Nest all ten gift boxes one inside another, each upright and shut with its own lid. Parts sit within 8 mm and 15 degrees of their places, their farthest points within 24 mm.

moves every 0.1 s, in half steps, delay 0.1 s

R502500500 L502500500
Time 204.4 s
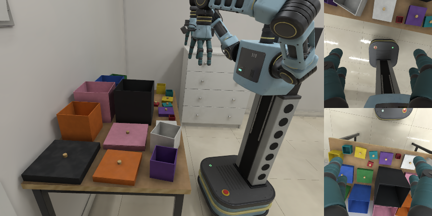C526 R546528515500600500517500402112t519434631i519566631m481566631r481434631e583491580 L543535447500600500482500598111t519566631i519434631m481434631r481566631e597493393

R502498500
R500496508500502502500
R497494518
R492490534502506506500e521498515
R489486549502508506500e533496522
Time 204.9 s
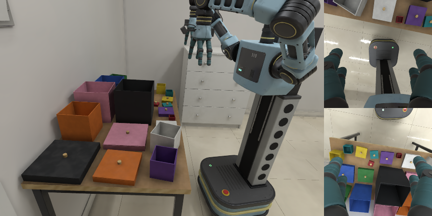C526 R545527518499600500516500401112t519434631i519566631m481566631r481434631e584491582 L543535447500600500482500598111t519566631i519434631m481434631r481566631e597493393

R488482567502512508500e544496529
R489480582499512510500e550502537
R490480594497514510500e558508543
R494482606495514510500e563516546
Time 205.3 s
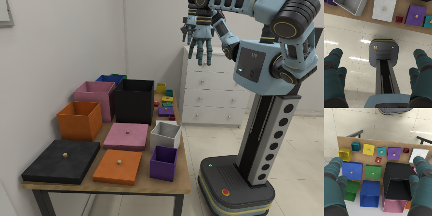C526 R542524531494600499509500400112t519434631i519566631m481566631r481434631e593491588 L543535447500600500482500598111t519566631i519434631m481434631r481566631e597493393

R499486614493514510500e567526550
R505492619492512508500e569536552
R511500619488508507500e565546552
R513514613486504505500e561558552
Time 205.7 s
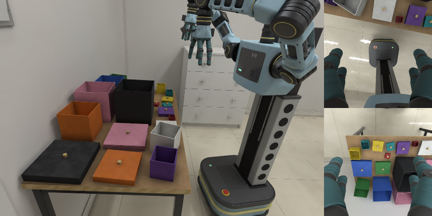C526 R542523552489599494502494400112t519434631i519566631m481566631r481434631e605498597 L543535447500600500482500598111t519566631i519434631m481434631r481566631e597493393

R516528603482498503500e551568549 L502498498
R517540587480492501500e539578546
R514550567478484501500e526582540
R507558545478476501500e510590535
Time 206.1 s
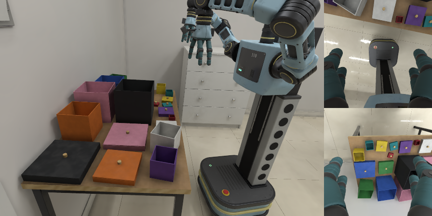C526 R544529568487597480506480402112t519434631i519566631m481566631r481434631e613512606 L543535447500600500482500598111t519566631i519434631m481434631r481566631e597493393

R501564520480466501500e492586526
R496564496484458503500e475584519
R492560473488452503500e459578512
R487552455492448506500e444566505
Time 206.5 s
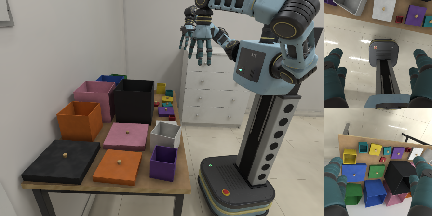C526 R544540569492594466528469409112t519434631i519566631m481566631r481434631e610526610 L543535447500600500482500598111t519566631i519434631m481434631r481566631e597493393

R483542441498444506500e432550496
R482532433502442508500e427536488
R484522431508440508500e427520484 Le500500502
R486514433511442511500e431506478
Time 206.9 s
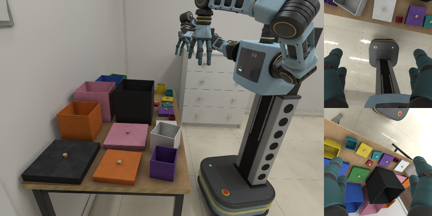C526 R540547558501593464558470424112t519434631i519566631m481566631r481434631e599534609 L543535447500600500482500598111t519566631i519434631m481434631r481566631e597493393

R490506435517444511500e435488476
R493502442521448511500e441474474 Le498498500
R495498452523454511500e453464475
R496494464525460512500e461460476
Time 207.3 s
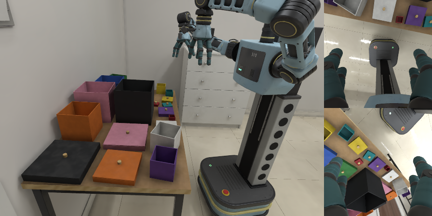C526 R539548549505597474579481442112t519434631i519566631m481566631r481434631e590532605 L543535447500600500482500598111t519566631i519434631m481434631r481566631e597493393

R498492472525464512500e469460478
R499492480523470509500e477462481
R499492486522476507500e483464483
R500492492520482505500e489466485
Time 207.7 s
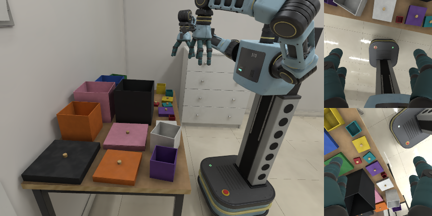C526 R538547545502600491591494459112t519434631i519566631m481566631r481434631e584524601 L543535447500600500482500598111t519566631i519434631m481434631r481566631e597493393

R500492496516486505500e493472488
R500492498512490505500e496478492
hold
hold
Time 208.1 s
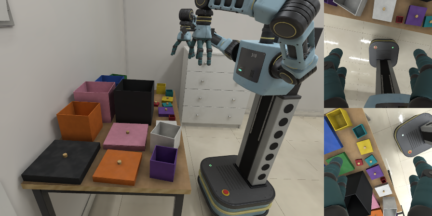C526 R537546545500600500594500465112t519434631i519566631m481566631r481434631e583519599 L543535447500600500482500598111t519566631i519434631m481434631r481566631e597493393

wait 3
R504498498
R506498496
hold
hold
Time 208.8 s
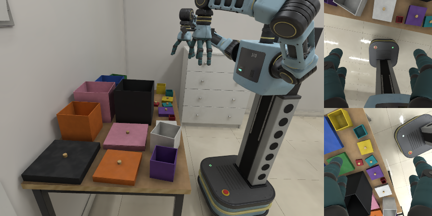C526 R538546545500600500594500466112t519434631i519566631m481566631r481434631e583519599 L543535447500600500482500598111t519566631i519434631m481434631r481566631e597493393

R502498498
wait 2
R502494498 L504496498
R502484498e498484498 L504486498e498488500
R502468498e498468498 L502470498e498472500
R502452500e498454498 L502452498e498456502
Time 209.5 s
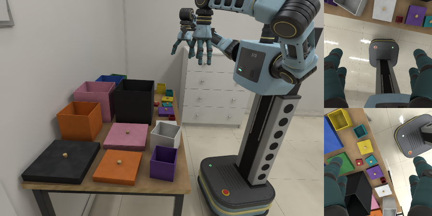C526 R537544544500600500594500466112t519434631i519566631m481566631r481434631e583517599 L543534447500600500482500598111t519566631i519434631m481434631r481566631e597491393

R504438500e496446496 L502438498e500448504
R504436498e496444496 L504436500e500446504
R504442498e496446498 L504442500e498448502
R502446498e498446498 L502446498e498448500
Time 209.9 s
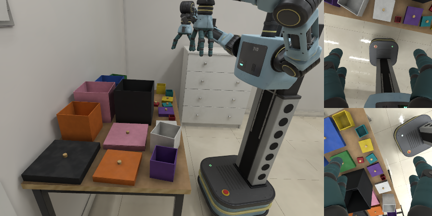C526 R538534545500600500594500466112t519434631i519566631m481566631r481434631e583508599 L543523447500600500482500598111t519566631i519434631m481434631r481566631e597482394

R502450500e498448500 L502450498e498448500
R502446498e498446498 L502446498e498448500
R502446498e498446498 L502446498e498448502
R502448498e498446498 L502448498e498450500
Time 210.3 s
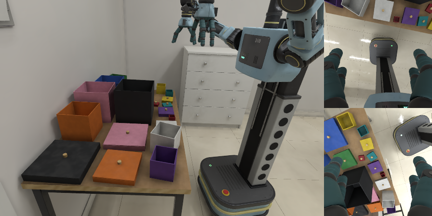C526 R537525545500600500594500466112t519434631i519566631m481566631r481434631e583498599 L543514447500600500482500598111t519566631i519434631m481434631r481566631e597473394

R502452498e500450500 L502454498e498450500
R504462498e500454502 L504464498e498454498
hold
hold
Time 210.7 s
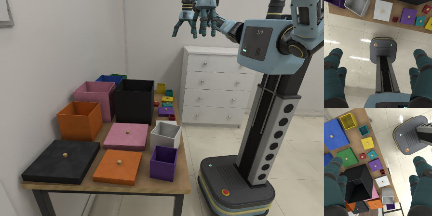C526 R538517545500600500594500466112t519434631i519566631m481566631r481434631e583491599 L543507447500600500482500598111t519566631i519434631m481434631r481566631e597465393

hold
hold
hold
hold
B501500500
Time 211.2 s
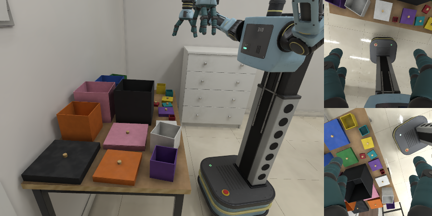C526 R538517545500600500594500466112t519434631i519566631m481566631r481434631e583491599 L543506447500600500482500598111t519566631i519434631m481434631r481566631e597465393

B506499498
B514497495
B523495493
B531493491
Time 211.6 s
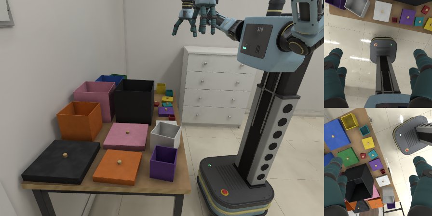C526 R535517545500600500594500465112t519434631i519566631m481566631r481434631e579491600 L540506448500600500483500599111t519566631i519434631m481434631r481566631e590465394

L494500502 B537492489
B543491487
R502498500 L502498500 B548490485
B552489484
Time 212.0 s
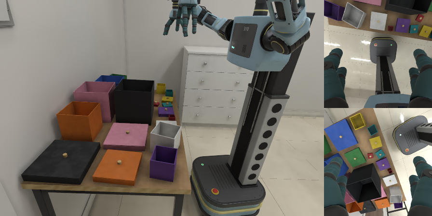C526 R519517550500600500592500462112t519434631i519566631m481566631r481434631e565491603 L521506453500600500487500599111t519566631i519434631m481434631r481566631e568465397

B554488483
B556487482
B557487482
B557488483
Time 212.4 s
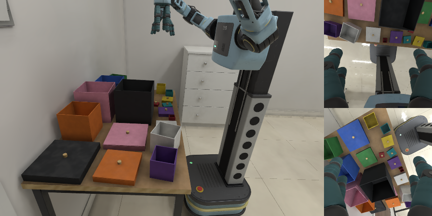C526 R498517558500600500590500457112t519434631i519566631m481566631r481434631e546491609 L495506460500600500492500600111t519566631i519434631m481434631r481566631e539465403

B556488483
B553489484
B548490485
B543491486
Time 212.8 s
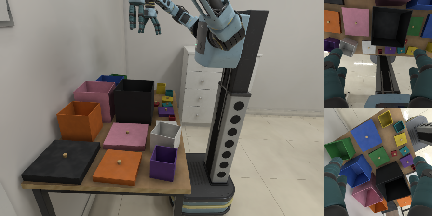C526 R478517566500600500588500452112t519434631i519566631m481566631r481434631e529491614 L469506469500600500497500600111t519566631i519434631m481434631r481566631e512464409

B538491488
B532493490
B524495493
B516497495
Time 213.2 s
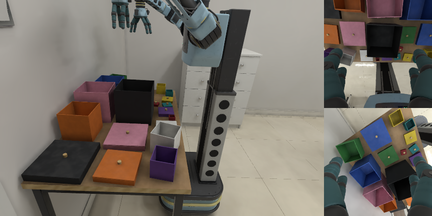C526 R465517573500600500586500449112t519434631i519566631m481566631r481434631e519491618 L453506476500600500500500600111t519566631i519434631m481434631r481566631e495464413

B508498497
hold
hold
hold
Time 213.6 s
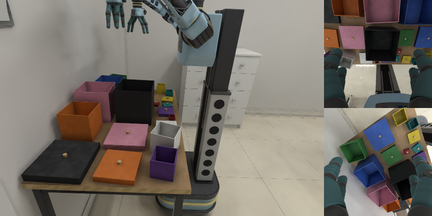C526 R463517574500600500586500449112t519434631i519566631m481566631r481434631e518491619 L451506477500600500501500600111t519566631i519434631m481434631r481566631e493464414

hold
hold
hold
hold
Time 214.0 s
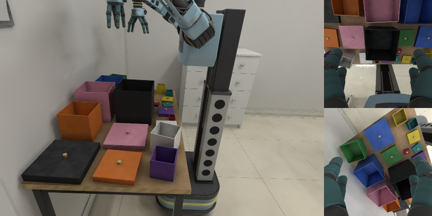C526 R463517574500600500586500449112t519434631i519566631m481566631r481434631e517491619 L450506477500600500501500600111t519566631i519434631m481434631r481566631e493465414

hold
E502503
L502500498 E510517
E521537
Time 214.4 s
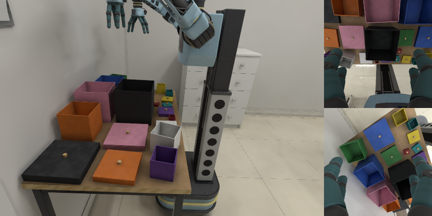C526 R463517574500600500586500449112t519434631i519566631m481566631r481434631e517491619 L451506477500600500501500600111t519566631i519434631m481434631r481566631e493464414

E528548
E524541
hold
hold
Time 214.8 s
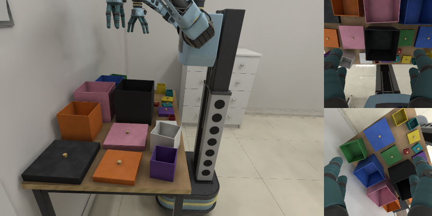C526 R463517574500600500586500449112t519434631i519566631m481566631r481434631e517491619 L450506477500600500501500600111t519566631i519434631m481434631r481566631e493465414

hold
hold
hold
hold
L494518500500496500500
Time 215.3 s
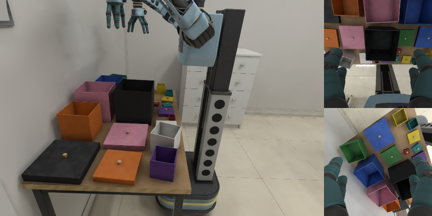C526 R463517574500600500586500449112t519434631i519566631m481566631r481434631e517491619 L450506477500600500501500600111t519566631i519434631m481434631r481566631e493465414

L482540500500492500500
L466570502500482500500
L456592504500474500500
L448608507500466500500
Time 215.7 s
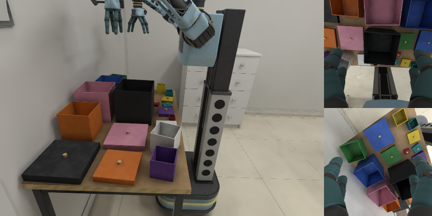C526 R463517574500600500586500449112t519434631i519566631m481566631r481434631e517491619 L445517478501600500492500600111t519566631i519434631m481434631r481566631e489468415

L446616507500460502500e466534520
L444616505500454502500e466536524
L446614505502452502500e466538528
L446612505502452502500
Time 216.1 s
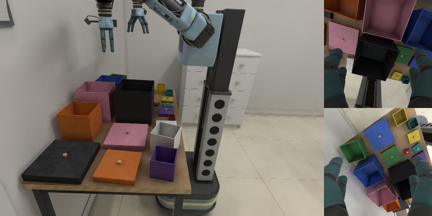C526 R463517574500600500586500449112t519434631i519566631m481566631r481434631e518491619 L435537479501600500467501594111t519566631i519434631m481434631r481566631e483474420

L446612505500452502500
L444614505500454502500
L444616507500454504500
L444616507502458504500
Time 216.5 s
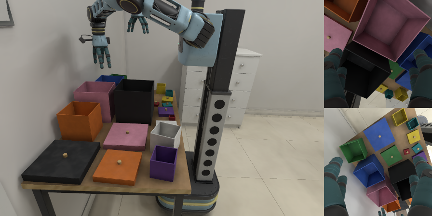C526 R463517574500600500586500449112t519434631i519566631m481566631r481434631e517491619 L426557481502600500442501582111t519566631i519434631m481434631r481566631e477484426

L448612507500464504500
L456594504500474502500
L466572502500482502500
L480542500
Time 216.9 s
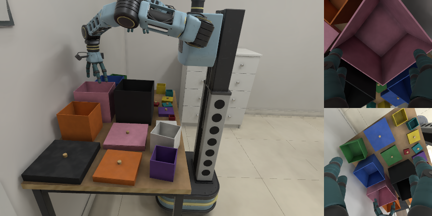C526 R463517574500600500586500449112t519434631i519566631m481566631r481434631e518491619 L418573482501600500429501571111t519566631i519434631m481434631r481566631e473493432

hold
hold
L502498498500498502500
hold
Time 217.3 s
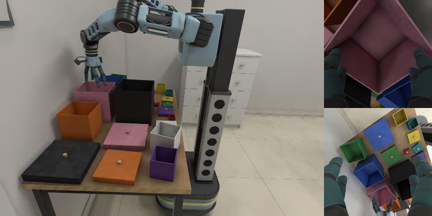C526 R463517574500600500586500449112t519434631i519566631m481566631r481434631e518491619 L416576482500600500427500569111t519566631i519434631m481434631r481566631e472497435

hold
L500510498
L500524498
L502538498
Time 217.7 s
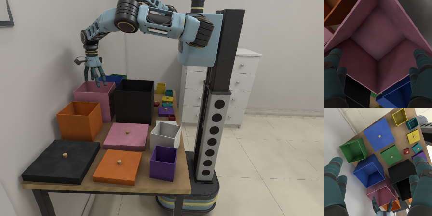C526 R463517574500600500586500449112t519434631i519566631m481566631r481434631e518491619 L416578482500600500427500568111t519566631i519434631m481434631r481566631e472498435

L502544498
L502544498
L502540498
L502532498
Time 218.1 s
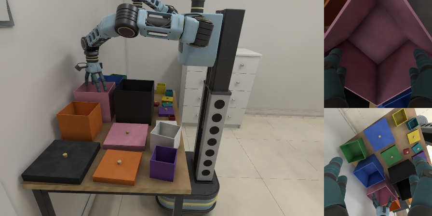C526 R463517574500600500586500449112t519434631i519566631m481566631r481434631e518491619 L416586482500600500427500568111t519566631i519434631m481434631r481566631e471502437

L502522498
L502512498
hold
hold
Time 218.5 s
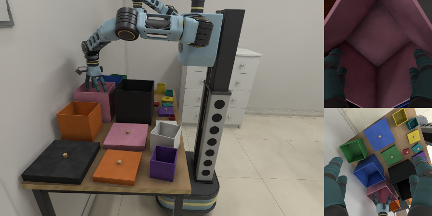C526 R463517574500600500586500449112t519434631i519566631m481566631r481434631e518491619 L415589482500600500427500568111t519566631i519434631m481434631r481566631e471504437

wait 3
L504498498
hold
L504498496
L504498496
hold
hold
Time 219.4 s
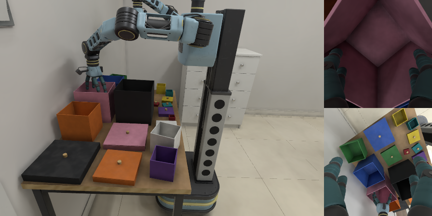C526 R463517574500600500586500449112t519434631i519566631m481566631r481434631e518491619 L416589482500600500427500568111t519566631i519434631m481434631r481566631e471504437

hold
Lt500505498i500495498m500495498r500505498
Lt500514493i500486493m500486493r500514493
Lt500523486i500477486m500477486r500523486
Lt500523484i500476484m500476484r500524484
Lt500516488i500482487m500482487r500518487
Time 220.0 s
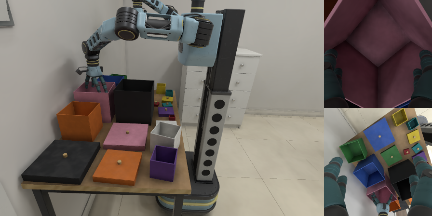C526 R463517574500600500586500449112t519434631i519566631m481566631r481434631e518491619 L416589482500600500427500568111t519583622i519419624m481419624r481581624e471504437

Lt500508493
Lt501508493i500489491m500490491r500510491
Lt502509491i500488488m500488489r500511489
L502496498t502510490i500486486m500487487r500513487
L502482498t502511489i500485485m500486486r500514486
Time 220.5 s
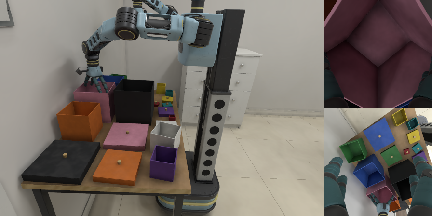C526 R463517574500600500586500449112t519434631i519566631m481566631r481434631e518491619 L416589482500600500427500568111t517588618i519414621m481414621r481586620e471504437

L502462498t503512488i500483483m500484484r500515484
L504432498t503513487i500482480m500483481r500517482e506458492
L506408498t503514485i500480478m500481479r500518480e510446488
L510388498t504514484i500478476m500479477r500518479e514436486
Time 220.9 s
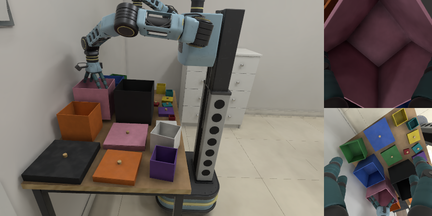C526 R463517574500600500586500449112t519434631i519566631m481566631r481434631e518490619 L416580482500600500427500568111t517589618i519415622m481415621r481587620e472498435

L512378498t504515483i500477474m500478475r500519478
L512372498t504516482i500476472m500477473r500520476
L512370496t504517480i500474469m500476471r500521474
L512370498t505518479i500473467m500474469r500522472
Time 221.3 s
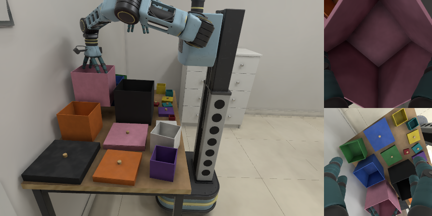C526 R463517574500600500586500449112t519434631i519566631m481566631r481434631e518491619 L417558481500600500427500568111t517589618i519415621m481415621r481587620e475487432

L514374498t505518478i500473466m500474467r500523470
L520388498t505517479r500523471
L530406498r500522471
L550432498502502500500t506516480m500473467r500522472
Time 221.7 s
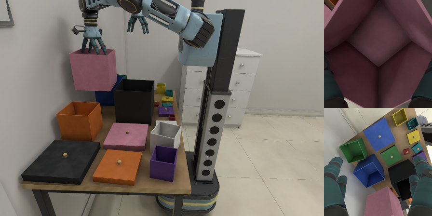C526 R463517574500600500586500449112t519434631i519566631m481566631r481434631e518491619 L420539481500600500427500568111t517589618i519415621m481415621r481587619e478478430

L572456497t506516481r500522472e530456464
L598474497500504500500t506515482m500473466r500522472
L616484497500504500500t507514482i500473466r500522472
L628488499500506500500t507513483r500522472
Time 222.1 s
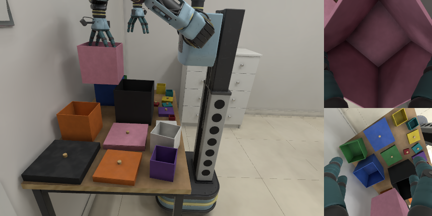C526 R463517574500600500586500449112t519434631i519566631m481566631r481434631e518491619 L435533482499600500428499569111t517588619i519414621m481414620r481587620e485471422

L630490499500506498500t507512484m500473465r500522472
L630492499500506498500t507512484r500522472
L624494499500506498500t508512484i500474467r500523472e540476464
L610500499t508513483i500475467r500524471e534480472
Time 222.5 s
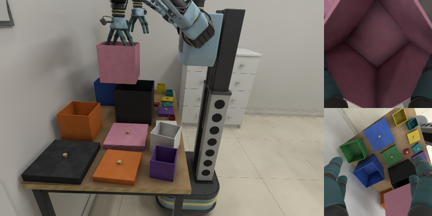C526 R463517574500600500586500449112t519434631i519566631m481566631r481434631e518491619 L457531482498600500430499572111t517586620i519412619m481412618r481584622e492466414

L590510499t508513484m500474466r500524471e524486482
L564524497t508513483r500524470e510496490
L540532500500502498500t509513484i500476468m500475466r500525470e500502496
L520526498t509516481m500477467r500527468e496506500
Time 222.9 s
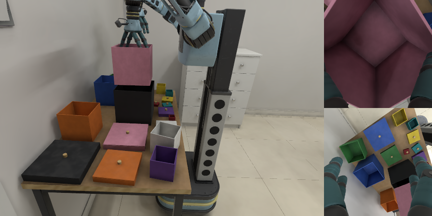C526 R463517574500600500586500449112t519434631i519566631m481566631r481434631e517490619 L469535482499600500431499573111t517583623i519410617m481409616r481582623e495464411

Lt509516481r500527468e496504502
Lt509516481m500476467r500528468
Lt510516481m500476466r500528467
Lt510516481r500528467
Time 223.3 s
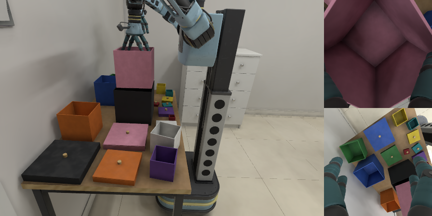C526 R463517574500600500586500449112t519434631i519566631m481566631r481434631e517491619 L470537482499600500432499573111t517583623i519410617m481409616r481582623e495464411

Lt510516481m500476465r500528467
Lt510516481i500477469r500529467
L500498502502500500500t511516481m500475464r500529466
L498498504504500502500t511516481r500529466
L496498506504500504500t511516480r500529465
L496498504504500504500t511517480m500476464
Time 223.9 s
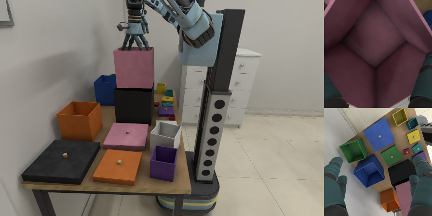C526 R463517574500600500586500449112t519434631i519566631m481566631r481434631e517491619 L470537482499600502432498573111t517582624i519409616m481408615r481581624e495464411

Lt511517480i500478469m500476463r500531464
L502502500t512517480m500475462r500531464
L502506500t512517480r500531463
L502512498t512517480i500477468m500475461r500532463
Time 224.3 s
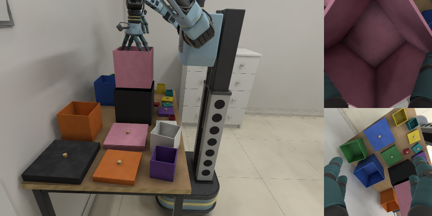C526 R463517574500600500586500449112t519434631i519566631m481566631r481434631e517491619 L469537483497600503432496573111t517582624i519409616m481408615r481581624e495465411

L502522498t512517480m500475461r500532462
L502532498t512517479m500475460r500533461
L504544498t512518479i500478469r500534460
L504554498t513518479i500478468m500476460r500535459
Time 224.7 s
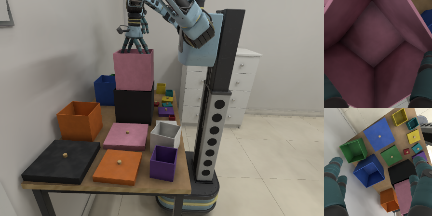C526 R463517574500600500586500449112t519434631i519566631m481566631r481434631e517491619 L469541483497600503432496573111t518581625i519407614m481407614r481579625e494465411

L504568498t513518479r500535458
L502578500t513518478i500478467m500476459r500536457e476516520
L502590500t513518478r500536456
L502596498t513518479i500478467r500537455
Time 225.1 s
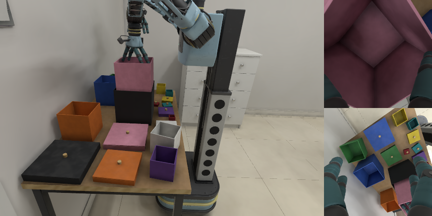C526 R463517574500600500586500449112t519434631i519566631m481566631r481434631e517491619 L469554483497600503432496573111t518581625i519407614m481407614r481579624e489469415

L502598498t513518479i500477466r500537454
L502596498t513518479i500477465m500475458r500537452
L502586498t513518479m500475458r500538451
L504576498t513518479i500477465r500538449
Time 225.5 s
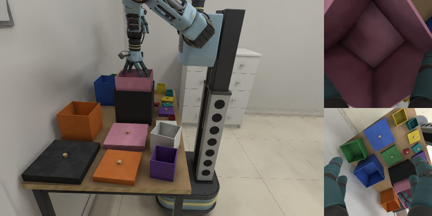C526 R463517574500600500586500449112t519434631i519566631m481566631r481434631e517491619 L469572483498600503432496573111t518580625i519408614m481407614r481579624e483475420

L504562498t513518478i500476464r500539448
L502552498t513518479
L502540498t513518479e482534504
L502530498t513517479i500475462e486532496
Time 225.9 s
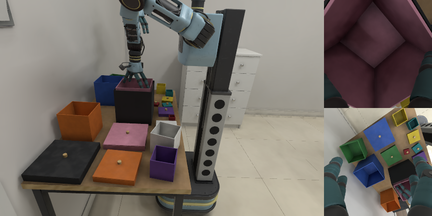C526 R463517574500600500586500449112t519434631i519566631m481566631r481434631e517491619 L469583483498600503432496573111t518581624i519408615m481408615r481580623e479480423

L502516498t513517479e490526494
Lt513517479i500475460
Lt513517479
Lt513517479i500474459
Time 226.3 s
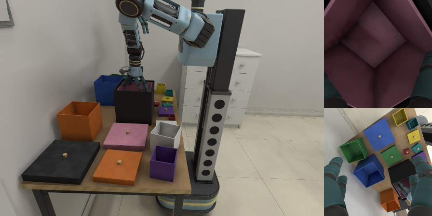C526 R463517574500600500586500449112t519434631i519566631m481566631r481434631e518490619 L469587483497600503432496573111t518582624i519409615m481408615r481581623e478483422

Lt513517479i500474458
Lt513517479
Lt513517479i500474457
Lt513517479i500473456
Lt513517479
Lt513517479
Lt513517480
Lt513517480
L504500498500500504500t513517479
L506502496500500506500t513517479e498510496
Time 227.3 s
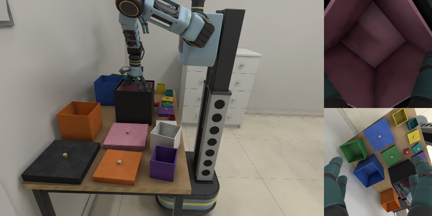C526 R463517574500600500586500449112t519434631i519566631m481566631r481434631e518490619 L469587483497600503432496573111t518582624i519409615m481408615r481581623e478483422

L506504496t513517479e498514492
L506504498t513517479e496520488
L504506498t513517479
L502504498t513517479
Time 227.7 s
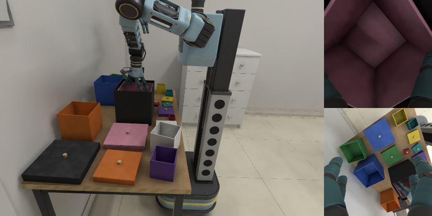C526 R463517574500600500586500449112t519434631i519566631m481566631r481434631e517491619 L469588483495600503432494573111t518582624i519409615m481408615r481581623e477486421

Lt513517479
Lt513517479
Lt513517479
Lt513517479
Lt513517479
Lt501509492i500497497m500498498r500513490
Lt501507494i500501501m500501501r500510493
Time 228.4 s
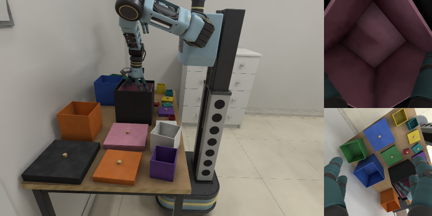C526 R463517574500600500586500449112t519434631i519566631m481566631r481434631e517491619 L469588483495600503432495573111t518582624i519409615m481408615r481581623e477486421

Lt501500499i500509507m500510508r500501500
Lt501488506i500518512m500519512r500490506
Lt501482509i500522513m500522513r500483509
Lt500484508i500518510m500518510r500484509
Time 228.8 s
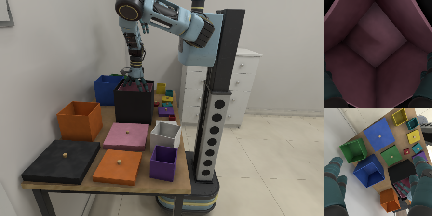C526 R463517574500600500586500449112t519434631i519566631m481566631r481434631e517491619 L469588483495600502432495573111t518578625i519419623m481419623r481579624e477486421

hold
Lt500497502
hold
R500502496 L502496498t500494500i500506500m500506500r500494500
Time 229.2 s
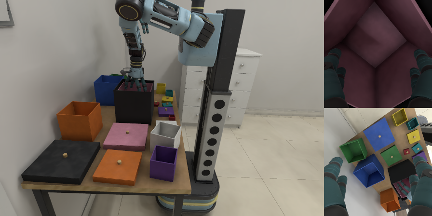C526 R463517574500600500586500449112t519434631i519566631m481566631r481434631e517491619 L469588483495600503432495573111t518566631i519433631m481433631r481566631e477486421

R492514488500494500500 L502480498t500495500i500506500m500506500
R482530478500488500500 L502458498t500495500i500506500
R468552462500478500500 L502430498t500497500i500504500m500504500r500496500
R458570452500468500500 L502408498t500492502i500511503m500511503r500489503
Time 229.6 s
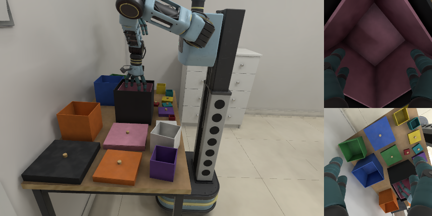C526 R460522571500600500589499454112t519434631i519566631m481566631r481434631e515491618 L469582483495600503432494573104t518560631i519440631m481439631r481561631e479483419

R451576448500460500500 L502400496t500499500i500502500m500502500r500499500
R451576448500456502500 L502406490t500493501i500513502m500513502r500488502
R454572450500454502500 L502426472t500502499i500497499m500497499r500503499
R458570452500454502500 L502450452r500503499
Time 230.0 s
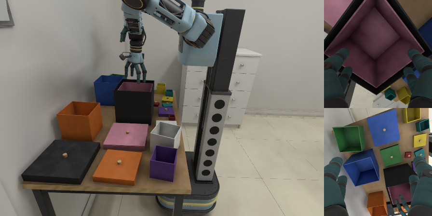C526 R451535562501600500597499478112t519434631i519566631m481566631r481434631e506491614 L469566481494600503432494573090t518555632i519448633m481448633r481553633e485477412

R460566454500454502500 L501476424498500498500
R460564456500454502500e456506468 L501494400e551510417
R460562456498454502500 L501502386498500496500e561532401
R462560458498454502500 L503506378e571564389
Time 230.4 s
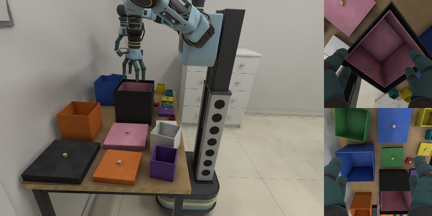C526 R443547555501600500600499505112t519434631i519566631m481566631r481434631e498493608 L469563466495600503432495573099t518558631i519442631m481442631r481558632e494478397

R462560458500454502500 L503508374498500496500e579592387
R462562458500452502500 L501508372496500496500e587598399
R460564458500452502500 L501508372e595594417
R460566458500454502500 L501508372494500496500
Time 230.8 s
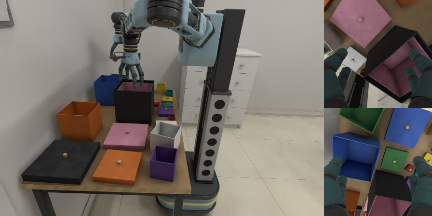C526 R436558548501600500594499533112t519434631i519566631m481566631r481434631e490496601 L469564444498600503432497573100t518558631i519442631m481442631r481558631e509494379

R458568456498454502500 L501508376
R454572454498454502500 L501506384
R450578450498456502500 L501506402496500498500
R449580448500458502500 L501506426
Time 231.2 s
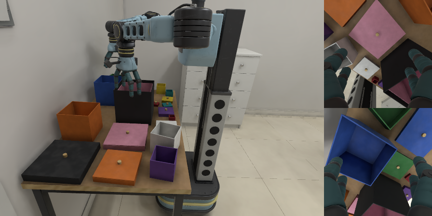C526 R428570540501600500582499557112t519434631i519566631m481566631r481434631e482502592 L469565424499600501432498573100t518558631i519442631m481442631r481558631e525505372

R456570454500466502500 L502504456
R466556466500476504500 L502502480
R480532480
R492514492500494502500
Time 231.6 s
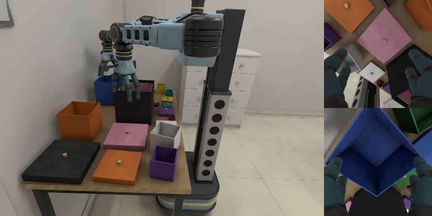C526 R421581533501600501572499570112t519434631i519566631m481566631r481434631e477508582 L468566418500600500432499573100t518558631i519442631m481442631r481558631e529507371

hold
R502500502 L502498502
hold
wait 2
R502498504 L502498504
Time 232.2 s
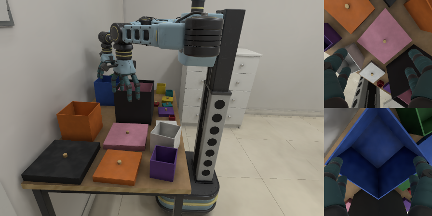C526 R421581533501600501571499571112t519434631i519566631m481566631r481434631e477508582 L468566418500600500432500573100t518558631i519442631m481442631r481558631e529507371

R502498506
L502498504
hold
hold
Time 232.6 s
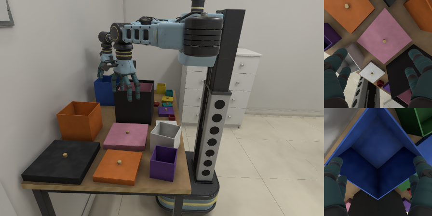C526 R421581533501600501571499570112t519434631i519566631m481566631r481434631e477508582 L468566419500600500432500573100t518558631i519442631m481442631r481558631e529507371

hold
R502514500498500502500
R502528498
R502542498
R502546500
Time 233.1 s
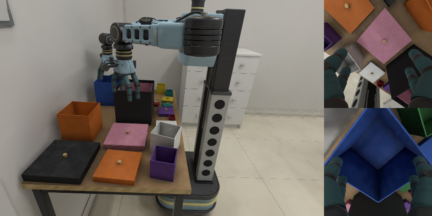C526 R421584533500600500571500571112t519434631i519566631m481566631r481434631e477509582 L469566419500600500432500573100t518558631i519442631m481442631r481558631e529507371

R502542502
R502532502
hold
R502506500
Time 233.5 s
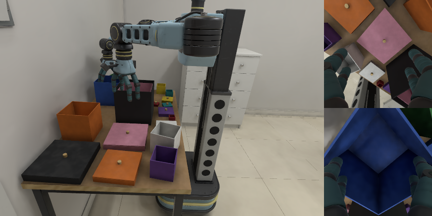C526 R421591533500600500571500570112t519434631i519566631m481566631r481434631e476513581 L468566419500600500432500573100t518558631i519442631m481442631r481558631e529507371

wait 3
Rt500498499i500502499m500502499r500498499
Rt500491496i500510496m500510496r500490496
Rt500481489i500520489m500520489r500480489
Rt500476484i500525484m500525484r500475484
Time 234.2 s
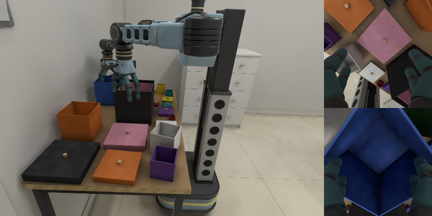C526 R421591533500600500571500570112t519432630i519568630m481568630r481432630e476513580 L468566419500600500432500573100t518558631i519442631m481442631r481558631e529507371

Rt500479485i500521484m500521484r500479484
Ri500520485r500480485
Rt502481486i500523483m500523483r500479484
R502500502t503480483i500527479m500527479r500476481
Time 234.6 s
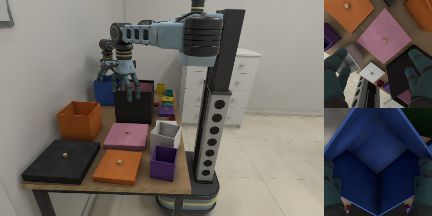C526 R421591533500600500571500570112t516421625i519573628m481573628r481424626e476513580 L468566419500600500432500573100t518558631i519442631m481442631r481558631e529507371

Rt503478480i500531474m500531474r500474477
Rt504476478i500533470m500534470r500471474
Rt504474475i500536465m500537465r500468469
Rt505472471i500539460m500539459r500466465
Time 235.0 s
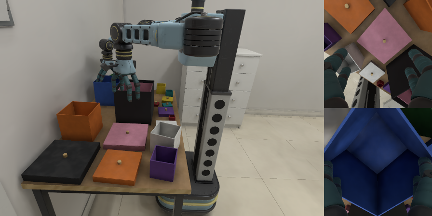C526 R421591532500600500571499570112t515419624i519573629m481573629r481424627e476513580 L468566419500600500432500573100t518558631i519442631m481442631r481558631e529507371

Rt507471469i500541456m500541455r500464461
Rt508470466i500543451m500543450r500462457
Rt508469465i500545445m500545445r500460452
R502496504t509469465i500545444m500545444r500459448
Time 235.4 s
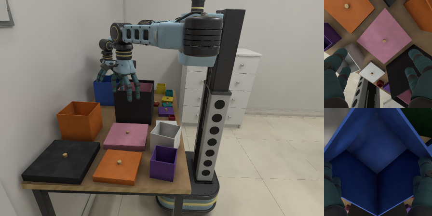C526 R421591533500600500571500570112t514418623i519573627m481573628r481424626e476513580 L468566419500600500432500573100t518558631i519442631m481442631r481558631e529507371

R502480502t510470464i500545444m500545443r500459446
R504458502t511469464r500458446
R504426500t511469463 L502498502
R506400498t512469463
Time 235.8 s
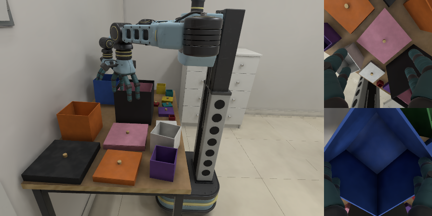C526 R421586533500600500571500570112t514418623i519573627m481573628r481423625e477510582 L468566419500600500432500573100t518558631i519442631m481442631r481558631e529507371

R510380496t513469462
R514370492e508438508
R514366492t514469461
R514366490t515469460
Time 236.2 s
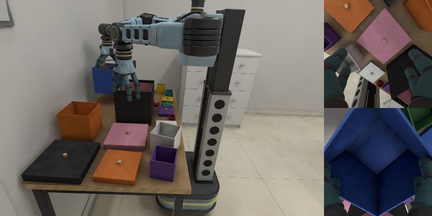C526 R422567532499600500571501570112t514418622i519573627m481573628r481423625e478503584 L468566419500600500432500573100t518558631i519442631m481442631r481558631e528507371

R516366490
R518372488t516469460
R522390482t517470461
R530412472t517470461
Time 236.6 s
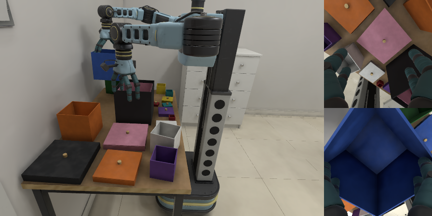C526 R425543529500600500571500570112t514418622i519572628m481572628r481423625e480491583 L468566419500600500432500573100t518558631i519442631m481442631r481558631e528507371

R548442456
R565464437500502500500
R581480421
R589486411e498476472
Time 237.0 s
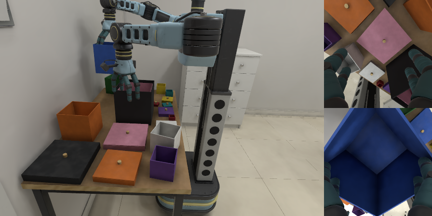C526 R434535519499600500572500570112t514418622i519572628m481572628r481423625e480487581 L468566419500600500432500573100t518558631i519442631m481442631r481558631e528507371

R595488407
R597488407498502500500
R597490407
R595490407
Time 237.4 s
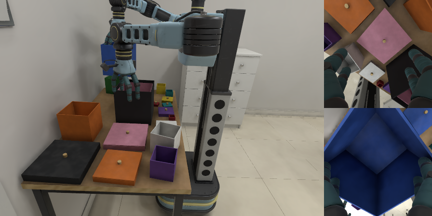C526 R450533503499600500572501569112t514418622i519572628m481572628r481423625e479483574 L468566419500600500432500573100t518558631i519442631m481442631r481558631e528507371

R593490409
R589494413
R575506427
R557520445500502498500
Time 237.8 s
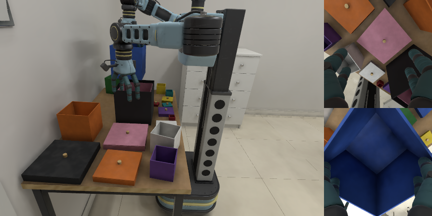C526 R464532489499600500572501569112t514418622i519572628m481572628r481423625e479480566 L468566419500600500432500573100t518558631i519442631m481442631r481558631e528507371

R536534468
R520540484
R508530494498500500500
hold
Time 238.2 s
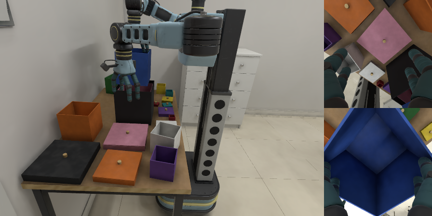C526 R470539483500600500573500568112t514418622i519572628m481572628r481423625e478481559 L468566419500600500432500573100t518558631i519442631m481442631r481558631e528507371

R504502502
hold
hold
hold
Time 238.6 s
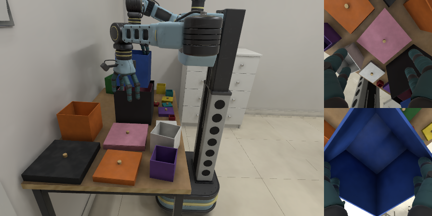C526 R470539483500600500573501568112t514418622i519572628m481572628r481423625e477482559 L468566419500600500432500573100t518558631i519442631m481442631r481558631e528507371

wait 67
R504496502502498498500
R504498502504498498500
R504504502
R504510502
R502522502
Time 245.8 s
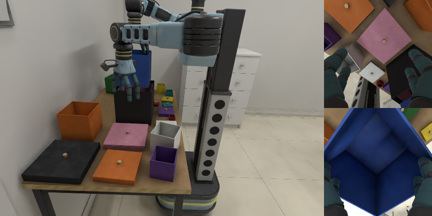C526 R470540483501600501572498569112t514418622i519572628m481572628r481423625e477482558 L468566419500600500432500573100t518558631i519442631m481442631r481558631e528507371

R502532502
R502544502
R502554502
R502568502
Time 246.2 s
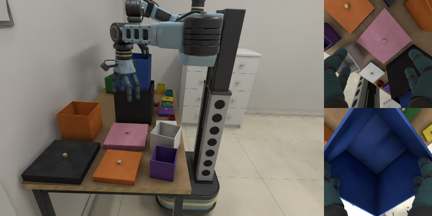C526 R470546483501600501572499569112t514418622i519572628m481572628r481423625e476485558 L468566419500600500432500573100t518558631i519442631m481442631r481558631e528507371

R502578502e492526492
R502590502
R502596502
R504598502
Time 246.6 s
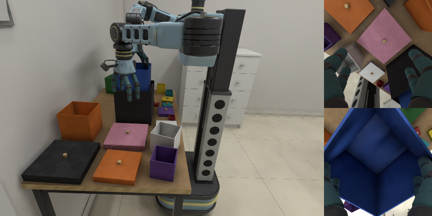C526 R470561482501600501572498569112t514418622i519572628m481572628r481423625e474491556 L468566419500600500432500573100t518558631i519442631m481442631r481558631e528507371

R502596502500500500500
R502586502
R502576502
R502564502
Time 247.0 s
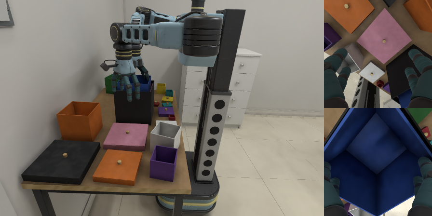C526 R470578482501600502572498569112t514418622i519572628m481572628r481423625e473498554 L468566419500600500432500573100t518558631i519442631m481442631r481558631e528507371

R502552502
R502540502
R502528502
R502516502
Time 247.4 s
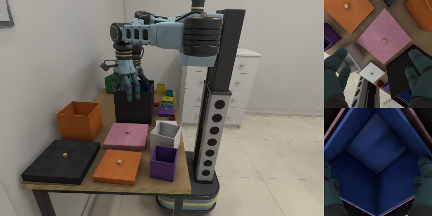C526 R470586482501600502572498569112t514418622i519572628m481572628r481423625e472502552 L468566419500600500432500573100t518558631i519442631m481442631r481558631e528507371

hold
R502500502
hold
hold
hold
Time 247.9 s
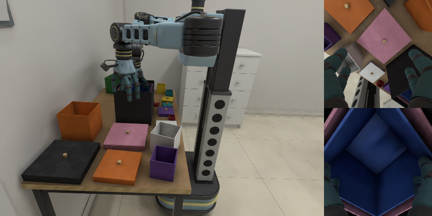C526 R470589482501600502572498569112t514418622i519572628m481572628r481423625e472503552 L468566419500600500432500573100t518558631i519442631m481442631r481558631e528507371

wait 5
R502500504
R502502504
R504504504
R502504502
R502504502
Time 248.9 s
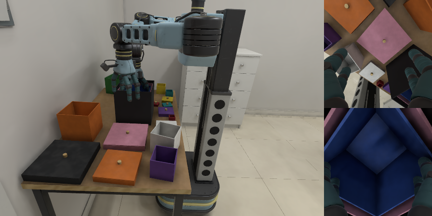C526 R470589483501600501572498569112t514418622i519572628m481572628r481423625e472504552 L468566419500600500432500573100t518558631i519442631m481442631r481558631e528507371

R502504502
hold
hold
hold
hold
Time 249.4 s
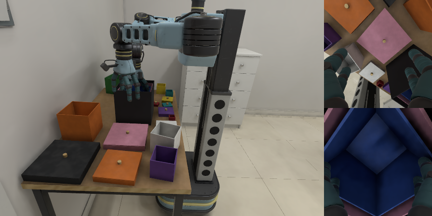C526 R470590483501600501572498569112t514418622i519572628m481572628r481423625e472504552 L468566419500600500432500573100t518558631i519442631m481442631r481558631e528507371

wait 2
Rt502489491i500521486m500522486r500484489
Rt502494495i500516490m500516490r500489493
Rt502504502i500506497m500507497r500498500
Rt503512507i500497502m500497501r500507504
Rt503515508i500493504m500493503r500510505
Rt504513507
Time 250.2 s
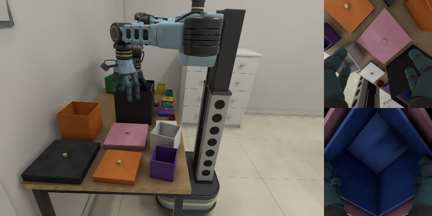C526 R470590483501600501572499569112t516424626i519573627m481573628r481426627e472504552 L468566419500600500432500573100t518558631i519442631m481442631r481558631e528507371

hold
hold
hold
R502480502t500510500i500490500m500490500r500510500 L486504506
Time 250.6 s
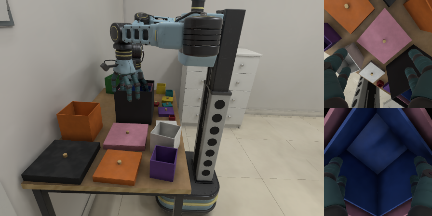C526 R470590483501600501572498569112t519434631i519566631m481567631r481433631e472504552 L468566419500600500432500573100t518558631i519442631m481442631r481558631e528507371

R502458502t500512500i500488500m500487500r500513500 L464512512
R500426502t500511500i500488500m500488500r500512500 L436522519
R500404502t500511500i500489500m500489500r500511500 L416530527
R502394504t499500500i500499500m500499500r500501500 L402534531
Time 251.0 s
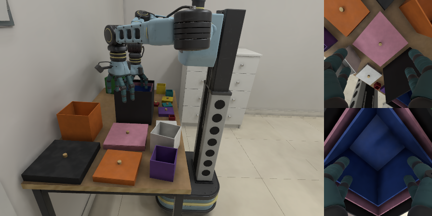C526 R470580483501600501572499569090t519447631i519554631m481554631r481447631e473499554 L459569421500600500432500573100t518558631i519442631m481442631r481558631e518502374

R502398510t500509500i500487501m500486501r500514501 L394536533
R502420524t500503500i500496500m500496500r500504500 L390536533
R502444544 L388538533500500502500
R501470572t500502500i500497500m500497500r500503500 L386538533
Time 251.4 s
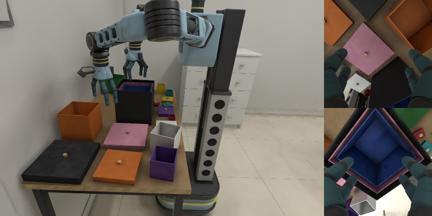C526 R470565486501600501572499569078t519453632i519547632m481546632r481454632e474492560 L440576426501600500432501573100t518558631i519442631m481442631r481558631e499500384

R499488596t500514499i500479498m500478498r500522498 L388538533
R499500614t500499500i500500499m500499500r500501500e523492606 L390536533
R501504624t500498499i500503499m500504499r500496499e533494614 L398534531
R501504628500500500500t500493500e543500618 L416528527
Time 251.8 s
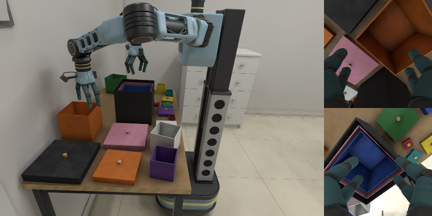C526 R469564504500600501572499569069t519456631i519541631m481540632r481460632e478490577 L421583432501600500432501573100t518558631i519442631m481442631r481558631e485504398

R501504630e553506619 L438522521
R501506630500500500500e563512617 L464512512
R501506628m500501500r500499500e571516609
R501506624e577522601
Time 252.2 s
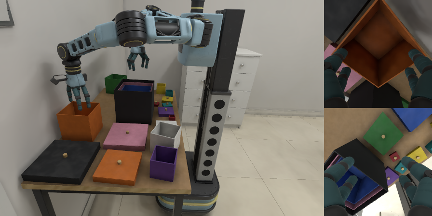C526 R469564526500600499572500569076t519454631i519546631m481546631r481454631e489491598 L412586435501600500432501573100t518558631i519442631m481442631r481558631e479507406

R501506618e581522591
R501506600
R503504576
R500502544
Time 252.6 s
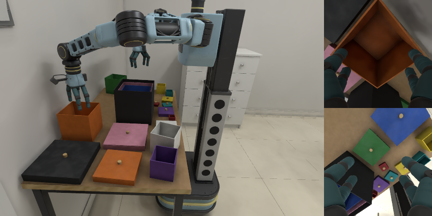C526 R469565544500600499572500569076t519454631i519546631m481547631r481453631e502495612 L412586435500600500432500573100t518558631i519442631m481442631r481558631e479507406

R502502520
hold
R502500500500500500500
hold
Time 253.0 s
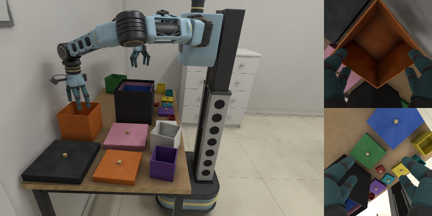C526 R469566546500600500572500569076t519454631i519546631m481547631r481453631e504496613 L412586434500600500432500573100t518558631i519442631m481442631r481558631e479507406

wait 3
L502500498
R502500498
L502498498
L502498498
hold
hold
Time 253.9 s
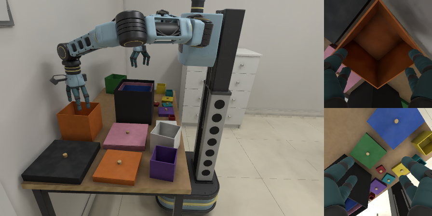C526 R469566546500600500572500569076t519454631i519546631m481547631r481453631e503496613 L412586434500600500432500573100t518558631i519442631m481442631r481558631e479507405

R502498500
L502506500
L502518500
L502530500500502500500
L504536500
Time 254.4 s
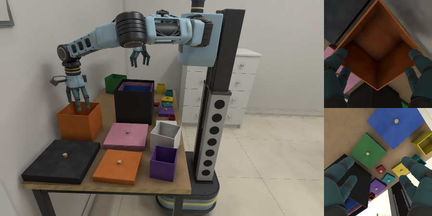C526 R469566546500600500572500569076t519454631i519546631m481547631r481453631e503496613 L412589434500600500432500573100t518558631i519442631m481442631r481558631e479508406

L504536502
L502530502
L502520500
hold
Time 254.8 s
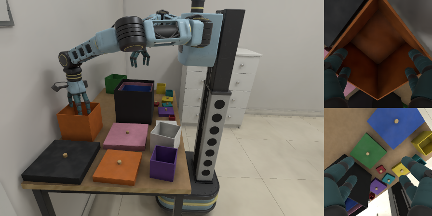C526 R469566546500600500572500569076t519454631i519546631m481547631r481453631e503496613 L412594434500600500432500574100t518558631i519442631m481442631r481558631e479511407

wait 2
Lt500501500
Lt500507498i500494498m500494498r500506498
Lt500519494i500481494m500481494r500518494
Lt500529487i500470486m500470486r500529486
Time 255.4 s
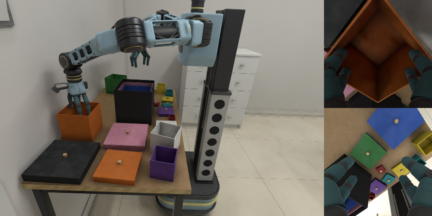C526 R469566546500600500572500569076t519454631i519546631m481547631r481453631e503496613 L412595434500600500433500574102t518560631i519441631m481441631r481559631e478511407

Lt500529484i500468483m500469483r500531483
Lm500468482r500531482
Lt502528482i500467481m500467481r500531482
Lt502531478i500462474m500462475r500536476
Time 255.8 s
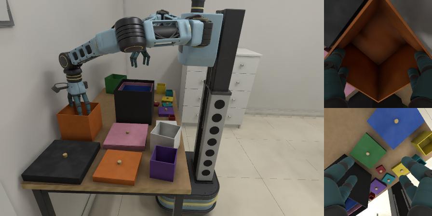C526 R469565546500600500572500569076t519454631i519546631m481547631r481453631e503496613 L412595434501600499433501574111t515568630i519438633m481438633r481564631e478511408

Lt503535473i500457467m500457467r500541470
Lt505537468i500452460m500452460r500544464
Lt506539464i500448453m500449454r500547457
Lt508541459i500445445m500446446r500550450
Lt508542456i500443440m500443438r500551445
Lt509542455i500443438r500553440
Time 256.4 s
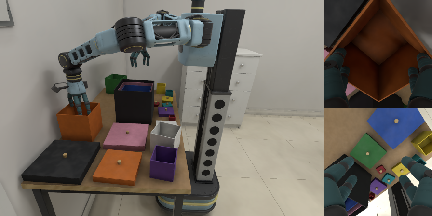C526 R469566546500600500572500569076t519454631i519546631m481547631r481453631e503496613 L412594434501600499433501574111t513572629i519439633m481439633r481565632e478511408

Lt510542454
Lt511543454r500554439
L502496500t512543454
L502480500t513542454
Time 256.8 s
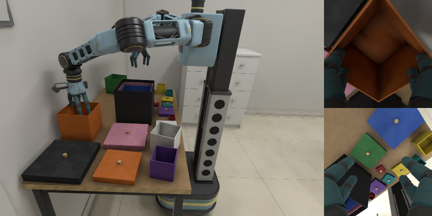C526 R469566546500600500572500569076t519454631i519546631m481547631r481453631e503496613 L412595434501600500433501574111t513571629i519438632m481438632r481564632e478511408

L506456502
L512424506t514542454
L518398512t515542454
L526382518t516542454e516438480
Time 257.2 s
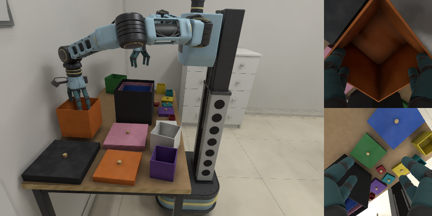C526 R469566546500600500572500569076t519454631i519546631m481547631r481453631e503496613 L413586435500600500432500574111t513571629i519439632m481438632r481564632e479508405

L532374524t517541454
L536372526
L538372528
L538372528
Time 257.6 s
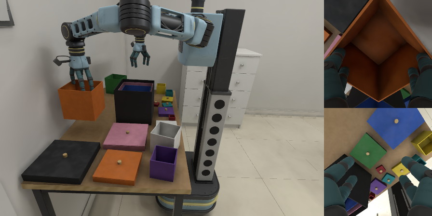C526 R469566546501600500572500569076t519454631i519546631m481547631r481453631e503496613 L419563439500600500432500574111t513571629i519439632m481438632r481564632e484495400

L538378530
L542394532
L550414540
L565442551
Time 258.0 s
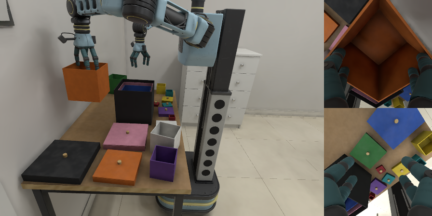C526 R469566546500600500572500569076t519454631i519546631m481547631r481453631e503496613 L426544445500600500432500574111t513571629i519439632m481438632r481564632e488488399

L579466565500498498500e512472500
L593482575e510474502
L601490583
L605494585
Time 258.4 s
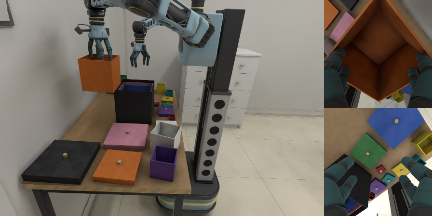C526 R469566546501600500572500569076t519454631i519546631m481547631r481453631e503496613 L438540455500600500432500573111t513571629i519439632m481438632r481564632e489484398

L607494587
L605494587
L603494585
L595498577e490474538
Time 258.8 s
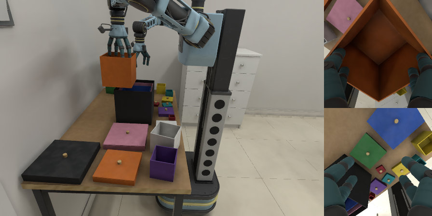C526 R469566546500600500572500569076t519454631i519546631m481547631r481453631e503496613 L458539472500600499432500573111t513571629i519439632m481438632r481564632e489480402

L583504567502498500500
L562516549
L542524534
L524520516
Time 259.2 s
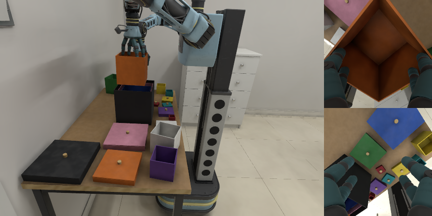C526 R469566546500600500572500569076t519454631i519546631m481547631r481453631e503496613 L469541482499600500431500572111t513572629i519439632m481438632r481564632e487477408

hold
hold
L504498500
hold
hold
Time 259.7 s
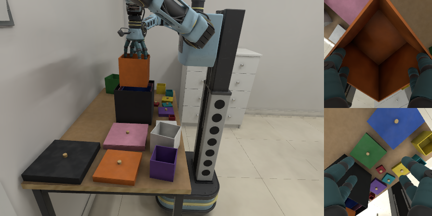C526 R469566546500600500572500569076t519454631i519546631m481547631r481453631e503496613 L470542482500600500431500572111t513571629i519439632m481438632r481564632e487477408

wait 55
L502504500500502498500
L500510500498502498500
L500522500
L502532498
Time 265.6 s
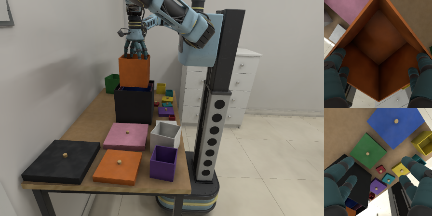C526 R469566546500600500572500569076t519454631i519546631m481547631r481453631e503496613 L470544482501600499432501573111t513572629i519439632m481438632r481564632e486478409

L502544498
L502554498
L502566500
L502576500
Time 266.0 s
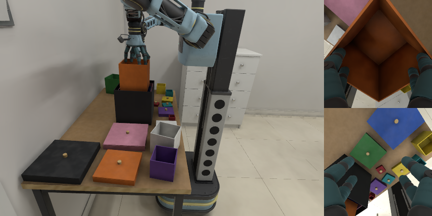C526 R469566546500600500572500569076t519454631i519546631m481547631r481453631e503496613 L470552482501600499432501573111t513572629i519439632m481438632r481564632e484481410

L502588500e478530514
L502596500e476536516
L502596500e476538520
L502594498e478540518
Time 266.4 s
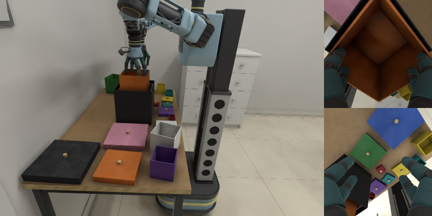C526 R469566546500600500572500569076t519454631i519546631m481547631r481453631e503496613 L470568483501600499432501573111t513572629i519439632m481438632r481564632e480487413

L502584498e480540520
L502574498e484534514
L502562500e486530516
L502552500
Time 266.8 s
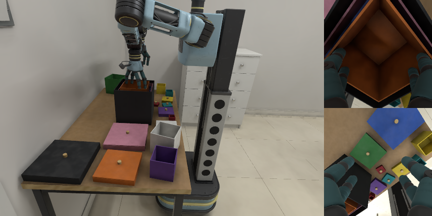C526 R469566546500600500572500569076t519454631i519546631m481547631r481453631e503496613 L470583483501600499432501573111t513572629i519439632m481438632r481564632e477493416

L502540500
L504528500
L504516498
hold
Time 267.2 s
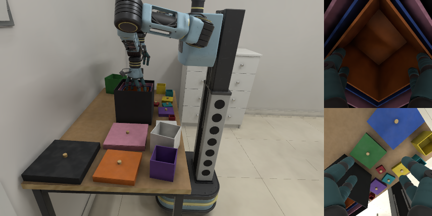C526 R469566546500600500572500569076t519454631i519546631m481547631r481453631e503496613 L470590483501600499432501573111t513572629i519439632m481438632r481564632e475496417

hold
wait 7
L500500498
L500502498502500500500
L502504498
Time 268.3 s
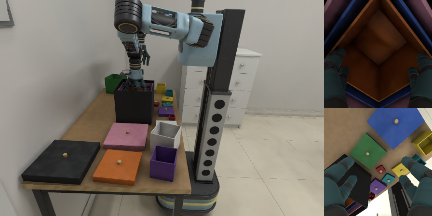C526 R469566546500600500572500569076t519454631i519546631m481547631r481453631e503496613 L470591483501600499432501573111t513572629i519439632m481438632r481564632e475497417

L502504498
L502504498
L502504498
hold
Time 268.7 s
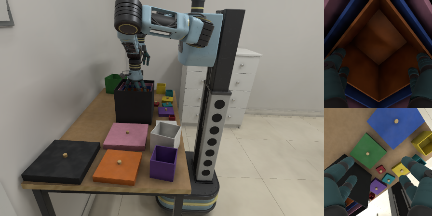C526 R469566546500600500572500569076t519454631i519546631m481547631r481453631e503496613 L470592483501600500432501573111t513572629i519439632m481438632r481564632e475498417

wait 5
Lt502523484i500467480m500467480r500530481
Lt502520487i500470483m500470483r500527484
Lt502511494i500478490m500478490r500518491
Lt506501500i500488496m500489496r500508497
Lt506495502i500495498m500495498r500503499
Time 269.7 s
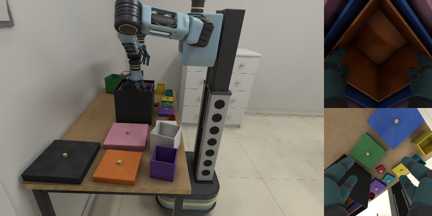C526 R469566546500600500572500569076t519454631i519546631m481547631r481453631e503496613 L470592483501600500432501573111t512572629i519438633m481438633r481564632e475498417

Lt506494502i500496498m500496498r500503499
hold
Li500495498
Lt503500500m500495498r500504498
Lt502496500i500501499m500501499r500499499
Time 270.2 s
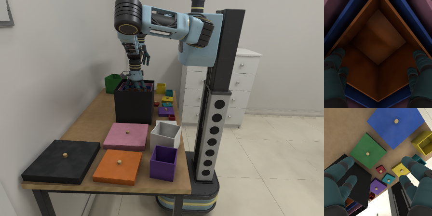C526 R469566546500600500572500569076t519454631i519546631m481547631r481453631e503496613 L470592483501600500432500573111t517565631i519438632m481437632r481563632e475498417

Lt502495500m500502499r500498499
Lt501498500i500502500m500502500r500499500
Lt500498501i500503501m500503501r500497501
Li500504501m500504501r500497501
Lt500499500i500501500m500502500r500499500
Lt500499500i500501500m500502500r500499500
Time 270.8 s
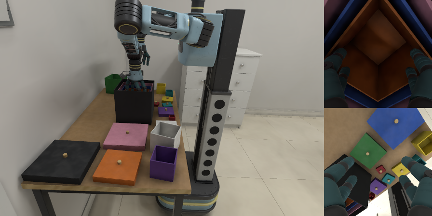C526 R469566546500600500572500569076t519454631i519546631m481547631r481453631e503496613 L470592483501600500432501573102t519560632i519441632m481441632r481559632e475498417

hold
Lt500499500i500501500r500499500
hold
R500500500 L502498500t500499499i500500499m500499499r500500499
R488506508500502500500 L502482500t499500500i500501500m500502500r500499500
R472514518 L502460498t500500499i500499499m500499499r500500499
R450524532500506500500 L502432498t500498500i500502500m500503500r500498500
R430532545500508500500 L502412500i500502499m500502499r500499499
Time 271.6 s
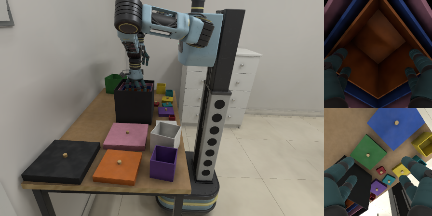C526 R466567548501600500573500568076t519454631i519546631m481547631r481453631e503497613 L470588483501600500432501573101t519559631i519442632m481442632r481558632e476495415

R417540555500512502500 L502400500t500489500i500511500m500511500r500490500
R409544561502514502500 L502398498t500489500i500511500m500511500r500490500
R405546563502516502500e476512484 L502410486t500489500i500511500m500511500r500489500e526458474
R403544563502516502500e468514478 L502428470t500489500i500511500m500511500r500490500
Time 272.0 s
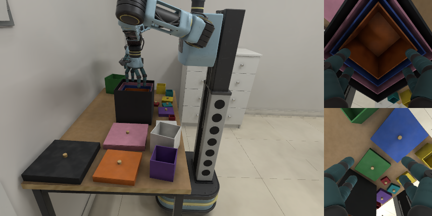C526 R451574558501600500578499563076t519454631i519546631m481547631r481453631e500500612 L470571482500600500432500573081t519549631i519451631m481451631r481550632e480487411

R403544563502516504500e468514476 L501454444t500489500i500511500m500511500r500490500
R403544563502516504500e462520470 L501476422t500489500i500511500m500511500r500490500
R407544561502514504500e458522464 L501494404t500489500i500511500m500511500r500490500
R411540557500512502500 L501500396t500488500i500512500m500512500r500489500
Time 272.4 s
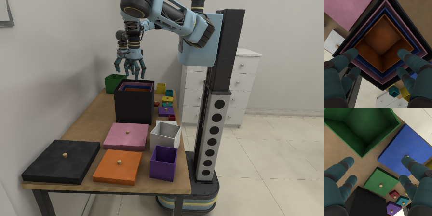C526 R436581568501600500583499556076t519454631i519546631m481547631r481453631e496502609 L470564475501600500432500573060t519538631i519461631m481462631r481541632e486485403

R424534547500510504500 L501504394t500488500i500512500m500512500r500489500
R442526537 L501504392t500492500i500512500m500512500r500488500
R466516522 L503504392t500494499i500506499m500506499r500489499
R484506510 L503504392498500502500i500506499m500505499r500493499e583534435
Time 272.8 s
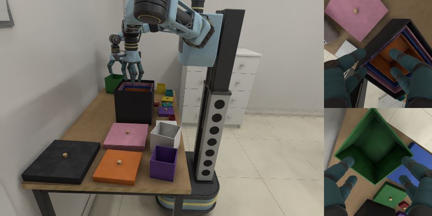C526 R421589577501600499586500551076t519454631i519546631m481547631r481453631e489507602 L469564455501600501432500573032t519524631i519475632m481476632r481527632e501491384

L503504392i500503499m500503499r500497499e585540443
L503506394t500498499i500504499m500504499r500498499e587554447
L501506394t500499500i500502500m500502500r500497500e588560455
L501506394t500499500i500502500m500502500r500497500
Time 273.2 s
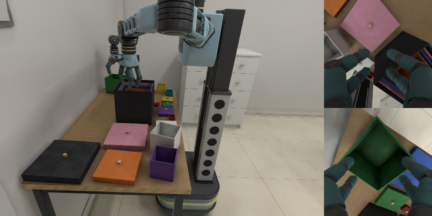C526 R420589578500600500586500551076t519454631i519546631m481547631r481453631e488507601 L469565438500600501432499573026t519521631i519479631m481479631r481522631e514497376

L501504406t500499500r500497500
L501504424i500501500m500501500
L502502452t500500501i500499500m500499500r500501500
hold
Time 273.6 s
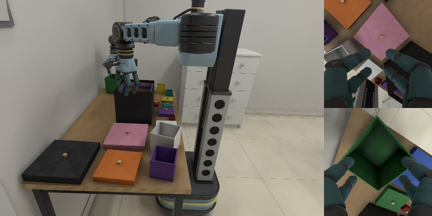C526 R420589578500600500586500551076t519454631i519546631m481547631r481453631e488507601 L469565421500600501432499573023t519520630i519481631m481481631r481519631e529507371

hold
hold
L502500500
hold
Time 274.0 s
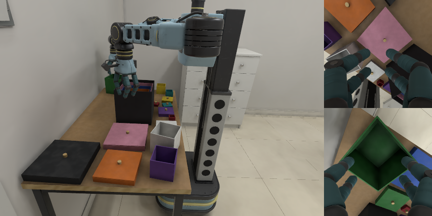C526 R420589578500600500586500551076t519454631i519546631m481547631r481453631e488507601 L469566419500600500432500573024t519520631i519480631m481480631r481521631e529507371

R502510500
R502522500
R502534502500500498500
R502536502
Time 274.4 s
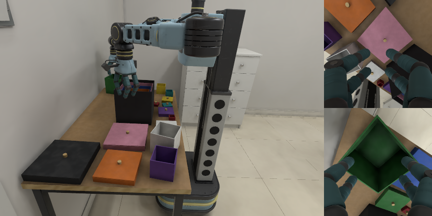C526 R420592578500600500586500551076t519454631i519546631m481547631r481453631e488509601 L469566419500600500432500573024t519520631i519480631m481480631r481521631e529507371

R502534500 L502498500
R502524500
R502514500
Rt500495500i500505500m500505500r500495500
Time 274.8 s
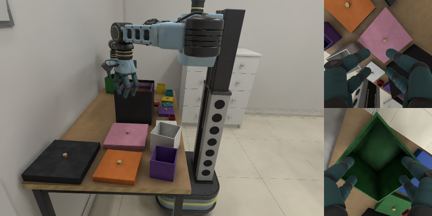C526 R420597578501600500586499550076t519454631i519546631m481547631r481453631e487511599 L469566419500600500432500573024t519520631i519480631m481480631r481521631e529507371

R502502500t500492500i500509500m500508500r500492500
R502502500i500508500
hold
Rt500495499i500506500m500505500r500495500
Rm500506500
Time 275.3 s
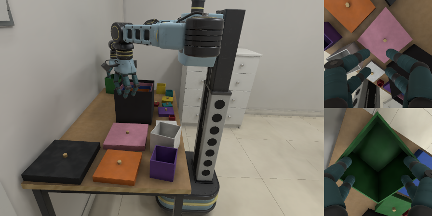C526 R420597578501600500586499550085t518449632i519550632m481550632r481449632e487512599 L469566419500600500432500573024t519520631i519480631m481480631r481521631e529507371

Rt500494499i500507499m500507499r500494499
Rt500493499i500508499m500508499r500493499
Ri500509499m500509499r500492499
Rt501492498i500510498m500509498r500491499
Rt501492498i500511497m500510498r500491498
R504488500t501491498i500512497m500511498r500490498
R506468496m500512497r500489497
R512442482t501490498i500513497m500513497
R520420464t501489497i500514496m500514496r500488497
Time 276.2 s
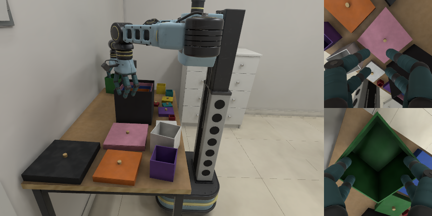C526 R420596578501600500586499550085t518448632i519550632m481550632r481449632e487511600 L469566419500600500432500573024t519520631i519480631m481480631r481521631e529507371

R531412442500498502500i500515496r500487497
R541412424500496500500t502488497i500516496m500515496
R549414414500494500500i500517495m500516495r500486496e504454500
R551414409500494498500t502488497i500518495m500517495r500485496
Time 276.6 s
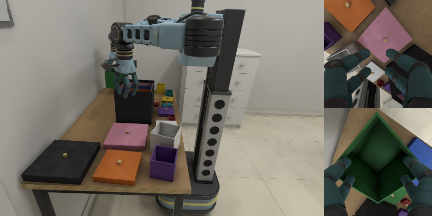C526 R425580567500600500586500552086t518448632i519550632m481550632r481449632e490502603 L469566419500600500432500573024t519520631i519480631m481480631r481521631e529507371

R551414407500494498500t502487497i500519495m500518495
R551414407500494498500t502487496i500520494m500519495r500484495
R551414407500494500500t502486496i500521494m500520495
R551414407498492500500i500522494m500521494r500483495
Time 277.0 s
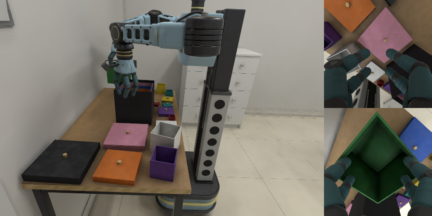C526 R434566551500600501584500555086t518448631i519550632m481550632r481449632e490494601 L469566419500600500432500573024t519520631i519480631m481480631r481521631e529507371

R551414405498492498500t502485496i500523493m500522494r500482495
R551414405498492498500m500523494r500481495e486454460
R553420403500492498500t503484496i500524493
R555430399500490500500t503483495i500525492m500524493r500480494
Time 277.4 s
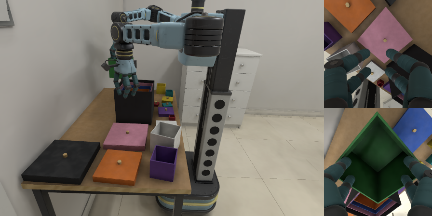C526 R442551535500600500581500558086t518448631i519550632m481550632r481449632e488487595 L469566419500600500432500573024t519520631i519480631m481480631r481521631e529507371

R559452391500490500500i500526492m500525492r500479494
R561470387498490500500t503482495i500527491m500526492
R565486383498490498500m500527491r500478493
R565490383498490498500t503481495i500528491r500477493
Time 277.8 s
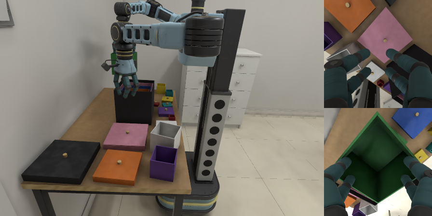C526 R450543519500600501578500562086t518448631i519550632m481550632r481449632e485483587 L469566419500600500432500573024t519520631i519480631m481480631r481521631e529507371

R565492381498492498500i500529490m500528491r500476493e477480408
R565494383498492500500t503480494i500530489m500529490
R561498389498494500500i500531489m500530489r500475492
R555502403498494500500t504479494
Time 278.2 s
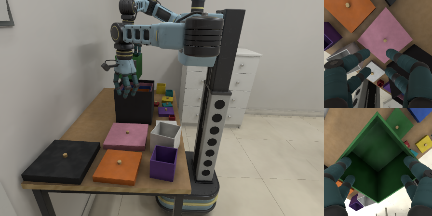C526 R462542496500600501574499567086t518448632i519550632m481550632r481449632e480479568 L469566419500600500432500573024t519520631i519480631m481480631r481521631e529507371

R543512426t504478493i500532488m500531488r500474491
R530522450i500533488m500532488r500473491
R518522474t504477492i500534487r500472490
R508512490m500533487
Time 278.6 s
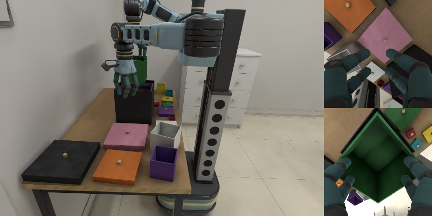C526 R469545483500600500573499568086t518448632i519550632m481550632r481449632e479479558 L469566419500600500432500573024t519520631i519480631m481480631r481521631e529507371

Rt504476492i500535486m500534486r500471489
Ri500536486m500535486r500470489
Rt504475492i500536485
Rt505474491i500537484m500536485r500469488
Ri500538484m500537485r500468488
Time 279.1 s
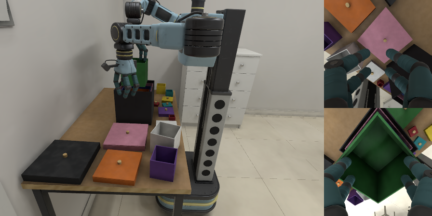C526 R470546482500600500573500568086t518448632i519550632m481550632r481449632e478480558 L469566419500600500432500573024t519520631i519480631m481480631r481521631e529507371

Rt505473490m500537484r500468487
R502498504i500539483m500538484r500467487
Rt505472490i500540482m500539483r500466486
Ri500541482
Rt505471489i500541481m500540482r500465485
Ri500542481m500541482
Rt505470488i500542480m500541481r500464484
R504498504i500543480m500542480r500463484
R506498504502498500500t506469488
R506502504t506469487i500543479m500543479r500462483
R504514504t506468487i500544478r500461483
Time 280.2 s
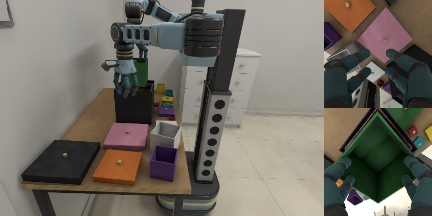C526 R470546482501600500573499569086t518448632i519550632m481551632r481449632e478480558 L469566419500600500432500573024t519520631i519480631m481480631r481521631e529507371

R502532504m500544479r500461482
R502550502t506467487i500545478r500460482
R502570502t506467486m500544478
R502588502m500545478r500459481
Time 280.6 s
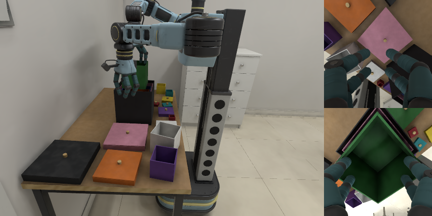C526 R470550483501600501572499569086t518448632i519550632m481550632r481449632e478482557 L469566419500600500432500573024t519520631i519480631m481480631r481521631e529507371

R504600502
R504604504r500458480
R504606504t507467486
R502606502t507466486
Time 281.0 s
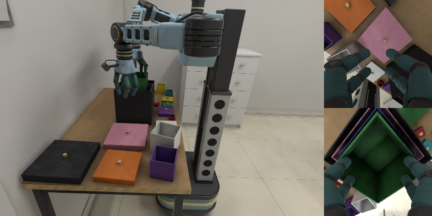C526 R470567483501600501572499569086t518448632i519550632m481550632r481449632e475489555 L469566419500600500432500573024t519520631i519480631m481480631r481521631e529507371

R502602502
R502590502r500457479
R502574502e496536480
R502554502e498526484
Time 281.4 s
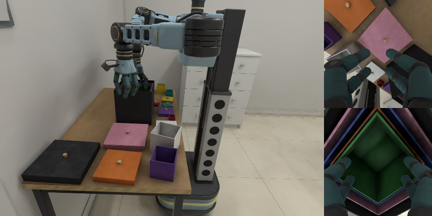C526 R470587483501600501572499569086t518448632i519550632m481550632r481449632e473499551 L469566419500600500432500573024t519520631i519480631m481480631r481521631e529507371

R502536502r500456478e500514486
R502520504e500508492
R502510502e500504498
R502504502e500504498
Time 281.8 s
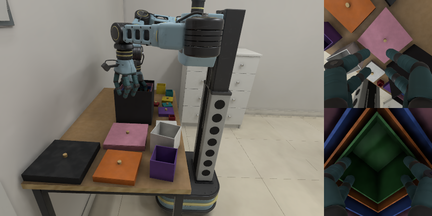C526 R470594483501600501572499569086t518448632i519550632m481550632r481449632e473501549 L469566419500600500432500573024t519520631i519480631m481480631r481521631e529507371

Rt508467486e500502498
hold
Rt502492497i500513496m500512496r500489496
Rt501500499i500503499m500502499r500499499
Rt501502499i500500499m500500499r500502499
Ri500498500m500497500r500503500
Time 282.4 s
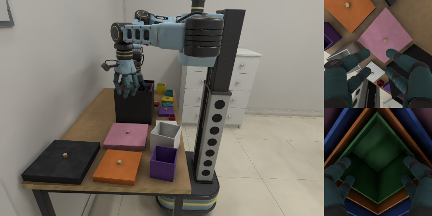C526 R470594483501600501572499569085t518448631i519550631m481550631r481449631e473501549 L469566419500600500432500573024t519520631i519480631m481480631r481521631e529507371

Rt500502500i500496500m500495500r500504500
Rt500503500i500495500r500505500
Rt500502500i500500499m500501500r500501500
Rt500501500i500501500m500502500r500499500
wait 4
R502484502t500501500m500499500r500501500
R502464502i500499500
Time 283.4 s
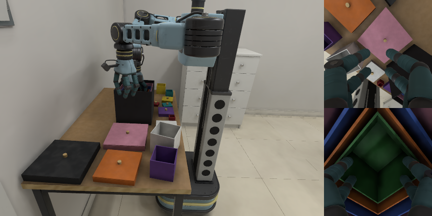C526 R470594483501600501572499569081t519452631i519548631m481548631r481452631e473501549 L469566419500600500432500573024t519520631i519480631m481480631r481521631e529507371

R502440502
R502422502
R502410502i500499500
R502404502
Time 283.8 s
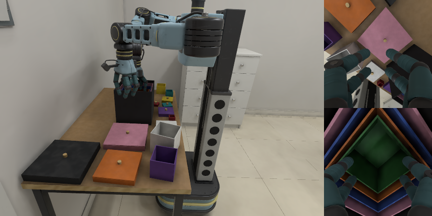C526 R470586483500600501573499569079t519452631i519548631m481548631r481453631e473497551 L469566419500600500432500573024t519520631i519480631m481480631r481521631e529507371

R502414502
R502432502
R502460502
R502480502
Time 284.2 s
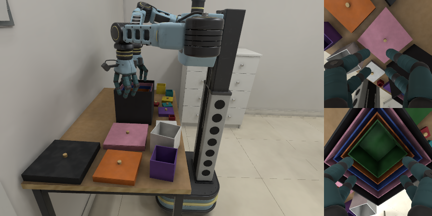C526 R470570483500600501572499569079t519452631i519547631m481547631r481453631e475489555 L469566419500600500432500573024t519520631i519480631m481480631r481521631e529507371

hold
R502498502
hold
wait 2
B499502501
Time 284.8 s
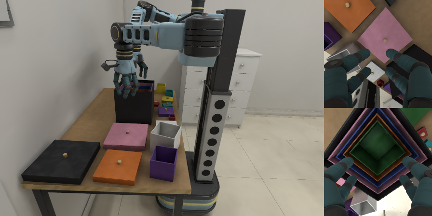C526 R470568483501600501572499569079t519452631i519547631m481547631r481453631e475489555 L469566419500600500432500573024t519520631i519480631m481480631r481521631e529507371

B495508504
B489517508
B483526512
B478534516
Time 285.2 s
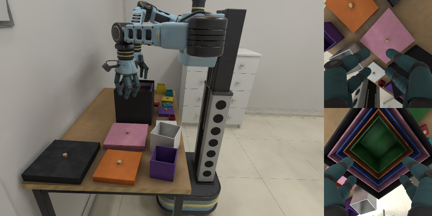C526 R473569478501600500571499570079t519452631i519547631m481547631r481453631e478489546 L473566414500600500431501572024t519520631i519480631m481480631r481521631e536508364

B474541520
B470547523
B467552524
B465555526
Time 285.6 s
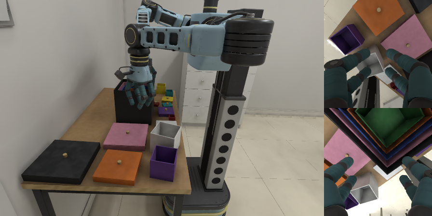C526 R486569453501600501567499574079t519452631i519547631m481547631r481453631e487489522 L490566389500600500426500568024t519520631i519480631m481480631r481521631e557507343

B463557527
B463558528
B463557527
B465554526
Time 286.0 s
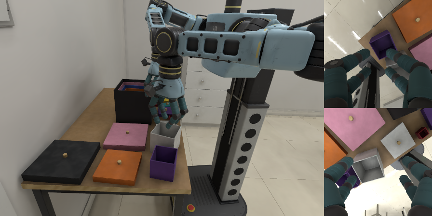C526 R506568423500600501561499579079t519452631i519547631m481547631r481453631e502489491 L516566359500600500421500561024t519520631i519480631m481480631r481521631e586507319

B467550524
B471545522
B475539519
B480532515
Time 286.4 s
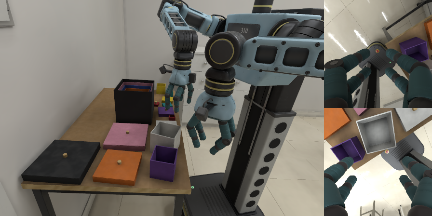C526 R525568399500600501555499584079t519452631i519547631m481547631r481453631e515489468 L539566336500600500417500556024t519520631i519480631m481480631r481521631e610507302

B485524511
B491515507
hold
hold
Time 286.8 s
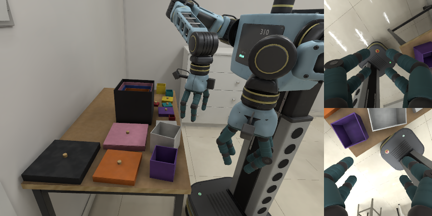C526 R534568388500600501552499585079t519452631i519547631m481547631r481453631e520489460 L550566326500600500415500553024t519520631i519480631m481480631r481521631e618507296

hold
hold
hold
hold
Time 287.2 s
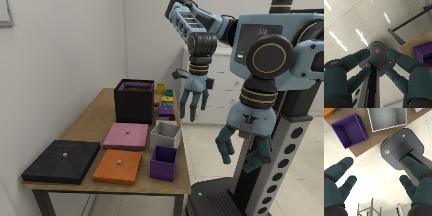C526 R533569390501600501553499585079t519452631i519547631m481547631r481453631e520489460 L548566327500600500415500553024t519520631i519480631m481480631r481521631e618507296

hold
hold
hold
hold
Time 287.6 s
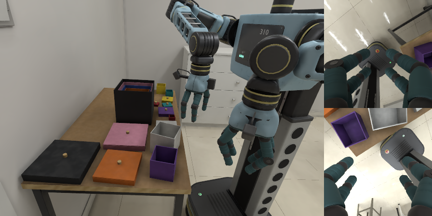C526 R533569389500600501553499585079t519452631i519547631m481547631r481453631e520489460 L549566327500600500415500553024t519520631i519480631m481480631r481521631e619507296

hold
R493510513500506500500t500507500i500494500m500494500r500507500
R480524524500512500500t500513500i500488500m500488500r500513500
R466538537500522500500m500488500
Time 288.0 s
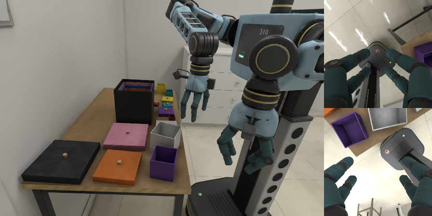C526 R533569390500600501554499584074t519455631i519545631m481545631r481455631e519489461 L549566327500600500415500553024t519520631i519480631m481480631r481521631e619507296

R458548545498530500500t500502500i500497500m500497500r500503500
R455552548498538501500t500502500i500496500m500496500r500504500
R457552549500542502500t500502500
R457550547500542502500t500504500i500496500m500496500r500504500
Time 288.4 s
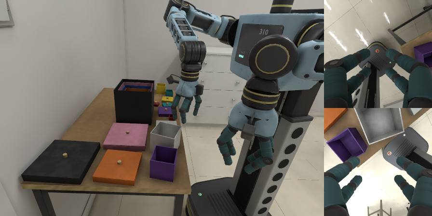C526 R525578397501600500569500573058t519463631i519538631m481537631r481463631e517492468 L549566327500600500415500553024t519520631i519480631m481480631r481521631e619507296

R457550547500542500500t500502500r500502500
R455550546500542500500t500502500i500496500m500496500r500504500
R453550548500540502500t500501500i500499500m500499500r500501500
R458546543500532502500t499500500
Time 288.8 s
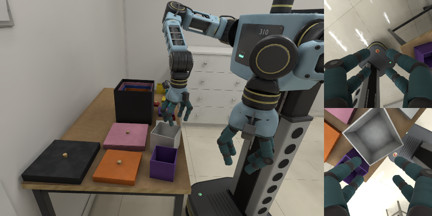C526 R518586404501600500583499556052t519466631i519534631m481534631r481466631e516495472 L549566327500600500415500553024t519520631i519480631m481480631r481521631e619507296

R468538537500522502500t500499500r500499500
R482524524
hold
hold
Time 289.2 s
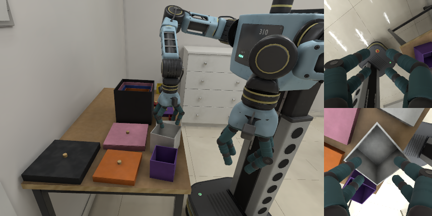C526 R512593410500600500591500542052t519466631i519534631m481534631r481467631e515499476 L549566327500600500415500553024t519520631i519480631m481480631r481521631e619507296

R500498502
hold
R500500502500502500500
R500510502
R501522502
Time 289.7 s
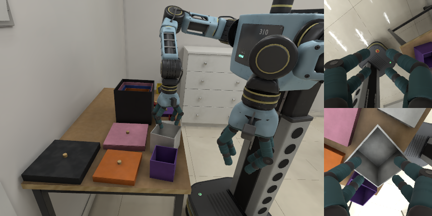C526 R512593410500600500591500541052t519466631i519534631m481534631r481466631e515499476 L549566327500600500415500553024t519520631i519480631m481480631r481521631e619507296

R501532502
R501536502
R501532502
R501524502
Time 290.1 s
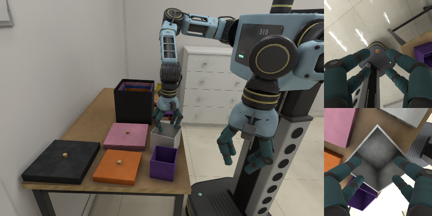C526 R511599410500600500591500541052t519466631i519534631m481534631r481466631e515502474 L549566327500600500415500553024t519520631i519480631m481480631r481521631e619507296

R501514502
R501506502t500494500i500506500m500506500r500494500
R501502502t500492500i500509500m500509500r500491500
R501502502
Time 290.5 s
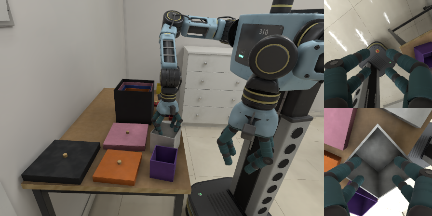C526 R511601410500600500591500541056t519463631i519536631m481536631r481464631e515503474 L549566327500600500415500553024t519520631i519480631m481480631r481521631e619507296

Rt500495500
Rt500495500i500505500m500506500r500495500
Rt500494500i500506500m500507500
Ri500507499m500508499r500494500
Rt500493500i500508499m500509499r500493500
Ri500509499m500510499r500492500
Rt500492500m500511500r500491500
Ri500510500m500512500
Rt500491500i500511500m500513500r500490500
Ri500512499m500514499r500489499
Rt501490499i500513499m500515499r500488499
Ri500514499
Rt501489499i500515499m500516499r500487499
Ri500516499m500517499r500486499
R501488502t502488499m500518499r500485499
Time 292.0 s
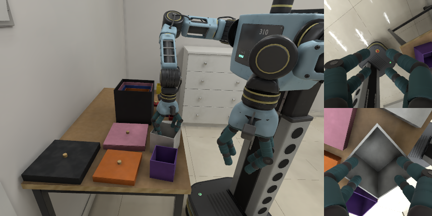C526 R511602410500600500591500541062t518460631i519538631m481538631r481461631e515504474 L549566327500600500415500553024t519520631i519480631m481480631r481521631e619507296

R499470504i500517498m500519498
R495440513t502487499i500518498m500520498r500484498e503462519
R490416524500498500500i500519498m500521497r500483498
R480402540500496500500t502486498i500520498m500522497r500482498
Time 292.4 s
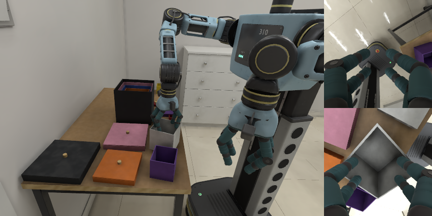C526 R510593412500600500591500541062t518460631i519538631m481538631r481461631e515498478 L549566327500600500415500553024t519520631i519480631m481480631r481521631e619507296

R472396555502494500500t502485499m500523497r500481498
R465394563502494500500t502485499i500521498m500524497r500480498
R464392567500494500500t502484498i500522497m500525496
R464392569500492498500i500523497m500526496r500479497
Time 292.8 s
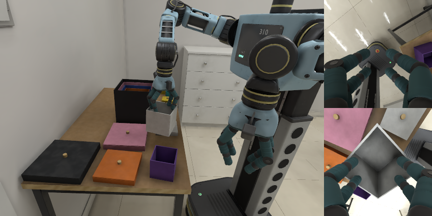C526 R505575422499600500590500544062t518460631i519538631m481538631r481461631e518489491 L549566327500600500415500553024t519520631i519480631m481480631r481521631e619507296

R464392569500490498500t503483498i500524497m500527496r500478497
R462394569500490500500r500477497
R463396567500490500500t503482497i500525496m500528495e535470558
R461408573502490500500t503481497i500526496m500529495r500476496
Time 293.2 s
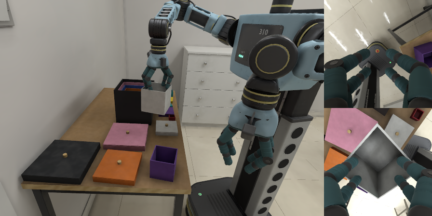C526 R498557433500600500587500549062t518460631i519538631m481538631r481461631e524484504 L549566327500600500415500553024t519520631i519480631m481480631r481521631e619507296

R458426578502488500500i500527495m500530494r500475496
R450452591502486500500t503480497i500528495m500531494r500474496
R444472601500484500500m500532494r500473496
R439486610500484500500t503479497i500529495m500533494
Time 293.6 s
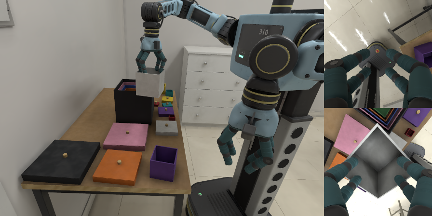C526 R490547448500600500583500556062t518460631i519538631m481538631r481461631e529484514 L549566327500600500415500553024t519520631i519480631m481480631r481521631e619507296

R436492614502482500500t504479497i500530494m500534493r500472495
R436494616502484500500t504478497i500531494r500471495e521518538
R436494616502484500500i500532494m500535493r500470495e517514529
R442498609502488500500t504477497m500536492
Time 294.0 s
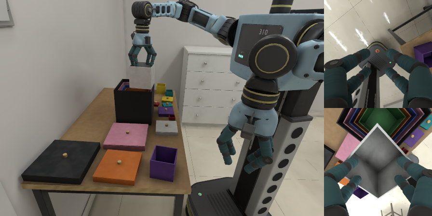C526 R478546467500600500577500564062t518460631i519539631m481538631r481461631e533488521 L549566327500600500415500553024t519520631i519480631m481480631r481521631e619507296

R449502596502490500500t504477496i500533493m500537491r500469494
R461514575502492500500t504476496i500534493m500538491r500468494
R472522553i500535493m500539491
R484522531t505475496i500536492m500540490r500467493
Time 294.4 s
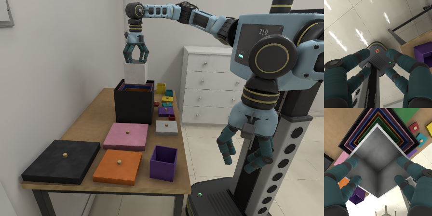C526 R471548481501600500573500568062t518460631i519538631m481538631r481461631e534490524 L549566327500600500415500553024t519520631i519480631m481480631r481521631e619507296

Rr500466493
Rt505474495i500537491m500541489r500465492
Ri500538491m500542489r500464492
Rt505473495i500539491m500543489
Ri500539490m500544487r500463491
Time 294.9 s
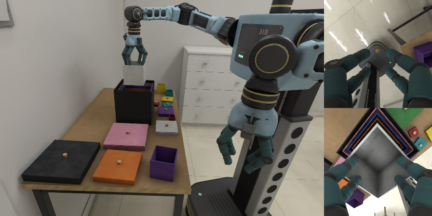C526 R470549483500600500573499568062t518460631i519538631m481538631r481461631e534491524 L549566327500600500415500553024t519520631i519480631m481480631r481521631e619507296

Rt505472494i500540490m500545487r500462491
Ri500541489
R502498499t505471494i500542489m500546486r500461490
Rr500460490
Rt506470493i500543488m500547485
Rr500459489
Rt506469493i500544487r500458488
Rr500457488
Rt506468493i500545487
hold
Rt506467492i500546486r500456487
Rt507467492
Rr500455487
Rt507466492
Rr500455486
Rr500454486
Rr500454485
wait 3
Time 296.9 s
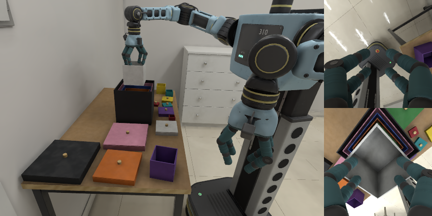C526 R470549483500600500573499568062t518459632i519537631m481537631r481460631e534491524 L549566327500600500415500553024t519520631i519480631m481480631r481521631e619507296

hold
hold
Rt508466492
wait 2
Rt508467491m500548486
R504498501
R506498501500498502500
R506502500
R506512500
R504528501
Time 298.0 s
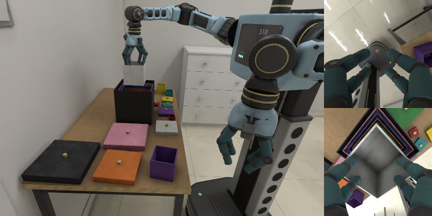C526 R470550483499600500573500569062t518459631i519537631m481537631r481460631e535491525 L549566327500600500415500553024t519520631i519480631m481480631r481521631e619507296

R502546500
R502566500
R502584500
R503598503t509468492
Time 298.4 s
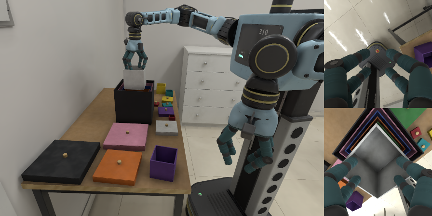C526 R470559483500600500573500569062t518459631i519537631m481537631r481460631e534495525 L549566327500600500415500553024t519520631i519480631m481480631r481521631e619507296

R504604501
R504606501
R502606500
R502604500
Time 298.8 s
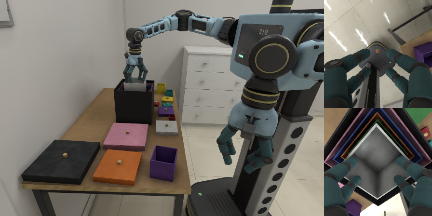C526 R470577483500600500573500569062t518459632i519537631m481537631r481460631e531501523 L549566327500600500415500553024t519520631i519480631m481480631r481521631e619507296

R502594500
R504578501
R504558501
R502540500
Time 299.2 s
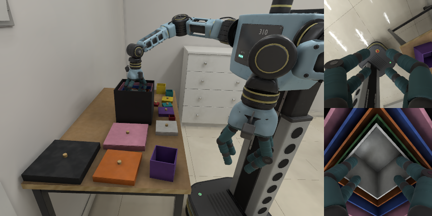C526 R470592483500600500573500569062t518459632i519537631m481537631r481460631e529505521 L549566327500600500415500553024t519520631i519480631m481480631r481521631e619507296

R502524500
R502512500
hold
Rt510469492
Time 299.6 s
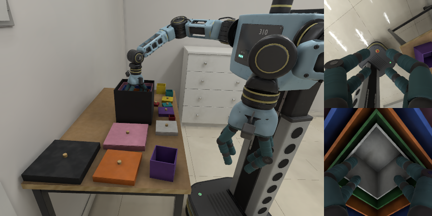C526 R470598483500600500573500569062t518459632i519537631m481537631r481460631e528507520 L549566327500600500415500553024t519520631i519480631m481480631r481521631e619507296

Rt507478495i500533493m500534493r500469493
Rt502498500i500509500m500509500r500494500
Rt501499499i500501500m500500501r500499500
Rt500501500i500497500m500497500r500503500
Rt500502500i500496500m500496500r500504500
Ri500496500
Rt500502500i500497500r500504500
R502500500t500502500i500502500m500502500r500501500
Rt500502500m500503500r500499500
Rr500499500
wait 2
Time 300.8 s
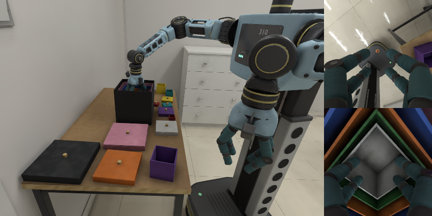C526 R470598483500600500573500569057t518463631i519536631m481536631r481464631e528507520 L549566327500600500415500553024t519520631i519480631m481480631r481521631e619507296

hold
R502480500t500502500i500497500m500497500r500503500
R502456500i500496500m500496500r500504500
R502424500r500503500
R502400500t500503500i500496500m500496500r500504500
R502384500t500505500i500495500m500495500r500505500
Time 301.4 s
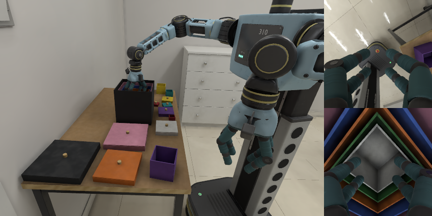C526 R470590483499600500573500569052t518465631i519533631m481533631r481467631e530504522 L549566327500600500415500553024t519520631i519480631m481480631r481521631e619507296

R502378500t500505500i500495500m500495500r500505500
R506386500t500505500i500495500m500495500r500505500
R513400499t500505500i500495500m500495500r500505500e516468510
R528428495t500505500i500495500m500495500r500505500
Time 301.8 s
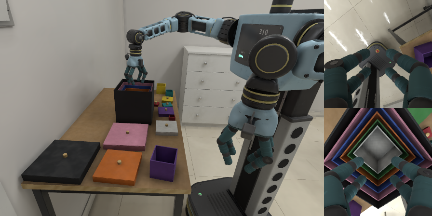C526 R470570483499600500573501569042t518470631i519528631m481528631r481472631e534498526 L549566327500600500415500553024t519520631i519480631m481480631r481521631e619507296

R548456491500498498500t500506500i500495500m500495500r500505500
R574486486500496498500t500506500i500495500m500495500r500505500
R596504481500494498500t500506500i500495500m500495500r500505500
R613516477500492500500t500506500i500495500m500495500r500505500
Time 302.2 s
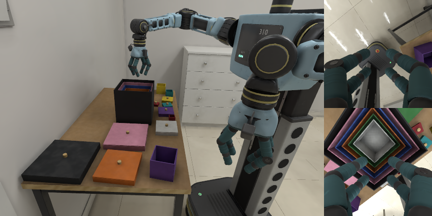C526 R477562481499600500572500569031t518476631i519523631m481523631r481477631e537497529 L549566327500600500415500553024t519520631i519480631m481480631r481521631e619507296

R621522477498492500500t500506500i500495500m500495500r500505500
R621526477499492498500t500506500i500495500m500495500r500505500
R613532477499492498500t500506500i500495500m500495500r500505500
R596550481501492496500t500506500i500495500m500495500r500505500
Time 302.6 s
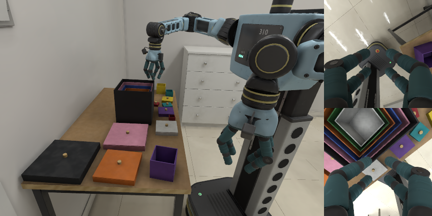C526 R499566477499600500568501573017t518484631i519517631m481517631r481483631e548503537 L549566327500600500415500553024t519520631i519480631m481480631r481521631e619507296

R578572485500494498500t500506500i500495500m500495500r500505500
R563594487499496498500t500506500i500495500m500495500r500505500
R554608489499496498500t500506500i500495500m500495500r500505500
R552614490t500505500i500495500m500495500r500505500e487528493 Le499500498
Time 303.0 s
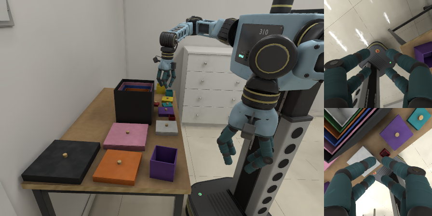C526 R512579474499600500566500575004t518491631i519512631m481512631r481488631e549507538 L549566327500600500415500553024t519520631i519480631m481480631r481521631e619507296

R550616490500496500500i500495500m500495500r500505500e484534490
R549612492i500495500m500495500r500505500e479536484
R548606491t500502499i500498499m500499499r500501499e479538484
R539588493498498500500t500504498i500496498m500497498r500503498e483536485
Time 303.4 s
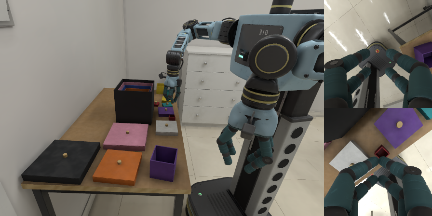C526 R521599472500600501564499577000t518494632i519508632m481507631r481493631e545513536 L549566327500600500415500553024t519520631i519480631m481480631r481521631e619507296

R530568495i500496498m500497498r500503498e486528488
R519538497m500497499e490514491
Rt500503499
hold
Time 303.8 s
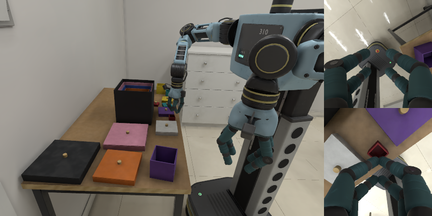C526 R525611471500600500564500577000t518495631i519508631m481507630r481493630e543516534 L549566327500600500415500553024t519520631i519480631m481480631r481521631e619507296

R502500500
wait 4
R500500502t500502499
hold
hold
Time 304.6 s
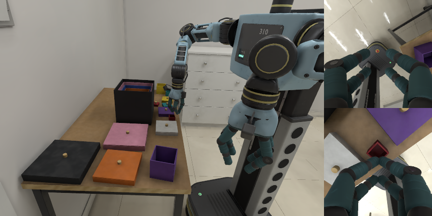C526 R525611471500600500564500577000t518495631i519508631m481507631r481493630e543516534 L549566327500600500415500553024t519520631i519480631m481480631r481521631e619507296

hold
R502512500t500503498i500495497m500496498r500505498
R502524499500500502500i500495497
R502534500i500495498
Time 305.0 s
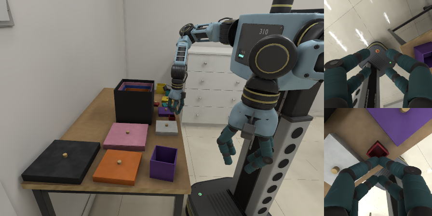C526 R525612471500600500564500577000t518495631i519508631m481507630r481493630e543516534 L549566327500600500415500553024t519520631i519480631m481480631r481521631e619507296

R502536500
R502530500t500503499m500496499
R502524500
hold
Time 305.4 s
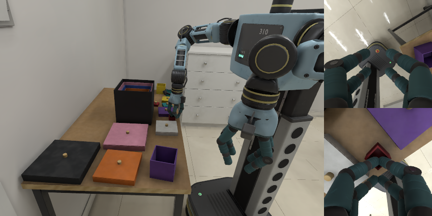C526 R525618471500600500564500577000t518495631i519508631m481506631r481494630e540519532 L549566327500600500415500553024t519520631i519480631m481480631r481521631e619507296

Rr500504499
R502502500t500499499i500499499m500499499r500501499
R502502500t500494500i500504500m500504500r500496500
Rt500490500i500507500m500507500r500493500
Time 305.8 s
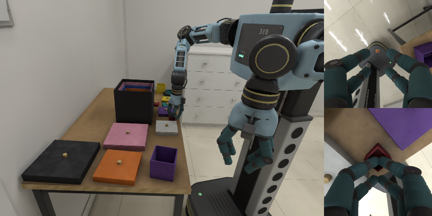C526 R526619471500600500564500577000t518493631i519508631m481507631r481493630e540519531 L549566327500600500415500553024t519520631i519480631m481480631r481521631e619507296

Rm500507500
Rt500493501i500507501
Rt500493501i500509502
Rt500493502i500510503
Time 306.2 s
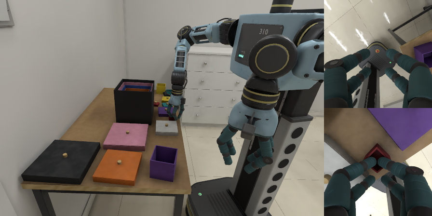C526 R526619471500600500564500577002t518489629i519507628m481514631r481486631e540519531 L549566327500600500415500553024t519520631i519480631m481480631r481521631e619507296

Rt500492502i500511503
Rt500492503i500512504
R501496502i500514504
R501482502t500491503i500515504
R500464506t500490503i500517505
R500444523i500518505
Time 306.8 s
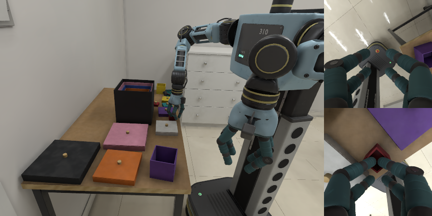C526 R525617472499600500564500577002t518489630i519507628m481514631r481486631e541518533 L549566327500600500415500553024t519520631i519480631m481480631r481521631e619507296

R502434542t500489504i500520506
R502440575t500488504i500521505
R501456601t500487504i500522505
R502472624t500486504i500523505
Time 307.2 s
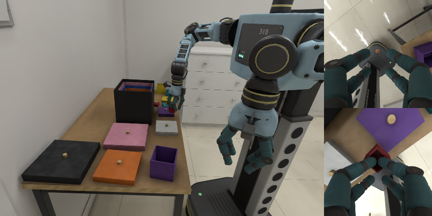C526 R525607482499600499564501577002t518490630i519508629m481514631r481486631e556514542 L549566327500600500415500553024t519520631i519480631m481480631r481521631e619507296

R501482634t500485504i500525505e633488538
R500488638502502500500t500484504i500526506
R500490638t500483504i500527506
R500488638i500529506
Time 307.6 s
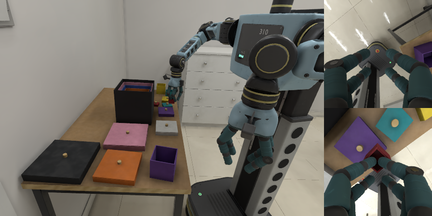C526 R525604506499600499564501577002t519490630i519508629m481514631r481486631e578512547 L549566327500600500415500553024t519520631i519480631m481480631r481521631e619507296

R500488638t500482504i500530505e576490501
R500488638502502500500t500481504i500531505e563496497
R500490638t500480504i500533505e549500496
R500490638t500479504i500534505e534502496
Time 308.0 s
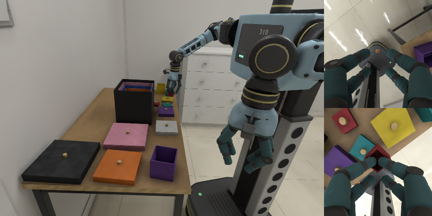C526 R525602530499600499565501576002t519490630i519508629m481514631r481486631e590510547 L549566327500600500415500553024t519520631i519480631m481480631r481521631e619507296

R501490636t500478504i500535505e521502497
R501492628i500536505e511502499
R500496614t500477504i500538505e496500501
R501510587t500476505i500539505e483504502
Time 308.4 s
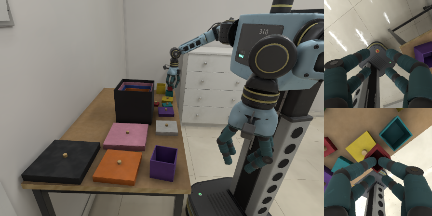C526 R524601553499600499565501576002t519490630i519508629m481514631r481486631e593511547 L549566327500600500415500553024t519520631i519480631m481480631r481521631e619507296

R501522560t500475505i500540505e483504502
R500520531t500474504i500542504e483506502
Rt501473504i500543504e494506500
Ri500544504
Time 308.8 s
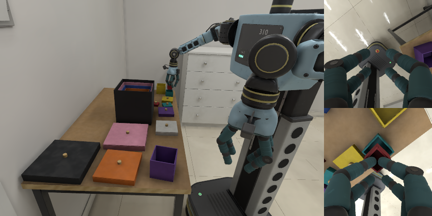C526 R524604561499600500565501576002t519490630i519508629m481514631r481486631e590512547 L549565327500600500415500553024t519520631i519480631m481480631r481521631e619507296

Rt500472505i500546504
Rt500471504i500547503
R500500500500502500500t500470505i500548503
Rt500469505i500549503
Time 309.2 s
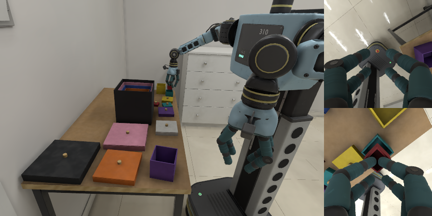C526 R524604560499600500565500576002t519490630i519508629m481514631r481486631e590512547 L549566327500600500415500553024t519520631i519480631m481480631r481521631e619507296

R500504500500500500500t500468504i500551502
R502510500498498500500t500467504
R502524500
R502538500t500466504
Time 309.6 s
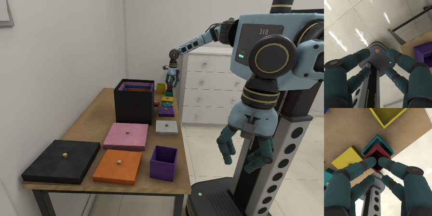C526 R524606561500600499565501576002t519490630i519508629m481514631r481486631e589512547 L549566327500600500415500553024t519520631i519480631m481480631r481521631e619507296

R502546499t500465504
R502550500
R502546499
R502538500t500464504e469500500
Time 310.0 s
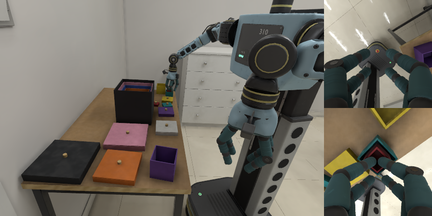C526 R524615561500600499565501576002t519490630i519508629m481514631r481486631e583513547 L549566327500600500415500553024t519520631i519480631m481480631r481521631e619507296

R502526499e475496500
R502516499e482490499
Re490492499
Rt500463504
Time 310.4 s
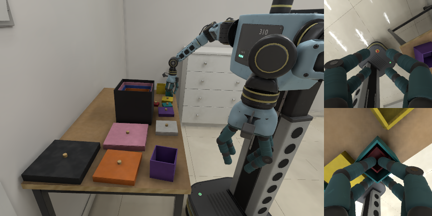C526 R524618560500600499565501576002t519490630i519508629m481514631r481486631e580512547 L549566327500600500415500553024t519520631i519480631m481480631r481521631e619507296

hold
hold
Rt500494504i500512506m500496501r500504501
Rt500500502i500503503r500504500
Rt500502501i500500502m500496500r500504500
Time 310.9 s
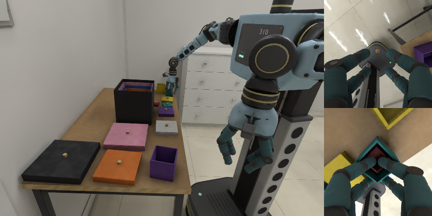C526 R524618560499600499565501576002t519490631i519508630m481513631r481488631e580512547 L549566327500600500415500553024t519520631i519480631m481480631r481521631e619507296

Rt500505500i500497501m500494500r500505500
Rt500505500m500494500r500505500
R502500500r500505500
Rt500502499i500497499m500497499r500502499
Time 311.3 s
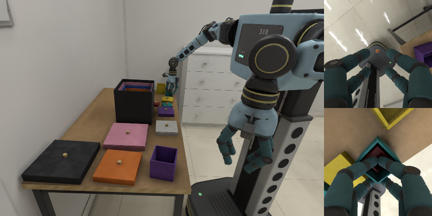C526 R524619560500600499565501576000t519493632i519507632m481508632r481492632e579512547 L549566327500600500415500553024t519520631i519480631m481480631r481521631e619507296

Rt500502498i500496498m500497498r500503498
R502498500
R502492500
hold
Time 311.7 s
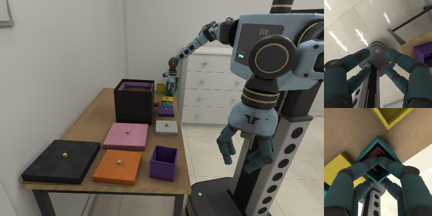C526 R524619561500600499565501576000t519493631i519506631m481507631r481492631e580512547 L549566327500600500415500553024t519520631i519480631m481480631r481521631e619507296

R502492499
Ri500498499m500498499r500502499
Rt500500499i500500499m500500499r500501499
Rt500498500i500503500m500502500r500499500
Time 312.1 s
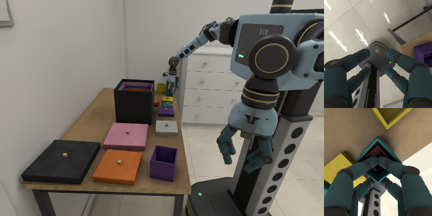C526 R524617561500600499565501576000t519493631i519506631m481507631r481492631e580512547 L549566327500600500415500553024t519520631i519480631m481480631r481521631e619507296

Rt500497500i500503500m500502500r500498500
Ri500503500m500502500
hold
Ri500501500
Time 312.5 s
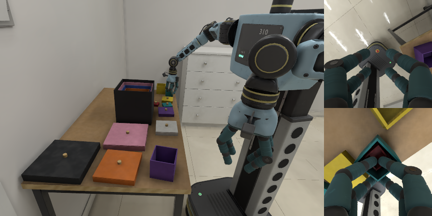C526 R524617561500600499565501576002t519491631i519509631m481509631r481491631e580512547 L549566327500600500415500553024t519520631i519480631m481480631r481521631e619507296

hold
hold
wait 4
R502480499
R502458499
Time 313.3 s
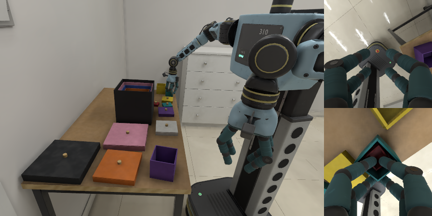C526 R524617560500600499565501576003t519490631i519509631m481510631r481490631e581511547 L549566327500600500415500553024t519520631i519480631m481480631r481521631e619507296

R501430496
R500414494
R490416483501502502500
R475430469503506503500t500493500i500507500m500506500r500494500
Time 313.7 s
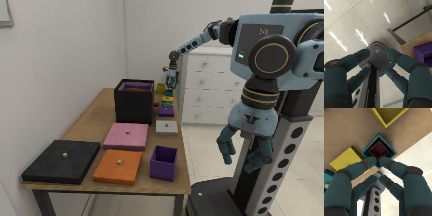C526 R524604559499600499565501576003t519490631i519509631m481510631r481490631e588509547 L549566327500600500415500553024t519520631i519480631m481480631r481521631e619507296

R456448446507512506500t500491500i500510500m500509500r500491500e502496500
R440460427510518509500e483504502
R427466413514524512500
R422466408515526514500t500498500
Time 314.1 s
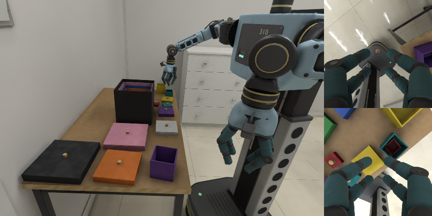C526 R514596549495600506572500569020t519482631i519518631m481518631r481482631e586508547 L549566327500600500415500553024t519520631i519480631m481480631r481521631e619507296

R423468404517528515500
R425470407517526515500
R432478417514522512500
R445492431510516509500
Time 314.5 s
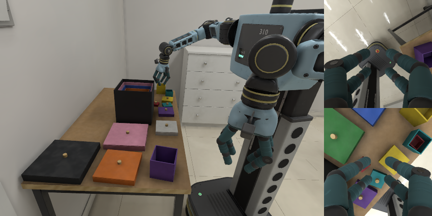C526 R501591533489598517582499557022t519481631i519519631m481519631r481481631e574509547 L549566327500600500415500553024t519520631i519480631m481480631r481521631e619507296

R461516451507510506500
R475540469503506503500
R489568485
R496586493
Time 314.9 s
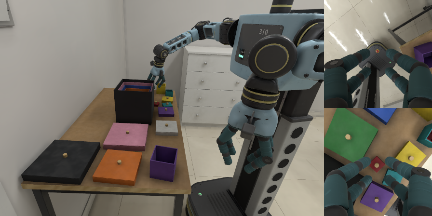C526 R495595526488597521585499553022t519481631i519519631m481519631r481481631e566511545 L549566327500600500415500553024t519520631i519480631m481480631r481521631e619507296

R502586499
R502568499
R504540501
R502518500
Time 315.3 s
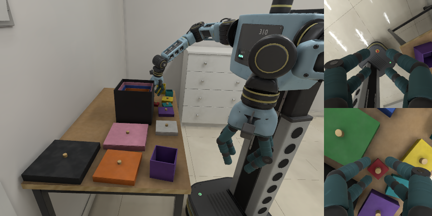C526 R495609526488597520585499553022t519481631i519519631m481519631r481481631e559513543 L549566327500600500415500553024t519520631i519480631m481480631r481521631e619507296

hold
hold
hold
R502480499
R502460499
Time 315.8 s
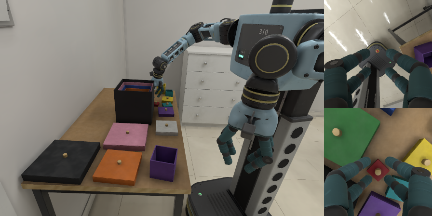C526 R495610526488597520585500553022t519481631i519519631m481519631r481481631e559513543 L549566327500600500415500553024t519520631i519480631m481480631r481521631e619507296

R502440500
R502438500
R502476500
R502524500502500500500
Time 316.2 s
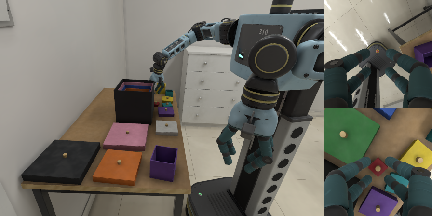C526 R495601526487597520585500553022t519481631i519519631m481519631r481481631e563512544 L549566327500600500415500553024t519520631i519480631m481480631r481521631e619507296

R502554500
R502556500
R502536500
R502516500
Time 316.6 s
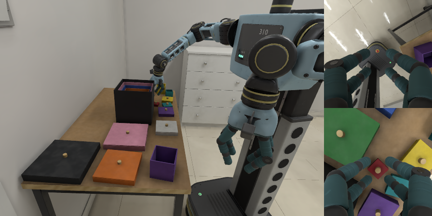C526 R495608526487597521585499553022t519481631i519519631m481519631r481481631e559513543 L549566327500600500415500553024t519520631i519480631m481480631r481521631e619507296

hold
hold
hold
R500482500
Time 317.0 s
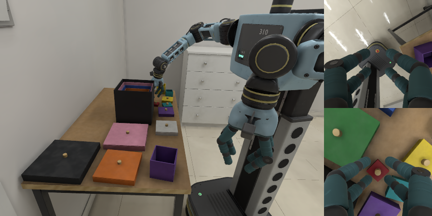C526 R495610526487597521585500553022t519481631i519519631m481519631r481481631e558514543 L549566327500600500415500553024t519520631i519480631m481480631r481521631e619507296

R502462500
R502440499
R502438499
R500476498498502500500
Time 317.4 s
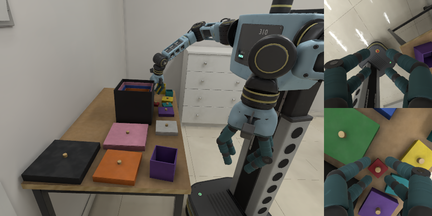C526 R495602526487597521585500553022t519481631i519519631m481519631r481481631e562512544 L549566327500600500415500553024t519520631i519480631m481480631r481521631e619507296

R500524500
R500556500
R502558500
R502538500
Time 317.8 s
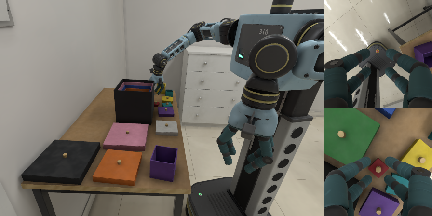C526 R494608526488597520585500552022t519481631i519519631m481519631r481481631e559513543 L549566327500600500415500553024t519520631i519480631m481480631r481521631e619507296

hold
hold
hold
hold
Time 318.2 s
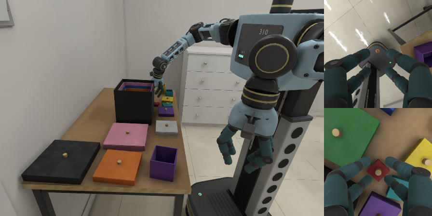C526 R495610526488597520585500552022t519481631i519519631m481519631r481481631e558514543 L549566327500600500415500553024t519520631i519480631m481480631r481521631e619507296

R502510500
R502524500501498502500
R502534500
R502538500
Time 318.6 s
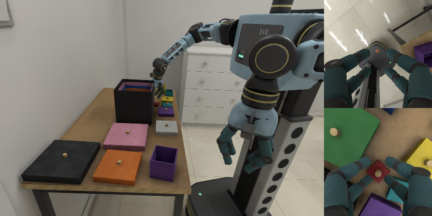C526 R495614526487597521585500553022t519481631i519519631m481519631r481481631e557515542 L549566327500600500415500553024t519520631i519480631m481480631r481521631e619507296

R502532500500500500500
R502526499
hold
hold
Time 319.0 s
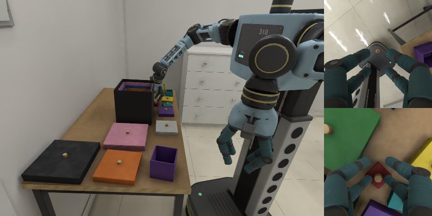C526 R495619526487597521585500553022t519481631i519519631m481519631r481481631e554516541 L549566327500600500415500553024t519520631i519480631m481480631r481521631e619507296

R502500500
Rt500504500i500495500m500495500r500504500
hold
Rt500504500r500504500
Rt500504500i500495500m500495500r500504500
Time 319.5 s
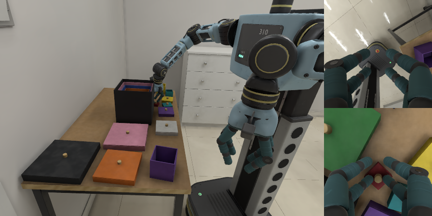C526 R495619526487597521585500553015t519484631i519515631m481515631r481485631e554516541 L549566327500600500415500553024t519520631i519480631m481480631r481521631e619507296

Rt500504500i500495500m500495500r500504500
Rt500504500m500498500r500502500
Rt500504500i500495500m500501500r500499500
Rt500504500i500495500
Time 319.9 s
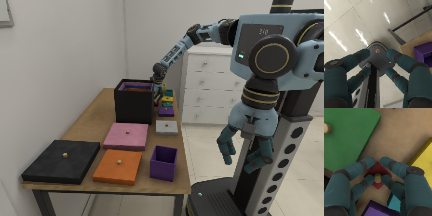C526 R495619526487597521585500553006t519488631i519511631m481513632r481485631e554516541 L549566327500600500415500553024t519520631i519480631m481480631r481521631e619507296

Rt500504500i500495500
Rt500505500i500495500
Rt500505500
Rt500503498i500494497m500492497r500508497
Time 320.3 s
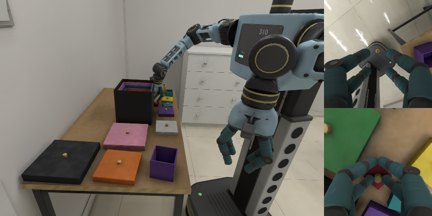C526 R495619526487597521585500553000t519494631i519507632m481514631r481485631e554516541 L549566327500600500415500553024t519520631i519480631m481480631r481521631e619507296

Rt500504498i500492496m500490497r500510497
Rt500503498i500494497m500492498r500508498
hold
hold
hold
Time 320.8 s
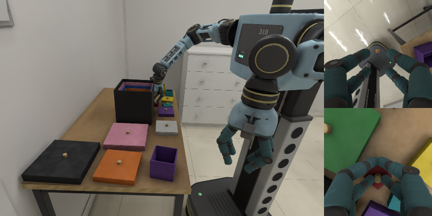C526 R495619526487597521585500553000t519493631i519506631m481513631r481486631e554516541 L549566327500600500415500553024t519520631i519480631m481480631r481521631e619507296

R502480500t500503499
R502460500
R502428500
R504408501
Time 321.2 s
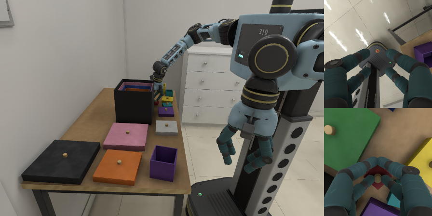C526 R495613526487597521585500553000t519493631i519506631m481513631r481486631e557514542 L549566327500600500415500553024t519520631i519480631m481480631r481521631e619507296

R508408508500504500500t500502499i500496498
R514424518500510500500
R523452531500520500500
R531474541500530500500
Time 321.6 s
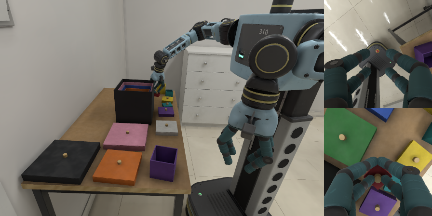C526 R497600529487597521588501548000t519493631i519506631m481513631r481486631e565510545 L549566327500600500415500553024t519520631i519480631m481480631r481521631e619507296

R533492548500540500500
R535500548500546498500
R533504548500548498500
R534504546500548500500
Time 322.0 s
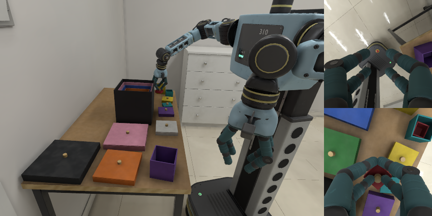C526 R502599537494597524597500525000t519493631i519506631m481513631r481486631e569509546 L549566327500600500415500553024t519520631i519480631m481480631r481521631e619507296

R532504543500546500500
R531504541500548500500
R529504540500548500500
R530504538500548500500t500502499e511502505
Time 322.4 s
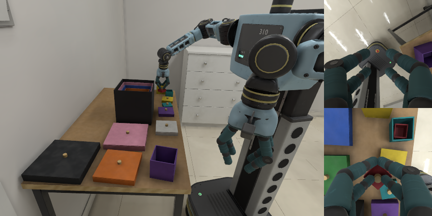C526 R508600544501597524600500496000t519493631i519506631m481513631r481486631e572508547 L549566327500600500415500553024t519520631i519480631m481480631r481521631e619507296

R530504538500546500500e512502503
R530504538500546500500e508504502
R529504542500548500500e508502502
R530504543500548498500i500497498
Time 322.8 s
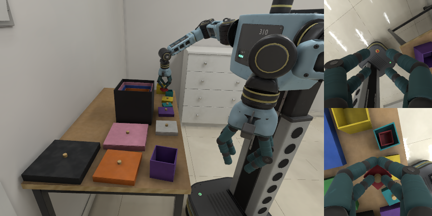C526 R513601551507597523595500468000t519493631i519506631m481513631r481486631e574508547 L549566327500600500415500553024t519520631i519480631m481480631r481521631e619507296

R532504543500548500500
R534504546500546500500
R535506548502546500500
R537508551502544500500
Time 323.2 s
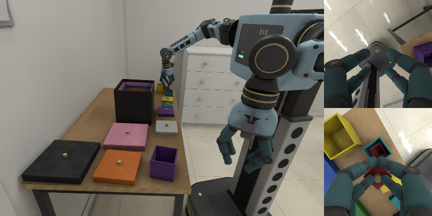C526 R518602559514597520582500442000t519493631i519506630m481513631r481486631e576508547 L549566327500600500415500553024t519520631i519480631m481480631r481521631e619507296

R536508546500536500500
R530508538500526500500
R518504525500516500500
R510502511
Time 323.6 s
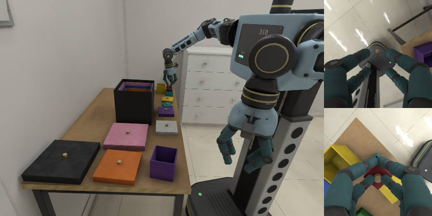C526 R523603566517597517570500428000t519493631i519506630m481513631r481486631e577507547 L549566327500600500415500553024t519520631i519480631m481480631r481521631e619507296

hold
hold
hold
R502500500497500497500
R500504502493500494500
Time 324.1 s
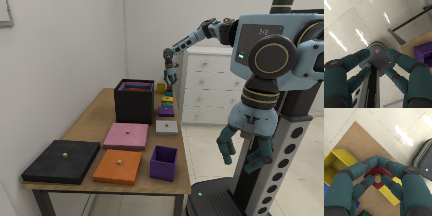C526 R524604567518597516569500427000t519493631i519506630m481513631r481486631e577508547 L549566327500600500415500553024t519520631i519480631m481480631r481521631e619507296

R500510502489500493500
R500516502489500493500
R501518502
R502520500
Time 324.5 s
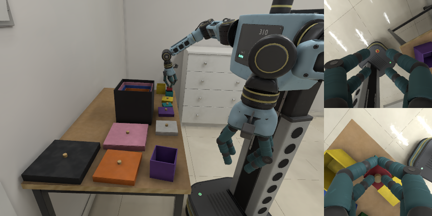C526 R523606567522597511569492428000t519493631i519506630m481513631r481486631e573509547 L549566327500600500415500553024t519520631i519480631m481480631r481521631e619507296

R502520500
R500520500
R500518500
R500516500
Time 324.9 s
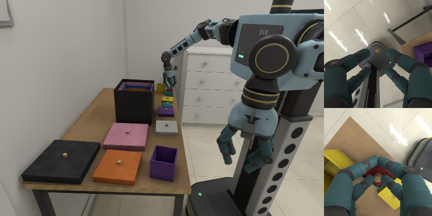C526 R523609567522597510569492428000t519493631i519506630m481512631r481486631e570510546 L549566327500600500415500553024t519520631i519480631m481480631r481521631e619507296

R504512499r500507498
R507512498501500502500
R509514496508500508500
R512516495515500514500
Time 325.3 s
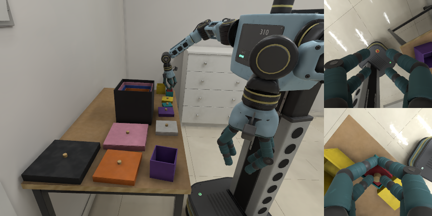C526 R523610566520597511569494427000t519493631i519506630m481510629r481484632e571510546 L549566327500600500415500553024t519520631i519480631m481480631r481521631e619507296

R509520496514500512500
R506522500509500506500
R503526503
R501528504m500501502
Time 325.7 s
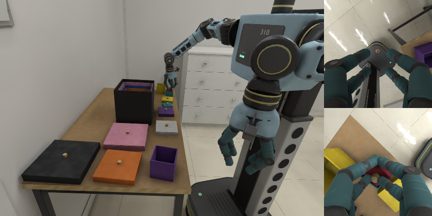C526 R524611566514597517569503427000t519493631i519506630m481505626r481481633e573509547 L549566326500600500415500553024t519520631i519480631m481480631r481521631e619507296

R501528504r500512496
R500528506
Rt500498500i500500499m500505505r500510497
Rt500492501i500508501m500511506r500506498
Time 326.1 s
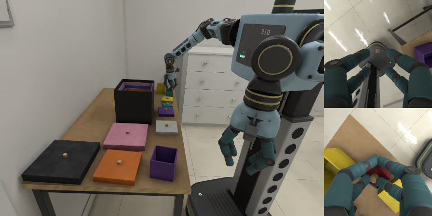C526 R524611565514598517569504427000t519493630i519506630m481503625r481480633e573509547 L549566326500600500415500553024t519520631i519480631m481480631r481521631e618507296

Rt500488501i500512501m500514506r500503498
Rt500489501m500516507
Rm500518508r500504498
Rt500498500m500521510r500505499
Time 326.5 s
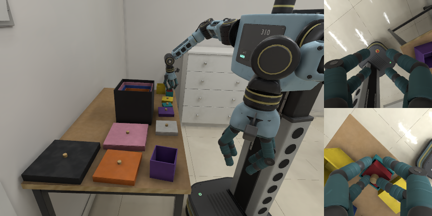C526 R524612566513598517569504427020t519481631i519518631m481504623r481479631e573509547 L549566326500600500415500553024t519520631i519480631m481480631r481521631e618507296

Rm500524511
Rt500501500m500527512r500506499
Rt500502500i500499500m500530512
Rm500533512r500507499
Rm500536512
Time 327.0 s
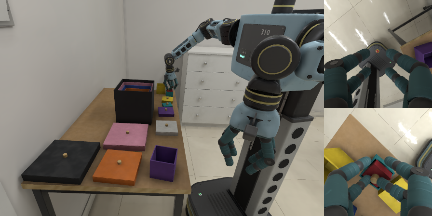C526 R524612566513598517569504427020t519482631i519518631m481505624r481480631e573509547 L549566326500600500415500553024t519520631i519480631m481480631r481521631e618507296

Rm500536511r500506499
Rm500537510
Rm500537510
R507526504m500538509
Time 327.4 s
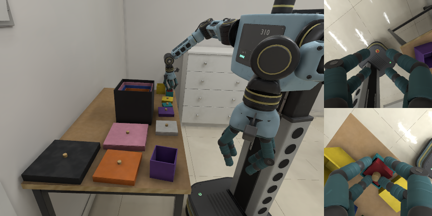C526 R523611566513598517568503427018t519483631i519517631m481507626r481483631e573509547 L549566326500600500415500553024t519520631i519480631m481480631r481521631e618507296

Rm500539509
Rm500540508r500504498
Rm500541508
Rm500542508
Rm500543508
Rm500544507
Rm500545507r500503499
Rm500546506
Rm500546506
Rm500546506
Rm500546506r500501500
Rm500546506
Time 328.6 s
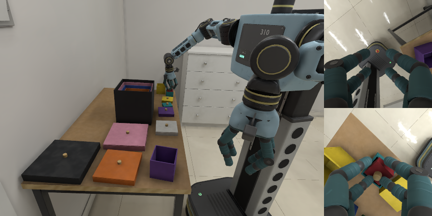C526 R523611566513598517568503427018t519483631i519517631m481510627r481485630e573509547 L549566326500600500415500553024t519520631i519480631m481480631r481521631e618507296

Rm500546505r500499500
Rr500498501
Rr500497501
Rm500539504
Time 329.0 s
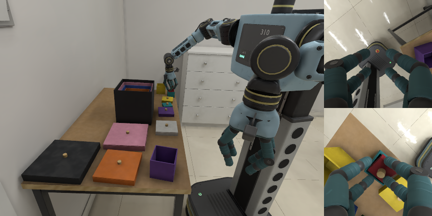C526 R523611566514598516568503427019t519483631i519518631m481517628r481484631e573509547 L549566326500600500415500553024t519520631i519480631m481480631r481521631e618507296

Rm500538504
Rm500536505
Rm500535505
Rm500534505
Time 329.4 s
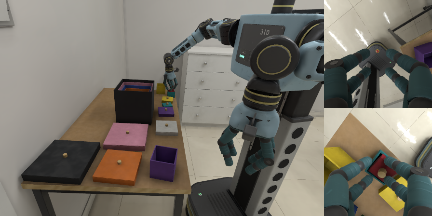C526 R523611566514598516568502427019t519483631i519518631m481518628r481483631e573509547 L549566326500600500415500553024t519520631i519480631m481480631r481521631e618507296

Ri500499499m500532505
Rm500531506
Rm500530506
Rm500528506
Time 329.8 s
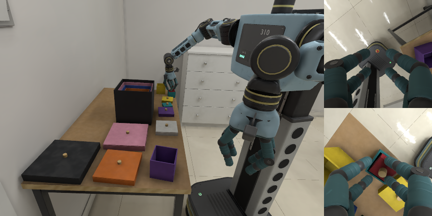C526 R524612565515598516568502427019t519483631i519518631m481526632r481482631e572509547 L549566326500600500415500553024t519520631i519480631m481480631r481521631e618507296

Rm500504501
Rm500480498
Rm500474497r500497503
Rm500478496r500496503
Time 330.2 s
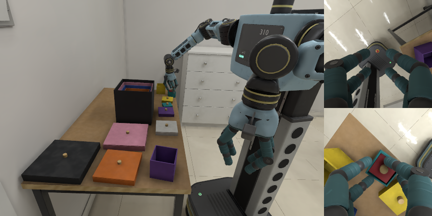C526 R524613566514597518569504427018t519483631i519517631m481538635r481484629e573509547 L549566327500600500415500553024t519520631i519480631m481480631r481521631e619507296

Rm500477495r500497503
Rt500497500i500503501m500479495r500495503
Rt500492500i500508501m500489496r500491502
Rm500501498r500493500
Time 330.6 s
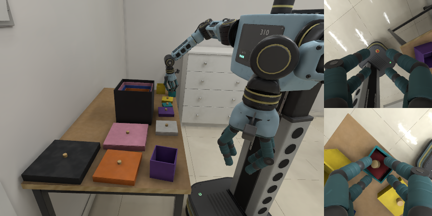C526 R524614566514597518569503427018t519483631i519517630m481520631r481480632e572509547 L549566327500600500415500553024t519520631i519480631m481480631r481521631e619507296

Rt500491500i500510501m500504499r500496499
Rt500492500i500511501m500505500
Rt500493500i500511501m500505501
Ri500511501
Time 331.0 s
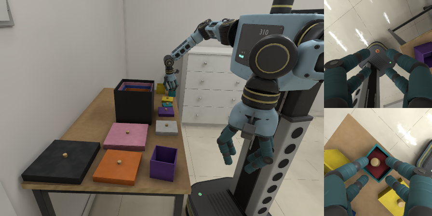C526 R524614566515597518569503427029t519476630i519521630m481522630r481475631e572509547 L549566327500600500415500553024t519520631i519480631m481480631r481521631e619507296

R502502500t499496501
R502500499t500498500i500503501m500499500r500503499
R502496499t500507499i500491499m500491498r500511497
R500488500t500514497i500481495m500482495r500520494
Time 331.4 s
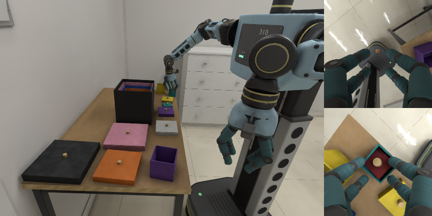C526 R524614566515597518569502427037t518471631i519524630m481524630r481476631e572509547 L549566327500600500415500553024t519520631i519480631m481480631r481521631e619507296

R502478500t500517495i500476492m500477492r500523491
R502470500500498500500t500499501i500504502m500504502r500495502
R508472502503494497500t500496503i500507504m500506504r500493504
R509478504504490493500t500496503i500512505m500511505r500488505
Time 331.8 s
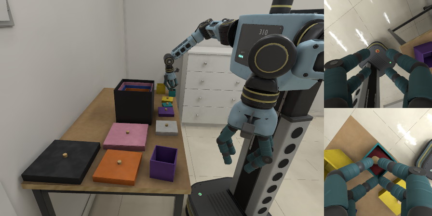C526 R524611566515597518569502428011t519483629i519510627m481511627r481490627e574508547 L549565327500600500415500553024t519520631i519480631m481480631r481521631e619507296

R513488505506486491500t500501501e510502502
R515492508507482489500i500503501m500503501r500497501
R517494506507482489500
R517496506504484491500
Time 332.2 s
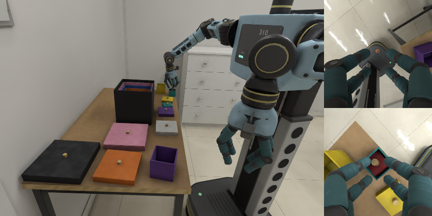C526 R526608568519596523575501434021t519481631i519518631m481518631r481482631e576508547 L549566327500600500415500553024t519520631i519480631m481480631r481521631e619508296

R513496505504488493500
R509498504503492495500
R508498502503494497500
hold
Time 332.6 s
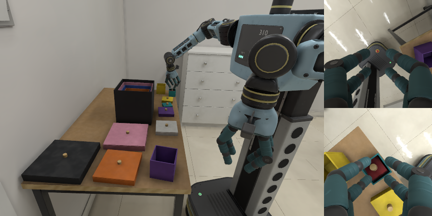C526 R528608569521594526580499440022t519481631i519519631m481519631r481481631e576508547 L549565327500600500415500553024t519520631i519480631m481480631r481521631e619508296

hold
hold
R502500500i500499500m500499500r500501500
R501500502498496500500t500502500i500497499m500496499r500503499
R501500504496490501500t500503499i500495498m500494498r500505498
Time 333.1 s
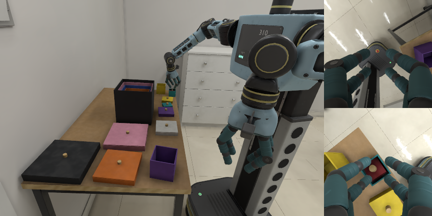C526 R528608569521594527581499441021t519481631i519519631m481519631r481481631e576508547 L549566327500600500415500553024t519520631i519480631m481480631r481521631e619508296

R500500506493484502500t500501500i500498500m500498500r500502500
R500500506491480504500t500502499i500496499m500496499r500504499
R500500508488476505500t500500501i500500501m500500501r500500501
R499500510488472505500t500502499i500497499m500497499r500503499
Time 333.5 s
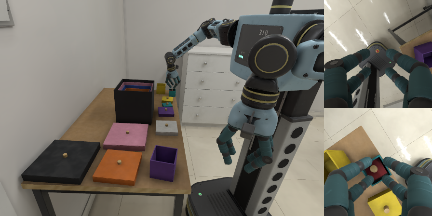C526 R528608570518595525586497449016t519483630i519515630m481514630r481485630e577507547 L549566327500600500415500553024t519520631i519480631m481480631r481521631e619508296

R500502515486466507500t500498501i500502501m500502501r500498501
R500502516483462508500t500500501i500501501r500499501
R498502516482460508500t500500501
R498502516482460508500
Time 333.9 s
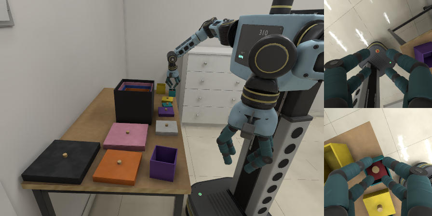C526 R528609572511597520594497465016t519483631i519515631m481515631r481485631e579506547 L549566327500600500415500553024t519520631i519480631m481480631r481521631e619508296

R499504514484464506500
R499504512486468507500e510510502
R499504510488474505500
R500506508491478504500
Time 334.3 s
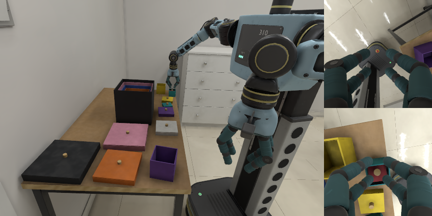C526 R527609574503599510599498489016t519484631i519516631m481516631r481484631e581507547 L549565327500600500415500553024t519520631i519480631m481480631r481521631e619507296

R501510504495486503500
R501514502
R502510500
hold
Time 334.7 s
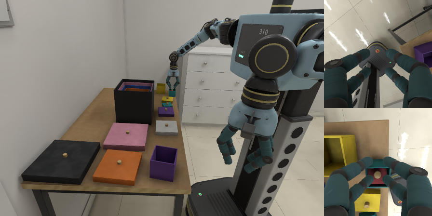C526 R526612575501600507600500497016t519484631i519516631m481516631r481484631e580508547 L549566327500600500415500553024t519520631i519480631m481480631r481521631e619507296

R502500499500500500500
R502500499
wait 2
R502502499
R500506498
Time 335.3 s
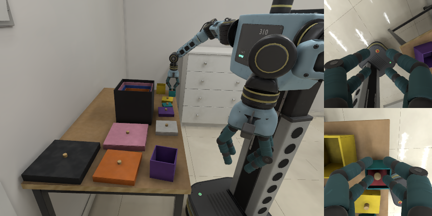C526 R527612575501600507600500497016t519484631i519516631m481516631r481484631e580508547 L549566327500600500415500553024t519520631i519480631m481480631r481521631e619507296

R500510498
R500508498500500502500
hold
R502502499
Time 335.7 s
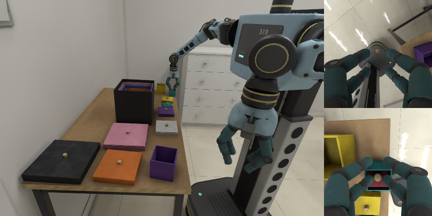C526 R526614575500600507600500497016t519484631i519516631m481516631r481484631e579509547 L549566327500600500415500553024t519520631i519480631m481480631r481521631e619507296

hold
Rr500499500
hold
hold
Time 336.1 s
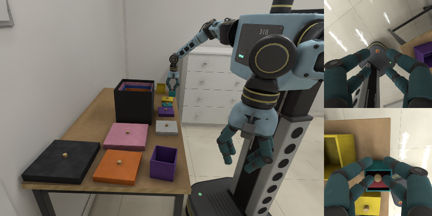C526 R526614575500600507600500497016t519484631i519516631m481516631r481485631e579509547 L549566327500600500415500553024t519520631i519480631m481480631r481521631e619507296

Rt500505500i500495500m500495500r500504500
hold
Rt500505500i500495500m500495500r500504500
Rt500505500i500495500m500500499r500499500
Rt500505500i500495500m500500499
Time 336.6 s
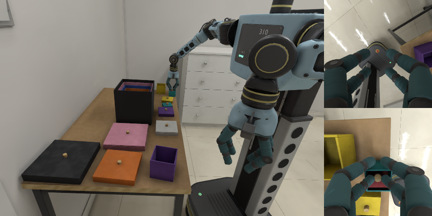C526 R526614575500600507600500497005t519490631i519511631m481513632r481486632e579509547 L549566327500600500415500553024t519520631i519480631m481480631r481521631e619507296

Rt500505500i500495500
Rt500505500i500495500
Rt500502498i500496498m500495498r500506498
Rt500505497i500491495m500489496r500512496
R502498500500500498500t500501498i500496497m500495498r500506498
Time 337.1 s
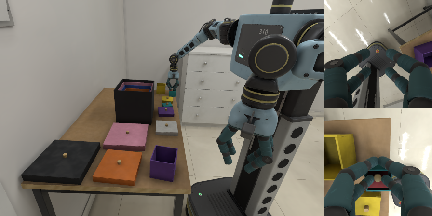C526 R526614575500600507600500497000t518494631i519507631m481513631r481486631e579509547 L549566327500600500415500553024t519520631i519480631m481480631r481521631e619507296

R502496499504500499500
R502494499509500498500m500496499
R503490495515500500500
R502488492521500499500
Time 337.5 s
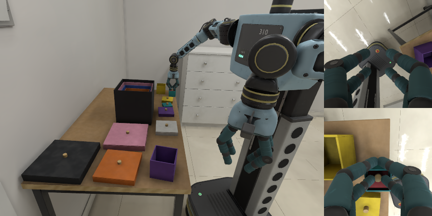C526 R527613575501599511600499497000t519493630i519507630m481513631r481487631e580508547 L549566327500600500415500553024t519520631i519480631m481480631r481521631e619507296

R502486490525500498500
R501484490530500497500
R501482490532500498500
R501480488532498498500
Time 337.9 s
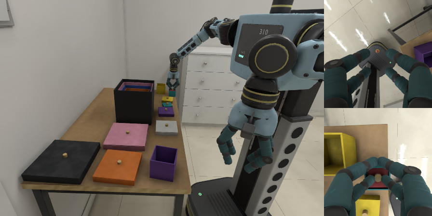C526 R527611574503596527600498497000t519493630i519507630m481513631r481487631e581506547 L549566327500600500415500553024t519520631i519480631m481480631r481521631e619507296

R501478488531498500500
R501478488529500499500
R501476490525500500500
R500476492519500499500
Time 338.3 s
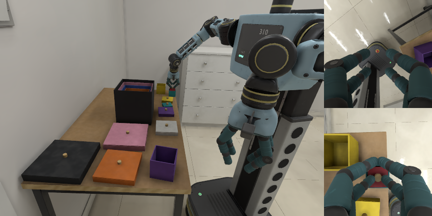C526 R527607572503590544600498497000t519493630i519507630m481513631r481487631e581505547 L549566327500600500415500553024t519520631i519480631m481480631r481521631e619507296

R501476496513500499500
R500476498
R502480499
R502484499
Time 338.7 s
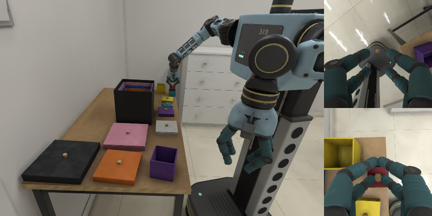C526 R526603572503587549600498497000t519493630i519507630m481513631r481487631e582504547 L549566327500600500415500553024t519520631i519480631m481480631r481521631e619507296

hold
hold
hold
R487488493
R471478482498500500500e496510501
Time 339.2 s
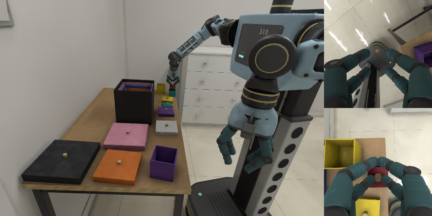C526 R526602572503587549600498497000t519493630i519507630m481513631r481487631e582504547 L549566327500600500415500553024t519520631i519480631m481480631r481521631e619507296

R448480468
R432492458496500499500
R416518450496500499500
R405540445496500501500
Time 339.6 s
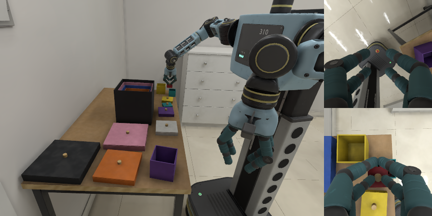C526 R519599567504588548600498497000t519493630i519507630m481513631r481487631e578506547 L549566327500600500415500553024t519520631i519480631m481480631r481521631e619507296

R407560445496500501500
R419568453
R445564465
R470554480
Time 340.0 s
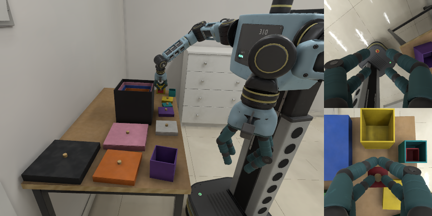C526 R501610557504589545600497497000t519493630i519507630m481513631r481487631e557515542 L549566327500600500415500553024t519520631i519480631m481480631r481521631e619507296

R488538491
R499524498
R500512500
R502508500
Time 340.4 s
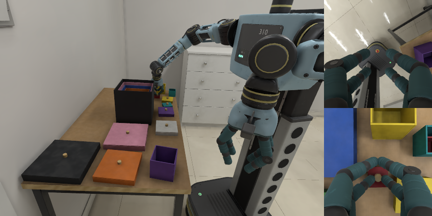C526 R498617556504589545600497497000t519493630i519507630m481513631r481487631e553517540 L549566327500600500415500553024t519520631i519480631m481480631r481521631e619507296

hold
R502502500
Rt500499500i500501500m500497499r500502499
R502500499t500493501i500507501m500501500r500498500
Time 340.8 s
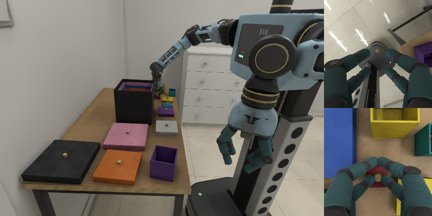C526 R498618556504589545600497497000t519493630i519507630m481513631r481487631e553518540 L549566327500600500415500553024t519520631i519480631m481480631r481521631e619507296

Rt500490501i500510501m500504500r500496500
Ri500510500m500505500r500496500
Rt500494500i500506500
Ri500503500m500502500
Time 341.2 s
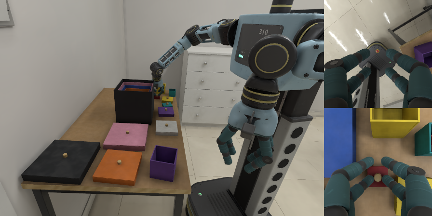C526 R498618556504589545600497497013t519485631i519514631m481516631r481484631e553518540 L549566327500600500415500553024t519520631i519480631m481480631r481521631e619507296

Rt500499500
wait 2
R502478500
R504458501498502500500
R509444504498508500500
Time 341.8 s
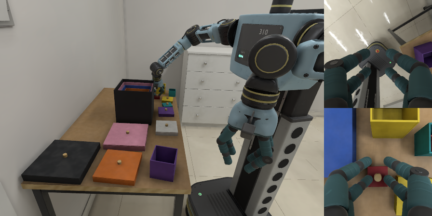C526 R498616556504589545600498497018t519482631i519517631m481518631r481482631e555517541 L549566327500600500415500553024t519520631i519480631m481480631r481521631e619507296

R515444506496516501500
R520454509494528500500
R524466512491536502500
R525476515491542502500
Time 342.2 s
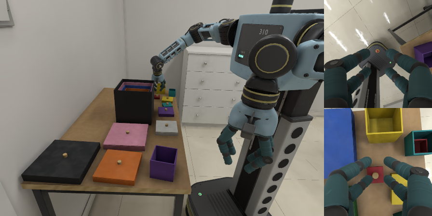C526 R501607557508590542599498486018t519482631i519517631m481518631r481482631e559513543 L549566327500600500415500553024t519520631i519480631m481480631r481521631e619507296

R523484514489544503500
R524488512489544503500
R522492512490544506500
R522494512490546506500
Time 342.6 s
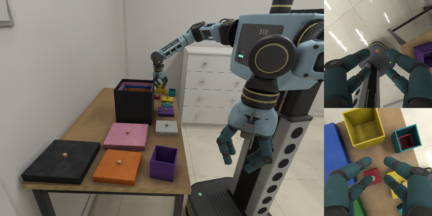C526 R505605559516593533592498461018t519482631i519517631m481518631r481482631e561512544 L549566327500600500415500553024t519520631i519480631m481480631r481521631e619507296

R522494512492546506500
R520492509492546506500
R520492509492544508500
R520492509492544508500
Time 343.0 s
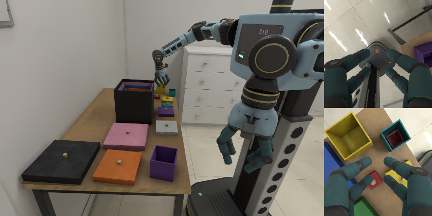C526 R509604561520595523578499437018t519482631i519517631m481518631r481482631e563511545 L549566327500600500415500553024t519520631i519480631m481480631r481521631e619507296

R520494511492544508500
R520494509494544509500
R520494509494546509500
R520494509496546509500
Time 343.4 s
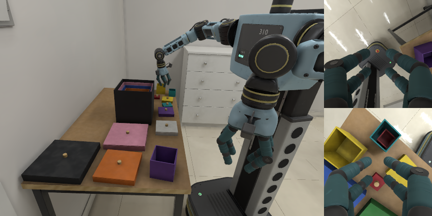C526 R512603562520597513558499419018t519482631i519517631m481518631r481482631e566510545 L549566327500600500415500553024t519520631i519480631m481480631r481521631e619507296

R520496509495544511500e525498506 Le500498500
R522496510495544511500
R520496509497544512500
R522496510497546512500
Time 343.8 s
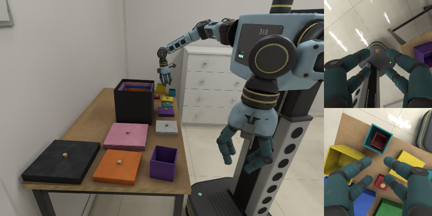C526 R515602564516599506534500406018t519482631i519517631m481518631r481482631e571509546 L549566327500600500415500553024t519520631i519480631m481480631r481521631e619507296

R522498510499544510500
R524498510499544510500
R524500510499544510500
R524502510499544512500
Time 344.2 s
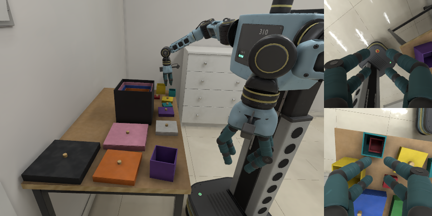C526 R518602566511599501508501400018t519482631i519517631m481518631r481482631e576507547 L549566327500600500415500553024t519520631i519480631m481480631r481521631e619507296

R526504511501544513500
R528508511501544513500
R528510511501542511500e535496501
R526512511502536509500
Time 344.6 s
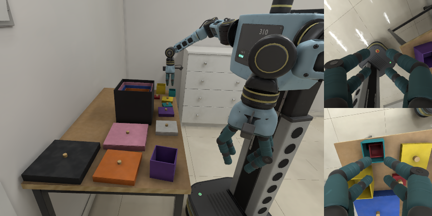C526 R523603567504600500481500402018t519482631i519517631m481518631r481482631e582506547 L549566327500600500415500553024t519520631i519480631m481480631r481521631e619507296

R522510510502526507500
R516506504501516502500
hold
hold
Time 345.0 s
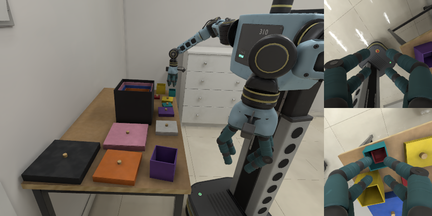C526 R526605569500600500467501406018t519482631i519517631m481518631r481482631e584506547 L549566327500600500415500553024t519520631i519480631m481480631r481521631e619507296

hold
hold
Rt500504501i500499502m500498502r500503502
Rt500524500i500498506m500497506r500503506
Rt500542493i500495508m500494508r500506508
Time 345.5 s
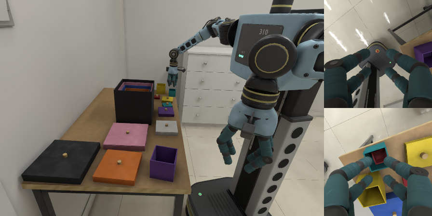C526 R526605569501600501466501406017t519484632i519517632m481517632r481483632e584506547 L549566327500600500415500553024t519520631i519480631m481480631r481521631e619507296

Rt500549484i500493506m500493506r500507507
Rt500533486i500494504m500494504r500505504
Rt500522487i500489500r500504501
Rt500514490i500491500m500497500r500503499
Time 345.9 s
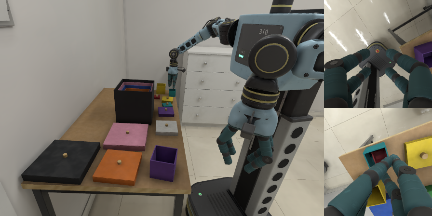C526 R526605569501600501466501406000t518518630i519529641m481511640r481489640e584506547 L549566327500600500415500553024t519520631i519480631m481480631r481521631e619507296

Rt498507494i500485498m500498497r500502498
Rt492500497i500482490m500499490r500501491
Rt486488501i500484477m500502476r500498477
Rt487485501i500488468m500501470r500496470
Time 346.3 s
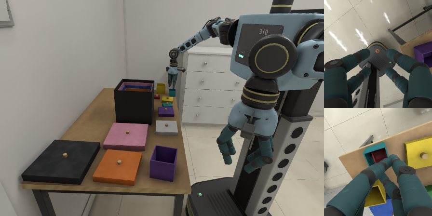C526 R526605569501600501466501406000t512514630i519522637m481508632r481492633e584506547 L549566327500600500415500553024t519520631i519480631m481480631r481521631e619507296

Rt490486501i500493471m500505473r500495473
Rt496493500i500498483r500496483
Rt497496500i500500491r500499492
Rt498500499i500500495r500499497
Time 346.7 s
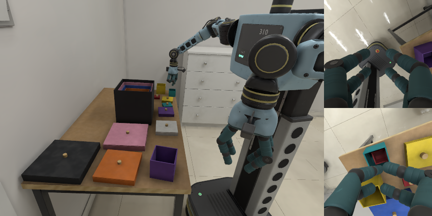C526 R526605569501600501466501406000t503501631i519514610m481512606r481488607e584506547 L549566327500600500415500553024t519520631i519480631m481480631r481521631e619507296

R502502500t499500500i500500497
R502510500500500502500t499501500i500500498r500499499
R502522500i500499499
R500536500t499500500i500499499
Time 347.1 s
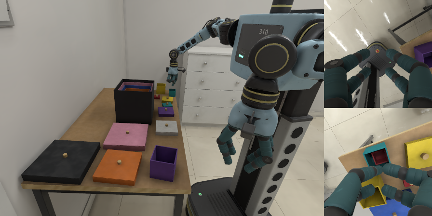C526 R526607569500600500466500406000t502501631i519514607m481513605r481488606e583506547 L549566327500600500415500553024t519520631i519480631m481480631r481521631e619507296

R500546500t499499501i500499499
R500546500
R500542500
R502534500
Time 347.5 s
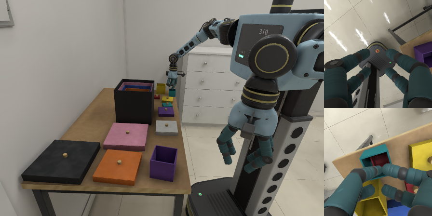C526 R526615569500600500466500406000t501500632i519513606m481513605r481487605e578508547 L549566327500600500415500553024t519520631i519480631m481480631r481521631e619507296

R502524500
R502514499
hold
R501500502
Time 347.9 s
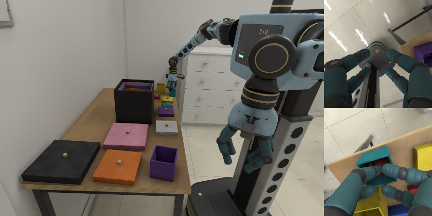C526 R526618569500600500466500406000t501500632i519513606m481513605r481487605e575509547 L549566327500600500415500553024t519520631i519480631m481480631r481521631e619507296

R501498504
R500498506
R501498504
R503498505
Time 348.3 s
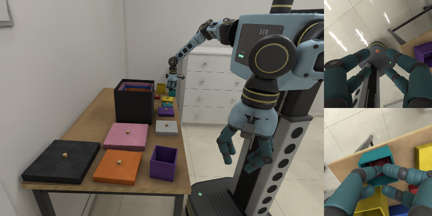C526 R526618570500600500466500406000t501500632i519513606m481513605r481487605e575510547 L549566327500600500415500553024t519520631i519480631m481480631r481521631e619507296

R503498505
hold
hold
hold
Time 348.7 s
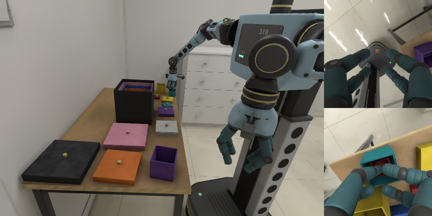C526 R526618571500600500466500406000t501500632i519513606m481513605r481487605e575510547 L549566327500600500415500553024t519520631i519480631m481480631r481521631e619507296

R503498497
R501496494
R501492496
R503490497
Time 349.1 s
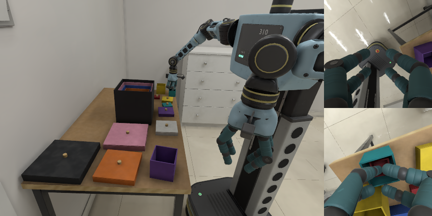C526 R526618570500600500466500406000t501500632i519513606m481513605r481487605e575509547 L549566327500600500415500553024t519520631i519480631m481480631r481521631e619507296

R505490495
R508494494
R507500496
R505504497
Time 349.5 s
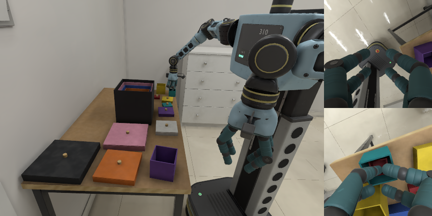C526 R526617570500600500466500406000t501500632i519513606m481513605r481487605e577509547 L549566327500600500415500553024t519520631i519480631m481480631r481521631e619507296

R502508499
R502508499
hold
hold
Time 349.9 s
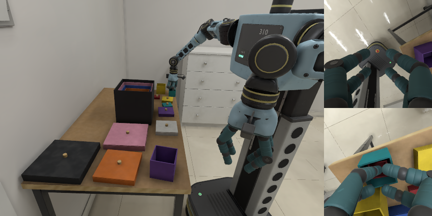C526 R526618569500600500466500406000t501500632i519513606m481513605r481487605e576509547 L549566327500600500415500553024t519520631i519480631m481480631r481521631e619507296

hold
R502498499
R504498499
hold
R504498499
hold
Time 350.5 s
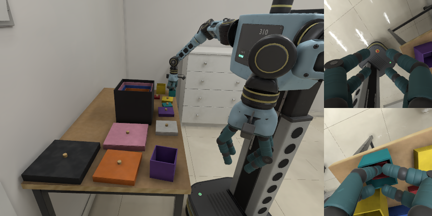C526 R527618569500600500466500406000t501500632i519513606m481513605r481487605e576509547 L549566327500600500415500553024t519520631i519480631m481480631r481521631e619507296

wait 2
R502478499
R504456499
R504434499e551486503
R504426499500496500500e551486501
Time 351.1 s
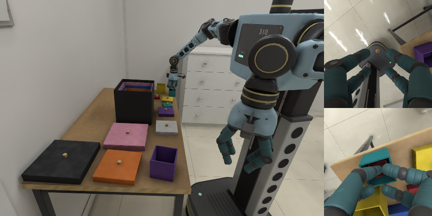C526 R527614569500600500466500406000t501500632i519513606m481513605r481487605e581507547 L549566327500600500415500553024t519520631i519480631m481480631r481521631e619507296

R502444499500488500500e537488499
R502470499500478500500
R500492500498468500500
R500498500498460500500
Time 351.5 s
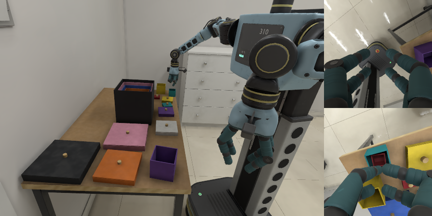C526 R527605569500600501474500404000t501500632i519513606m481513605r481487605e585505547 L549566327500600500415500553024t519520631i519480631m481480631r481521631e619507296

R500500498500456500500
R502498499500454500500
R502498499500454500500
R502498499500454500500
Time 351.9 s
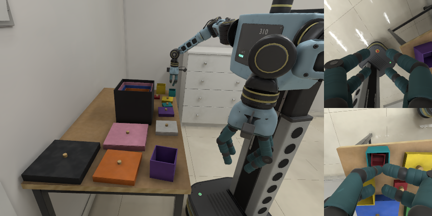C526 R527605569500600500500500400000t501500632i519513606m481513605r481487605e585505547 L549566327500600500415500553024t519520631i519480631m481480631r481521631e619507296

R502500499500454500500
R502500499500454500500e506504500
R502498499500454500500
R502498499500454500500
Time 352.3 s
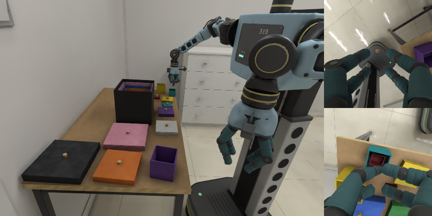C526 R527606569500600500528500404000t501500632i519513606m481513605r481487605e586506547 L549566327500600500415500553024t519520631i519480631m481480631r481521631e619507296

R502498499500454500500
R502500499500454500500
R500500498500454500500
R500498498500454500500
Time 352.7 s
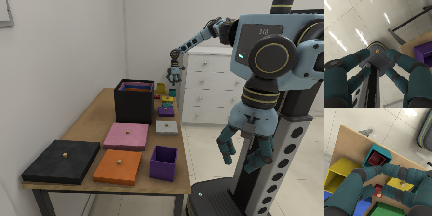C526 R527606569500600500553500415000t501500632i519513606m481513605r481487605e585506547 L549566327500600500415500553024t519520631i519480631m481480631r481521631e619507296

R502498499502454500500
R502498499502454500500e508504500
R502498499500454500500
R502498499500454500500
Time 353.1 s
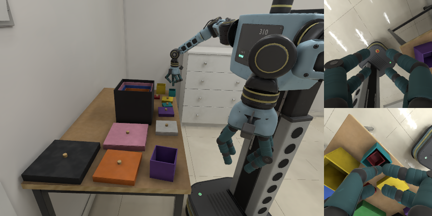C526 R527605569500600501575500434000t501500632i519513606m481513605r481487605e586506547 L549566327500600500415500553024t519520631i519480631m481480631r481521631e619507296

R502500499500454500500
R502500499500454500500
R502498499500454500500
R502498499500454500500
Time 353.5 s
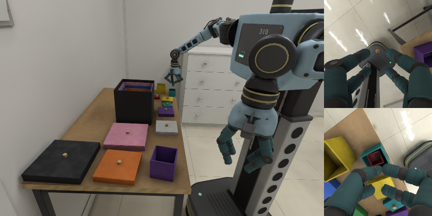C526 R528606568500600500590500457000t501500632i519513606m481513605r481487605e586506547 L549566327500600500415500553024t519520631i519480631m481480631r481521631e619507296

R502498499500454500500
R502498499500454500500
R500498498500454500500e506504500
R502498499500454500500
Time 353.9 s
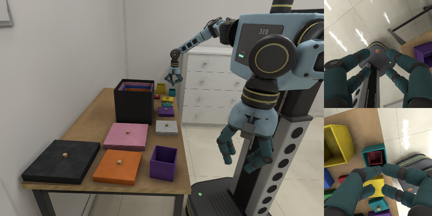C526 R528605568500600501599500484000t501500632i519513606m481513605r481487605e586506547 L549566327500600500415500553024t519520631i519480631m481480631r481521631e619507296

R502500499500456500500
R502500499500460500500
R502500500502468500500
R500498500502476500500
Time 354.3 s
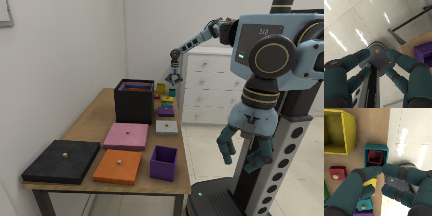C526 R528606568500600501600499510000t501500632i519513606m481513605r481487605e587506547 L549566327500600500415500553024t519520631i519480631m481480631r481521631e619507296

hold
R502498499500494500500
hold
hold
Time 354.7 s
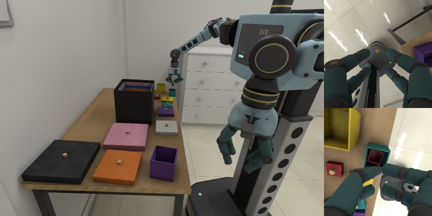C526 R528605568500600501598499518000t501500632i519513606m481513605r481487605e587506547 L549566327500600500415500553024t519520631i519480631m481480631r481521631e619507296

hold
R500510500498500501500
R500522500
R498536500498502501500
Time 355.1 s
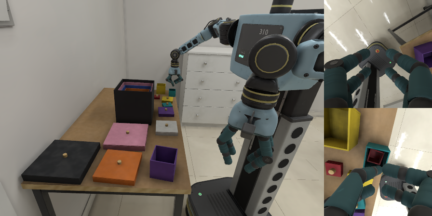C526 R528607568500600500598500518000t501500632i519513606m481513605r481487605e586507547 L549566327500600500415500553024t519520631i519480631m481480631r481521631e619507296

R500544500
R500546500
R500542498
R502532499
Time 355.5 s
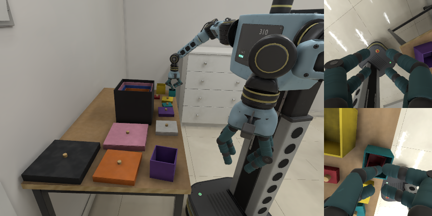C526 R527615568500600499598500517000t501500632i519513606m481513605r481487605e580509547 L549566327500600500415500553024t519520631i519480631m481480631r481521631e619507296

R502524500
hold
hold
R502500499
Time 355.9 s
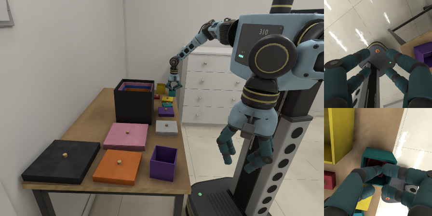C526 R527618568500600500598500517000t501500632i519513606m481513605r481487605e578510547 L549566327500600500415500553024t519520631i519480631m481480631r481521631e619507296

R504500499
hold
R504498499
R504498499
hold
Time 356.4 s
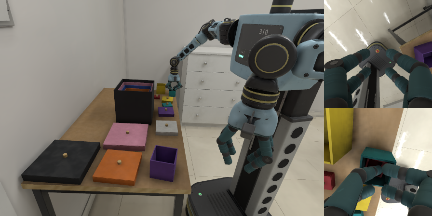C526 R528618568500600500598500517000t501500632i519513606m481513605r481487605e578510547 L549566327500600500415500553024t519520631i519480631m481480631r481521631e619507296

R504498499
hold
hold
hold
hold
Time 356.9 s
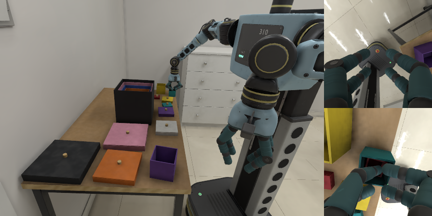C526 R528618568500600500598500517000t501500632i519513606m481513605r481487605e578509547 L549566327500600500415500553024t519520631i519480631m481480631r481521631e619507296

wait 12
R500498500
R498496500
R498492500
R499490498
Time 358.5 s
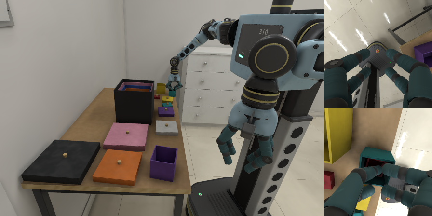C526 R528618568500600500598500517000t501500632i519513606m481513605r481487605e578509547 L549566327500600500415500553024t519520631i519480631m481480631r481521631e619507296

R500490498
hold
R502500500
R502506500
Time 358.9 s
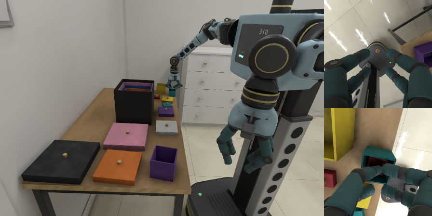C526 R527617568500600500598500517000t501500632i519513606m481513605r481487605e579509547 L549566327500600500415500553024t519520631i519480631m481480631r481521631e619507296

R502508500
R502506500
hold
R502502499
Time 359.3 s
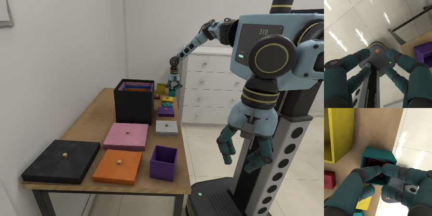C526 R527618568500600500598500517000t501500632i519513606m481513605r481487605e578510547 L549566327500600500415500553024t519520631i519480631m481480631r481521631e619507296

R502500499
hold
R504498499e509504498
hold
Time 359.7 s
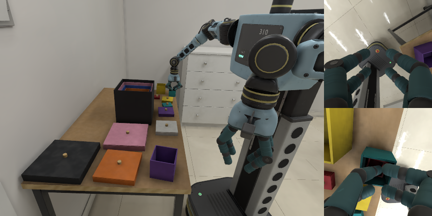C526 R527618568500600500598500517000t501500632i519513606m481513605r481487605e578510547 L549566327500600500415500553024t519520631i519480631m481480631r481521631e619507296

R504498499
R504498499
hold
hold
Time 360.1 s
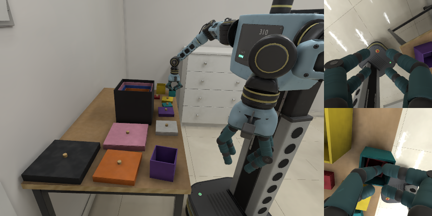C526 R528618568500600500598500517000t501500632i519513606m481513605r481487605e579510547 L549566327500600500415500553024t519520631i519480631m481480631r481521631e619507296

hold
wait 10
R500498500500498500500
R498494500
R498492500
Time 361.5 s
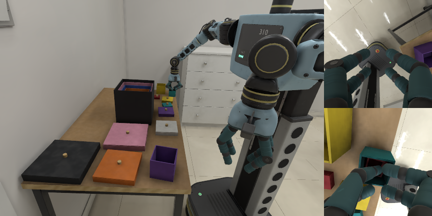C526 R528618568500600500598500518000t501500632i519513606m481513605r481487605e579510547 L549566327500600500415500553024t519520631i519480631m481480631r481521631e619507296

R500490500
hold
hold
R502500499
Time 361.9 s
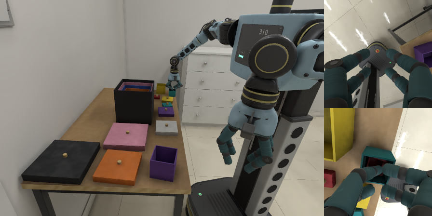C526 R528617568500600500598500518000t501500632i519513606m481513605r481487605e580510547 L549566327500600500415500553024t519520631i519480631m481480631r481521631e619507296

R500504498
R500506498
R502506500
R502504500
hold
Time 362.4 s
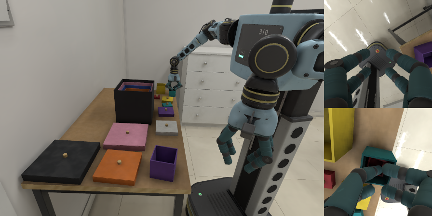C526 R527618568500600500598500518000t501500632i519513606m481513605r481487605e579510547 L549566327500600500415500553024t519520631i519480631m481480631r481521631e619507296

hold
R504498499
hold
R506498500
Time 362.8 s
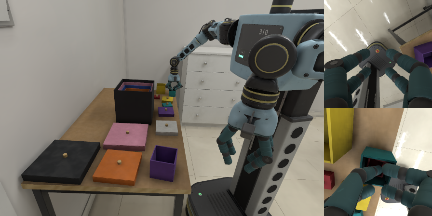C526 R528618568500600500598500518000t501500632i519513606m481513605r481487605e579510547 L549566327500600500415500553024t519520631i519480631m481480631r481521631e619507296

hold
hold
hold
hold
hold
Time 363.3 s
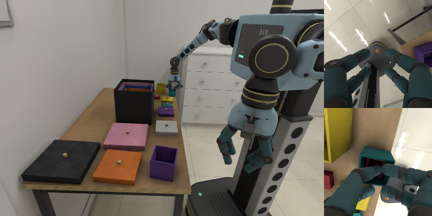C526 R528618568500600500598500518000t501500632i519513606m481513605r481487605e579510547 L549566327500600500415500553024t519520631i519480631m481480631r481521631e619507296

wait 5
R500498498
R500494498500502500500
R500482500
R500468500
R502452499
R502442499
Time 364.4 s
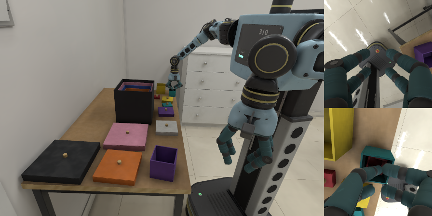C526 R528615568500600500598500517000t501500632i519513606m481513605r481487605e582509547 L549566327500600500415500553024t519520631i519480631m481480631r481521631e619507296

R502444499
R502456500
R502474500
hold
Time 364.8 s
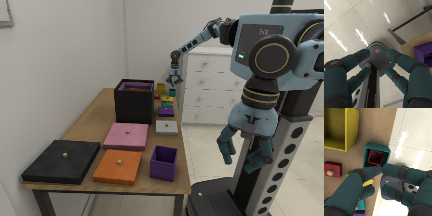C526 R528606568500600500598500517000t501500632i519513606m481513605r481487605e587506547 L549566327500600500415500553024t519520631i519480631m481480631r481521631e619507296

hold
hold
hold
Rt503490503i500505508m500505508r500495508
Rt507474506i500521521m500521522r500479522
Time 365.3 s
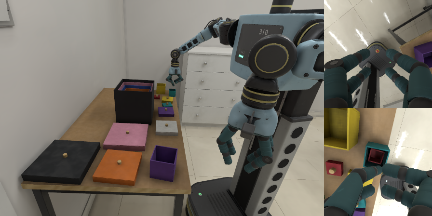C526 R528605568500600500598500517000t501499633i519514607m481513606r481487606e587506547 L549566327500600500415500553024t519520631i519480631m481480631r481521631e619507296

Rt512450504i500541526m500541526r500459526
Rt512446497i500547518m500548518r500452518
Rt510462495
Rt505482495m500520500r500480500
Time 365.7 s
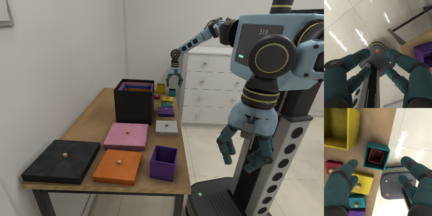C526 R528606568500600500598500517097t514444635i519557632m481558632r481443632e587506547 L549566327500600500415500553024t519520631i519480631m481480631r481521631e619507296

Rt504490496i500509499m500508499r500491499
Rm500503500
R499496498502502500500t502501498i500494500m500493500r500506500
R487490493504510501500t501511499i500488500m500487500r500512500e502504500
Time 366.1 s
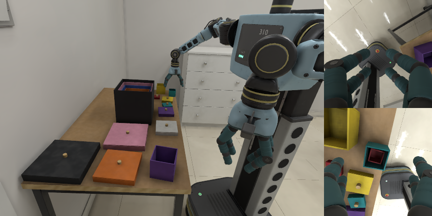C526 R528605568500600500599500517112t518436631i519565631m481565631r481435631e587506547 L549566327500600500415500553024t519520631i519480631m481480631r481521631e619507296

R477484486506520500500i500488500m500488500r500512500
R466486481506530500500t500512500i500489500m500489500r500511500
R462490480508536500500t500512500i500489500m500489500r500511500
R462496480510540501500t500513500i500489500m500488500r500511500
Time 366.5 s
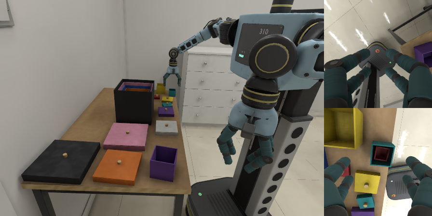C526 R523603565501600504600499502084t519451631i519551631m481550631r481449631e584507547 L549566327500600500415500553024t519520631i519480631m481480631r481521631e619507296

R466498481512542501500t500512500i500489500m500489500r500511500
R468500481511542499500t500512500i500489500m500489500r500511500
R469500484511542499500t500512500i500489500m500489500r500511500
R469500484511542499500t500512500i500489500m500488500r500511500
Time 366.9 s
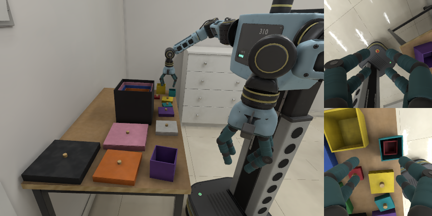C526 R516603562503599510597499477057t519466631i519539631m481538631r481461631e579507547 L549566327500600500415500553024t519520631i519480631m481480631r481521631e619507296

R469500484511542499500t500512500i500488500m500488500r500512500
R469500484509542496500t500512500i500488500m500488500r500512500
R469500484509542496500t500505500i500487500m500488500r500512500
R468500481510542494500t500504500i500494500m500494500r500506500
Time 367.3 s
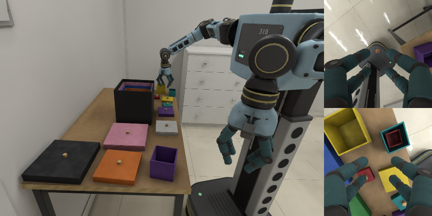C526 R511604560508599514588500453030t519479631i519526632m481525631r481474632e571509546 L549566327500600500415500553024t519520631i519480631m481480631r481521631e619507296

R466502481510542494500t500502500i500494500m500495500r500506500
R462510480510540494500t500503499i500496499m500496499r500504499
R462520480507536496500t500507498i500490497m500491497r500509497
R469530484505526497500t500501500i500498500m500499500r500502500
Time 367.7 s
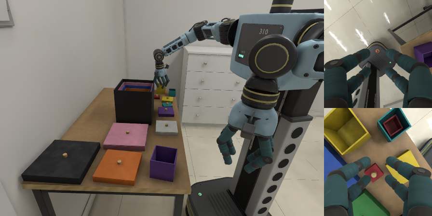C526 R504605557515597517574500433021t519482630i519519631m481518631r481481631e561512544 L549566327500600500415500553024t519520631i519480631m481480631r481521631e619507296

R480536489503518497500t500499500
R491526494t500497501i500503501
hold
R500502500501500502500
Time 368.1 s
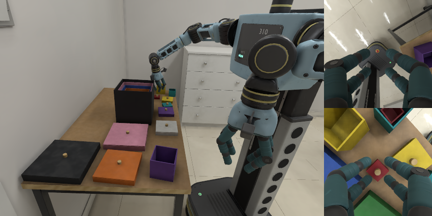C526 R501610555519597517568499427021t519481631i519519631m481519631r481481631e555515541 L549566327500600500415500553024t519520631i519480631m481480631r481521631e619507296

hold
hold
R502510500
R502524500
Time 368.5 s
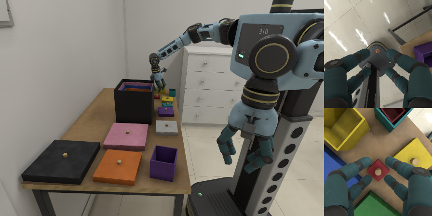C526 R501611555518597517568500427022t519481631i519519631m481519631r481481631e555515541 L549566327500600500415500553024t519520631i519480631m481480631r481521631e619507296

R502536500
R502538500
R504532501
R502524500500500502500
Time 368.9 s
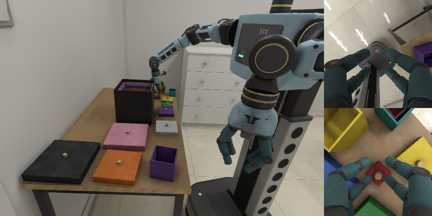C526 R501617556518597517569500427022t519481631i519519631m481519631r481481631e552517540 L549566327500600500415500553024t519520631i519480631m481480631r481521631e619507296

hold
hold
R502500499
Rt500505500i500495500m500495500r500506500
hold
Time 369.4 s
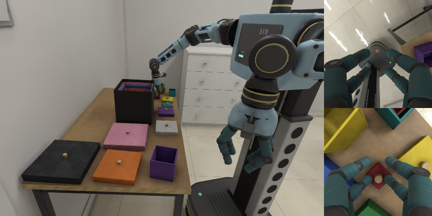C526 R501619556517597517568501427022t519481631i519519631m481519631r481481631e552518539 L549566327500600500415500553024t519520631i519480631m481480631r481521631e619507296

Ri500495500m500495500
Rt500505500i500495500m500494500r500506500
Rt500505500i500495500m500495500r500506500
Ri500495500m500499500r500501500
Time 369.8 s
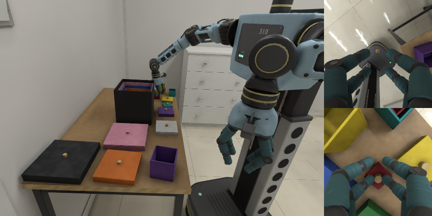C526 R501619556517597517568501427010t519487631i519513631m481514632r481486632e552518539 L549566327500600500415500553024t519520631i519480631m481480631r481521631e619507296

Rt500505500i500495500
Rt500505500i500495500r500500499
Rt500505500i500495500
Rt500501499i500498499m500495498r500505498
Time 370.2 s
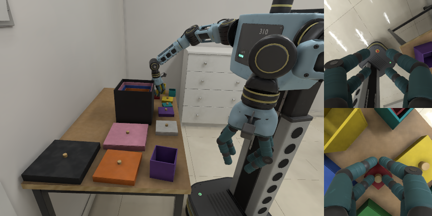C526 R501619556517597517568501427000t519493631i519508631m481514632r481486632e552518539 L549566327500600500415500553024t519520631i519480631m481480631r481521631e619507296

Rt500504497i500491495m500488495r500513495
Rt500505497i500490495m500487495r500514495
Rt500501499i500497498m500494498r500507498
Rm500494498
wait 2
R504484501
R507468504
R518446509
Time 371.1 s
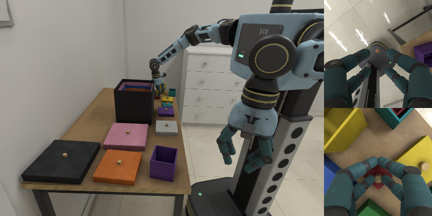C526 R502618556517597517569501427000t519493630i519507630m481513631r481487632e553517540 L549566327500600500415500553024t519520631i519480631m481480631r481521631e619507296

R532434519
R556430531
R574436541
R587444549e595472524 Le499500498
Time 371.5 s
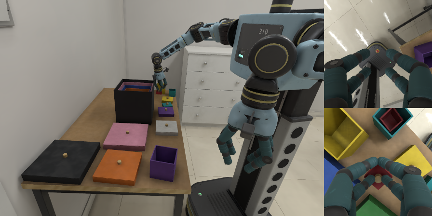C526 R508607559517597517569501427000t519493630i519507630m481513631r481487632e565511545 L549566327500600500415500553024t519520631i519480631m481480631r481521631e619507296

R589452549
R583474546
R574496541499502498500
R560514534
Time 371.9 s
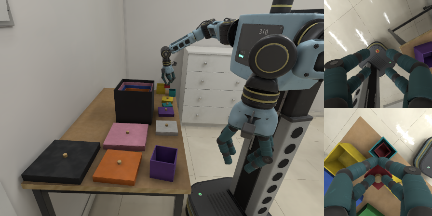C526 R522600568517597517568501427000t519493630i519507630m481513631r481487632e579507547 L549565327500600500415500553024t519520631i519480631m481480631r481521631e619507296

R544522523
R528518513
hold
R506502501
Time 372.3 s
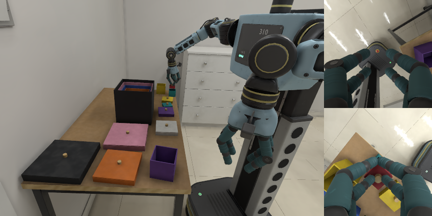C526 R529603572518597516568500427000t519493630i519507630m481513631r481487632e581506547 L549566327500600500415500553024t519520631i519480631m481480631r481521631e619507296

hold
hold
R500500498504500501500
R500500498506500500500
R499502496511500499500
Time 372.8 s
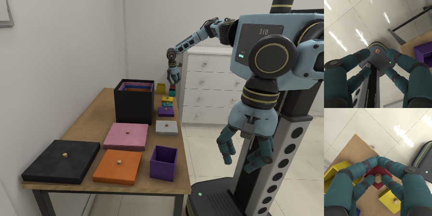C526 R530604572518597517568501427000t519493630i519507630m481513631r481487632e581506547 L549566327500600500415500553024t519520631i519480631m481480631r481521631e619507296

R499504496511500497500
R500508494511500497500
R501512496
R502516499
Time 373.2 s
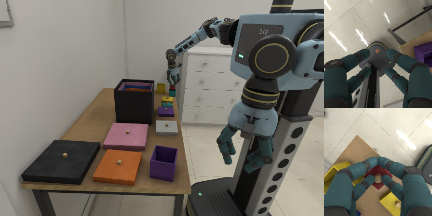C526 R529605571519595523568504427000t519493630i519507630m481513631r481487632e579507547 L549566327500600500415500553024t519520631i519480631m481480631r481521631e619507296

R502518499
R500518498
R499518498
R499514498
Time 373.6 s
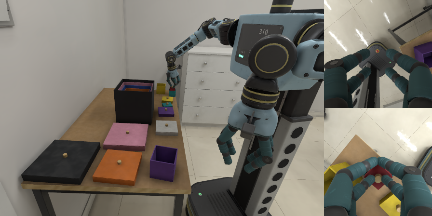C526 R529608571520595524568504427000t519493630i519507630m481513631r481487632e576507547 L549566327500600500415500553024t519520631i519480631m481480631r481521631e619507296

R499512498
R500508498
R502506499
R502504499
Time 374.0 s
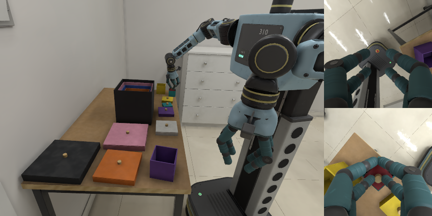C526 R529610571520595524568504427000t519493630i519507630m481513631r481487632e575508547 L549566327500600500415500553024t519520631i519480631m481480631r481521631e619507296

hold
hold
hold
R504500501502500500500
R505500503502500499500
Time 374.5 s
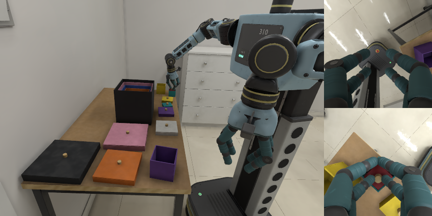C526 R529611571520595524568505427000t519493630i519507630m481513631r481487632e575508547 L549566327500600500415500553024t519520631i519480631m481480631r481521631e619507296

hold
R505498503
hold
R504498501500500502500
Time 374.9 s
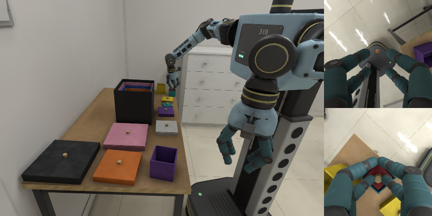C526 R529611572520595525568505427000t519493630i519507630m481513631r481487632e574508547 L549566327500600500415500553024t519520631i519480631m481480631r481521631e619507296

R504500501497500505500
R505502503494500509500
R505506503491500510500
R505506503491500512500
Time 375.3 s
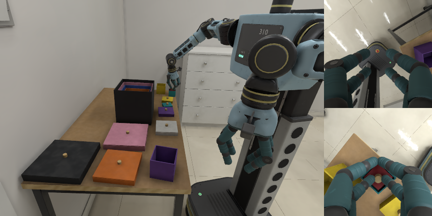C526 R530612572517596522568505427000t519493630i519507630m481513631r481487632e576508547 L549566327500600500415500553024t519520631i519480631m481480631r481521631e619507296

hold
R504500501
R502500500498500501500
hold
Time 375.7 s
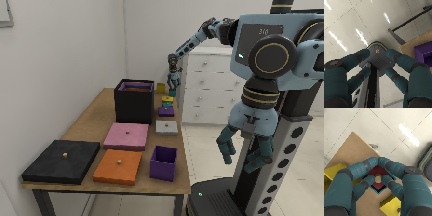C526 R530612572513597520568506427000t519493630i519507630m481513631r481487632e578507547 L549566327500600500415500553024t519520631i519480631m481480631r481521631e619507296

hold
R502498499
hold
R503502497
R501506496
R501508496
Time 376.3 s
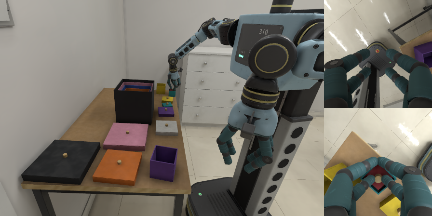C526 R530613572513597519568505426000t519493630i519507630m481513631r481487632e577507547 L549566327500600500415500553024t519520631i519480631m481480631r481521631e619507296

R500510498500502502500
R502508499
R502506500
R502502500500500500500t500499500i500501500m500496499r500504498
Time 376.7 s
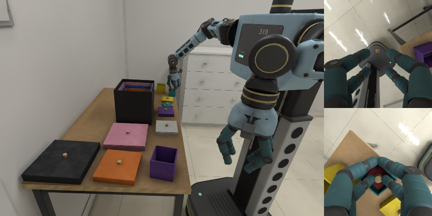C526 R530614572513597518567505426000t519493630i519507630m481513631r481487632e576508547 L549566327500600500415500553024t519520631i519480631m481480631r481521631e619507296

Rt500493501i500507501m500501500r500499499
Rt500490501i500510501m500504500r500496499
Rt500491501i500510501
Rm500505500r500497500
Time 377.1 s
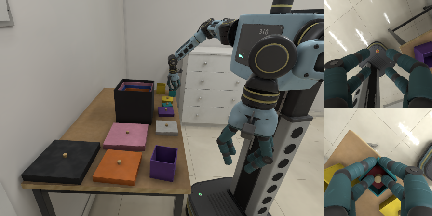C526 R530615572513597518567505426011t519486631i519513631m481514631r481485631e576508547 L549566327500600500415500553024t519520631i519480631m481480631r481521631e619507296

Ri500503500
Rm500504500
hold
Rm500503501
hold
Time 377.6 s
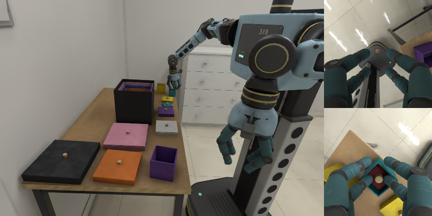C526 R530615572513597518567505426018t519483631i519517631m481518631r481482631e576508547 L549566327500600500415500553024t519520631i519480631m481480631r481521631e619507296

hold
R502482499e516498502
R502464499e528498503
R500446498m500500501
R497440495498500501500m500499500
R492452490492500506500m500498500
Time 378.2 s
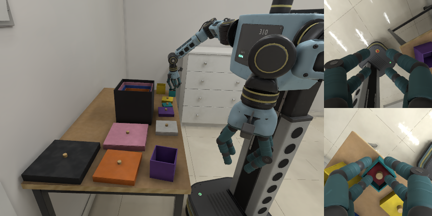C526 R530608572513597518567505426019t519483631i519517631m481519632r481482631e582507547 L549566327500600500415500553024t519520631i519480631m481480631r481521631e619507296

R485470484485500509500t500499500i500501500m500499499
R480492481480500514500
R476504480477500517500
R477514478480498515500
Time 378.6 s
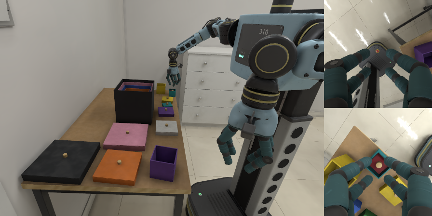C526 R527604569507599510567503426020t519482631i519518631m481518631r481482631e584506547 L549566327500600500415500553024t519520631i519480631m481480631r481521631e619507296

R480516481483498512500
R487510486
R496504493495500505500
hold
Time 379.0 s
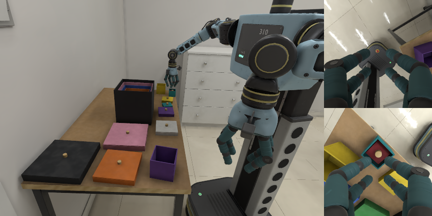C526 R523606566501600501567500426020t519482631i519518631m481518631r481482631e583507547 L549566327500600500415500553024t519520631i519480631m481480631r481521631e619507296

hold
hold
R502510500
R501522502
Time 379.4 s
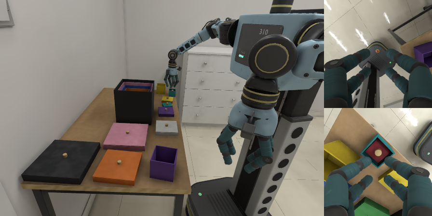C526 R523606565500600500567500426020t519482631i519518631m481518631r481482631e583507547 L549566327500600500415500553024t519520631i519480631m481480631r481521631e619507296

R501534502500500498500
R502536500
R502532500
R502522500
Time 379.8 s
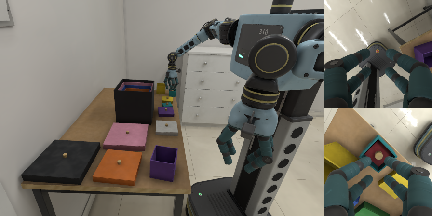C526 R523611566500600500567500426020t519482631i519518631m481518631r481482631e580509547 L549566327500600500415500553024t519520631i519480631m481480631r481521631e619507296

R502512499
Rt500495500i500505500m500505500r500494500
R502502499
Rm500505500
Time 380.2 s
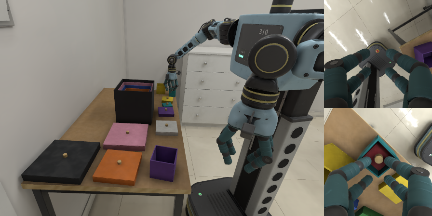C526 R523615566501600500567500426024t519480631i519520631m481520631r481480631e578509547 L549566327500600500415500553024t519520631i519480631m481480631r481521631e619507296

Rt500497500i500504500
Rt500497500
Rt500496500i500505501
Ri500506501
Rt500495501i500507501
Rt500495501
Ri500508501
Rt500494501i500509502
R502484500i500510502
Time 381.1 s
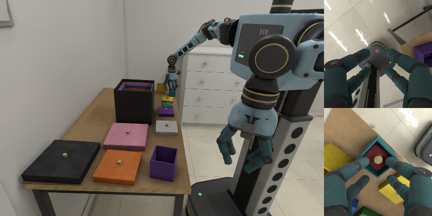C526 R523615566500600500567500426025t519479630i519520630m481524631r481477631e578509547 L549566327500600500415500553024t519520631i519480631m481480631r481521631e619507296

R500464500
R498434501t500493501i500511502e541490502
R493414504i500512502e546488499
R483406512t500492501i500513502e531492500
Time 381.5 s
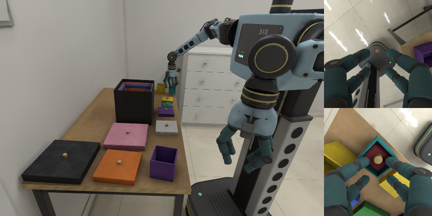C526 R522606566500600500567500426025t519479630i519520630m481524631r481477631e583508547 L549566327500600500415500553024t519520631i519480631m481480631r481521631e619507296

R470412519t500492502
R449432530t500491502i500514502
R432454541498498500500i500515502
R422476548
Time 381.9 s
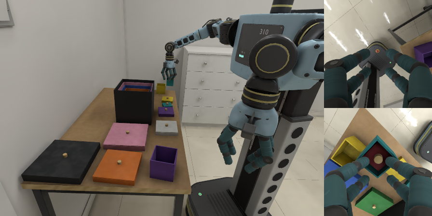C526 R515593571500600500567500426025t519478631i519520630m481524631r481477631e580508547 L549566327500600500415500553024t519520631i519480631m481480631r481521631e619507296

R422492546t500490501i500516502
R439508538i500517502
R458518527t500489502i500518503
R478516515t500489502
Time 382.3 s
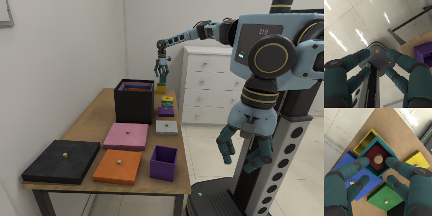C526 R504593577501600499568498427025t519478630i519520630m481524631r481477631e569510546 L549566327500600500415500553024t519520631i519480631m481480631r481521631e619507296

Ri500519502
Rt500488502i500520502
Ri500521502
Rt500487502i500522502
R502500499
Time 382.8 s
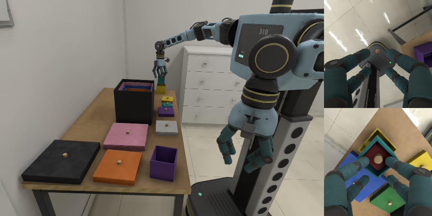C526 R502595579501600500568499427025t519478631i519520630m481524631r481477631e564511545 L549566327500600500415500553024t519520631i519480631m481480631r481521631e619507296

R504510499501498502500i500523502
R506524500t500486502i500524502
R506542500i500525502
R504556499
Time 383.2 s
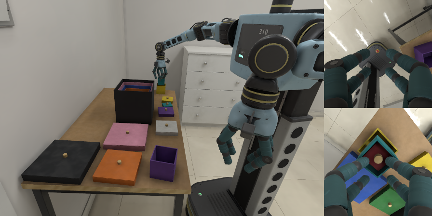C526 R502599579500600500569500427025t519478631i519520630m481524631r481477631e563512544 L549566327500600500415500553024t519520631i519480631m481480631r481521631e619507296

R502566499t500485502i500526502
R500568498i500527502
R502558500502500500500t500484502i500528501
R502542500
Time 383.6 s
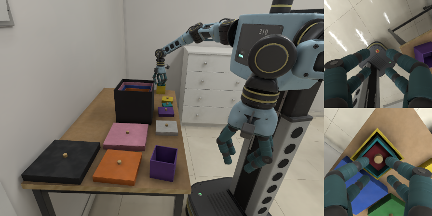C526 R502610579500600500568500427025t519478631i519520630m481524631r481476631e557516542 L549566327500600500415500553024t519520631i519480631m481480631r481521631e619507296

R502524500i500529501
R502512499t500483502i500530501
R502504499i500531501
hold
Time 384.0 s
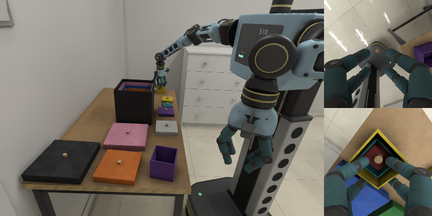C526 R502614579500600501568501427025t519478631i519520630m481524631r481476631e555517541 L549566327500600500415500553024t519520631i519480631m481480631r481521631e619507296

Rt500482502i500532501
Rt500497501i500507502m500498500r500503500
Rt500501500i500500501m500497499r500504499
R502496499i500499500
R502492499t500502500i500498500m500497500r500503499
R502490500
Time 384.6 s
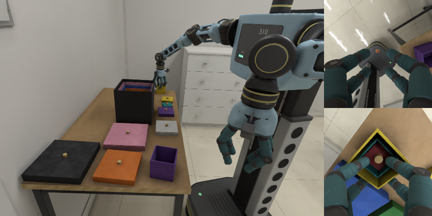C526 R502614579500600501569501427024t519479631i519519631m481522630r481479631e555517541 L549566327500600500415500553024t519520631i519480631m481480631r481521631e619507296

Ri500498500m500498500r500503500
Rr500502500
Rt500499500i500501500m500501500r500500501
Rt500498500i500504500r500498500
Rt500497500m500502500r500497500
Rt500498500
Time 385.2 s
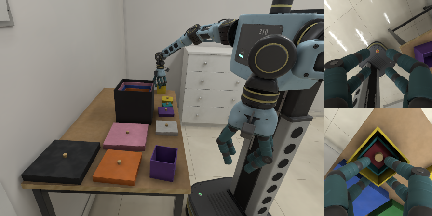C526 R502613579500600501569501427024t519479631i519520631m481521631r481480631e555517541 L549566327500600500415500553024t519520631i519480631m481480631r481521631e619507296

hold
hold
R502480499
R502458499
R503432497
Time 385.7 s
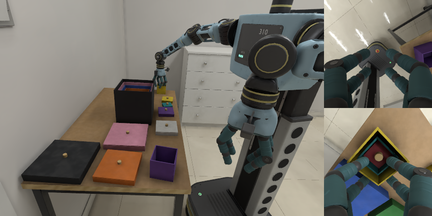C526 R502610579500600501569501427027t519478631i519522631m481522631r481478631e557515542 L549566327500600500415500553024t519520631i519480631m481480631r481521631e619507296

R504420493
R507428481t500502500i500497500m500497500r500503500
R510446468501498496500t500500501i500501500m500501500r500500501
R517474442503494495500t500502500i500497500m500497500r500503500
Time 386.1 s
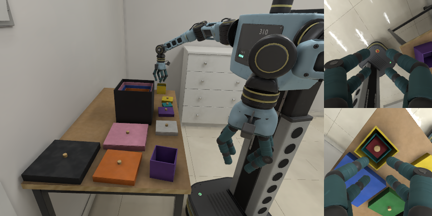C526 R503598576500600501569501427025t519479631i519521631m481521631r481479631e565511545 L549566327500600500415500553024t519520631i519480631m481480631r481521631e619507296

R522498421508492492500t500501500i500501500m500501500r500501500e537492509
R527514400511488488500i500500501m500499501r500501500e530496505
R533522387514486485500e516498502
R534524381517482484500m500499500e502500500
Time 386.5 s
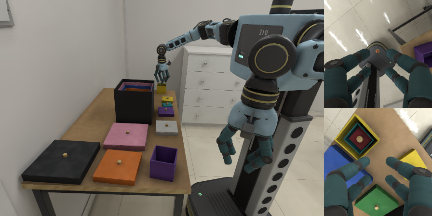C526 R507599561506600508573501432025t519480631i519521631m481521631r481479631e571510546 L549566327500600500415500553024t519520631i519480631m481480631r481521631e619507296

R535528379517482484500e489502495
R535528379517482484500e474508496
R535528379517484484500
R536528383516484485500
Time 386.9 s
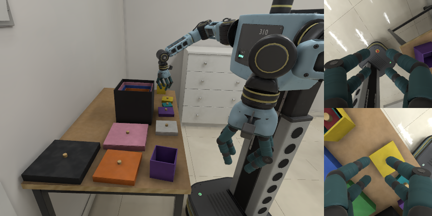C526 R513604540514597520580501440025t519480631i519521632m481520631r481479631e568510546 L549566327500600500415500553024t519520631i519480631m481480631r481521631e619507296

R534528391514486487500
R527526410510490492500
R521522433505494495500
R514514460
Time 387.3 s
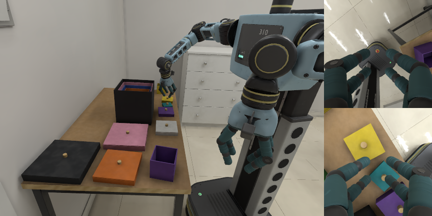C526 R517608525517594528584501446025t519480631i519521632m481520631r481479631e562513544 L549566327500600500415500553024t519520631i519480631m481480631r481521631e619507296

hold
hold
hold
hold
R500510502500500498500
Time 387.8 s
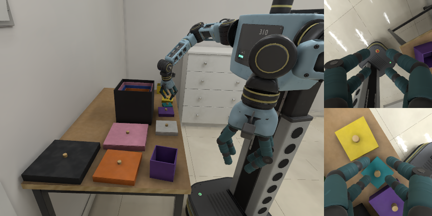C526 R519610522518594528584500446025t519480631i519521632m481520631r481479631e559514543 L549566327500600500415500553024t519520631i519480631m481480631r481521631e619507296

R500524502
R500534502
R500538502
R502532500
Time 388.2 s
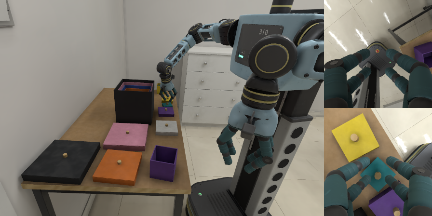C526 R518614522519594529584499446025t519480631i519521632m481520631r481479631e557515542 L549566327500600500415500553024t519520631i519480631m481480631r481521631e619507296

R502524500
R502514500
hold
hold
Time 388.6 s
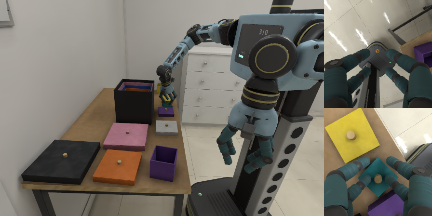C526 R518618522519594529584499446025t519480631i519521632m481520631r481480631e555517541 L549566327500600500415500553024t519520631i519480631m481480631r481521631e619507296

Rt500505500i500494499m500496500r500505500
hold
Rt500505500i500494500m500496500r500505500
Rt500505500i500495500m500496500r500505500
Rt500505500i500495500m500496500r500505500
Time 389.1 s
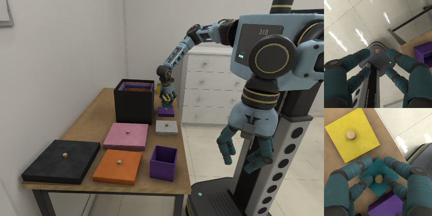C526 R518618522519594529584500446015t519485631i519516631m481517631r481484631e555517541 L549566327500600500415500553024t519520631i519480631m481480631r481521631e619507296

Rt500505500i500495500m500498500r500505500
Rt500505500i500495500m500501500r500505500
Rt500505500i500495500r500501500
Rt500505500i500495500
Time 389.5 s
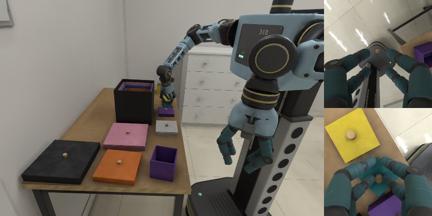C526 R518618522519594529584500446003t519491631i519510631m481516631r481488632e555517541 L549566327500600500415500553024t519520631i519480631m481480631r481521631e619507296

Rt500505500i500495500r500499500
Rt500502499i500497498m500495498r500506498
Rt500506496i500490494m500487495r500513494
Rt500501498i500496497m500494498r500507498
Rt500501499
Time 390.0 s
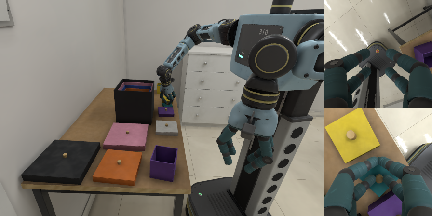C526 R518618522519594529584500446000t519494630i519507630m481516631r481489631e555517541 L549566327500600500415500553024t519520631i519480631m481480631r481521631e619507296

hold
Ri500497499
R502496500
R502482500
R501464502
R498448516
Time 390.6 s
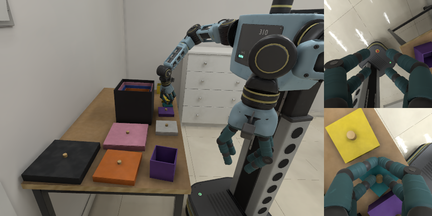C526 R518617522519594529584500446000t519493630i519507630m481516631r481489631e556516542 L549566327500600500415500553024t519520631i519480631m481480631r481521631e619507296

R496440534500502500500
R492446566500506500500
R487454592500510500500
R486464614500512498500
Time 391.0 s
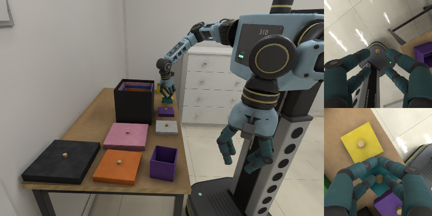C526 R517607529519594528583500445000t519493630i519507630m481516631r481489631e563512545 L549566327500600500415500553024t519520631i519480631m481480631r481521631e619507296

R481466623502514499500
R480466627502516500500
R480466627502518500500
R482470628502518500500
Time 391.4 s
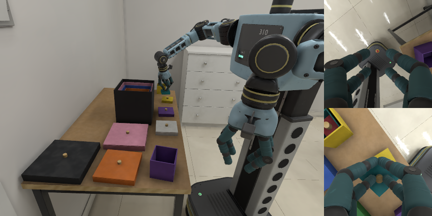C526 R514601551522594526578499437000t519493630i519507630m481516631r481489631e566510545 L549566327500600500415500553024t519520631i519480631m481480631r481521631e619507296

R482474629502516500500
R483484626501514502500
R482492619501512502500
R486500597502510500500
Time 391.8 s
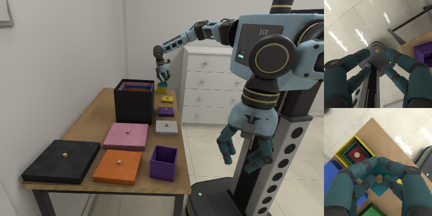C526 R510597573525594523571499430000t519493630i519507630m481516631r481489631e562512544 L549566327500600500415500553024t519520631i519480631m481480631r481521631e619507296

R490502574
R494502542504502501500
R499500518
hold
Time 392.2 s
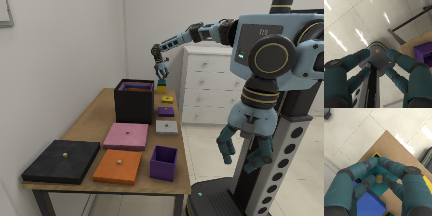C526 R508598585526594523569499427000t519493630i519507630m481516631r481489631e557514542 L549566327500600500415500553024t519520631i519480631m481480631r481521631e619507296

hold
hold
R502500499503500503500
R502502499505500505500
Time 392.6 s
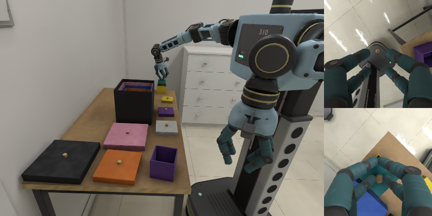C526 R508598585525594524569500427000t519493630i519507630m481516631r481489631e557514542 L549566327500600500415500553024t519520631i519480631m481480631r481521631e619507296

R507504498508500510500
R507504498509500513500
R507508496510500511500
R505514495506500508500
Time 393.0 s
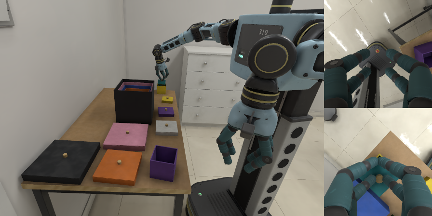C526 R509599585520594528569507428000t519493630i519507630m481516631r481489631e562512544 L549566327500600500415500553024t519520631i519480631m481480631r481521631e619507296

R503518497503500505500
R502520499501500502500
R502520499
R502520499
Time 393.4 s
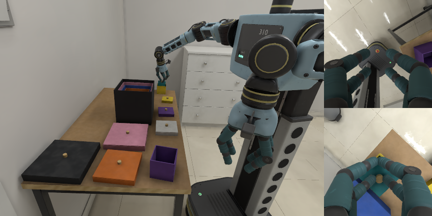C526 R509602585518594530568511428000t519493630i519507630m481516631r481489631e561513544 L549566327500600500415500553024t519520631i519480631m481480631r481521631e619507296

R502518499
R502514499
R500508500
R497502503
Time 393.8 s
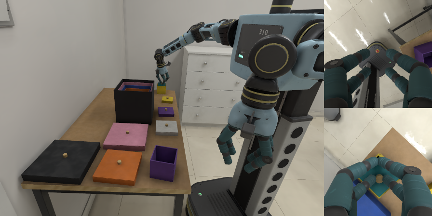C526 R509605585518594530568511428000t519493630i519507630m481516631r481489631e560514543 L549566327500600500415500553024t519520631i519480631m481480631r481521631e619507296

R497502505493500494500
R497506505488500489500
R497510503
R498510500495500495500
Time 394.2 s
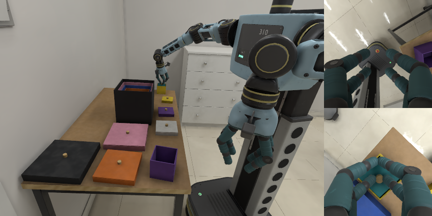C526 R509607586521594526569505427000t519493630i519507630m481516631r481489631e555517541 L549566327500600500415500553024t519520631i519480631m481480631r481521631e619507296

R500512498
R502512499
R504510499
R502506499
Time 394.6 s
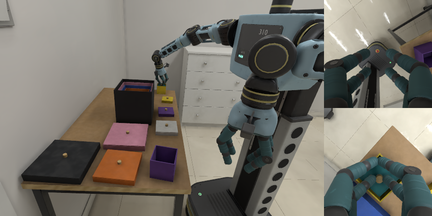C526 R508609586523594525568503427000t519493630i519507630m481516631r481489631e554518540 L549566327500600500415500553024t519520631i519480631m481480631r481521631e619507296

hold
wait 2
Rt500498500i500501500m500497500r500502499
Rt500492500i500508500m500501500r500496499
Rt500488501i500512501m500504501r500492500
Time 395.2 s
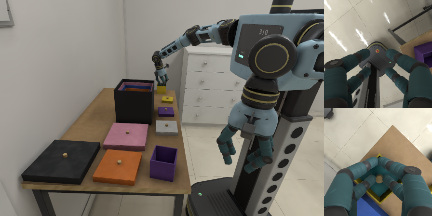C526 R508610586523594525569503427000t519492631i519507630m481516631r481488631e554518540 L549566327500600500415500553024t519520631i519480631m481480631r481521631e619507296

Rt500489501i500511501r500492500
Rm500505500r500494500
Rt500497500i500504500r500497500
Rm500504500
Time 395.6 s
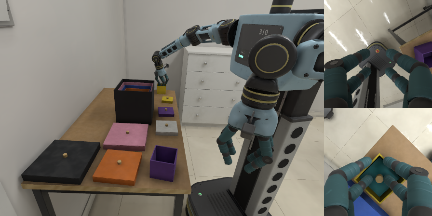C526 R508610586523594525569503427022t519481631i519518631m481518631r481481631e554518540 L549566327500600500415500553024t519520631i519480631m481480631r481521631e619507296

hold
Rm500503501
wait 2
R502480499
R502462499
R500448498495500503500m500500501
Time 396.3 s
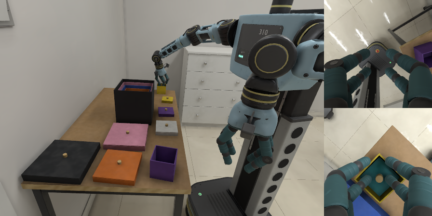C526 R508607585523594525569503427023t519480631i519519631m481521631r481480631e555517541 L549566327500600500415500553024t519520631i519480631m481480631r481521631e619507296

R499450496490500508500t500505500i500495500m500495500r500505500
R498464493484500515500m500494500
R498480491478500521500t500505500m500493499r500505500
R496494491473500524500t500505500i500495500m500494500r500505500
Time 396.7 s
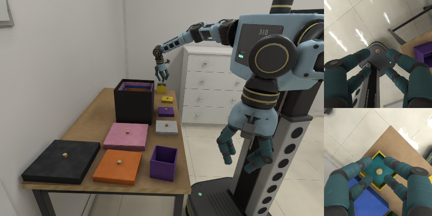C526 R508601584517597519568502427015t519484631i519516631m481517631r481484631e559514543 L549566327500600500415500553024t519520631i519480631m481480631r481521631e619507296

R496502491471498526500t500505500i500495500m500494500r500505500
R496506493474498522500t500505500m500495500r500505500
R498508493481500518500t500506500i500495500m500494500r500505500
R499504496489500512500t500505500i500495500m500494500r500505500
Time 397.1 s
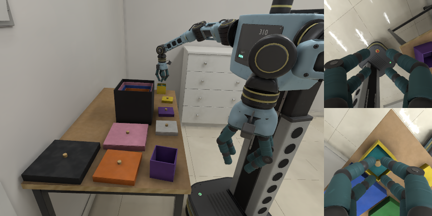C526 R506602583502600502569500427004t519491631i519511631m481511631r481490631e563512544 L549566327500600500415500553024t519520631i519480631m481480631r481521631e619507296

Rt500505500i500495500m500495500r500505500
Ri500495500m500495500r500505500
Rt500503498i500496498m500496498r500504498
Rt500505498i500494497m500493497r500506497
Rr500506497
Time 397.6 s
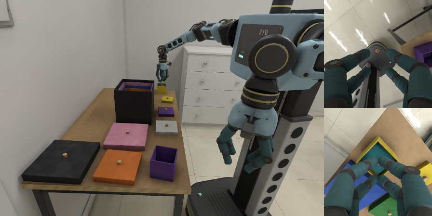C526 R506602582500600500569500427000t519495631i519507631m481506631r481493631e563512544 L549566327500600500415500553024t519520631i519480631m481480631r481521631e619507296

R500500498i500494498
R500510498
R500522498
R502532499i500495498
R502536499
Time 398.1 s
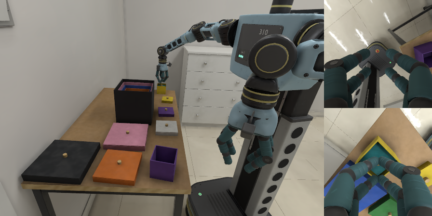C526 R506605582500600500569500427000t519495631i519507631m481506631r481493631e561513544 L549566327500600500415500553024t519520631i519480631m481480631r481521631e619507296

R502532499
R502524499m500495498r500505498
R502512499t500503499
hold
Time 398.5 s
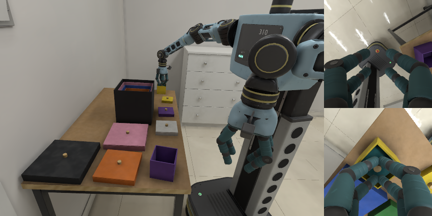C526 R506610582500600500569500427000t519495631i519507631m481506631r481493631e559516543 L549566327500600500415500553024t519520631i519480631m481480631r481521631e619507296

R502500500t500498499i500500499m500500499r500500499
R502500500t500490500i500507500m500508500r500492500
Rt500486500i500512500m500513500r500487500
R500500498t500487500i500512500m500513500
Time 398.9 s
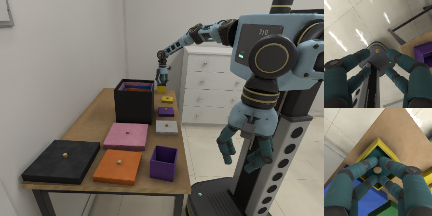C526 R506610582500600500569500427009t519487631i519512631m481511631r481488631e558516543 L549566327500600500415500553024t519520631i519480631m481480631r481521631e619507296

Rt500493500i500508500m500509500
Rt500495500i500507500
Rt500495501i500507501m500508501r500493501
Rt500494501i500508502m500509502
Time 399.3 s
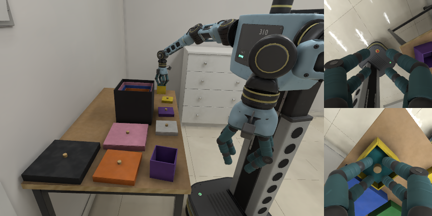C526 R506610582500600500569500427015t518484630i519515630m481514629r481485630e558516543 L549566327500600500415500553024t519520631i519480631m481480631r481521631e619507296

Rr500492502
Ri500509503m500510503r500491503
Rt501493502m500511503r500490503
R502496499t501492502i500510503m500512503r500489503
R502482499i500511503m500513503r500488503
R502462492t501491503i500512503m500515504
R504442474500498500500i500513503m500516504r500487503
R504428450498496500500t501490503i500514503m500517504r500486503
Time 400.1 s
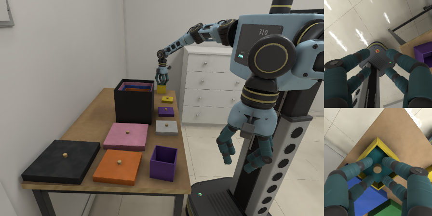C526 R506607581500600500569500428015t518484630i519515630m481514630r481485630e562513544 L549566327500600500415500553024t519520631i519480631m481480631r481521631e619507296

R505424423500492500500i500515503m500518503r500485503
R503424400500488500500t502489502i500516503m500519503r500484503e566466515
R504426387500484500500t502488502i500517503m500520503r500483503e564474510
R503428381498482500500m500521503r500482503
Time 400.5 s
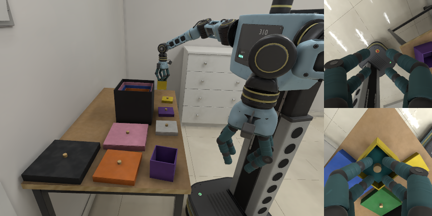C526 R506596571500600501572500430015t518484631i519515630m481514630r481485630e571507546 L549566327500600500415500553024t519520631i519480631m481480631r481521631e619507296

R505430382498480500500t502487502i500518503m500522503r500481503
R504430379498480500500i500519503m500523503r500480503
R506430380498478500500t502486502i500520503m500524503r500479503
R506430380496478499500t502485502i500521503m500525503r500478503
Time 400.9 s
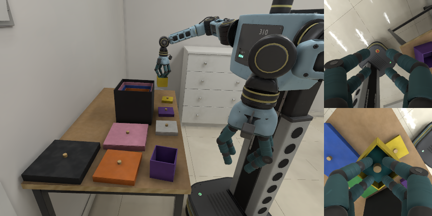C526 R506582548500600501580501440015t518484631i519515630m481514630r481485630e580503547 L549566327500600500415500553024t519520631i519480631m481480631r481521631e619507296

R506432380497476497500i500522503m500526503
R504432379499476498500t503484502i500523503m500527503r500477503
R504430379498474500500i500524503m500528503r500476503
R504430379498474500500t503483503m500529503r500475504
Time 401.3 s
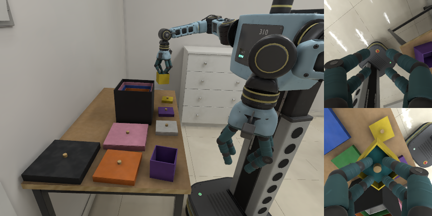C526 R507570527500600501588501452015t518484630i519515630m481514630r481485630e579502547 L549566327500600500415500553024t519520631i519480631m481480631r481521631e619507296

R506432380496474499500t503482503i500525503m500530503r500474504
R504438377499472498500i500526503m500531503r500473504
R505454373499470498500t503481503i500527503m500532503r500472504
R505472367499468498500i500528503m500533503r500471504
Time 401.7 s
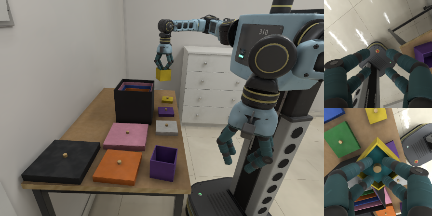C526 R507560509500600501593501464015t518484630i519515630m481514630r481485630e574504547 L549566327500600500415500553024t519520631i519480631m481480631r481521631e619507296

R506486363498468500500t504480502i500529503m500534502r500470503
R506494363498466500500t504480503i500530503m500535502r500469503
R506498363498466500500t504479503i500531503m500536502e390530454
R506500363498466500500t504478503m500537502r500468503e388526439
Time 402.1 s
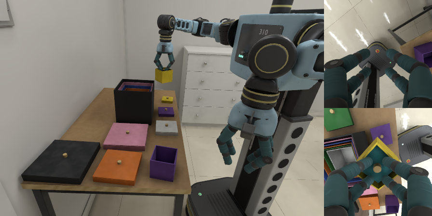C526 R508556483500600501599500485015t518484630i519515630m481514630r481485630e553510541 L549566327500600500415500553024t519520631i519480631m481480631r481521631e619507296

R506502363498466500500i500532503m500538502r500467503
R506508363498468500500t504477503i500533503m500539502r500466503
R505518365498468500500i500534503m500541502r500465503
R505528367498470500500t504476503i500535503m500542501r500464503
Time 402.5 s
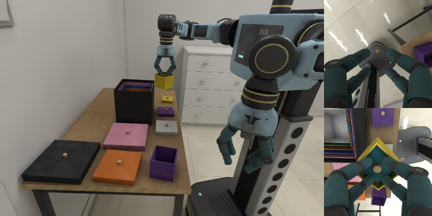C526 R508557459501600501600499505015t518484630i519515630m481514630r481485630e534515527 L549566327500600500415500553024t519520631i519480631m481480631r481521631e619507296

R506536370498470500500i500536503m500543501r500463503
R506540371498470500500t505475502i500537502r500462502
R506540371498470501500i500538502m500545500r500461502
R506540370498472501500t505474502i500539502m500546500
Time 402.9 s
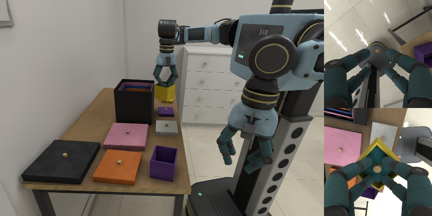C526 R509564436501600501597498524015t518484630i519515630m481514630r481485630e521520507 L549566327500600500415500553024t519520631i519480631m481480631r481521631e619507296

R506540370498474501500i500540502m500547500r500460502
R506542371498474500500t505473502m500548499r500459501
R503542373498476500500t505472502i500541501r500458501
R503542373498478501500i500542501r500457501
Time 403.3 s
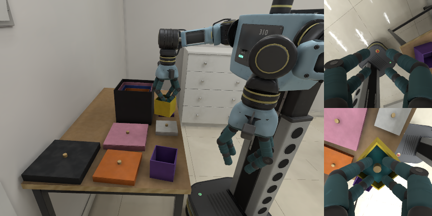C526 R509571413501600501592498539015t518484630i519515630m481514630r481485630e516523486 L549566327500600500415500553024t519520631i519480631m481480631r481521631e619507296

R505542373498480501500t506471502i500543501r500456501
R505542373498480501500i500544501m500549499
R503542381496482501500t506470502i500545500r500455500
R502542393498486501500t506469502i500546500
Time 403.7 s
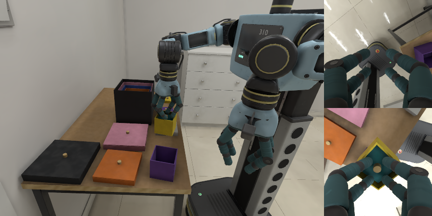C526 R510578391502600502586498550015t518484630i519515630m481514630r481485630e518525464 L549566327500600500415500553024t519520631i519480631m481480631r481521631e619507296

R502544420498490501500i500547500r500454500
R503544449t506468502
R500532475i500548500r500453500
Rt506467501i500548499
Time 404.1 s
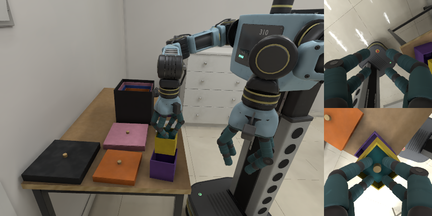C526 R510586377501600501583498555015t518484630i519515630m481514630r481485630e522527452 L549566327500600500415500553024t519520631i519480631m481480631r481521631e619507296

Rr500452499
Rt507467502
hold
Rt507466502
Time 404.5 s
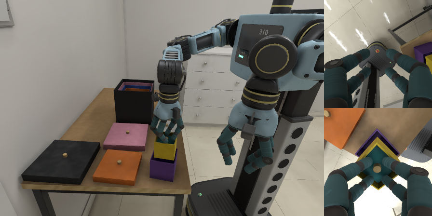C526 R510587376501600501583499555015t518483630i519515630m481514630r481485630e523527451 L549566327500600500415500553024t519520631i519480631m481480631r481521631e619507296

hold
R501498504
R500498506i500549499r500452499
hold
hold
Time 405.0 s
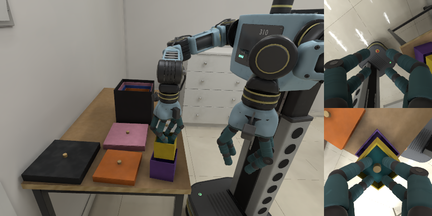C526 R510587376501600501583499555015t518483631i519515630m481514630r481485630e522527452 L549566327500600500415500553024t519520631i519480631m481480631r481521631e619507296

Rt508466501
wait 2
R501498504498502501500t508465501
R500500506497502503500
R500508506
R501518504
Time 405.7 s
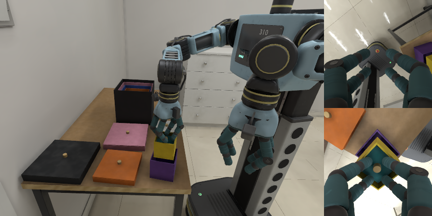C526 R510587377500600499584501554015t518483631i519515630m481514630r481485630e522528453 L549566327500600500415500553024t519520631i519480631m481480631r481521631e619507296

R501532502
R501546502
R501560502t509465501
R503570505
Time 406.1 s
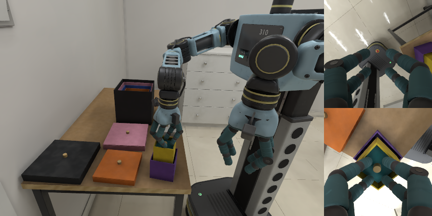C526 R510595377500600500584500554015t518483631i519515630m481514630r481485630e523531452 L549566327500600500415500553024t519520631i519480631m481480631r481521631e619507296

R501568504500500502500
R501560502
R501546502
R501534502
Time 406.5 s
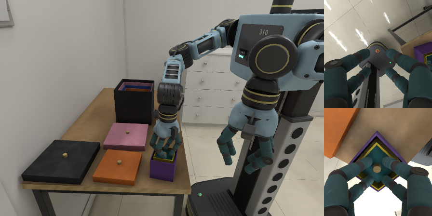C526 R510606377499600500584501554015t518483631i519515630m481514630r481485630e526535451 L549566327500600500415500553024t519520631i519480631m481480631r481521631e619507296

R501522502
R503512503
hold
R501500502
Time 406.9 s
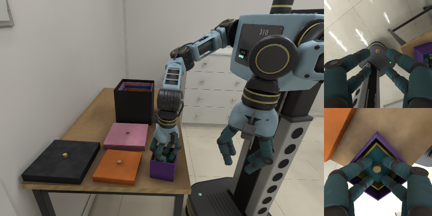C526 R510609377499600499584501554015t518483631i519515630m481514630r481485630e527536450 L549566327500600500415500553024t519520631i519480631m481480631r481521631e619507296

R501500502t505487504i500522505m500522505r500479505
Rt501499502i500505503m500505503r500496503
Rt501503501i500500502m500500502r500501502
Rt500506500i500497501m500498501r500504501
Rt500507499i500495500m500496500r500505500
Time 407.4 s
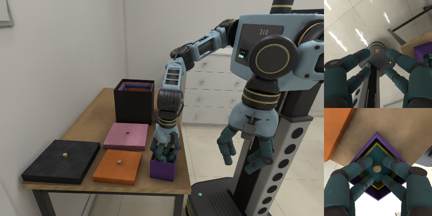C526 R510609377499600499584501554013t519485632i519514631m481514631r481486632e527536450 L549566327500600500415500553024t519520631i519480631m481480631r481521631e619507296

Rt500507499i500494500m500495500r500507499
Rt500506500i500494500m500495500r500507500
Rt500505500i500495500m500495500r500506500
Ri500495500m500495500
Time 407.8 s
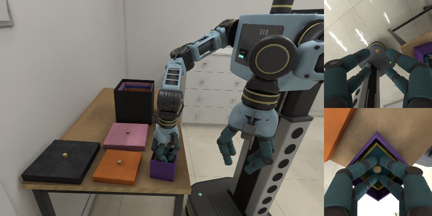C526 R510610377499600499584501554001t519492631i519509631m481510631r481491631e527537450 L549566327500600500415500553024t519520631i519480631m481480631r481521631e619507296

Rt500503498i500495498m500496498r500504498
Rt500504498i500495498m500495498r500505498
Ri500495498
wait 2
R501476502
R501452502t500503499
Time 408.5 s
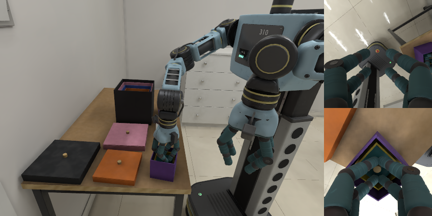C526 R510609377499600499584501554000t519495631i519507632m481507631r481494631e526536451 L549566327500600500415500553024t519520631i519480631m481480631r481521631e619507296

R501422504
R499408510
R495410528
R490422549502496500500t500502499i500496498m500496499r500504498
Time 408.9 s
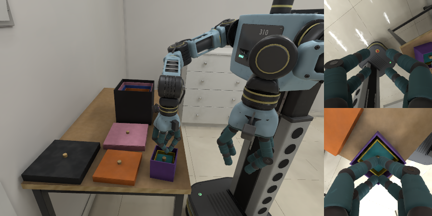C526 R509595378499600499584502554000t519494631i519507632m481507631r481494631e522530454 L549566327500600500415500553024t519520631i519480631m481480631r481521631e619507296

R479440581504492501500t500498500i500500499m500500499r500499499
R473452607504488501500t500490500i500508500m500508500r500491500
R471458623506486501500t500485500i500513500m500513500r500486500
R471460631506484501500i500513500m500513500r500487500
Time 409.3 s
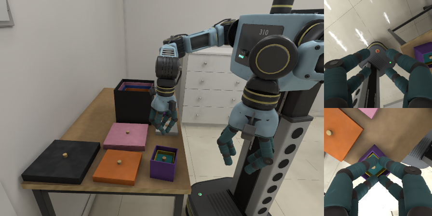C526 R505585394497600500581502559009t519487631i519512631m481512631r481488631e517526470 L549566327500600500415500553024t519520631i519480631m481480631r481521631e619507296

R473460631507482504500
R473462631507480504500t500498500i500504500m500504500
R475462632509480504500
R478460635509478504500
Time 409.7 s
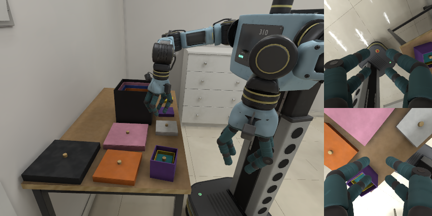C526 R500578416494600503573502568025t519479631i519521631m481521631r481480631e516522490 L549566327500600500415500553024t519520631i519480631m481480631r481521631e619507296

R482460636509478504500
R485460634507476504500
R489462635507476506500
R492466636509474506500
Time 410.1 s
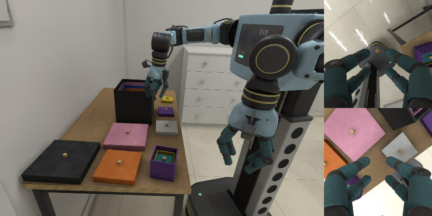C526 R497571439490599506563502577025t519480631i519521631m481521631r481479631e522517510 L549566327500600500415500553024t519520631i519480631m481480631r481521631e619507296

R496472637508474508500
R500480638508474508500
R504488639508474508500
R510496641508474508500
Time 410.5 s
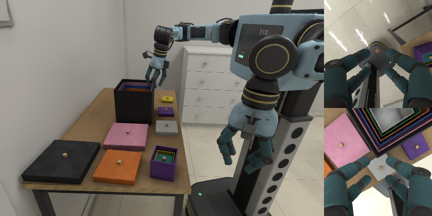C526 R496567463483598508550502586025t519480631i519521631m481521631r481479631e536513529 L549566327500600500415500553024t519520631i519480631m481480631r481521631e619507296

R514502640506474508500
R519504639506474508500
R521506637506476508500
R525506636504476507500
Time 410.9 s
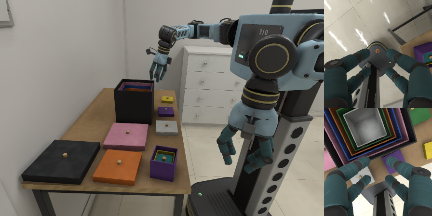C526 R499568487477597508536501593025t519480631i519521631m481521631r481479631e558510543 L549566327500600500415500553024t519520631i519480631m481480631r481521631e619507296

R528508635504478507500e644476536
R531514630504478507500e635480520
R530534617502482507500
R529556604502484507500
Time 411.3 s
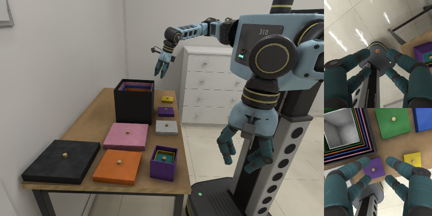C526 R503570507473596506525501597025t519480631i519521631m481521631r481479631e577506547 L549566327500600500415500553024t519520631i519480631m481480631r481521631e619507296

R527580596503486505500
R527594589503488505500
R526602585503490505500e523494498
R528604583501492504500e511500499
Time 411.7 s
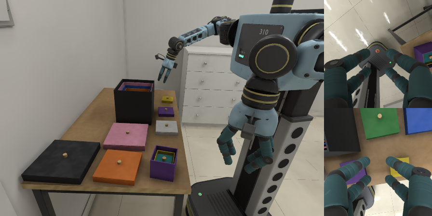C526 R507586526469595505516500599025t519480631i519521631m481521631r481479631e591503547 L549566327500600500415500553024t519520631i519480631m481480631r481521631e619507296

R527604581501492504500e496502501
R528598577501492502500e485504502
R523582564501494502500e483510502
R518562550501496502500e483510502
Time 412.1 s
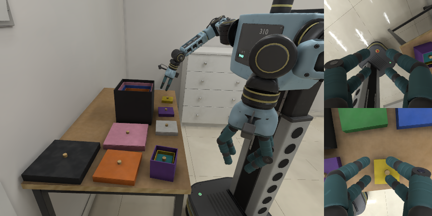C526 R511602538467594503511501599025t519480631i519521631m481521631r481479631e590504547 L549565327500600500415500553024t519520631i519480631m481480631r481521631e619507296

R511536530
hold
hold
hold
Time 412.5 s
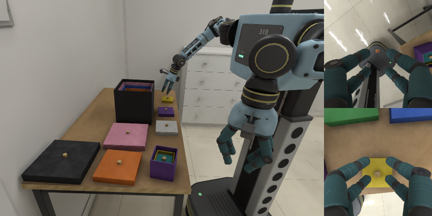C526 R513608543466594503510500599025t519480631i519521631m481521631r481479631e588505547 L549566327500600500415500553024t519520631i519480631m481480631r481521631e619507296

hold
hold
R500500498
R501500496
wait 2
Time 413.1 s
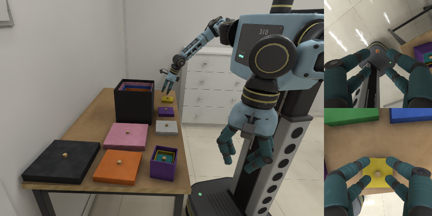C526 R513608543466594503510500599025t519480631i519521631m481521631r481479631e587505547 L549566327500600500415500553024t519520631i519480631m481480631r481521631e619507296

R500498498
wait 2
R502512499
R504526499500498500500
R504540499
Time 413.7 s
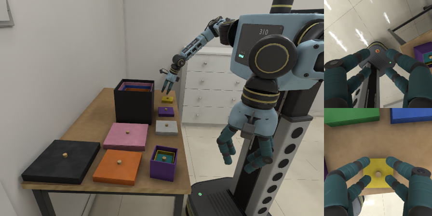C526 R513609542466594503510500599025t519480631i519521631m481521631r481479631e586505547 L549566327500600500415500553024t519520631i519480631m481480631r481521631e619507296

R504544501
R502538500
R502528499
hold
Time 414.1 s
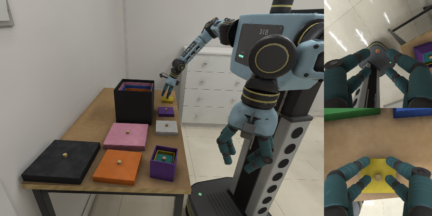C526 R513617542466594503509500600025t519480631i519521631m481521631r481479631e581507547 L549566327500600500415500553024t519520631i519480631m481480631r481521631e619507296

hold
R504500501
Rt500505500i500494500m500495500r500505500
hold
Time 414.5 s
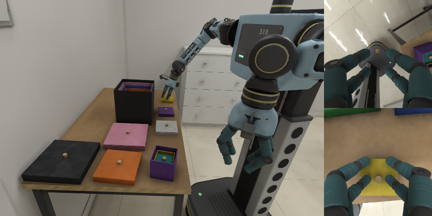C526 R513618542466594503509500600024t519480631i519520631m481520631r481480631e581508547 L549566327500600500415500553024t519520631i519480631m481480631r481521631e619507296

Rt500506500i500494500m500495500r500505500
Rt500506500i500494500m500495500r500505500
Rt500506500i500494500m500495500r500505500
Rt500506500i500494500m500495500r500505500
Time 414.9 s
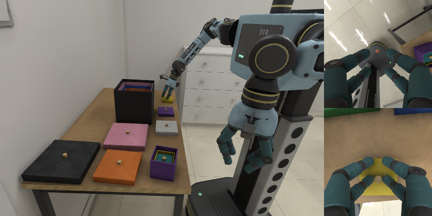C526 R513618542466594503509500600009t519488631i519513632m481515631r481485631e581508547 L549566327500600500415500553024t519520631i519480631m481480631r481521631e619507296

Rt500506500i500494500m500499500r500501500
Rt500506500i500494500
Rt500502499i500497498m500496498r500504498
Rt500505497i500491495m500488495r500512495
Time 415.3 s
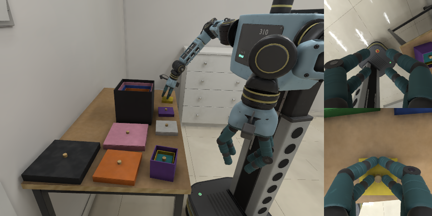C526 R513618542466594503509500600000t519493631i519507631m481514631r481486631e581508547 L549566327500600500415500553024t519520631i519480631m481480631r481521631e619507296

Ri500490494m500487495r500513495
Ri500492496m500488496r500512496
Rt500501499i500498499m500494498r500506498
Ri500498499
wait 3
R502500500
hold
hold
R500482498
R500462494
R495434480
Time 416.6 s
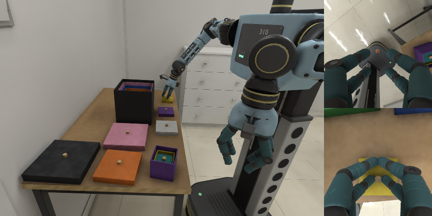C526 R513617542466594503509500600000t519493630i519507630m481513631r481487631e581507547 L549566327500600500415500553024t519520631i519480631m481480631r481521631e619507296

R490412465e548482498
R485396447e549486496
R481388437
R478388431
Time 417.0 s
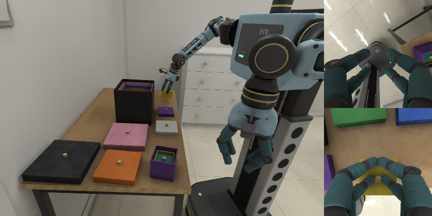C526 R511601536466594503509500600000t519493630i519507630m481513631r481487631e590504547 L549566327500600500415500553024t519520631i519480631m481480631r481521631e619507296

R477386428500502502500
R477388426
R479388427e496506499
R479392427e485512502
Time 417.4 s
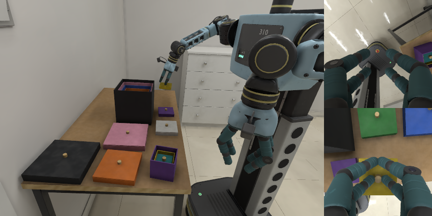C526 R507582524466594504510500599000t519493630i519507630m481513631r481487631e593502546 L549566327500600500415500553024t519520631i519480631m481480631r481521631e619507296

R478402424e468514504
R476426416e441514504
R475452403500502500500
R473476388
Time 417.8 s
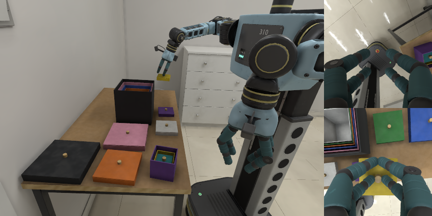C526 R503566510466594504510500599000t519493630i519507630m481513631r481487631e585505547 L549566327500600500415500553024t519520631i519480631m481480631r481521631e619507296

R472490375498502500500
R473498369498502500500
R476498366
R480500367500502502500
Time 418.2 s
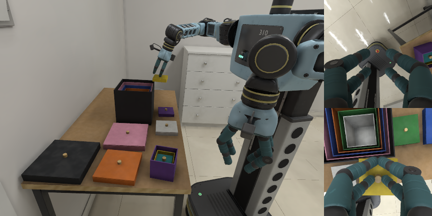C526 R498565489466594504512500599000t519493630i519507630m481513631r481487631e562509544 L549566327500600500415500553024t519520631i519480631m481480631r481521631e619507296

R484498366500502502500e364520435
R489500365e371516422
R493498366500502500500e380516412
R499504366500504500500
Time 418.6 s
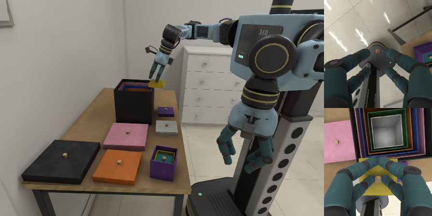C526 R495565465466594505513500599000t519493630i519507630m481513631r481487631e539513531 L549566327500600500415500553024t519520631i519480631m481480631r481521631e619508296

R503508367
R507520368498502501500
R510532371
R513542373498502501500
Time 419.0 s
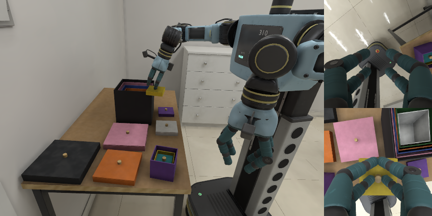C526 R495567442466594506516499599000t519493630i519507630m481513631r481487631e523517512 L549566327500600500415500553024t519520631i519480631m481480631r481521631e619508296

R515548376
R519548377
R523548378498500500500
R525548378
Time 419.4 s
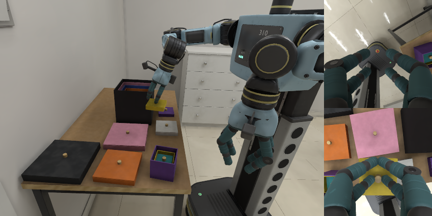C526 R497575420466594506517499599000t519493630i519507630m481513631r481487631e516522490 L549566327500600500415500553024t519520631i519480631m481480631r481521631e619508296

R526548379498502500500
R526548379
R528548381
R529548386498500501500
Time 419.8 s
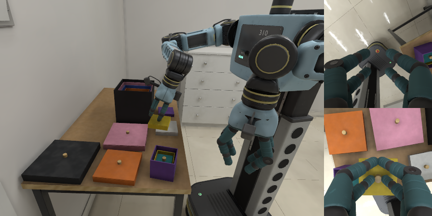C526 R501583398467594507518499598000t519493630i519507630m481513631r481487631e517527468 L549566327500600500415500553024t519520631i519480631m481480631r481521631e619508296

R527546393
R522544415498500501500
R515540442
R507526471
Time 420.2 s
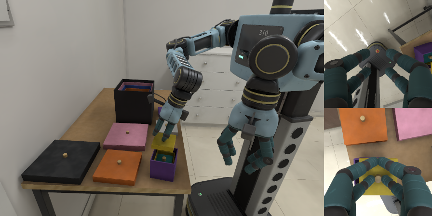C526 R506592380467594507519499598000t519493630i519507630m481513631r481487631e524530451 L549566327500600500415500553024t519520631i519480631m481480631r481521631e619508296

hold
R502504500
R501500502
hold
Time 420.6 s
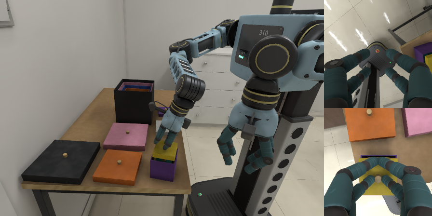C526 R506594377466594507519500598000t519493630i519507630m481513631r481487631e525531450 L549566327500600500415500553024t519520631i519480631m481480631r481521631e619508296

hold
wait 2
R501498504
hold
hold
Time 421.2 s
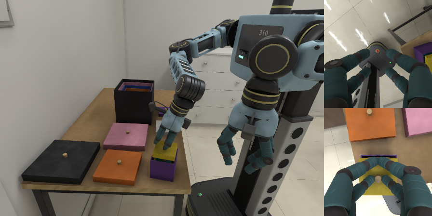C526 R506594377466594506518500598000t519493630i519507630m481513631r481487631e524531450 L549566327500600500415500553024t519520631i519480631m481480631r481521631e619508296

hold
R500500502503500503500
R500500502505500505500
R502502500507498506500
R502506500507498506500
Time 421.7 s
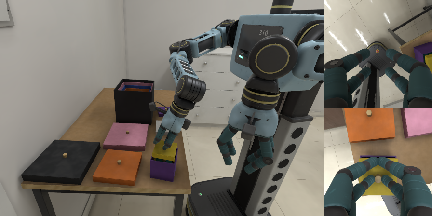C526 R506594377464593509518498598000t519493630i519507630m481513631r481487631e525531448 L549566327500600500415500553024t519520631i519480631m481480631r481521631e619508296

R502512500
R502518500503500503500
R504522501
R504522501
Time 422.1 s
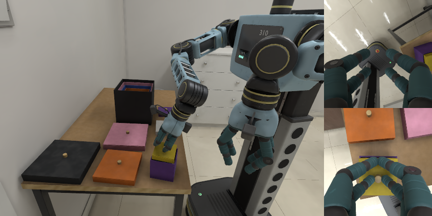C526 R506597377463592511518496598000t519493630i519507630m481513631r481487631e526531447 L549566327500600500415500553024t519520631i519480631m481480631r481521631e619508296

R504518501
R501514502
R501508504
R498504508498500500500
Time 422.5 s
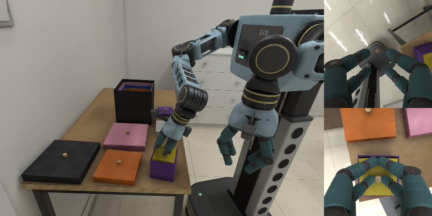C526 R506600377463592511518495598000t519493630i519507630m481513631r481487631e527533446 L549566327500600500415500553024t519520631i519480631m481480631r481521631e619508296

R498504510493500494500
R496508509488500491500
R498512508
R501514504
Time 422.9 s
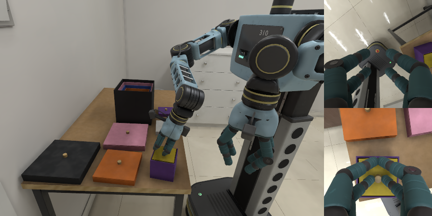C526 R506602378466594507518500598000t519493630i519507630m481513631r481487631e526534449 L549566327500600500415500553024t519520631i519480631m481480631r481521631e619508296

R501514502
R502514500498500500500
R502512500
R501508502
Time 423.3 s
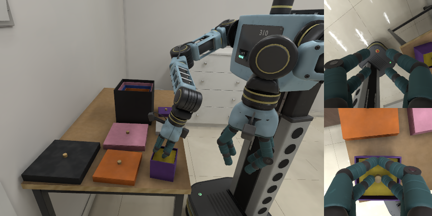C526 R506604378467594506518500598000t519493630i519507630m481513631r481487631e526535450 L549566327500600500415500553024t519520631i519480631m481480631r481521631e619508296

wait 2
Rt500501500
Rt500498501i500501500m500497499r500503499
Rt500492501i500508501m500502500r500498500
Rt500488501i500512501m500506500r500494500
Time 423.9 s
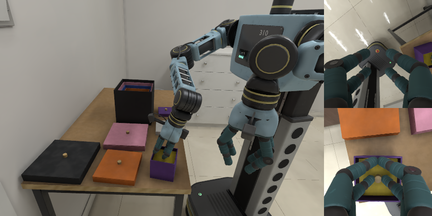C526 R506605378467594505518501598001t519491631i519508630m481514631r481486631e526535450 L549566327500600500415500553024t519520631i519480631m481480631r481521631e619508296

Ri500511501m500506500r500494500
Rm500506500r500494500
Ri500504500m500505500r500495500
Rm500504500
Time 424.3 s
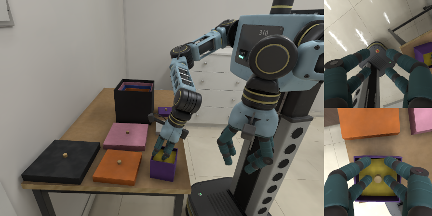C526 R506605378467594505518501598021t519481632i519519631m481519631r481480631e526535450 L549566327500600500415500553024t519520631i519480631m481480631r481521631e619508296

Rm500503500
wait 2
R501480502
R501462502r500501500
R502450500500506498500m500499501
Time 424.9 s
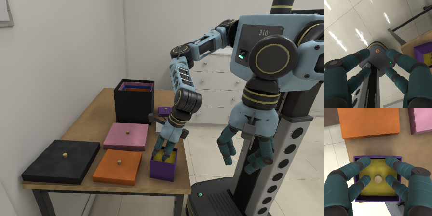C526 R506604378467594505518501598023t519481632i519520631m481522631r481478631e526535450 L549566327500600500415500553024t519520631i519480631m481480631r481521631e619508296

R504452501499512496500m500498500r500502500
R506464500498520491500
R506476500497528489500t500498500i500502500m500501500r500499500
R506488501497534487500m500501500
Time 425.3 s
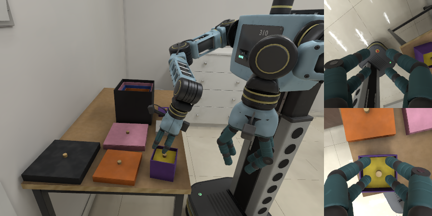C526 R506596378470595507526501597023t519481632i519520631m481520631r481480631e525532449 L549566327500600500415500553024t519520631i519480631m481480631r481521631e619508296

R506494501496538484500
R506498501494540484500
R506500501491540485500
R506500501491540485500
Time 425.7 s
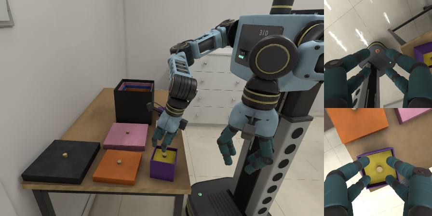C526 R507595377481598510547500588026t519479632i519521631m481521631r481479631e526533448 L549566327500600500415500553024t519520631i519480631m481480631r481521631e619508296

R506502501491540485500
R506504501489540487500
R506506501488540489500
R506506501488538489500
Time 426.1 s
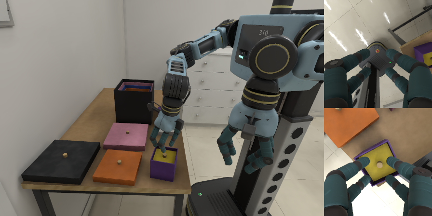C526 R508596377492599508567500574026t519479632i519522631m481521631r481478631e526535449 L549566327500600500415500553024t519520631i519480631m481480631r481521631e619508296

R508506502488536489500
R506506501490530491500
R505504503493524494500
R503502503495514497500
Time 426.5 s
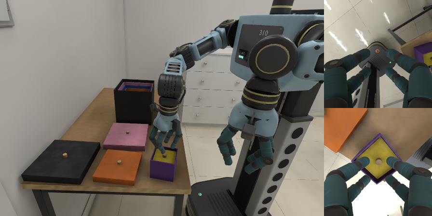C526 R509597377499600502581500559026t519479632i519522631m481521631r481478631e526537451 L549566327500600500415500553024t519520631i519480631m481480631r481521631e619508296

R503500503
hold
hold
R501510502
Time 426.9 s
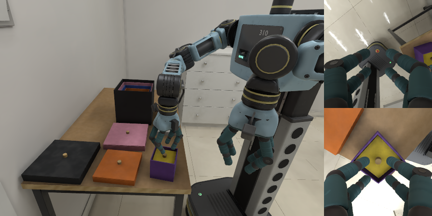C526 R510597377500600501583500555026t519479632i519522631m481521631r481478631e526537452 L549566327500600500415500553024t519520631i519480631m481480631r481521631e619508296

R501524502
R504534501
R502536500
R501530502
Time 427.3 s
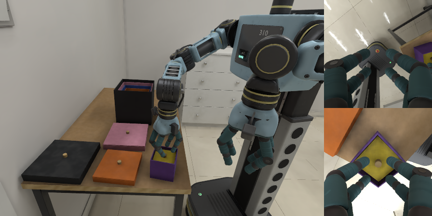C526 R510602377500600501583500555026t519479632i519522631m481521631r481478631e527539451 L549566327500600500415500553024t519520631i519480631m481480631r481521631e619508296

R501524502
hold
R501506502t500495500i500505500m500505500r500495500
Rt500489500i500511500m500511500r500489500
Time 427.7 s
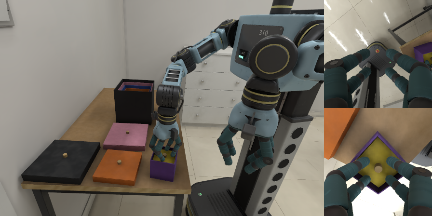C526 R510606377500600501583500555028t519478632i519522631m481522631r481478631e528540450 L549566327500600500415500553024t519520631i519480631m481480631r481521631e619508296

R501502502i500510500r500490500
hold
Rt500494500i500507500m500507500r500493500
Rt500493499i500508500m500508500r500492500
Rt500492500i500509501m500510501r500491501
Rt500491500i500510501m500511501r500490501
Ri500511501m500512501r500489501
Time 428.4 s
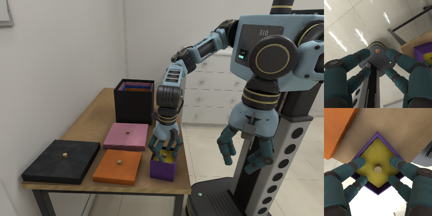C526 R510606377500600501583500555038t518472631i519526630m481526630r481473630e528540450 L549566327500600500415500553024t519520631i519480631m481480631r481521631e619508296

Rt501490501i500513501m500514501r500488501
Rt501489501i500514501m500515501r500487501
Rt501488501i500515501m500516501r500486501
Ri500516501m500517501r500485501
Rt501487501i500517501m500519501r500484501
Rt501486501i500519501m500520501r500483501
Rt501485501i500520501m500521501r500482501
Rt502484502i500521501m500523501r500481501
Ri500522501m500524501r500480501
Rt502482501i500523500m500525500r500479500
R501488502i500524500m500527501r500478501
R501472504t502481500i500526500m500528500r500477500
R496448517498498500500t502480500i500527499m500529500r500476500
R489430536t502479500i500528499m500530499r500475499
R480420563500498500500t502478500i500529499m500532499r500474499
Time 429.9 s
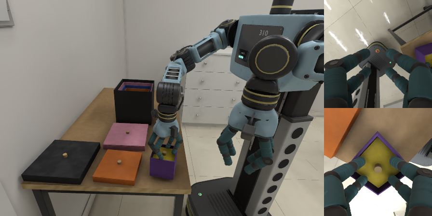C526 R509601378500600500583500556038t518472631i519526630m481526630r481473631e525538454 L549566327500600500415500553024t519520631i519480631m481480631r481521631e619508296

R470420587500498500500i500530499m500533499r500473499e467484580
R464422602500496500500t502477500i500531499m500534499r500472500
R460422608t503476499i500533498m500536498r500471499
R460422610502496499500t503475500i500534498m500537498r500470499
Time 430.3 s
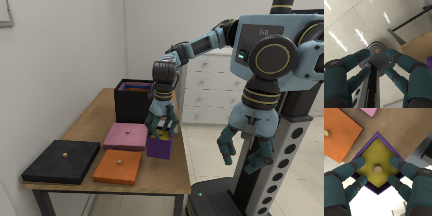C526 R504587392499600499582501557038t518472631i519526630m481526630r481473631e520535470 L549566327500600500415500553024t519520631i519480631m481480631r481521631e619507296

R460422610502494499500t503474499i500535497m500538497r500469498
R460424610502494499500t503473499i500536497m500539497r500468498
R460424610502494500500i500537497m500541497r500467498
R460424610500494500500t503472499i500538497m500542497r500466498e496448588
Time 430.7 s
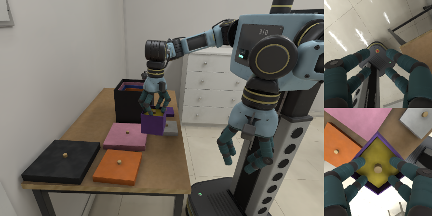C526 R497574411499600500580501560038t518472631i519526630m481526630r481473631e518530486 L549566327500600500415500553024t519520631i519480631m481480631r481521631e619507296

R459422611500494500500t503471498i500540496m500543495r500465497e501444585
R459422611500494498500t503470498i500541496m500544495r500464497e506436582
R462422610502494499500t503469498i500542495m500545494r500463496e512440575
R459428611502494499500i500543495m500546494r500462496e519448573
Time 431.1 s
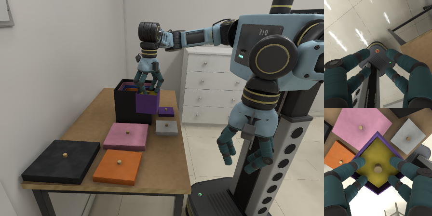C526 R489561430500600500578500563038t518472631i519526630m481526630r481473631e519519501 L549566327500600500415500553024t519520631i519480631m481480631r481521631e619507296

R459438615500494500500t504468498i500544495m500547494r500461496e524464568
R457454621500494500500t504467497i500545494m500548493r500460495
R456472627500494500500t504466497i500546493r500459495
R453484628502494500500i500547493m500549492r500458495
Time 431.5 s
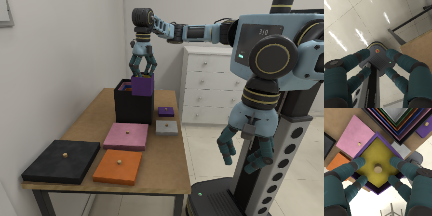C526 R483552447500600500576500565038t518472631i519526630m481526630r481473630e522515510 L549566327500600500415500553024t519520631i519480631m481480631r481521631e619507296

R453490628502494500500t504465497i500548492m500550492r500457494
R457492621i500549492r500456494
R461496612502496500500r500455494
R469506591t504464497r500454493
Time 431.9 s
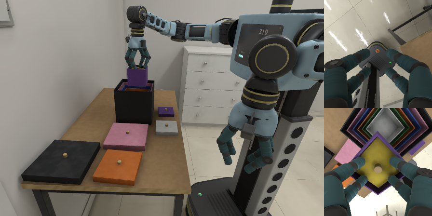C526 R474550471500600500573500568038t518472631i519526630m481526630r481473631e529513522 L549566327500600500415500553024t519520631i519480631m481480631r481521631e619507296

R477520566r500453493
R488522538r500452492
R496514517t505464497
hold
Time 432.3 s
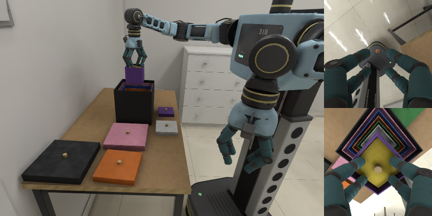C526 R469553482500600500573500568038t518472631i519526630m481526630r481473631e532514524 L549566327500600500415500553024t519520631i519480631m481480631r481521631e619507296

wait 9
Rt506464497
hold
Rm500550492
hold
hold
hold
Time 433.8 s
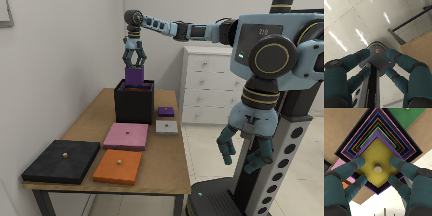C526 R469553483500600501573500568038t518472631i519526630m481526630r481473631e532514524 L549566327500600500415500553024t519520631i519480631m481480631r481521631e619507296

Rt506464496
hold
hold
hold
hold
hold
hold
Rt507464496
hold
hold
hold
hold
hold
hold
hold
hold
hold
hold
hold
hold
hold
hold
hold
Rt508464496
hold
hold
hold
hold
hold
hold
hold
hold
hold
hold
hold
hold
hold
hold
hold
hold
hold
hold
Rt509464496
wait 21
R506498501498498501500
R508500502t510464496
R508510502
R506522501
R504542501
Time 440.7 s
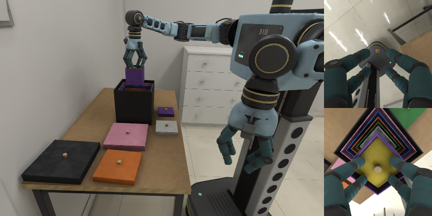C526 R470554483499600500572501569038t518472631i519526630m481525630r481473631e532514525 L549566327500600500415500553024t519520631i519480631m481480631r481521631e619507296

R502560500
R502578500
R504592501
R504600501
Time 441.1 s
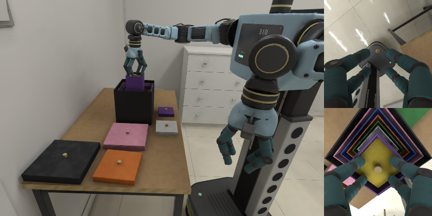C526 R470568483500600500572500569038t518472631i519526630m481525630r481473631e534518526 L549566327500600500415500553024t519520631i519480631m481480631r481521631e619507296

R503604503
R504604501
R504602501
R504592501
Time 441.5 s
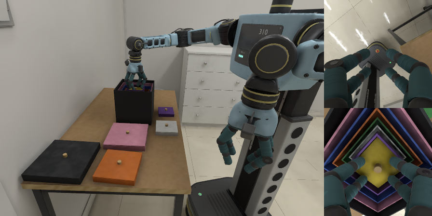C526 R470587483500600500572500569038t518472631i519526630m481525630r481473631e534523525 L549566327500600500415500553024t519520631i519480631m481480631r481521631e619507296

R502580500
R502560500
R502542500
R502522500
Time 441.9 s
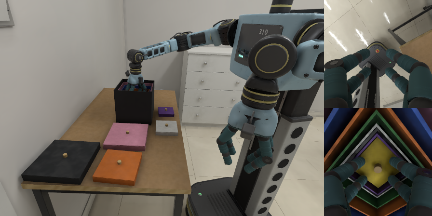C526 R470598483500600500572500569038t518472631i519526630m481525630r481473631e534527523 L549566327500600500415500553024t519520631i519480631m481480631r481521631e619507296

hold
hold
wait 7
R502500500500502500500
R502502499500502498500
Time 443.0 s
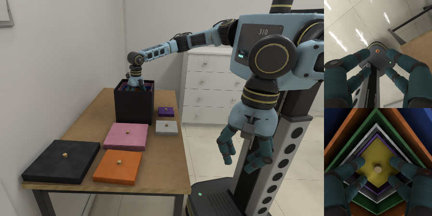C526 R470600483500600500572501569038t518472631i519526630m481525630r481473631e534528523 L549566327500600500415500553024t519520631i519480631m481480631r481521631e619507296

R500504498
R500504498
R502504500
hold
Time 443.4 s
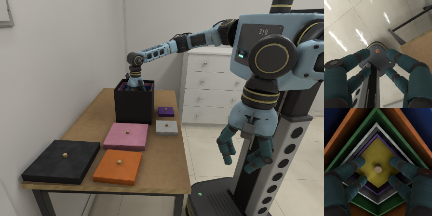C526 R470601483501600500573500568038t518472631i519526630m481525630r481473631e533528522 L549566327500600500415500553024t519520631i519480631m481480631r481521631e619507296

hold
R502500500
Rt505487501i500521501m500522501r500480501
Rt501497500i500504501m500505501r500496501
Rt500501500i500500501m500500501r500501500
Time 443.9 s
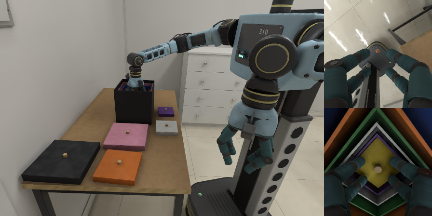C526 R470601483500600500573500568038t519472631i519526630m481525630r481473631e533528522 L549566327500600500415500553024t519520631i519480631m481480631r481521631e619507296

Rt500502500i500498500m500499500r500502500
Rm500498500r500502500
hold
Rt500502500i500497500m500497500r500503500
hold
Ri500498500
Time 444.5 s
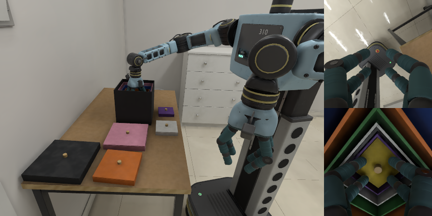C526 R470602483500600500573500568031t519475631i519522630m481522630r481477631e533528522 L549566327500600500415500553024t519520631i519480631m481480631r481521631e619507296

Rt500502500i500498500m500498500r500503500
Rt500501501i500502501m500502501r500499501
R502498499
Rr500498500
Ri500501500r500499500
R502498500t500501500i500499500m500499500r500501500
R502484500t500501499
R502464500
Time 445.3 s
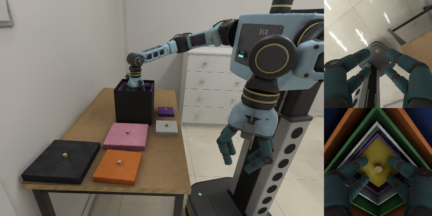C526 R470601482500600500573500568032t518476632i519524631m481524631r481476631e533528522 L549566327500600500415500553024t519520631i519480631m481480631r481521631e619507296

R502434500
R502406500t500502500i500497500m500498500r500502500
R502384500t500502500i500496499m500496499r500504499
R502374500t500501500i500498500m500498500r500502500
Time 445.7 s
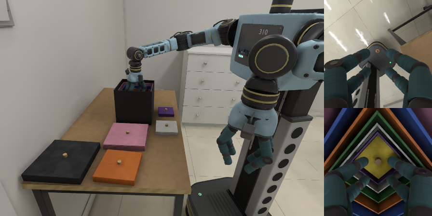C526 R470589482500600500573500568028t519478631i519522631m481522631r481478631e534524525 L549566327500600500415500553024t519520631i519480631m481480631r481521631e619507296

R502376500t500502500i500496499m500496499r500504499
R504384501t500501500i500500501m500500501r500500501
R515404506500504500500i500501500m500501500r500499500
R530430512502508500500i500501500m500501500r500499500
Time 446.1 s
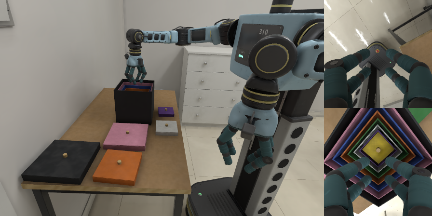C526 R470569482500600500573500568024t519480631i519520631m481520631r481480631e534518526 L549566327500600500415500553024t519520631i519480631m481480631r481521631e619507296

R550462521504518501500
R569488528505526503500
R579506530507536504500
R583512531507540504500
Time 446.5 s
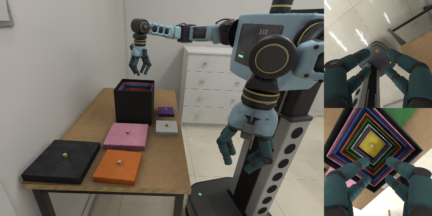C526 R479562486498600502580500560024t519480631i519520631m481520631r481480631e541515533 L549566327500600500415500553024t519520631i519480631m481480631r481521631e619507296

R583514531509544504500
R581514531510544502500
R579516528510544502500
R581520531510544502500
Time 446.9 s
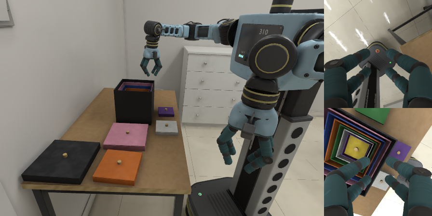C526 R493564491496600509593501537024t519480631i519520631m481520631r481480631e552512540 L549566327500600500415500553024t519520631i519480631m481480631r481521631e619507296

R581530531510542501500
R579544530508540500500
R570568526506532500500
R557592520504522499500
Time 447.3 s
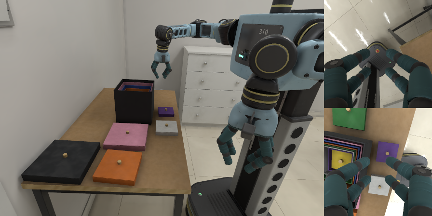C526 R506570497497599515599501513024t519480631i519520631m481520631r481480631e561509544 L549566327500600500415500553024t519520631i519480631m481480631r481521631e619507296

R538612514504512499500
R522622510502506499500
R513624505
R510620502
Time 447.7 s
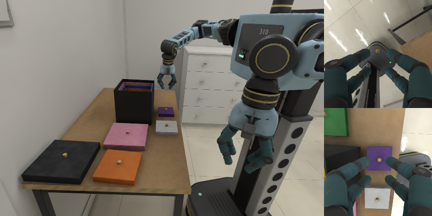C526 R512590499499598517600500505024t519480631i519520631m481520631r481480631e560511544 L549566327500600500415500553024t519520631i519480631m481480631r481521631e619507296

R508604502
R506584501500502502500
R504552501
R504526499
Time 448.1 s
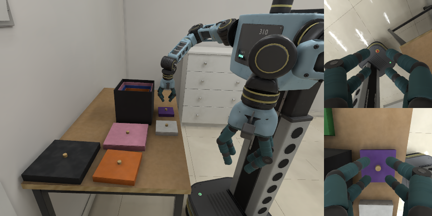C526 R513606500500598517600499505024t519480631i519520631m481520631r481480631e557516542 L549566327500600500415500553024t519520631i519480631m481480631r481521631e619507296

hold
hold
hold
R500512500
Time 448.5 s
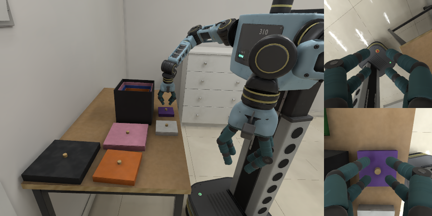C526 R514610499499598517600500504024t519480631i519520631m481520631r481480631e556518541 L549566327500600500415500553024t519520631i519480631m481480631r481521631e619507296

R500524502500498500500
R500536502
R500538502
R500534500
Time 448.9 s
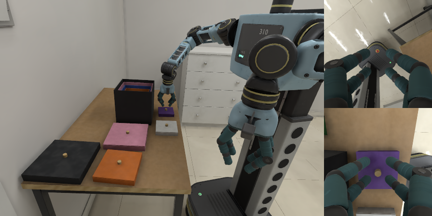C526 R513614500499598517600500505024t519480631i519520631m481520631r481480631e555520540 L549566327500600500415500553024t519520631i519480631m481480631r481521631e619507296

R502524500
R502514499
hold
hold
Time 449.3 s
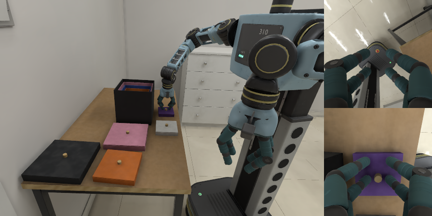C526 R513618500499598517600500505024t519480631i519520631m481520631r481480631e554522540 L549566327500600500415500553024t519520631i519480631m481480631r481521631e619507296

Rt500505500i500496500m500496500r500504500
hold
Ri500496500m500496500r500504500
Rt500505500i500496500m500496500r500504500
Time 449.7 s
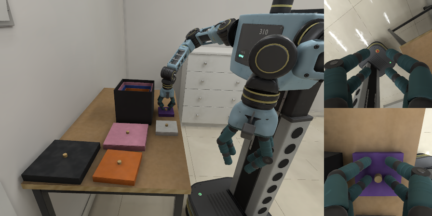C526 R513618499499598517600500505018t518484631i519517631m481518631r481482631e554522540 L549566327500600500415500553024t519520631i519480631m481480631r481521631e619507296

Rt500505500i500496500m500496500r500504500
Ri500496500m500496500r500504500
Rt500505500i500496500m500496500r500504500
Rt500505500i500496500m500501500r500499500
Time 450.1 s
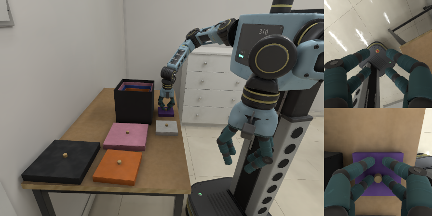C526 R513618499499598517600500505009t518489631i519513631m481514631r481486631e554522540 L549566327500600500415500553024t519520631i519480631m481480631r481521631e619507296

Rt500505500i500496500m500501500r500499500
Rt500505500i500496500
Ri500496500
Ri500496500
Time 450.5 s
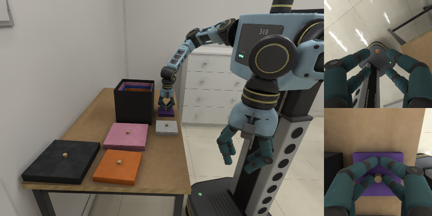C526 R513618499499598517600500505000t518494631i519509631m481515631r481485631e554522540 L549566327500600500415500553024t519520631i519480631m481480631r481521631e619507296

Ri500498500
Rt500504498i500494497m500494498r500506498
Ri500496497m500495498r500505498
Ri500495497m500494498r500506498
hold
Ri500495499
R502496500
R502482500
R502462500i500495498
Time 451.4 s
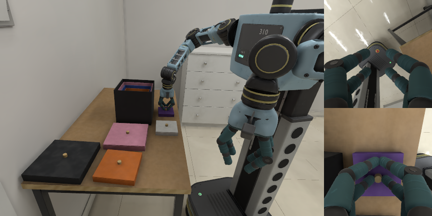C526 R513618499499598517600500505000t518496631i519508631m481514631r481486631e554521540 L549566327500600500415500553024t519520631i519480631m481480631r481521631e619507296

R500430500i500496498
R500404500t500502499
R496384499
R494374499
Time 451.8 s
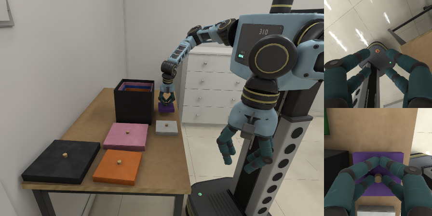C526 R513608500499598517600500505000t518496631i519508631m481514631r481486631e557517542 L549566327500600500415500553024t519520631i519480631m481480631r481521631e619507296

R492368498
R492366498
R491368496
R489372495
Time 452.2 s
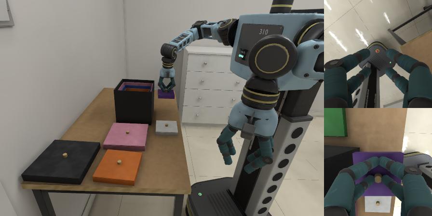C526 R511583499499599517600501505000t518495631i519508631m481514631r481486631e562508544 L549566327500600500415500553024t519520631i519480631m481480631r481521631e619507296

R481390493500502500500
R469410490i500497498
R442438483500504500500
R417460477500504498500e418532467
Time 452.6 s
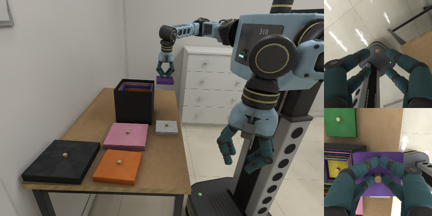C526 R507565498498599517600501504000t518495631i519508631m481514631r481486631e559509543 L549566327500600500415500553024t519520631i519480631m481480631r481521631e619507296

R394476469500506498500e399536450
R381484464500508500500e396528439
R379486463e398524429
R383488464501506502500e409522426
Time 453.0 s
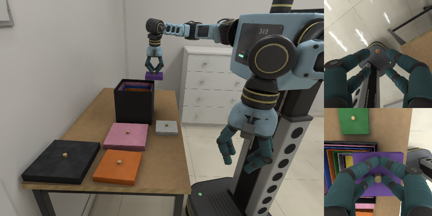C526 R489560493501599517600499500000t518495631i519509630m481514631r481486631e542514534 L549566327500600500415500553024t519520631i519480631m481480631r481521631e619507296

R405500470501504502500e426518432
R425514477501504502500
R452532486t500502499
R475540494
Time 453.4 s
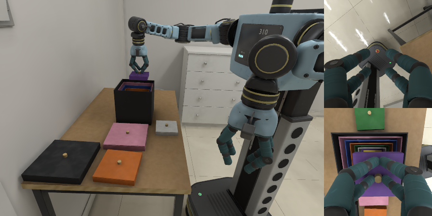C526 R472561488502598517600499497000t518495631i519509630m481514631r481486631e531517524 L549566327500600500415500553024t519520631i519480631m481480631r481521631e619507296

R490534498
hold
hold
hold
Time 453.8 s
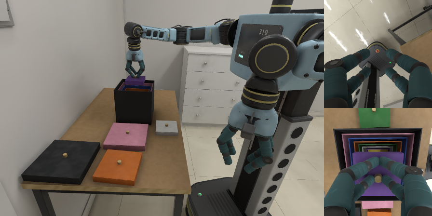C526 R470566487501598518600500497000t518496631i519509630m481514631r481486631e531519523 L549566327500600500415500553024t519520631i519480631m481480631r481521631e619507296

hold
R502512500502500499500
R500526500503500497500
R500548498505500495500
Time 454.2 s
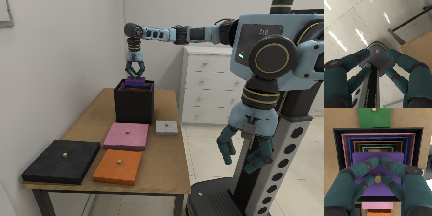C526 R470568487501598518600499497000t518496631i519509630m481514631r481486631e531519522 L549566327500600500415500553024t519520631i519480631m481480631r481521631e619507296

R500562498508500494500
R500574498
R500576498
R502568500
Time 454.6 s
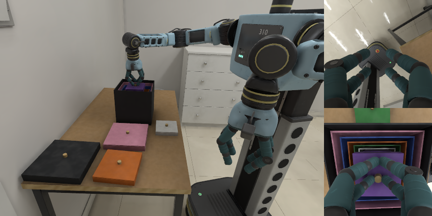C526 R469580486505597522600496497000t518496631i519509630m481514631r481486631e529523519 L549566327500600500415500553024t519520631i519480631m481480631r481521631e619507296

R502554500
R501540502
R502530500
R502524499
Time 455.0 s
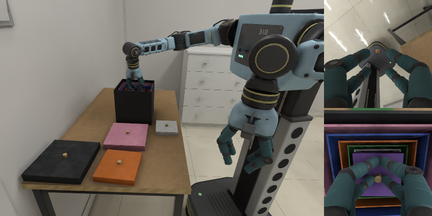C526 R469588487504597522600496497000t518496631i519509630m481514631r481486631e529526518 L549566327500600500415500553024t519520631i519480631m481480631r481521631e619507296

R500520498
R500518498
R502514499
R506510501
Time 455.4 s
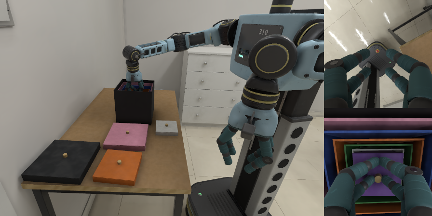C526 R469592486504597522600496497000t518496631i519509630m481514631r481486631e529527518 L549566327500600500415500553024t519520631i519480631m481480631r481521631e619507296

R507504506
R507502506497500503500
R507504506495500505500
R505506503492500508500
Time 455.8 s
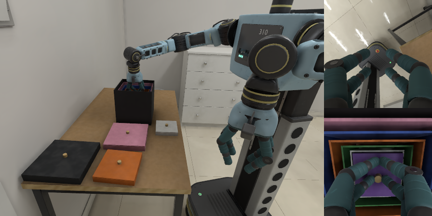C526 R470593487503598521600498497000t518496631i519509630m481514631r481486631e530527519 L549566327500600500415500553024t519520631i519480631m481480631r481521631e619507296

R505506503492500508500
R504508501t500501499
R502512500
R500516500
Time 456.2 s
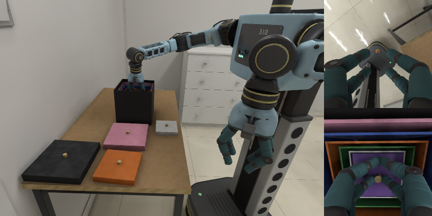C526 R470595487499599517600501497000t518495630i519508630m481514631r481486631e532527521 L549566327500600500415500553024t519520631i519480631m481480631r481521631e619507296

R500518500
R502514500
R502508500
Rt500502499
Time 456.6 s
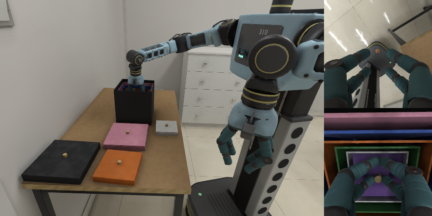C526 R470597487500599517600501497000t518495630i519508630m481514631r481486631e532528521 L549566327500600500415500553024t519520631i519480631m481480631r481521631e619507296

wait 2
Rt500501500i500498499m500496499r500504499
Rt500494501i500504501m500500499r500500499
Rt500486501i500510501m500504500r500496500
Rt500485501i500512501m500506501r500494501
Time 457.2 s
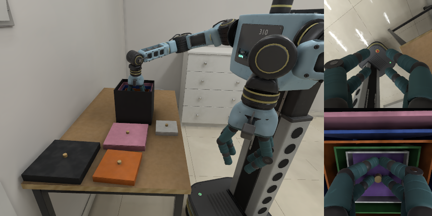C526 R470597487500599517600501497001t518493631i519510630m481514630r481486631e532528521 L549566327500600500415500553024t519520631i519480631m481480631r481521631e619507296

Rt500489500m500506500
Ri500505500m500504501
Rt500499500m500504501r500498500
Rm500501500
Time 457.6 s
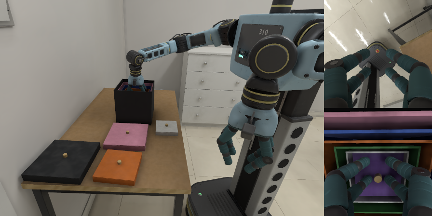C526 R470597487500599517600501497024t518480631i519520631m481520631r481480631e532528521 L549566327500600500415500553024t519520631i519480631m481480631r481521631e619507296

Rt500501500i500499500
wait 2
R502480500
R502456500
R502424500
R502400500
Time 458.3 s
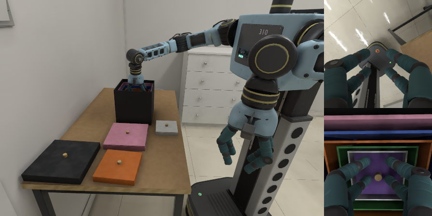C526 R470593487499599517600501497023t519480631i519519631m481520631r481480631e532526522 L549566327500600500415500553024t519520631i519480631m481480631r481521631e619507296

R502384500
R502378500t500499500i500501500m500501500r500499500
R505386497
R510400494
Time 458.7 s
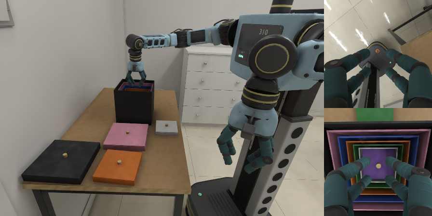C526 R470574487499599517600502497023t519480631i519519631m481520631r481480631e532520524 L549566327500600500415500553024t519520631i519480631m481480631r481521631e619507296

R524428486i500501500
R540456473
R563484456
R581504440500498500500
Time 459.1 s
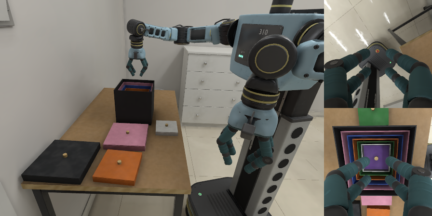C526 R473562484499599517600501497025t519479631i519520631m481521631r481479631e532518524 L549566327500600500415500553024t519520631i519480631m481480631r481521631e619507296

R594516429500498498500
R602520425e500510498
R604524423499498498500e496510493
R602528425499496498500
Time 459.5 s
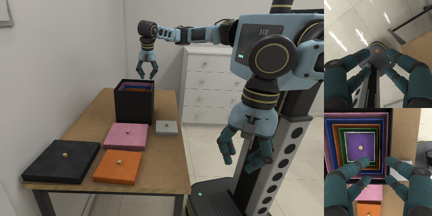C526 R488563473499598518600502498025t518479631i519520631m481521631r481479631e533519525 L549566327500600500415500553024t519520631i519480631m481480631r481521631e619507296

R596540429
R586556437
R569580449
R553600462
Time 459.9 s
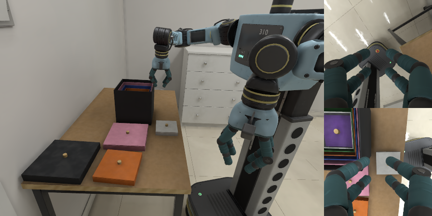C526 R506571460499598518600501500025t519479631i519521631m481521631r481479631e531524522 L549566327500600500415500553024t519520631i519480631m481480631r481521631e619507296

R535616474
R524622485
R517622490
R514618493
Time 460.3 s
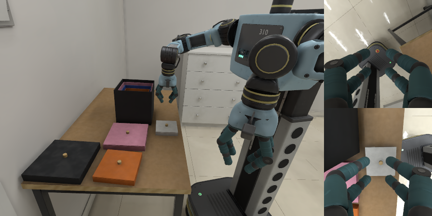C526 R512592455500598518600500500025t519479631i519521631m481521631r481479631e532533519 L549566327500600500415500553024t519520631i519480631m481480631r481521631e619507296

R512598495
R509576498
R504544499
R504520501500498500500
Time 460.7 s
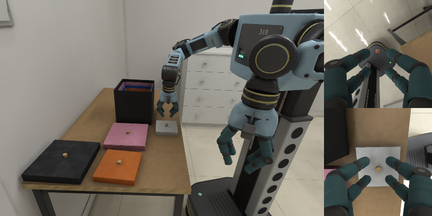C526 R514608454500598518600500500025t518479631i519521631m481521631r481479631e533538516 L549566327500600500415500553024t519520631i519480631m481480631r481521631e619507296

hold
hold
hold
R500510502
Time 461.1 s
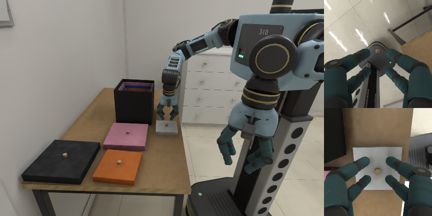C526 R514609454500598518600500501025t519479631i519521631m481521631r481479631e533538516 L549566327500600500415500553024t519520631i519480631m481480631r481521631e619507296

R500524502
R500534502
R500538500
R502532500
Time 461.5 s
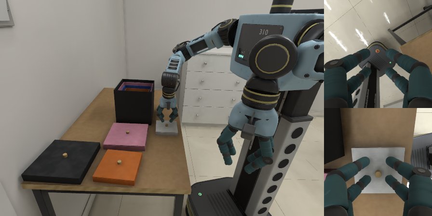C526 R513614454500598518600500501025t519479631i519521631m481521631r481479631e534540515 L549566327500600500415500553024t519520631i519480631m481480631r481521631e619507296

R501524502
R501514502
hold
hold
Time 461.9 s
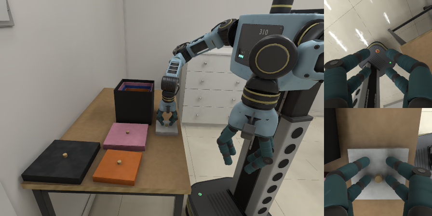C526 R513618454500598518600500501025t519479631i519521631m481521631r481479631e534541515 L549566327500600500415500553024t519520631i519480631m481480631r481521631e619507296

Rt500505500i500495500m500496500r500505500
hold
Rt500505500i500495500m500496500r500505500
Rt500505500i500495500m500496500r500505500
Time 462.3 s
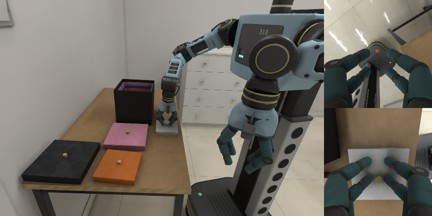C526 R513618454500598518600500501018t518483631i519517631m481518631r481483631e534541515 L549566327500600500415500553024t519520631i519480631m481480631r481521631e619507296

Rt500505500i500495500m500496500r500505500
Rt500505500i500495500m500496500r500505500
Rt500505500i500495500m500501500r500505500
Rt500505500i500495500m500501500r500501500
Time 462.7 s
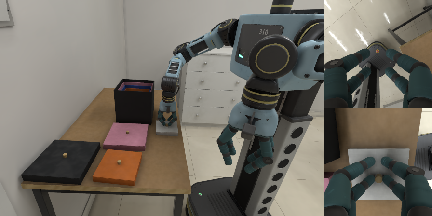C526 R513618454500598517600500501006t518489631i519511631m481516631r481487631e534541515 L549566327500600500415500553024t519520631i519480631m481480631r481521631e619507296

Rt500505500i500495500
Rt500505500i500495500
Rt500502499i500497499m500496499r500504499
Rt500505497i500490495m500488496r500512495
Rt500506496r500513495
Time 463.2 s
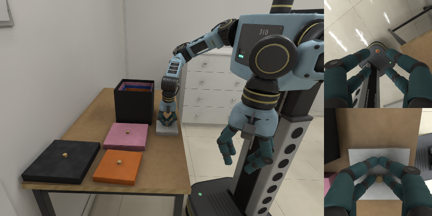C526 R513618454500598518600500501000t518494631i519506631m481515631r481489631e534541515 L549566327500600500415500553024t519520631i519480631m481480631r481521631e619507296

Rt500501499i500497498m500495498r500505498
hold
Rr500505498
R502496500
R502484500t500502499
R500464500
R500436502e491470512
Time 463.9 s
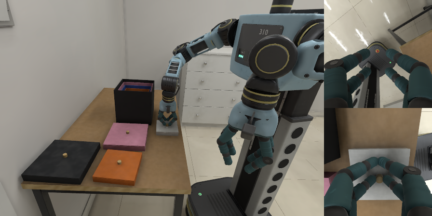C526 R513616454500598518600500501000t518494630i519507630m481516631r481489631e534541515 L549566327500600500415500553024t519520631i519480631m481480631r481521631e619507296

R499410504
R497390505
R496380507500500500500
R494374507
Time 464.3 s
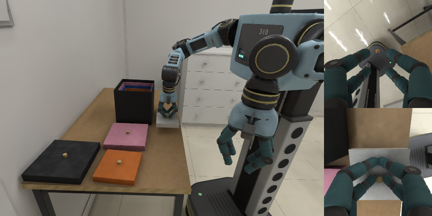C526 R513601454499599517600501501000t518494630i519507630m481516631r481489631e532534518 L549566327500600500415500553024t519520631i519480631m481480631r481521631e619507296

R494372507
R492372506
R492374508e484446504
R489388512e486442505
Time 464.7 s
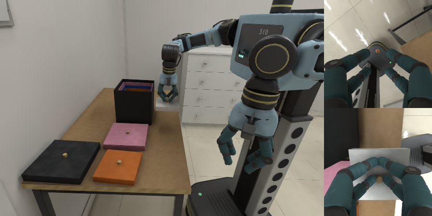C526 R511579455499599517600501501000t518494630i519507630m481516631r481489631e531526520 L549566327500600500415500553024t519520631i519480631m481480631r481521631e619507296

R481408518e490440506
R464434530500502498500e500450515
R443458545e508466517
R423476561500504500500e514476520
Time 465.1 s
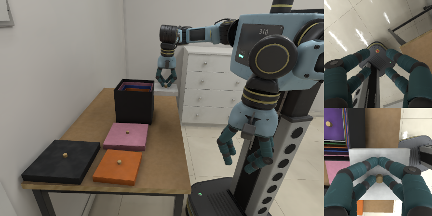C526 R508565458499599517600501501000t518494630i519507630m481516631r481489631e530518522 L549566327500600500415500553024t519520631i519480631m481480631r481521631e619507296

R410486570
R404490577
R402490578500502502500
R401492580501504502500
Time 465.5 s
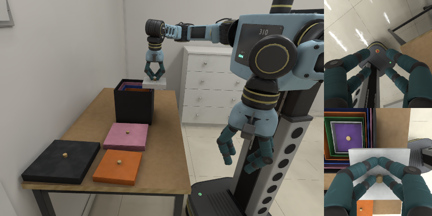C526 R493561469500599517600500499000t518494630i519507630m481516631r481489631e532515525 L549566327500600500415500553024t519520631i519480631m481480631r481521631e619507296

R402492576
R415500567501502502500
R431510555
R453524538
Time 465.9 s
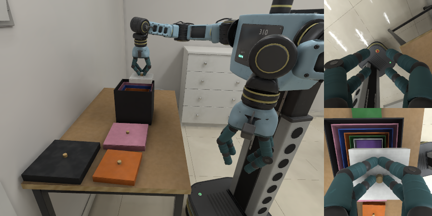C526 R475560483501599517600500497000t518494630i519507630m481516631r481489631e532514524 L549566327500600500415500553024t519520631i519480631m481480631r481521631e619507296

R474534522
R489528512
hold
hold
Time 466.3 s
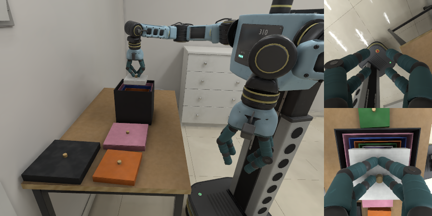C526 R470565487500599517600500497000t518494630i519507630m481516631r481489631e531515524 L549566327500600500415500553024t519520631i519480631m481480631r481521631e619507296

hold
hold
R502510499501500502500
R502522499505500503500
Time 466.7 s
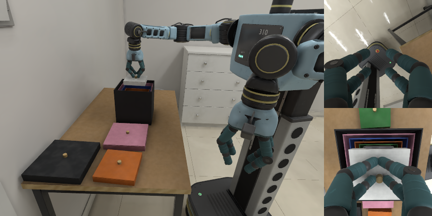C526 R470566487500598517600501497000t518494630i519507630m481516631r481489631e531515524 L549566327500600500415500553024t519520631i519480631m481480631r481521631e619507296

R502538499507500506500
R503550497507500506500
R502558499505500505500
R502560499
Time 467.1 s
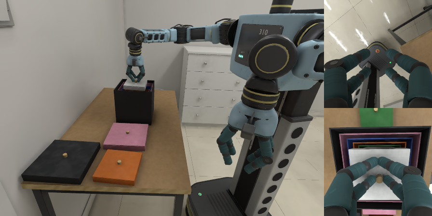C526 R470574487497598521600504497000t518494630i519507630m481516631r481489631e531518523 L549566327500600500415500553024t519520631i519480631m481480631r481521631e619507296

R502554500501500502500
R502544500
R502534500
R502528499
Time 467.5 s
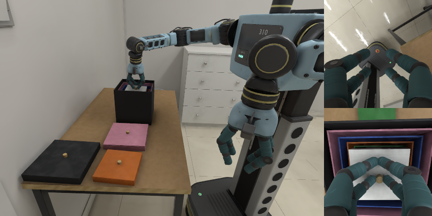C526 R470582487496597522600505497000t518494630i519507630m481516631r481489631e531520523 L549566327500600500415500553024t519520631i519480631m481480631r481521631e619507296

R502524499
R505520497
R504518499
R502516500
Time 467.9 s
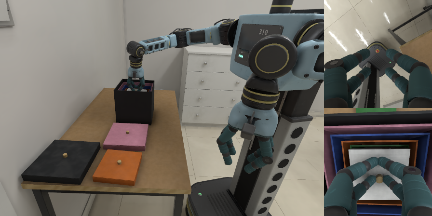C526 R470587486496597522600505497000t518494630i519507630m481516631r481489631e531522522 L549566327500600500415500553024t519520631i519480631m481480631r481521631e619507296

R500510502
R497504505
R497502505497500497500
R497504505495500495500
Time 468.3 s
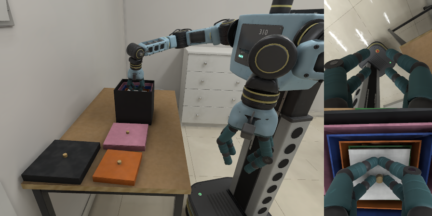C526 R469588487496598522600504497000t518494630i519507630m481516631r481489631e531523522 L549566327500600500415500553024t519520631i519480631m481480631r481521631e619507296

R499506504493500494500
R499508504493500494500
R501510502
R502514500497500497500
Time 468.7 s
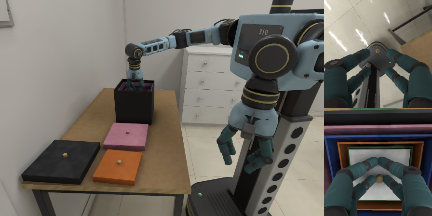C526 R469590487500598518600500497000t518494630i519507630m481516631r481489631e531523521 L549566327500600500415500553024t519520631i519480631m481480631r481521631e619507296

R504518499
R504518499
R502514499
R502508500
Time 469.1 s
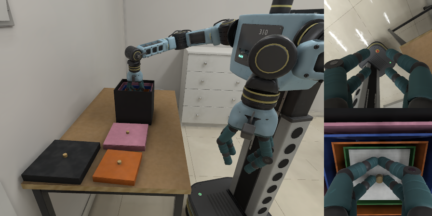C526 R469593487501598517600500497000t518494630i519507630m481516631r481489631e531524521 L549566327500600500415500553024t519520631i519480631m481480631r481521631e619507296

hold
hold
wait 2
Rt500498500i500501499m500497499r500502499
Rt500492501i500508501m500501500r500496500
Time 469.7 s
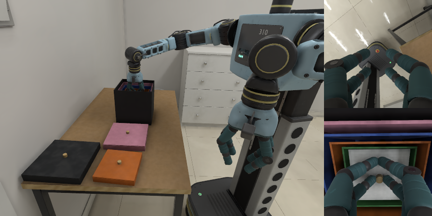C526 R469594487501598517600500497000t518493630i519507630m481516631r481489631e531524521 L549566327500600500415500553024t519520631i519480631m481480631r481521631e619507296

Rt500488501i500512501m500503500r500492500
Rt500489501i500511501m500504500r500492500
Rt500493500m500503500
hold
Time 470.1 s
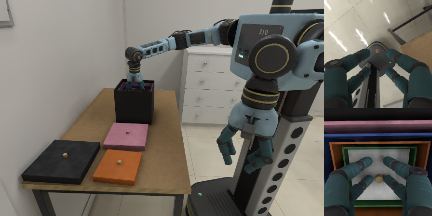C526 R469594487501598517600500497020t518481631i519518631m481519631r481482631e531524521 L549566327500600500415500553024t519520631i519480631m481480631r481521631e619507296

hold
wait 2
R502478500
R502454500
R502420500
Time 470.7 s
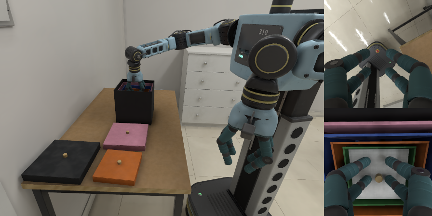C526 R469592487501598517600500497023t519480631i519519631m481520631r481480631e531524521 L549566327500600500415500553024t519520631i519480631m481480631r481521631e619507296

R502398500
R502386500
R501388502t500499500i500501500m500501500r500499500
R502406515
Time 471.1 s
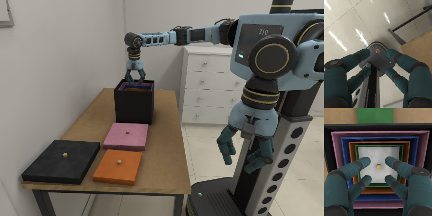C526 R469572487500599517600500497023t519480631i519519631m481520631r481480631e531518523 L549566327500600500415500553024t519520631i519480631m481480631r481521631e619507296

R500432531
R501466560i500501500
R499494584500498500500
R497512609
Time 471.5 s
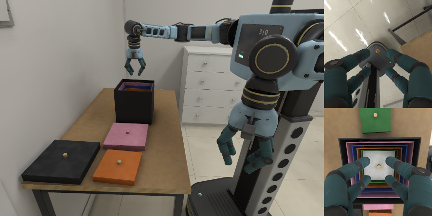C526 R469564496501599517600500497025t519479631i519520631m481521631r481479631e534515527 L549566327500600500415500553024t519520631i519480631m481480631r481521631e619507296

R497524619500496500500
R498538613e532496529
R500558597502496500500e526502521
R500580581e517510513
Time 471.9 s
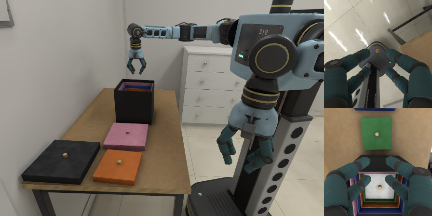C526 R468570515501599517600499499025t519479631i519521631m481521631r481479631e540515532 L549565327500600500415500553024t519520631i519480631m481480631r481521631e619507296

R501600568e513516507
R501612562
R500618558500498502500
R499618551
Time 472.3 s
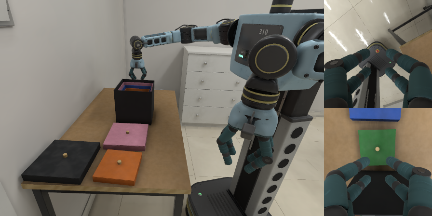C526 R468589527501599517600499500025t519479631i519521631m481521631r481479631e541518532 L549566327500600500415500553024t519520631i519480631m481480631r481521631e619507296

R501612546
R501594535
R503574528
R502544515
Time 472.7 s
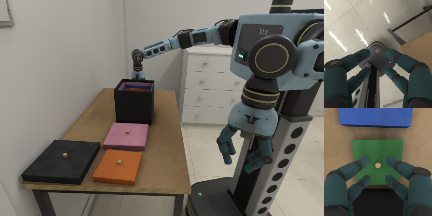C526 R468606534500599517600499501025t519479631i519521631m481521631r481479631e539524529 L549566327500600500415500553024t519520631i519480631m481480631r481521631e619507296

hold
hold
hold
hold
hold
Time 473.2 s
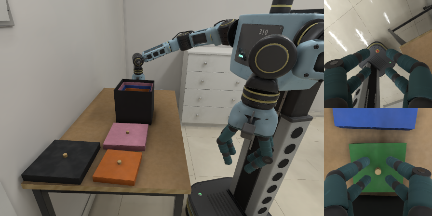C526 R468609535500599517600500501025t519479631i519521631m481521631r481479631e539525529 L549566327500600500415500553024t519520631i519480631m481480631r481521631e619507296

R500510500
R500524500502498500500
R500536498
R502538499
R502534499
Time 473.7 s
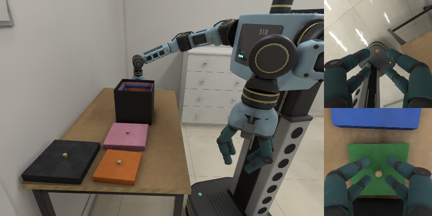C526 R467613535500598518600500502025t518479631i519521631m481521631r481479631e537528527 L549566327500600500415500553024t519520631i519480631m481480631r481521631e619507296

R502524499
R502514499
hold
hold
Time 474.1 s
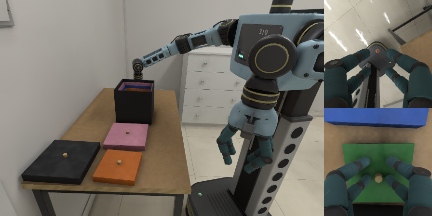C526 R467618535500598518600500502025t519479631i519521631m481521631r481479631e537529525 L549566327500600500415500553024t519520631i519480631m481480631r481521631e619507296

Rt500505500i500494500m500495500r500505500
R502500500
Rt500505500
Rt500505500i500494500m500495500r500505500
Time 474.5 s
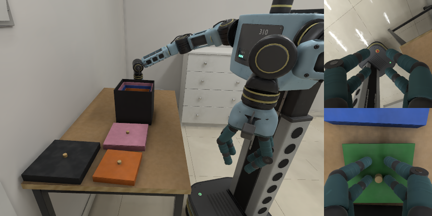C526 R468618534499598518600500502016t518484631i519516631m481517631r481483631e537529525 L549566327500600500415500553024t519520631i519480631m481480631r481521631e619507296

Rt500505500i500494500m500495500r500505500
Rt500505500i500494500r500505500
Rt500505500i500494500m500495500r500505500
Rt500505500i500494500m500500499r500500499
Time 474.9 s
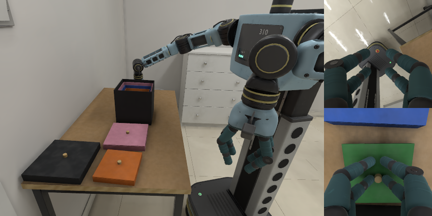C526 R468617535499598518600500502004t518490631i519510631m481514631r481486632e537529525 L549566327500600500415500553024t519520631i519480631m481480631r481521631e619507296

Rt500505500i500494500m500500499r500500499
Ri500498499m500498499r500502499
Rt500503498i500494497m500492498r500509498
Rt500503497i500493496m500491497r500509497
Rt500501498i500495497m500493498r500507498
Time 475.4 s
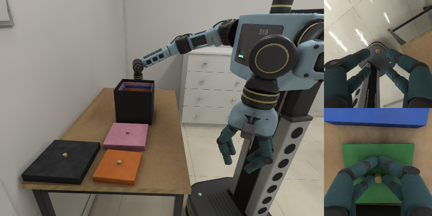C526 R468617535499598518600500502000t518493630i519506631m481514631r481487631e537529525 L549566327500600500415500553024t519520631i519480631m481480631r481521631e619507296

Ri500496498
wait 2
R502482500
R502460500
R502426499
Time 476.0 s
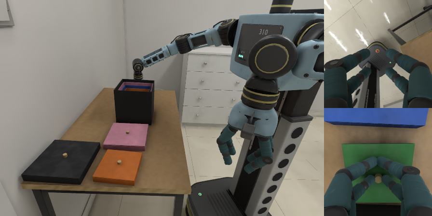C526 R467615535500598518600500502000t518492630i519505630m481514631r481487631e537528526 L549566327500600500415500553024t519520631i519480631m481480631r481521631e619507296

R503400497
R501378494
R502368490
R503364488
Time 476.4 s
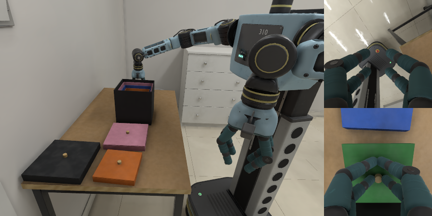C526 R468596534499598518600501502000t518492630i519505630m481514631r481487631e541520532 L549566327500600500415500553024t519520631i519480631m481480631r481521631e619507296

R503362488
R503364488
R501370486
R502390476
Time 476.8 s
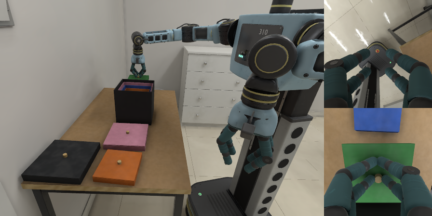C526 R468573531499598518600501502000t518492630i519505630m481514631r481487631e544514535 L549566327500600500415500553024t519520631i519480631m481480631r481521631e619507296

R504412460499502498500
R505442431
R506462404500504500500
R507478382500504500500e467498475
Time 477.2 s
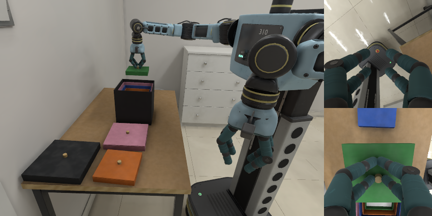C526 R468562524500598517600500501000t518492630i519505630m481514631r481487631e543513534 L549566327500600500415500553024t519520631i519480631m481480631r481521631e619507296

R508484372500504500500e464498470
R509486368
R509488372500504498500
R509498391
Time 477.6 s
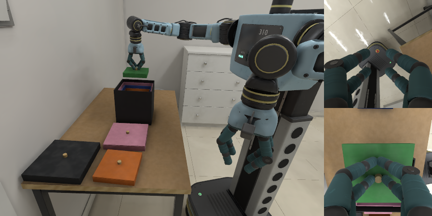C526 R469559499500598518600500499000t518492630i519505630m481514631r481487631e535513528 L549566327500600500415500553024t519520631i519480631m481480631r481521631e619507296

R506514417498502500500
R505532448i500497499
R503542472
R503532488
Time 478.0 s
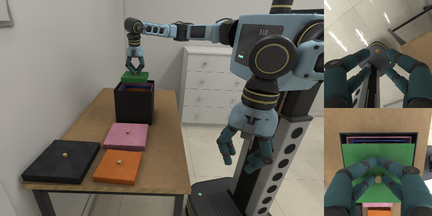C526 R470563487500598518600500498000t518492630i519506631m481514631r481487631e531515523 L549566327500600500415500553024t519520631i519480631m481480631r481521631e619507296

hold
hold
hold
hold
R504512501503502503500
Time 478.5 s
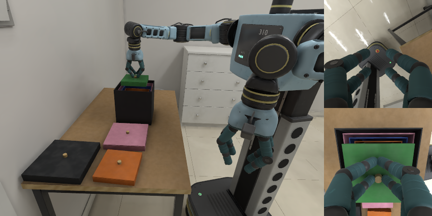C526 R470565487500598518600500498000t518492630i519506631m481514631r481487631e531515523 L549566327500600500415500553024t519520631i519480631m481480631r481521631e619507296

R504526499507502506500
R507544498508500508500
R507554498506500508500
R504554499
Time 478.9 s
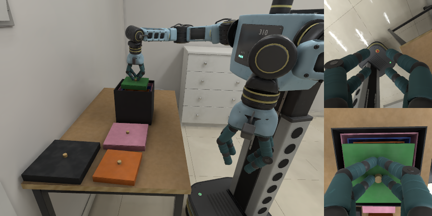C526 R470572486497598522600504497000t518492630i519506631m481514631r481487631e531517523 L549566327500600500415500553024t519520631i519480631m481480631r481521631e619507296

R502548500
R502540500
R502532500
R504524499
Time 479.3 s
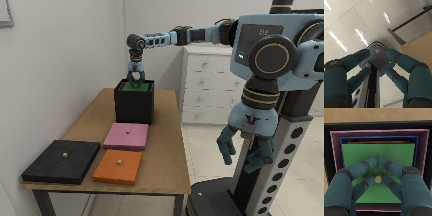C526 R470580486496597522600505497000t518492630i519506631m481514631r481487631e531520523 L549566327500600500415500553024t519520631i519480631m481480631r481521631e619507296

R504518499
R504516499
R502516500
R500510502
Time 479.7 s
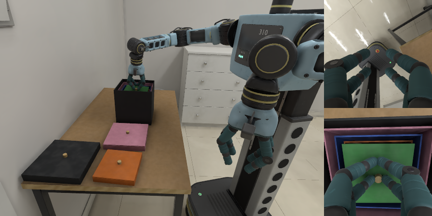C526 R471583486496597522600505497000t518492630i519506631m481514631r481487631e532521523 L549566327500600500415500553024t519520631i519480631m481480631r481521631e619507296

R497506505
R497504505499500498500
R497504505495500495500
R499506504491500494500
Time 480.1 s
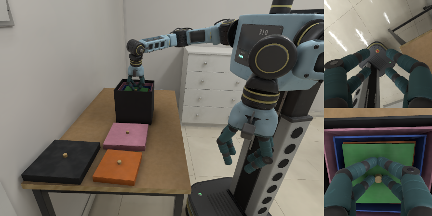C526 R470584487497598521600503497000t518492630i519506631m481514631r481487631e531521522 L549566327500600500415500553024t519520631i519480631m481480631r481521631e619507296

R499508504491500494500
R501512502
R502516500
R504518499
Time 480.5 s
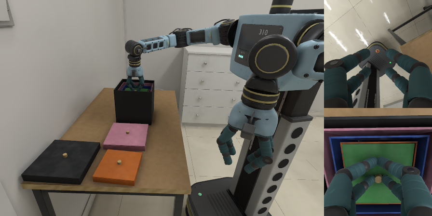C526 R470587487500598517600500497000t518492630i519506631m481514631r481487631e531522522 L549566327500600500415500553024t519520631i519480631m481480631r481521631e619507296

R504518499500500500500
R502514500
R502510500
hold
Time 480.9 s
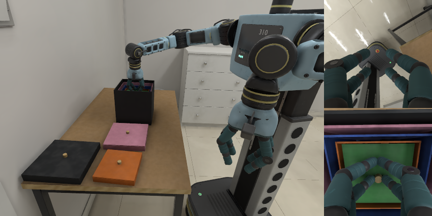C526 R470589487500598517600500497000t518492630i519506631m481514631r481487631e531523522 L549566327500600500415500553024t519520631i519480631m481480631r481521631e619507296

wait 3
Rt500501500i500498499m500495499r500505499
Rt500496501i500504500m500499499r500500499
Rt500490501i500511501m500504500r500495500
Rt500489501i500513501m500506500r500494500
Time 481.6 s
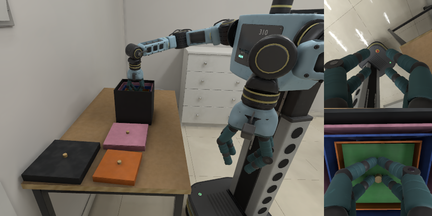C526 R470590487500598517600500497003t518489631i519509631m481515631r481486631e531523522 L549566327500600500415500553024t519520631i519480631m481480631r481521631e619507296

Rm500506500r500494500
Rt500496500m500504500
hold
Rr500499500
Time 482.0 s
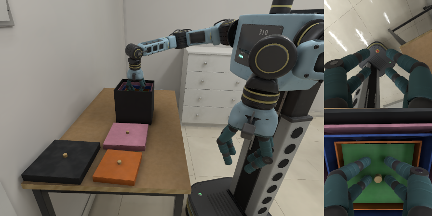C526 R470590487500598517600500497022t518481631i519519632m481520631r481480631e531523522 L549566327500600500415500553024t519520631i519480631m481480631r481521631e619507296

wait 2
R502480500
R502456500
R502426500
R502406500
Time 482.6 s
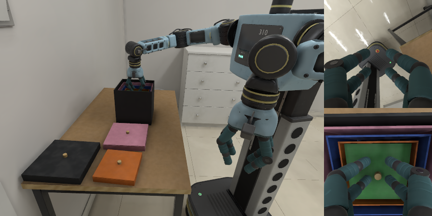C526 R470584487500599517600500497022t518481631i519519632m481520631r481480631e531521523 L549566327500600500415500553024t519520631i519480631m481480631r481521631e619507296

R502406500m500499500
R502420500
R502450500
R502476500
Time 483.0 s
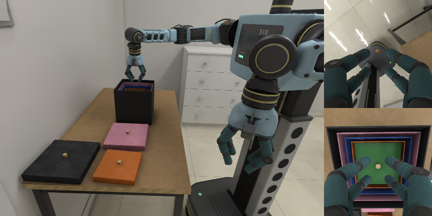C526 R470569487500598517600501497022t518481631i519519632m481519631r481480631e531517523 L549566327500600500415500553024t519520631i519480631m481480631r481521631e619507296

hold
hold
hold
B502498499
B506492496
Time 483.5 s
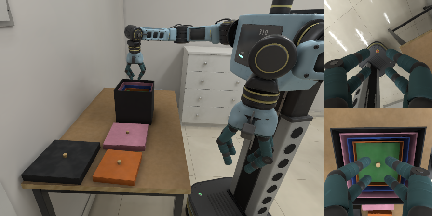C526 R470569487500598517600500497022t518481631i519519632m481519631r481480631e531517523 L549566327500600500415500553024t519520631i519480631m481480631r481521631e619507296

R500500502 B512483491
B519474486
B526465481
B531458478
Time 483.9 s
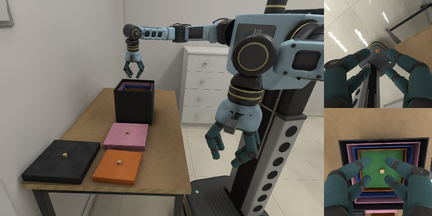C526 R464568498501598518600500494022t518481631i519519632m481519631r481480631e525517535 L538566335500600500417500556024t519520631i519480631m481480631r481521631e603507304

B534453475
B536449473
B538446471
B539445471
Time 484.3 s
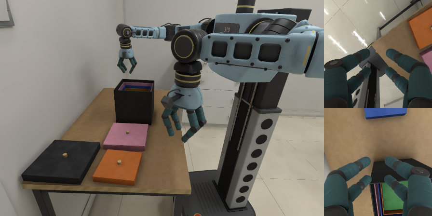C526 R451569526502598517599500486022t518481631i519519632m481519631r481480631e514517559 L512566358500600500422500562024t519520631i519480631m481480631r481521631e574507323

B539446471
R502500502 B537448472
B535452474
B531458477
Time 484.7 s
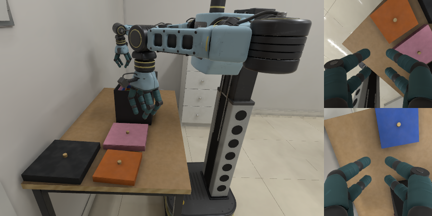C526 R438569559504598517598500478022t518481631i519519632m481519631r481480631e505517585 L485566386500600500427500569024t519520631i519480631m481480631r481521631e545507345

B526464481
B520472485
B514480490
B508490494
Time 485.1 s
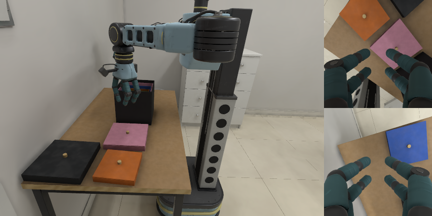C526 R433569578505599516596500473022t518481631i519519632m481519631r481480631e501517598 L471565404500600500431500572024t519520631i519480631m481480631r481521631e532508356

hold
hold
hold
hold
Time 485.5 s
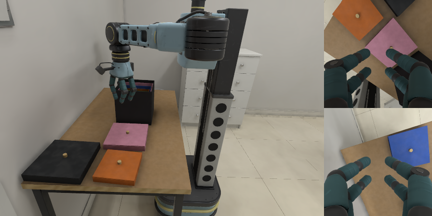C526 R432568581505598517596500472022t518481631i519519632m481519631r481480631e500517601 L469566406500600500431500573024t519520631i519480631m481480631r481521631e529507359

hold
L498514492
L498534476498500502500
L498560456496502504500
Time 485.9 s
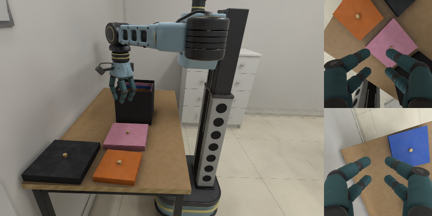C526 R432569581505598517596500472022t518481631i519519632m481519631r481480631e500517601 L468567406500600500431500573024t519520631i519480631m481480631r481521631e529508359

L496578444494504508500
L494592434492504510500
L492598430490504510500
L492600428490506512500
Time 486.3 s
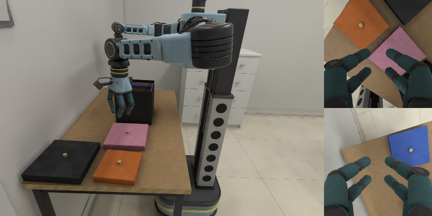C526 R432569581505598517596500472022t518481631i519519632m481519631r481480631e500517601 L467581396496600497433500574024t519520631i519480631m481480631r481521631e533512358

L492600426490506512500
L494600428490506512500
L494594432490504510500
L496578444492504508500
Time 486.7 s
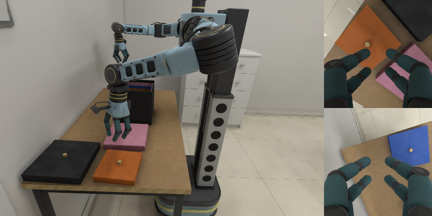C526 R432569581505598517596500472022t518481631i519519632m481519631r481480631e500517601 L465599383490599492435500576024t519520631i519480631m481480631r481521631e533513358

L496558458
L498534474
L500516488498500504500
hold
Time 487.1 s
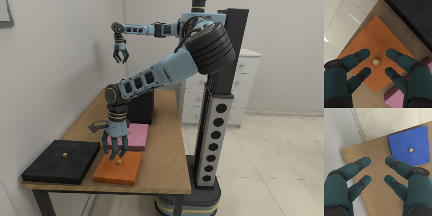C526 R432569581505598517596500472022t518481631i519519632m481519631r481480631e500517601 L464608376488599489436501577024t519520631i519480631m481480631r481521631e531513359

hold
L502498500500500500500
hold
hold
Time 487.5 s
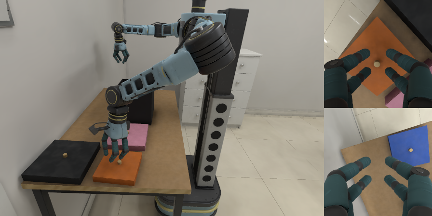C526 R432569581505598517596500472022t518481631i519519632m481519631r481480631e500517601 L464609376487598489436500577024t519520631i519480631m481480631r481521631e531513359

L502510500
L504524500
L504534500
L502538500
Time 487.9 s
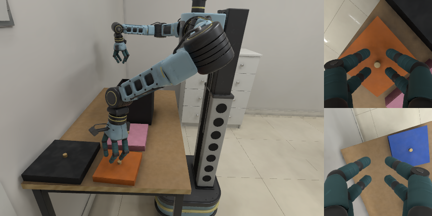C526 R432569581505598517596500472022t519481631i519519632m481519631r481480631e500517601 L464611376487599489436500577024t519520631i519480631m481480631r481521631e529513359

L502534500e478504506
L502526500e486506504
Le494508502
hold
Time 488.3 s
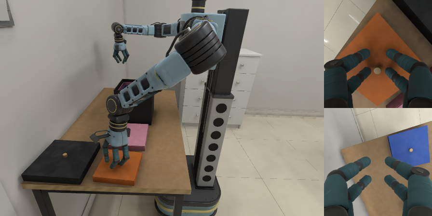C526 R432569581505598517596500472022t518481631i519519632m481519631r481480631e500517601 L464617376487599489436500577024t519520631i519480631m481480631r481521631e525513359

hold
Lt500494499i500504500m500504500r500496500
hold
Lr500496500
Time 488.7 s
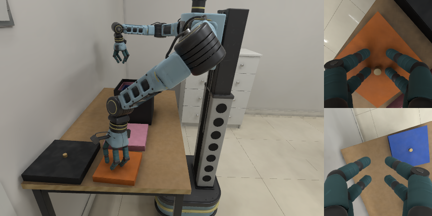C526 R432569581505598517596500472022t518481631i519519632m481519631r481480631e500517601 L464617376487598489436500577021t519518631i519481631m481481631r481519631e526514359

Lt500496500i500504500m500504500r500496500
Lt500496500i500504500m500504500r500496500
Lr500496500
Lt500496500i500504500m500504500r500496500
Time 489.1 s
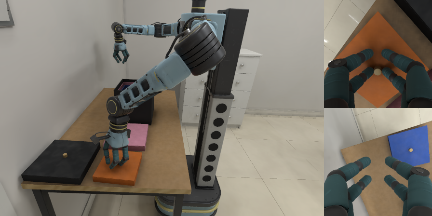C526 R432569581505598517596500472022t518481631i519519632m481519631r481480631e500517601 L464617376487598489436500577009t519512631i519486631m481486631r481514631e526514359

Lt500496500i500504500m500499500r500501500
Lt500496500i500504500m500499500r500501500
Lt500496500i500504500
L502500500t500496500i500504500
Li500504500
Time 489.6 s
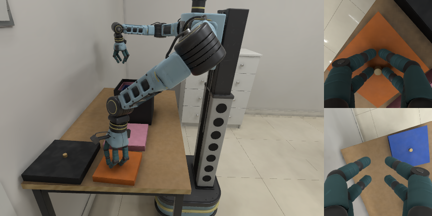C526 R432569581505598517596500472022t518481631i519519632m481519631r481480631e500517601 L464617376487598489436500577000t519506631i519491631m481485631r481515631e526514359

Lt500498500i500504500
Lt500499500i500503500
Lt500496498i500506497m500507498r500493498
Lt500496498i500505497m500506498r500494498
hold
Lt500497499i500504498
hold
Lr500496499
L502496502
L502480504
L502460508
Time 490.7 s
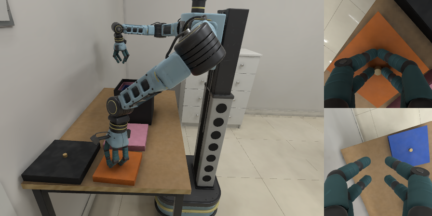C526 R432569581505598517596500472022t518481631i519519632m481519631r481480631e500517601 L464617376487599489436500577000t519505631i519492631m481486631r481514631e526514359

L500434524t500498499
L498416542500498500500m500504499
L494408568i500504499
L493410590
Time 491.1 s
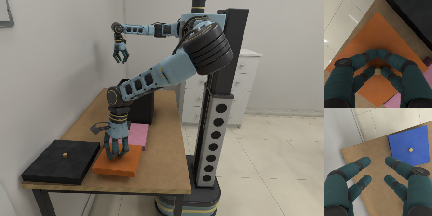C526 R432569581505598517596500472022t519481631i519519632m481519631r481480631e500517601 L464606381487598489436500577000t519505631i519492631m481486631r481514631e531513359

L493414604
L493416610502498500500
L495416612
L497416614i500503498
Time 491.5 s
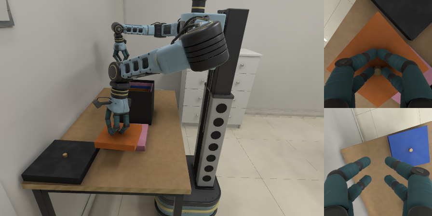C526 R432569581505598517596500472022t518481631i519519632m481519631r481480631e500517601 L462592396487598488435500576000t519505631i519492631m481486631r481514631e527511359

L499416612500498500500e420482520
L501418612
L501418612
L503420614502498498500
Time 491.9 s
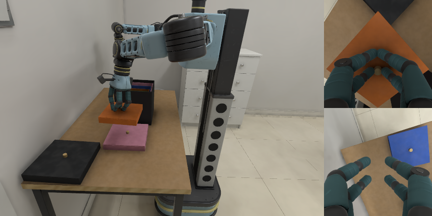C526 R432569581505598517596500472022t518481631i519519632m481519631r481480631e500517601 L461578415486598488434500575000t519505631i519492631m481486631r481514631e515508362

L505430618502496498500
L507442624
L511464632
L513480636502498500500e397476605
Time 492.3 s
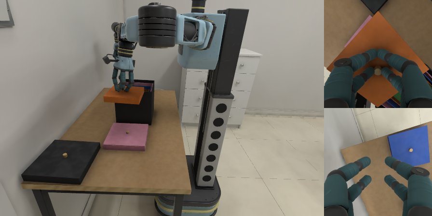C526 R432569581505598517596500472022t518481631i519519632m481519631r481480631e500517601 L462564438487598488433500574000t519505631i519492630m481486631r481514631e493502375

L515492640e405480613
L517496638502496500500e415484624
L519498634
L519502624
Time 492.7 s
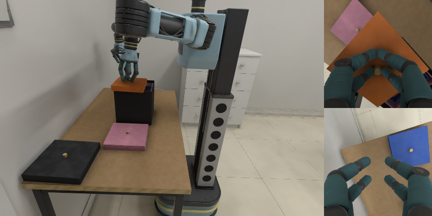C526 R432569581505598517596500472022t518481631i519519632m481519631r481480631e500517601 L464563462487598487432501573000t519505631i519492630m481486631r481514631e478498396

L517510600
L512516572
L508514540
L504508516
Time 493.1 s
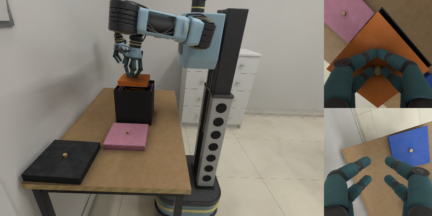C526 R432569582505598517596500472022t518481631i519519632m481519631r481480631e500517601 L466564479488598487431501573000t519505631i519492630m481486631r481514631e472499410

hold
hold
hold
L504506500498500504500
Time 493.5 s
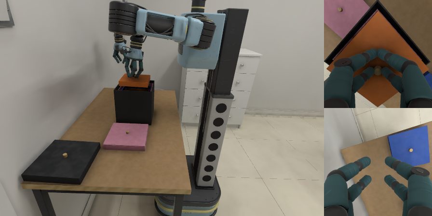C526 R432569581505598517596500472022t518481631i519519632m481519631r481480631e500517601 L467565480487599488431500573000t519505631i519492630m481486631r481514631e472500411

L506514500494500506500
L506526500494500506500
L506534498494500506500
L504536498
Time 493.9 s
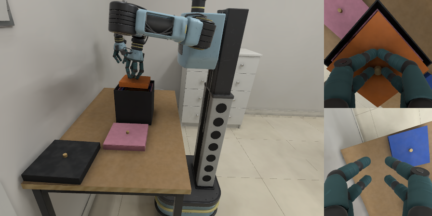C526 R432569582505598517596500472022t518481631i519519632m481519631r481480631e500517601 L467568480485598485431500573000t519505631i519492630m481486631r481514631e472501413

L504534498
L502532498
L502530498
L502524500
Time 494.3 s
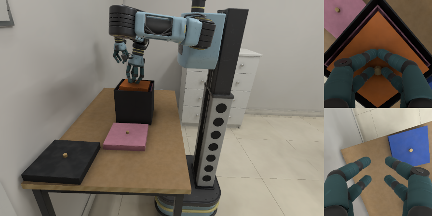C526 R432569581505598517596500472022t518481631i519519632m481519631r481480631e500517601 L467574480484597484431500573000t519505631i519492630m481486631r481514631e471503414

L504518500
L504516500
L502516498
L500512496
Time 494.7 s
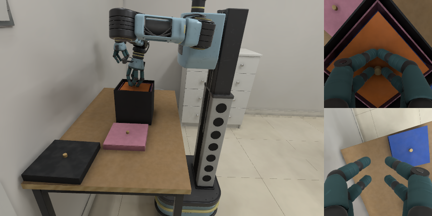C526 R432569581505598517596500472022t518481631i519519632m481519631r481480631e500517601 L467578480484597484431500573000t519505631i519492630m481486631r481514631e471505415

L498506494
L496504492504500496500
L496506492506500494500
L498508494508500492500
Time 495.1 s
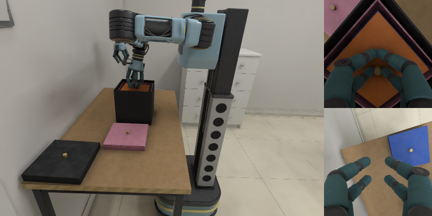C526 R432569581505598517596500472022t518481631i519519632m481519631r481480631e500517601 L467580480485598485431500573000t519505631i519492630m481486631r481514631e471506413

L500510496508500492500
L502512498
L502518500
L502520500
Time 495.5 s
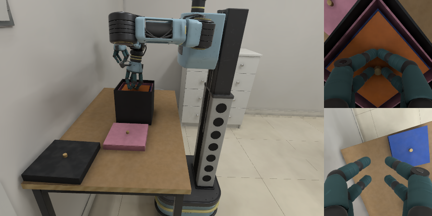C526 R432569581505598517596500472022t518481631i519519632m481519631r481480631e500517601 L466582479489599489432500573000t519505631i519492630m481486631r481514631e471508412

L504522498
L504516498
L502510498
L502504498
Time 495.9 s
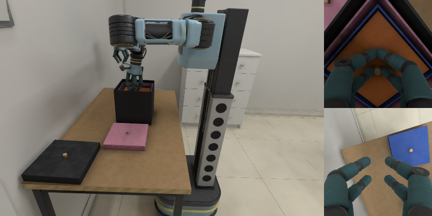C526 R432569581505598517596500472022t518481631i519519632m481519631r481480631e500517601 L467585479489599489432500573000t519505631i519492630m481486631r481514631e471510412

hold
L502500498
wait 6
Lt500500499i500502499m500503499r500497499
Lt500506500i500496500m500500499r500500499
Lt500513500i500490500m500496500r500504500
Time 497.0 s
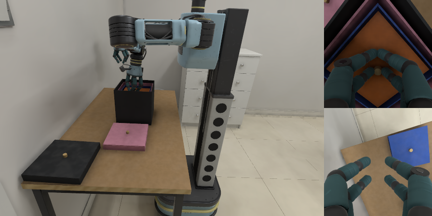C526 R432569581505598517596500472022t518481631i519519632m481519631r481480631e500517601 L466586479489599489432500573000t519507630i519492630m481486631r481514631e471510412

Lt500514501i500488501m500494500r500506500
hold
hold
Lt500501500i500498500
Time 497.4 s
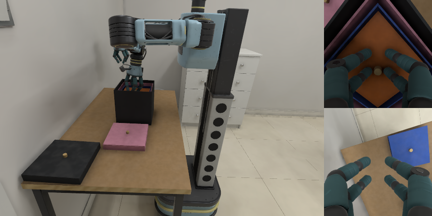C526 R432569581505598517596500472022t518481631i519519632m481519631r481480631e500517601 L466586479489599489432500573023t519520631i519480631m481480631r481520631e471510412

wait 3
R516512496500496500500t500499500i500502499m500501500r500499500 L502480496
R530530496500492500500 L502458496
R550552494500484500500 L502426498
R566570494500476500500m500501500 L504408498
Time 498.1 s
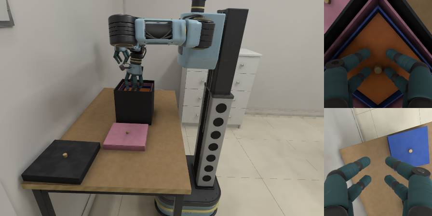C526 R434571581504598517597500474024t518480631i519520631m481520631r481480631e502517602 L466583479489599489432500573023t519520631i519480631m481480631r481520631e471508411

R578584492500466500500 L502404494
R584590492500462500500 L502416482t500501500i500499500m500499500r500501500e510458480
R584592492500458500500 L502440462500500498500e516468458
R584592492500458500500 L502462438502500496500e526478434
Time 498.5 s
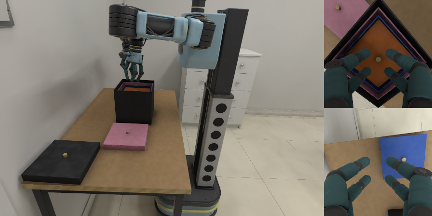C526 R447587580501598518600500494025t518480631i519521631m481520631r481479631e514519608 L467566478488599489432500573024t519520631i519480631m481480631r481520631e473500407

R582590492498460500500 L499484410504500494500
R578584490498466500500 L499496390506500494500
R566568492498474500500 L499504378506500492500
R552552494500484500500 L501508372508500492500
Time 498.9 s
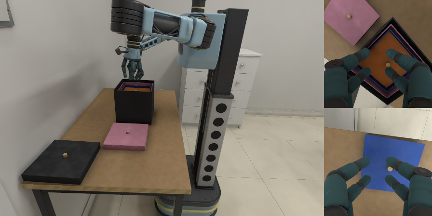C526 R461603579496598517598501518025t519480631i519521631m481521631r481479631e522520610 L466563463491599493432500573025t519521631i519479631m481479631r481521631e482500388

R532530498500492500500 L501508370508500490500
L501508372506500490500
L499508374506500492500
L499508382504500492500
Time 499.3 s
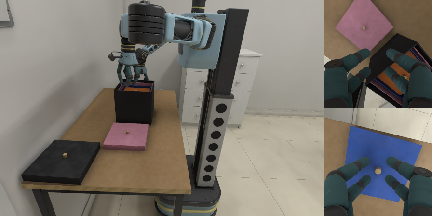C526 R466608578495599517597501523025t518480631i519521631m481521631r481479631e524520611 L466564441497600498432499573025t519521631i519479631m481479631r481521631e500504370

L501506400
L502504424502498496500
L502504456
L500502480
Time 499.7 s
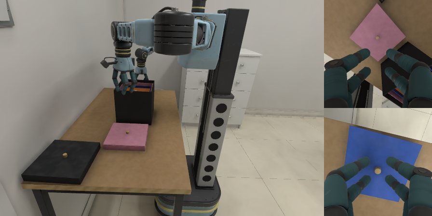C526 R466608578496599517597501523025t519480631i519521631m481521631r481479631e523520611 L466565424500600501431499573025t519521631i519479631m481479631r481521631e513507363

hold
hold
hold
hold
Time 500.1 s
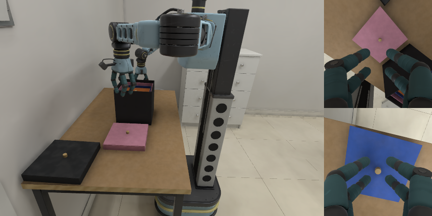C526 R466608579496599517597501523025t518480631i519521631m481521631r481479631e523520611 L466566423500600500431500572025t519521631i519479631m481479631r481521631e513507363

hold
R502512500
R500526500
R500538500500500498500
R502540500
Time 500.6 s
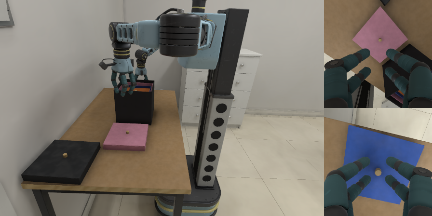C526 R466612579496599517597500523025t518480631i519521631m481521631r481479631e522522610 L466566423500600500431500572025t519521631i519479631m481479631r481521631e513507363

R502534500
R502526500
hold
hold
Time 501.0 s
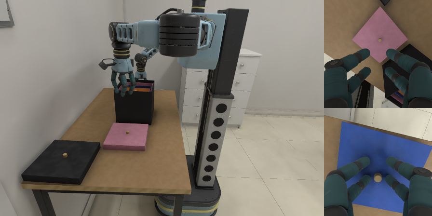C526 R466617579497599517597499523025t518480631i519521631m481521631r481479631e521524609 L466566423500600500431500573025t519521631i519479631m481479631r481521631e513507363

hold
Rt500505500i500496500m500495500r500505500
hold
Rt500505500m500495500
Rt500505500i500496500m500495500r500505500
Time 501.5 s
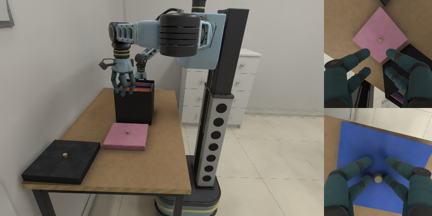C526 R466617579496599517597500523018t518484631i519518631m481517631r481482631e521524609 L466566423500600500431500572025t519521631i519479631m481479631r481521631e513507363

Rt500505500i500496500m500495500r500505500
Rt500505500i500496500m500495500r500505500
Rt500506500i500496500m500495500r500502500
Rt500505500i500496501m500500499r500500499
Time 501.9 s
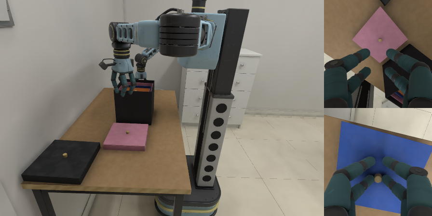C526 R466617579497599517597500523009t518489631i519514631m481514632r481486631e521524609 L466566423500600500431500572025t519521631i519479631m481479631r481521631e513507363

Rt500506500i500496501
Ri500496500m500501499r500500499
Ri500494500
Ri500494500r500499501
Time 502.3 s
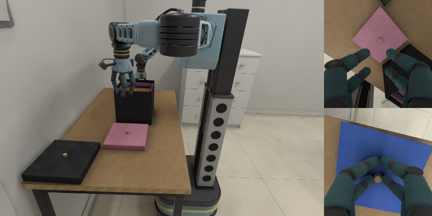C526 R466617579497599517597500523000t518495631i519510631m481514631r481485631e521524609 L466566423500600500431500572025t519521631i519479631m481479631r481521631e513507363

Ri500496499r500499500
Rt500505498i500495497m500495499r500504499
Rt500505498
Rt500505498r500505499
R502498500i500495498
R502484498
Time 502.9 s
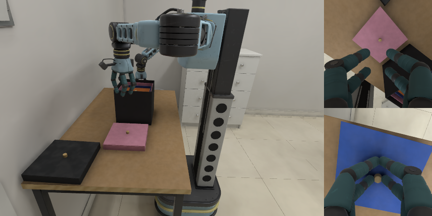C526 R466617579497599517597500523000t518496631i519509631m481513631r481486631e521524609 L466566423500600500431500572025t519521631i519479631m481479631r481521631e513507363

R502464494
R502436480
R502414462
R504404438t500503498
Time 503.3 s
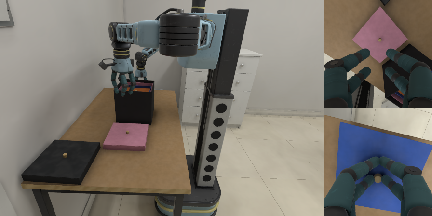C526 R466610577496599517597500523000t518496631i519509631m481513631r481486631e522521610 L466566423500600500431500572025t519521631i519479631m481479631r481521631e513507363

R504402422
R505402412i500495497
R505404408i500495498e452500484
R505402408i500496498e442500478
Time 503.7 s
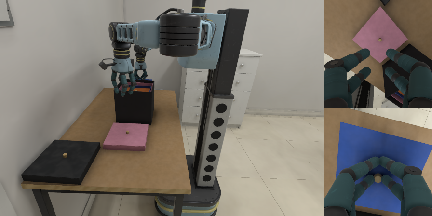C526 R466593564496599517597500523000t518496631i519509631m481513631r481486631e517520609 L466566423500600500431500572025t519521631i519479631m481479631r481521631e513507363

R503402406e430500470
R503402406t500502499e424500464
R505404406
R505410404
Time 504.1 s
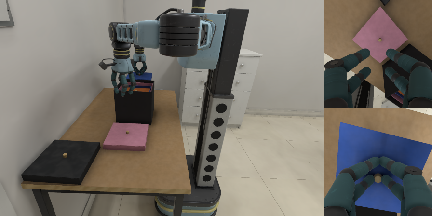C526 R467576548496598517597500523000t518496631i519509631m481513631r481486631e505520604 L466566423500600500431500572025t519521631i519479631m481479631r481521631e513507363

R505418400e408474439
R505440390500498500500e404458427
R505460380e401442409
R507480372e407438397 Le498496502
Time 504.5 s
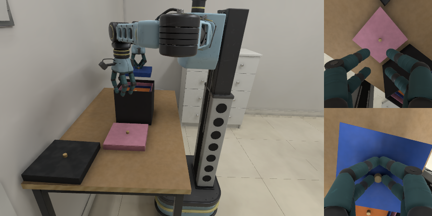C526 R467563530496598517597500523000t518496631i519509631m481513631r481486631e489515591 L466566423500600500431500572025t519521631i519479631m481479631r481521631e513507363

R507488368e415454386
R507492368e431468382
R507494368e443468378
R507498378e457472382
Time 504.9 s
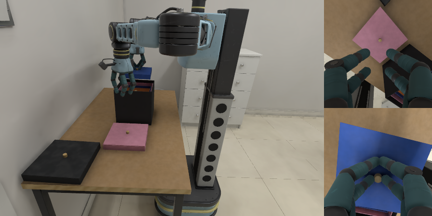C526 R468561507496598518597500523000t518496631i519509631m481513631r481486631e475507571 L466566423500600500431500572025t519521631i519479631m481479631r481521631e513506363

R505502392
R506514420t500502499i500497498
R504524446
R504522472
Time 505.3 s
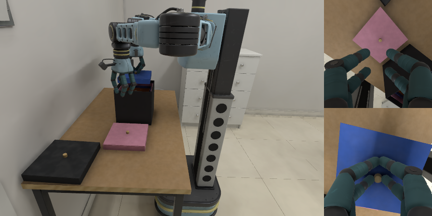C526 R469562489496598518597499523000t518496631i519509631m481513631r481486631e471506555 L466566423500600500431500572025t519521631i519479631m481479631r481521631e513506363

hold
hold
hold
hold
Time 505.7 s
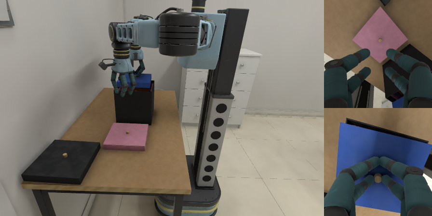C526 R469564487496598517597500523000t518496631i519509630m481513631r481486631e471507554 L466566423500600500431500573025t519521631i519479631m481479631r481521631e513506363

R502500502500502500500
R502500502500504498500
hold
R504498502500504500500
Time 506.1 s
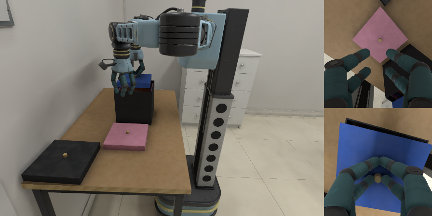C526 R469565487497598517598499522000t518496631i519509630m481513631r481486631e471507554 L466566423500600500431500572025t519521631i519479631m481479631r481521631e513506363

R506502500502504504500
R508510500506502508500
R508520498508500508500
R506528498506500506500
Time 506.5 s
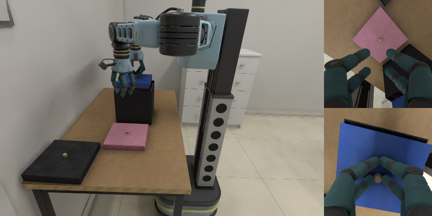C526 R469565486495598519598501520000t518496631i519509630m481513631r481486631e471507552 L466566423500600500431500572025t519521631i519479631m481479631r481521631e513506363

R504534500504500504500
R502534502
R502526502
R504518500
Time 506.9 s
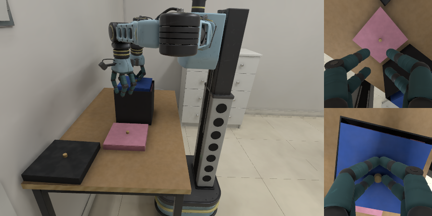C526 R470571486493597522598503521000t518496631i519509630m481513631r481486631e471509550 L466566423500600500431500572025t519521631i519479631m481479631r481521631e513506363

R504514498
R502516500
R500512504
R498508506
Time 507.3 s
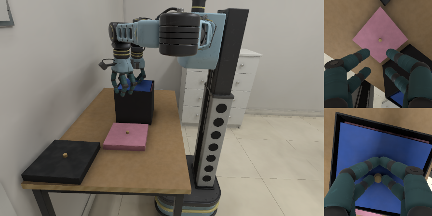C526 R470574486493597522598503521000t518496631i519509630m481514631r481486631e471510549 L466566423500600500431500573025t519521631i519479631m481479631r481521631e513506363

R496506508496500498500
R496506508494500494500
R498508506492500492500
R500508504492500492500
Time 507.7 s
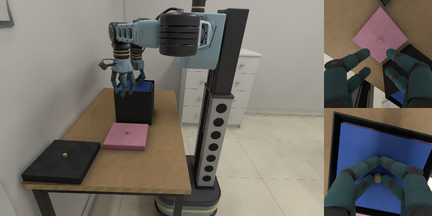C526 R469576487495598520598501521000t518496631i519509630m481514631r481486631e471512552 L466566423500600501431500572025t519521631i519479631m481479631r481521631e513506363

R502514504
R502518502
R504524500498500500500
R504524500
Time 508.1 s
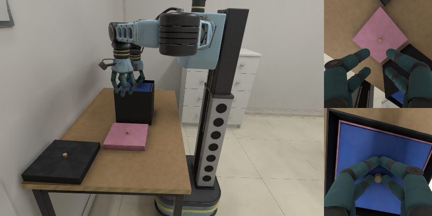C526 R469579487498598517598499521000t518496631i519509630m481514631r481486631e471513553 L466566423500600500431500572025t519521631i519479631m481479631r481521631e513506363

R502518502
R502510502
R502504502
hold
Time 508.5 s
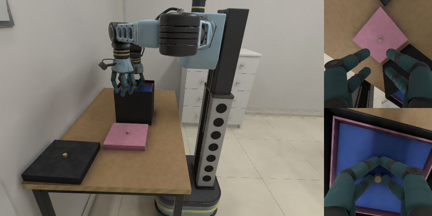C526 R469582487497599517598499521000t518496631i519509630m481514631r481486631e471515553 L466566423500600500431500572025t519521631i519479631m481479631r481521631e513506363

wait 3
R502500504
hold
hold
Rm500496498
hold
hold
Rt500500499i500498499m500497499r500503499
Rt500493500i500504500m500500499r500500499
Rt500485501i500510501m500505500r500496500
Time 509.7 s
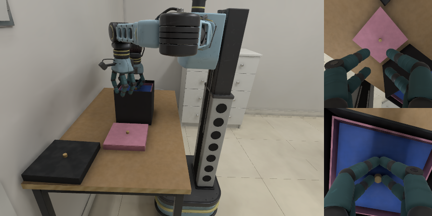C526 R469582487497599517598499521000t518495630i519510630m481514631r481486631e471515553 L466566423500600500431500572025t519521631i519479631m481479631r481521631e513506363

Rt500484501i500512501m500506500r500494500
Rm500506501
Rt500495500i500505500m500503501r500495501
Rr500496501
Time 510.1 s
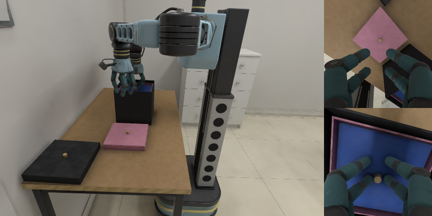C526 R469582487497599517598499521025t518479631i519521631m481519631r481481631e471515553 L466566423500600500431500573025t519521631i519479631m481479631r481521631e513506363

hold
Rt500501500i500499500
Rr500497500
hold
Ri500499500r500498500
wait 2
R502480502m500500499r500501500 L502518502498498502500
R502456502 L502542502496496502500
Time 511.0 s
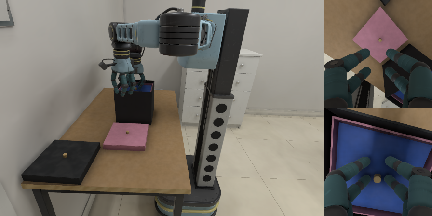C526 R469582487497599517598499521023t519480631i519520631m481519631r481478631e471515553 L466566423500600500431500572025t519521631i519479631m481479631r481521631e513506363

R502430504r500502500 L502572504494488506500
R502416510 L500596504492482508500
R500424526m500500501 L500612506488476512500
R500442546498500500500 L500622506486474512500e454530524
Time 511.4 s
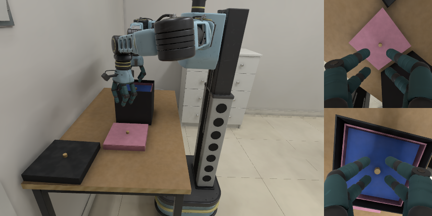C526 R469570488497599516598499521023t518480631i519520631m481519630r481480631e471510554 L465579423497600496426501567025t519521631i519479631m481479631r481521631e511509364

R498468576496500498500 L500622506486474512500
R497486602492500498500 L498616506488476510500
R497498622490500496500 L500596506490482508500
R497504632488500498500 L500574506494488506500
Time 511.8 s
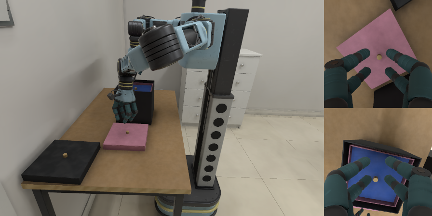C526 R468565503498599512598500521023t518480631i519520631m481519631r481480631e477507573 L465602423493599487416501554025t519521631i519479631m481479631r481521631e502516369

R497504636488500498500 L502544502496494504500
R497504636488500498500
R499504632490500496500
R497504624490500496500
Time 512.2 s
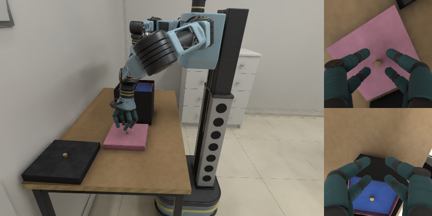C526 R467565526499600504598500521023t518480631i519520631m481519631r481480631e494509596 L465608424492599485414501552025t519521631i519479631m481479631r481521631e500519371

R499504606
R498502582496500500500
R500502548
hold
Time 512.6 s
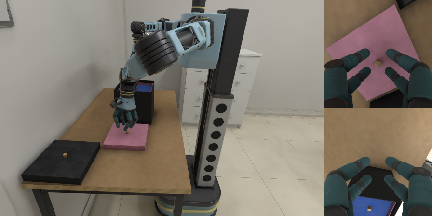C526 R467566542500600500598500521023t519480631i519520631m481519631r481480631e508510606 L465608424491598485414501552025t519521631i519479631m481479631r481521631e500519371

hold
hold
R502498500
hold
L502498502
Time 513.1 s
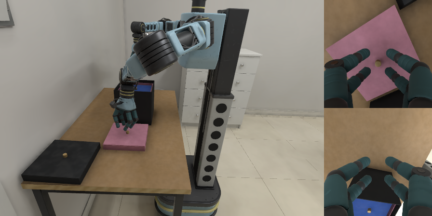C526 R467566542500600500598500521023t518480631i519520631m481519631r481480631e509510606 L465608424492598485414501552025t519521631i519479631m481479631r481521631e500519371

R502498500
hold
hold
L502512500500498502500
L502526500
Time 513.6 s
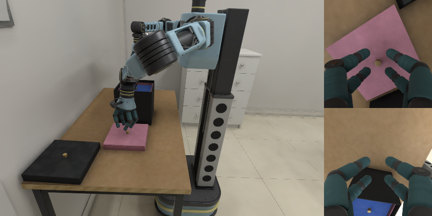C526 R467566542500600500598500521023t518480631i519520631m481519631r481480631e509510606 L465608424491598485414501552025t519521631i519479631m481479631r481521631e500519371

L502536498
L502540498
L502534500
L502526500
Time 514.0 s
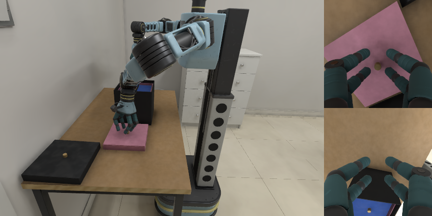C526 R467566542500600500598500521023t518480631i519520631m481519631r481480631e509510606 L465614424491598485414500551025t519521631i519479631m481479631r481521631e498522372

L502514500
hold
hold
Lt500495500i500505500m500505500r500495500
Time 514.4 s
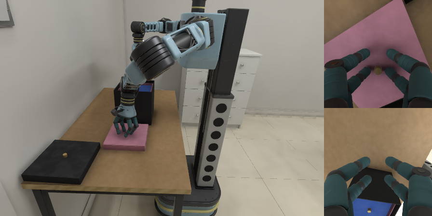C526 R467566542500600500598500521023t518480631i519520631m481519631r481480631e509510606 L465616424491598485414500551025t519521631i519479631m481479631r481521631e498523373

hold
Lt500495500i500505500
Lt500494500i500505500m500505500r500495500
Lt500495500i500505500m500505500r500495500
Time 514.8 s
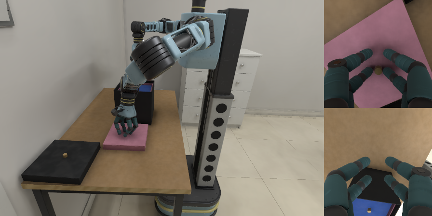C526 R467566542500600500598500521023t518480631i519520631m481519631r481480631e509510606 L465616424491598485414500551014t519515631i519484631m481484631r481516631e498523373

R502498498 Lt500495500i500505500
Lt500494500i500505500m500505500r500495500
Lt500494500i500505500m500499500r500500499
Lt500494500i500505500m500499500r500500499
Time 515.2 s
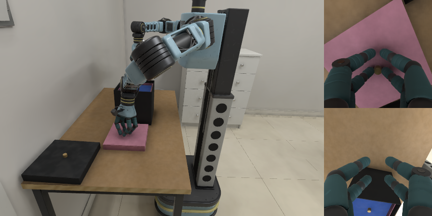C526 R467566542500600500598500521023t519480631i519520631m481519631r481480631e508510606 L465616424491598485414500551002t519508631i519490631m481486632r481514632e498522373

Li500505500
Lt500498499i500502499m500504499r500496499
Lt500494496i500509495m500512496r500488496
Lt500497498i500504497m500506498r500494498
Li500504498
hold
Lt500498499
L502498500
L502482500
L500462500e504480492
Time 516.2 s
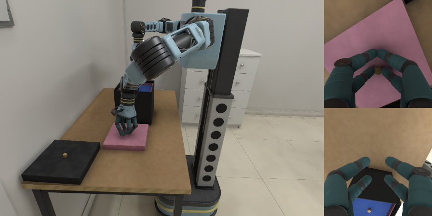C526 R467566542500600500598500521023t519480631i519520631m481519631r481480631e508510606 L465616424491598485414500551000t519505631i519492631m481487631r481514631e498522373

L500430502e510468486
L502404504e514460484
L504382508
L504372512
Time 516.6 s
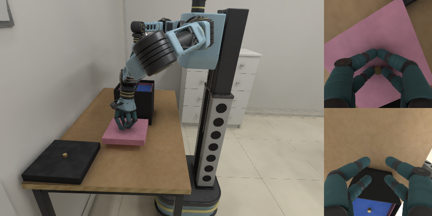C526 R467566542500600500598500521023t519480631i519520631m481519631r481480631e509510606 L465604424490598485414499551000t519505630i519492631m481487631r481514631e501516370

L504368514
L502368516
L502368516
L502370518t500498499i500503498e496452504
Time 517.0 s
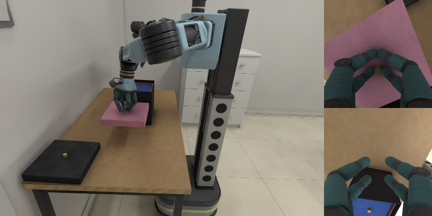C526 R467566542500600500598500521023t518480631i519520631m481519631r481480631e508510606 L465581426490598485414499551000t519505630i519492631m481487631r481514631e503509368

Re498494500 L504386526e486454510
L504406538e470462522
L506434564t500499499e448468536
L507458588
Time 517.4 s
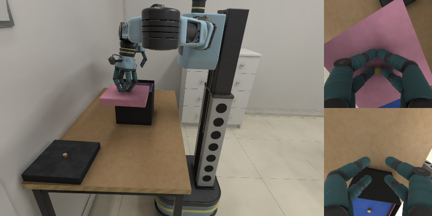C526 R467565542500600500598500521023t518480631i519520631m481519631r481480631e508509606 L465562431490598485414499551000t519505630i519492630m481487631r481514631e499502371

L507474612
L509482624
L511484632502502500500i500503499
L511486632t500498499i500504499
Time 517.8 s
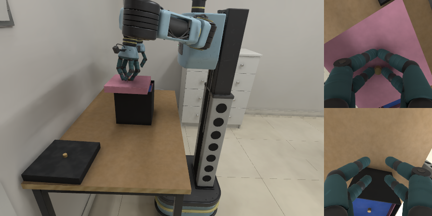C526 R467566542500600500598500521023t518480631i519520631m481519631r481480631e508509606 L466558450491598484414500551000t519506630i519492630m481487631r481514631e484498387

L511488626
L511492616
L509508592t500498500e467496590
L506528566
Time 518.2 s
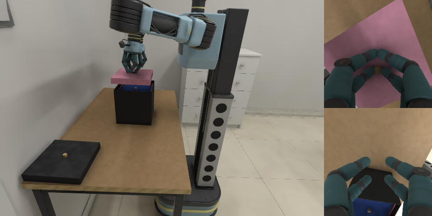C526 R467566542500600500598500521023t518480631i519520631m481519631r481480631e508509606 L467556472491598484414500552000t519506630i519493630m481487631r481514631e474497406

L504544536
L502550516
L502536502
hold
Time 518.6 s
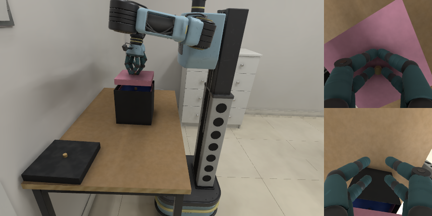C526 R467566542500600500598500521023t519480631i519520631m481519631r481480631e508509606 L468563479491598485414500552000t519506631i519493630m481487631r481514631e472500411

hold
hold
hold
hold
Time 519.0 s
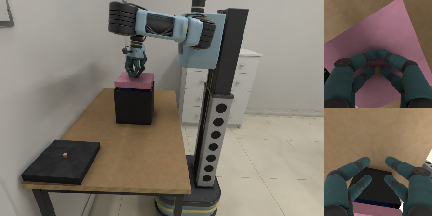C526 R467566542500600500598500521023t519480631i519520631m481519631r481480631e509509606 L468564479491598485414500552000t519506631i519492630m481487631r481514631e472500411

hold
L500498496
hold
hold
hold
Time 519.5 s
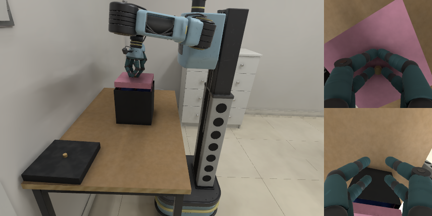C526 R467566542500600500598500521023t519480631i519520631m481519631r481480631e509509606 L468564479491598485414500552000t519506631i519492630m481487631r481514631e472500411

L502500500498500498500
L502500500496500496500
L500502500494500494500
L500504500492500494500
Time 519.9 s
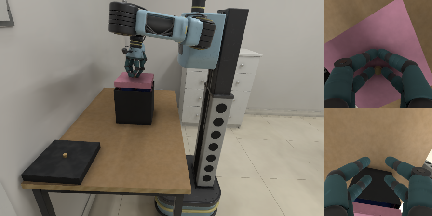C526 R467566542500600500598500521023t518480631i519520631m481519631r481480631e509509606 L468564479492598484414502552000t519506631i519492630m481487631r481514631e472500412

L500514500494500494500
L502524500
L500524500
L500518500
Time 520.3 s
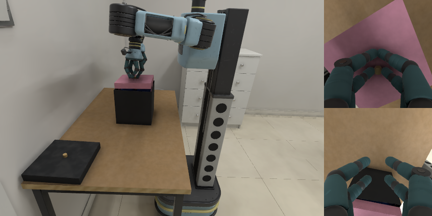C526 R467566543500600500598500521023t518480631i519520631m481519631r481480631e509509606 L467567479495598480415506552000t519506631i519492630m481487631r481514631e471502414

L500514500
L502516500
L506512496
L508506494
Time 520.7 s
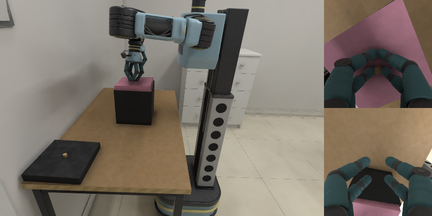C526 R467566542500600500598500521023t518480631i519520631m481519631r481480631e509509606 L467570479495598480415506552000t519506631i519492630m481487631r481514631e471503415

L508504492504500504500
L508506494506500506500
L506508494508500506500
L506508494508500506500
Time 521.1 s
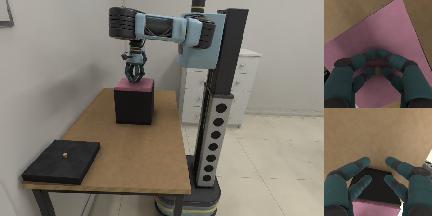C526 R467566542500600500598500521023t519480631i519520631m481519631r481480631e509509606 L468572479493598482414503552000t519506631i519492630m481487631r481514631e471504413

L502514496
L502520498
L500526500
L500524500
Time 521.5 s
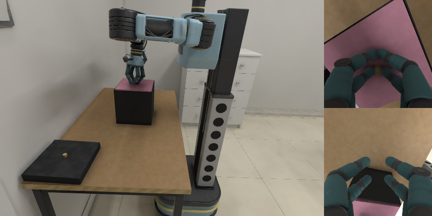C526 R467566542500600500598500521023t518480631i519520631m481519631r481480631e509509606 L468574478491599485414500552000t519506631i519492630m481487631r481514631e472505411

L502520500
L502512498
hold
hold
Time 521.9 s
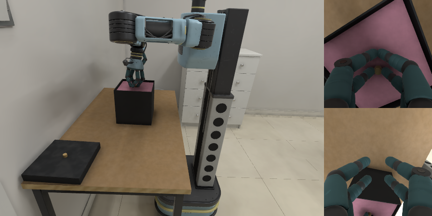C526 R467566542500600500598500521023t519480631i519520631m481519631r481480631e509509606 L468578479491598485414500552000t519506631i519492630m481487631r481514631e471507412

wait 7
Li500503499
Lt500502500i500499500m500502499r500498499
Lt500509500i500492500m500497500r500503500
Lt500513500i500489500m500494500r500506500
Lt500512500i500489500m500494500
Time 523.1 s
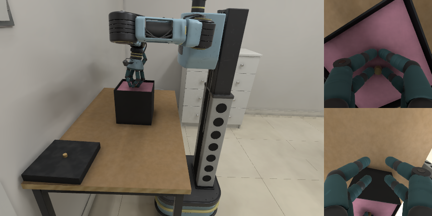C526 R467566542500600500598500521023t518480631i519520631m481519631r481480631e509509606 L468578478491599485414500552009t519513631i519487630m481485631r481516631e471507412

hold
hold
hold
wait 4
L502478498
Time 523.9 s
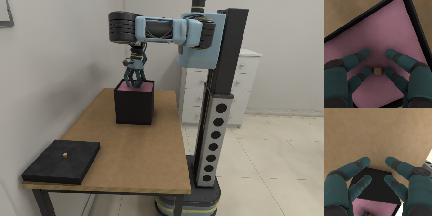C526 R467566542500600500598500521023t518480631i519520631m481519631r481480631e509509606 L468578478491599485414500552023t519520631i519480631m481480631r481520631e471507412

L502456498
L498436492
L494432482
L480448462500504500500
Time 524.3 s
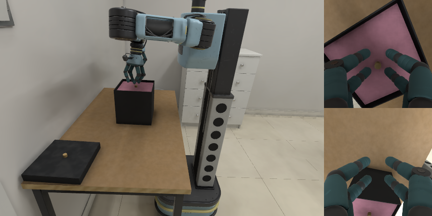C526 R467566543500600500598500521023t518480631i519520631m481519631r481480631e509509606 L467569478491599485414500552023t519520631i519480631m481480631r481520631e472503410

L468470440500506500500t500501500m500499500r500501500
L452494414500510500500
L441506396500512500500
L435514386498516502500
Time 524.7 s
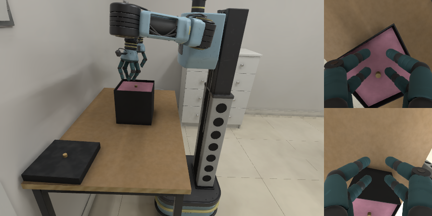C526 R467566542500600500598500521023t518480631i519520631m481519631r481480631e509509606 L460566465491599487417500556024t519521631i519480631m481479631r481520631e477501397

L435518382498518502500
L435528384498520502500e550512426
L437540386498520500500e548514436
L437550390500522500500e546518444
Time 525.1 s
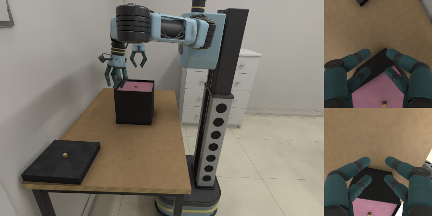C526 R467566542500600500598500521023t518480631i519520631m481519631r481480631e509509606 L449570447489599487423500564024t519521631i519480631m481479631r481521631e483503386

L439558392500522500500e538522458
L439560394500522502500
R502500500 L439562394498520502500
L441560394498520502500
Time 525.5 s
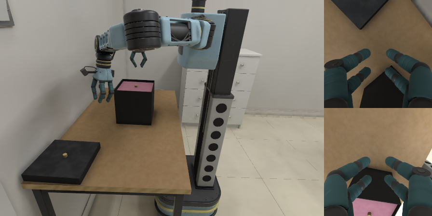C526 R467566542500600500598500521023t518480631i519520631m481519631r481480631e509509606 L437581427488599489433500574024t519521631i519480631m481479631r481521631e492508376

L439560392498520502500
L439562394500520502500
L439562394500520502500
L439560396500518504500
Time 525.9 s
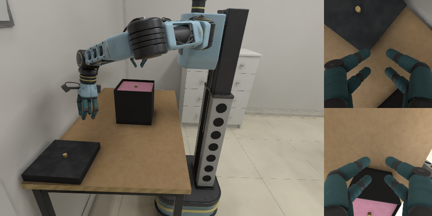C526 R467566542500600500598500521023t519480631i519520631m481519631r481480631e509509606 L426592408487599491443500582024t519521631i519480631m481479631r481521631e495512374

L439560396498516504500
L439558398498514502500
L441556402498514502500
L452548418500510502500
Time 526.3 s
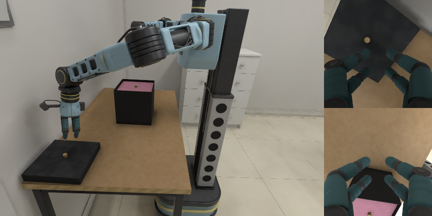C526 R467566542500600500598500521023t518480631i519520631m481519631r481480631e509509606 L416602390486599492450500587024t519521631i519480631m481479631r481521631e492517377

L464536438500508504500
L480520466
L492508486
L498502498498500502500
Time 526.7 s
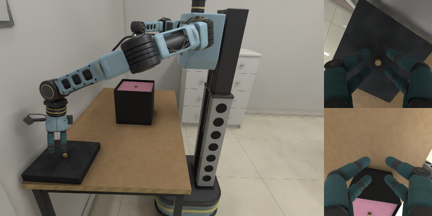C526 R467566542500600500598500521023t518480631i519520631m481519631r481480631e509509606 L411607382485599493454499589024t519521631i519480631m481479631r481521631e489521380

hold
hold
L500510504
L500524506
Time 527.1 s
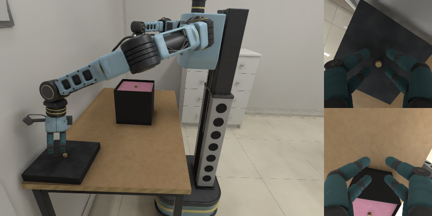C526 R467566542500600500598500521023t518480631i519520631m481519631r481480631e509509606 L411608382484598492453500588024t519521631i519480631m481479631r481521631e489521381

L500536506
L502540504
L502534502
L502526500498500500500
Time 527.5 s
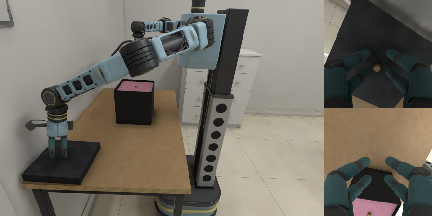C526 R467566542500600500598500521023t519480631i519520631m481519631r481480631e509509606 L410614382484598492453500588024t519521631i519480631m481479631r481521631e488525383

hold
hold
L504500500500500500500
Lt500496500i500504500m500505500r500496500
hold
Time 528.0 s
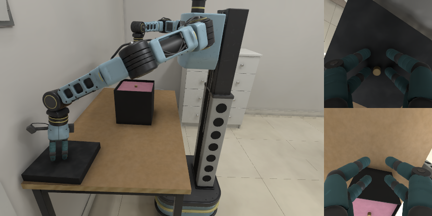C526 R467566542500600500598500521023t519480631i519520631m481519631r481480631e509509606 L410616382485598492453500589024t519521631i519480631m481479631r481520631e487526384

Lt500496500
Lt500496500i500504500m500505500r500496500
Lt500496500m500505500r500496500
Lt500496500i500504500r500496500
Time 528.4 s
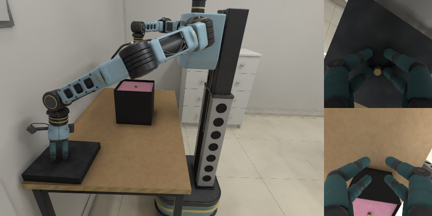C526 R467566542500600500598500521023t518480631i519520631m481519631r481480631e509509606 L411616382485598492453500589015t519516631i519485631m481484631r481516631e487526384

Lt500496500i500504500m500505500r500496500
Lt500496500m500505500r500501500
Lt500496500i500504500m500500499r500501500
Lt500496501i500504501m500499500
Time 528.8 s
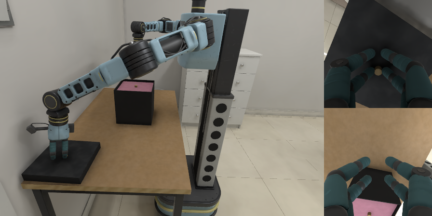C526 R467566542500600500598500521023t518480631i519520631m481519631r481480631e509509606 L410616382485598492453500589006t519511631i519488631m481487631r481515631e487526384

Lt500496501
Lt500495500i500504500
Lt500498499i500501499m500501500r500499500
Lt500496498i500507497m500507498r500493498
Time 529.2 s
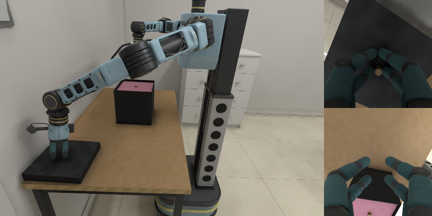C526 R467566542500600500598500521023t519480631i519520631m481519631r481480631e509509606 L410616382485598492453500589000t519506631i519493631m481487631r481515631e487526384

Lt500491495i500514493m500515494r500485494
Lt500486492i500522488m500523489r500477489
Lt500492495i500513493m500514493r500486494
Lt500499500i500503499m500504499r500496499
Lt500501500i500501499m500503499r500497499
hold
L502496500t500499499
L502482502
L504460506e504472486
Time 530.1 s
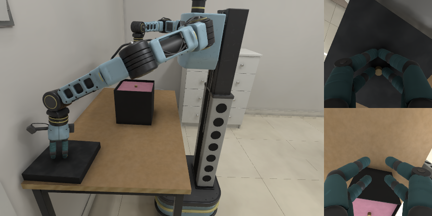C526 R467566542500600500598500521023t519480631i519520631m481519631r481480631e509509606 L410616382485598492453500588000t519507630i519493630m481488631r481515631e487526384

L514434522
L526416542
L538408564i500503499
L546406580
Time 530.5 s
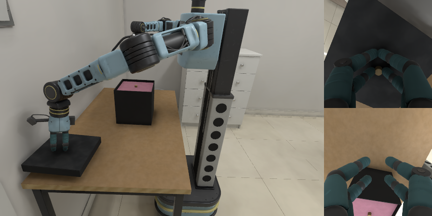C526 R467566542500600500598500521023t518480631i519520631m481519631r481480631e509509606 L413605387484598491454500589000t519506630i519493630m481488631r481515631e491517378

L553406590
L555408592t500498500
L555408592i500503499
L555408594
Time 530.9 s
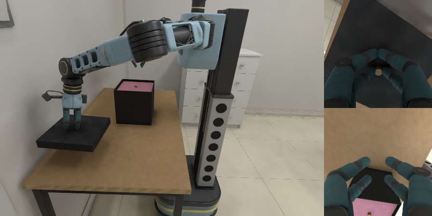C526 R467566542500600500598500521023t518480631i519520631m481519631r481480631e509509606 L421589402484598491454500589000t519506631i519493630m481488631r481515631e496510373

L555408594t500497499
L555408594e492464508
L555408594t500498499
L557414596
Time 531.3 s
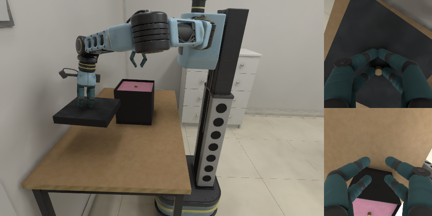C526 R467566542500600500598500521023t518480631i519520631m481519631r481480631e509509606 L430573418484598491453500588000t519506631i519493630m481488631r481515631e496504373

L561430604500498498500
L563450610
L569470618
L569484622e450480554
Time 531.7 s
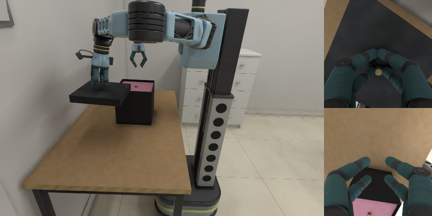C526 R467566542500600500598500521023t518480631i519520631m481519631r481480631e509508606 L441562436484598491453500588000t519506631i519493630m481488631r481515631e491500378

L571490622e446480566
L571494622e444484576
L573494622e445486586
L571494620e449488590
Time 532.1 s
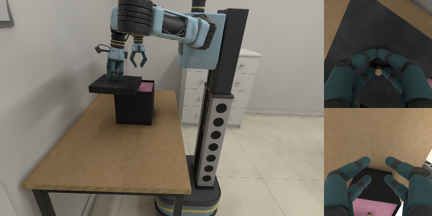C526 R467566542500600500598500521023t518480631i519520631m481519631r481480631e509509606 L452561457484598491453501588000t519506631i519493630m481488631r481515631e481497391

L567498612e455490594
L561502602
L546514578
L532524554
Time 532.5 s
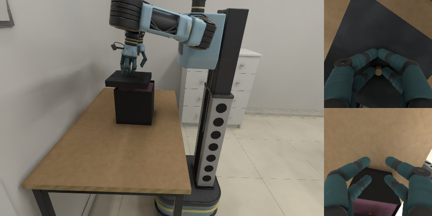C526 R467566543500600500598500521023t518480631i519520631m481519631r481480631e509509606 L463561476484598490453501588000t519506631i519493630m481488631r481515631e474495407

L518522526
L510512510
hold
L504498498502500500500
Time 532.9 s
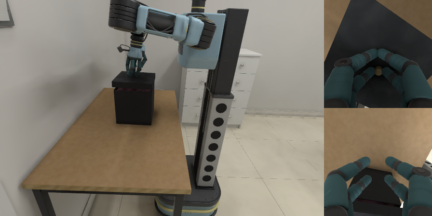C526 R467566543500600500598500521023t519480631i519520631m481519631r481480631e509509606 L466564481485598491452501588000t519506631i519493630m481488631r481515631e473497410

L502498498
hold
L502500496502498498500
L502500492502498496500
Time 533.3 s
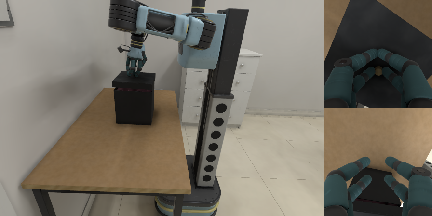C526 R467566543500600500598500521023t518480631i519520631m481519631r481480631e509509606 L466564481485598491452500588000t519506631i519493630m481488631r481515631e473497410

L504500494500498498500
L506498498498498502500
L508498504496498506500
L510500504494500508500
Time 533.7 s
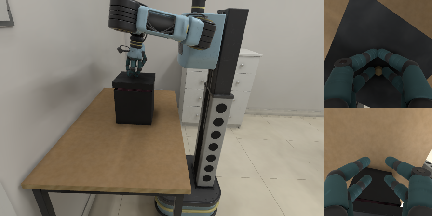C526 R467566542500600500598500521023t518480631i519520631m481519631r481480631e509509606 L466564480485599491451501587000t519506631i519493630m481488631r481515631e473497410

L508508504
L504514500
L498512496
L496508492
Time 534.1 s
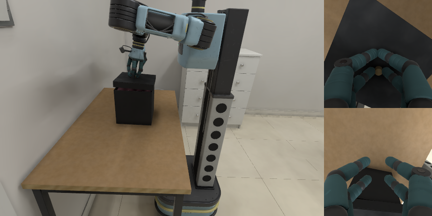C526 R467566543500600500598500521023t518480631i519520631m481519631r481480631e509509606 L467566481482598489451501587000t519506631i519493630m481488631r481515631e472497412

L496506490502500498500
L498508492504500496500
L498508494506500494500
L498510496508500492500
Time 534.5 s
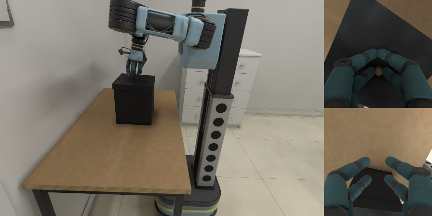C526 R467566543500600500598500521023t518480631i519520631m481519631r481480631e509509606 L466567480484598490451501587000t519506631i519493630m481488631r481515631e473498410

L500516498
L504522498
L504526500
L504526500
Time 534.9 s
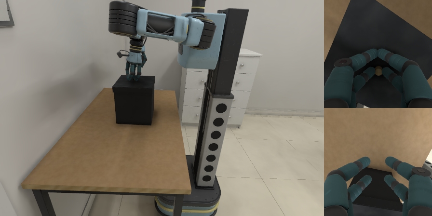C526 R467566542500600500598500521023t518480631i519520631m481519631r481480631e509509606 L466571480487599493451500587000t519506631i519493630m481488631r481515631e473501409

L502520498
L502512498
L502504498
hold
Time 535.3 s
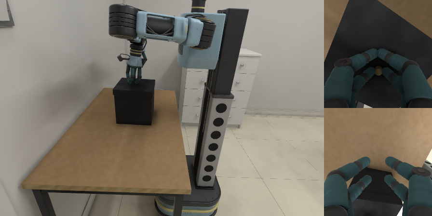C526 R467566543500600500598500521023t518480631i519520631m481519631r481480631e509509606 L466574480487599493451500587000t519506631i519493630m481488631r481515631e472502409

hold
hold
Lt500502500i500500499m500501499r500498499
Lt500509501i500493501m500496500r500502500
Lt500513500i500488500m500493500r500504500
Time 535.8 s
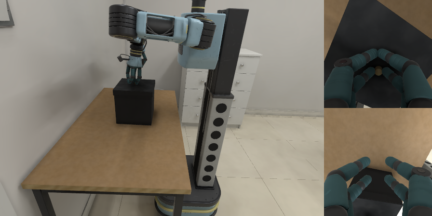C526 R467566543500600500598500521023t518480631i519520631m481519631r481480631e509509606 L466574480487599493451500587000t519508631i519492630m481487631r481515631e472502409

Lt500511500i500489501m500493500r500505500
Lm500495500
L502500498m500498500r500502500
hold
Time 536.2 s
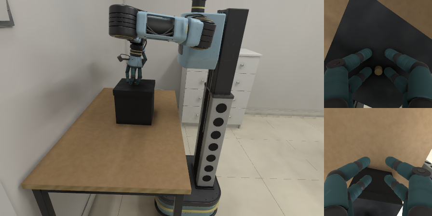C526 R467566543500600500598500521023t518480631i519520631m481519631r481480631e509509606 L466574480487599493451500587022t519519631i519481631m481480631r481520631e472502409

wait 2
L502478498
L502456496
L504438486
L510436470
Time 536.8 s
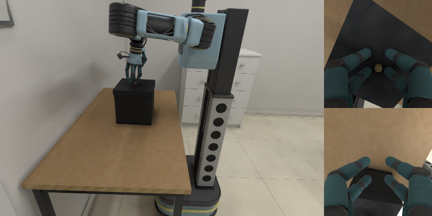C526 R467566543500600500598500521023t518480631i519520631m481519631r481480631e509509606 L466568479487599493451500587022t519519631i519481631m481480631r481520631e473500408

L516446446
L518460426t500507500i500493500m500494500r500506500
L521474412t500518500i500481500m500482500r500518500
L521480406t500523500i500477500m500477500r500523500
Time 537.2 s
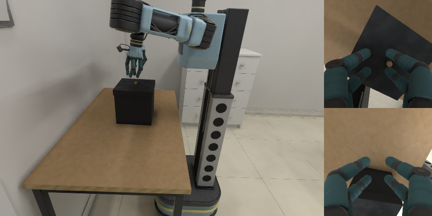C526 R467566543500600500598500521023t518480631i519520631m481519631r481480631e509509606 L469560468487599493451499587033t519525631i519476631m481476631r481525631e478496396

L523482406e557494414
L523484408r500511500
L522486418
L518488432
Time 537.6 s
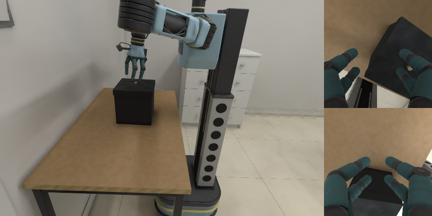C526 R467566542500600500598500521023t518480631i519520631m481519631r481480631e509509606 L472557453487599494451499587068t519543631i519458631m481458631r481542631e489496381

L512492456
hold
hold
hold
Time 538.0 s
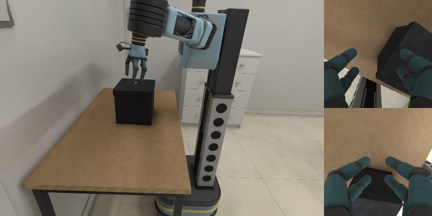C526 R467566542500600500598500521023t518480631i519520631m481519631r481480631e509509606 L473556447487599493451500587069t519543631i519458631m481457631r481543631e494497376

L502500500
hold
hold
hold
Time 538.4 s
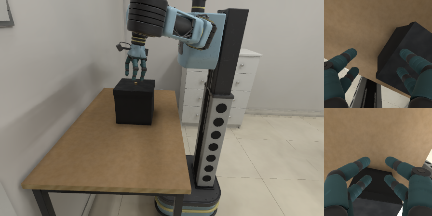C526 R467566542500600500598500521023t518480631i519520631m481519631r481480631e509509606 L473557447487599493451500587069t519543631i519458631m481457631r481543631e494497376

hold
hold
hold
hold
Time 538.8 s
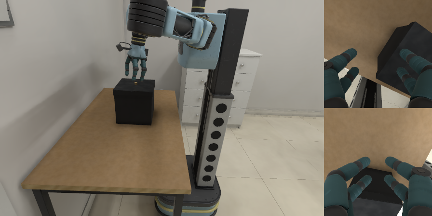C526 R467566542500600500598500521023t518480631i519520631m481519631r481480631e509509606 L473557447487599493451500587069t519543631i519458631m481457631r481543631e494497376

done
